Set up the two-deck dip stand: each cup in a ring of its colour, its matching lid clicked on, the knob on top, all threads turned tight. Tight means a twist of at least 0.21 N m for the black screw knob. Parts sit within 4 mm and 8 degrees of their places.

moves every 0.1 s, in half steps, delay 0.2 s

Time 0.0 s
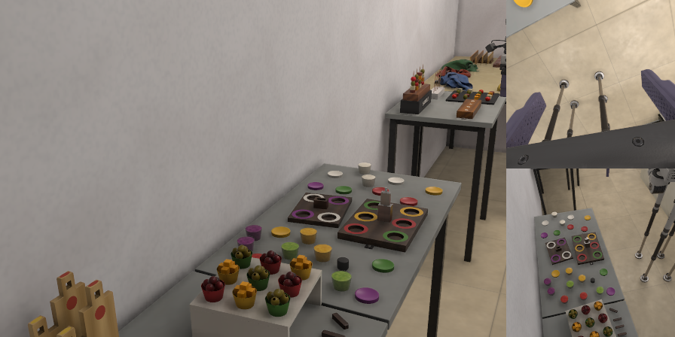C520 R708606714500600499564500577110e792572688

hold
B500501500
B502504500
B504509500
B506513500
B507517500
B509521500
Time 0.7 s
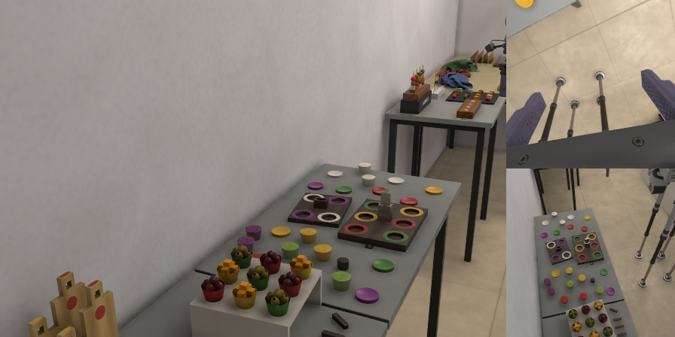C520 R706606712500600499564500577110e789572687

B511526500
B513529500
B514532499
B515535499
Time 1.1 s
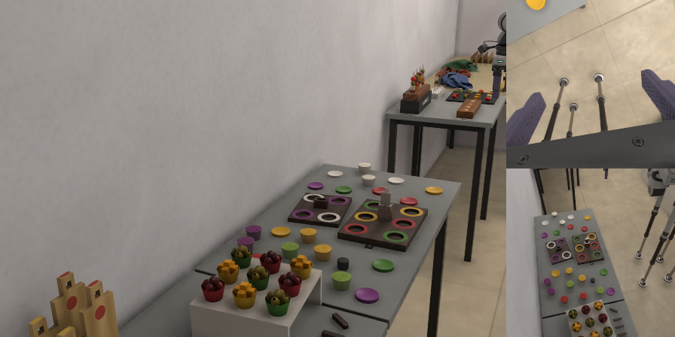C520 R697606708500600499564500577110e779572682

B516538500
B517540500
B518542500
B519543499
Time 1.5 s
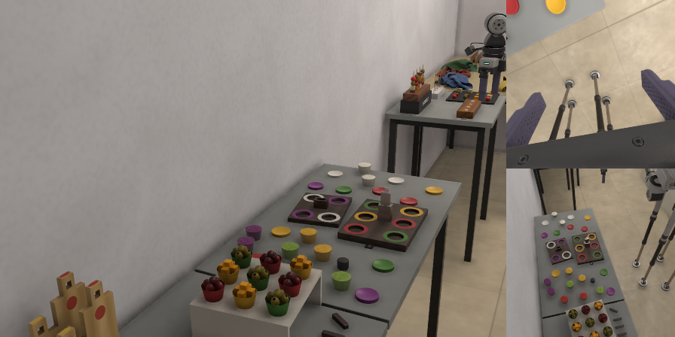C520 R682606700500600499564500577110e764572674

B519544499
B519545500
B519546500
B520546500
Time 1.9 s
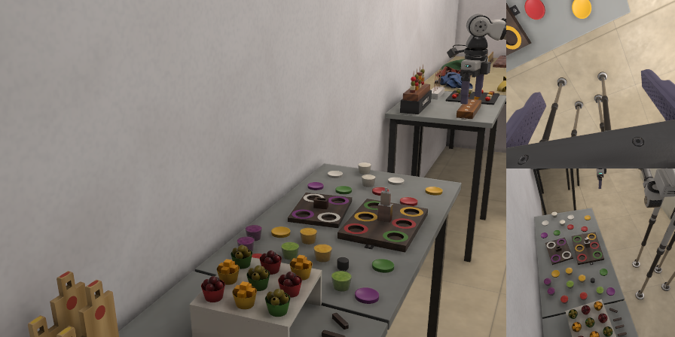C520 R665606692500600499565500576110e746572665

B520545499
B519543500
B518542500
B517540500
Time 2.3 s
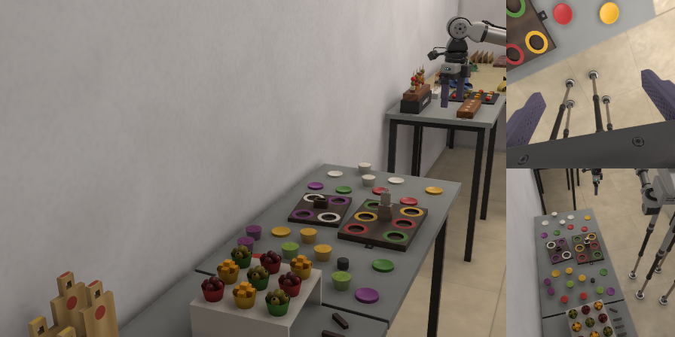C520 R646606682500600500565500576110e727572656

B517539499
B516536499
B514533500
B512529500
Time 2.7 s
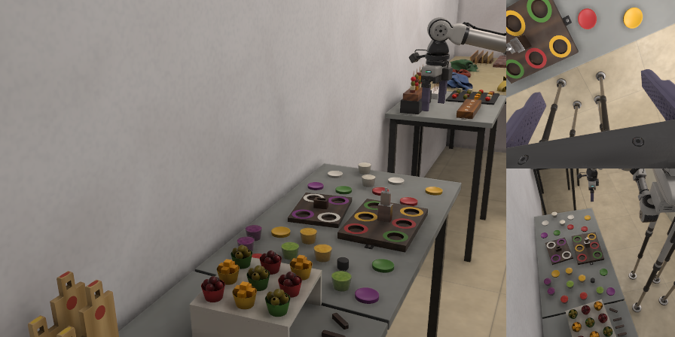C520 R630606674500600500565500576110e712572648

B511526500
B510522500
B508518500
B506514500
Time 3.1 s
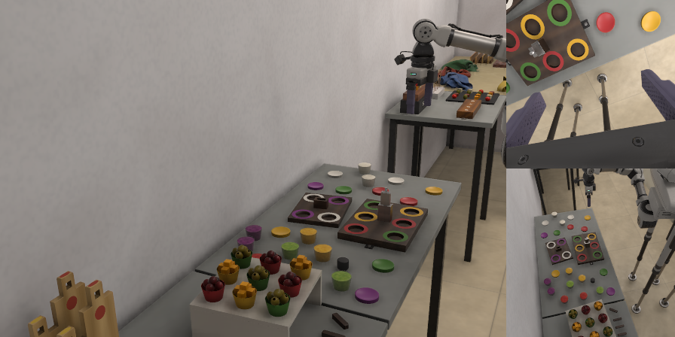C520 R618606668500600500565500576110e701572642

B504510500
B502506500
hold
hold
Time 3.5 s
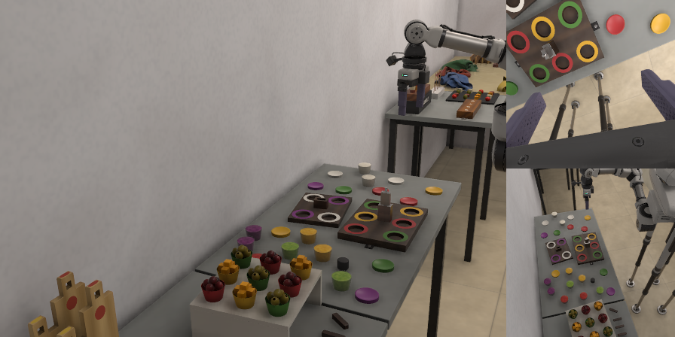C520 R613606665500600500565500576110e696572640

hold
hold
hold
R505508506500500500460
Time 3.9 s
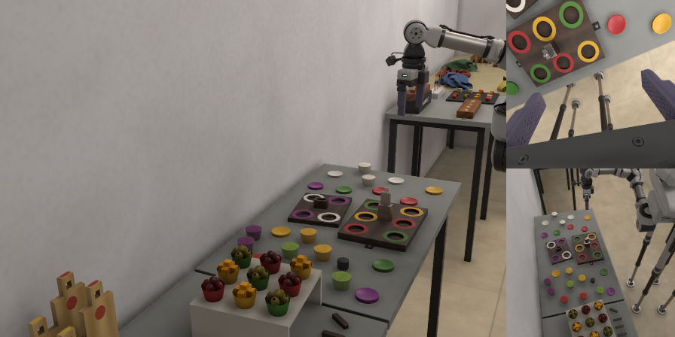C520 R613606665500600500565500576110e696572640

R512520513501498501460
R521540524501496501460
R531556534500496500500
R538574546500494500461e528544499
R544584552500494500500e531548496
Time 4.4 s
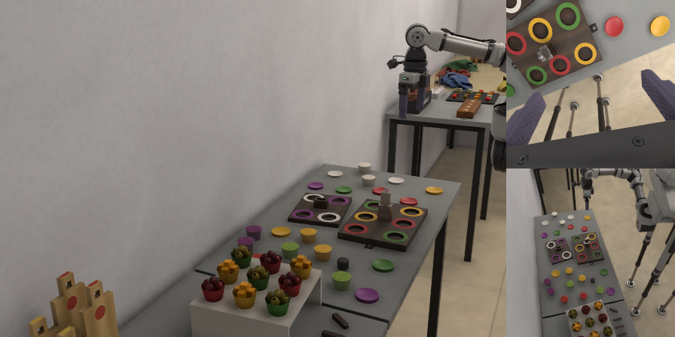C520 R616612669500600500563500577100e700578640

R548588554500492500500e531554496
R548588554501492499500e529554496
R548588554501494499500e523550496
R548588554500494500500e520550495
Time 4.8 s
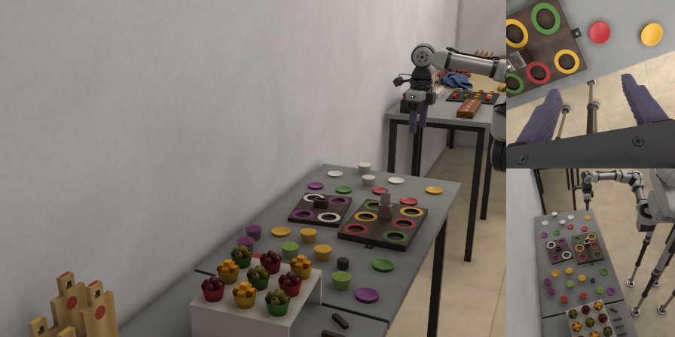C520 R626629680500600500559501581068e706588639

R547588552500494500500e517548495
R545590551501494499500e511546498
R544590552501494499500e507546499
R545590554501494501500e507548499
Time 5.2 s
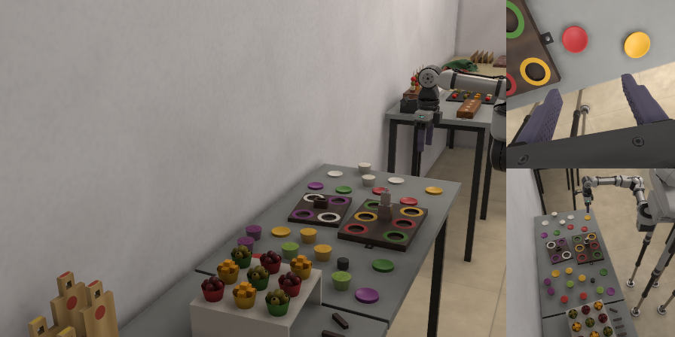C520 R635648691500600499555501583068e709599639

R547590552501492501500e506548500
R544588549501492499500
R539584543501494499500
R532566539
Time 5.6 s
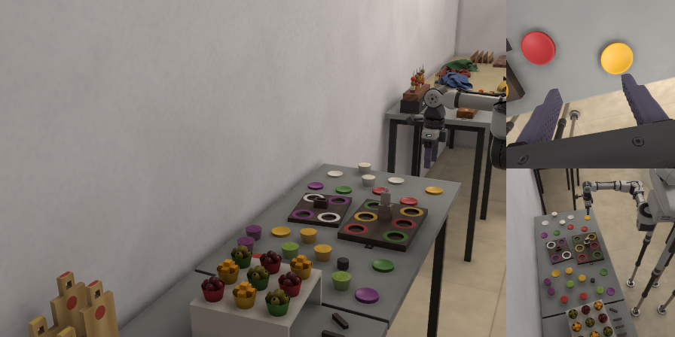C520 R645668701500600500551501586068e710609639

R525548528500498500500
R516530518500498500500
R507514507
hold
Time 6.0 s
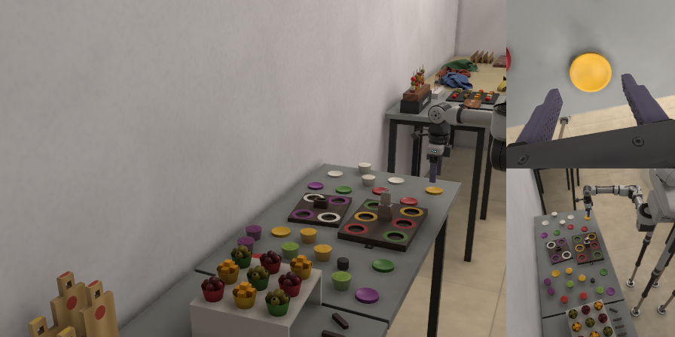C520 R651680709500600499548501587068e709615639

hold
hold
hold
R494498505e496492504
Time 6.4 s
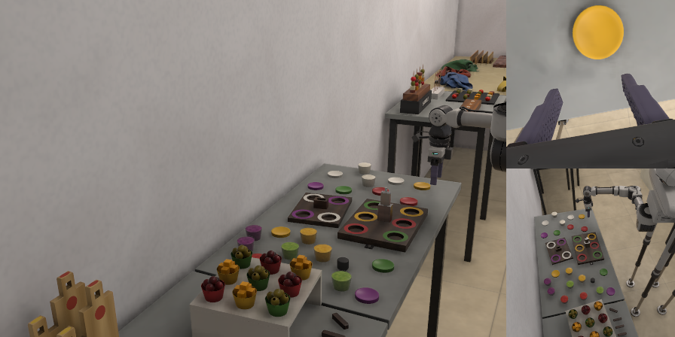C520 R651682709500600500548500588068e709615639

R489496512
R479496524
R471496534
R467496538
R469496538
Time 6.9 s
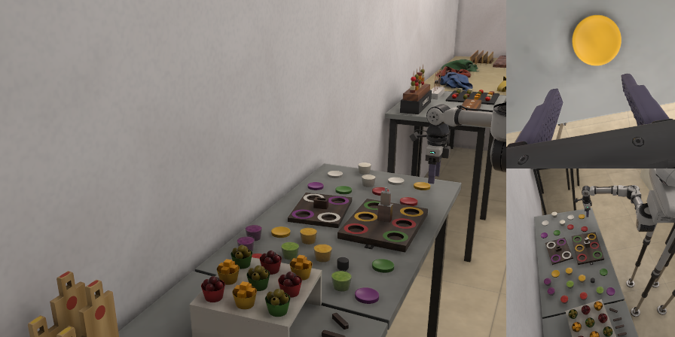C520 R648681713500600500548500588068e704614643

R476496530
R485498519
R494500508
hold
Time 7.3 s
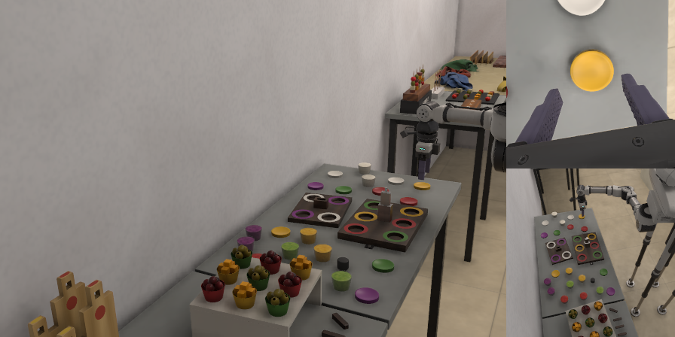C520 R643680719500600499548500588068e697615648

hold
R500512500e501498499
R501524499501498501500
R501542499
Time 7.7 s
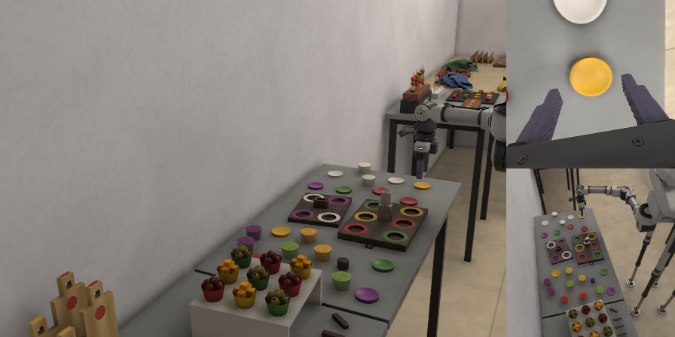C520 R642680720500600500548500588068e696615648

R503554500500500500500
R500550500
R500534500
R500516500
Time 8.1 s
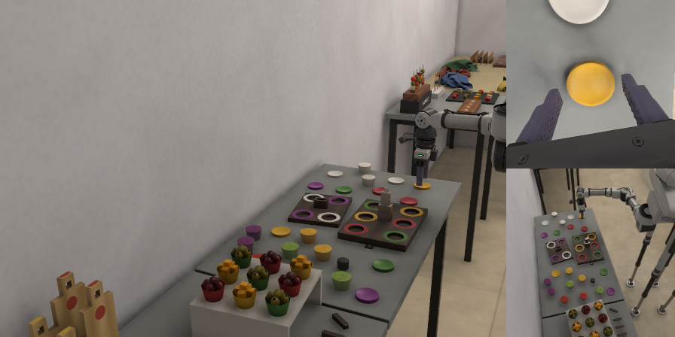C520 R643690720500600500548500588068e696620647

hold
R501508501501500499478
hold
hold
hold
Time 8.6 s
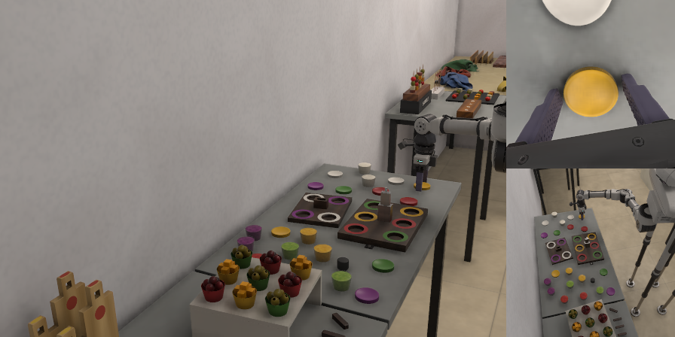C520 R642692720500600500548500588068e695620647

hold
hold
hold
hold
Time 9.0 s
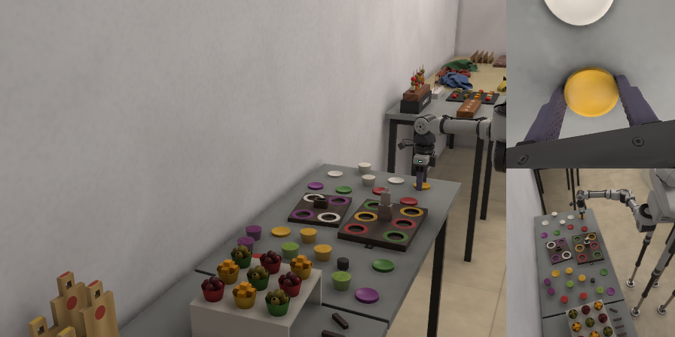C520 R642692720500600500548500588057e695620648

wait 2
R503496503
R501484501
R491462490e509476498
R476448476e509470498
R453458453e510478496
R434478432e504490499
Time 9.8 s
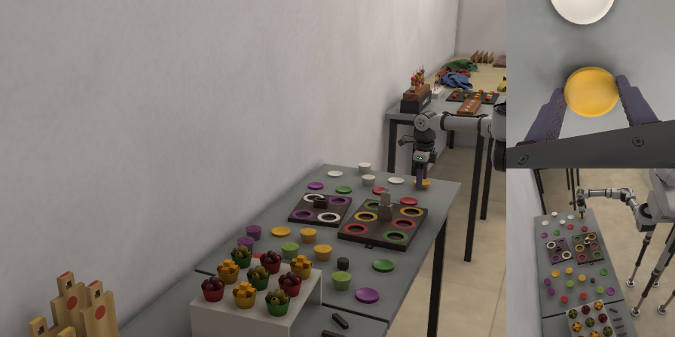C520 R640685718500600501548499588057e697617647

R424488423e499496501
R422488422e496492504
R424490421e488498508
R422488422e484500509
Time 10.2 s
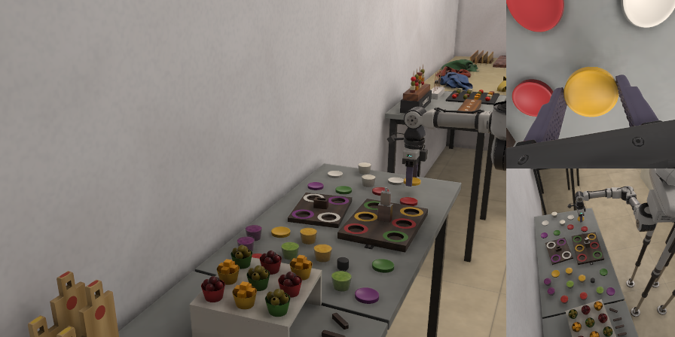C520 R625681703500600501548499588057e697615647

R421488423e477496513
R422490422e471498515
R422488422e466500516
R422490422e458500519
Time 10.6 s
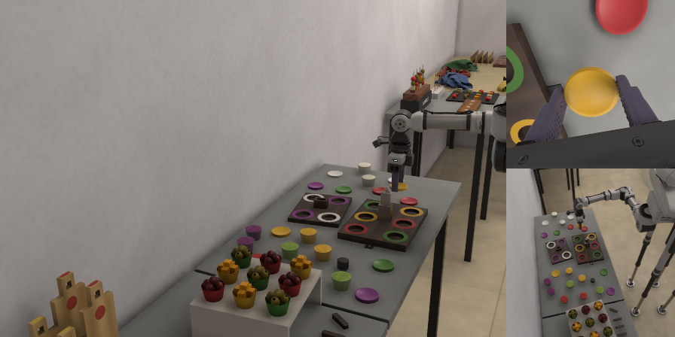C520 R609679686500600501548499588057e692614650

R422490422e454498520
R424490421499500501500e448500520
R425490419e442500519
R427490418e437500519
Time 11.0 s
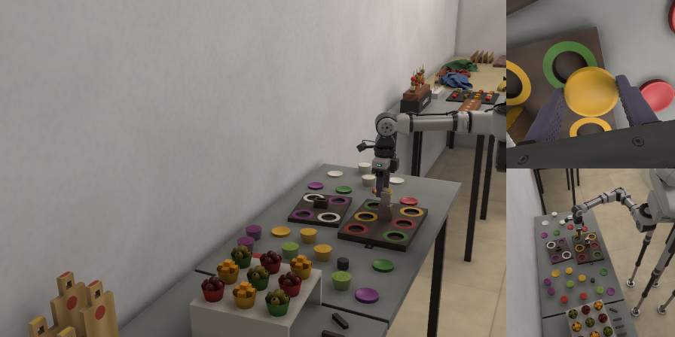C520 R593676669500600501548499588057e683614654

R430490415e432500517
R434492414e433500515
R437494411e430502512
R436494410e426504510
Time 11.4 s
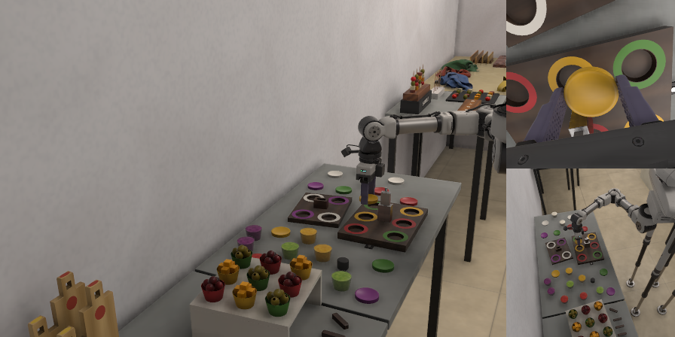C520 R578674652500600501548499588057e669614658

R436494410e417502507
R437494409e415498504
R439494410
R439494410
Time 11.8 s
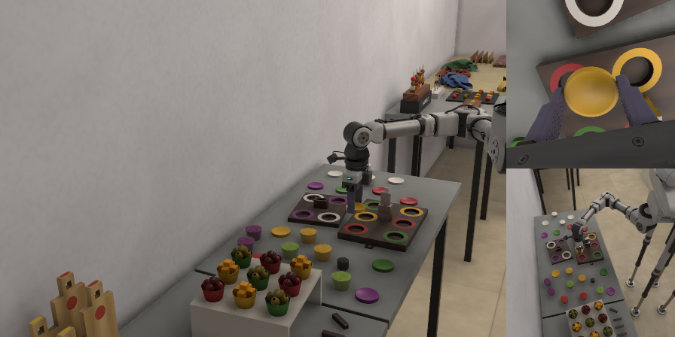C520 R565673633500600501548499588057e652614659

R437494409
R437494409e405496483
R437494409e405496478
R440492412499500501500e408496472
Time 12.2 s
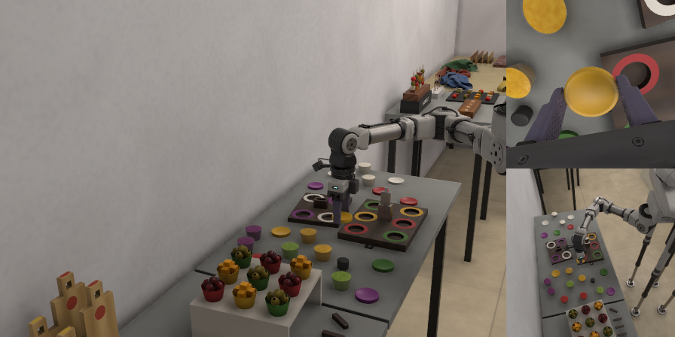C520 R552672613500600501548499588057e632614657

R445494420e415502468
R454494434e431500471
R469496453e454500479
R480498472e471498486
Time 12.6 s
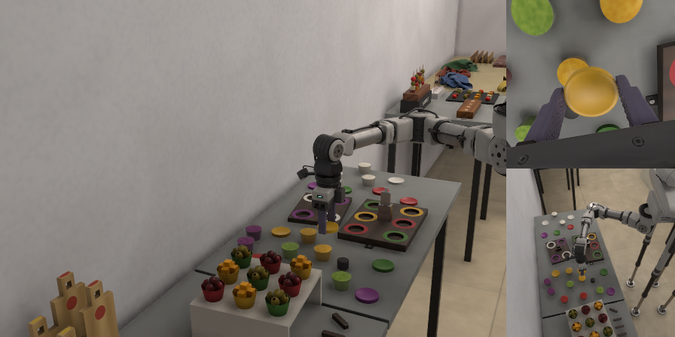C520 R541671597500600501548499588057e614614650

R491500487
hold
hold
hold
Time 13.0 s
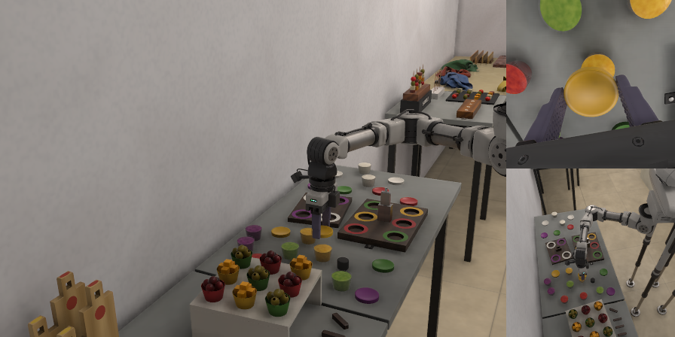C520 R539670593500600500548500588057e610614648

R500510503
R502524506
R505544512
R506554513
R505550509
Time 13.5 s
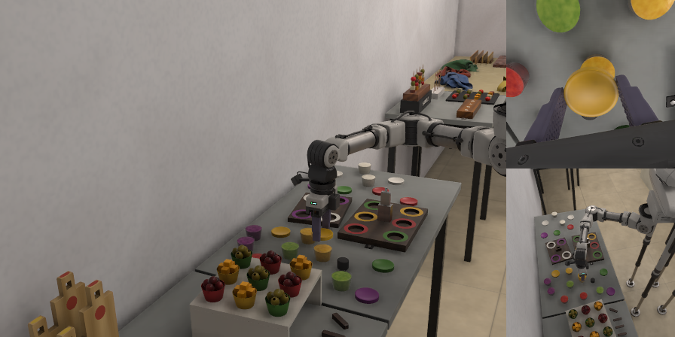C520 R539675594500600500548500588057e611616649

R503536503e501510499
R500532500
R500532500
R500532500
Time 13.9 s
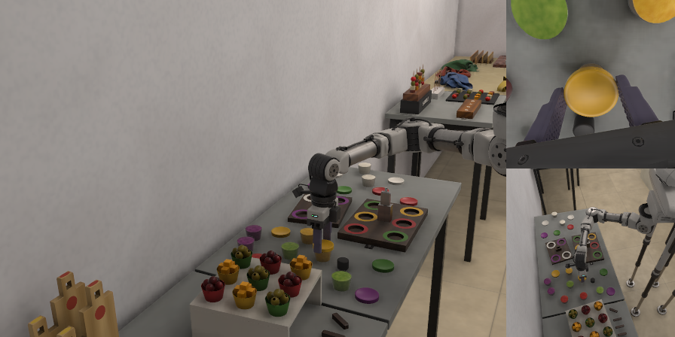C520 R540684595500600500548500588057e613620649

R500540500
R500542500
hold
hold
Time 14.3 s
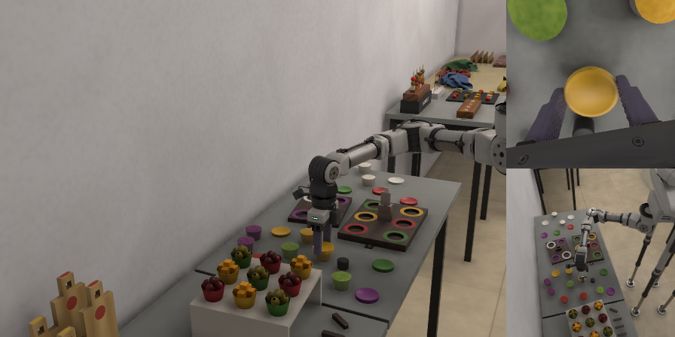C520 R540684595500600501548500588057e612621649

R500530500
R501516501
R505490503
R518462508e515474511
R548448521
R580458536
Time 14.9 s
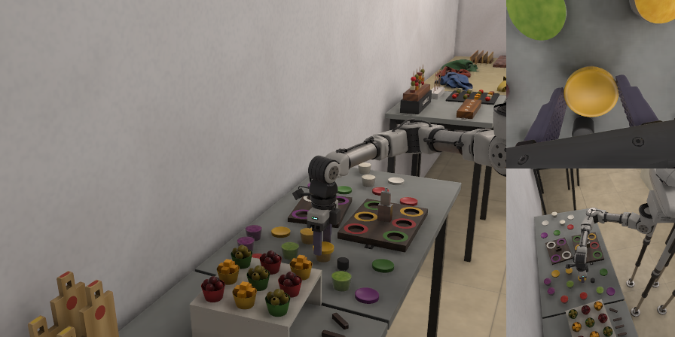C520 R540683595500600500548500588057e614619650

R597476542
R601486544e606490529
R601490544500500497500e613488525
R602490546e617488517
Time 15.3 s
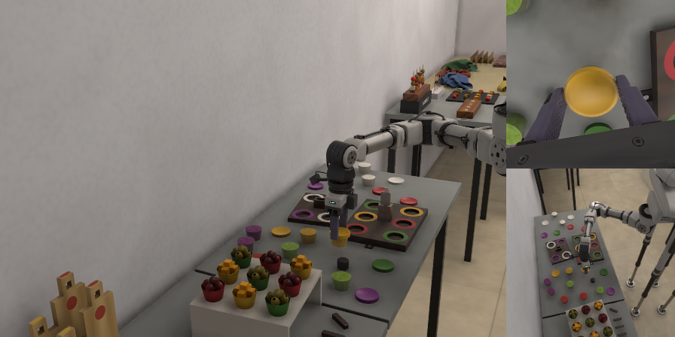C520 R557675603499600500548500588057e634616657

R602492546e623492508
R602490546e628492499
R601490547e630488489
R599490548e634488479
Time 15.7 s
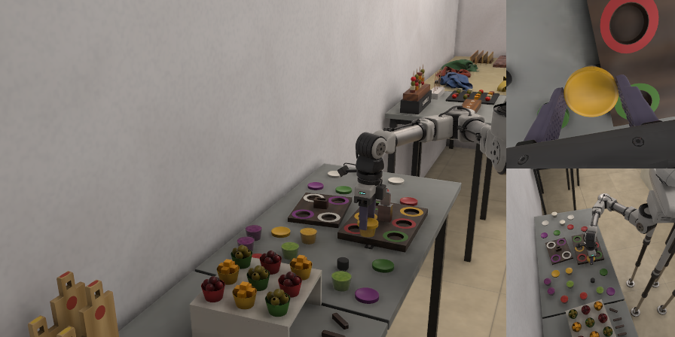C520 R578673612499600500548500588057e660614659

R596492554e632486468
R590492565
R579494577
R569496586
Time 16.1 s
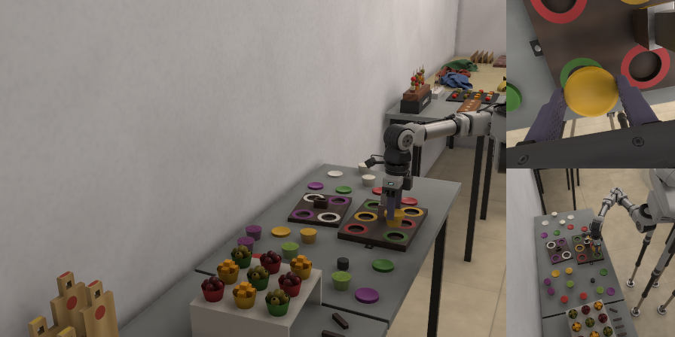C520 R598671623499600500548500588057e687612652

R557498594
R547498598501500499500e551492468
R537500590e534486478
R531500577
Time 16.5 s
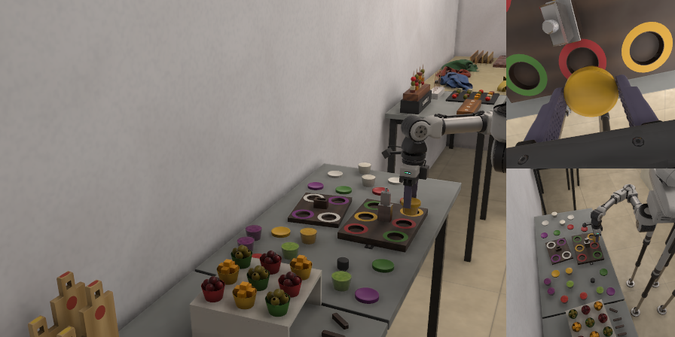C520 R612670642500600499548501588057e704611643

R521500554
R514498533
R506500513
R501500504
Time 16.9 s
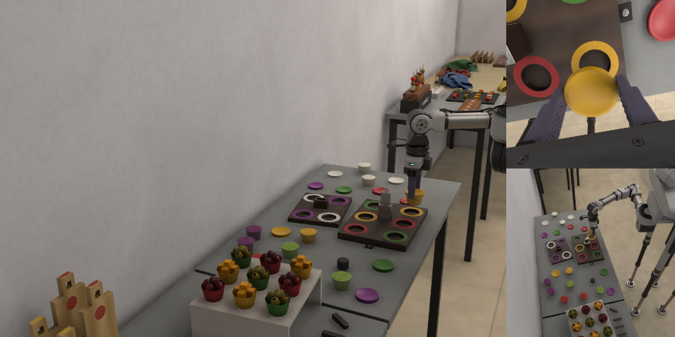C520 R618670656500600500548500588057e707610641

hold
R500500500
R500502500
R497512500
R493524498
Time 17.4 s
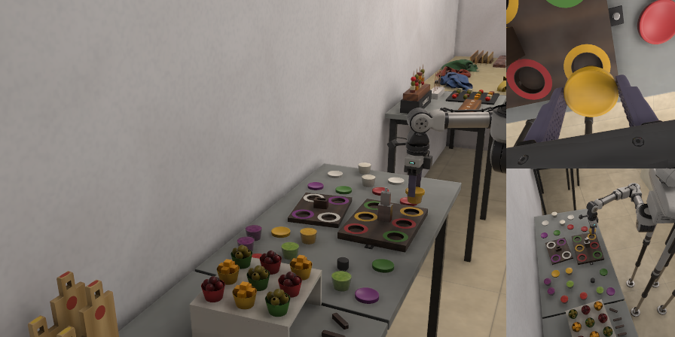C520 R618670657500600500548500588057e707610641

R492538497
R492546497
R494542500
R497530500500500500511
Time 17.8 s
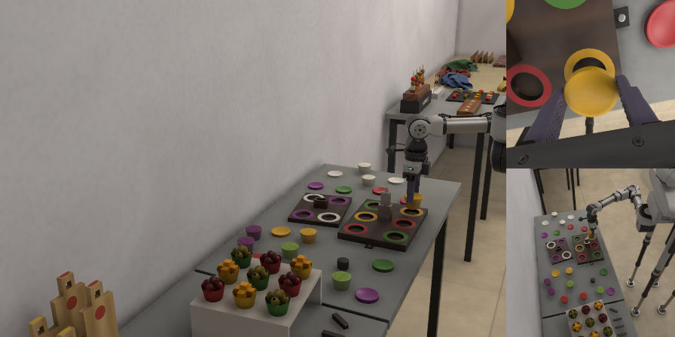C520 R617677656500600500548500588057e706614642

R500514500
hold
hold
hold
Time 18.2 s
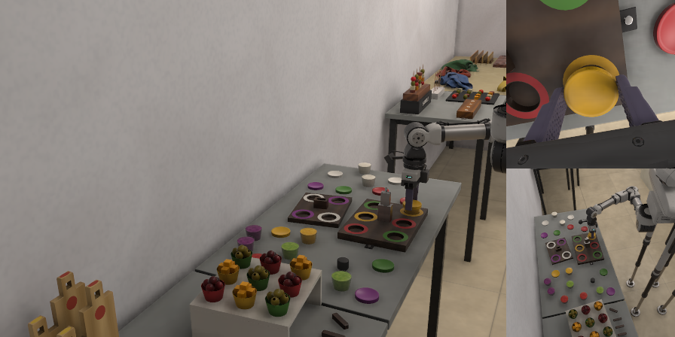C520 R616681656500600500548500588057e706616642

hold
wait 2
R500492500
R501482501e500486500
R504468510e503474500
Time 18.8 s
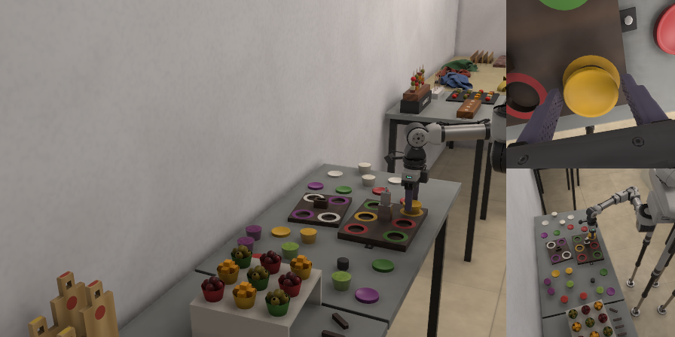C520 R616681656500600500548500588068e706616642

R506460524
R510472553
R517490579
R519506590
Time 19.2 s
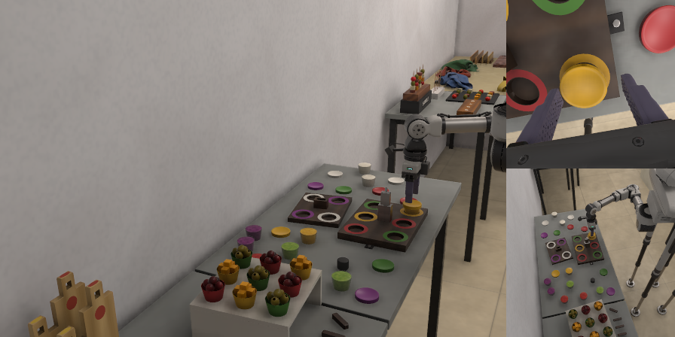C520 R618674662500600500548500588068e706612642

R519512590
R515518577e487500509
R514520560
R509518540
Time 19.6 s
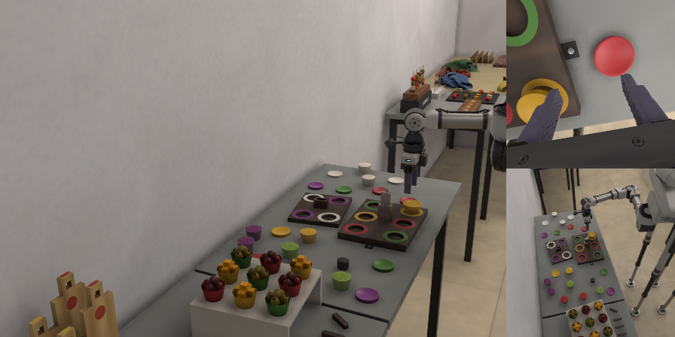C520 R621676680500600499548500588068e704613643

R506514524
R502508511
hold
hold
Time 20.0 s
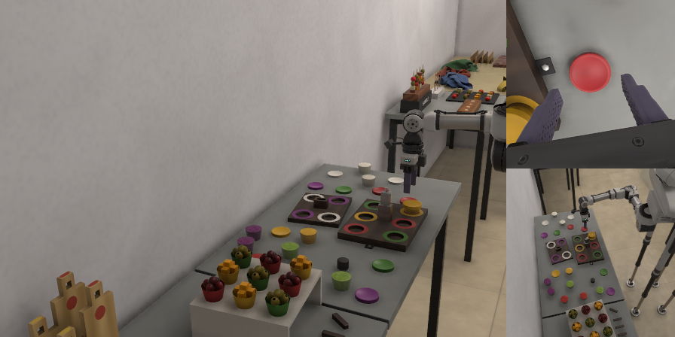C520 R623679686500600500548500588068e702614644

hold
R499510499
R499524499
R497544497
R499556499
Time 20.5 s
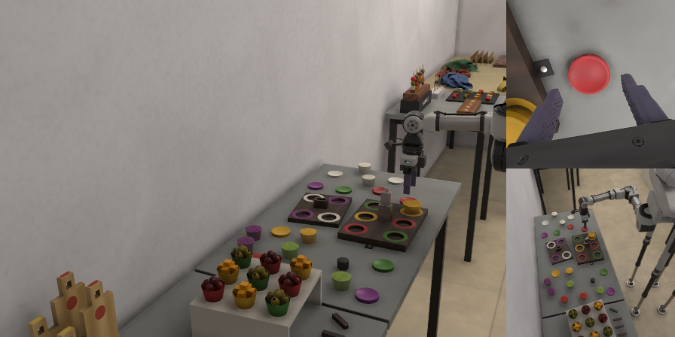C520 R622681686500600500548500588068e702615644

R499550499
R500534500
R500516500
hold
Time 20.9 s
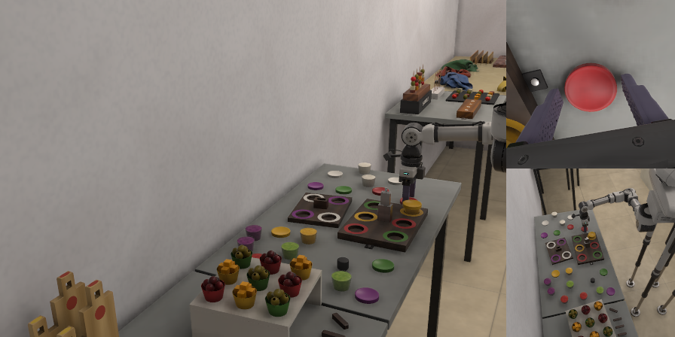C520 R622691686500600500548500588068e702621644

hold
R500502500501500501478
hold
hold
hold
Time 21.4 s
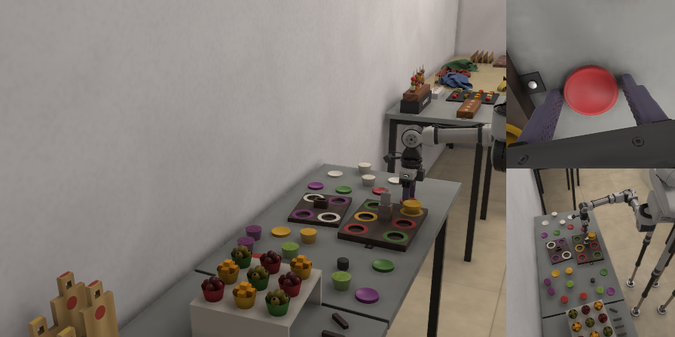C520 R622692686500600500548500588067e702621643

hold
hold
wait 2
R501492501e501486501
R499478501
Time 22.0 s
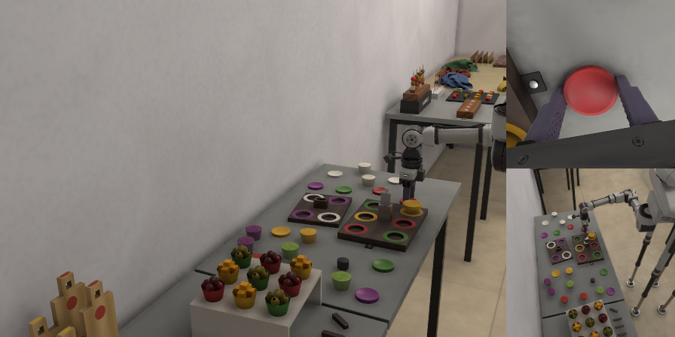C520 R622692686499600500548500588057e702621643

R485458492
R469448480
R443458460
R418476444e453490528
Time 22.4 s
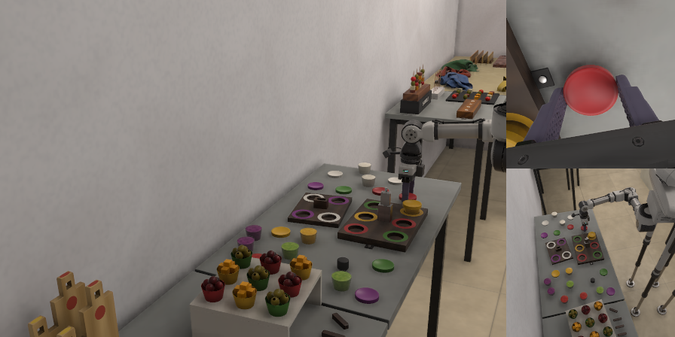C520 R619684684500600501548500588057e701617645

R409486437499500499500e443494532
R407486438e433498533
R407486435e429498531
R409486434e426502528
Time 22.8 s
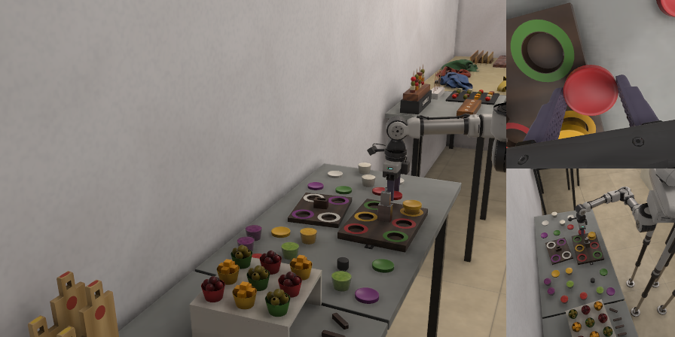C520 R601680672500600500548500588057e689615651

R412488428e423500525
R417490424e425500521
R423490419e427502517
R427490415e424502514
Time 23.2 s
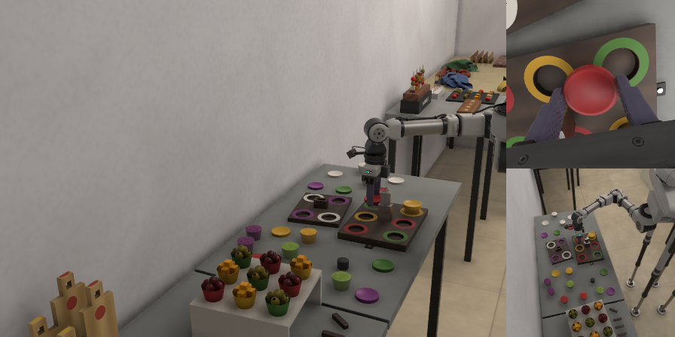C520 R583677657501600500548499588057e673615657

R431492411e421500511
R434492408499500501500e420502507
R436492407e416502502
R436492407e409502498
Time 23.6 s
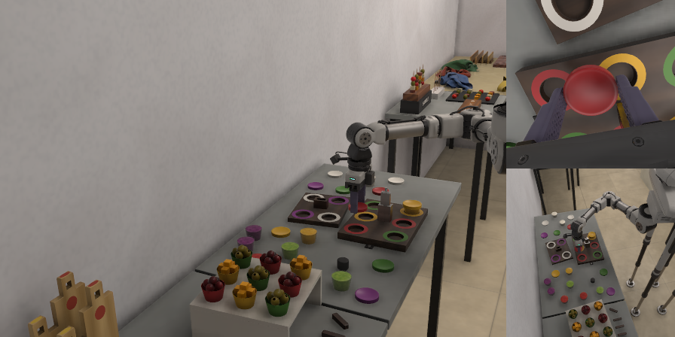C520 R568675638500600500548499588057e657615659

R436492407e405500493
R436492407e403500487
R436492407e403502482
R436492407e404500476
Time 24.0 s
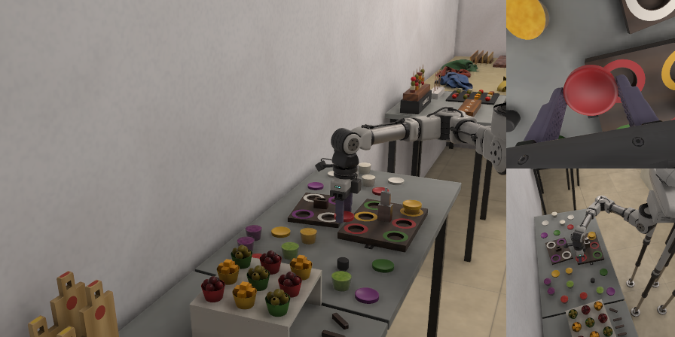C520 R555674619500600500548500588057e637615658

R436494407e403502469
R436492407e402500462
R437492406e406494458
R437492406
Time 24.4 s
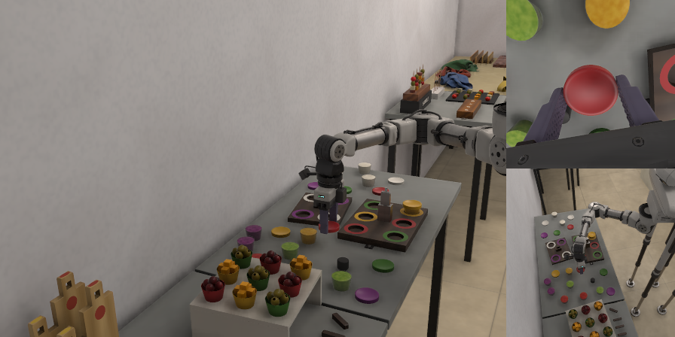C520 R542672599500600500548499588057e616615651

R436492407
R437492409
R444494419e426494440
R453494432499500501500e441488448
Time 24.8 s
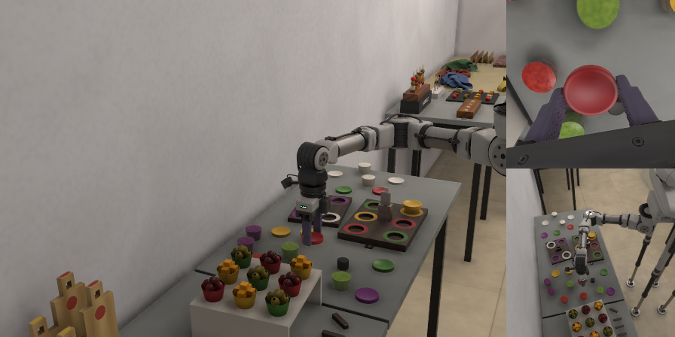C520 R528670579500600501548499588057e596615639

R467494451e462496464
R481496469e475498474
R490500485
hold
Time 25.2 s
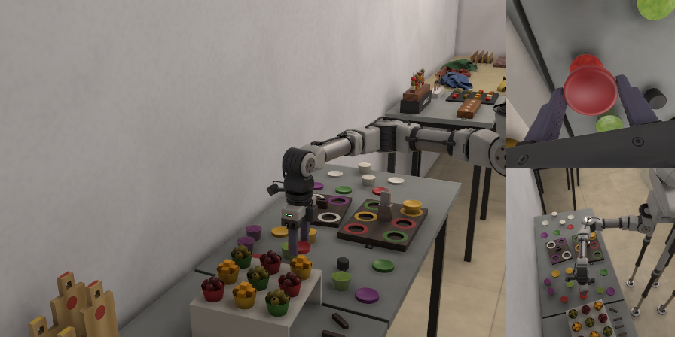C520 R521669568500600500548500588057e587613631

hold
hold
hold
R501508501
R501518501
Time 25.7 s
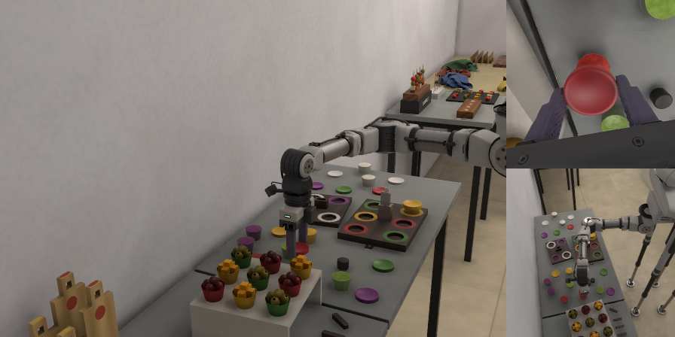C520 R521670568500600500548500588057e586613630

R501536504
R501548504
R501548504
R500540503
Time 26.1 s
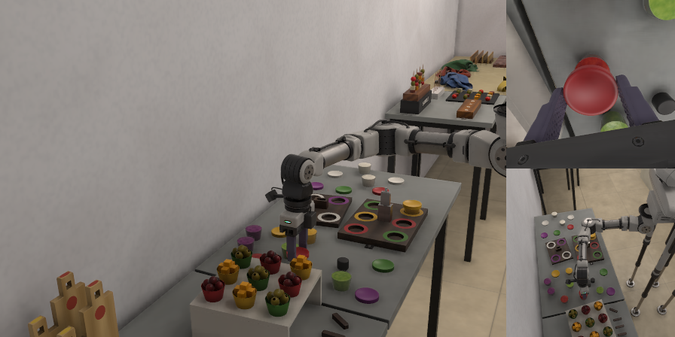C520 R521676568500600500548500588057e587617630

R500530500
R500526500
R500526500e501508499
R500528500e501508499
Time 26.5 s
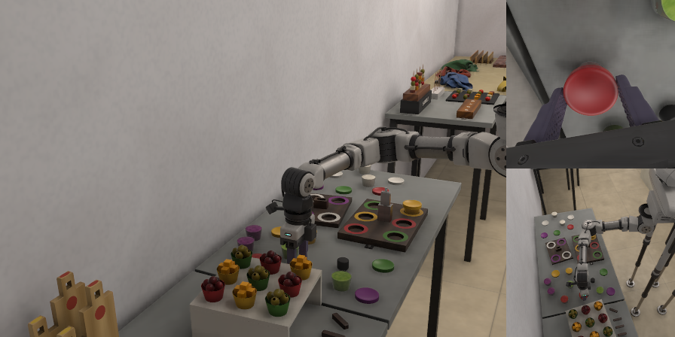C520 R521683568500600500548500588057e588621630

R500532500e500510497
R500538500
R500540500
hold
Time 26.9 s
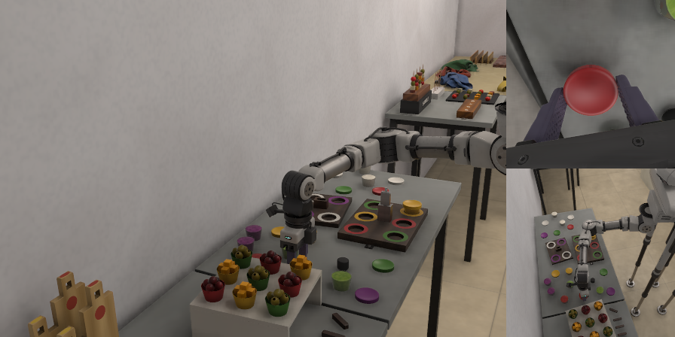C520 R521684568500600501548500588057e587621630

hold
R500528500
R501514501
R507486505
R519458512
R546446534e536470540
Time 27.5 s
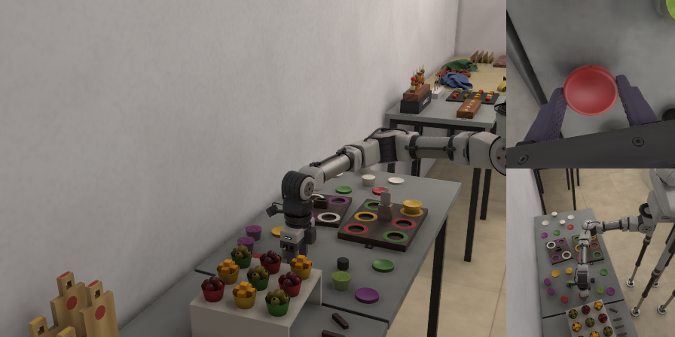C520 R521684569500600500548500588057e588621630

R573460552e562474560
R588478563
R591488566
R592490568e599496560
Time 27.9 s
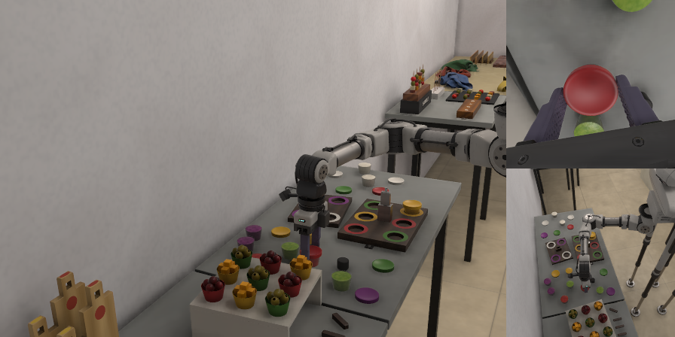C520 R534675578499600500548500588057e600617642

R594492566e600490553
R594490566501500499500
R592492568
R592490568
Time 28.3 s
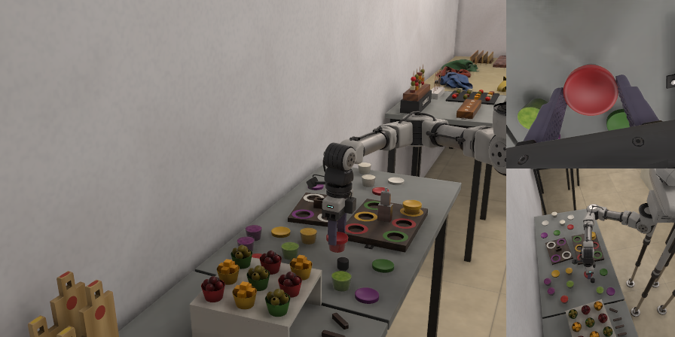C520 R554673592499600500548500588057e621616653

R594490566e620492524
R594490566e627488516
R592490568e629486506
R591492569
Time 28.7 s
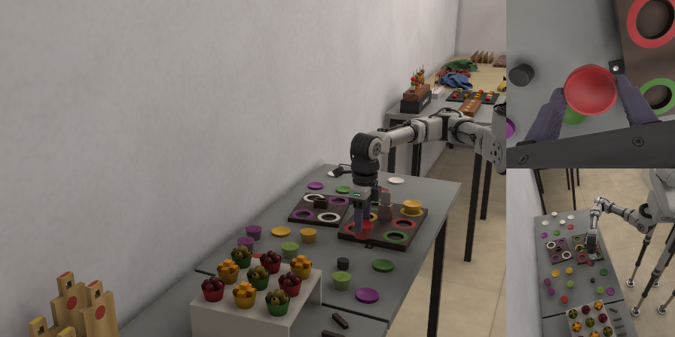C520 R573671606499600500548500588057e647615659

R589492570501500499500
R586494573
R582498574e621490467
R573500569
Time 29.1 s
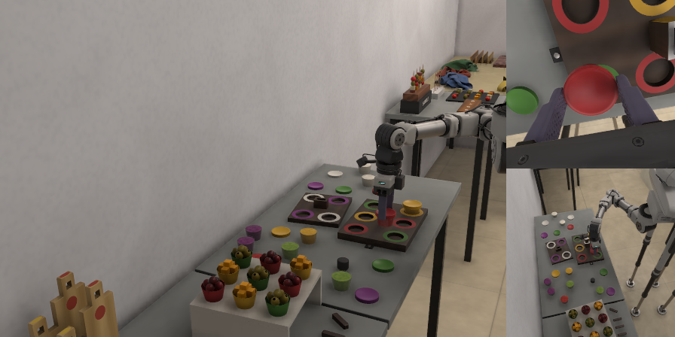C520 R591669621499600500548500588057e675614656

R560500562
R541502546
R524502530
R509502513
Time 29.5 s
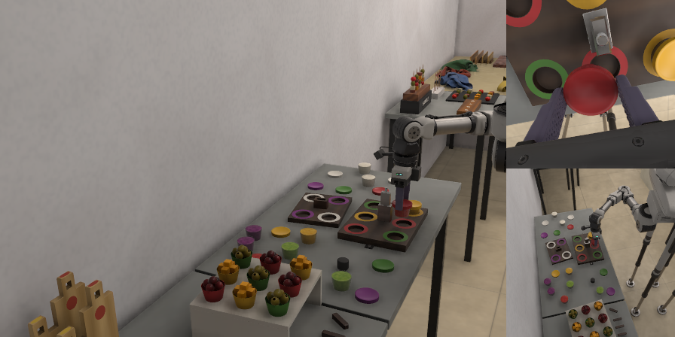C520 R604669634499600500548500588057e694613649

hold
R500500500
hold
R500500500
R500506500
R500516500
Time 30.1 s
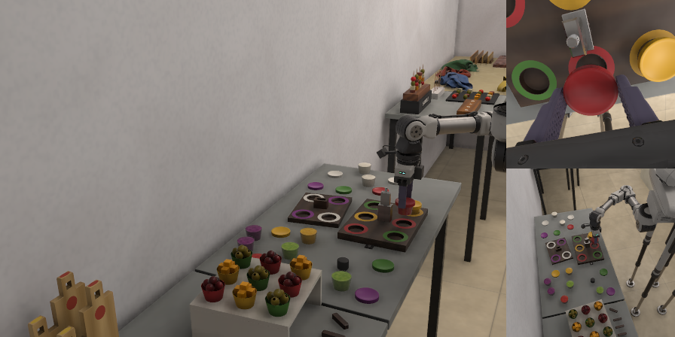C520 R605669635500600500548500588057e695613648

R501528501
R501538501
R501540501e499510499
R501534501e499508499
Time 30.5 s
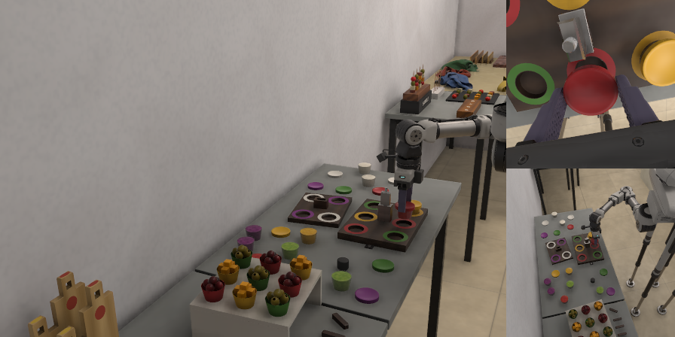C520 R606675636500600500548500588057e696616648

R500526500
R500518500500500500511
R500510500
hold
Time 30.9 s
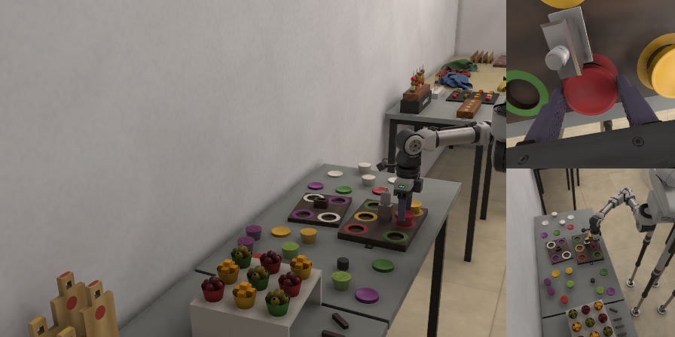C520 R606681636500600500548500588057e696618648

hold
hold
hold
R500488500
R499476501
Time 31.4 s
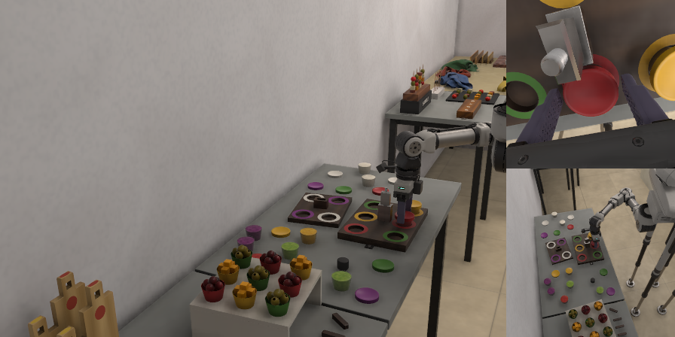C520 R606681636500600500548500588068e696618648

R485460508
R468452515
R443456532
R421466546
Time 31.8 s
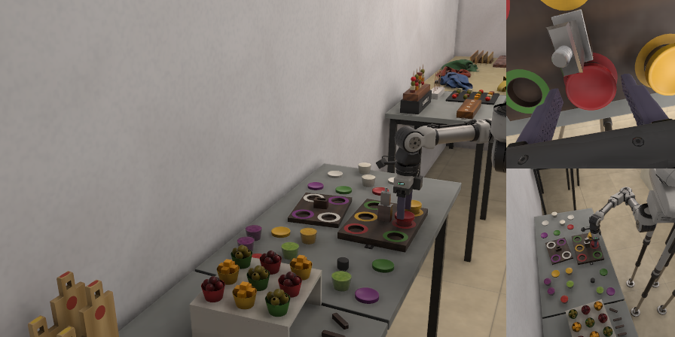C520 R604675637500600500548500588068e693615650

R416476562e420484531
R421482571e428484524
R436492584e442492517
R451502595e454500512
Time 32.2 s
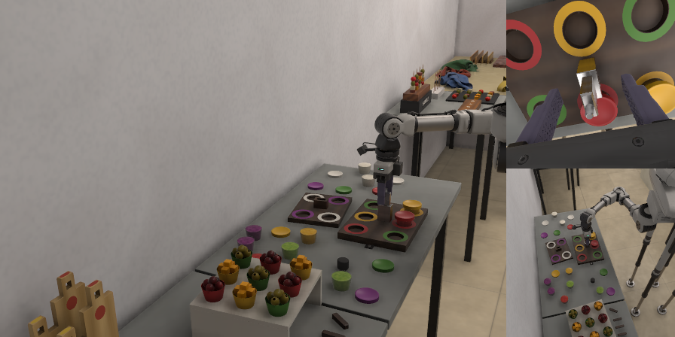C520 R588668647500600500548500588068e676611656

R467512604e464500508
R477518606e470506505
R484520608e467506505
R487522608e469508504
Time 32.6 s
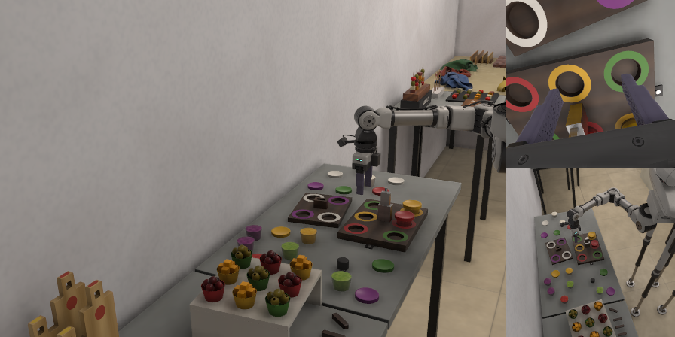C520 R578669667500600500548500588068e668612658

R488524610e463508504
R487524608e453504504
R487524608
R490522606
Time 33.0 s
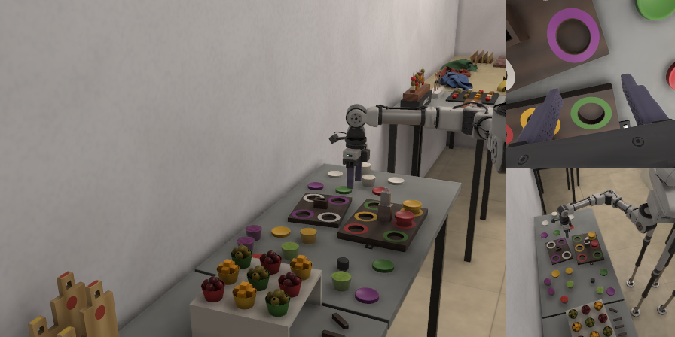C520 R575674689500600499548500588068e659613659

R490520594
R491518580
R492514558
R498508537
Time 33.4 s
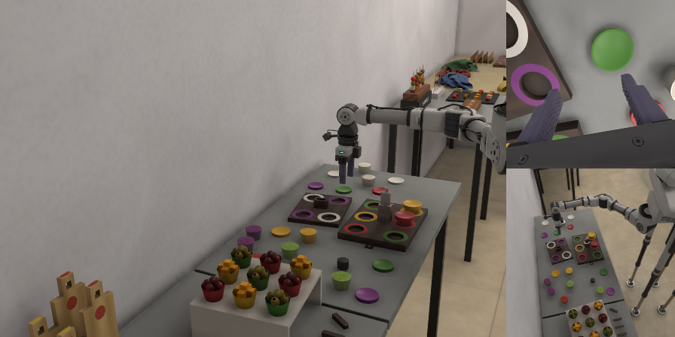C520 R572678710500600499548500588068e645615659

R500504518
R501502507
R501502501500500500500
hold
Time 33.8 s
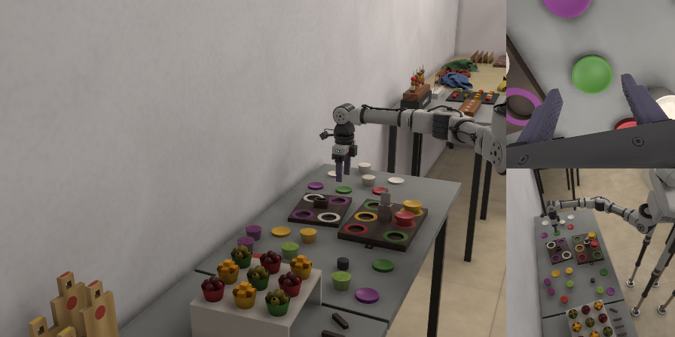C520 R571679716500600500548500588068e640615658

hold
R503512500
R504524499
R504544499e503518497
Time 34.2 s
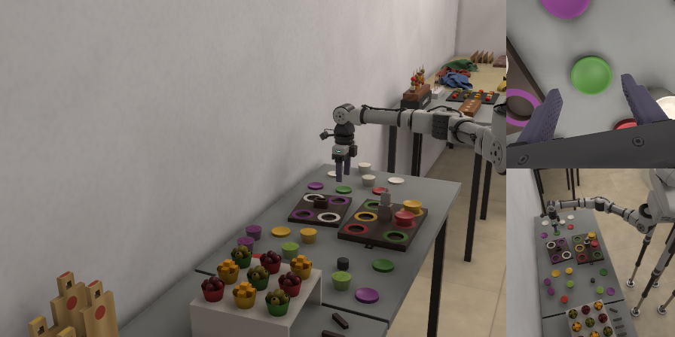C520 R571679716500600500548500588068e641616658

R501554499e497520497
R501548499
R500534500
R500516500
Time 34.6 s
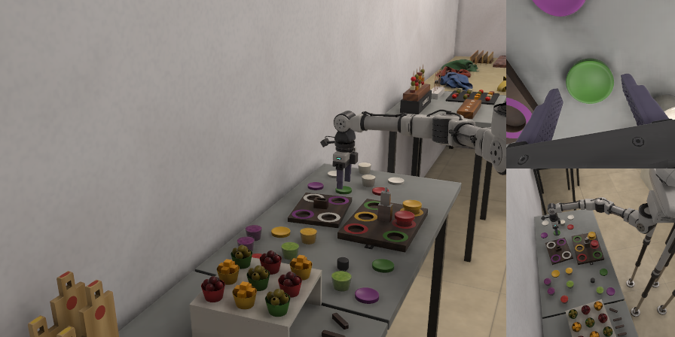C520 R572689716500600500548500588068e640620658

hold
hold
R500500500500500500478
hold
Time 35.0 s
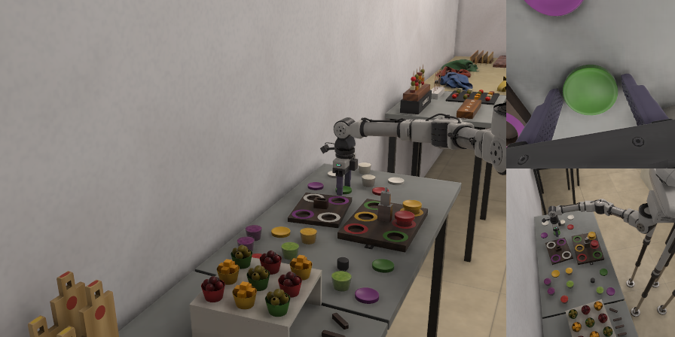C520 R572692716500600500548500588068e640621657

hold
hold
hold
hold
hold
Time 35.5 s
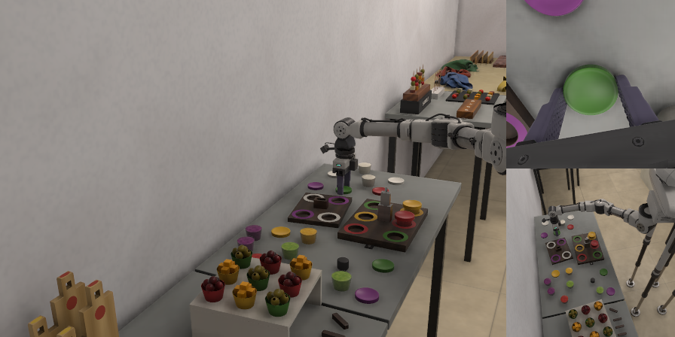C520 R572692716500600500548500588056e640621657

hold
R500490500
R499478499
R495458488
R488448471
R474458443e522478504
R460476416e517486504
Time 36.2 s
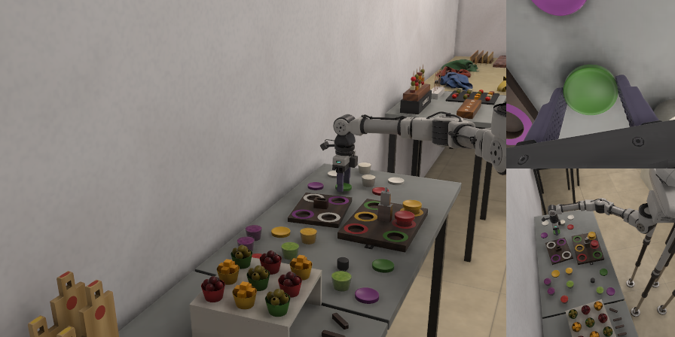C520 R571686714500600500548500588056e642618658

R455484404e514494501
R455486401e506496500
R453486402e499498499
R452486401e486496499
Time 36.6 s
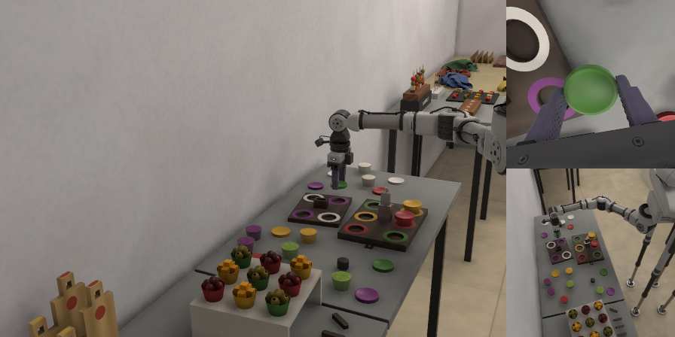C520 R563680697500600501548499588056e645615659

R452486401e477496499
R455486401e479496497
R455486404e470494497
R453486402
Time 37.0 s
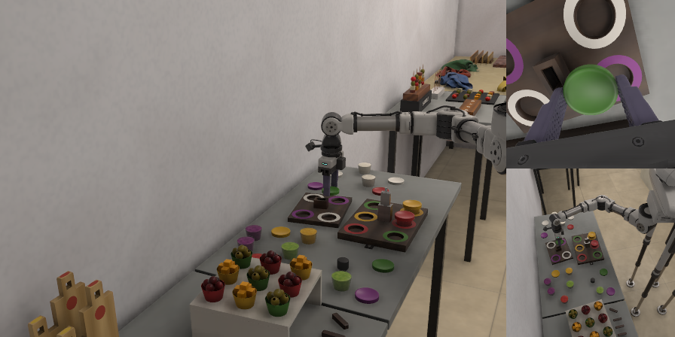C520 R553677676500600500548500588056e642615658

R453488402
R453490402
R453490402e447496488
R452490401e448492487
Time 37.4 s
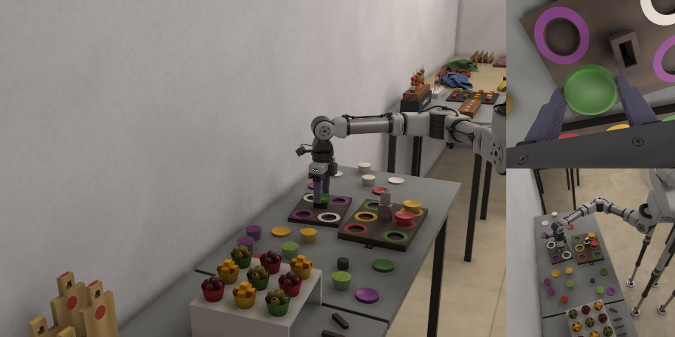C520 R544674656500600500548500588056e633615657

R453492400e446494484
R453494400e439498479
R453492402e435500475
R453492402e435498472
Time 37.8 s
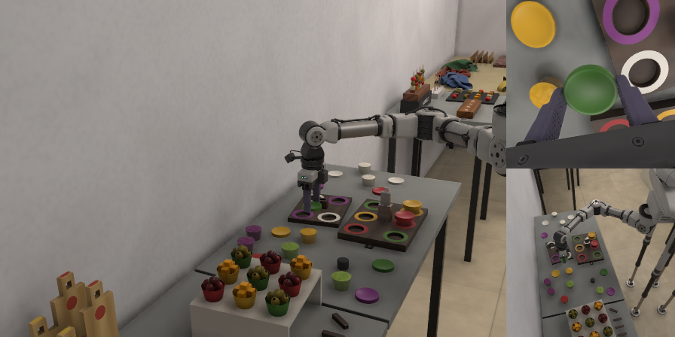C520 R534673635500600500548500588056e621613653

R453492402e434500468
R455492404e433500464
R460494413e438494464
R466494429
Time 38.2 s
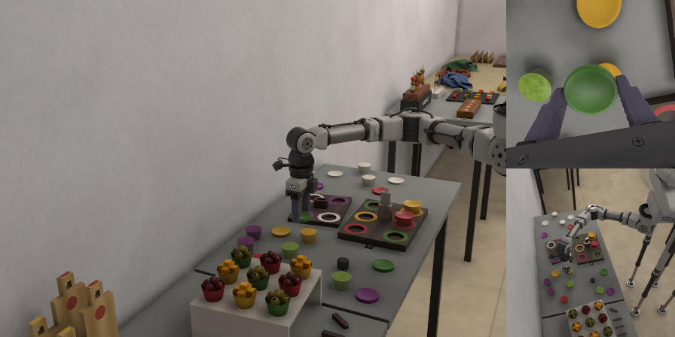C520 R524671614500600500548500588056e607613647

R476496449499500501500
R485496468
hold
R499500496
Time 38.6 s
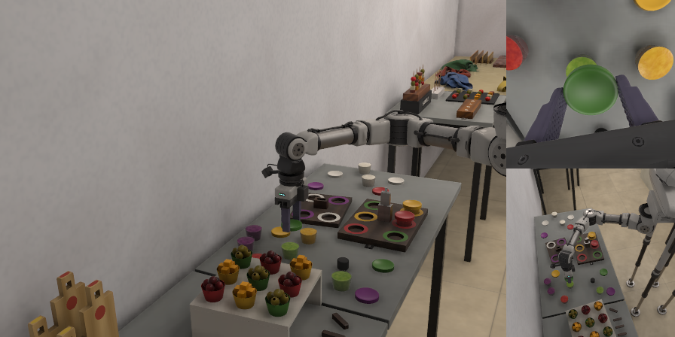C520 R518670601500600500548500588056e599613641

hold
R500500500
hold
R500508500
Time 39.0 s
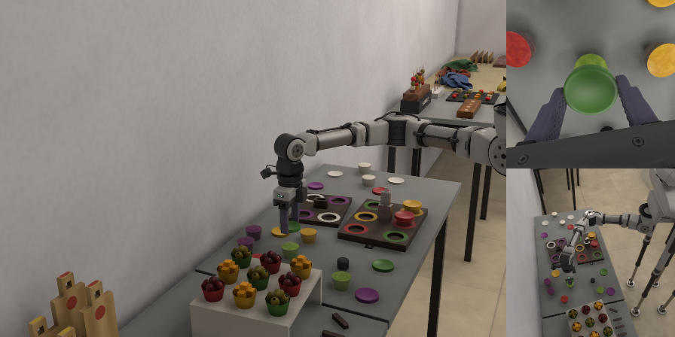C520 R518670599500600500548500588056e599613641

R500520500
R500536500
R501548501
R500548500
R500540500e501516499
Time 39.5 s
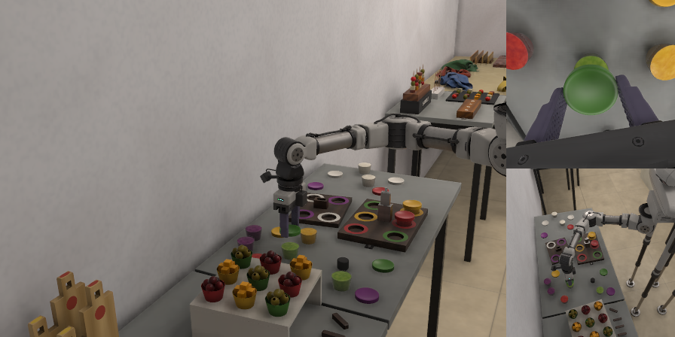C520 R518675599500600500548500588056e599616641

R500530500e497510497
R500526500e499506499
R500526500e497510497
R500528500
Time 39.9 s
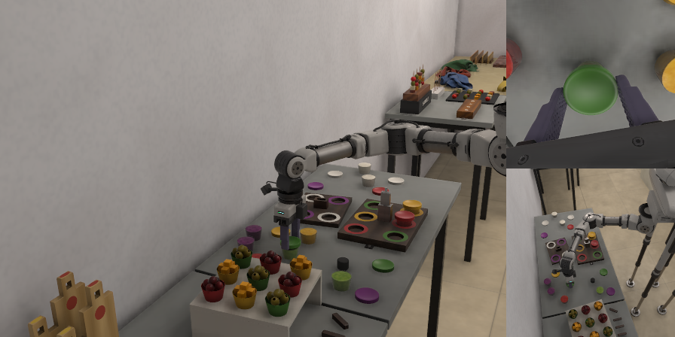C520 R518683599500600500548500588056e599619640

R500534500
R500540500
R500542500
hold
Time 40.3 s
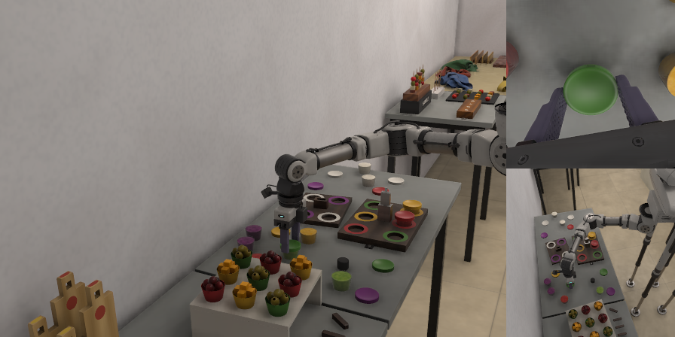C520 R518684599500600500548500588056e598620640

hold
R500532500
R501518501
R504492502
R515464502
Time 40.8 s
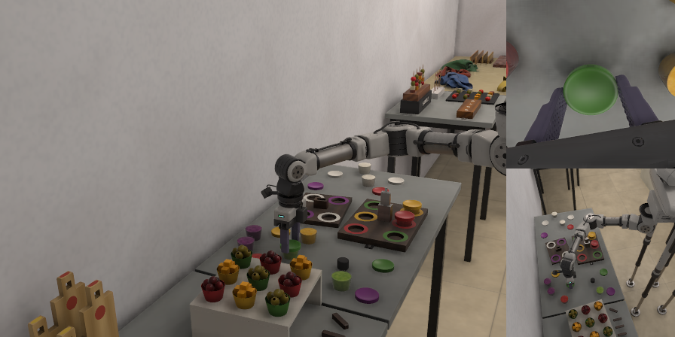C520 R518684599500600500548500588056e599620640

R546446510e538470531
R578450516e564472545
R598470520e577482547
R602482521
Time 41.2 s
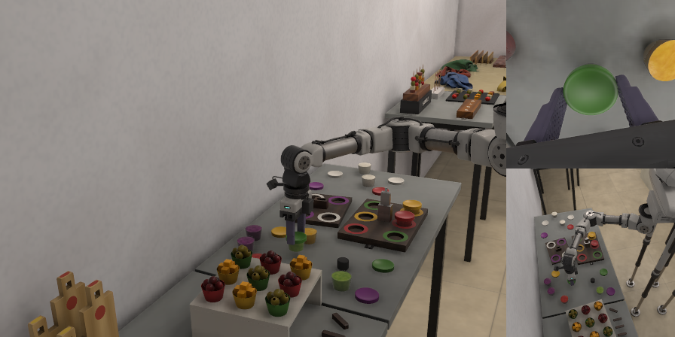C520 R527676601499600500548500588056e606616646

R605486522
R608486522
R609488520e595496528
R608490522500500497500e599492524
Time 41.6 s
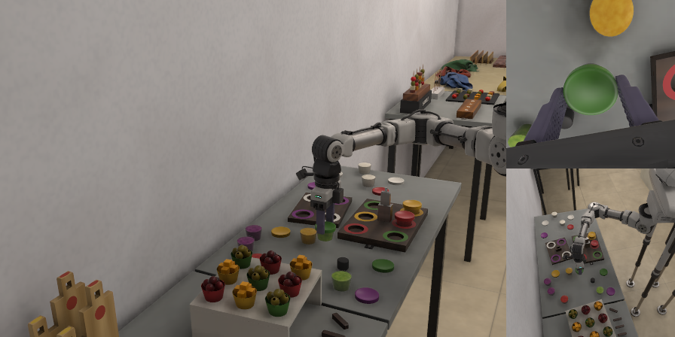C520 R548672606499600500548501588056e625615655

R606492520e602492519
R608494522e611496513
R608496522e614496505
R605496522501500499500
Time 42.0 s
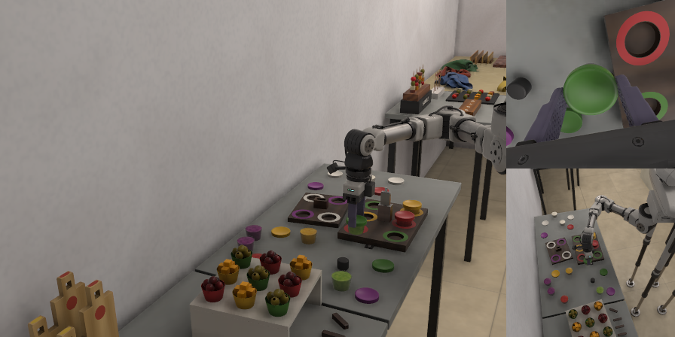C520 R571671610500600500548500588056e647614659

R593496517
R577498514
R553498512
R534500508
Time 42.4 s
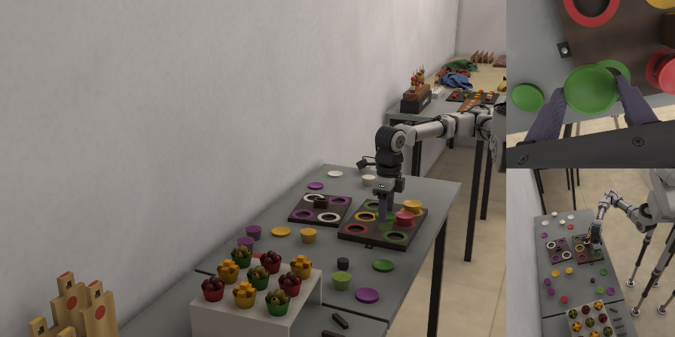C520 R590670614500600500548500588056e670614657

R514500504
R504500502
hold
hold
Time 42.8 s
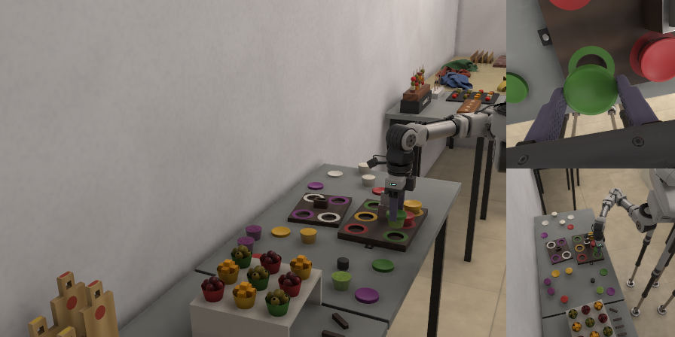C520 R594670615500600500548500588056e675614656

R500506500
R500516500
R503530500
R503538500
R501538501
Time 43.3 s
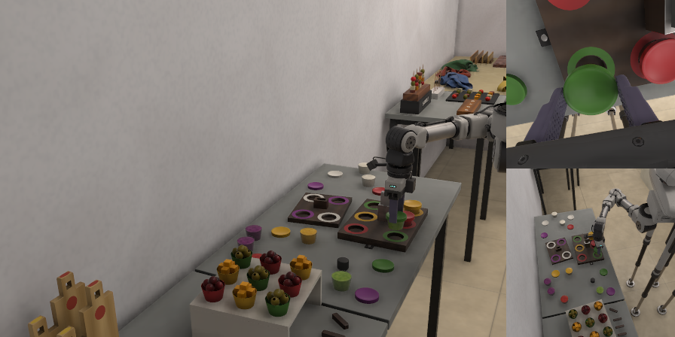C520 R595673615500600500548500588056e675616656

R500534500e501512499
R500526500e503506500
R500518500500500500511
hold
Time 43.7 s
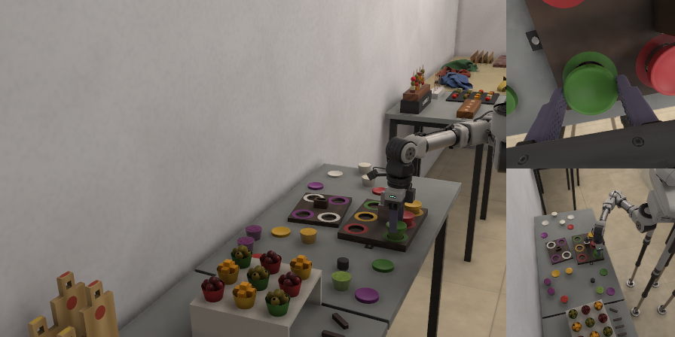C520 R595680615500600500548500588056e676619656

hold
hold
hold
R500502500
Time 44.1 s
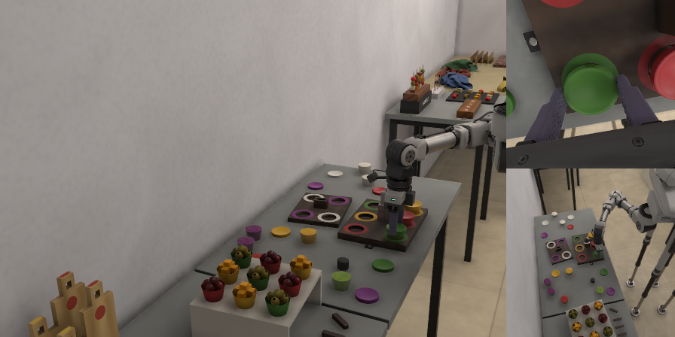C520 R595681615500600500548500588067e676619656

hold
hold
hold
R500490500
R500478497
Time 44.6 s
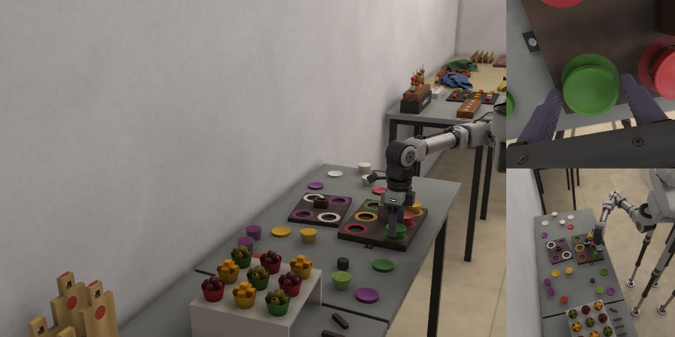C520 R595681615500600500548500588067e676619656

R493466483
R482464465
R468480437
R460500416
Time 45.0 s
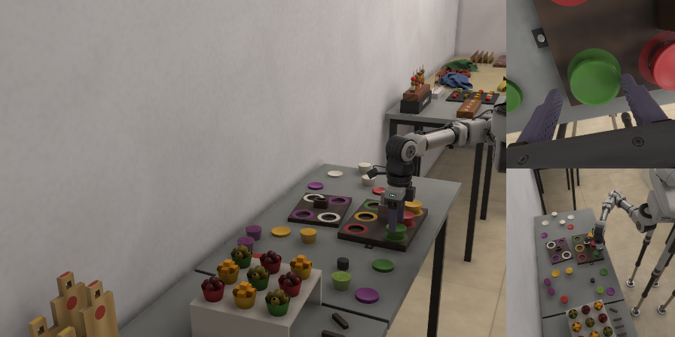C520 R593675611500600500548500588067e672617657

R455512404e372514507
R455516404e374518500
R461516414e387520491
R467516427e404516486
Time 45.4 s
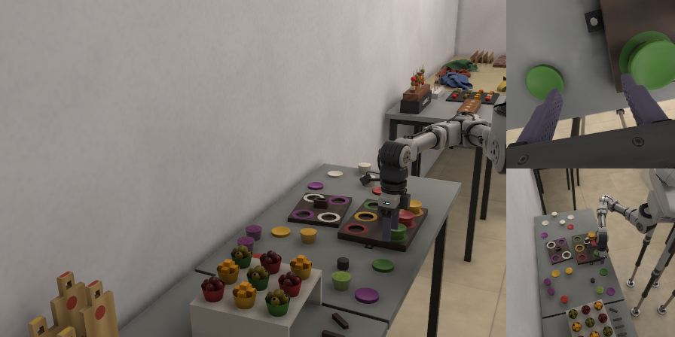C520 R584676593500600501548499588067e647620658

R477512451e434512486
R486506469
R494502487499500501500
hold
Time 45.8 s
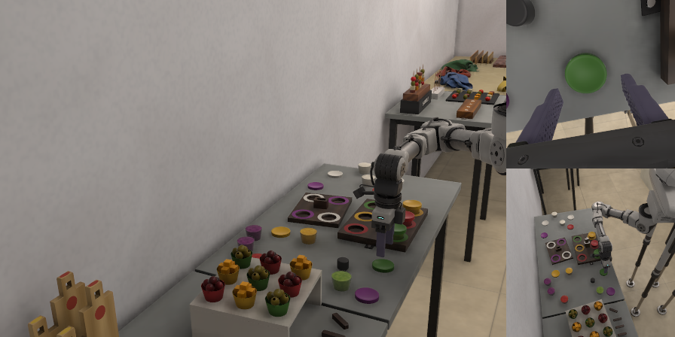C520 R579679581500600501548499588067e631623655

hold
R499510501
R499524501
R500542503
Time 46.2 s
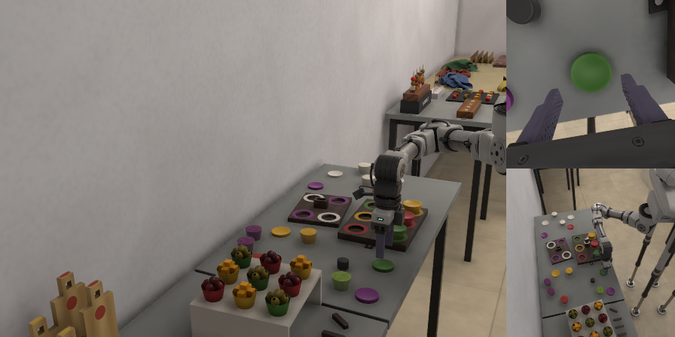C520 R579680581500600500548500588067e631623655

R500552503
R500546503
R501532501
R500516500
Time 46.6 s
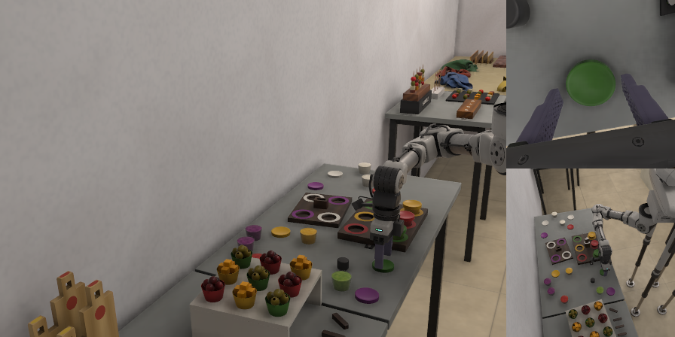C520 R579689581500600500548500588067e633628655

hold
hold
R500500500500500500478
hold
hold
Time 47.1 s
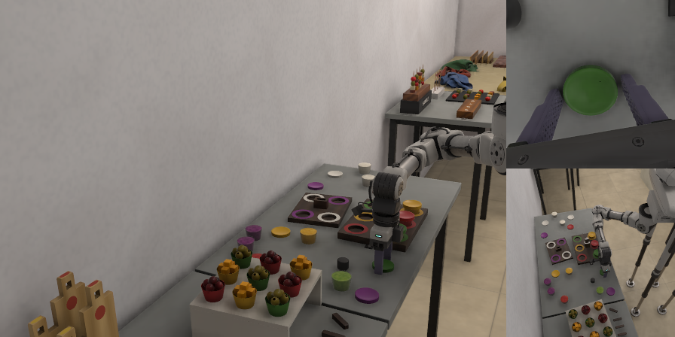C520 R579691581500600500548500588067e633629654

hold
hold
hold
R500492500
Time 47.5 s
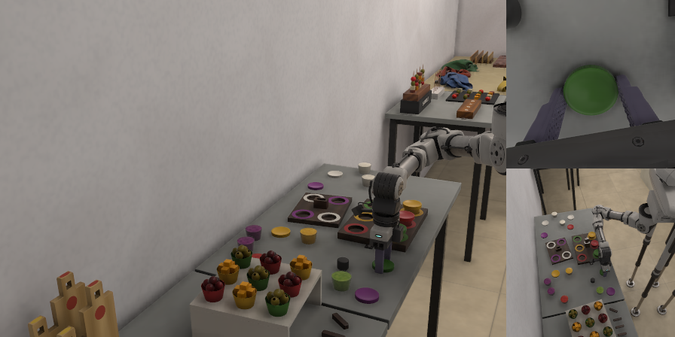C520 R579691581500600500548500588057e633629654

R500480500
R496462496e490482504
R485448489e474476501
R465448472e441480488
R442456456e414486475
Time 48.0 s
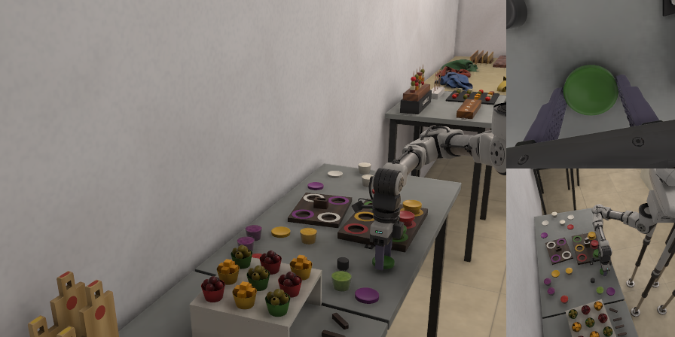C520 R578685581500600500548500588057e630626655

R428462446e401488465
R425466443e402486456
R425470443e409484455
R427472445499500501500e419482454
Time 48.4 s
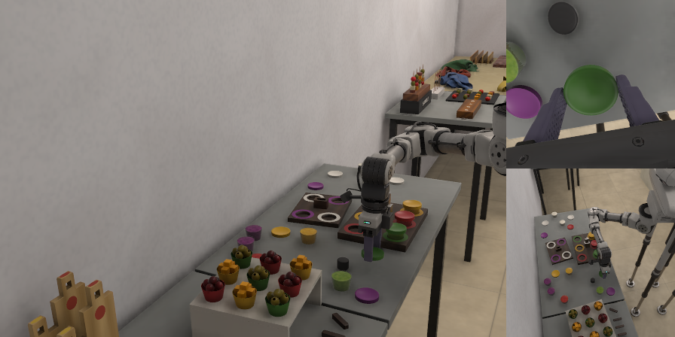C520 R566676572500600500548500588057e611623647

R435476451
R448482460
R465488472
R477492483
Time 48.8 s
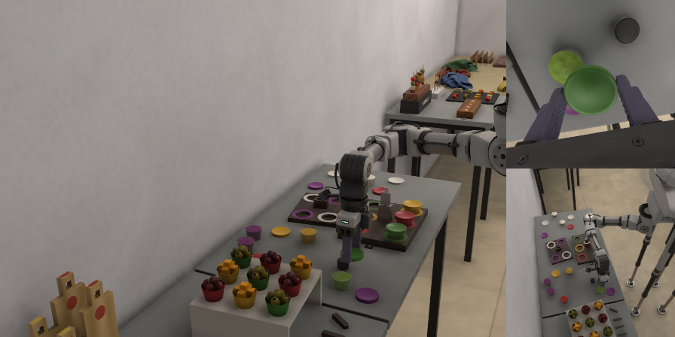C520 R552671561500600500548500588057e596620638

hold
R496500498
hold
hold
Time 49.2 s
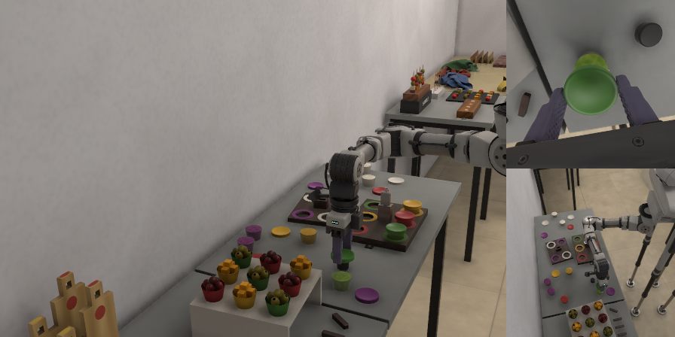C520 R548670558500600500548500588057e593619636

R501512501
R501526501
R500544500
R499556501
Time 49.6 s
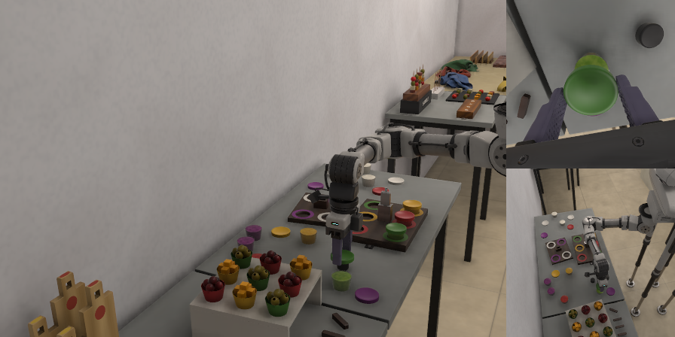C520 R548672558500600500548500588057e593621636

R500550503e506518500
R501536501
R500530500
R499532499
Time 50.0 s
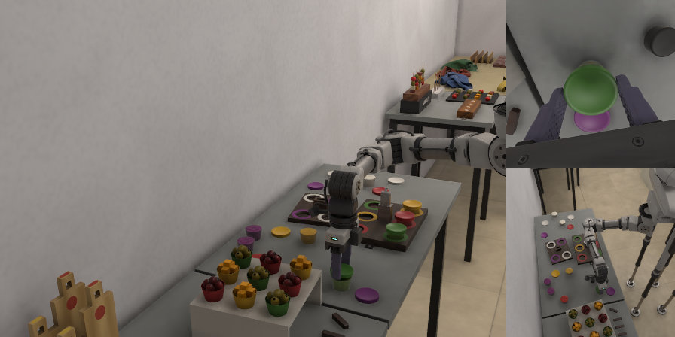C520 R548682558500600500548500588057e595625636

R500530500
R500536500
R500538500
R500540500
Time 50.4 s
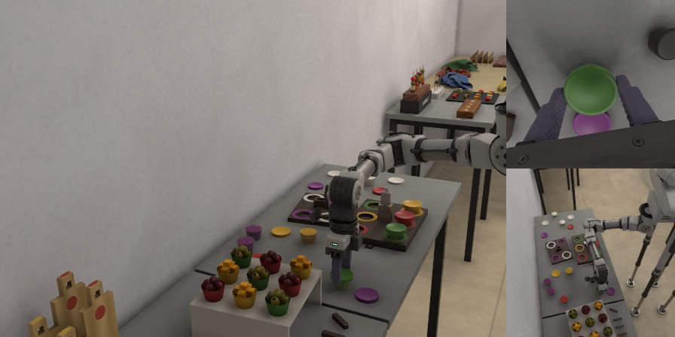C520 R548684558500600500548500588057e595626636

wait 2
R500530500
R500516500
R501488501
R502460509e502472509
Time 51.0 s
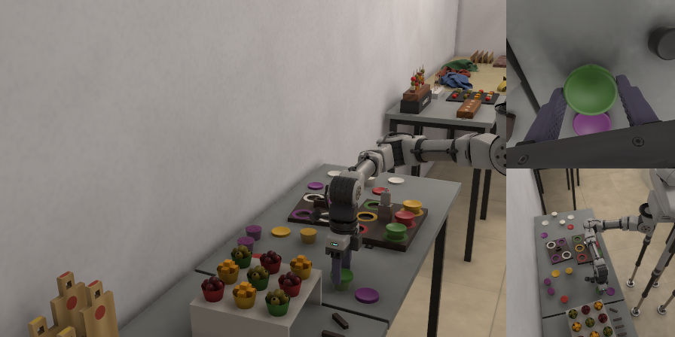C520 R548684558500600500548500588057e595627636

R511438536
R520440565
R526464589
R530484599
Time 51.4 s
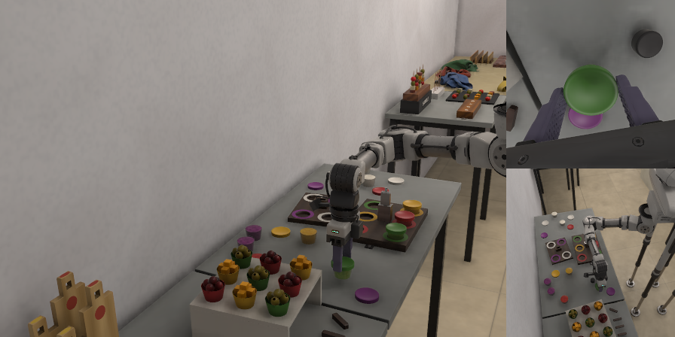C520 R550674565499600500548500588057e600621641

R531494604e591490551
R531494604501500499500e591488545
R531494604e589488536
R530494602e593494532
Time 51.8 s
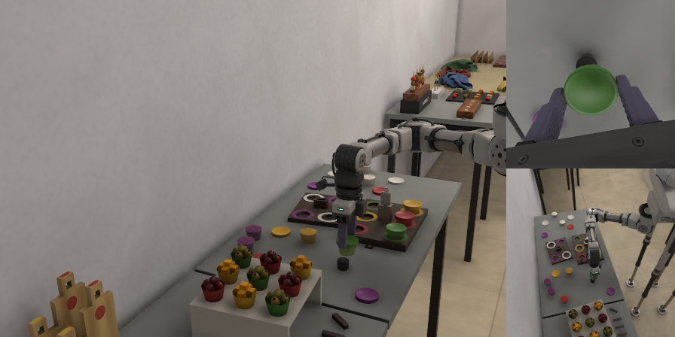C520 R556672586500600500548500588057e619619652

R531494604e592494525
R531494604e590496519
R531494604e581490513
R530496602e579488510
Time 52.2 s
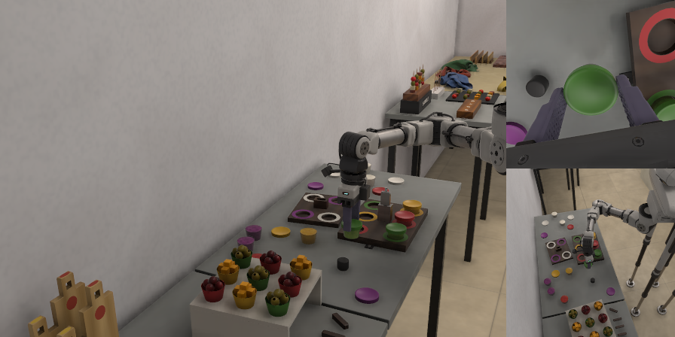C520 R562670608500600500548500588057e638618657

R532496602
R534494604
R537494601
R542496599e565494495
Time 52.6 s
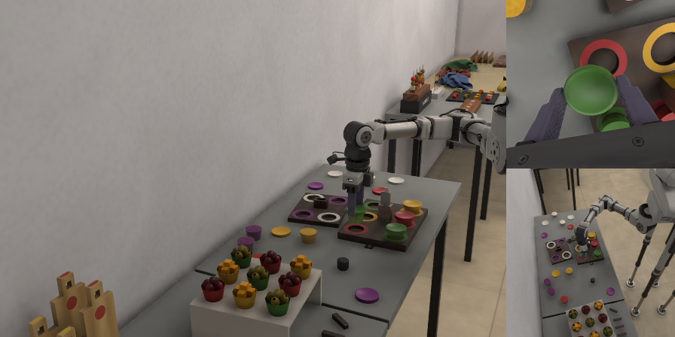C520 R569669630500600499548501588057e655617659

R548498596e567488494
R551500594
R554502591
R554502588
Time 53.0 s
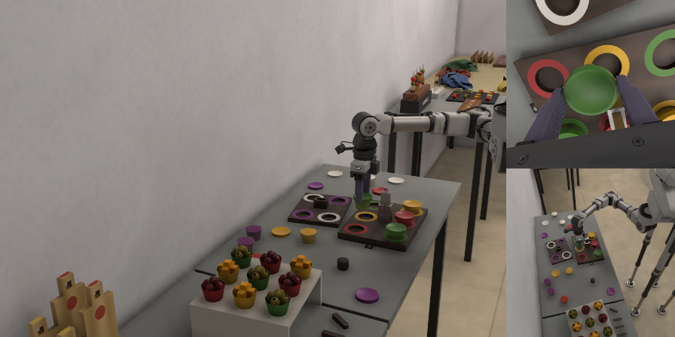C520 R578669650500600500548500588057e669616658

R551502578e546494488
R543502566
R530500546
R518502527
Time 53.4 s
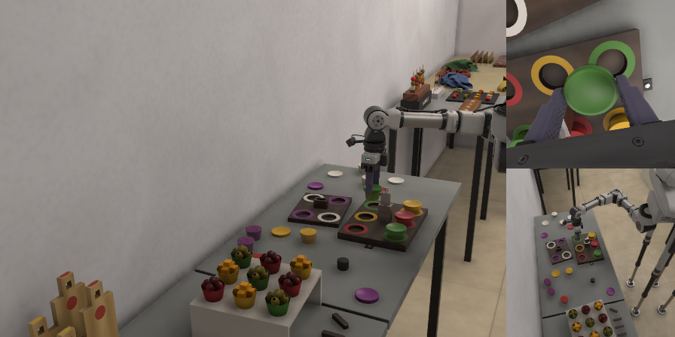C520 R589669667500600499548501588057e679615655

R509500513
hold
hold
hold
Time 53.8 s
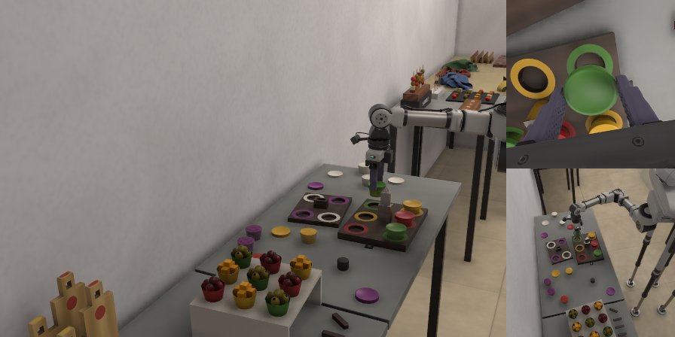C520 R591669671500600500548500588057e681616654

R497506500
R497516500
R497530500
R499540499
R499540499
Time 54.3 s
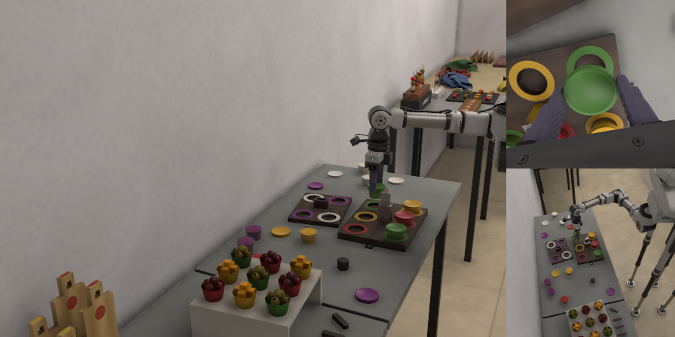C520 R591673671500600500548500588057e680617654

R499534499e497508500
R500524500e500502500
R501518501501500499511e497506500
hold
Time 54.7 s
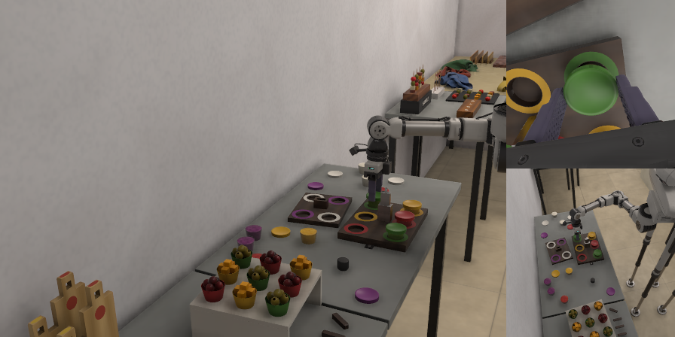C520 R591680670500600500548500588057e680620654

hold
hold
hold
hold
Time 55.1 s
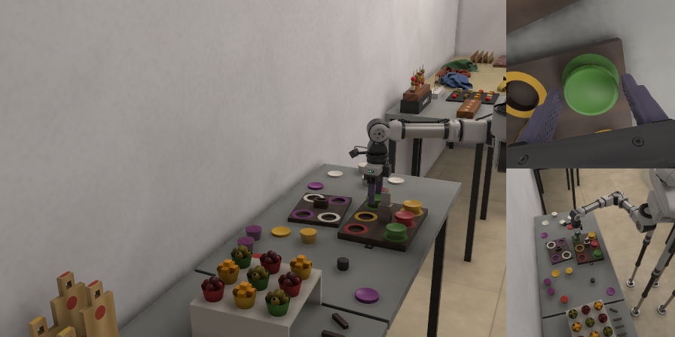C520 R591681671501600500548500588068e680621654

R500488500
R500476503
R507466523
R516466548
R527482578e506484500
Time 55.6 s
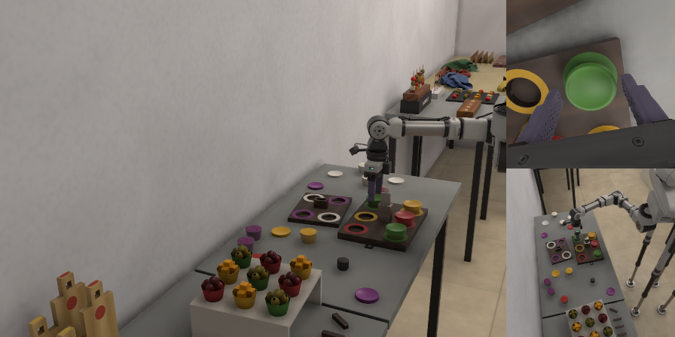C520 R591677672500600500548500588068e680619654

R534500598e503490500
R538512608e500496500
R536516607e491500502
R533518597e481504506
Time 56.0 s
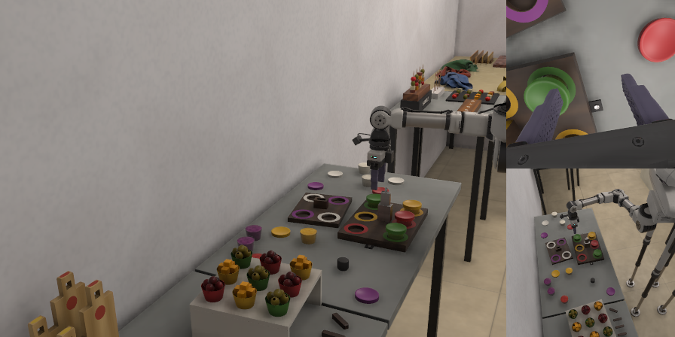C520 R598675691500600500548500588068e680617654

R526518584e478504506
R518514559501500501500e483504505
R511508536e491500502
R506504516
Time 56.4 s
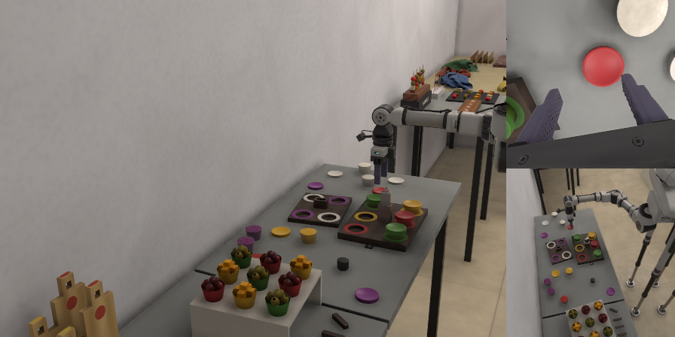C520 R603679709500600499548500588068e676617655

hold
hold
hold
R499510501
R497524500
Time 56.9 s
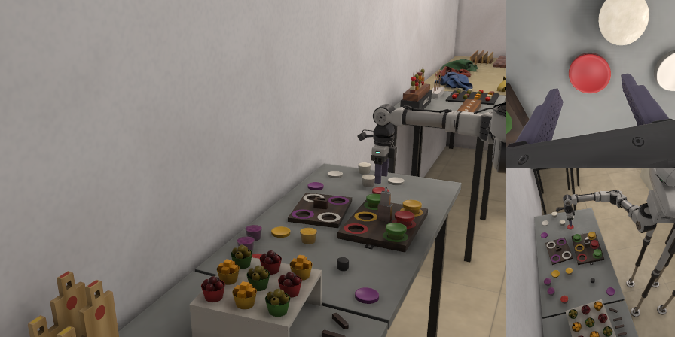C520 R604679711500600500548500588068e676617656

R499544499
R499554499
R500548500
R499534499
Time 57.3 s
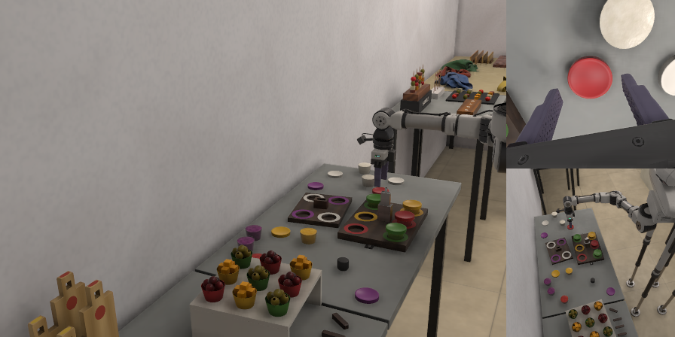C520 R604686711500600500548500588068e675622655

R500516500
hold
hold
R500500500500500500477
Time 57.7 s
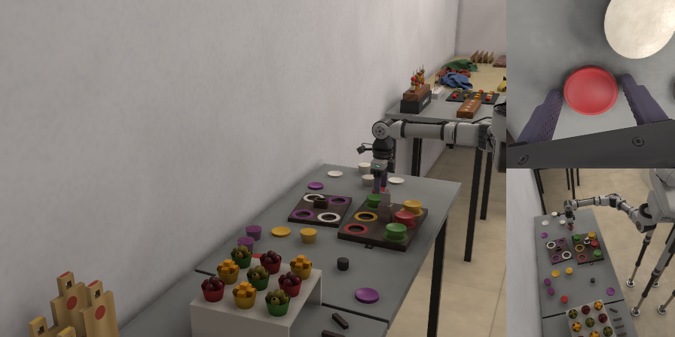C520 R604692710500600500548500588068e675624655

hold
hold
hold
hold
hold
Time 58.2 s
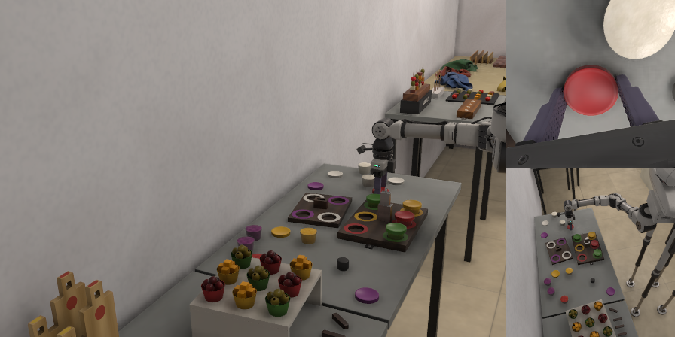C520 R604692710500600500548500588057e675624655

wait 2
R500488500
R499476499
R489458488e500474506
R475450474e501468504
R450460450
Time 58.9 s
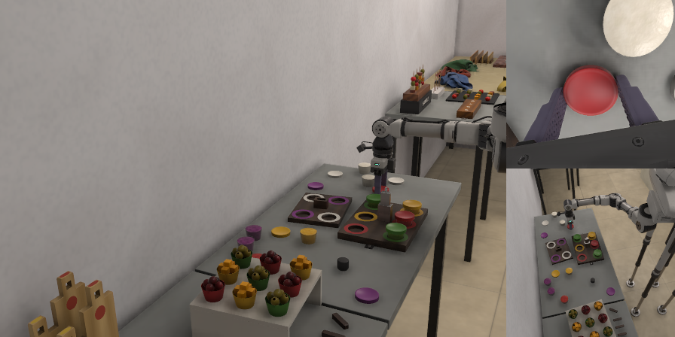C520 R603688710500600500548500588057e675622655

R433478431
R424490421
R424490421e468498507
R423488419e461496508
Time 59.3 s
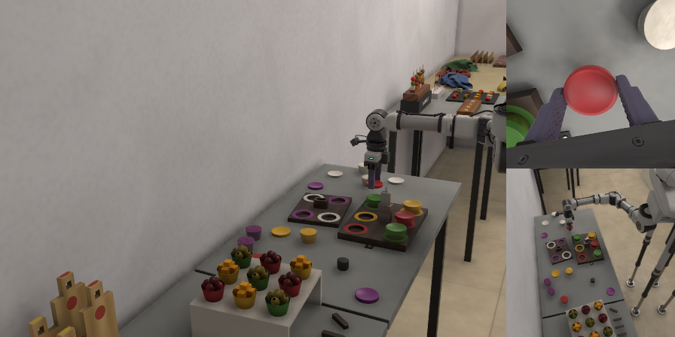C520 R592681699500600500548500588057e672620656

R423488419e456498507
R423490419e450498507
R424490421e444494507
R424490421
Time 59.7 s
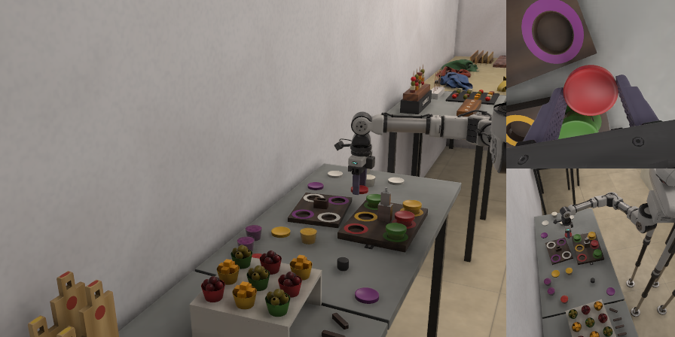C520 R576679682500600500548500588057e663619658

R423490419
R423490419
R424490421e428494497
R425490419e425490494
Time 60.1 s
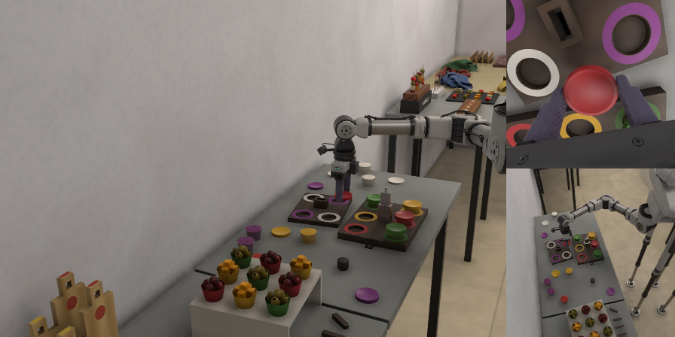C520 R560677665500600500548500588057e649619658

R425490416e424494490
R427492415e423500486
R427492415e422500481
R428492414e421498477
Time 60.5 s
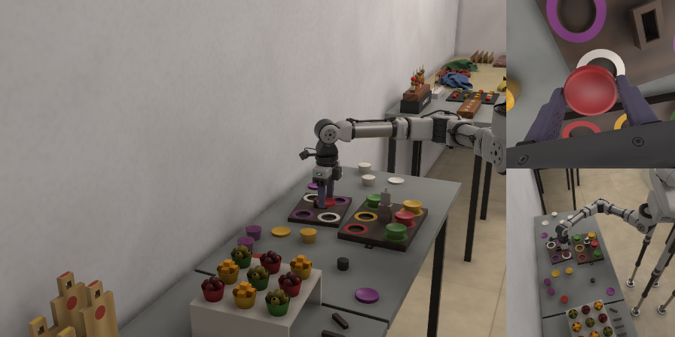C520 R545675647500600500548499588057e633618656

R430492415e419496473
R431494414e421496469
R430494412e419494463
R430494412e419496457
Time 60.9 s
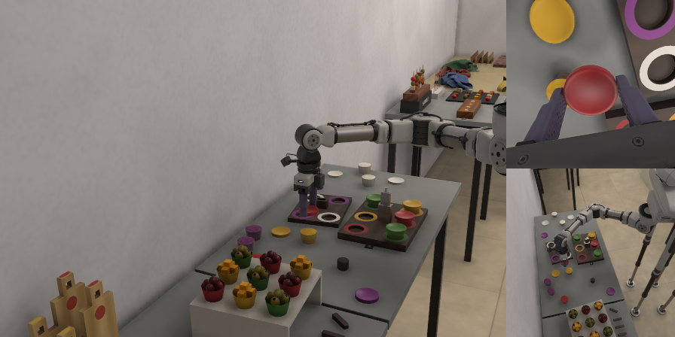C520 R530673630500600501548499588057e615617651

R431494414e419496451
R431494414e424494447
R430494412499500501500e423496440
R430494412e422494433
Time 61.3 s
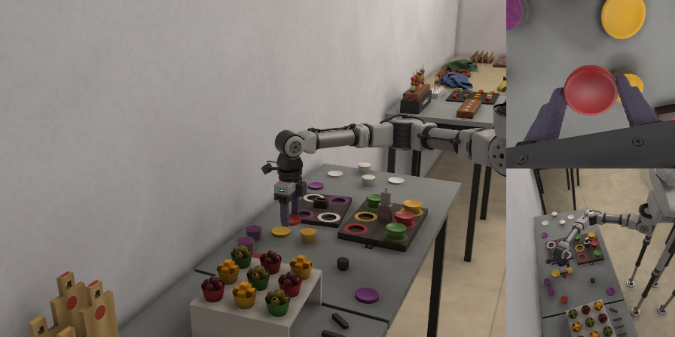C520 R515672611501600501548499588057e598616640

R433494415e427490431
R439494423
R448496436
R463496455
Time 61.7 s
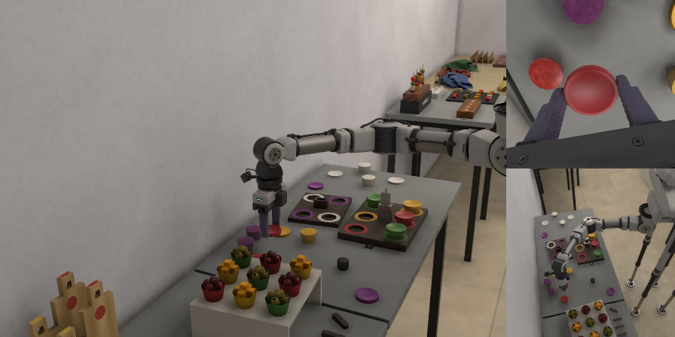C520 R501671593501600500548500588057e583614626

R478498472
hold
R497500497
hold
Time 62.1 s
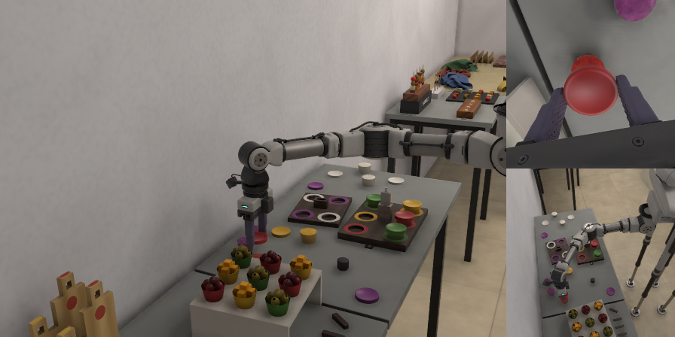C520 R494670584500600500548500588057e578614619

hold
R500508500
R500520500
R501536501
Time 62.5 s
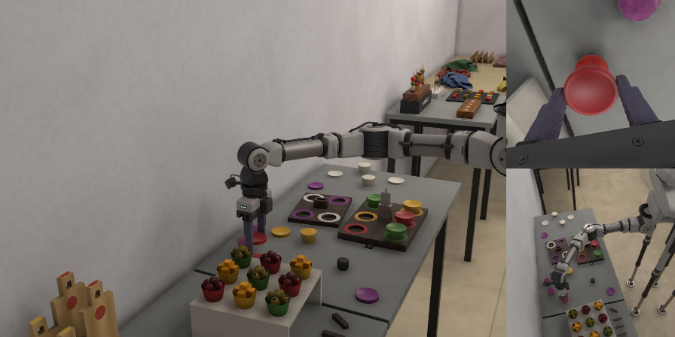C520 R494671584500600500548500588057e578614619

R501548501e503520500
R500548503e501518499
R499538501e500514497
R500530500
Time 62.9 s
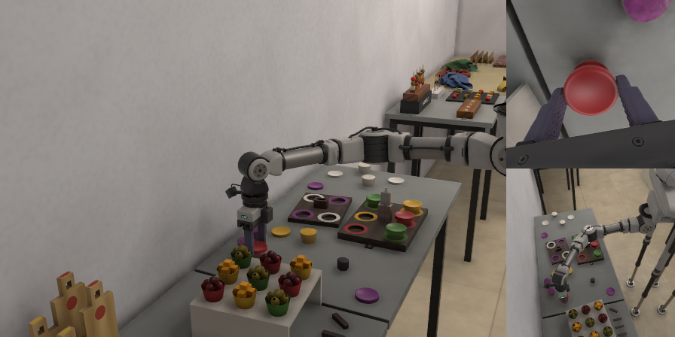C520 R494679585500600500548500588057e578618619

R500524500
R500526500
R500528500
R500534500
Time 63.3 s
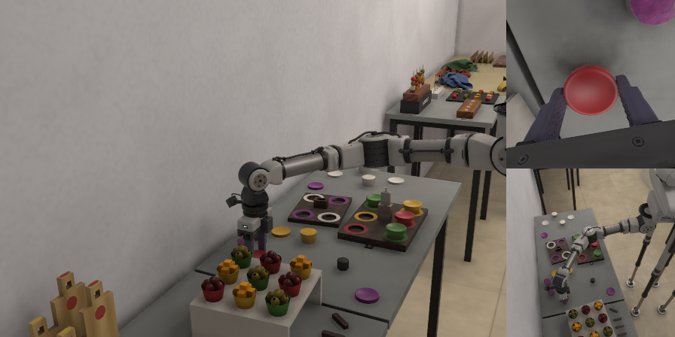C520 R494684585500600500548500588057e578621618

R500542500
hold
hold
R500532500
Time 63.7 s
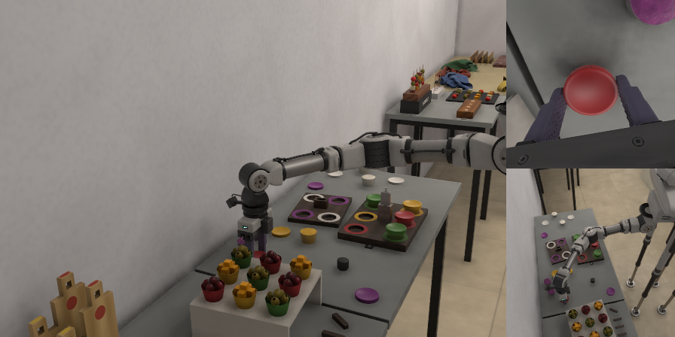C520 R494684585500600500548500588057e578621618

R501516501
R508488503
R521458511e515474529
R551444530
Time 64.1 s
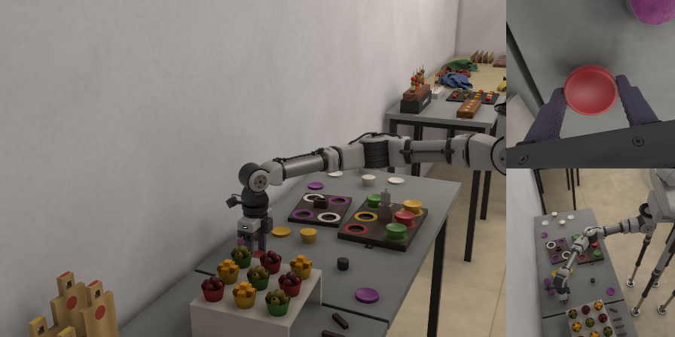C520 R495684585500600501548499588057e579621619

R581454549
R594474558
R599484560e585496580
R600486558
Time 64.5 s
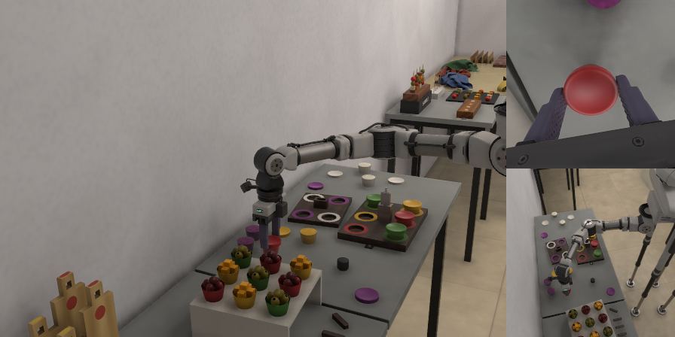C520 R509675594499600500548500588057e590618634

R601486560
R601488560e594500558
R601490560e600498553
R600492558e602496546
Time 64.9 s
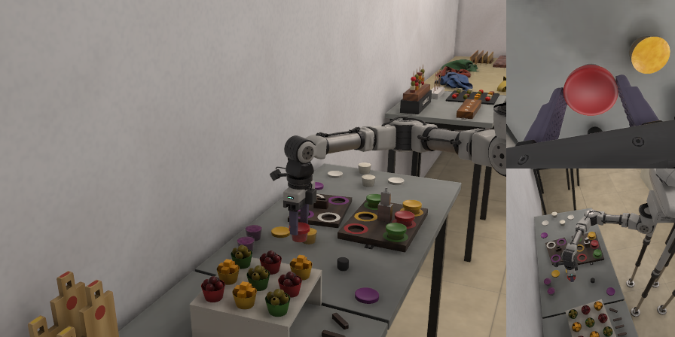C520 R529672606499600500548500588057e610618648

R600494558
R600494561
R599494560501500499500
R590496553e602498516
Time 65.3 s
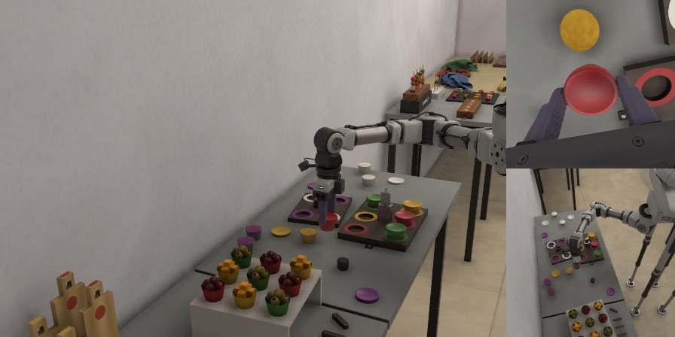C520 R550670618499600500548501588057e633618656

R577498544e589492509
R553498533e562496504
R534498520
R516500509
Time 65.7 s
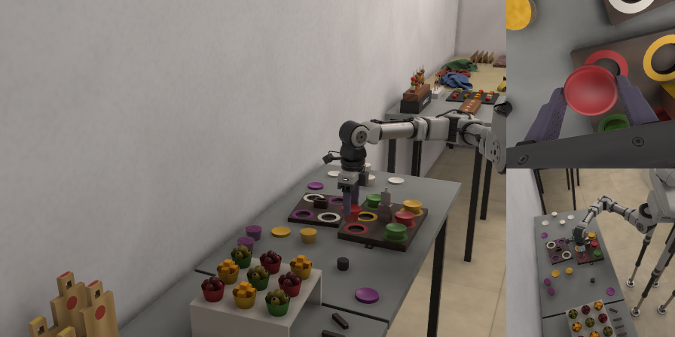C520 R566669628499600500548500588057e651618659

hold
hold
hold
R499506501
R499514501
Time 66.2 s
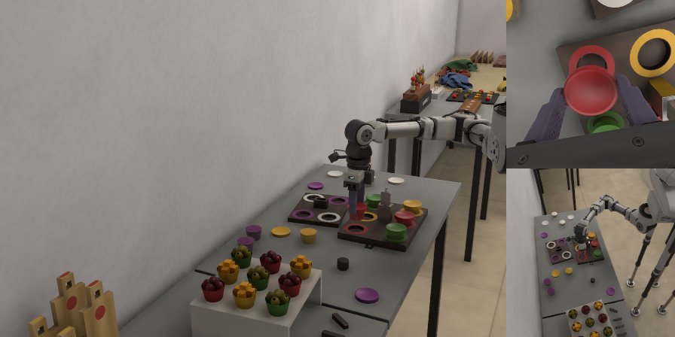C520 R568670629500600500548500588057e654618659

R501528501
R501540501
R501540501
R501534501
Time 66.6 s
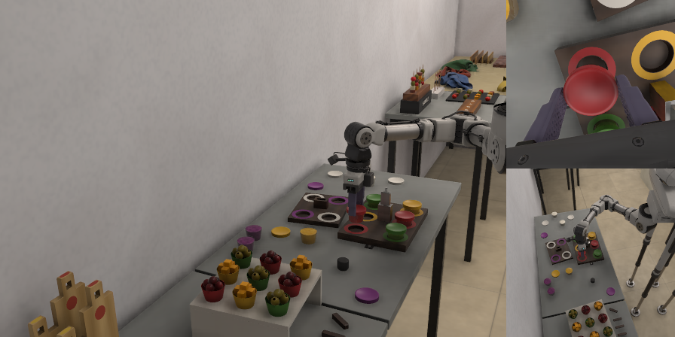C520 R568674629500600500548500588057e654621658

R500526500
R500518500500500500511
R500510500
hold
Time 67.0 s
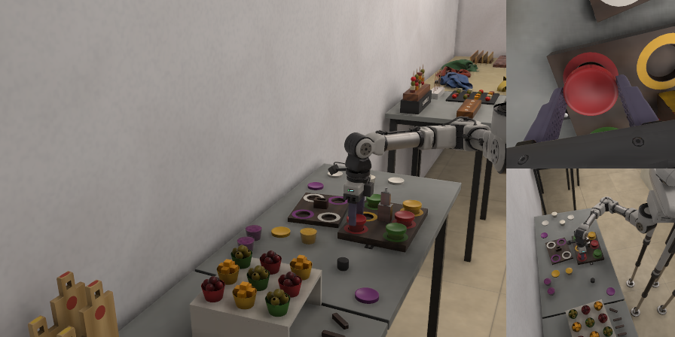C520 R568680629500600500548500588057e654624658

hold
hold
hold
hold
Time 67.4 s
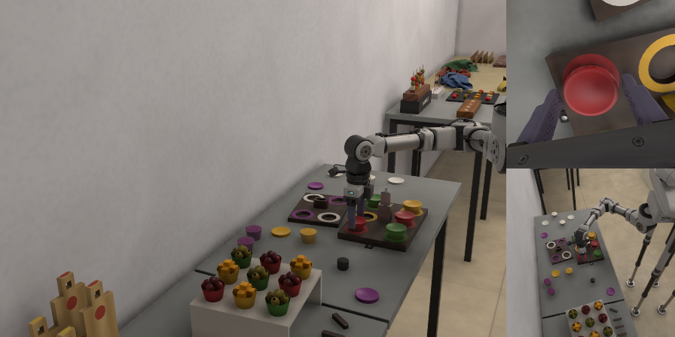C520 R568681629500600500548500588068e655624658

hold
R500490500
R497480500e498482504
R486466502
R467460505
R437474508
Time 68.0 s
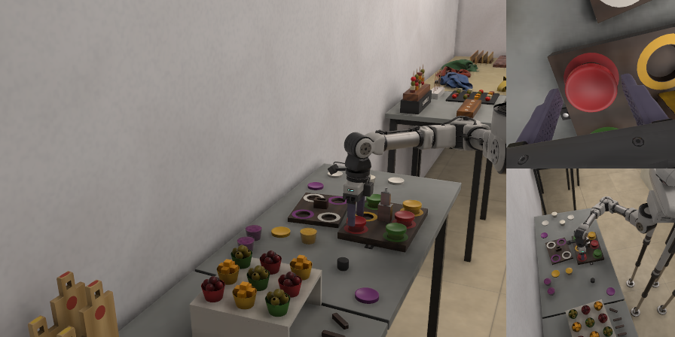C520 R567677629500600500548500588068e653622658

R413494511
R399504513
R396506512e406490485
R396508512
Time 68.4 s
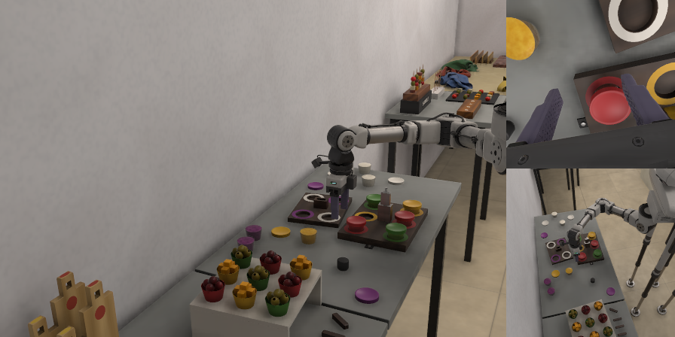C520 R551674632500600500548500588068e638620657

R397510514
R399514513
R402514513
R413514511e421496463
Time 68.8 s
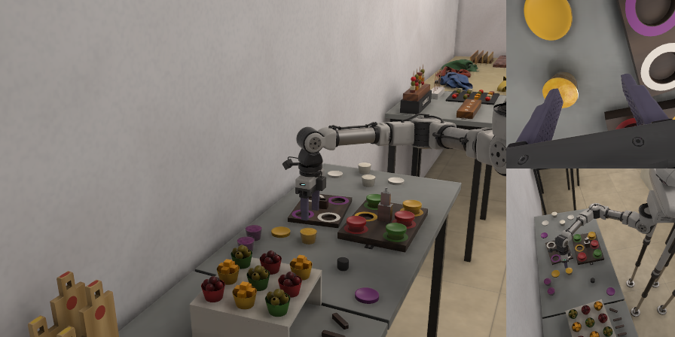C520 R529676634501600500548500588068e618619652

R427512509e434496465
R450508507e456494475
R469506504
R484504503
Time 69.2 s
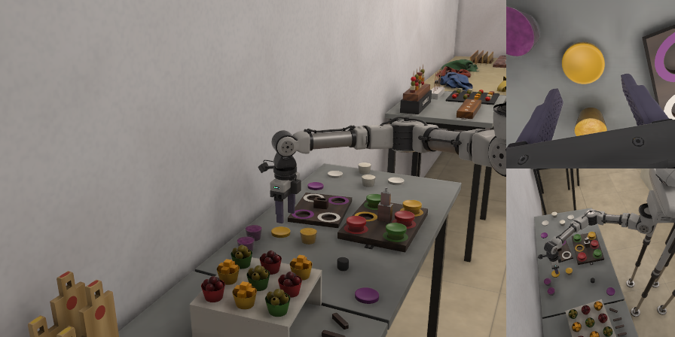C520 R514679636501600500548500588068e604618644

hold
hold
hold
R501510501
R501524499
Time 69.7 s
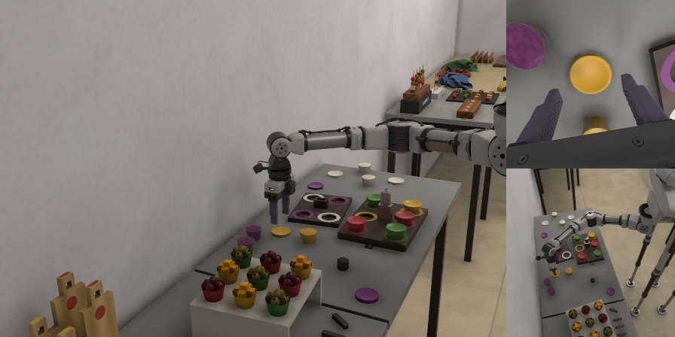C520 R512679636500600500548500588068e603618643

R501544499
R500554500
R500548500
R500534500
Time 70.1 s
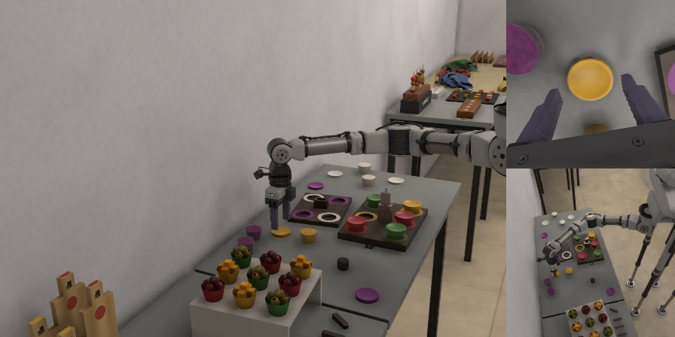C520 R512687636500600500548500588068e603623643

R501516499
R500506500
hold
R500500500499500501478
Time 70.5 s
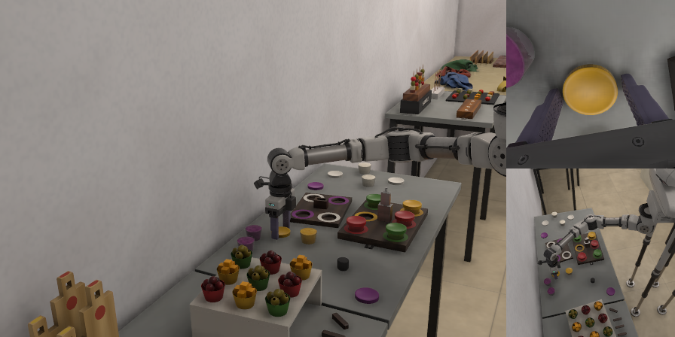C520 R513692636500600500548499588068e603625642

hold
hold
hold
hold
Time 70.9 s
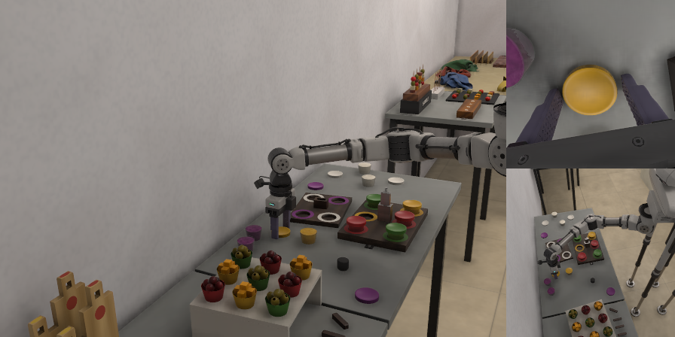C520 R513692636500600500548500588068e603625642

hold
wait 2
R499488499
R501474499
R510452494e508474512
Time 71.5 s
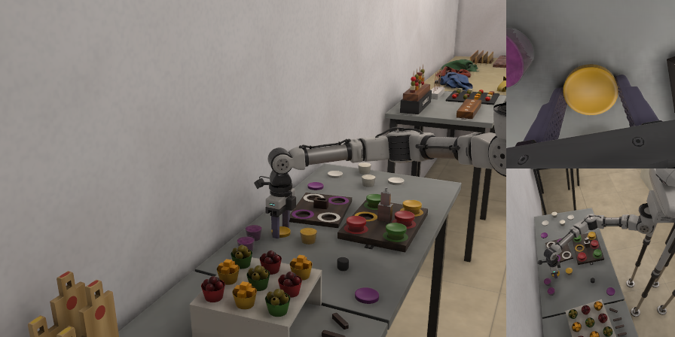C520 R513692636500600500548500588057e603625642

R524438484e517464519
R547434466
R569442452
R575450449
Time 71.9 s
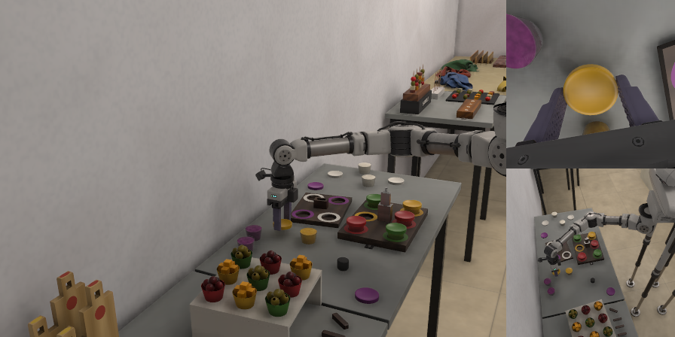C520 R516681634499600500548500588057e608619646

R565460456500500497500e541484522
R546474467
R530486479
R513492491
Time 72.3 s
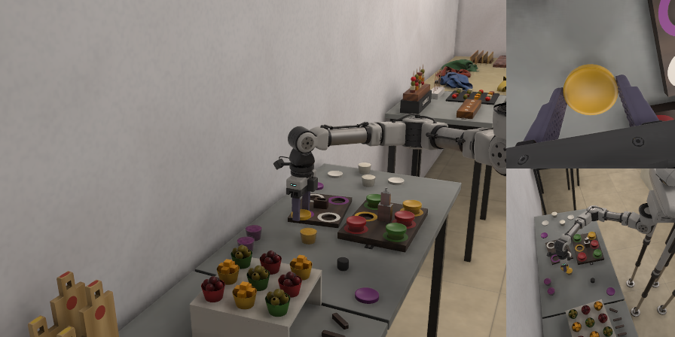C520 R530671624500600501548500588057e617617651

R504498496
hold
hold
R499508501
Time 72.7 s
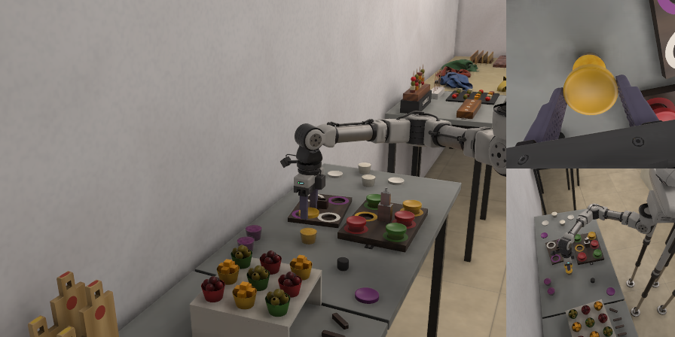C520 R533670622500600500548500588057e618617652

R499518499
R499536499
R499548499
R499548499
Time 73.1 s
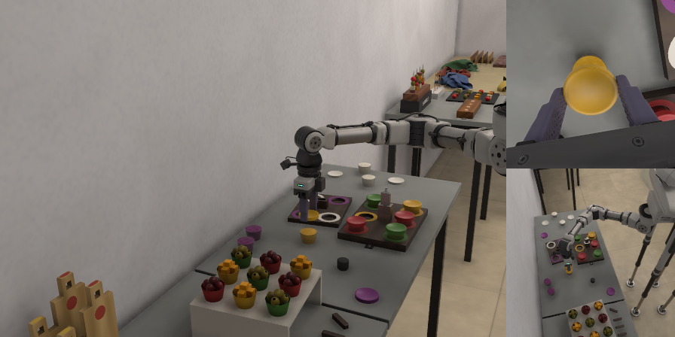C520 R532674622500600500548500588057e618619652

R499538499e500516497
R501530499e501510499
R500526500e506508500
R500526500
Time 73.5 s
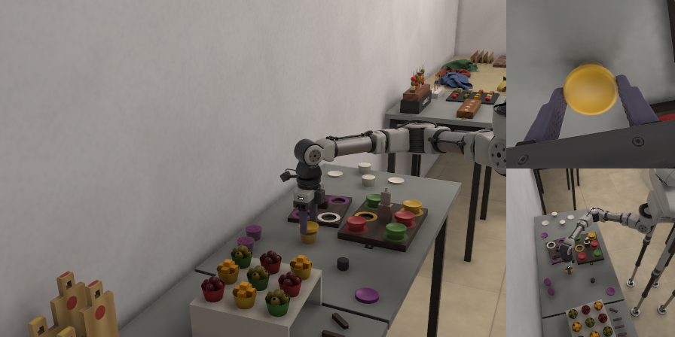C520 R532682621500600500548500588057e618623651

R500528500
R500534500
R500540500499500499500
R499542501
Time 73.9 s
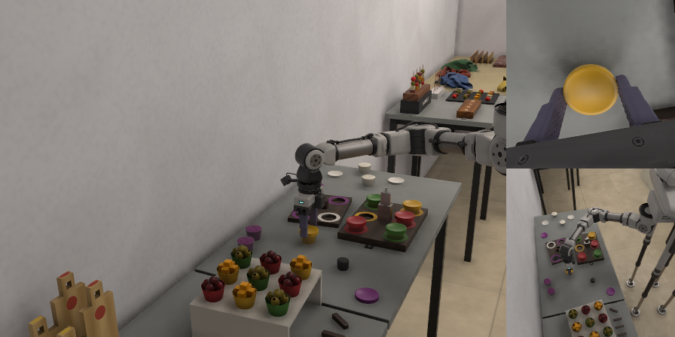C520 R532684621499600500548500588057e618624651

hold
hold
R500530500
R501518501
R504490504
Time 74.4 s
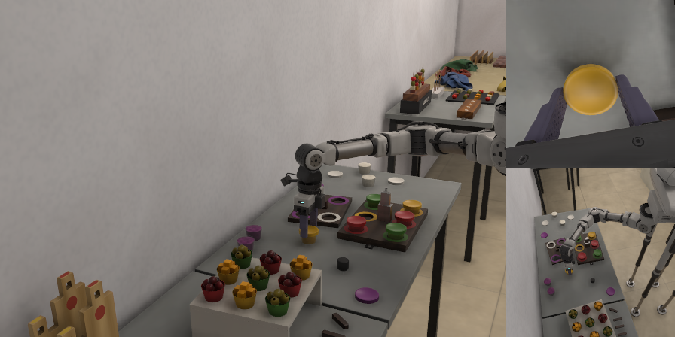C520 R532684621499600500548500588057e618624651

R512462513e511476509
R533444535e536468519
R556448557e564472526
R573466569e583482527
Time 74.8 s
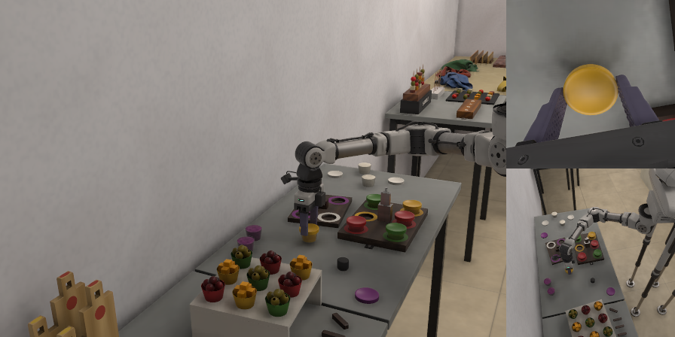C520 R534680623500600500548500588057e622621653

R579478571e591486524
R587482565
R592484558
R596490548
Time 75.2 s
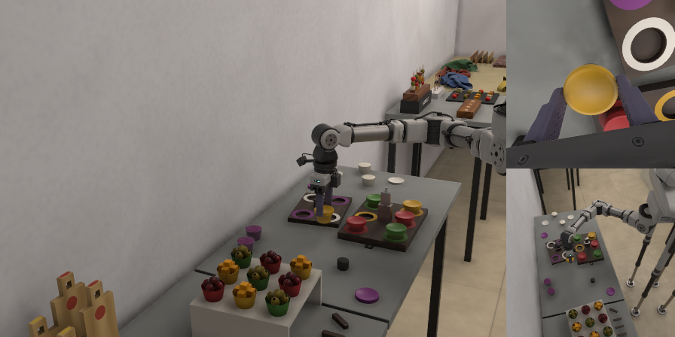C520 R549673637500600500548501588057e641618658

R597492540e603492502
R592494531
R578494524
R554496516
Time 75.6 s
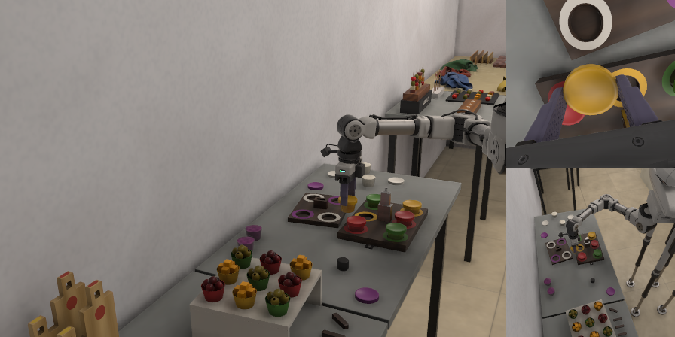C520 R569670647499600500548500588057e662617658

R532500509
R514500504
R504500502
R500500500
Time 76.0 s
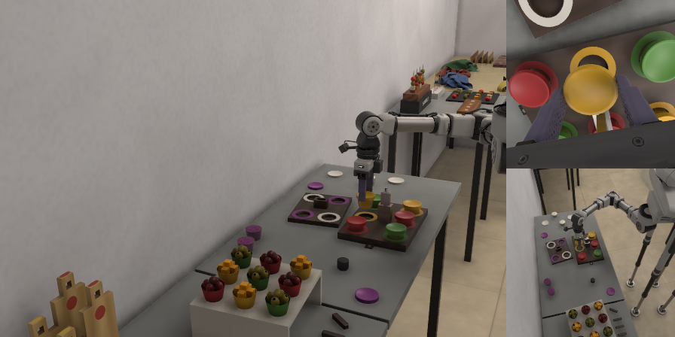C520 R580670650500600499548501588057e670618657

hold
R500502500
R500506500
R500514500
R499530499
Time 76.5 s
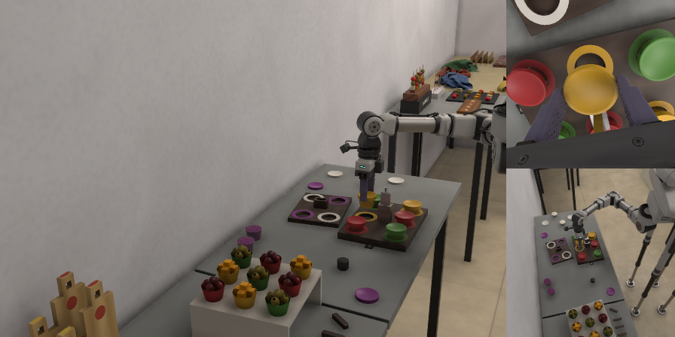C520 R580670650500600499548500588057e670618657

R499540499
R499540499
R500534500
R500526500e501504499
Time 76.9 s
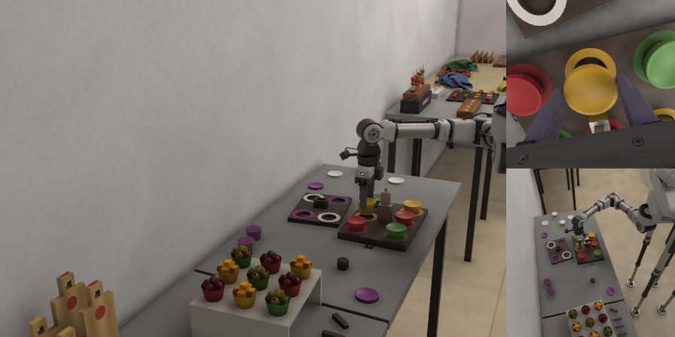C520 R580677650500600499548501588057e670622656

R500518500501500499511
hold
R500504500
hold
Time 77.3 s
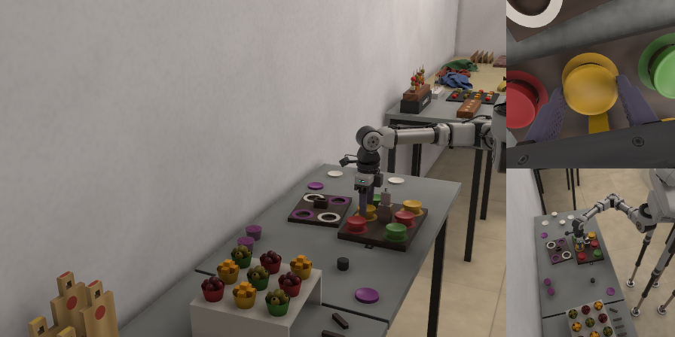C520 R580681650501600500548500588059e670622656

hold
hold
R500488500
R497476503
R482464513500498500500
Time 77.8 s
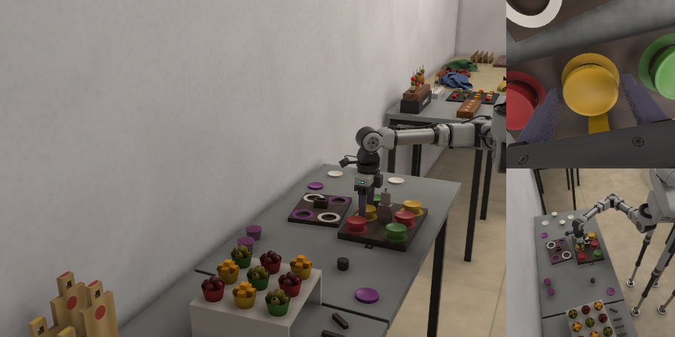C520 R580681650501600500548500588068e670622656

R463462528499494501476
R439476546500490500500
R420494561500488500500
R410504567500488500500e412488506
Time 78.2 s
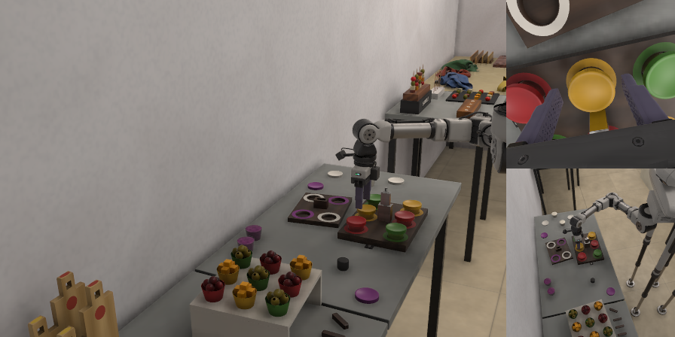C520 R574674654500600500545500589068e663619658

R410508567501488501500e411486502
R420508561501488501500
R432510553501490501500
R451508538501492501500
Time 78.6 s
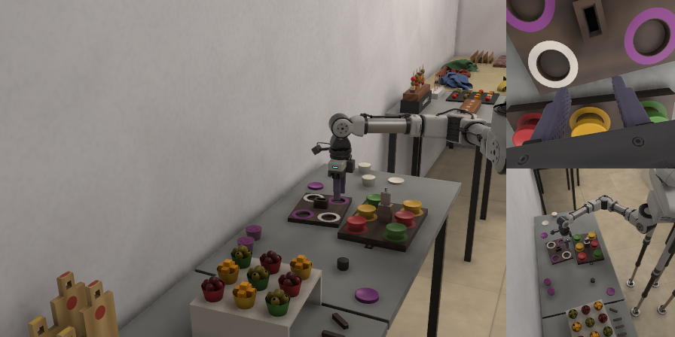C520 R556675667501600499537500593044e644617658

R470506524
R487504512
hold
hold
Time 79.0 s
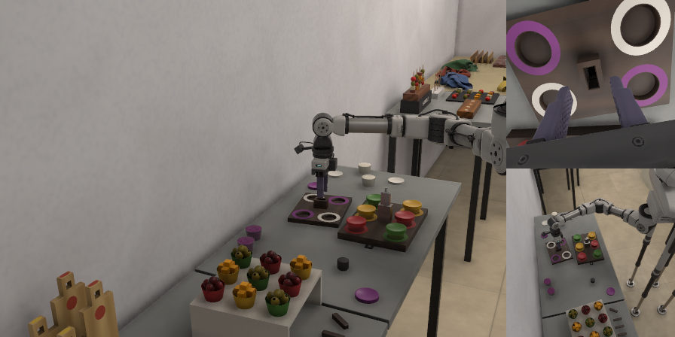C520 R547676674500600499533501594044e636618657

R500500500
hold
R500508500
R501518499500502500500
R501534499
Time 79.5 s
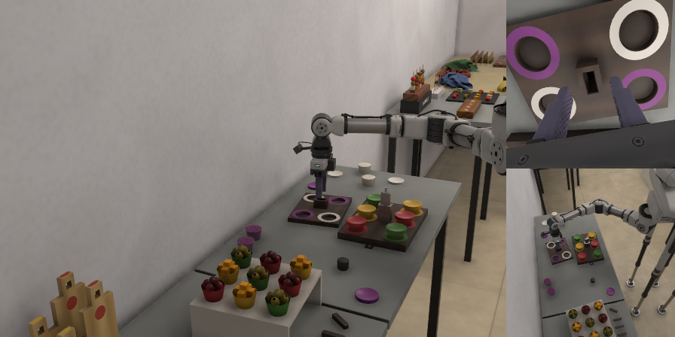C520 R547677675500600500533500594044e636618657

R500544500500502500500e500516497
R500540500
R500528500
R500514500501502501500
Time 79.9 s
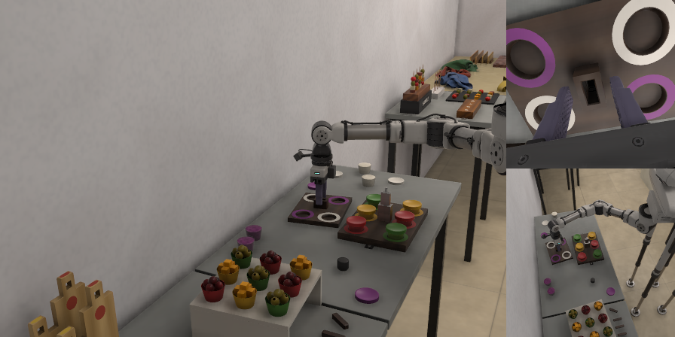C520 R547685674500600500534500594044e636621657

hold
hold
R500500500500500500471
hold
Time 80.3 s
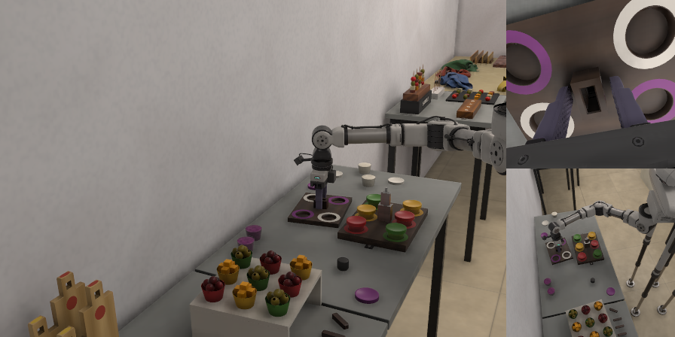C520 R547686674500600500535500594044e636622657

hold
hold
hold
hold
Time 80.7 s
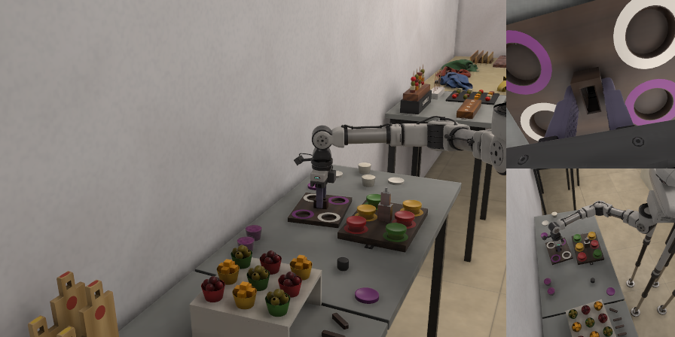C520 R547686674500600500535500594027e636622657

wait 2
R500490500
R501476499
R503454497
R510434494
R527422482500502500500e528458510
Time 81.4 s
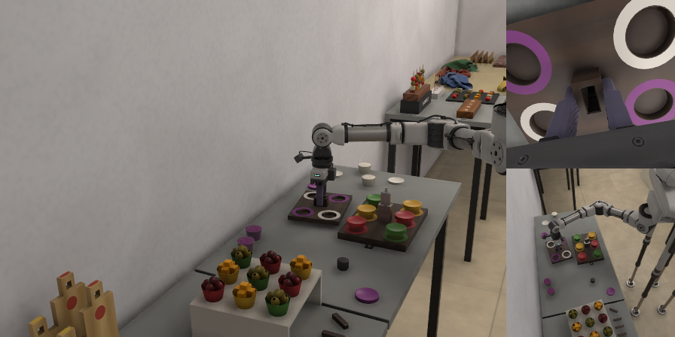C520 R548682674500600500535500594027e637620657

R543418470500504500500
R555418462499504499500
R559420458499506499500
R562424455499506499500e559466503
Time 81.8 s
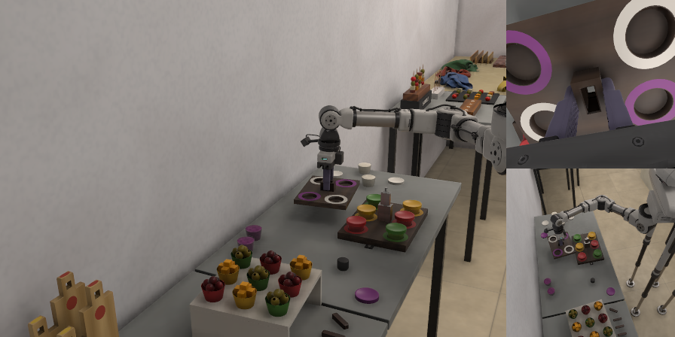C520 R555665669500600500537500593027e646613659

R565432453500506500500e564468502
R574444450500506500500e568480498
R580458445499508499500e577468493
R584478441499508499500e583458488
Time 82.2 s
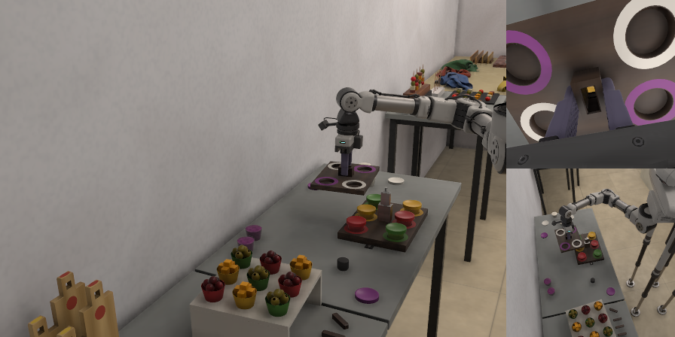C520 R569651659500600501541499591027e659607659

R586494440499508499500e585470484
R575504446497506500500e573494483
R562508455497506500500
R544508469
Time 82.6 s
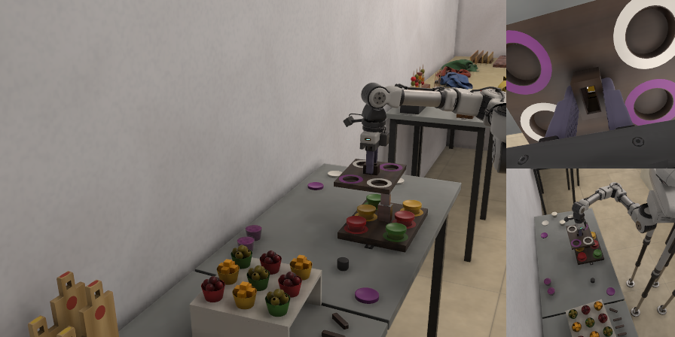C520 R586648647500600501546500589027e676601656

R528504480500502500500
R513502491500502500500
hold
hold
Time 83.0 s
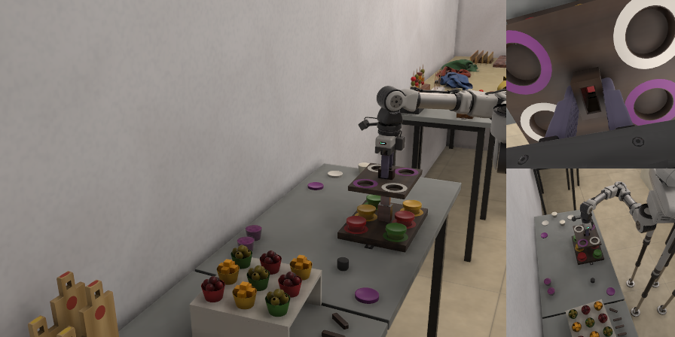C520 R593649643500600500548500588027e682603654

hold
R499510501
R499520501
R499526501
R500524500
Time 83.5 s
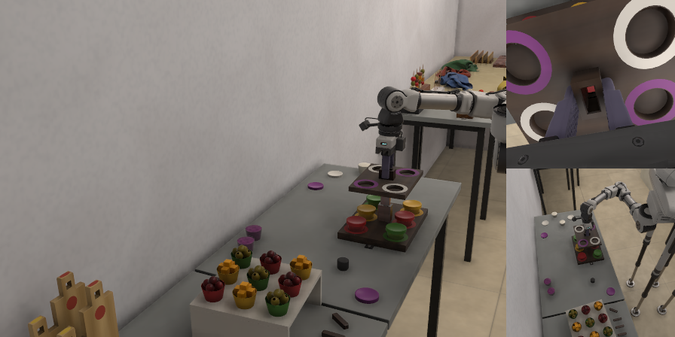C520 R593651643500600500548500588027e682604654

R501524501
R500524500
R500526500
R500532500
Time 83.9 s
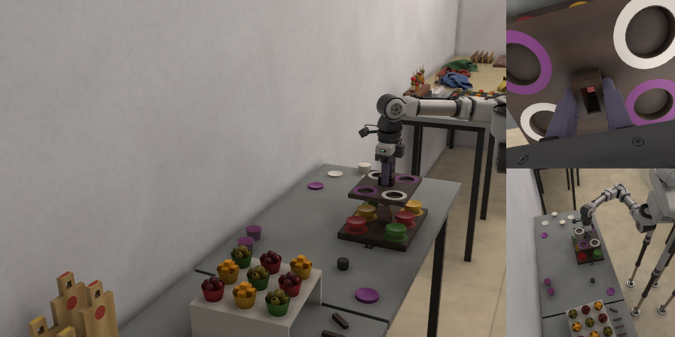C520 R593656643500600500548500588027e682607654

R501536501
R500538500e504510499
R500534500
R500526500
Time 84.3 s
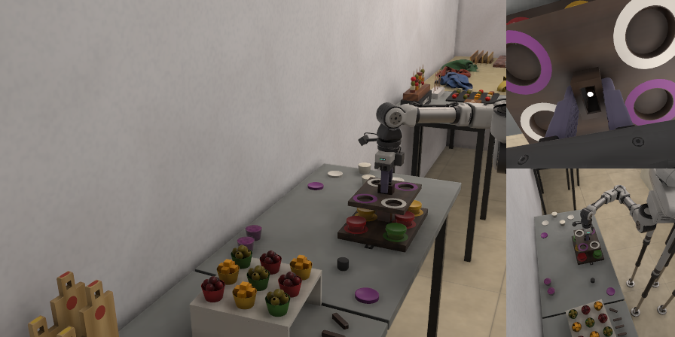C520 R593664643500600500548500588027e683611654

R500514500
hold
hold
R500506500500500500517
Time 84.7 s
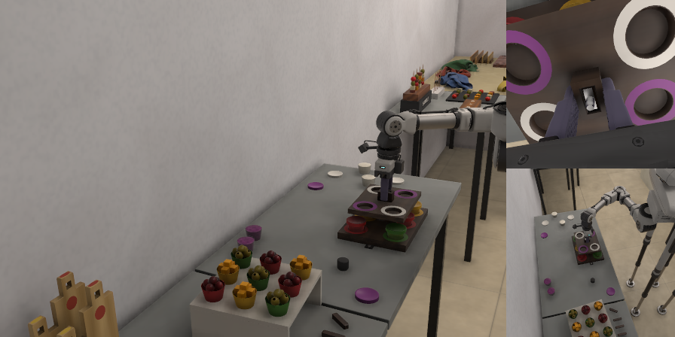C520 R593668643500600500548500588027e683612654

hold
hold
hold
hold
R500498500
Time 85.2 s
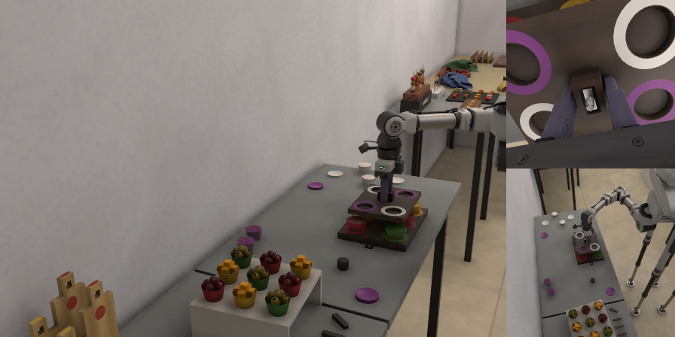C520 R593668643500600500548500588044e683612654

hold
hold
R500490500
R500476500
R500454503
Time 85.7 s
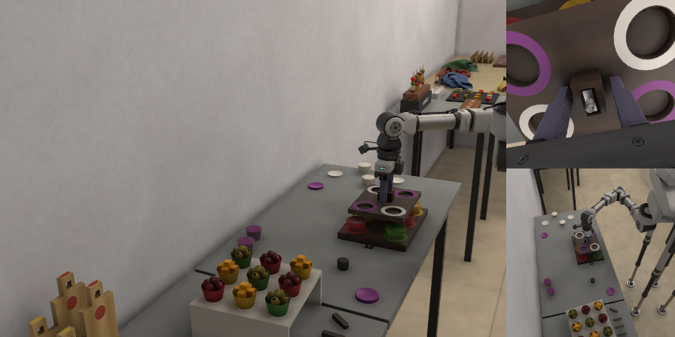C520 R593668643500600500548500588044e683612654

R505440512500500500524
R516444542
R526462574
R530484594
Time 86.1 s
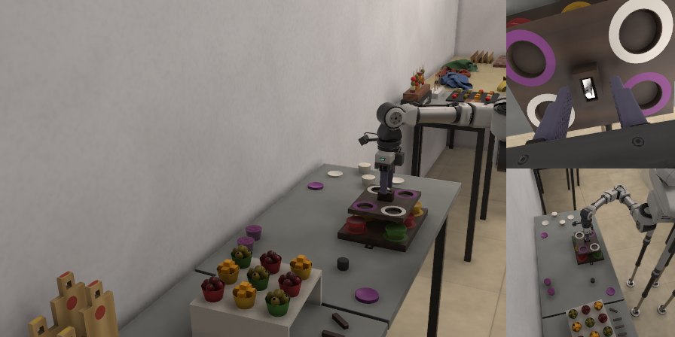C520 R593658645499600500548500588044e684607654

R534500601e525492489
R535508603
R535508603501500499500
R534512601
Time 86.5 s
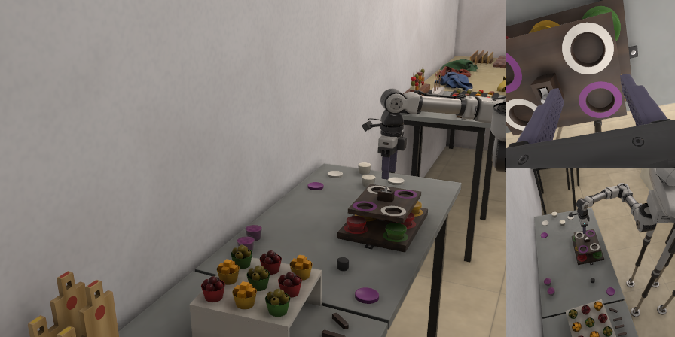C520 R600655665500600500548501588068e690606651

R534516601e503504500
R535522600e499502501
R534526598
R533534597
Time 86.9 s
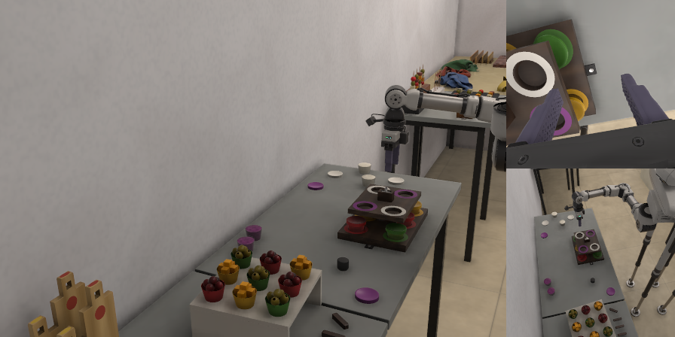C520 R607658686500600499548500588068e690608651

R531540595
R530544594e472516511
R529546592e468510512
R529546592
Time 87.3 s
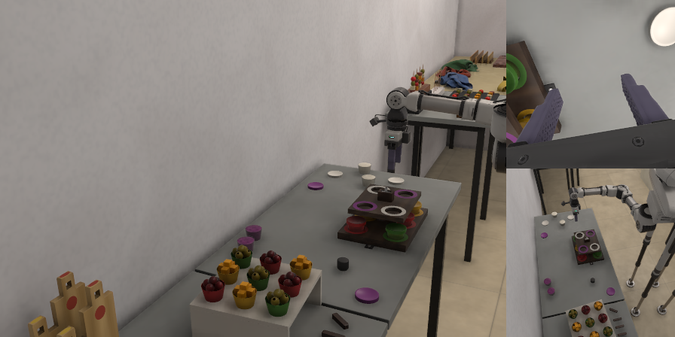C520 R614666706500600499548501588068e686611653

R529544592
R527540581
R522534566
R513524547
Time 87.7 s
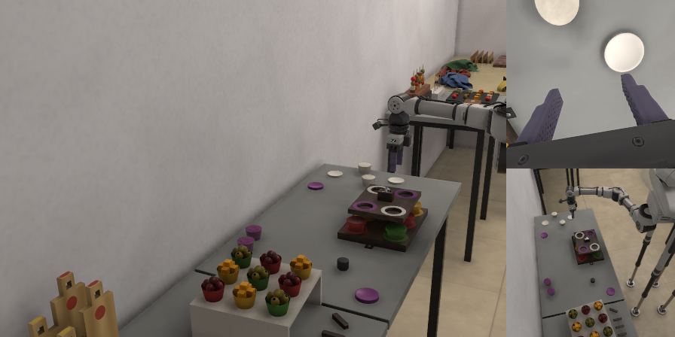C520 R620675725500600499548501588068e677615656

R507514529
R501508513
hold
R499500501
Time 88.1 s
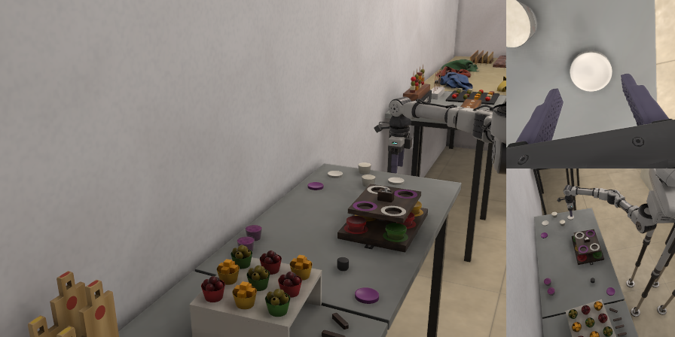C520 R623679734500600500548500588068e671616657

hold
R500502500
R499510499
R497524497e500506497
R496540498e494512500
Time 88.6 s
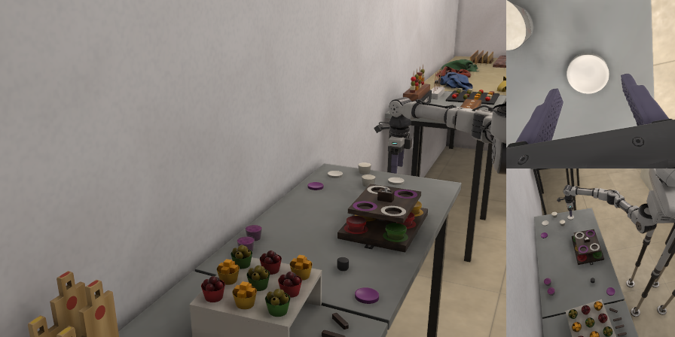C520 R623680734500600500548500588068e671617657

R496552498
R499548499
R500532500
R500516500
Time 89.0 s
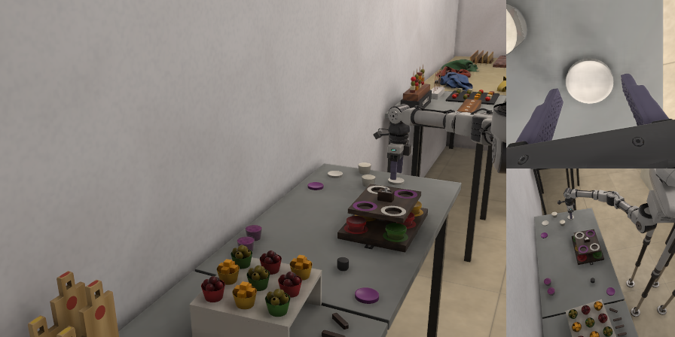C520 R623689734500600500548500588068e669621657

hold
hold
R501500499500500500478
hold
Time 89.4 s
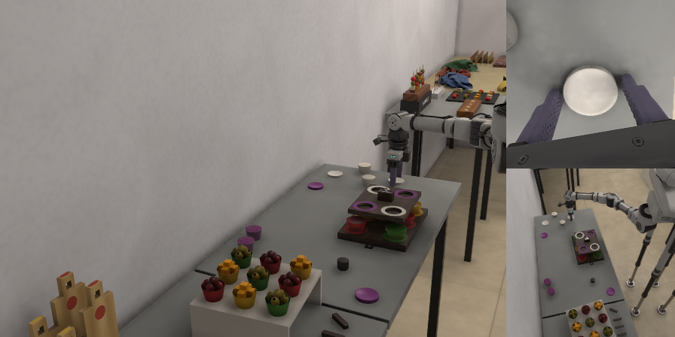C520 R623692734500600500548500588068e669622657

hold
hold
hold
hold
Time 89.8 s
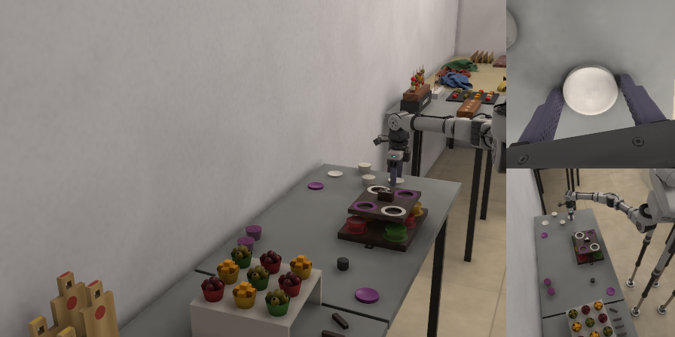C520 R623692734500600500548500588058e669622657

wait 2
R500490500
R499480501
R496462501
R487448498
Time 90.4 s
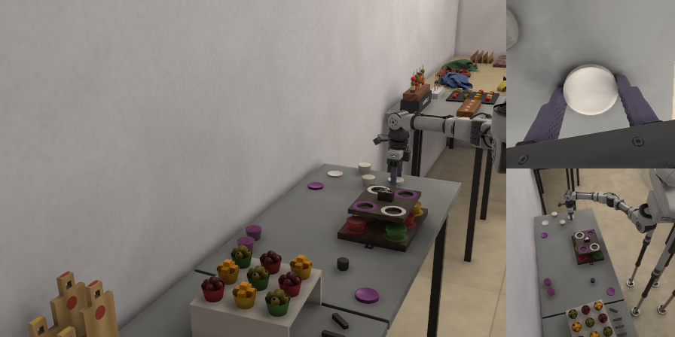C520 R623690734500600500548500588057e670621657

R461442492
R434448486e470468508
R419454484
R417458485
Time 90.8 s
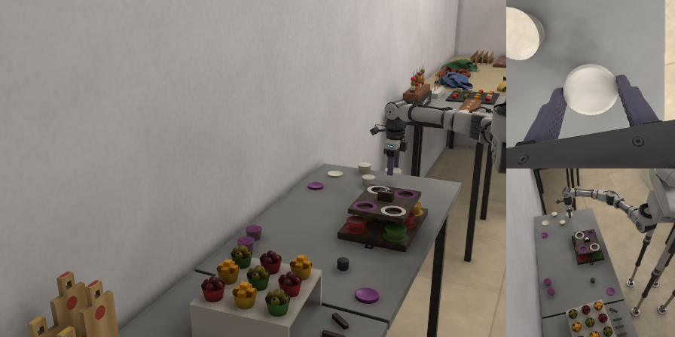C520 R615679732500600500548500588057e667615658

R426466486499500501500
R438476488
R458484492
R475488496
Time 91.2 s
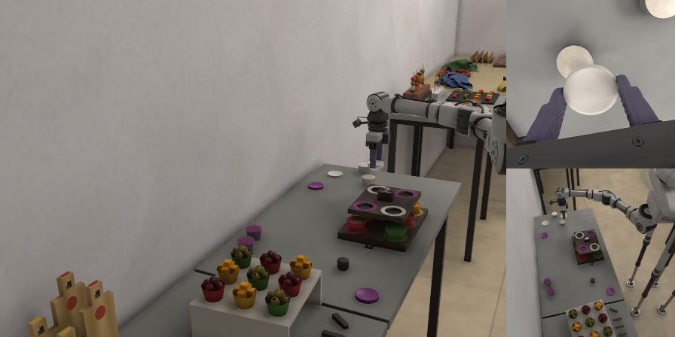C520 R600672729500600500548500588057e657612659

R489494499
R497498500
hold
hold
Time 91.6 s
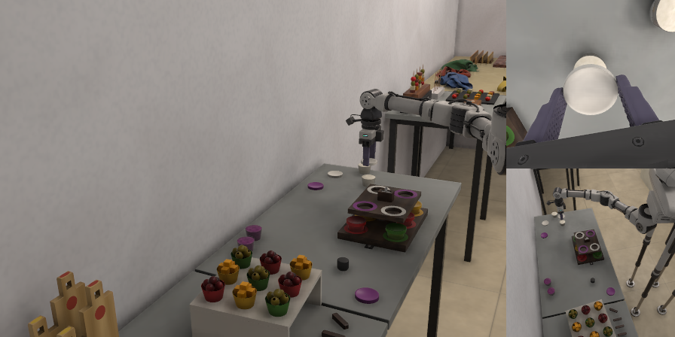C520 R596670729500600500548500588057e654611659

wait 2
R500510500
R500520500
R501536499
R501548499
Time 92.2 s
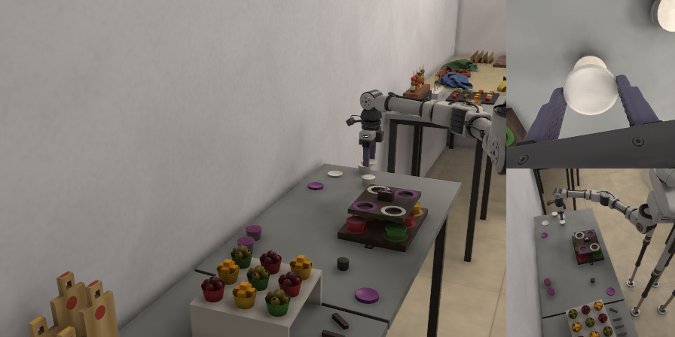C520 R596672729500600500548500588057e654612659

R501548499e499518499
R500538500
R500530500
R500528500
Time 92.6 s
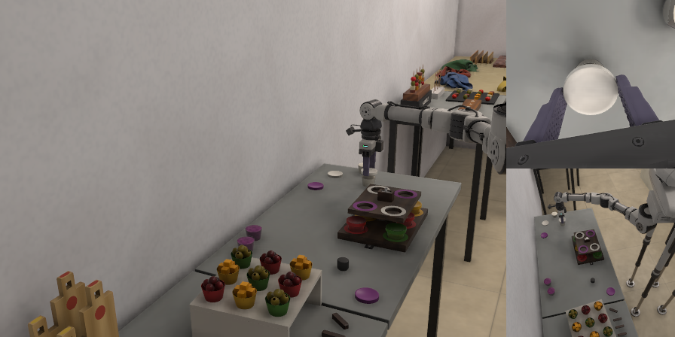C520 R597681729500600500548500588057e654616659

R500526500
R500530500
R500538500
R500544500
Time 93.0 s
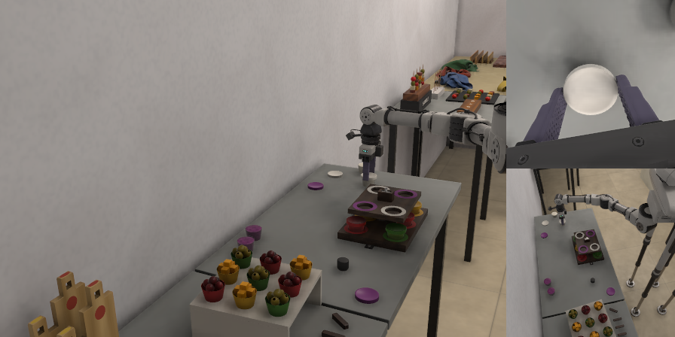C520 R597684728500600500548500588057e654618659

hold
R500546500
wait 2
R500536500
R499522499
R500494494
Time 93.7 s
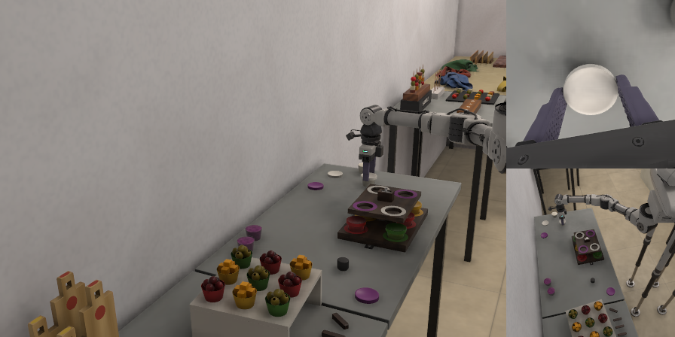C520 R597684728500600501548500588057e653619659

R499464484e524476503
R498438456
R499430426
R498442408500500500500
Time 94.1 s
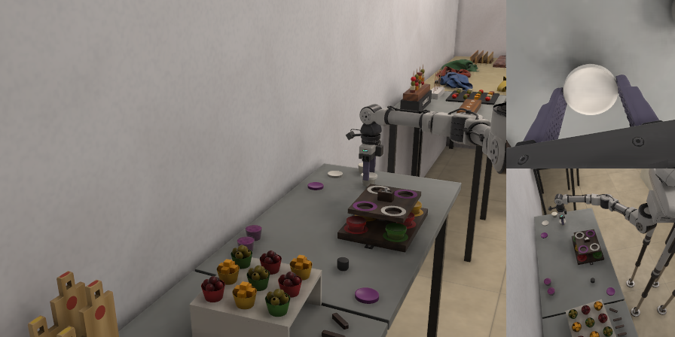C520 R596680726500600500548500588057e659615659

R497452404e564480491
R499456399e556480490
R499456397e547482490
R497456398e542480490
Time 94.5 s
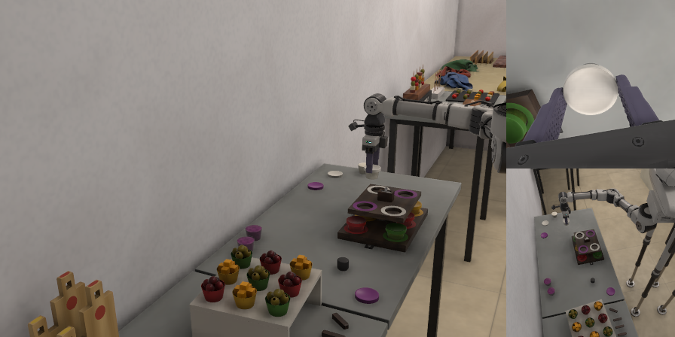C520 R596668707500600501548499588057e673611657

R496456399
R497456398
R497454398
R497456398
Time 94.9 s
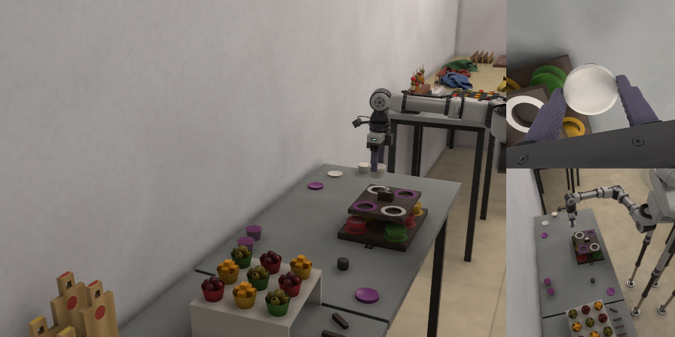C520 R595659686500600501548499588057e681607655

R496456399e512476495
R497458398e507474496
R496460396e501478499
R496472394e497482500
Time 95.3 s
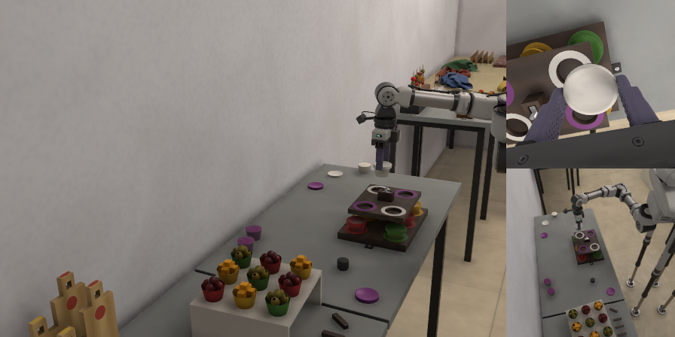C520 R595650665500600501548500588057e685603653

R495486392
R495504392
R496520396
R497530409
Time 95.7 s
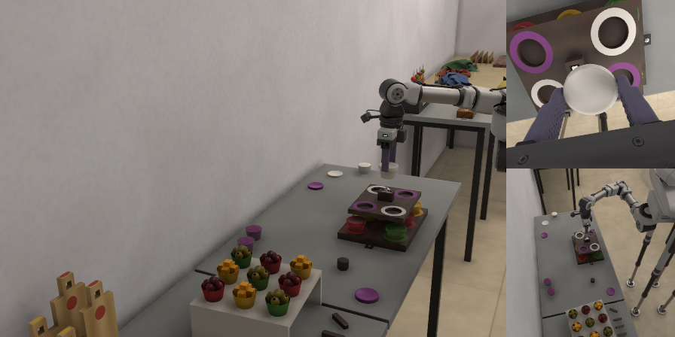C520 R594645643500600501548499588057e683600654

R497534428
R497526449e484504506
R499516469
R501508486
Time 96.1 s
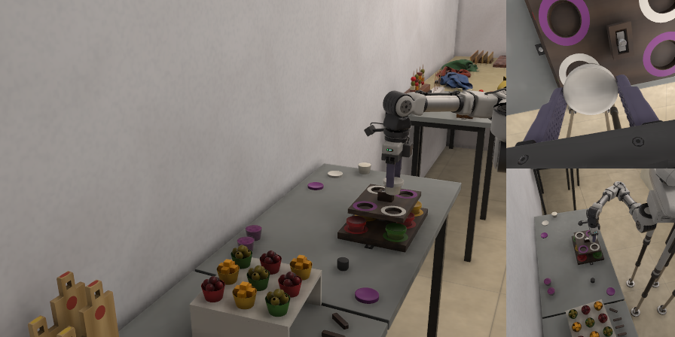C520 R594651625500600500548500588057e679602655

hold
hold
hold
R500506500
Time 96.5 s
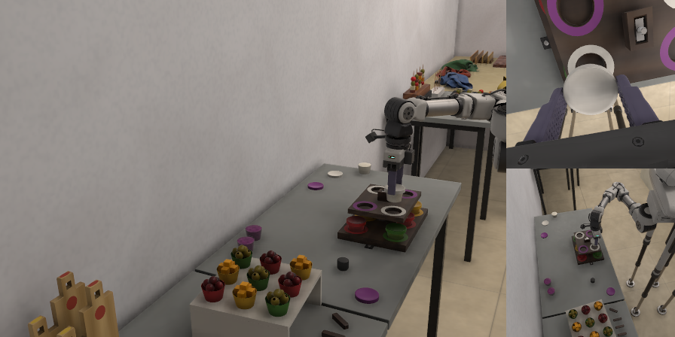C520 R594653622500600500548500588057e678602656

R500516500
R500530500
R500540500
R500540500
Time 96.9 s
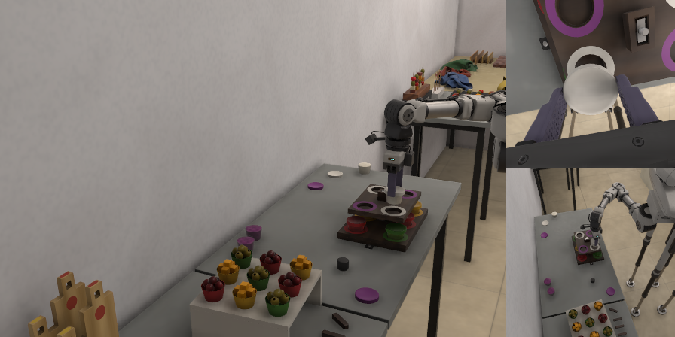C520 R594656622500600500548500588057e678604656

R501534501
R501526501
R500518500500500500511
hold
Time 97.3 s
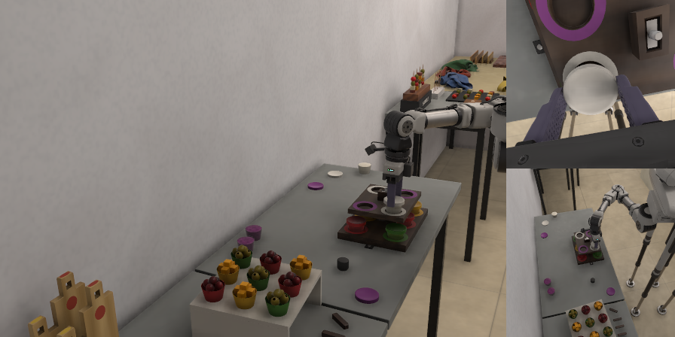C520 R594663623500600500548500588057e679609655

hold
hold
hold
R500500500
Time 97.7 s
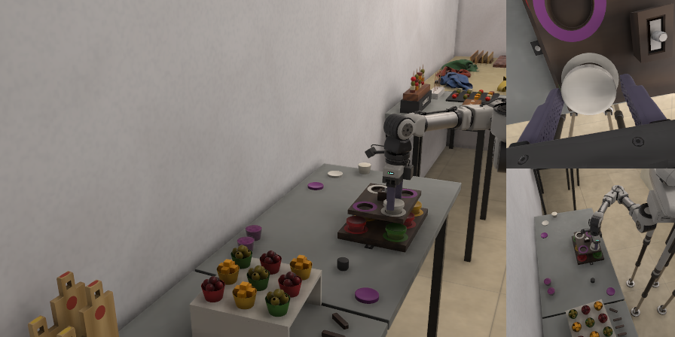C520 R594664623500600500548500588068e679609655

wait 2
R500490500
R499478496
R491466481
R483464459e458472510
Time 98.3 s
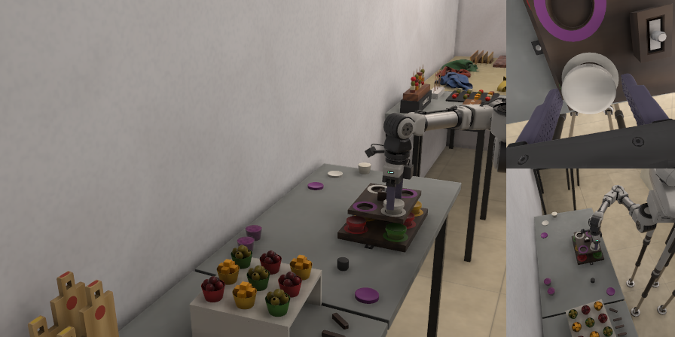C520 R594662622500600500548500588068e678608656

R470476430e425476516
R460494407e397482517
R456504397
R456508397
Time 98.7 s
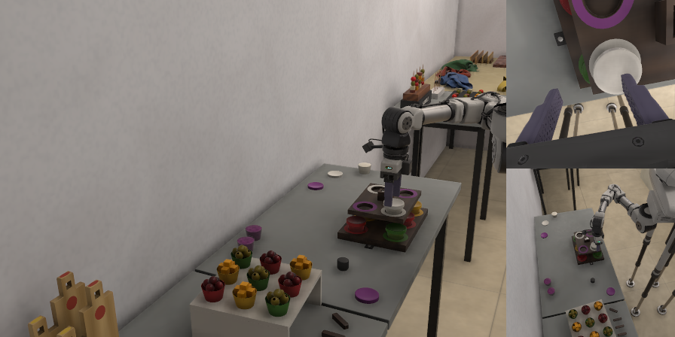C520 R588657609500600500548500588068e664603659

R455512398
R455518398
R456524400e371500476
R459532403
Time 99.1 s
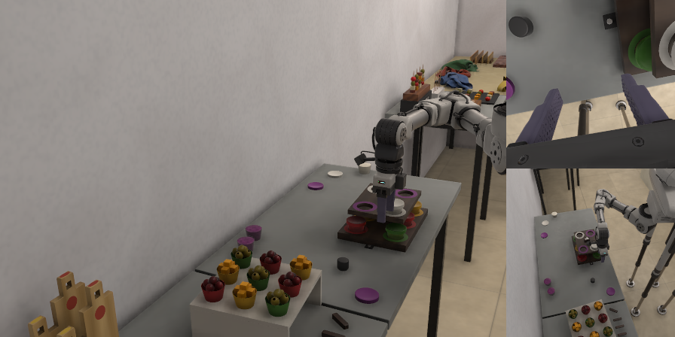C520 R579660588500600501548499588068e636603658

R460538404
R459544406
R460548407
R461548409
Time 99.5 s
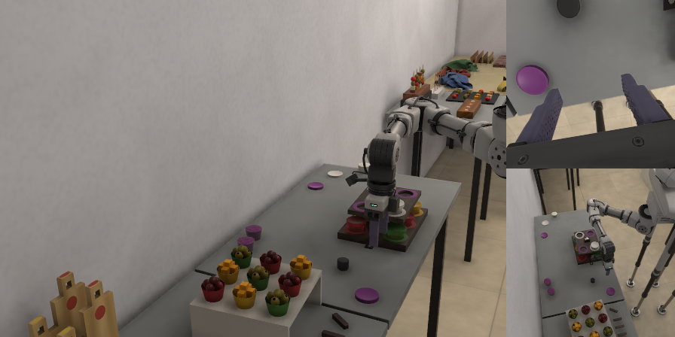C520 R571668567500600501548499588068e610605648

R465544419
R470536430e435522445
R479526452e458512462
R488516471499500501500
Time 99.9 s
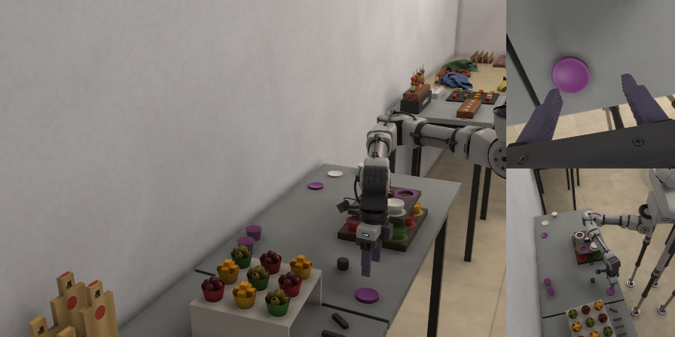C520 R563677550500600501548499588068e592612635

R494508487
hold
hold
hold
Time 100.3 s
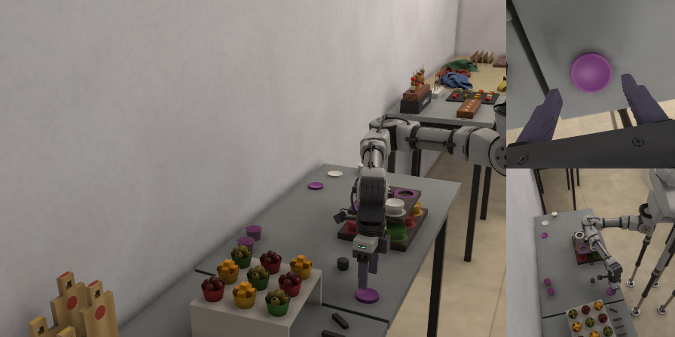C520 R562679546500600501548500588068e588613632

hold
R501510501
R500524503
R500542503
R499552501
R500546500
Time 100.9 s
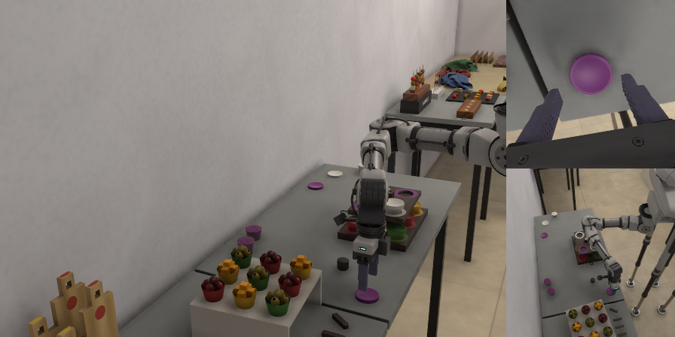C520 R562683546500600501548500588068e589615632

R500532500e500514497
R500516500e500504500
Re500500500
hold
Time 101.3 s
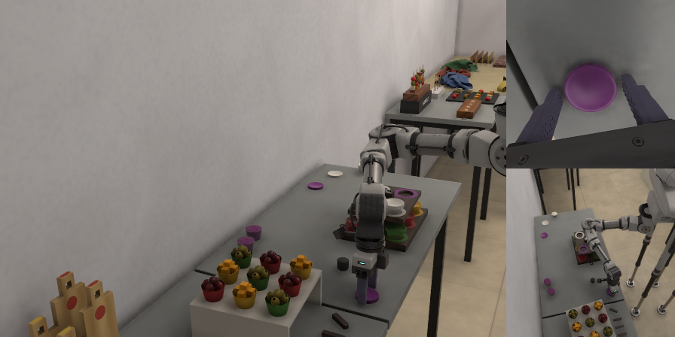C520 R562691546500600500548500588068e589619632

R500500500500500500477
hold
hold
hold
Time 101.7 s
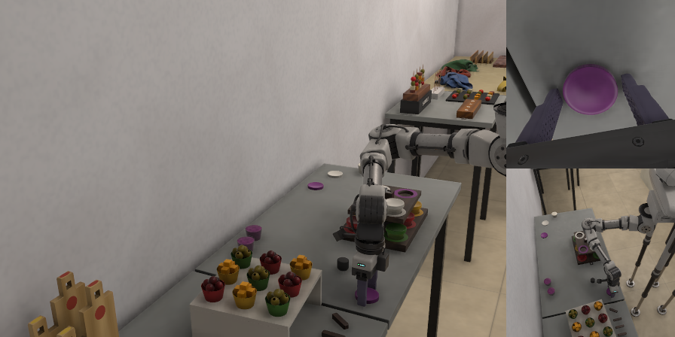C520 R562691546500600501548500588068e589619632

hold
hold
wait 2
R500488500
R497476503
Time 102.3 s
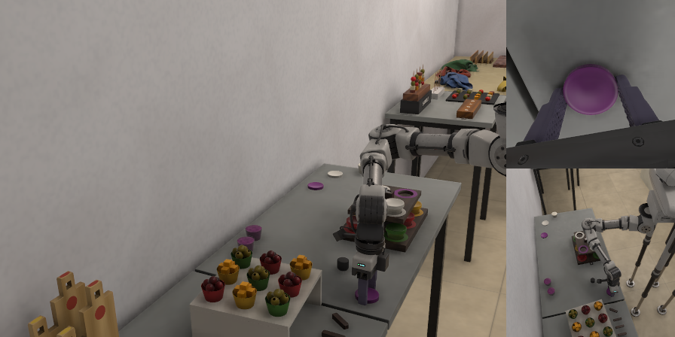C520 R562691546500600500548500588057e589619632

R487458512
R473448524e509468513
R448456547e516470518
R426472564e521476524
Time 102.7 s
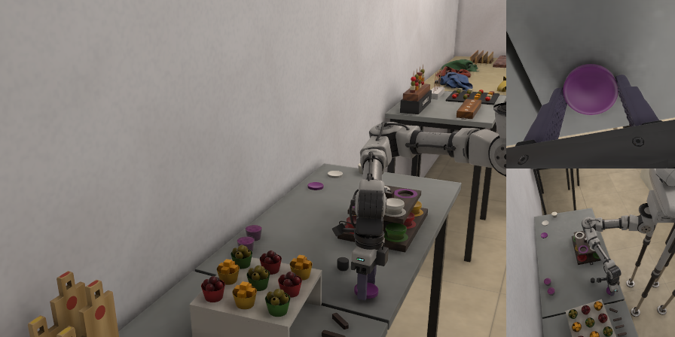C520 R560685548500600500548500588057e590615634

R415480573e519486518
R414480572e512488511
R414480572e508486509
R415484573e504488504
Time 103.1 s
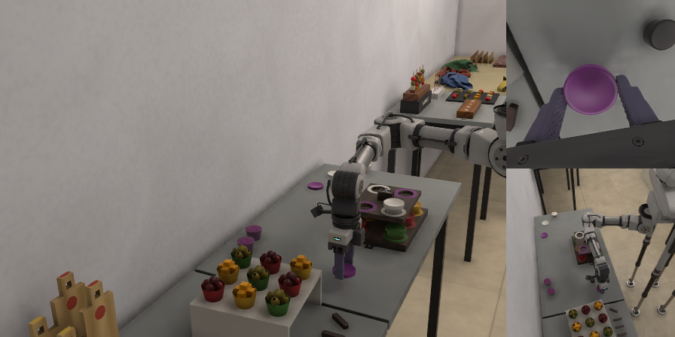C520 R545679561500600500548500588057e594611637

R415484573e500494500
R415482573e491486492
R417488572500500500500e488492489
R414488572e483496483
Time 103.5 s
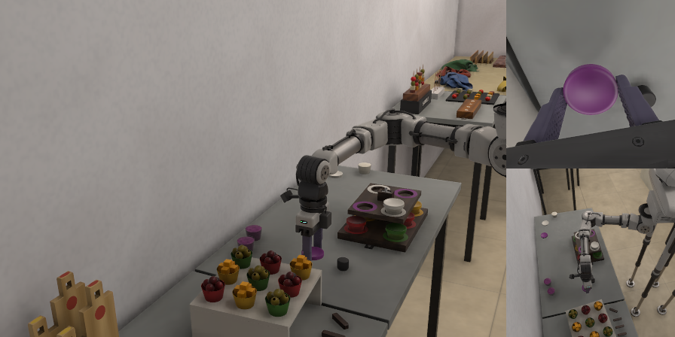C520 R526675576501600500548500588057e593609637

R412486573e477496477
R414490572e471498470
R414492572e468500464
R415492570e459500454
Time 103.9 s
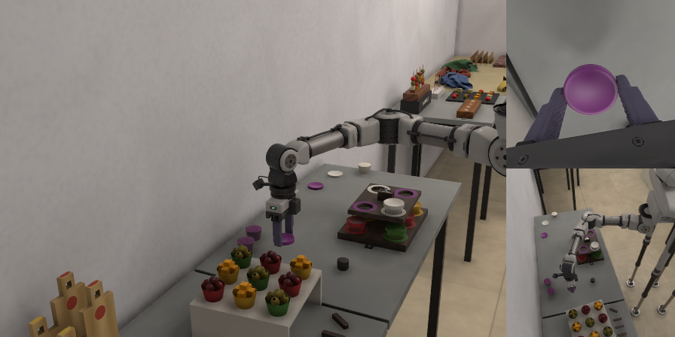C520 R508672592501600499548500588057e588608632

R423494564e460500450
R434494556e461502447
R454496538e470498457
R472498522
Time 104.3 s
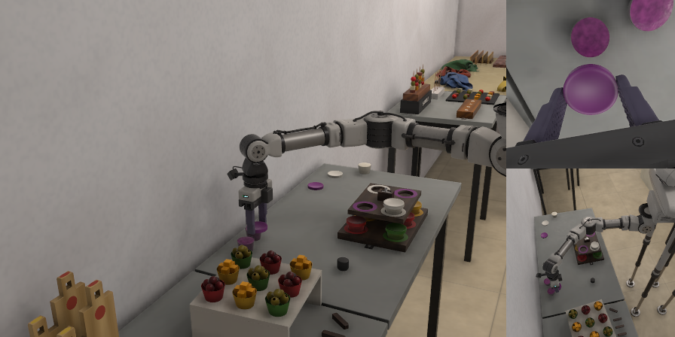C520 R491670606501600499548500588057e579608621

R485500510
hold
hold
hold
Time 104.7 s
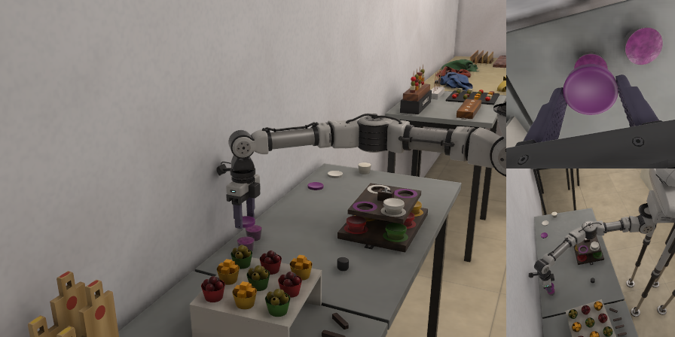C520 R486670610500600500548500588057e576608617

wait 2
R500508500
R500520500
R500536500
R503548500
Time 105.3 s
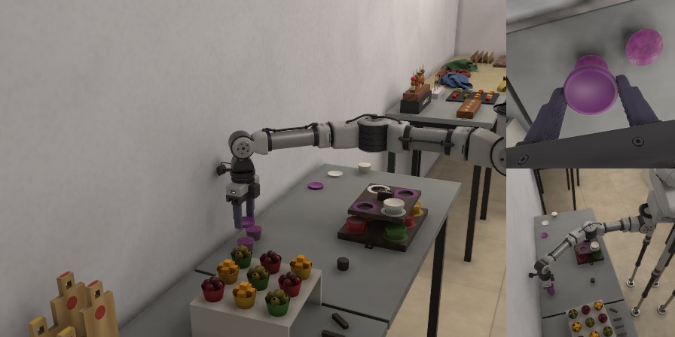C520 R486671610500600500548500588057e576609617

R501546501
R500538500
R499530499
R500526500
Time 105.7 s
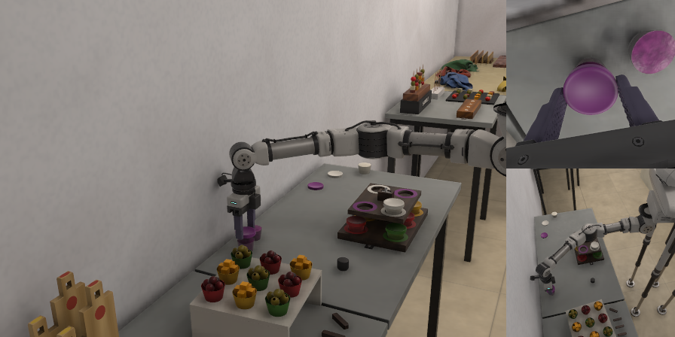C520 R486680610501600500548500588057e576614617

R500526500
R500528500
R500538500
R500544500
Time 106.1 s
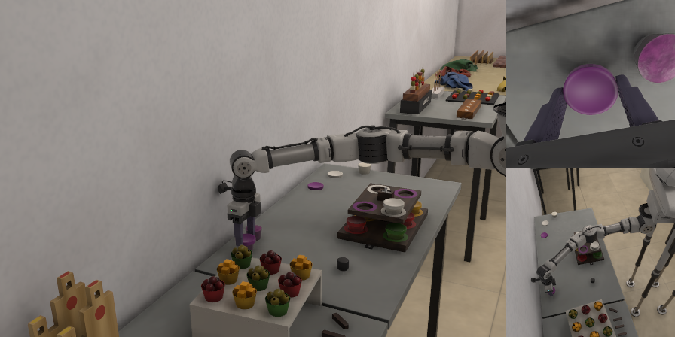C520 R486684610500600500548500588057e576616616

R501544501
hold
hold
R500534500
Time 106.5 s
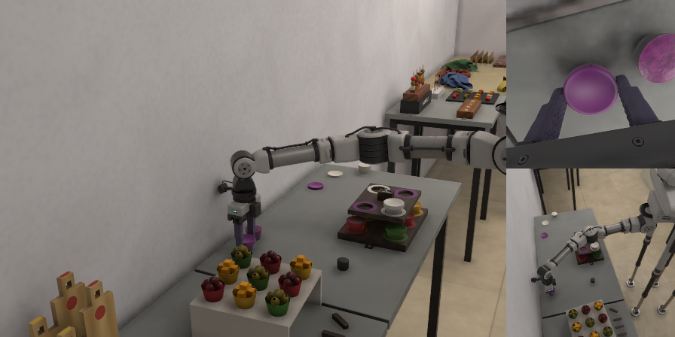C520 R486684610500600500548500588057e576616615

R501518501e504500504
R504490502e506484513
R510458505
R535428515
R562424522
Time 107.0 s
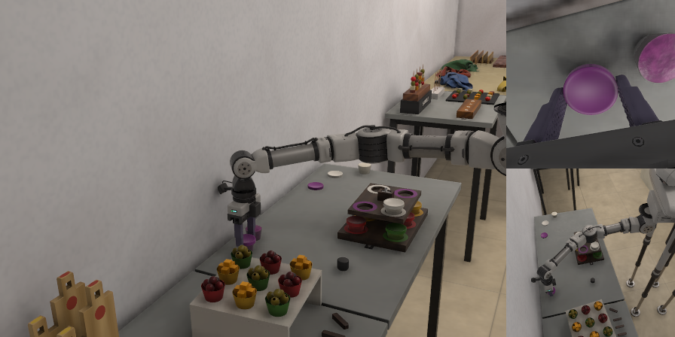C520 R487683610500600500548500588057e577613618

R586442533e578466594
R594458537e586472587
R601464538e590478580
R601464538e592480570
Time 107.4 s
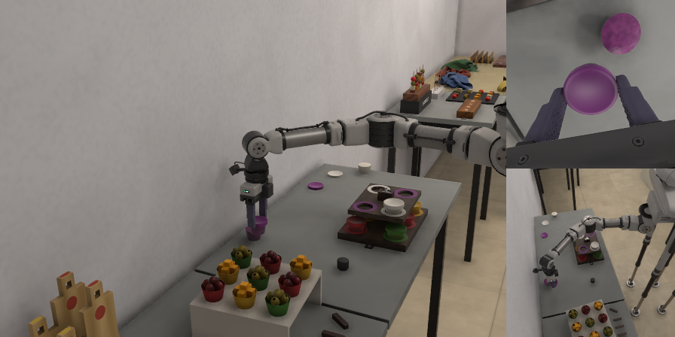C520 R500669616500600500548500588057e592606636

R601464538e596476562
R601466538e596476554
R601466538
R601464538
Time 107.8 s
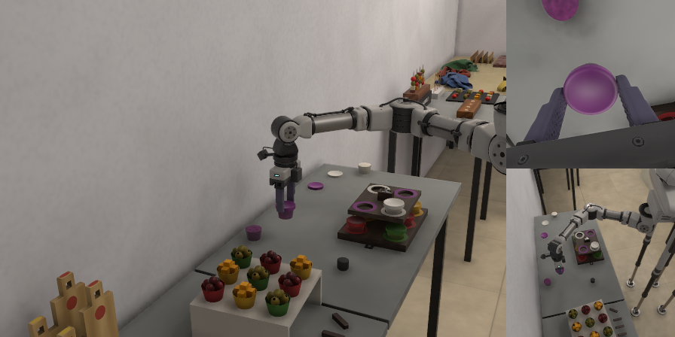C520 R521662624500600500548500588057e611602649

R601466538500500500500
R601466541e602478527
R603466540e604476520
R601466538e604484514
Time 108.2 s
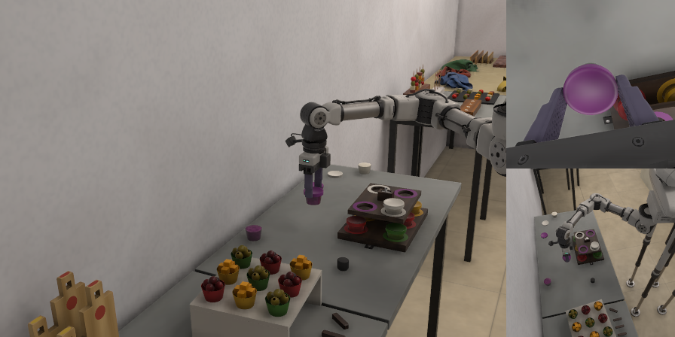C520 R542655632499600500548500588057e633599657

R601466538e603486507
R601466538
R601470538
R603476537
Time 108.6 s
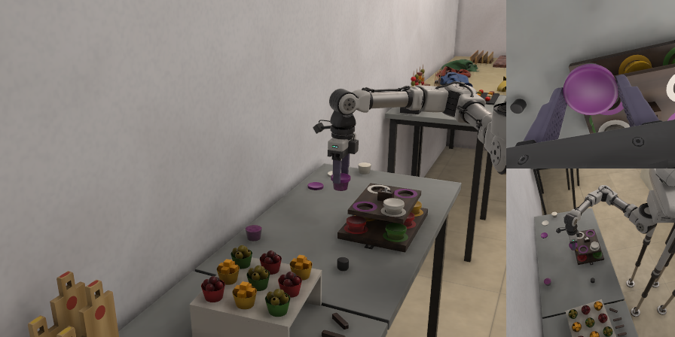C520 R563648640499600500548501588057e655595659

R606490534500500497500e607496482
R606502532
R605518527
R601530526
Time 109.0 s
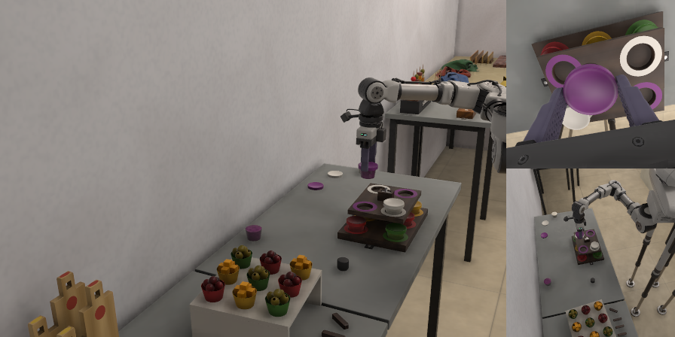C520 R585644648500600500548500588057e677596655

R590536519
R574534514e571522466
R552526510e551510473
R532516506
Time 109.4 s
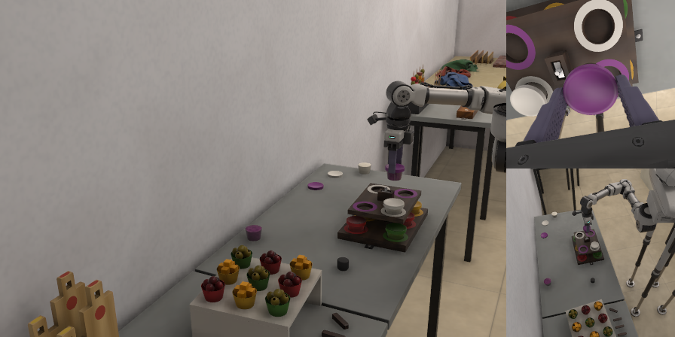C520 R605650652500600500548501588057e696602648

R515508502
R504502502
hold
hold
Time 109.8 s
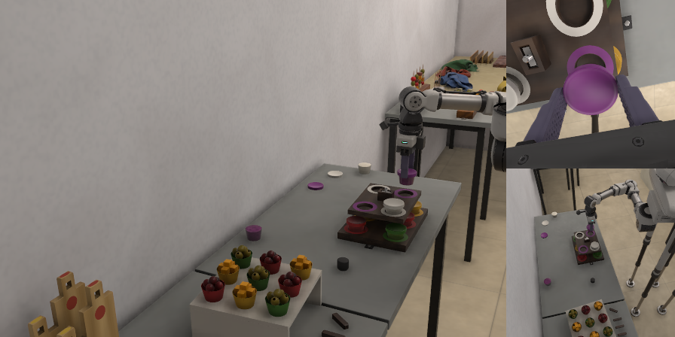C520 R611653653500600500548500588057e701603645

R500512500
R499526499
R499540499
R499546499
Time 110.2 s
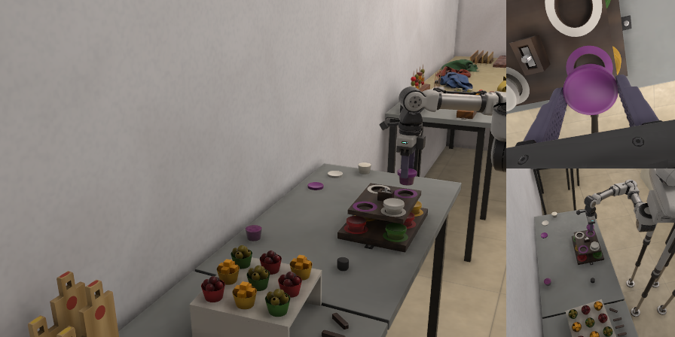C520 R611654653500600500548500588057e701604646

R499540499
R499530499500500500511
R500514500
hold
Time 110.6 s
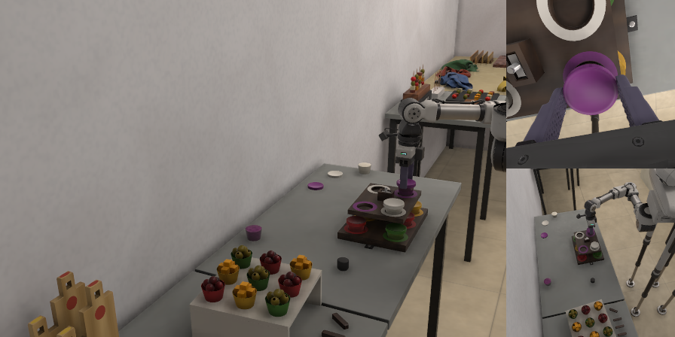C520 R610663653500600500548500588057e701609646

R500500500
hold
hold
hold
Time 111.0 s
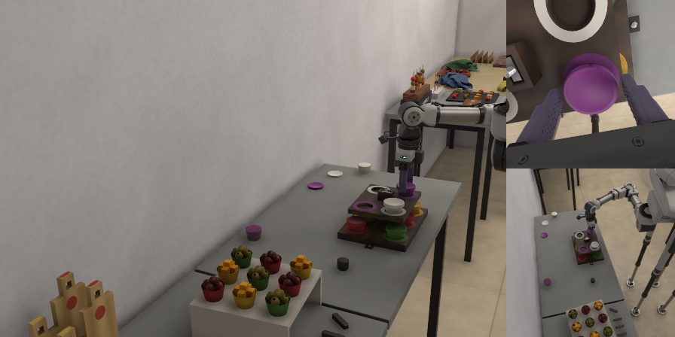C520 R610664653500600500548500588068e701609646

hold
R500492500
R500484500
R500474500e501482501
R500468500
R500472500
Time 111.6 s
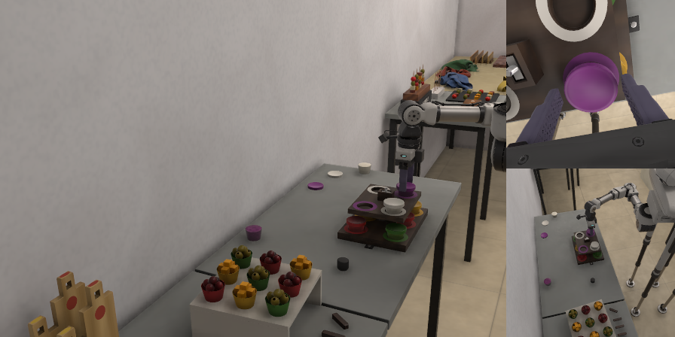C520 R610662653500600500548500588068e701607646

R500480500
hold
hold
hold
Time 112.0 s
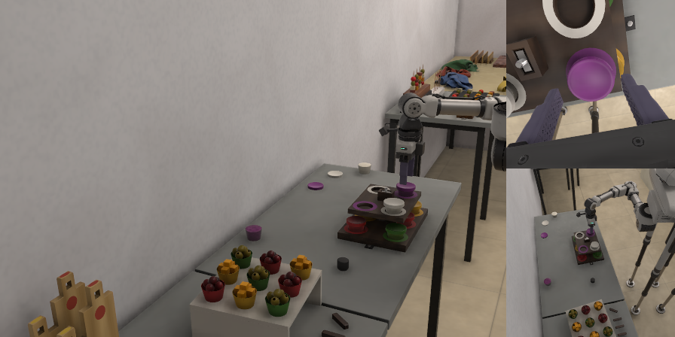C520 R610657653500600500548500588068e700605646

B501498500
B506492500
B512483500
B519475500
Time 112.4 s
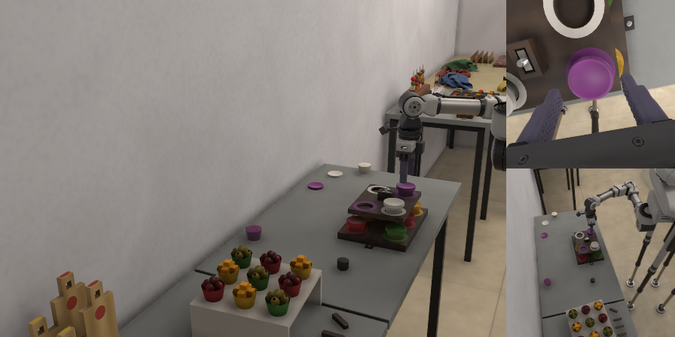C520 R610656654500600500548500588068e700605647

R500502503500500500500 B523468500
B527464500
B528462500
B528463500
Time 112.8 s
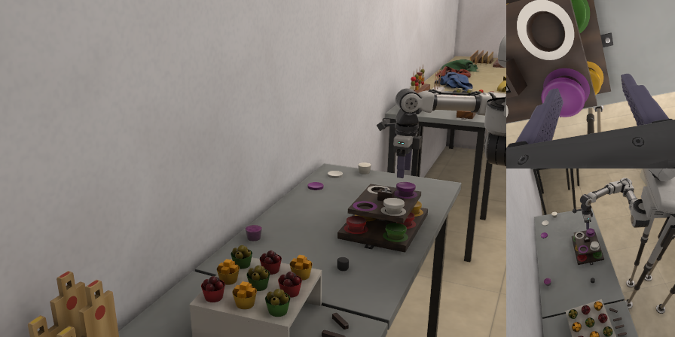C520 R611656670500600500548500588068e701605662

B526465500
B522470500
B517476500
B511484500
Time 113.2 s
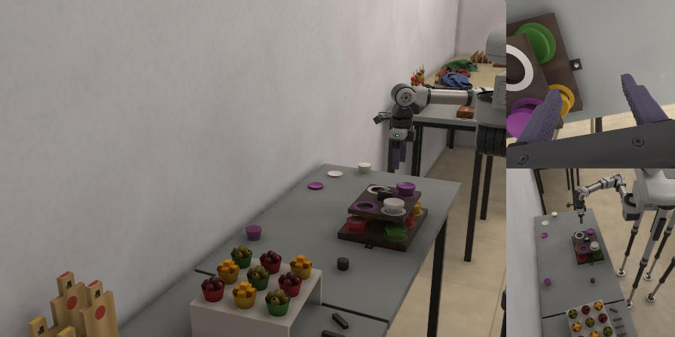C520 R612657688500600500548500588068e702605681

B505493500
hold
hold
R494502508 B500499500
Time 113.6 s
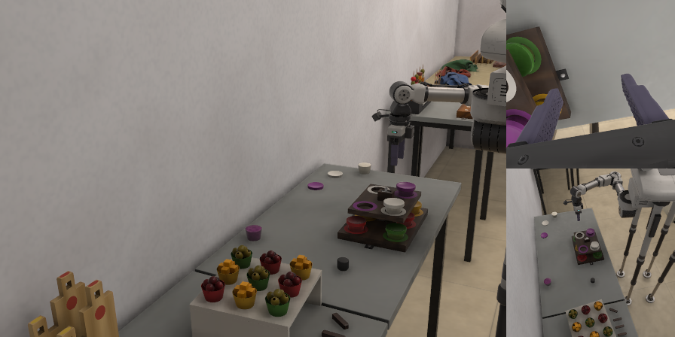C520 R613657693500600500548500588068e703605686

R487506522
R474512540
R460516554
R451520571
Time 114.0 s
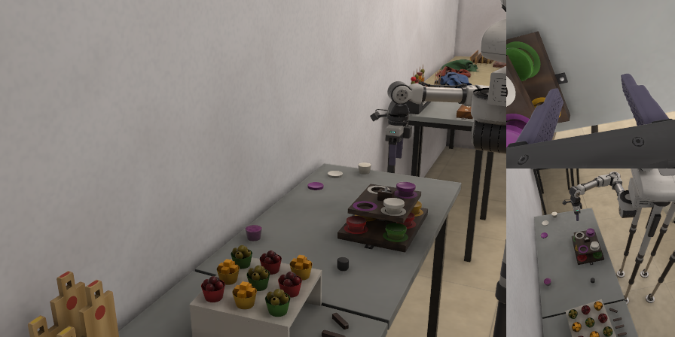C520 R610658698500600500548500588068e700606688

R443524583e436504530
R440526589501500501500e432504529
R440526589
R440528589
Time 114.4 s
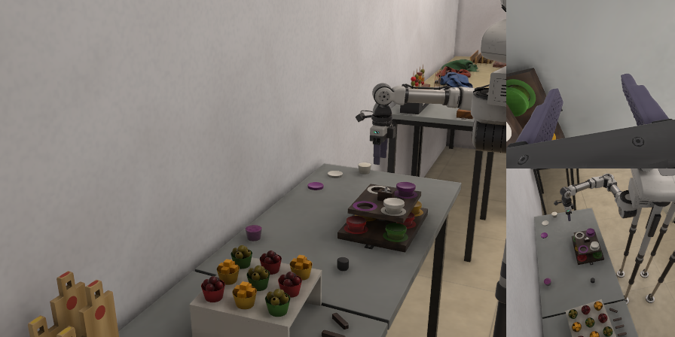C520 R599663714500600499548500588068e687607694

R440530589e419512521
R440534589e418506517
R440534586
R440536586
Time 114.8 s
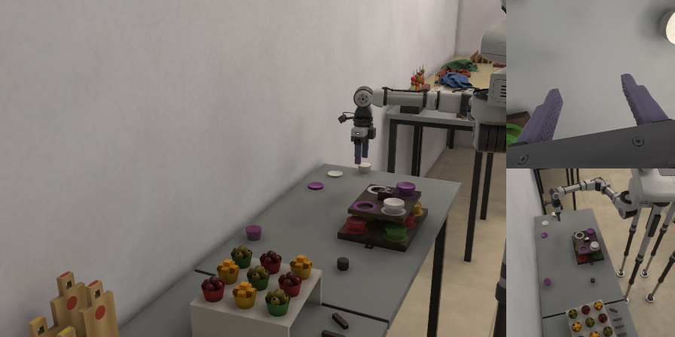C520 R586669732500600499548500588068e670610699

R440534586
R447532576
R455526564
R468518548
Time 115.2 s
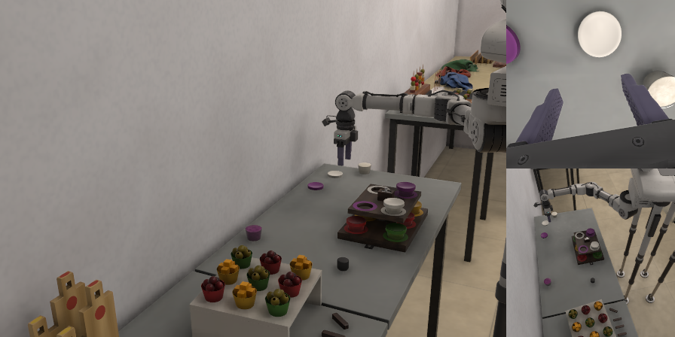C520 R574676749500600499548500588068e649614699

R481510530
R491504514
hold
R499500501
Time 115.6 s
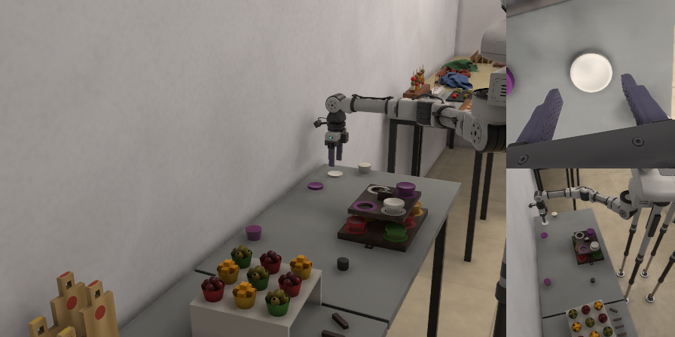C520 R570679756500600500548500588068e639615698

hold
R500502500
R501512499e503498500
R503524497
R503540500
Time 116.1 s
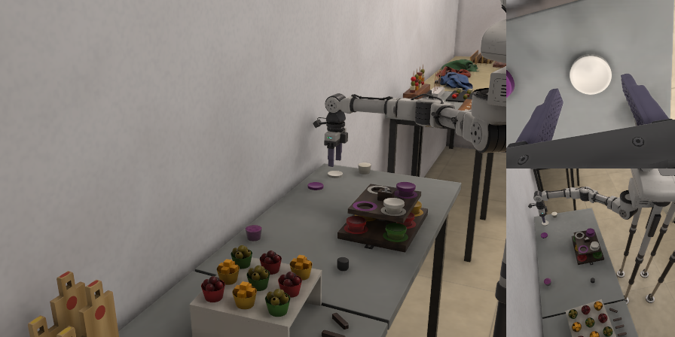C520 R569680756500600500548500588068e639615698

R501554499
R500548500
R500534500
R500516500
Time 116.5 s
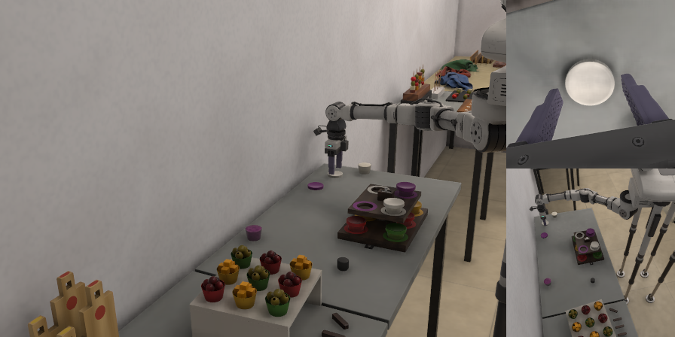C520 R570690756500600500548500588068e638619697

hold
hold
R501500501500500500478
hold
hold
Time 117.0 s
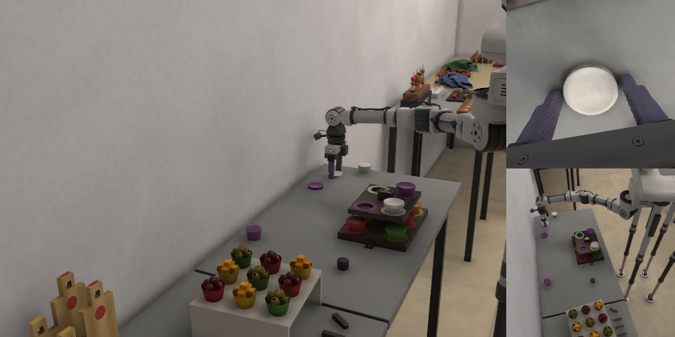C520 R570692756500600500548500588068e638621697

hold
hold
hold
hold
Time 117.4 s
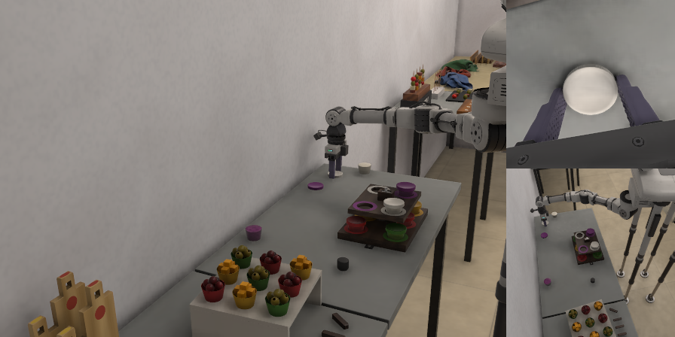C520 R570692756500600500548500588057e638621697

hold
R500490500
R501478499
R507458502
R518444502
R545442508e552464510
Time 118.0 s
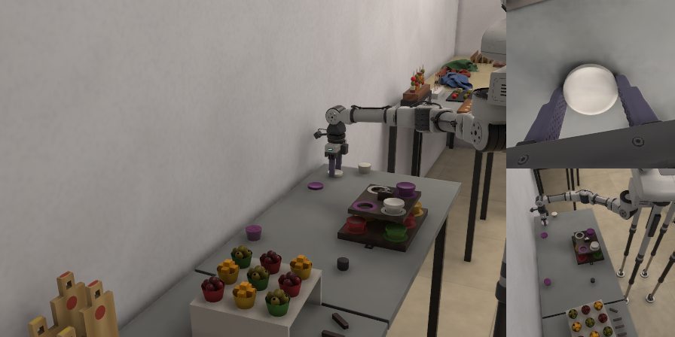C520 R570689756500600500548500588056e639619698

R573450513
R590456516
R590460516
R580468515
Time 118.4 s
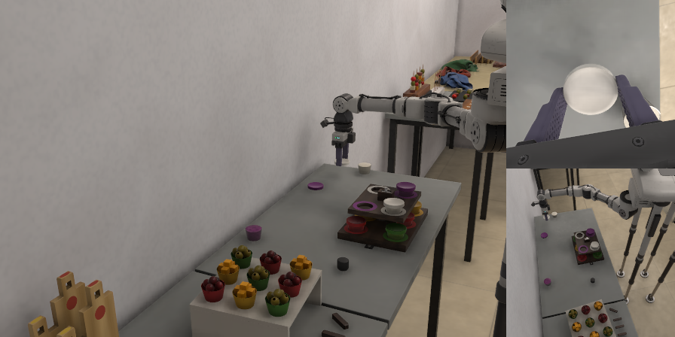C520 R581677758500600501548499588056e653613700

R567476512
R548484508
R529490506
R513496502
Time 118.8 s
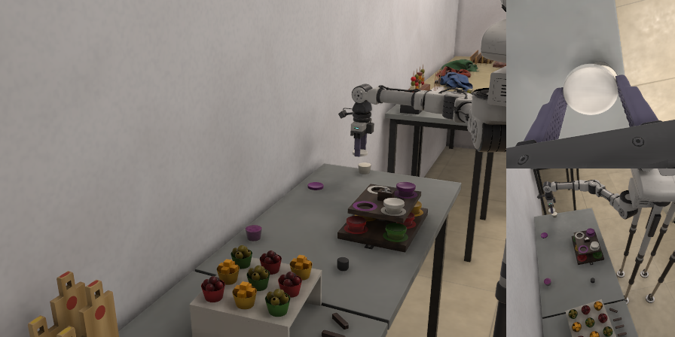C520 R597671761500600500548500588056e664611699

hold
R500500500
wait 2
R500508500
R499518499e500502500
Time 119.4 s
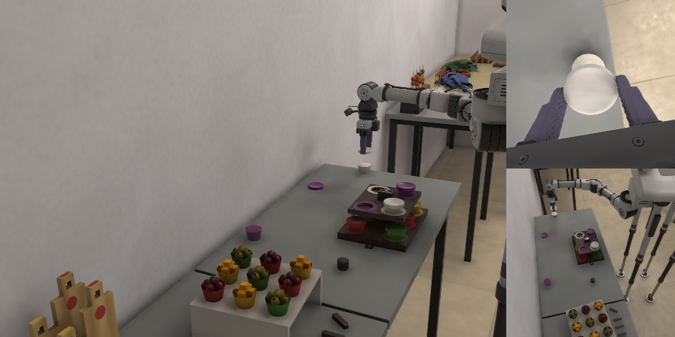C520 R600670762500600500548500588056e665611699

R499536499
R497548497
R497548497
R499540499
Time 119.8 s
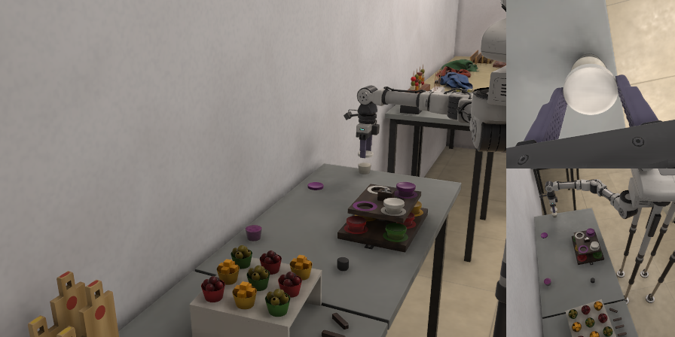C520 R599677761500600500548500588056e665613699

R500530500
R500526500
R499526501
R500528500
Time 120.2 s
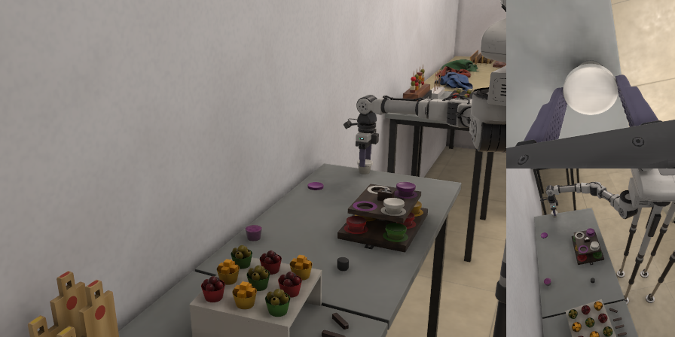C520 R599684761500600500548500588056e665617699

R500536500
R500544500e494514500
hold
R500544500
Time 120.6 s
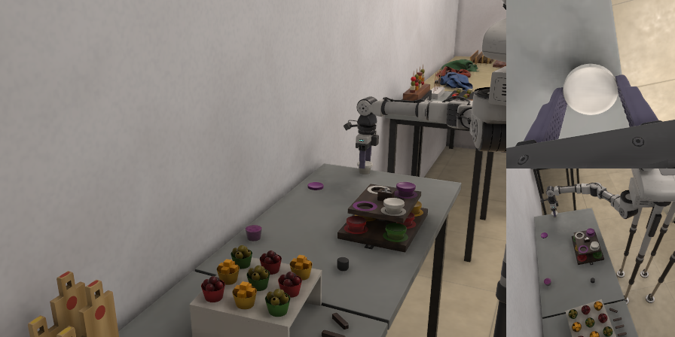C520 R599684761500600500548500588056e664618699

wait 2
R500534500
R500520500
R499494496
R498464486
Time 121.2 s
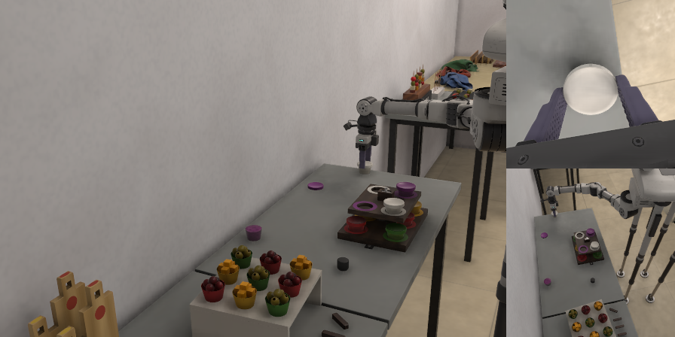C520 R599684761500600500548500588056e664617699

R495442456e534470499
R494440425e550466496
R493454405
R493466399
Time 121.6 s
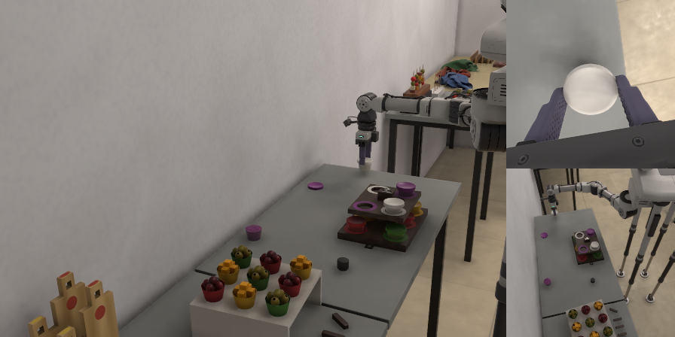C520 R598677755500600501548499588056e671613698

R492470395
R492468395e533484492
R492468395e530482492
R492470395e522482494
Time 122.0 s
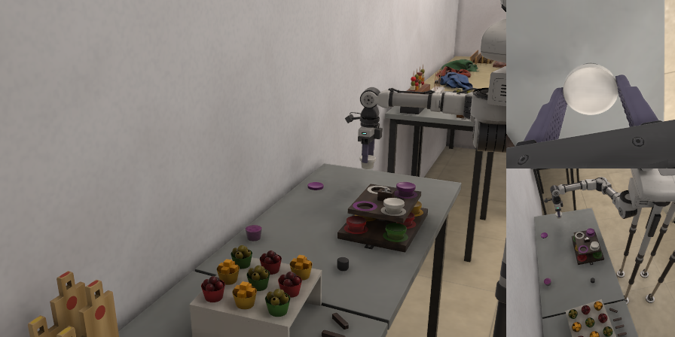C520 R597669734500600501548499588056e681610696

R491474393
R492474395
R491474393
R491476393e499488501
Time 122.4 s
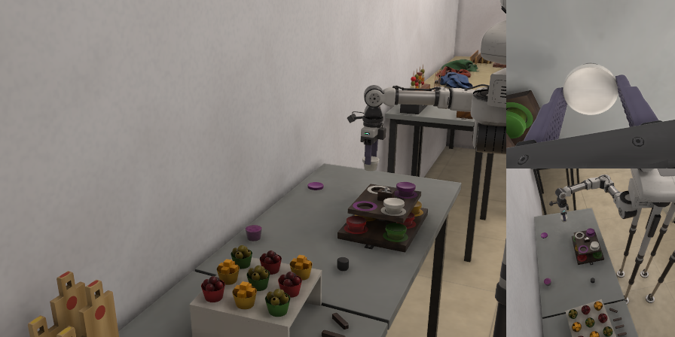C520 R595663712500600501548499588056e685607695

R491476393
R491476393
R491480393
R490478396e470482508
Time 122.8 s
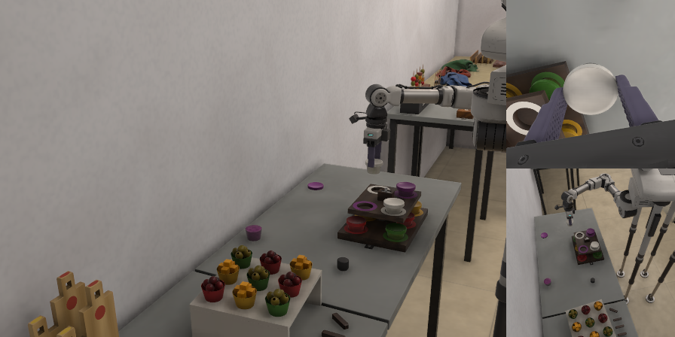C520 R594658690500600501548499588056e684605695

R493480407e470480508
R493484423e470484508
R495488446e476488506
R498494467
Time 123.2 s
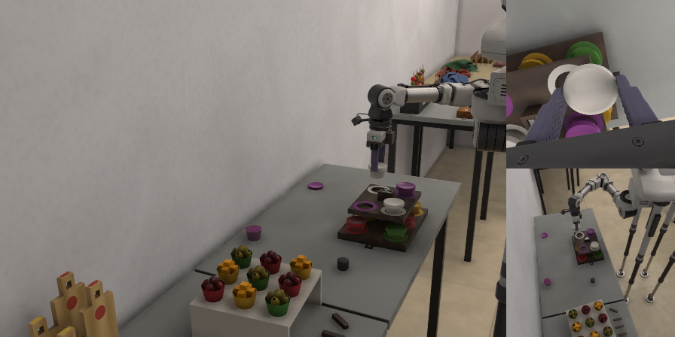C520 R592653669500600501548499588056e677602697

R499498484
R499498496
hold
hold
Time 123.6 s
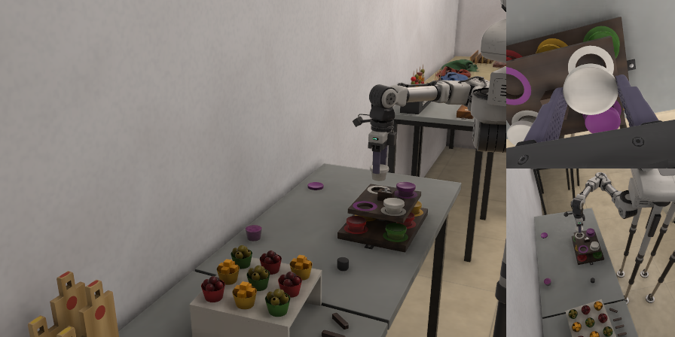C520 R592652663500600500548500588056e675601698

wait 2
R500506500
R500516500
R503532500
R503542500
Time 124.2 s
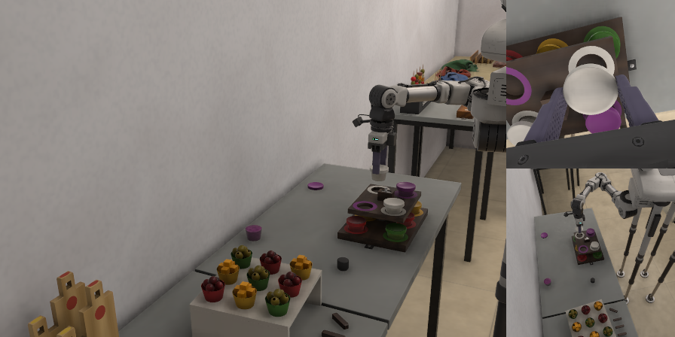C520 R591653663500600500548500588056e675602698

R503542500
R500536500
R500526500
R500518500500500500511
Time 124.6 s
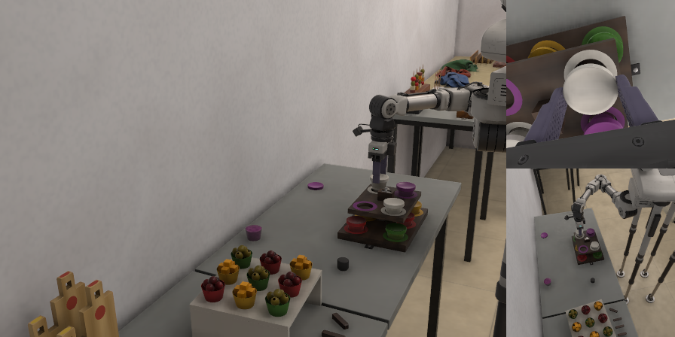C520 R592662663500600500548500588056e676606698

R500508500
hold
R500502500
hold
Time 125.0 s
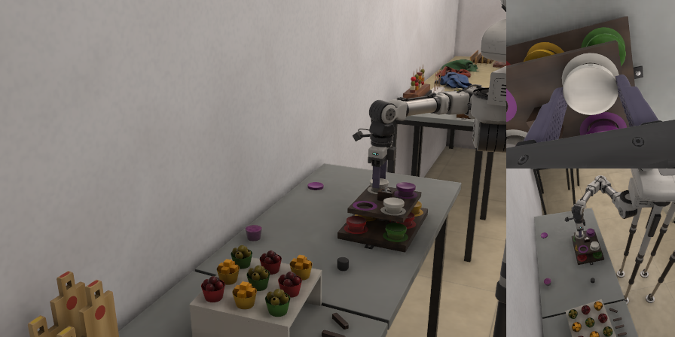C520 R592664663500600500548500588063e676608698

hold
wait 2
R500490500
R499478501
R491466514
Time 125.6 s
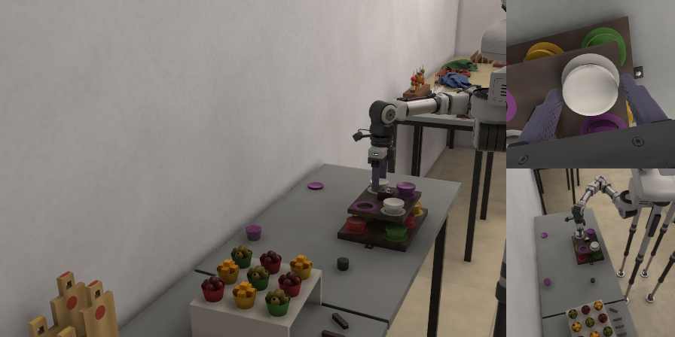C520 R592664663500600500548500588067e676607698

R478462533e491476502
R460476557e480482505
R447494576e467494505
R441506587e460504506
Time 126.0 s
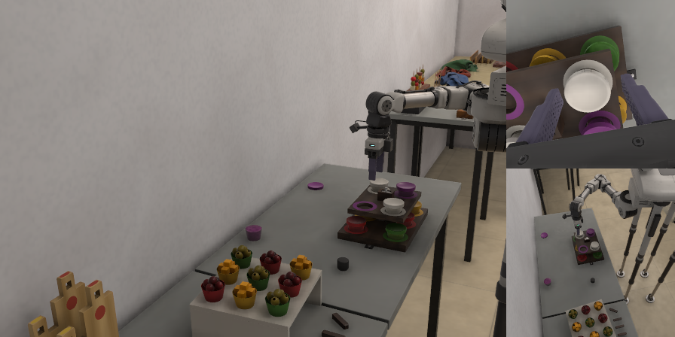C520 R587657670500600500548500588067e673603698

R440508589e457502506
R440512589
R441518587
R441526587
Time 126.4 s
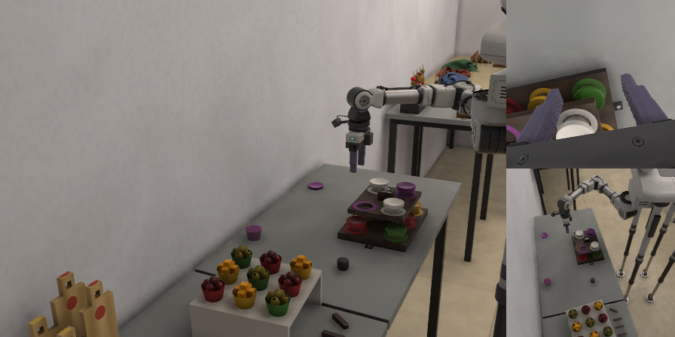C520 R575659688500600500548500588067e665604699

R441534584e445512504
R444542582e446514500
R446546580e442516498
R447552579
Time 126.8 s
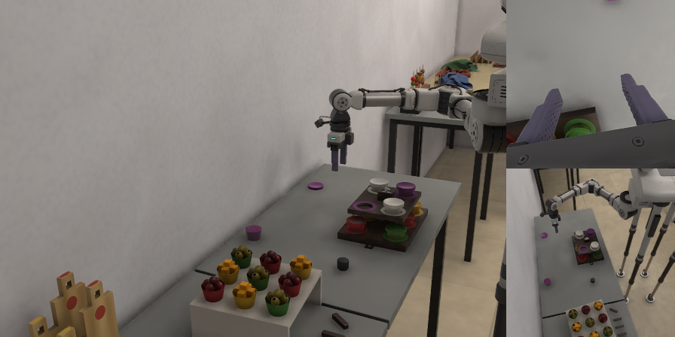C520 R563665706500600500548500588067e653607700

R446550578
R452546567
R461538556
R472526541
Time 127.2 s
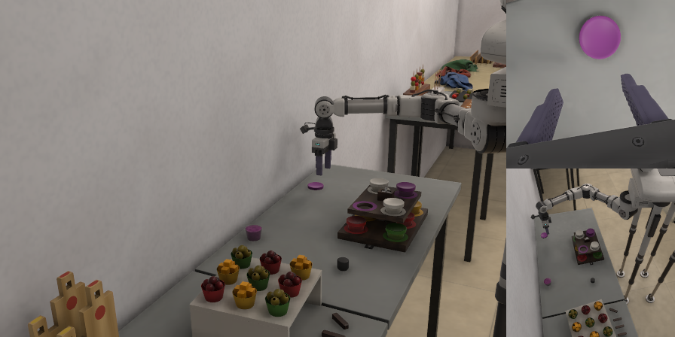C520 R552675721501600500548500588067e639613698

R483518526
R492508512e489500497
Re497492500
hold
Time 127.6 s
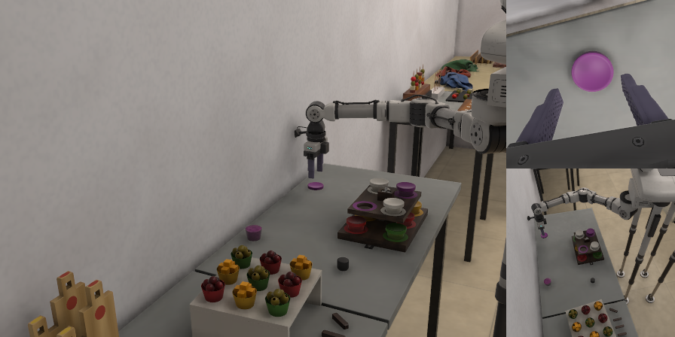C520 R548679727500600500548500588067e633615697

hold
R500512500
R501524501499500501500
R501542501
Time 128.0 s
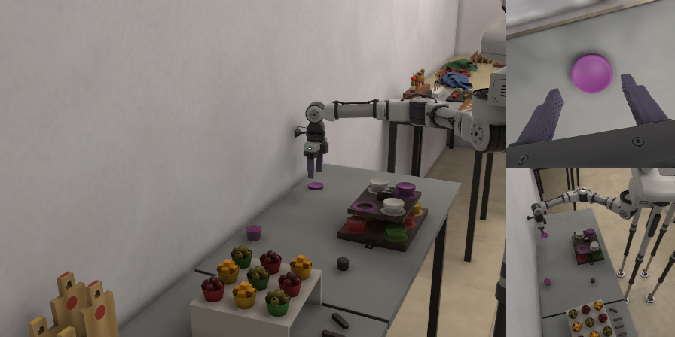C520 R548680727500600501548499588067e633614697

R503552503
R503550500
R500534500
R500516500
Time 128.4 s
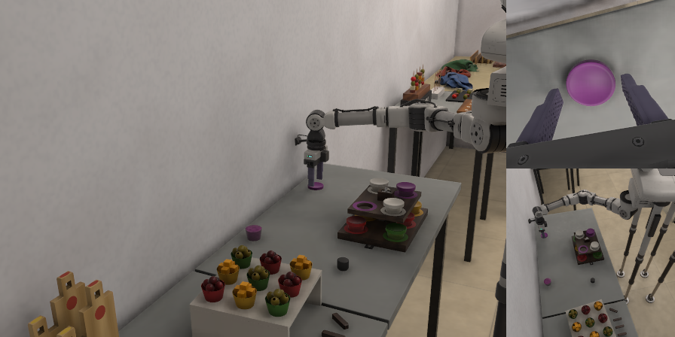C520 R548690728500600500548500588067e633620696

hold
hold
R500500500500500500478
hold
hold
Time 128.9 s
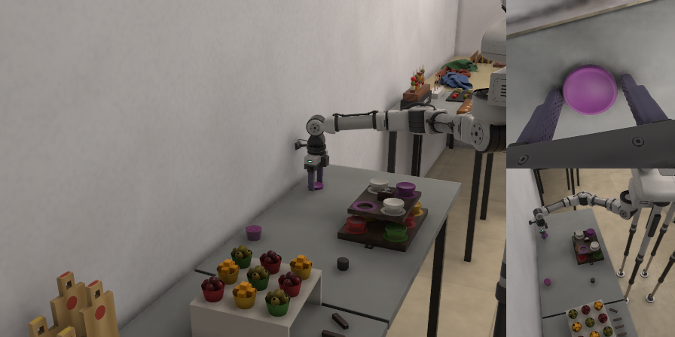C520 R548692728500600500548500588067e633621696

hold
hold
hold
hold
hold
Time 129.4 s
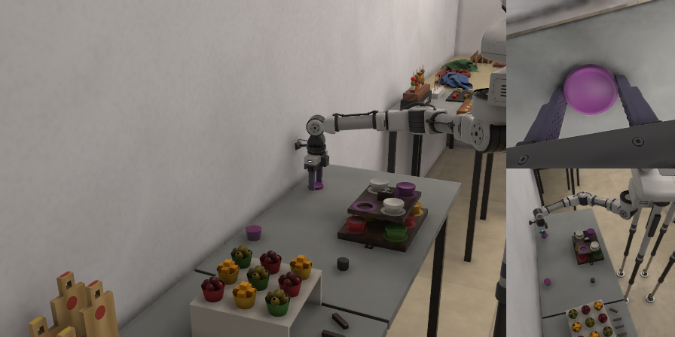C520 R548692728500600500548500588056e633621696

R500488500
R497474497
R491456484e498472504
R479448465
R464458436
R448474412
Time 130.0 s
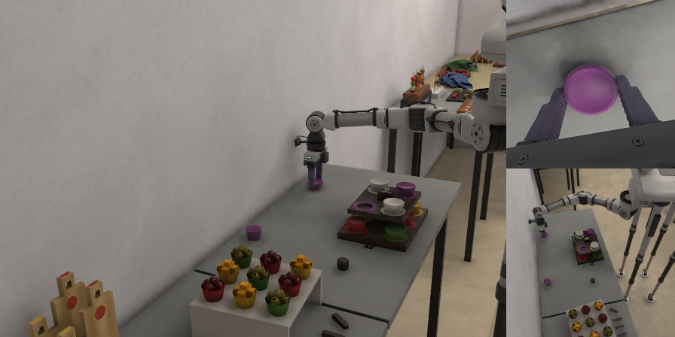C520 R547685726500600500548500588056e632616696

R442484402e458490489
R441484400e455488486
R443482400e454488485
R443482400
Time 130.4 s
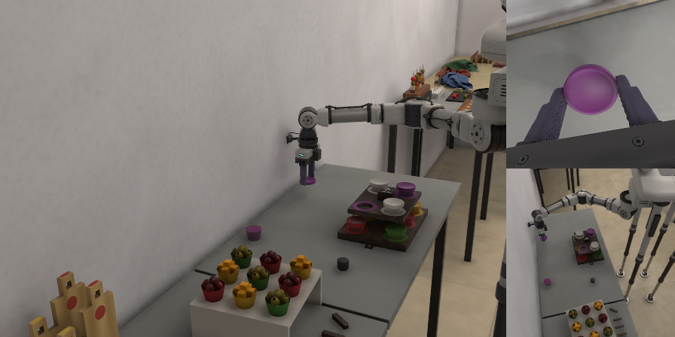C520 R537679708500600500548500588056e625614694

R442484402
R441484400
R442486402e440492468
R442486402e436486464
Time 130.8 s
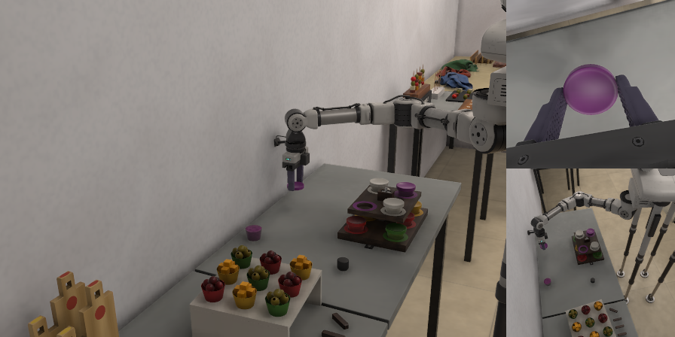C520 R525676687500600500548500588056e614613689

R443488400e437494460
R442490399e437496454
R442490402e432492448
R442490402
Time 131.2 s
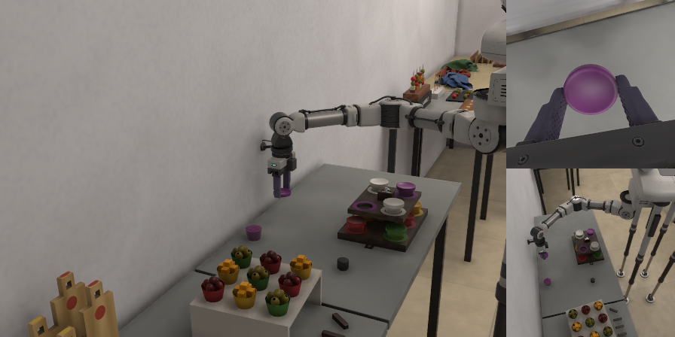C520 R513673666500600500548500588056e600612681

R443492400
R442490402
R447492411e444494432
R456492424e453492438
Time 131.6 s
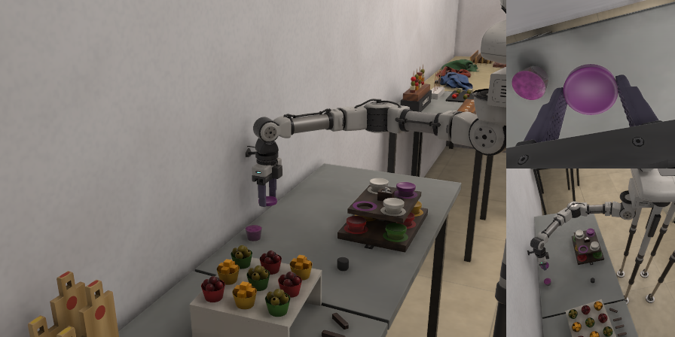C520 R500671645500600500548500588056e586611667

R469494447499500501500e464492454
R481498466
hold
R499500496
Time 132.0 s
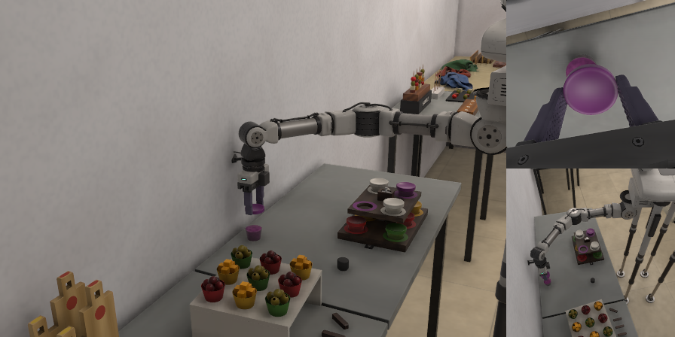C520 R492670631500600500548500588056e579610657

R500500500
hold
R500502500
R500508500
R501518499
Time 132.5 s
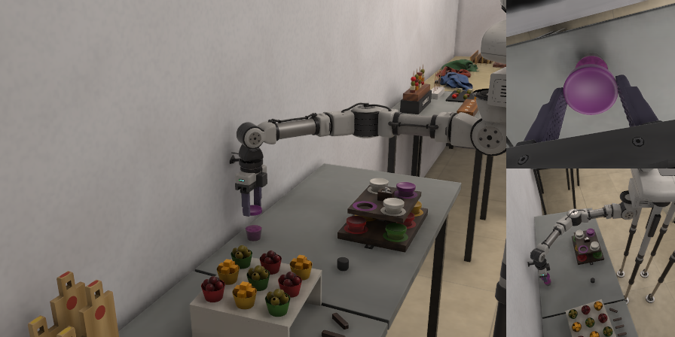C520 R491670629499600500548501588056e578610657

R501536499501500499500
R503550500
R500548500
R500538500
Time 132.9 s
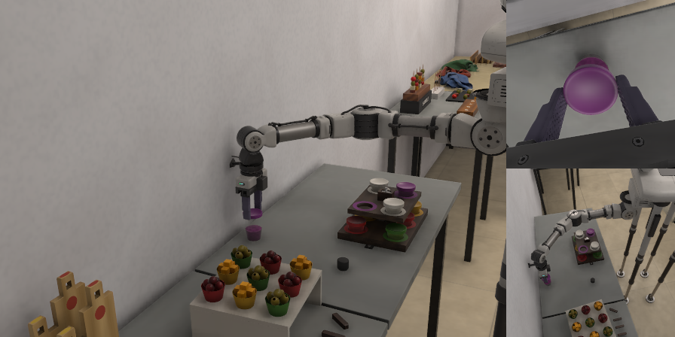C520 R492675629500600500548500588056e578613656

R500528500
R500526500
R500528500
R500530500e499508496
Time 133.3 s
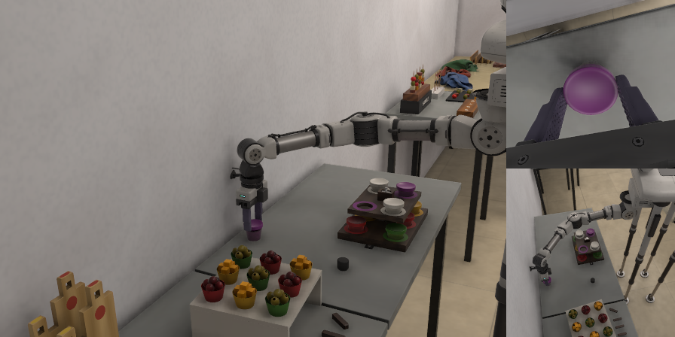C520 R492683629500600500548500588056e578617656

R500534500
R500540500
R501542501
hold
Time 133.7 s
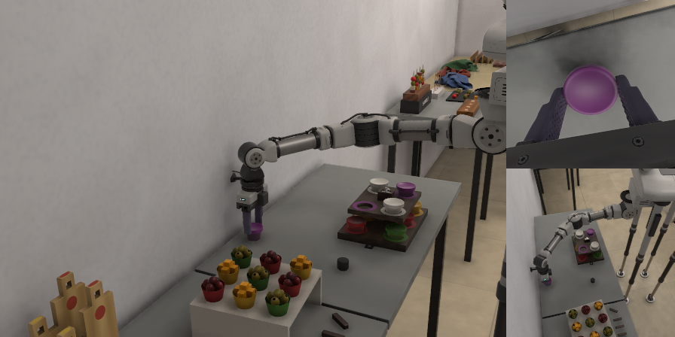C520 R492684629499600500548500588056e578617655

hold
R500532500
R501520501
R504494502
R514466501
R540442502e527470545
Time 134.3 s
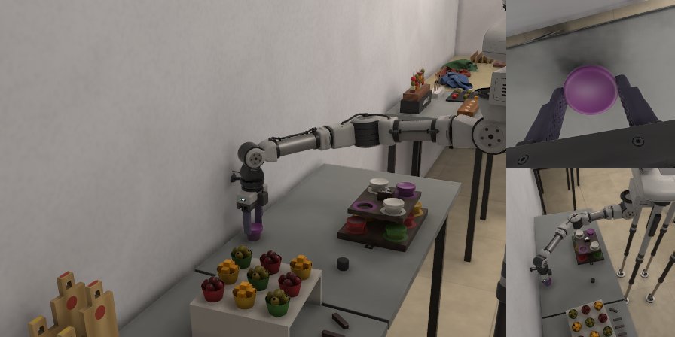C520 R492684629500600500548500588056e579617656

R569436503e544464568
R589448504
R598460504
R600466504
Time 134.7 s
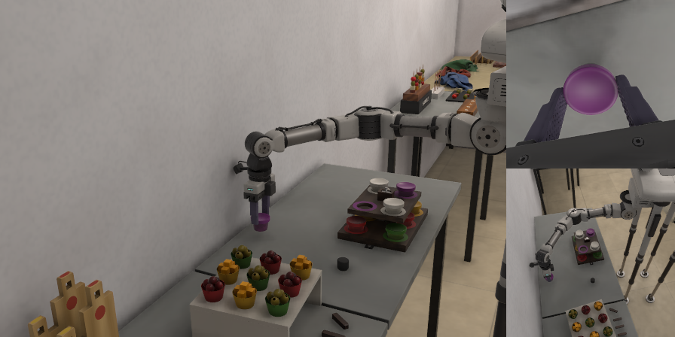C520 R502674630499600501548500588056e587611668

R602466503e565482560
R602466503
R603468505
R603470505
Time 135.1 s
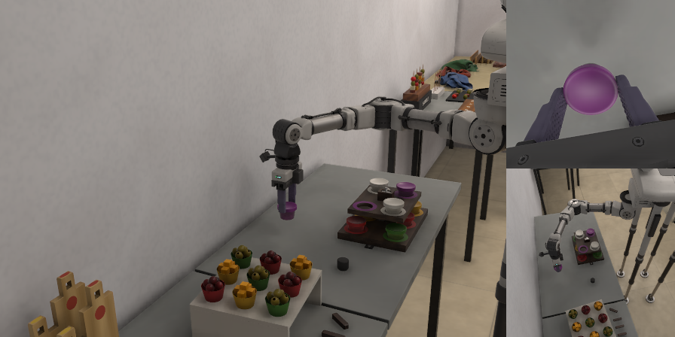C520 R523666630499600500548500588056e601608682

R603472505
R605472503e571488538
R605472503e574484535
R603474505e572486530
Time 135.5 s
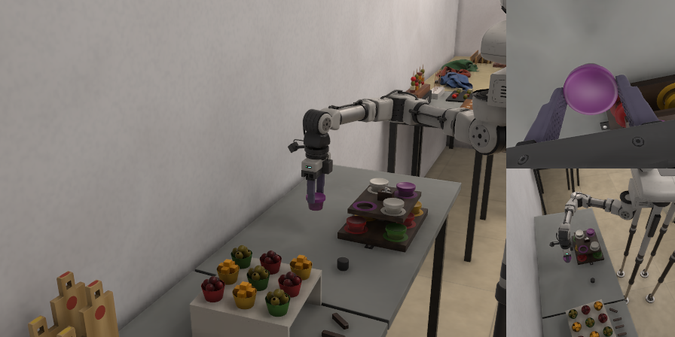C520 R544660631499600500548500588056e616607691

R602478503
R591478502
R575484503
R552488502
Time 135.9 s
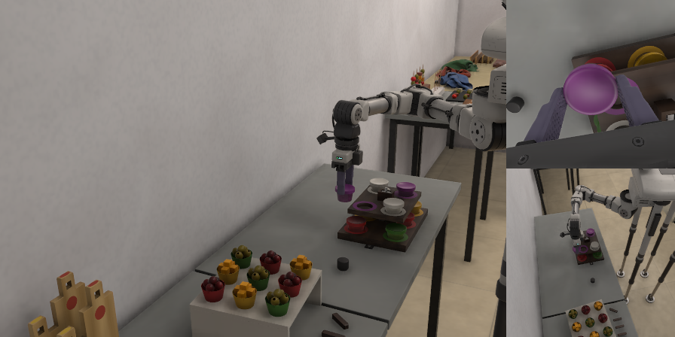C520 R565655632499600500548500588056e631605697

R531492502
R514496501
hold
hold
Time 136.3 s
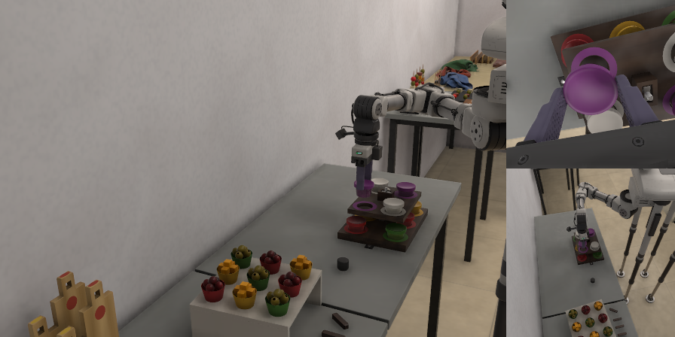C520 R575652633500600500548500588056e637605698

R500500500
hold
R500506500
R500516500
R503530500
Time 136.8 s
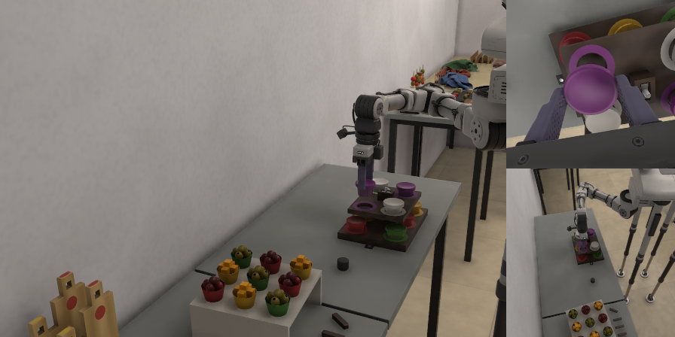C520 R575653633500600500548500588056e637605698

R503540500
R501540501
R499534501
R499526501
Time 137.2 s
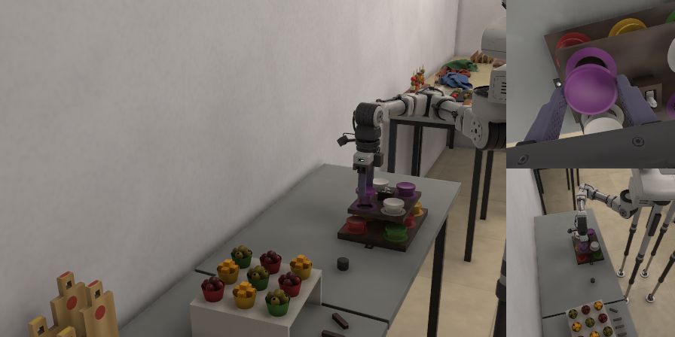C520 R575660633500600500548500588056e638609698

R500518500500500500511
R500510500
hold
hold
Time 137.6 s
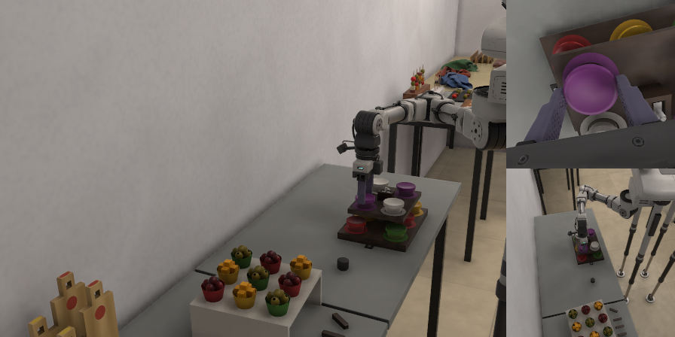C520 R575664633500600500548500588056e638611698

hold
hold
hold
hold
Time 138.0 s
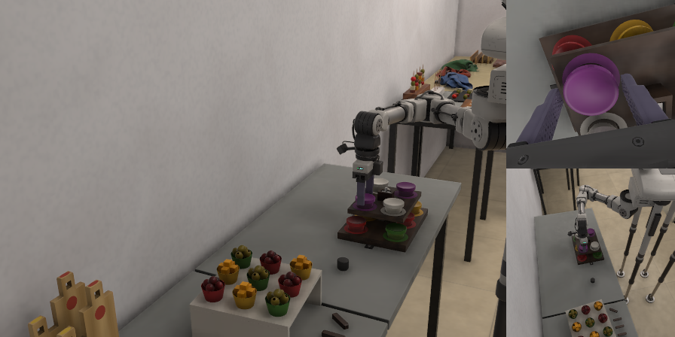C520 R575664633500600500548500588067e638611698

R500490500
R500478497
R495466483500492500500
R489464464500482500476e457474490
R481478442500474500500
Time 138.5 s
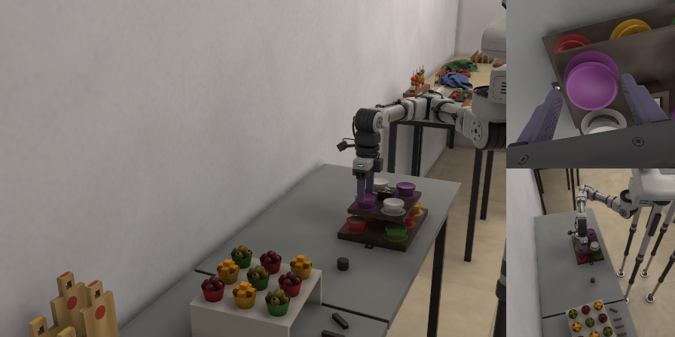C520 R575660631500600500546500589067e636610698

R477496426500466500500
R473508419500462500500
R472512420500462500500
R469518420500464500500
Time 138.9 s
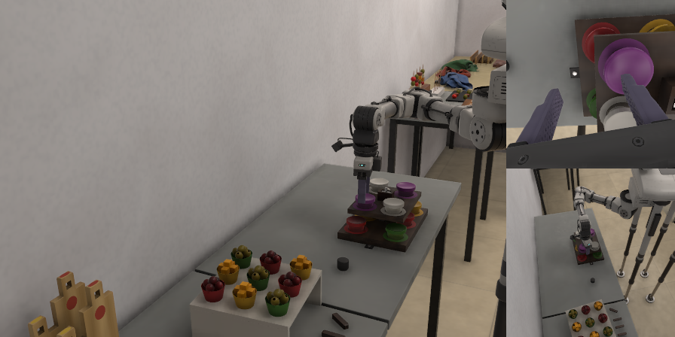C520 R571658617500600500525500597056e620607693

R468526422500464500500e418508453
R465536424500462500500e422508449
R462542427499462501500
R457550428499462501500
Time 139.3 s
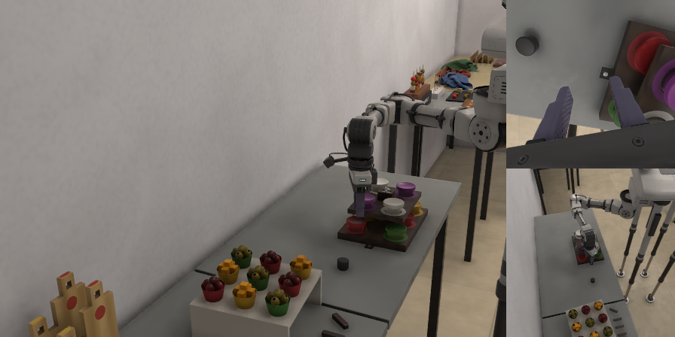C520 R564663601501600501498500600043e602609683

R456554429499464501500
R461552435500468500500
R466544447501472501500e457516452
R477532462500480503500e472510466
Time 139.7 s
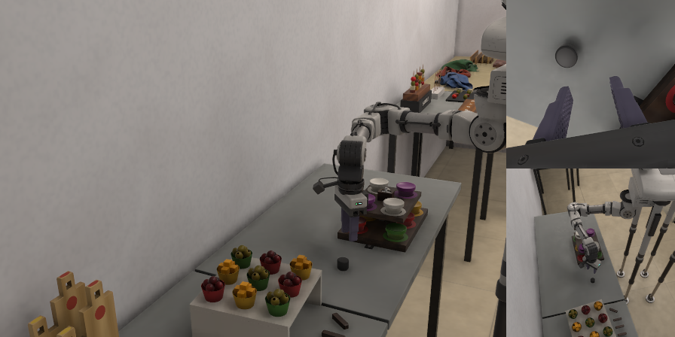C520 R555674586501600500472500596043e589615670

R484520476499488501500e484506479
hold
R497502497
hold
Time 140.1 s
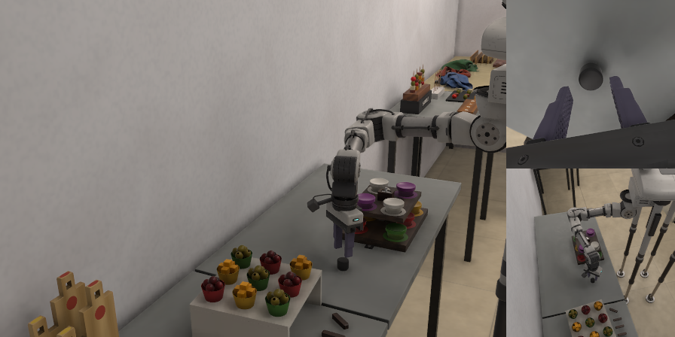C520 R552679581500600500462500593043e585616665

hold
R501510501
R501522501
R501538501
R503550503
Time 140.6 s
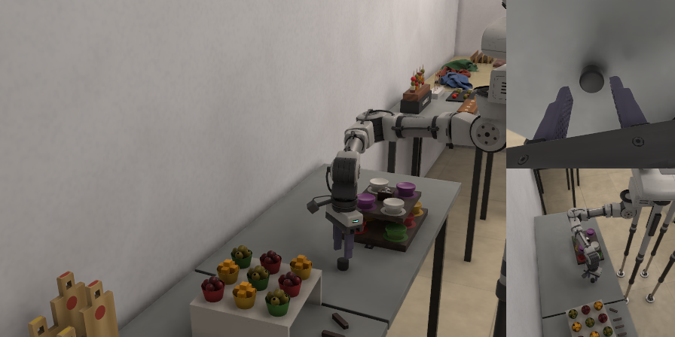C520 R552681581500600500462500593043e585617665

R501544501
R500532500
R500516500
hold
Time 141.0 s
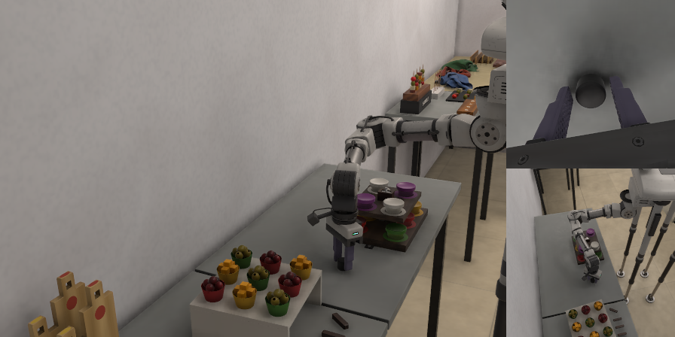C520 R552690581500600500462500593043e586622665

hold
R500498500500500500475
hold
hold
hold
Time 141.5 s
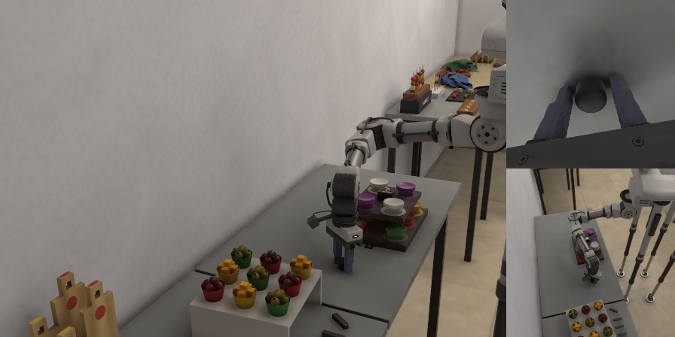C520 R552690581500600500462500593043e586622665

hold
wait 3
R500490500
R501476501e498480504
R505454509500494500500
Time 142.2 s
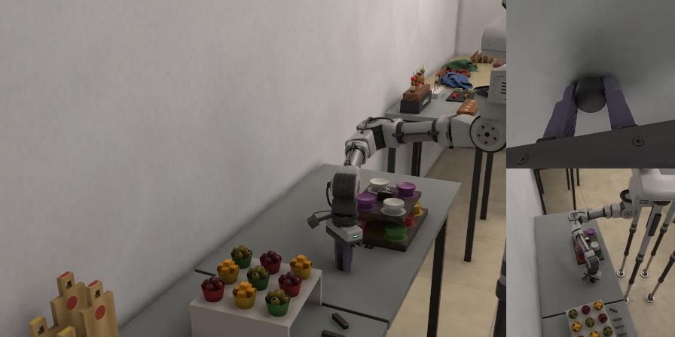C520 R552690581500600500462500593030e586622665

R514438519500488500500
R532436539500478500500
R546442555500468500500
R553446563501464499500e555462558
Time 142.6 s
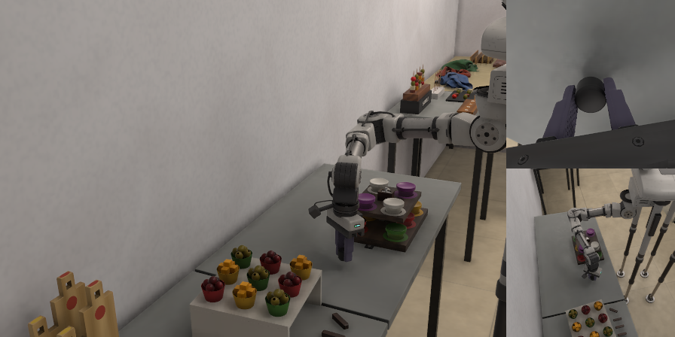C520 R554680584500600500457500590030e589616670

R554446564501462499500e561462556
R553448565501462499500e569464559
R551450567500462500500e575472554
R550456568501462499500e578476551
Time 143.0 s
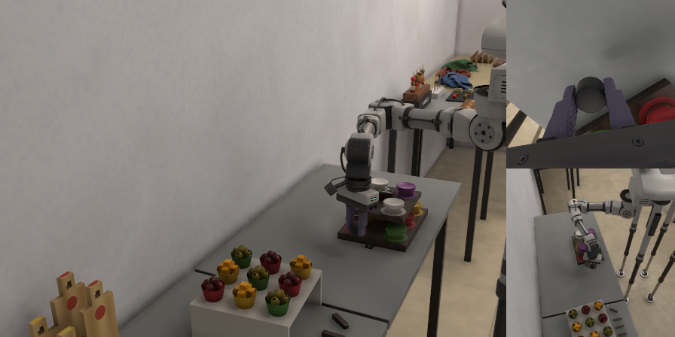C520 R565668597500600500435500576030e602608682

R549460567501462499500
R547470568501462499500
R544474571500462500500
R541480573501464499500
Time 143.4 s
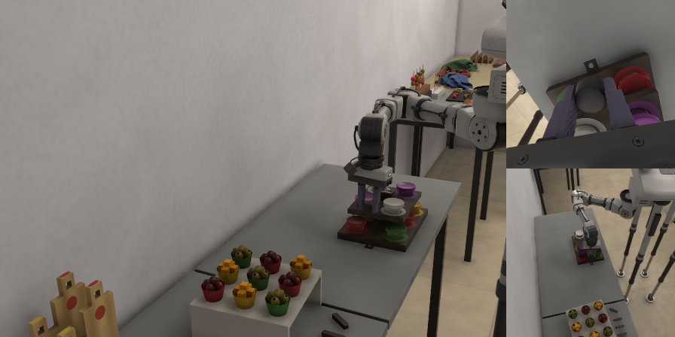C520 R576659611500600500416500555030e620605693

R541484573501464499500e603498529
R540488575501462499500e604502523
R540488575501462499500e607506517
R537490569500464500500e601508509
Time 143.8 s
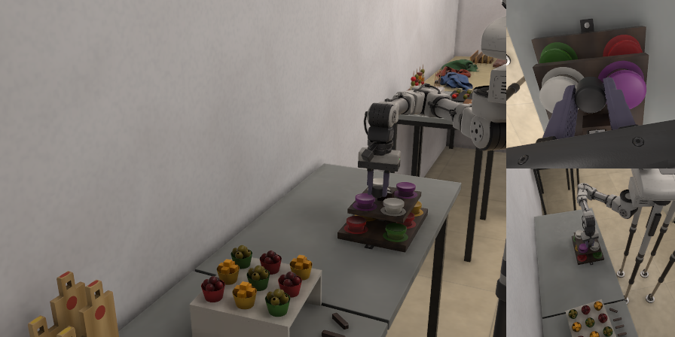C520 R584655626500600500405500531030e642605699

R533490561500468500500
R524492545501476499500
R514496528501478499500
R506500513501446499500e516496499
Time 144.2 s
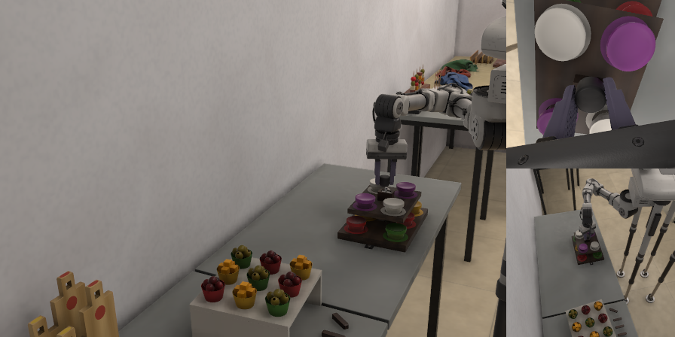C520 R592653640500600500400500506030e660607700

R501500504500410500500e509476498
R500500500500390500500e506482500
R500500500500386500500
R500500500501386501500e500518500
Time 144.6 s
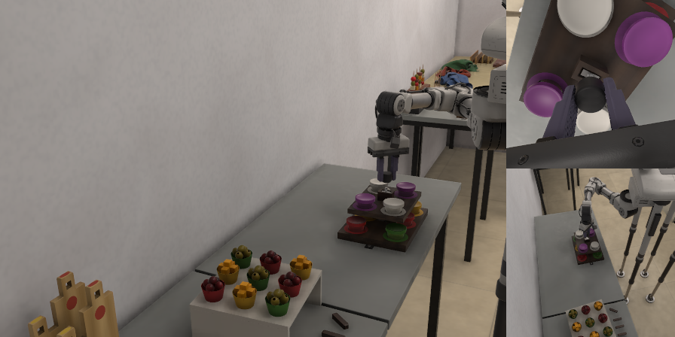C520 R593653643500600500408500461030e662604700

R499500501501386501500
R500500500501386499500e499482499
R499500499501386499500e500472500
R500498500500384500500
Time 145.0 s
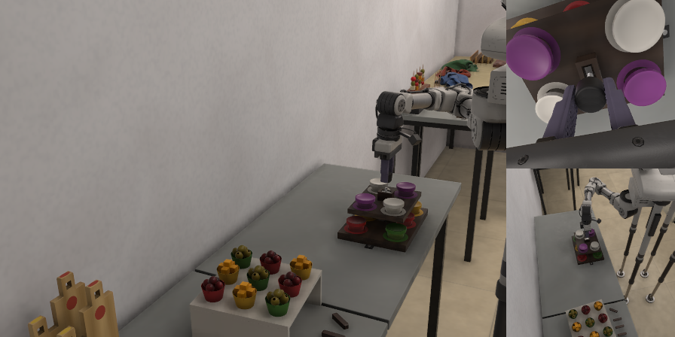C520 R593653643500600500467500406030e662606700

R500500500500392500500e500516500
R500500500500432500500
R500500500500474500500
hold
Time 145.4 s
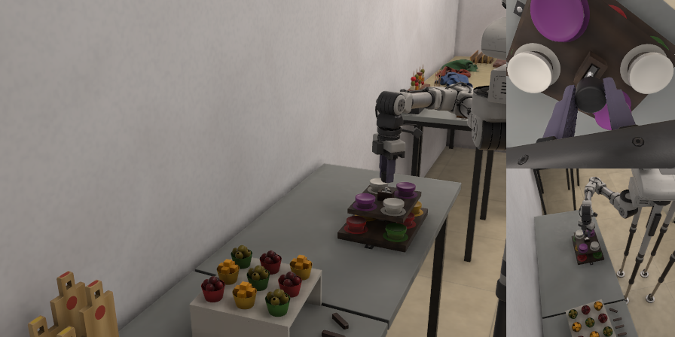C520 R593653643500600500543500410030e662606700

R500500500
hold
R501506499
R503514500
R503524500
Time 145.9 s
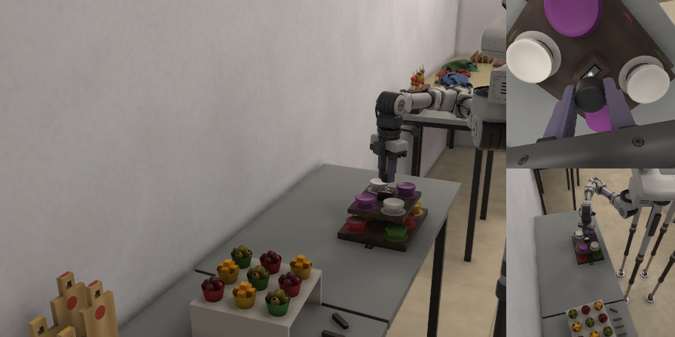C520 R593653643500600500547500412030e662606700

R501526501500498500500
R501524501
R501520501
R500516500
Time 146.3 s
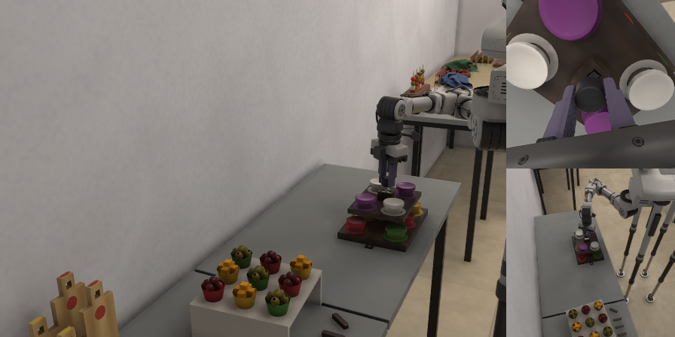C520 R593657643500600500548500412030e663610699

R500514500
hold
hold
R501508499500514500500
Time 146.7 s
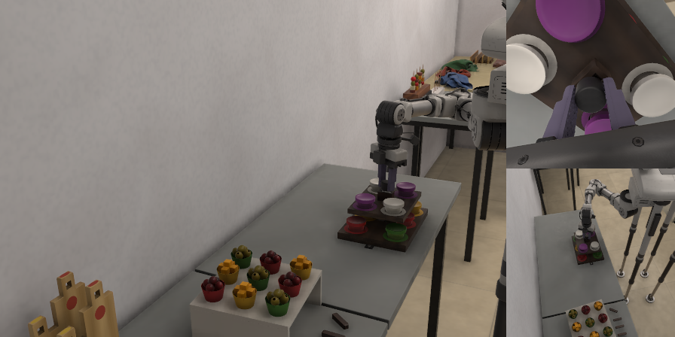C520 R593660643500600500548500412030e664611699

R501506499500530500500
R500506500500542500500e500494500
R500506500500554500500
R500506500500580500500
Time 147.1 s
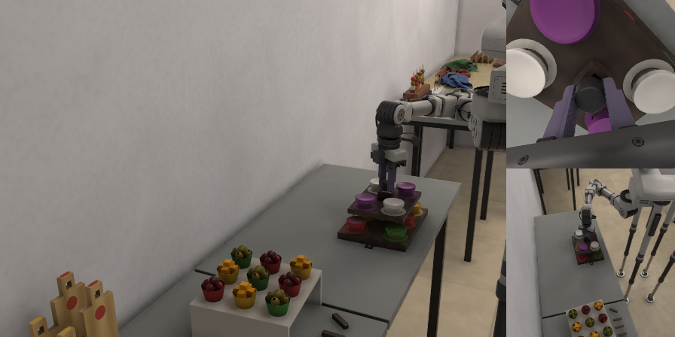C520 R593660643500600500535500406030e664610699

R500506500500602500500
R500506500500614500500e501496501
R500506500500616500500
R500506500499618501500
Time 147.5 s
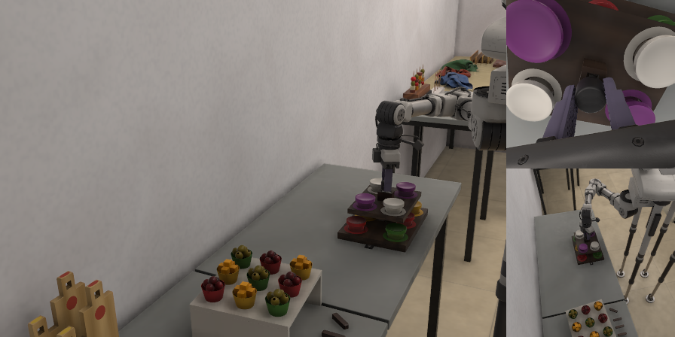C520 R593660643500600500476500403030e663609699

R500506500499618501500e501496499
R500506500499616501500
R500506500499616501500
R500506500499616501500e504498499
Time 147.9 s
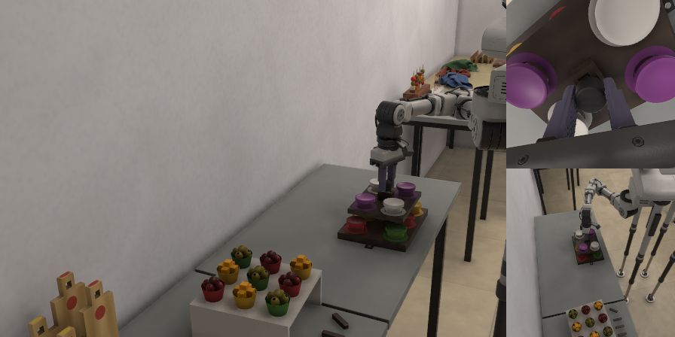C520 R593660643500600500412501453030e663608700

R500506500500616503500
R500506500500616503500
R500506500500618503500e506500500
R500504500500618503500
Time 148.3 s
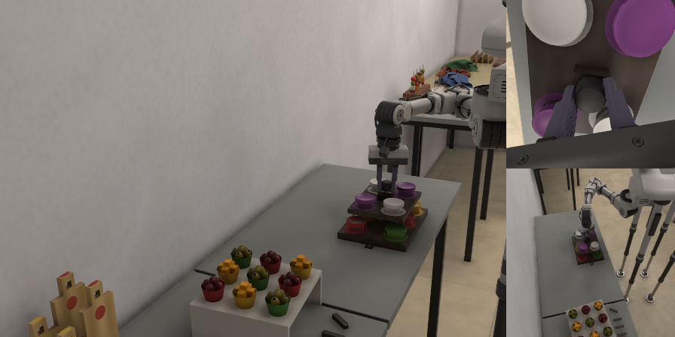C520 R593660643501600500406501534030e663607700

R500504500500616503500
R500504500500616503500e508492500
R501504499500616503500
R501504499501616501500
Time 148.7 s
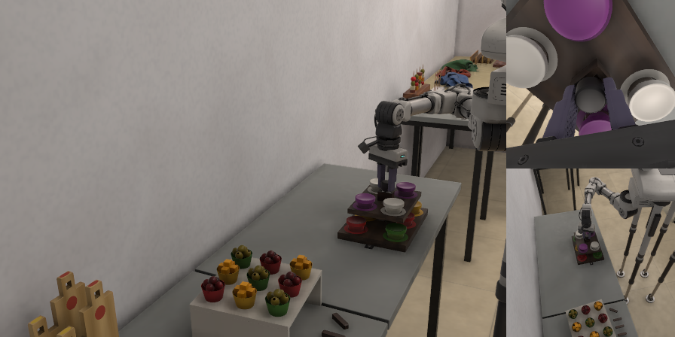C520 R593660643501600500462501592030e663606700

R501504499501616501500
R501504499501618501500
R501504499501618501500e504492502
R501504499501616501500
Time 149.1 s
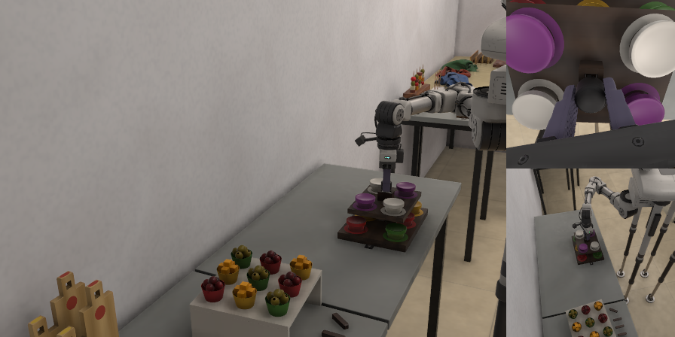C520 R593660643501600500543500590030e663605700

R501504499501616501500e503486500
R501504499501616501500
R501504499500614500500
R501504499500606500500
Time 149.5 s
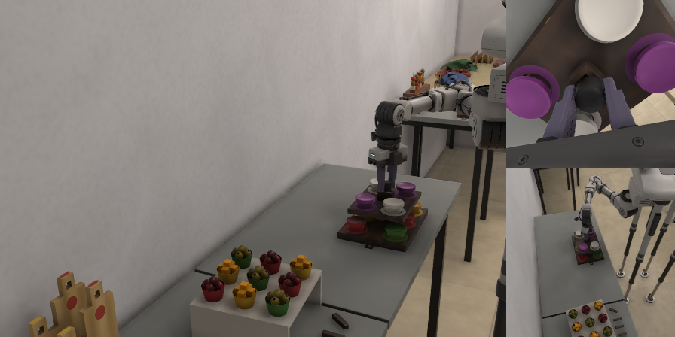C520 R593660643500600500596500529030e664603699

R501504499501592501500
R501504499500556500500
R501504499500522500500
hold
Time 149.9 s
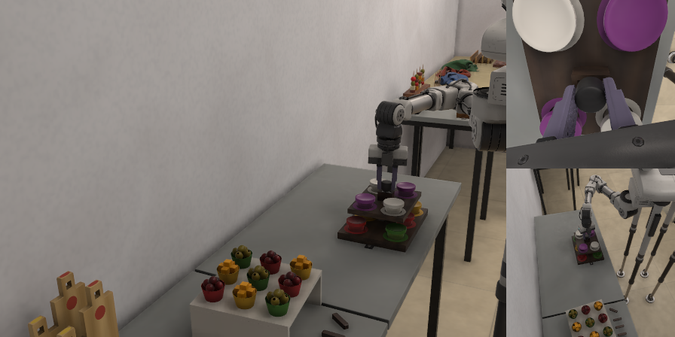C520 R593660643500600500592500460030e664602699

hold
R501504499500500500514
hold
hold
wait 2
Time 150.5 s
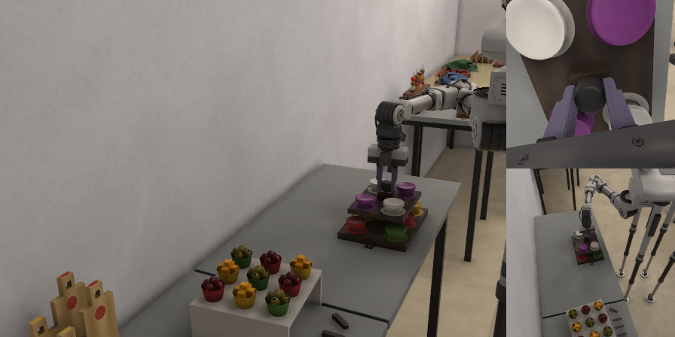C520 R593660643500600500590500457030e664602699

hold
R500500500500494500500
R500500500500464500500
R499500501500430500500e500498500
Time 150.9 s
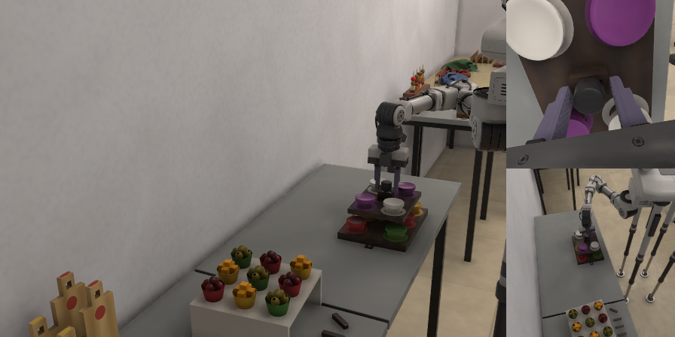C520 R593660643500600500590500457044e664603699

R499500501500404500500
R500500500500392500500
R501500499500386500500e500510500
R500500500501386501500
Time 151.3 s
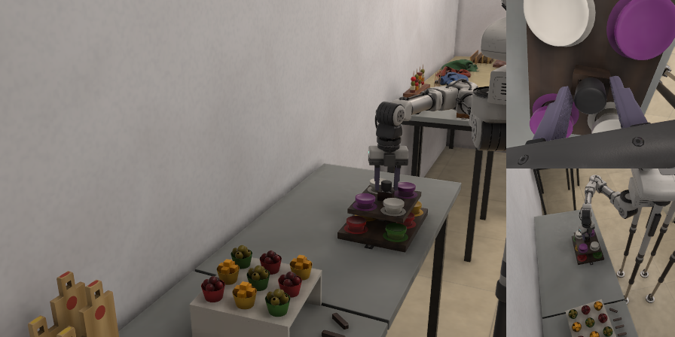C520 R593660643500600500600500509044e664604700

R500500500503386500500
R500500500501384499500e496506501
R500500500501384499500
R500500500500386500500e500500500
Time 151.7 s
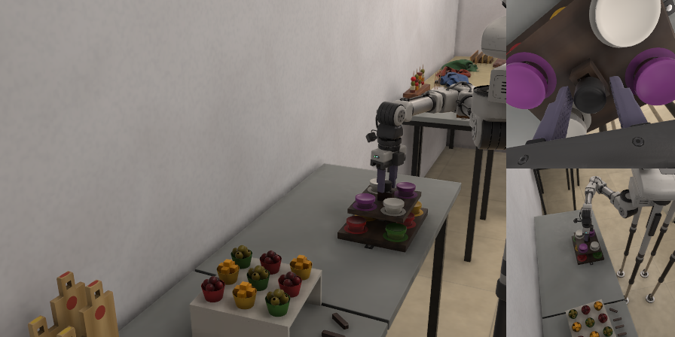C520 R593660643500600500561500580044e664605700

R500500500500386500500
R500500500501384499500
R500500500501384499500
R500500500501384499500e497502500
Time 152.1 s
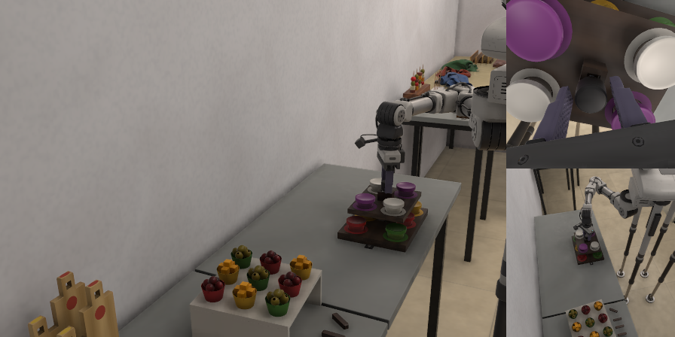C520 R593660643500600500482500598044e664606700

R499500501500386500500
R500500500500386500500
R500502500500386500500
R500500500501384499500e499500501
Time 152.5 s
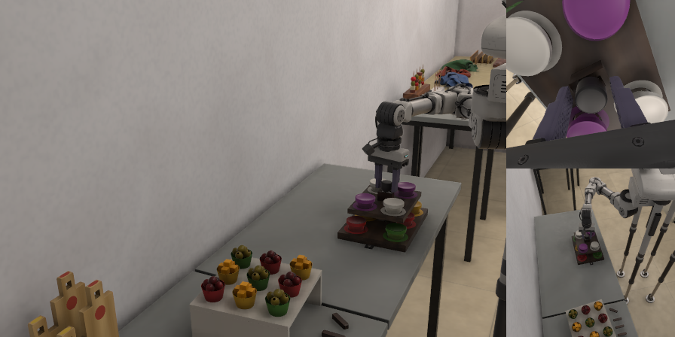C520 R593660643500600500415500553044e664608699

R500500500501384499500
R500500500500384500500
R500500500500386500500
R500500500500386500500e500500500
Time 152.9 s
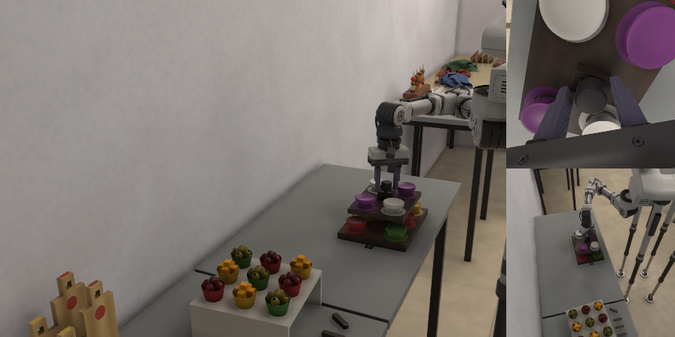C520 R593660643500600500404500472044e663609699

R500500500500384500500
R500500500500384500500
R500500500500386500500e500502500
R500500500500386500500
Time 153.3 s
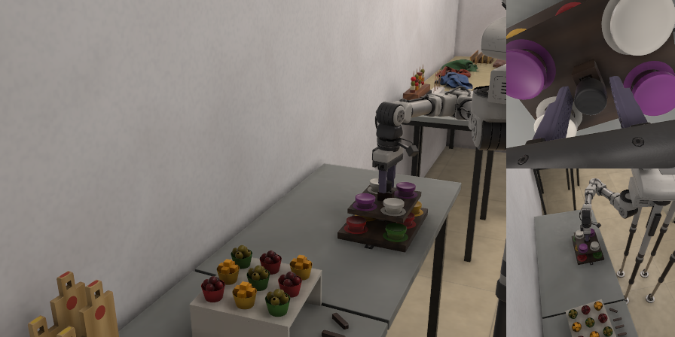C520 R593660643500600500456500410044e664610699

R500500500503394500500
R500500500501410501500
R500500500500446500500e499498499
hold
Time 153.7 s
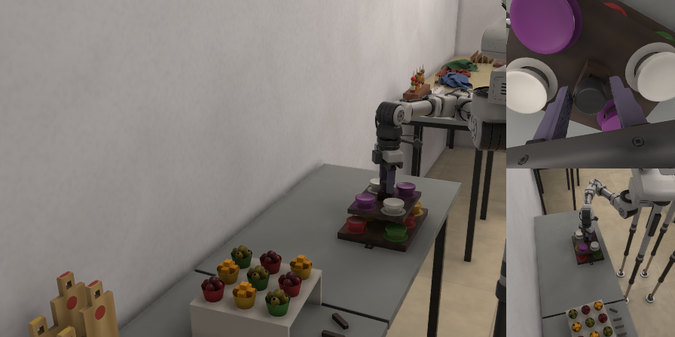C520 R593660643500600500533500406044e663611699

hold
R500500500500500500474
R500500500
hold
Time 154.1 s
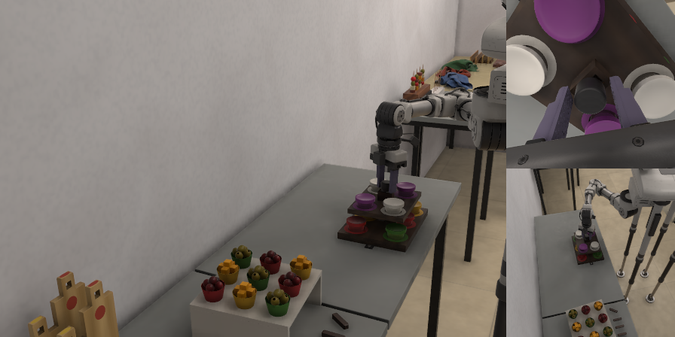C520 R593660643500600500547500412044e663610699

hold
hold
hold
R500500500500506500500
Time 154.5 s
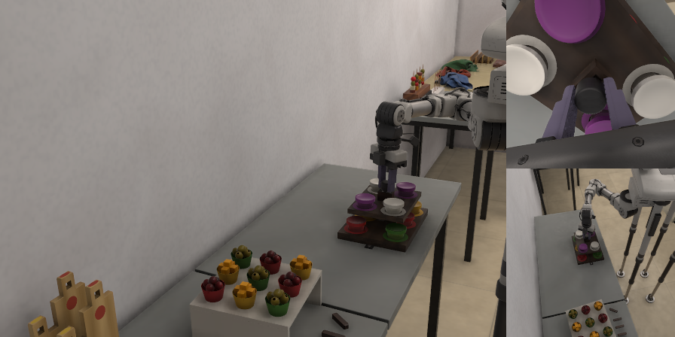C520 R593660643500600500547500412030e663610699

R500500500500536500500
R500500500500570500500
R500500500499596501500e501496499
R500500500499610501500
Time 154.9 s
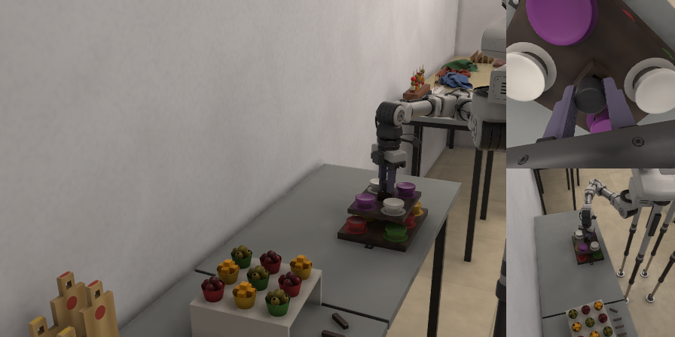C520 R593660643500600500524500403030e663610699

R500500500499614501500
R500500500499614501500e501496499
R500500500499614501500
R500500500499616501500
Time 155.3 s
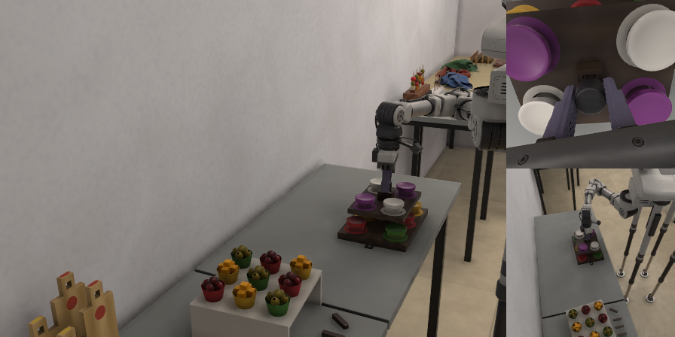C520 R593660643501600500446501416030e663609700

R500500500499616501500e506498500
R500500500500616503500
R500500500500614503500
R500500500500614503500e504494499
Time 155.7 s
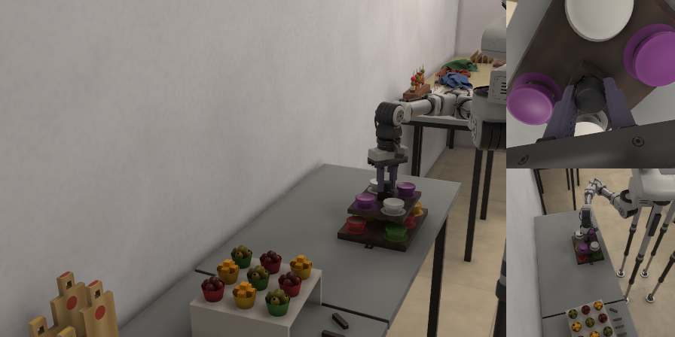C520 R593660643501600500401501483030e663608700

R500500500500616503500
R500500500500616503500
R500500500500614503500e504494499
R501500501501614501500
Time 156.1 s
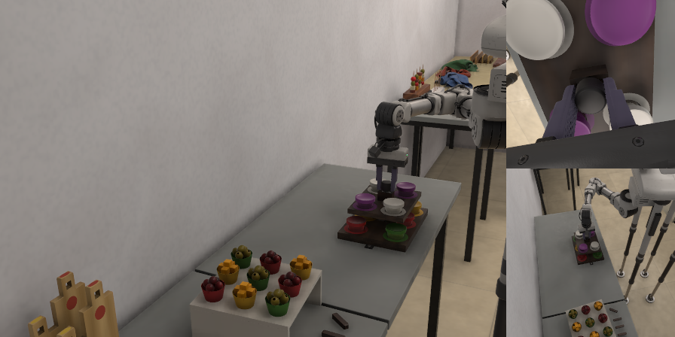C520 R593660643501600500421501562030e663608700

R503500500501616501500
R501500499501616501500
R501500499501616501500e501486501
R501500499501614501500
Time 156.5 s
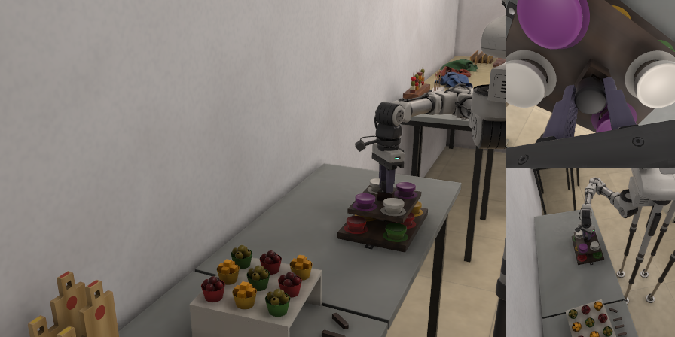C520 R593660643501600499493501600030e664607700

R501498499501614501500
R501498499501614501500
R501498499500616500500e500490500
R501498499500616500500
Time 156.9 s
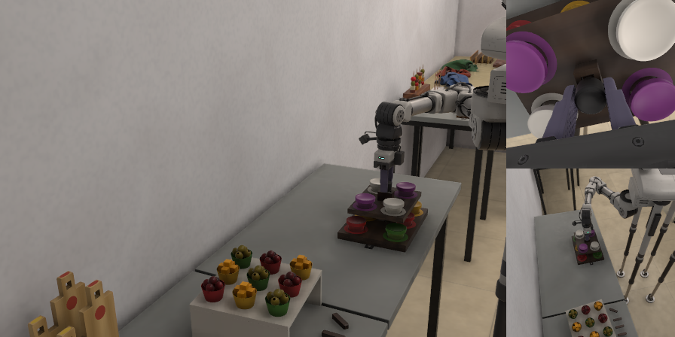C520 R593660643500600499569500572030e664605700

R501498499500616500500
R501498499500612500500e500490500
R501498499500604500500
R501498499500590500500
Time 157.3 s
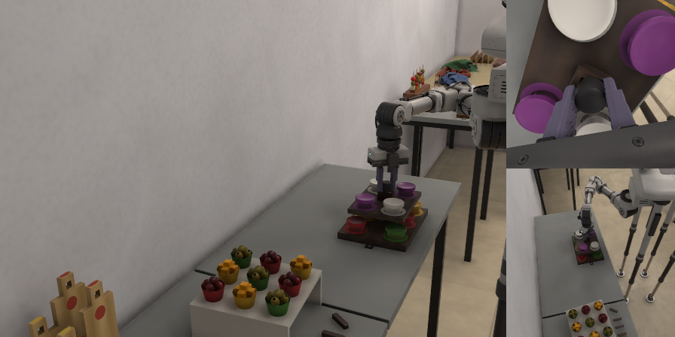C520 R593661643500600500600500498030e664604700

R501498499500554500500
R501498499500520500500
hold
hold
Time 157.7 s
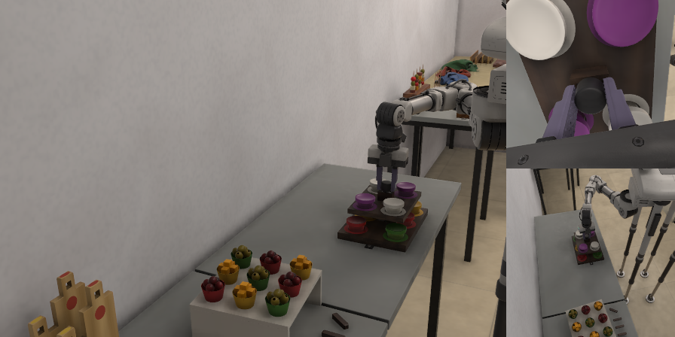C520 R593661643500600500590500456030e664603699

R501498499500500500513
hold
hold
R501498499500498500500
hold
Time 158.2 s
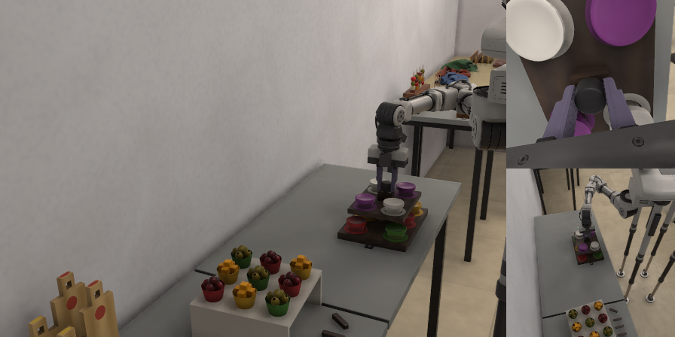C520 R593661643500600500590500456030e664603699

hold
R499500501500494500500
R499500501500464500500e500496500
R500500500500428500500
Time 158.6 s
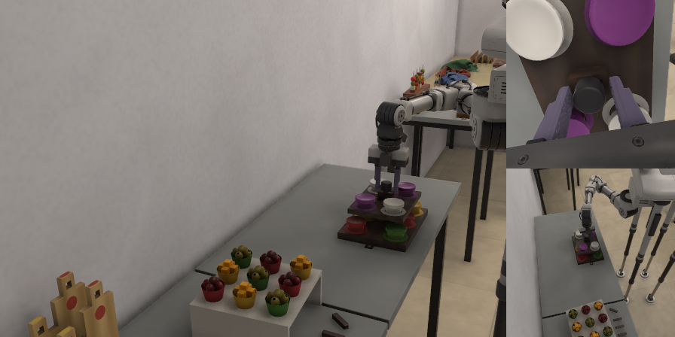C520 R593660643500600500590500457043e664603699

R500500500501404499500
R500500500501392499500
R500500500500386500500e499506499
R500500500500384500500
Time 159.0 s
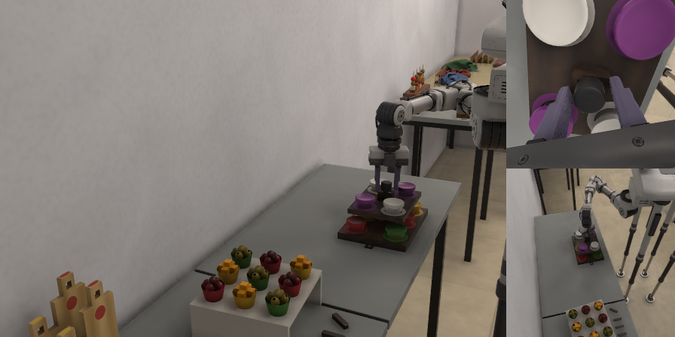C520 R593660643500600500600500509043e664604700

R500500500500384500500
R500500500500386500500e497506500
R500500500501386499500
R500500500501384499500
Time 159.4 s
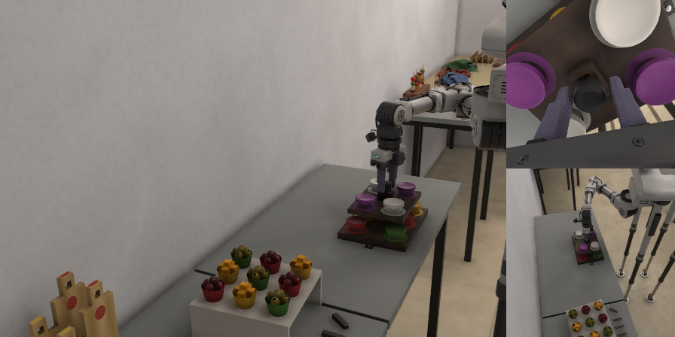C520 R593660643500600500560500580043e664605700

R500500500500384500500e499504499
R500500500500386500500
R500500500500386500500
R500500500501384499500e494504500
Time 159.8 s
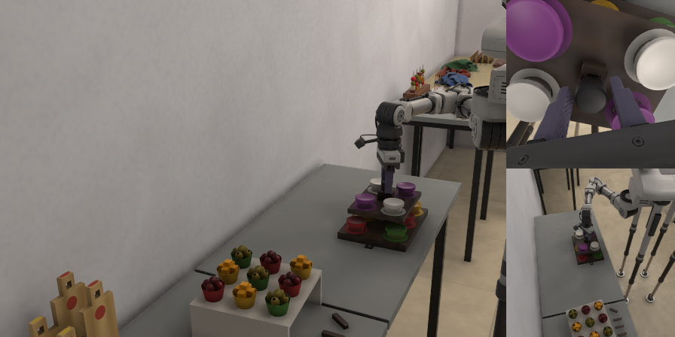C520 R593660643500600500482500598043e664606700

R500500500501384499500
R500500500500384500500e499500499
R500500500500386500500
R500500500500386500500
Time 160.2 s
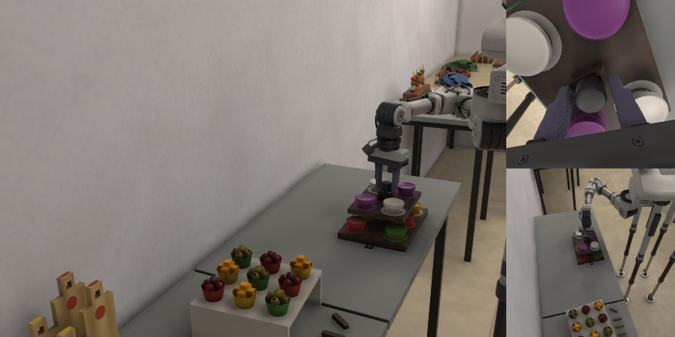C520 R593660643501600500415500552043e663608700

R500500500500384500500e499504499
R500500500500384500500
R500500500500386500500
R500500500500386500500e500504500
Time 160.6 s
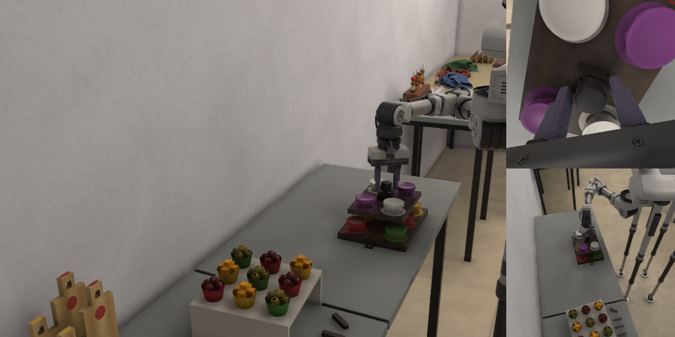C520 R593660643500600500404500472043e664609700

R500500500501384501500
R500500500501384501500
R500500500501386499500e499502501
R500500500501388499500
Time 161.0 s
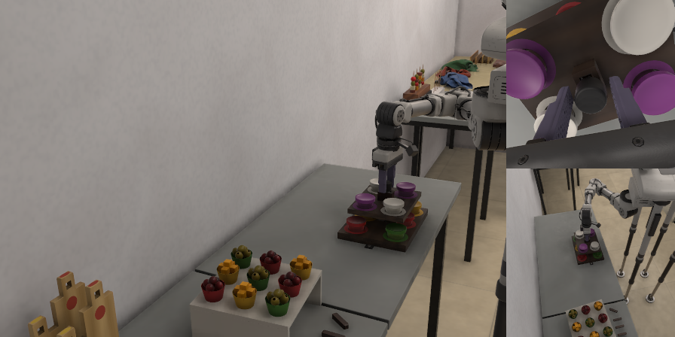C520 R593660643500600500456500410043e664610699

R500500500500394500500
R500500500500410500500e504502502
R500500500500446500500
R500500500500480500500
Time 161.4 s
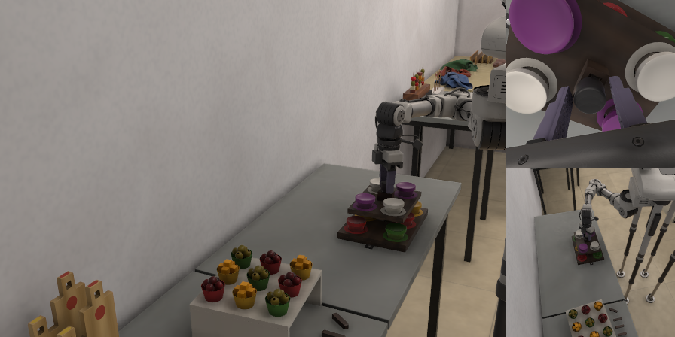C520 R593660643500600500533500405043e663610699

hold
R500500500500500500475
hold
hold
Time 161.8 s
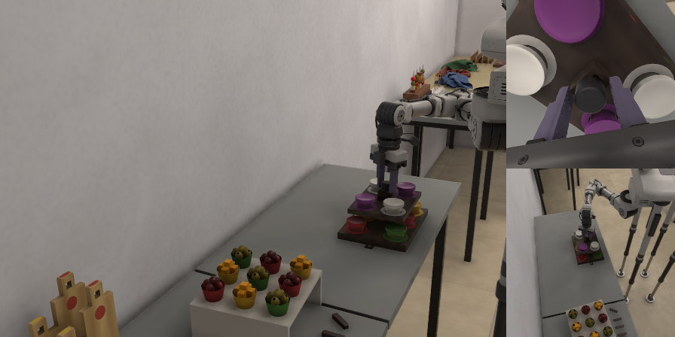C520 R593660643500600500547500412043e663610699

hold
hold
hold
R500500500500506500500
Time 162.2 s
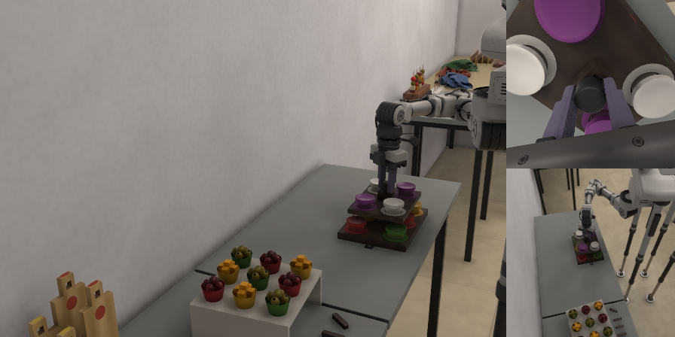C520 R593660643500600500547500412030e663610699

R500500500500536500500
R500500500500570500500
R500500500500596500500
R500500500500610500500e501492501
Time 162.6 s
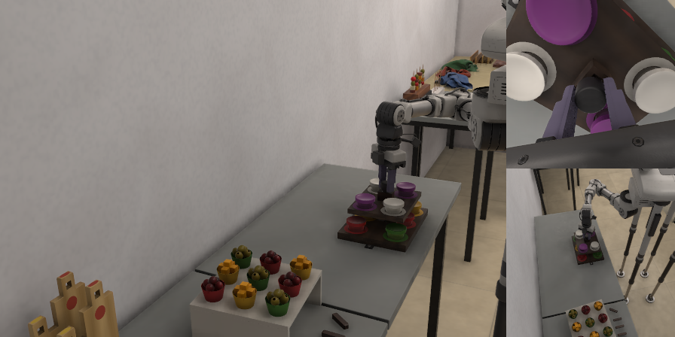C520 R593660643500600500524500403030e663610699

R500500500499614501500
R500500500499614501500
R500500500499614501500e501496499
R500500500499616501500
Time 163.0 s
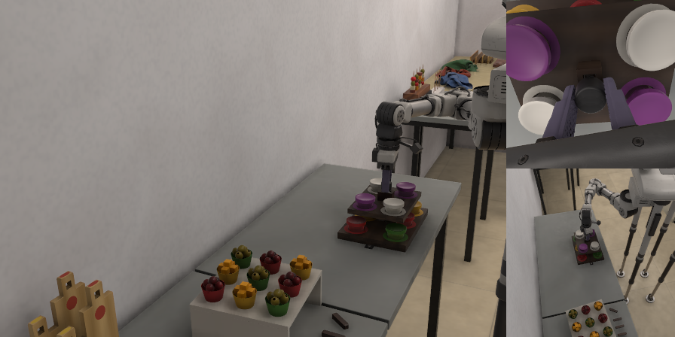C520 R593660643500600500446501416030e663609699

R500500500499616501500
R500500500500616503500e506496500
R500500500500616503500
R500500500500616503500
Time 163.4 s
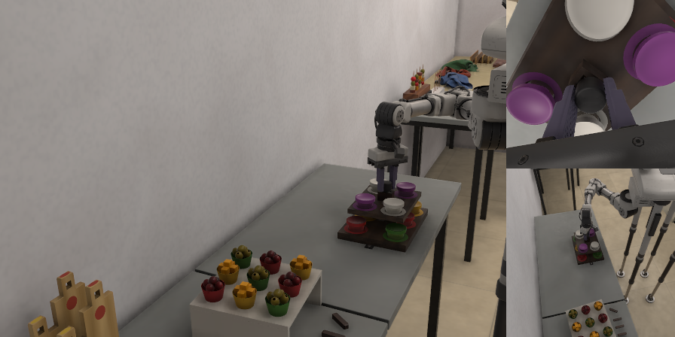C520 R593660643501600500401501483030e663608700

R500500500500614503500e504494499
R500500500500614503500
R500500500500616503500
R500500500500616503500e504494499
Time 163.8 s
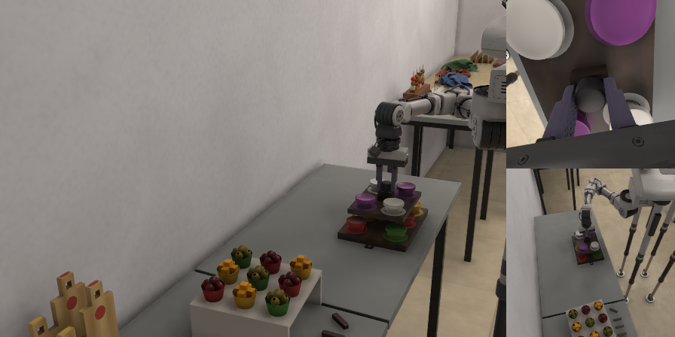C520 R593660643501600500421501562030e663607700

R500500500501614501500
R500500500501614501500
R500500500503616503500
R501500499501616501500e503490500
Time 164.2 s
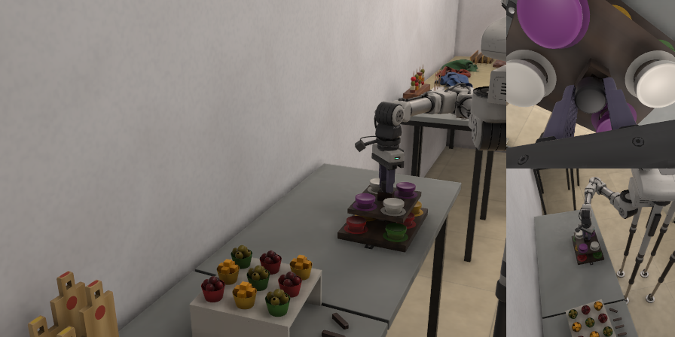C520 R593660643501600499493501600030e663606700

R501500499501616501500
R501498499501614501500
R501498499503614500500e499488501
R501498499503614500500
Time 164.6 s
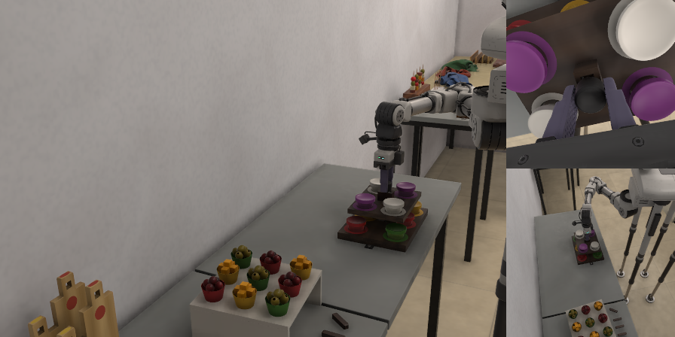C520 R593660643500600499569501572030e664605700

R501498499503616500500
R501498499501614499500
R501498499501604499500e496488501
R501498499501590499500
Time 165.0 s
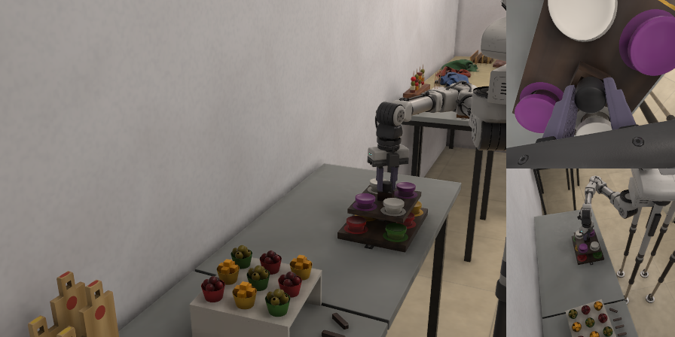C520 R593661643500600499600500498030e664604699

R501498499500554500500
R501498499500520500500
hold
hold
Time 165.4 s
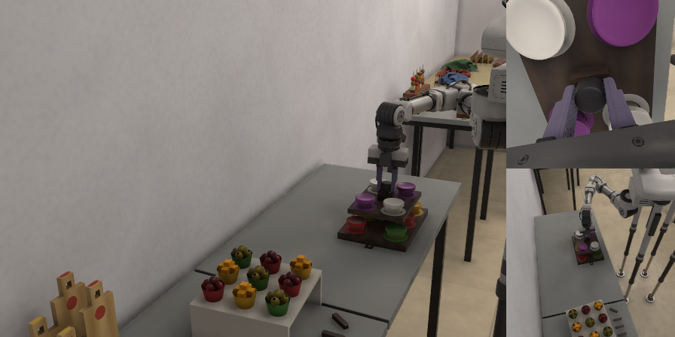C520 R593661643500600500590500456030e664603699

R501498499501500499513
hold
hold
R501498499500498500500
hold
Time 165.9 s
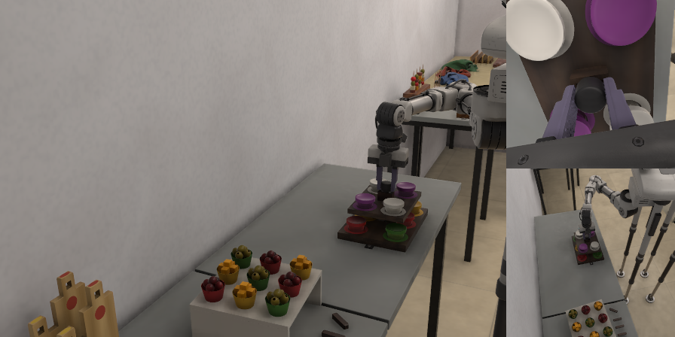C520 R593661643500600500590500456034e664603700

hold
R499500501500494500500
R499500501501464499500e494496500
R500500500501430499500
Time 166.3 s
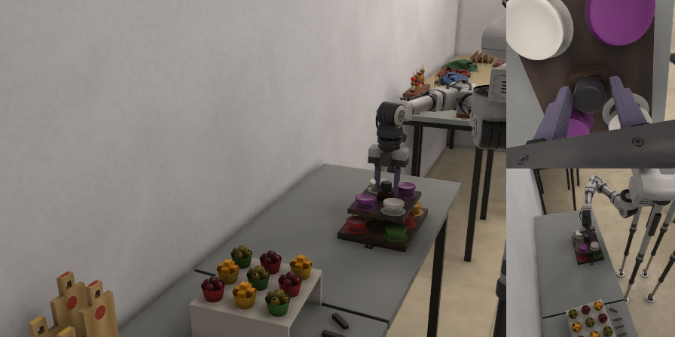C520 R593660643500600500590500457043e664603699

R500500500500404500500e503502500
R500500500500390500500
R500500500501386499500
R500500500501386499500
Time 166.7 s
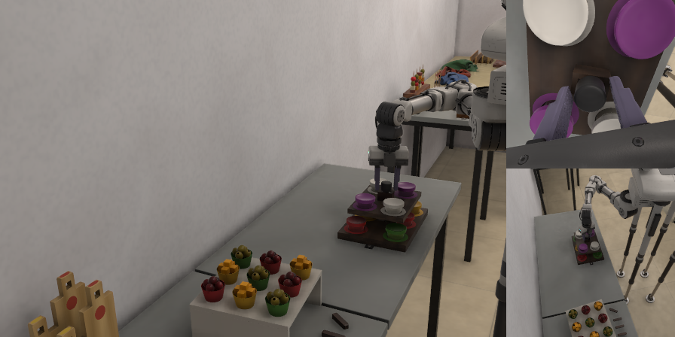C520 R593660643500600500600500509043e664603700

R500500500500386500500e500508500
R500500500500384500500
R500500500500384500500e500502500
R500500500501384499500
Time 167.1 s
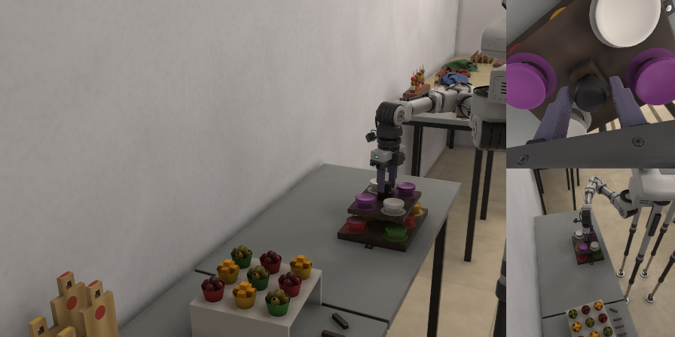C520 R593660643500600500561500579043e664606700

R500500500501386499500
R500500500501386499500e499508501
R500500500500384500500
R500500500500384500500e503502500
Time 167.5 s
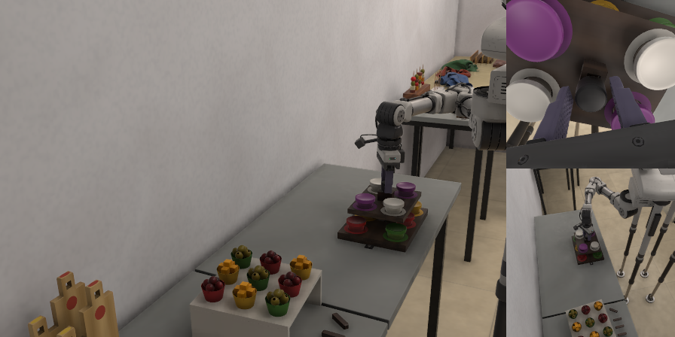C520 R593660643500600500482500598043e664607700

R500500500500386500500
R500500500501386499500
R500500500501384499500e499500501
R500500500500384500500
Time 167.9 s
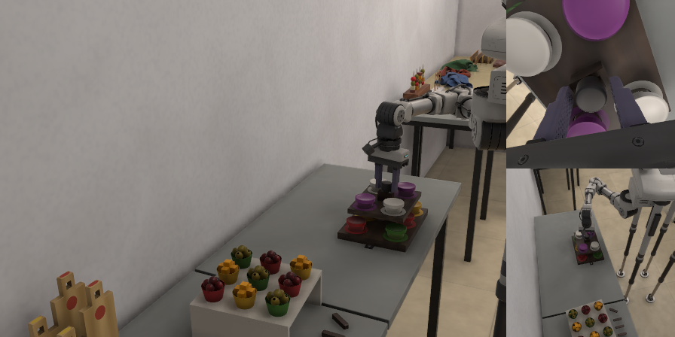C520 R593660643500600500415500553043e664608700

R500500500500386500500
R500500500500386500500
R500500500501384499500e500502503
R500500500501384499500
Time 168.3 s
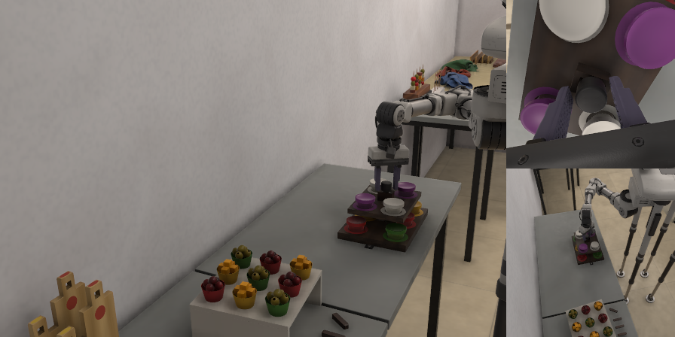C520 R593660643500600500404500472043e663609699

R500500500500384500500e499500499
R500500500500386500500
R500500500500386500500
R500500500500386500500
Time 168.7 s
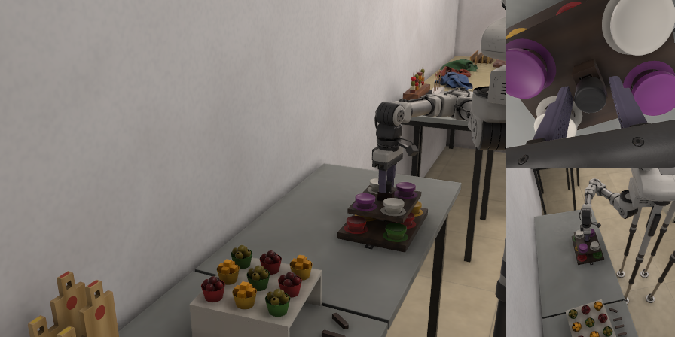C520 R593660643500600500456500410043e663609699

R500500500500394500500e504502502
R500500500500410500500
R500500500500446500500
R500500500500480500500
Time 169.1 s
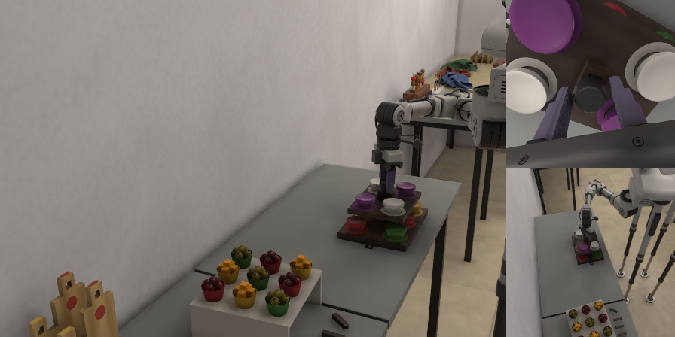C520 R593660643500600500533500405043e663610699

hold
R500500500500500500475
hold
hold
hold
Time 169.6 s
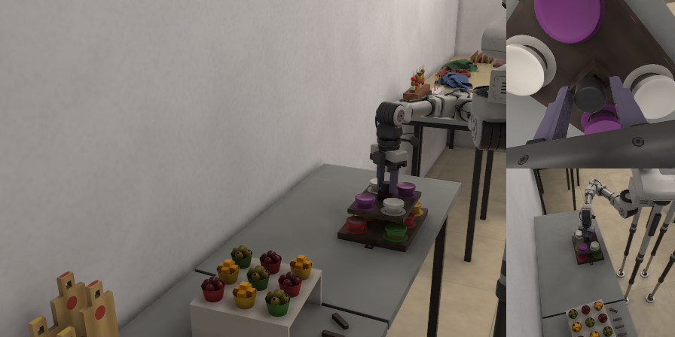C520 R593660643500600500548500412043e663611699

hold
hold
R500500500500506500500
R500500500500536500500
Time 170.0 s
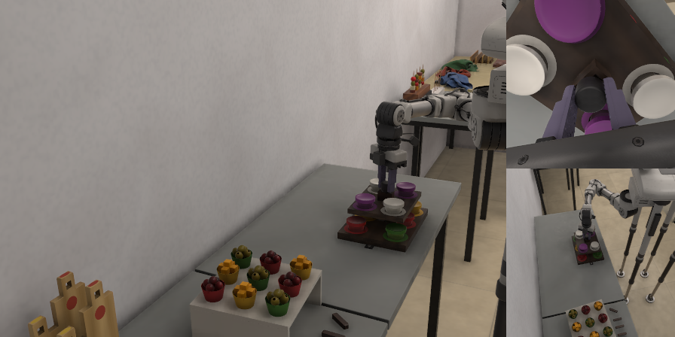C520 R593660643500600500547500412030e663611699

R500500500500570500500
R500500500500596500500e501494501
R500500500499610501500
R500500500499614501500
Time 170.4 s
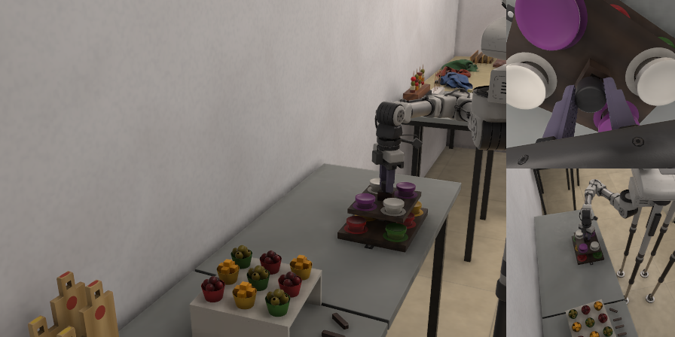C520 R593660643500600500506500400030e663610699

R500500500499614501500e506494500
R500500500499616501500
R500500500500616503500
R500500500500616503500e506496500
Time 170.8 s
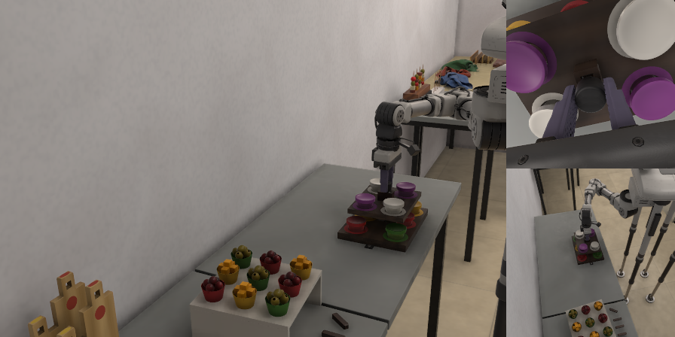C520 R593660643501600500430501429030e663609700

R500500500500614503500
R500500500500614503500
R500500500500616503500e504494499
R500500500500616503500
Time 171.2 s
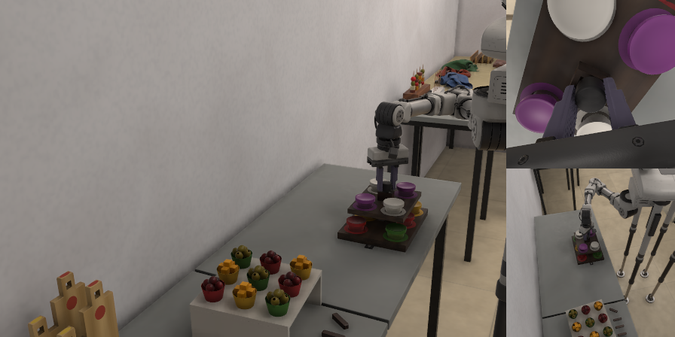C520 R593660643501600500400501504030e663608700

R500500500500616503500
R500500500501614501500
R500500500501614501500e504494502
R500500500501616501500
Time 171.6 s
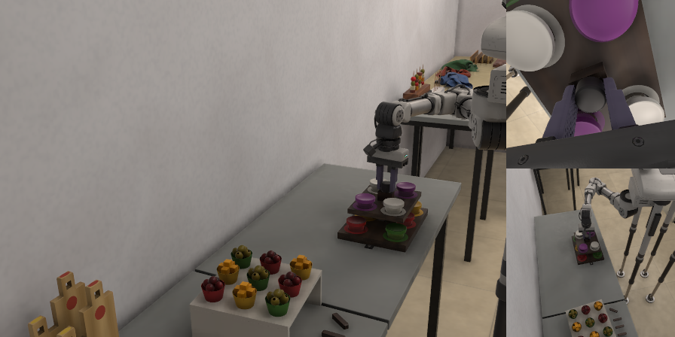C520 R593660643501600499436501577030e663608700

R501498499501616501500
R501498499501616501500e504488502
R501498499501614501500
R501498499501614501500
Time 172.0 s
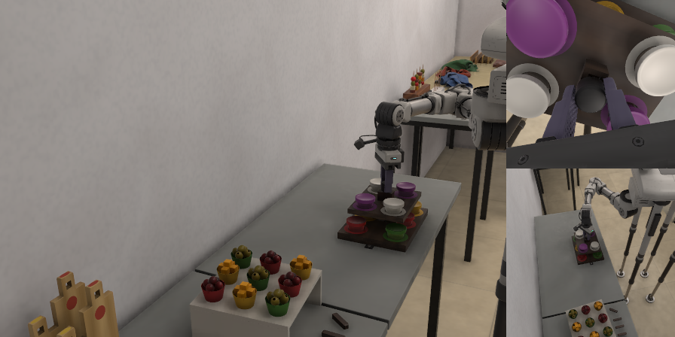C520 R593660643501600499514501599030e664606700

R501498499501616501500
R501498499501616501500e500490500
R501498499501614501500
R501498499500614500500e499484499
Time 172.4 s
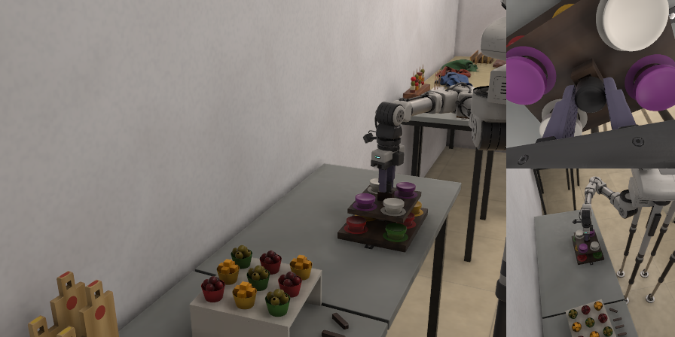C520 R593661643500600499583500556030e664605700

R501498499500614500500
R501498499500604500500
R501498499500590500500
R501498499500554500500
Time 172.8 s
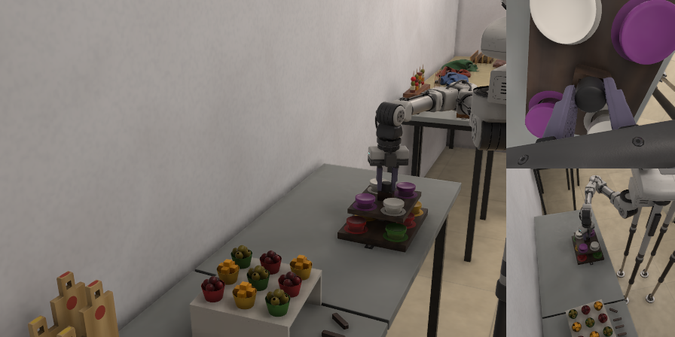C520 R593661643500600500598500480030e664603699

R501498499500522500500
hold
hold
R501498499500500500513
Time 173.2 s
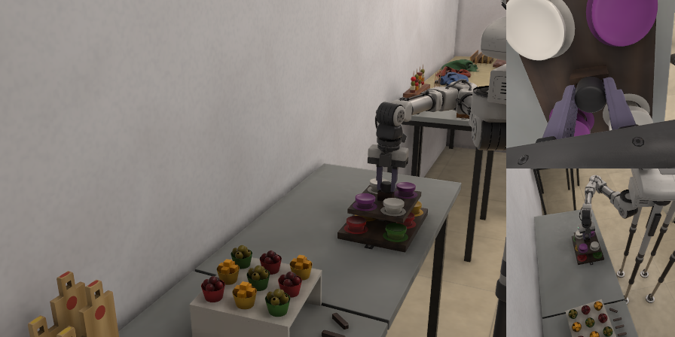C520 R593661643500600500590500457030e664603699

hold
hold
hold
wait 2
R499500501500494500500
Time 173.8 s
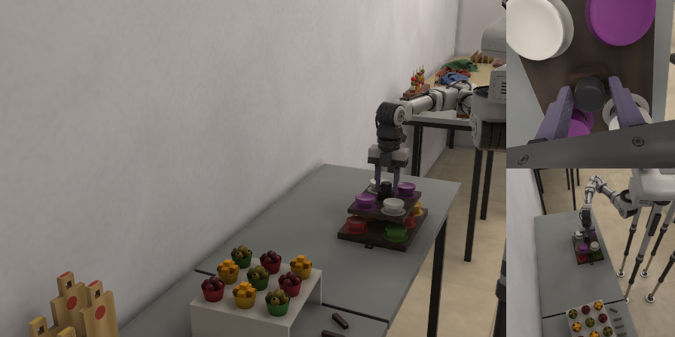C520 R593660643500600500590500456043e664603699

R499500501500464500500
R500500500501430499500e494500500
R500500500501404499500
R500500500500390500500e499504499
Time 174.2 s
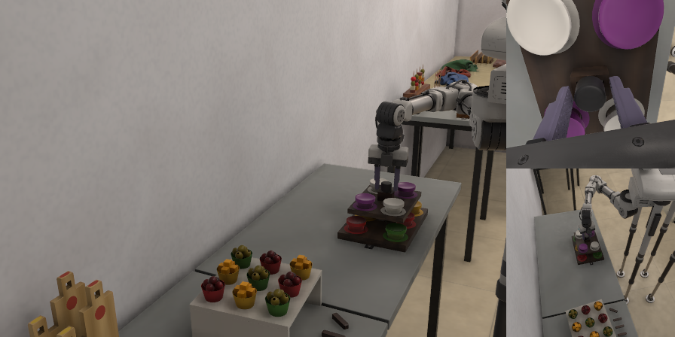C520 R593660643500600500598500480043e664603699

R500500500500386500500
R500500500500386500500
R500500500501386499500e499506501
R500500500501384499500
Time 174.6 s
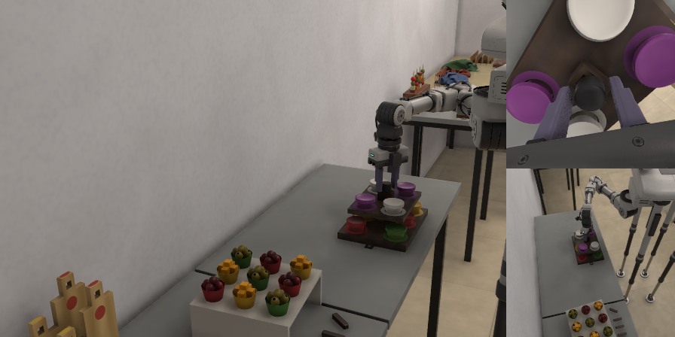C520 R593660643500600500582500557043e664605700

R500500500500384500500e500502500
R500500500500384500500
R500500500500386500500
R500500500501386499500e499502501
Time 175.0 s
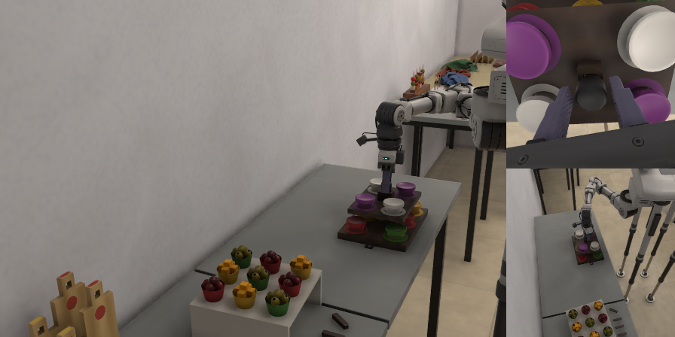C520 R593660643500600500513500599043e664606700

R500500500501384499500
R500500500500384500500
R500500500500386500500
R500500500500386500500e500504500
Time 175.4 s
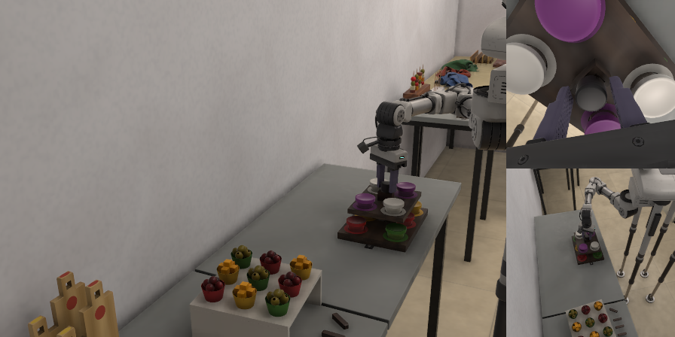C520 R593660643500600500435500576043e664607700

R500500500501384499500
R500500500501384499500e499500501
R500500500500386500500
R500500500500386500500
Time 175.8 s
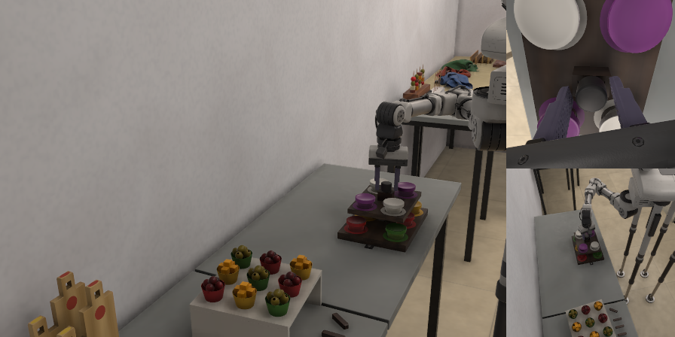C520 R593660643500600500400500503043e663608700

R500500500500384500500e500504500
R500500500500384500500
R500500500500386500500
R500500500500386500500e500502500
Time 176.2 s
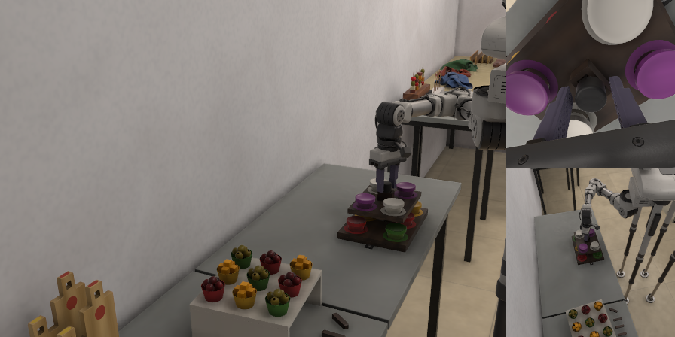C520 R593660643500600500431500428043e663609699

R500500500500384500500
R500500500500386500500e499500499
R500500500500396500500
R500500500501410501500
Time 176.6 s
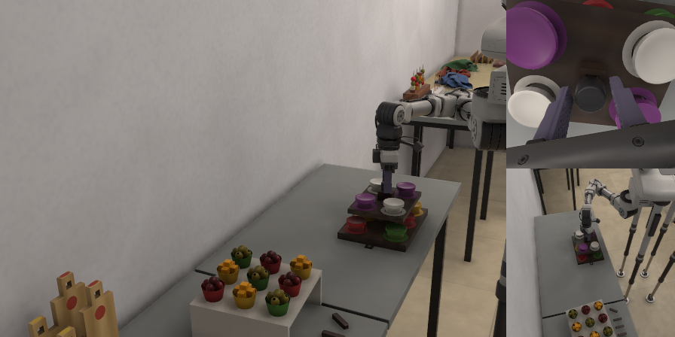C520 R593660643500600500506500400043e663610699

R500500500501444501500
hold
hold
R500500500500500500475
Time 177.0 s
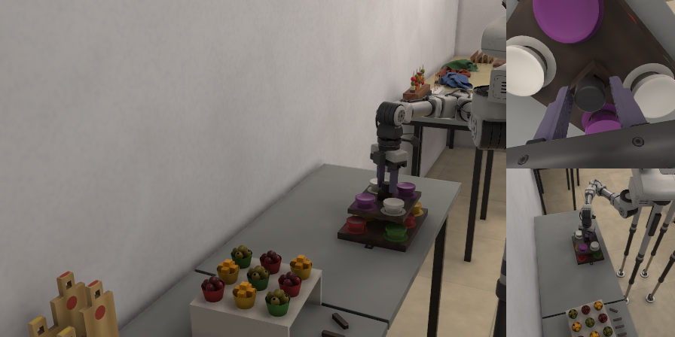C520 R593660643500600500548500412043e663611699

hold
hold
hold
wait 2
R500500500499506499500
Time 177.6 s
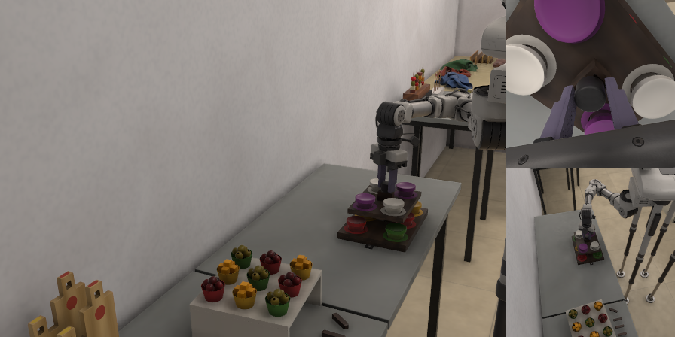C520 R593660643500600500548500412030e663611699

R500500500499536499500
R500500500499572499500e497492500
R500500500499600499500
R500500500499612501500
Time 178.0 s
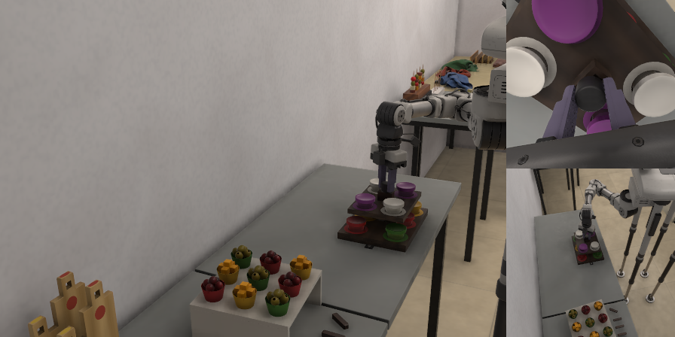C520 R593660643500600500533500406030e663610699

R500500500499620501500e503498500
R501500499499622501500
R500500500499626501500e503496500
R500500500500624500500
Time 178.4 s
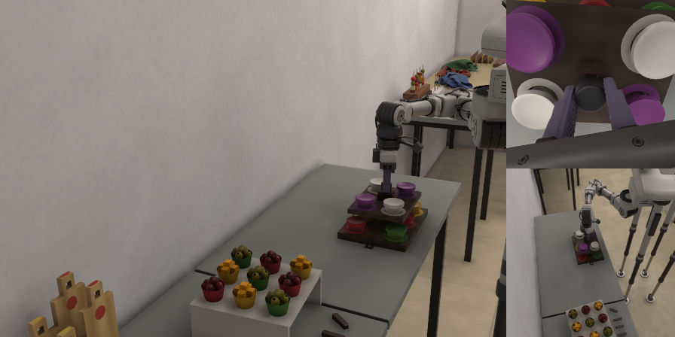C520 R593660643500600500459500409031e663610699

R500500500500624500500e499494501
R500500500499626501500
R500500503499626501500e506492500
R500500503499626501500
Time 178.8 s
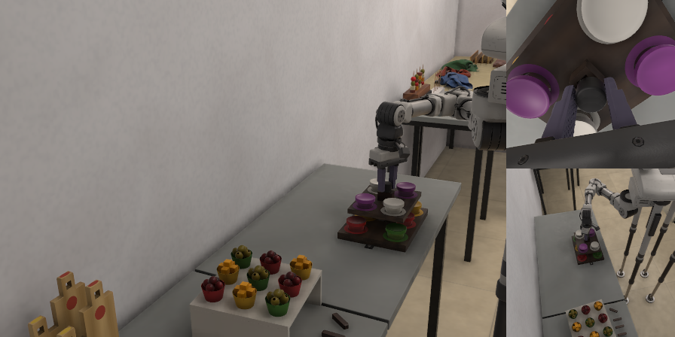C520 R593660643500600501405500469031e663609700

R500500503497626500500
R501500501499622501500e504496499
R501500501499624501500
R501500501499624501500e508492500
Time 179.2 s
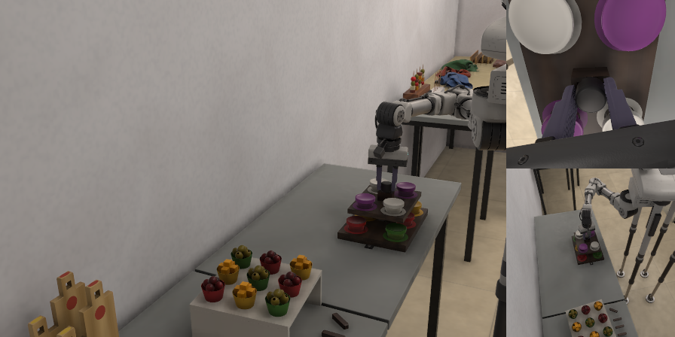C520 R593660643501600500413501550031e663608700

R503500500500626500500
R503500500500626500500
R503500500501624501500
R503500500500624500500
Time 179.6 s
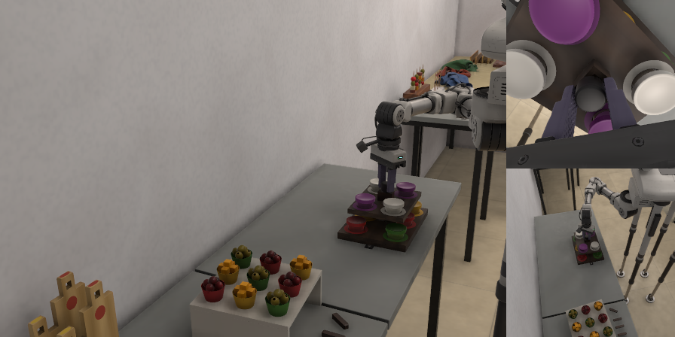C520 R593660643500600500479500598031e663606700

R501500499500624500500e501490501
R501500499500624500500
R501500499500626500500
R500500500499626501500e506492500
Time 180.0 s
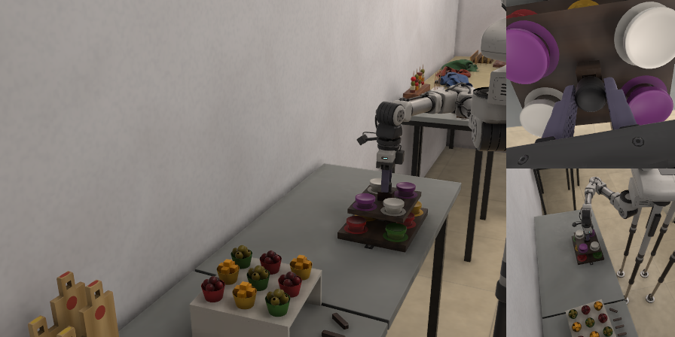C520 R593660643500600500558500582031e664605700

R500500500499626501500
R500500500499622501500
R500500500499614501500
R501500501499600501500e503490497
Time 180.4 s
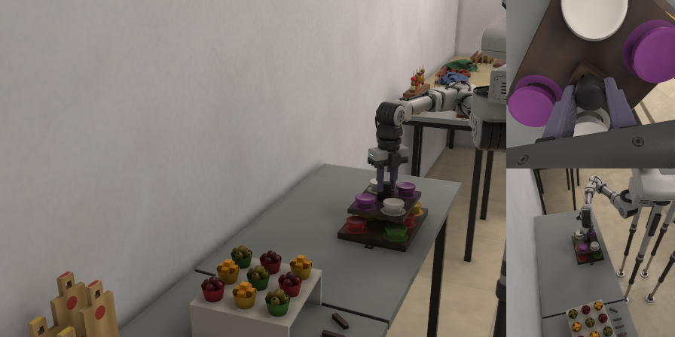C520 R593660643500600500599500512031e663604700

R501500501499564501500
R503500503500530500500
hold
hold
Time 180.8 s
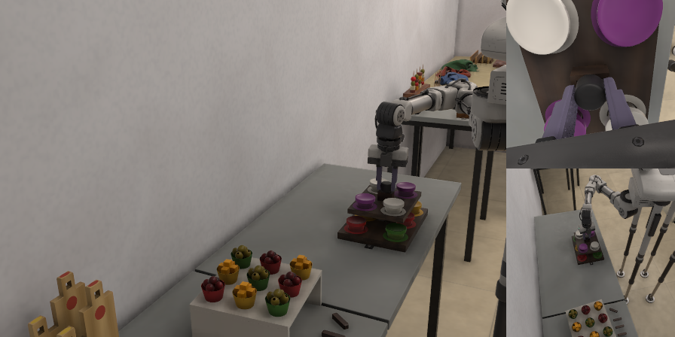C520 R593660643500600500592500461030e664602699

R501500501500508500522
hold
R501500501500508500500
hold
hold
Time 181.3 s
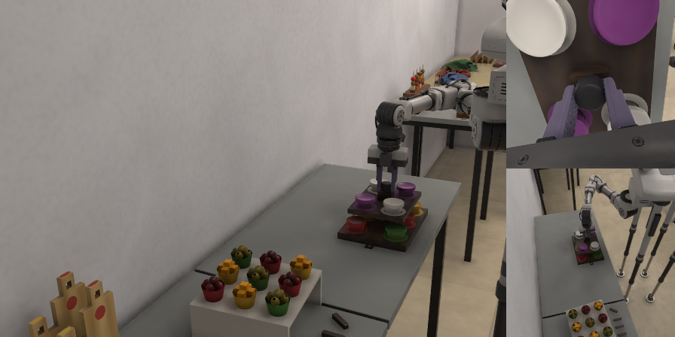C520 R593660643500600500592500460030e664602700

hold
hold
R500492500
R500482500
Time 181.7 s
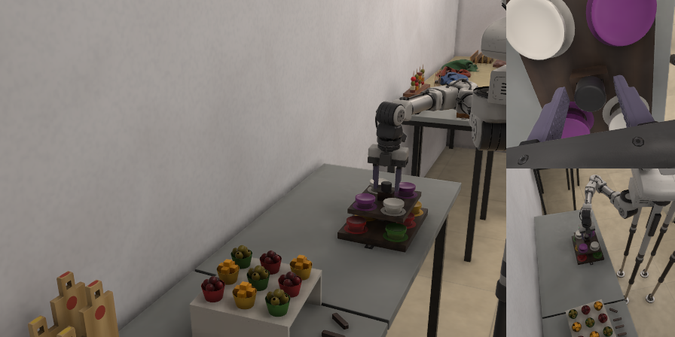C520 R593660643500600500590500457052e664602699

R500464500
R500446500500498500538
R501432499500490500500
R501428499500482500500
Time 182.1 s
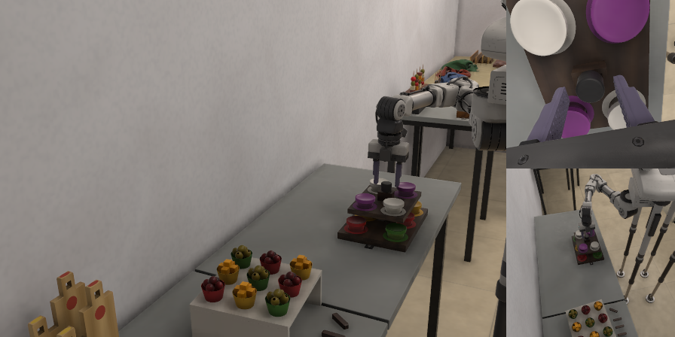C520 R593653643500600500590500457052e664599699

R500432500500474500500e497468497
R500440500500470500500e502454493
R500446500500468500500e503446489
R501450499500470500500e503462492
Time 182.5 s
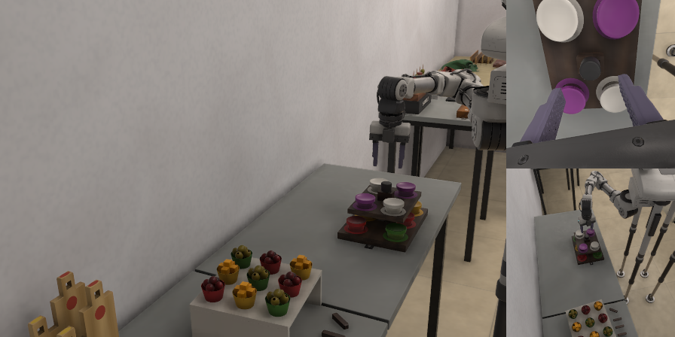C520 R593639643500600500596500473076e664591698

R500462500500478500500
R500478500499486499500
R500490500
hold
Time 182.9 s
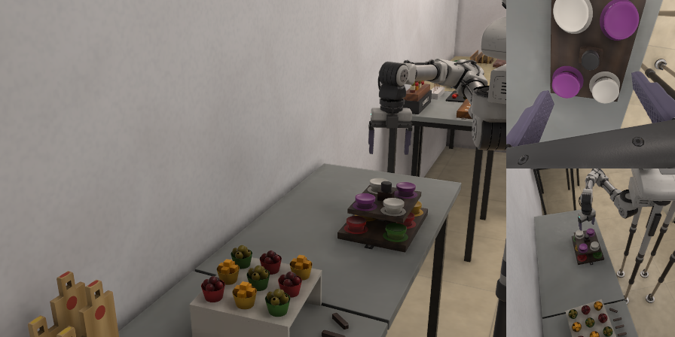C520 R593631643500600500599500489090e664586698

hold
hold
hold
hold
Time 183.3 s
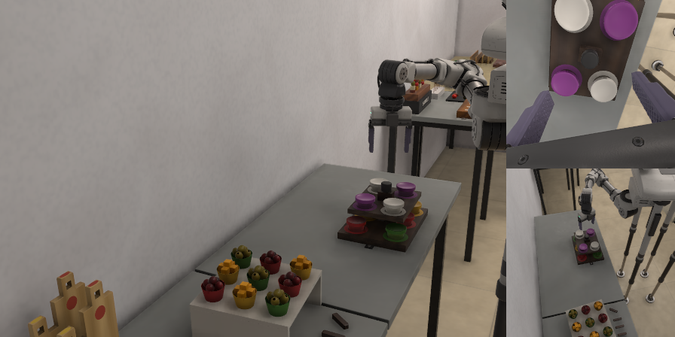C520 R593630643500600500599500490090e664586698

hold
hold
hold
hold
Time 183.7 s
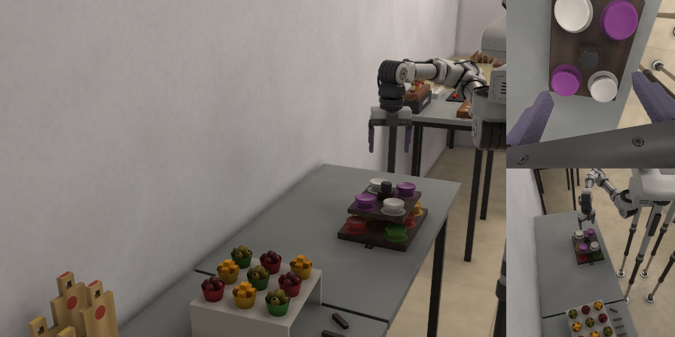C520 R593630643500600500599500490090e664586698

hold
hold
hold
hold
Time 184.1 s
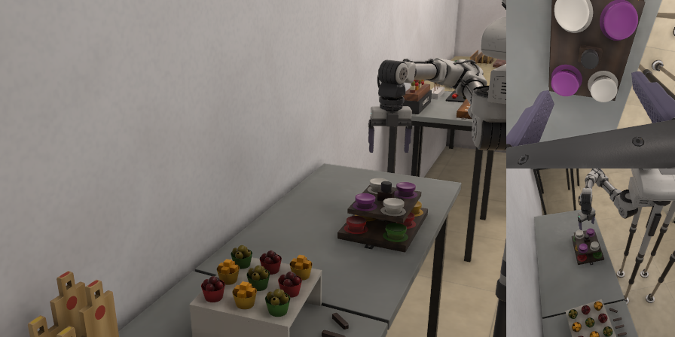C520 R593630643500600500599500490090e664586698

done
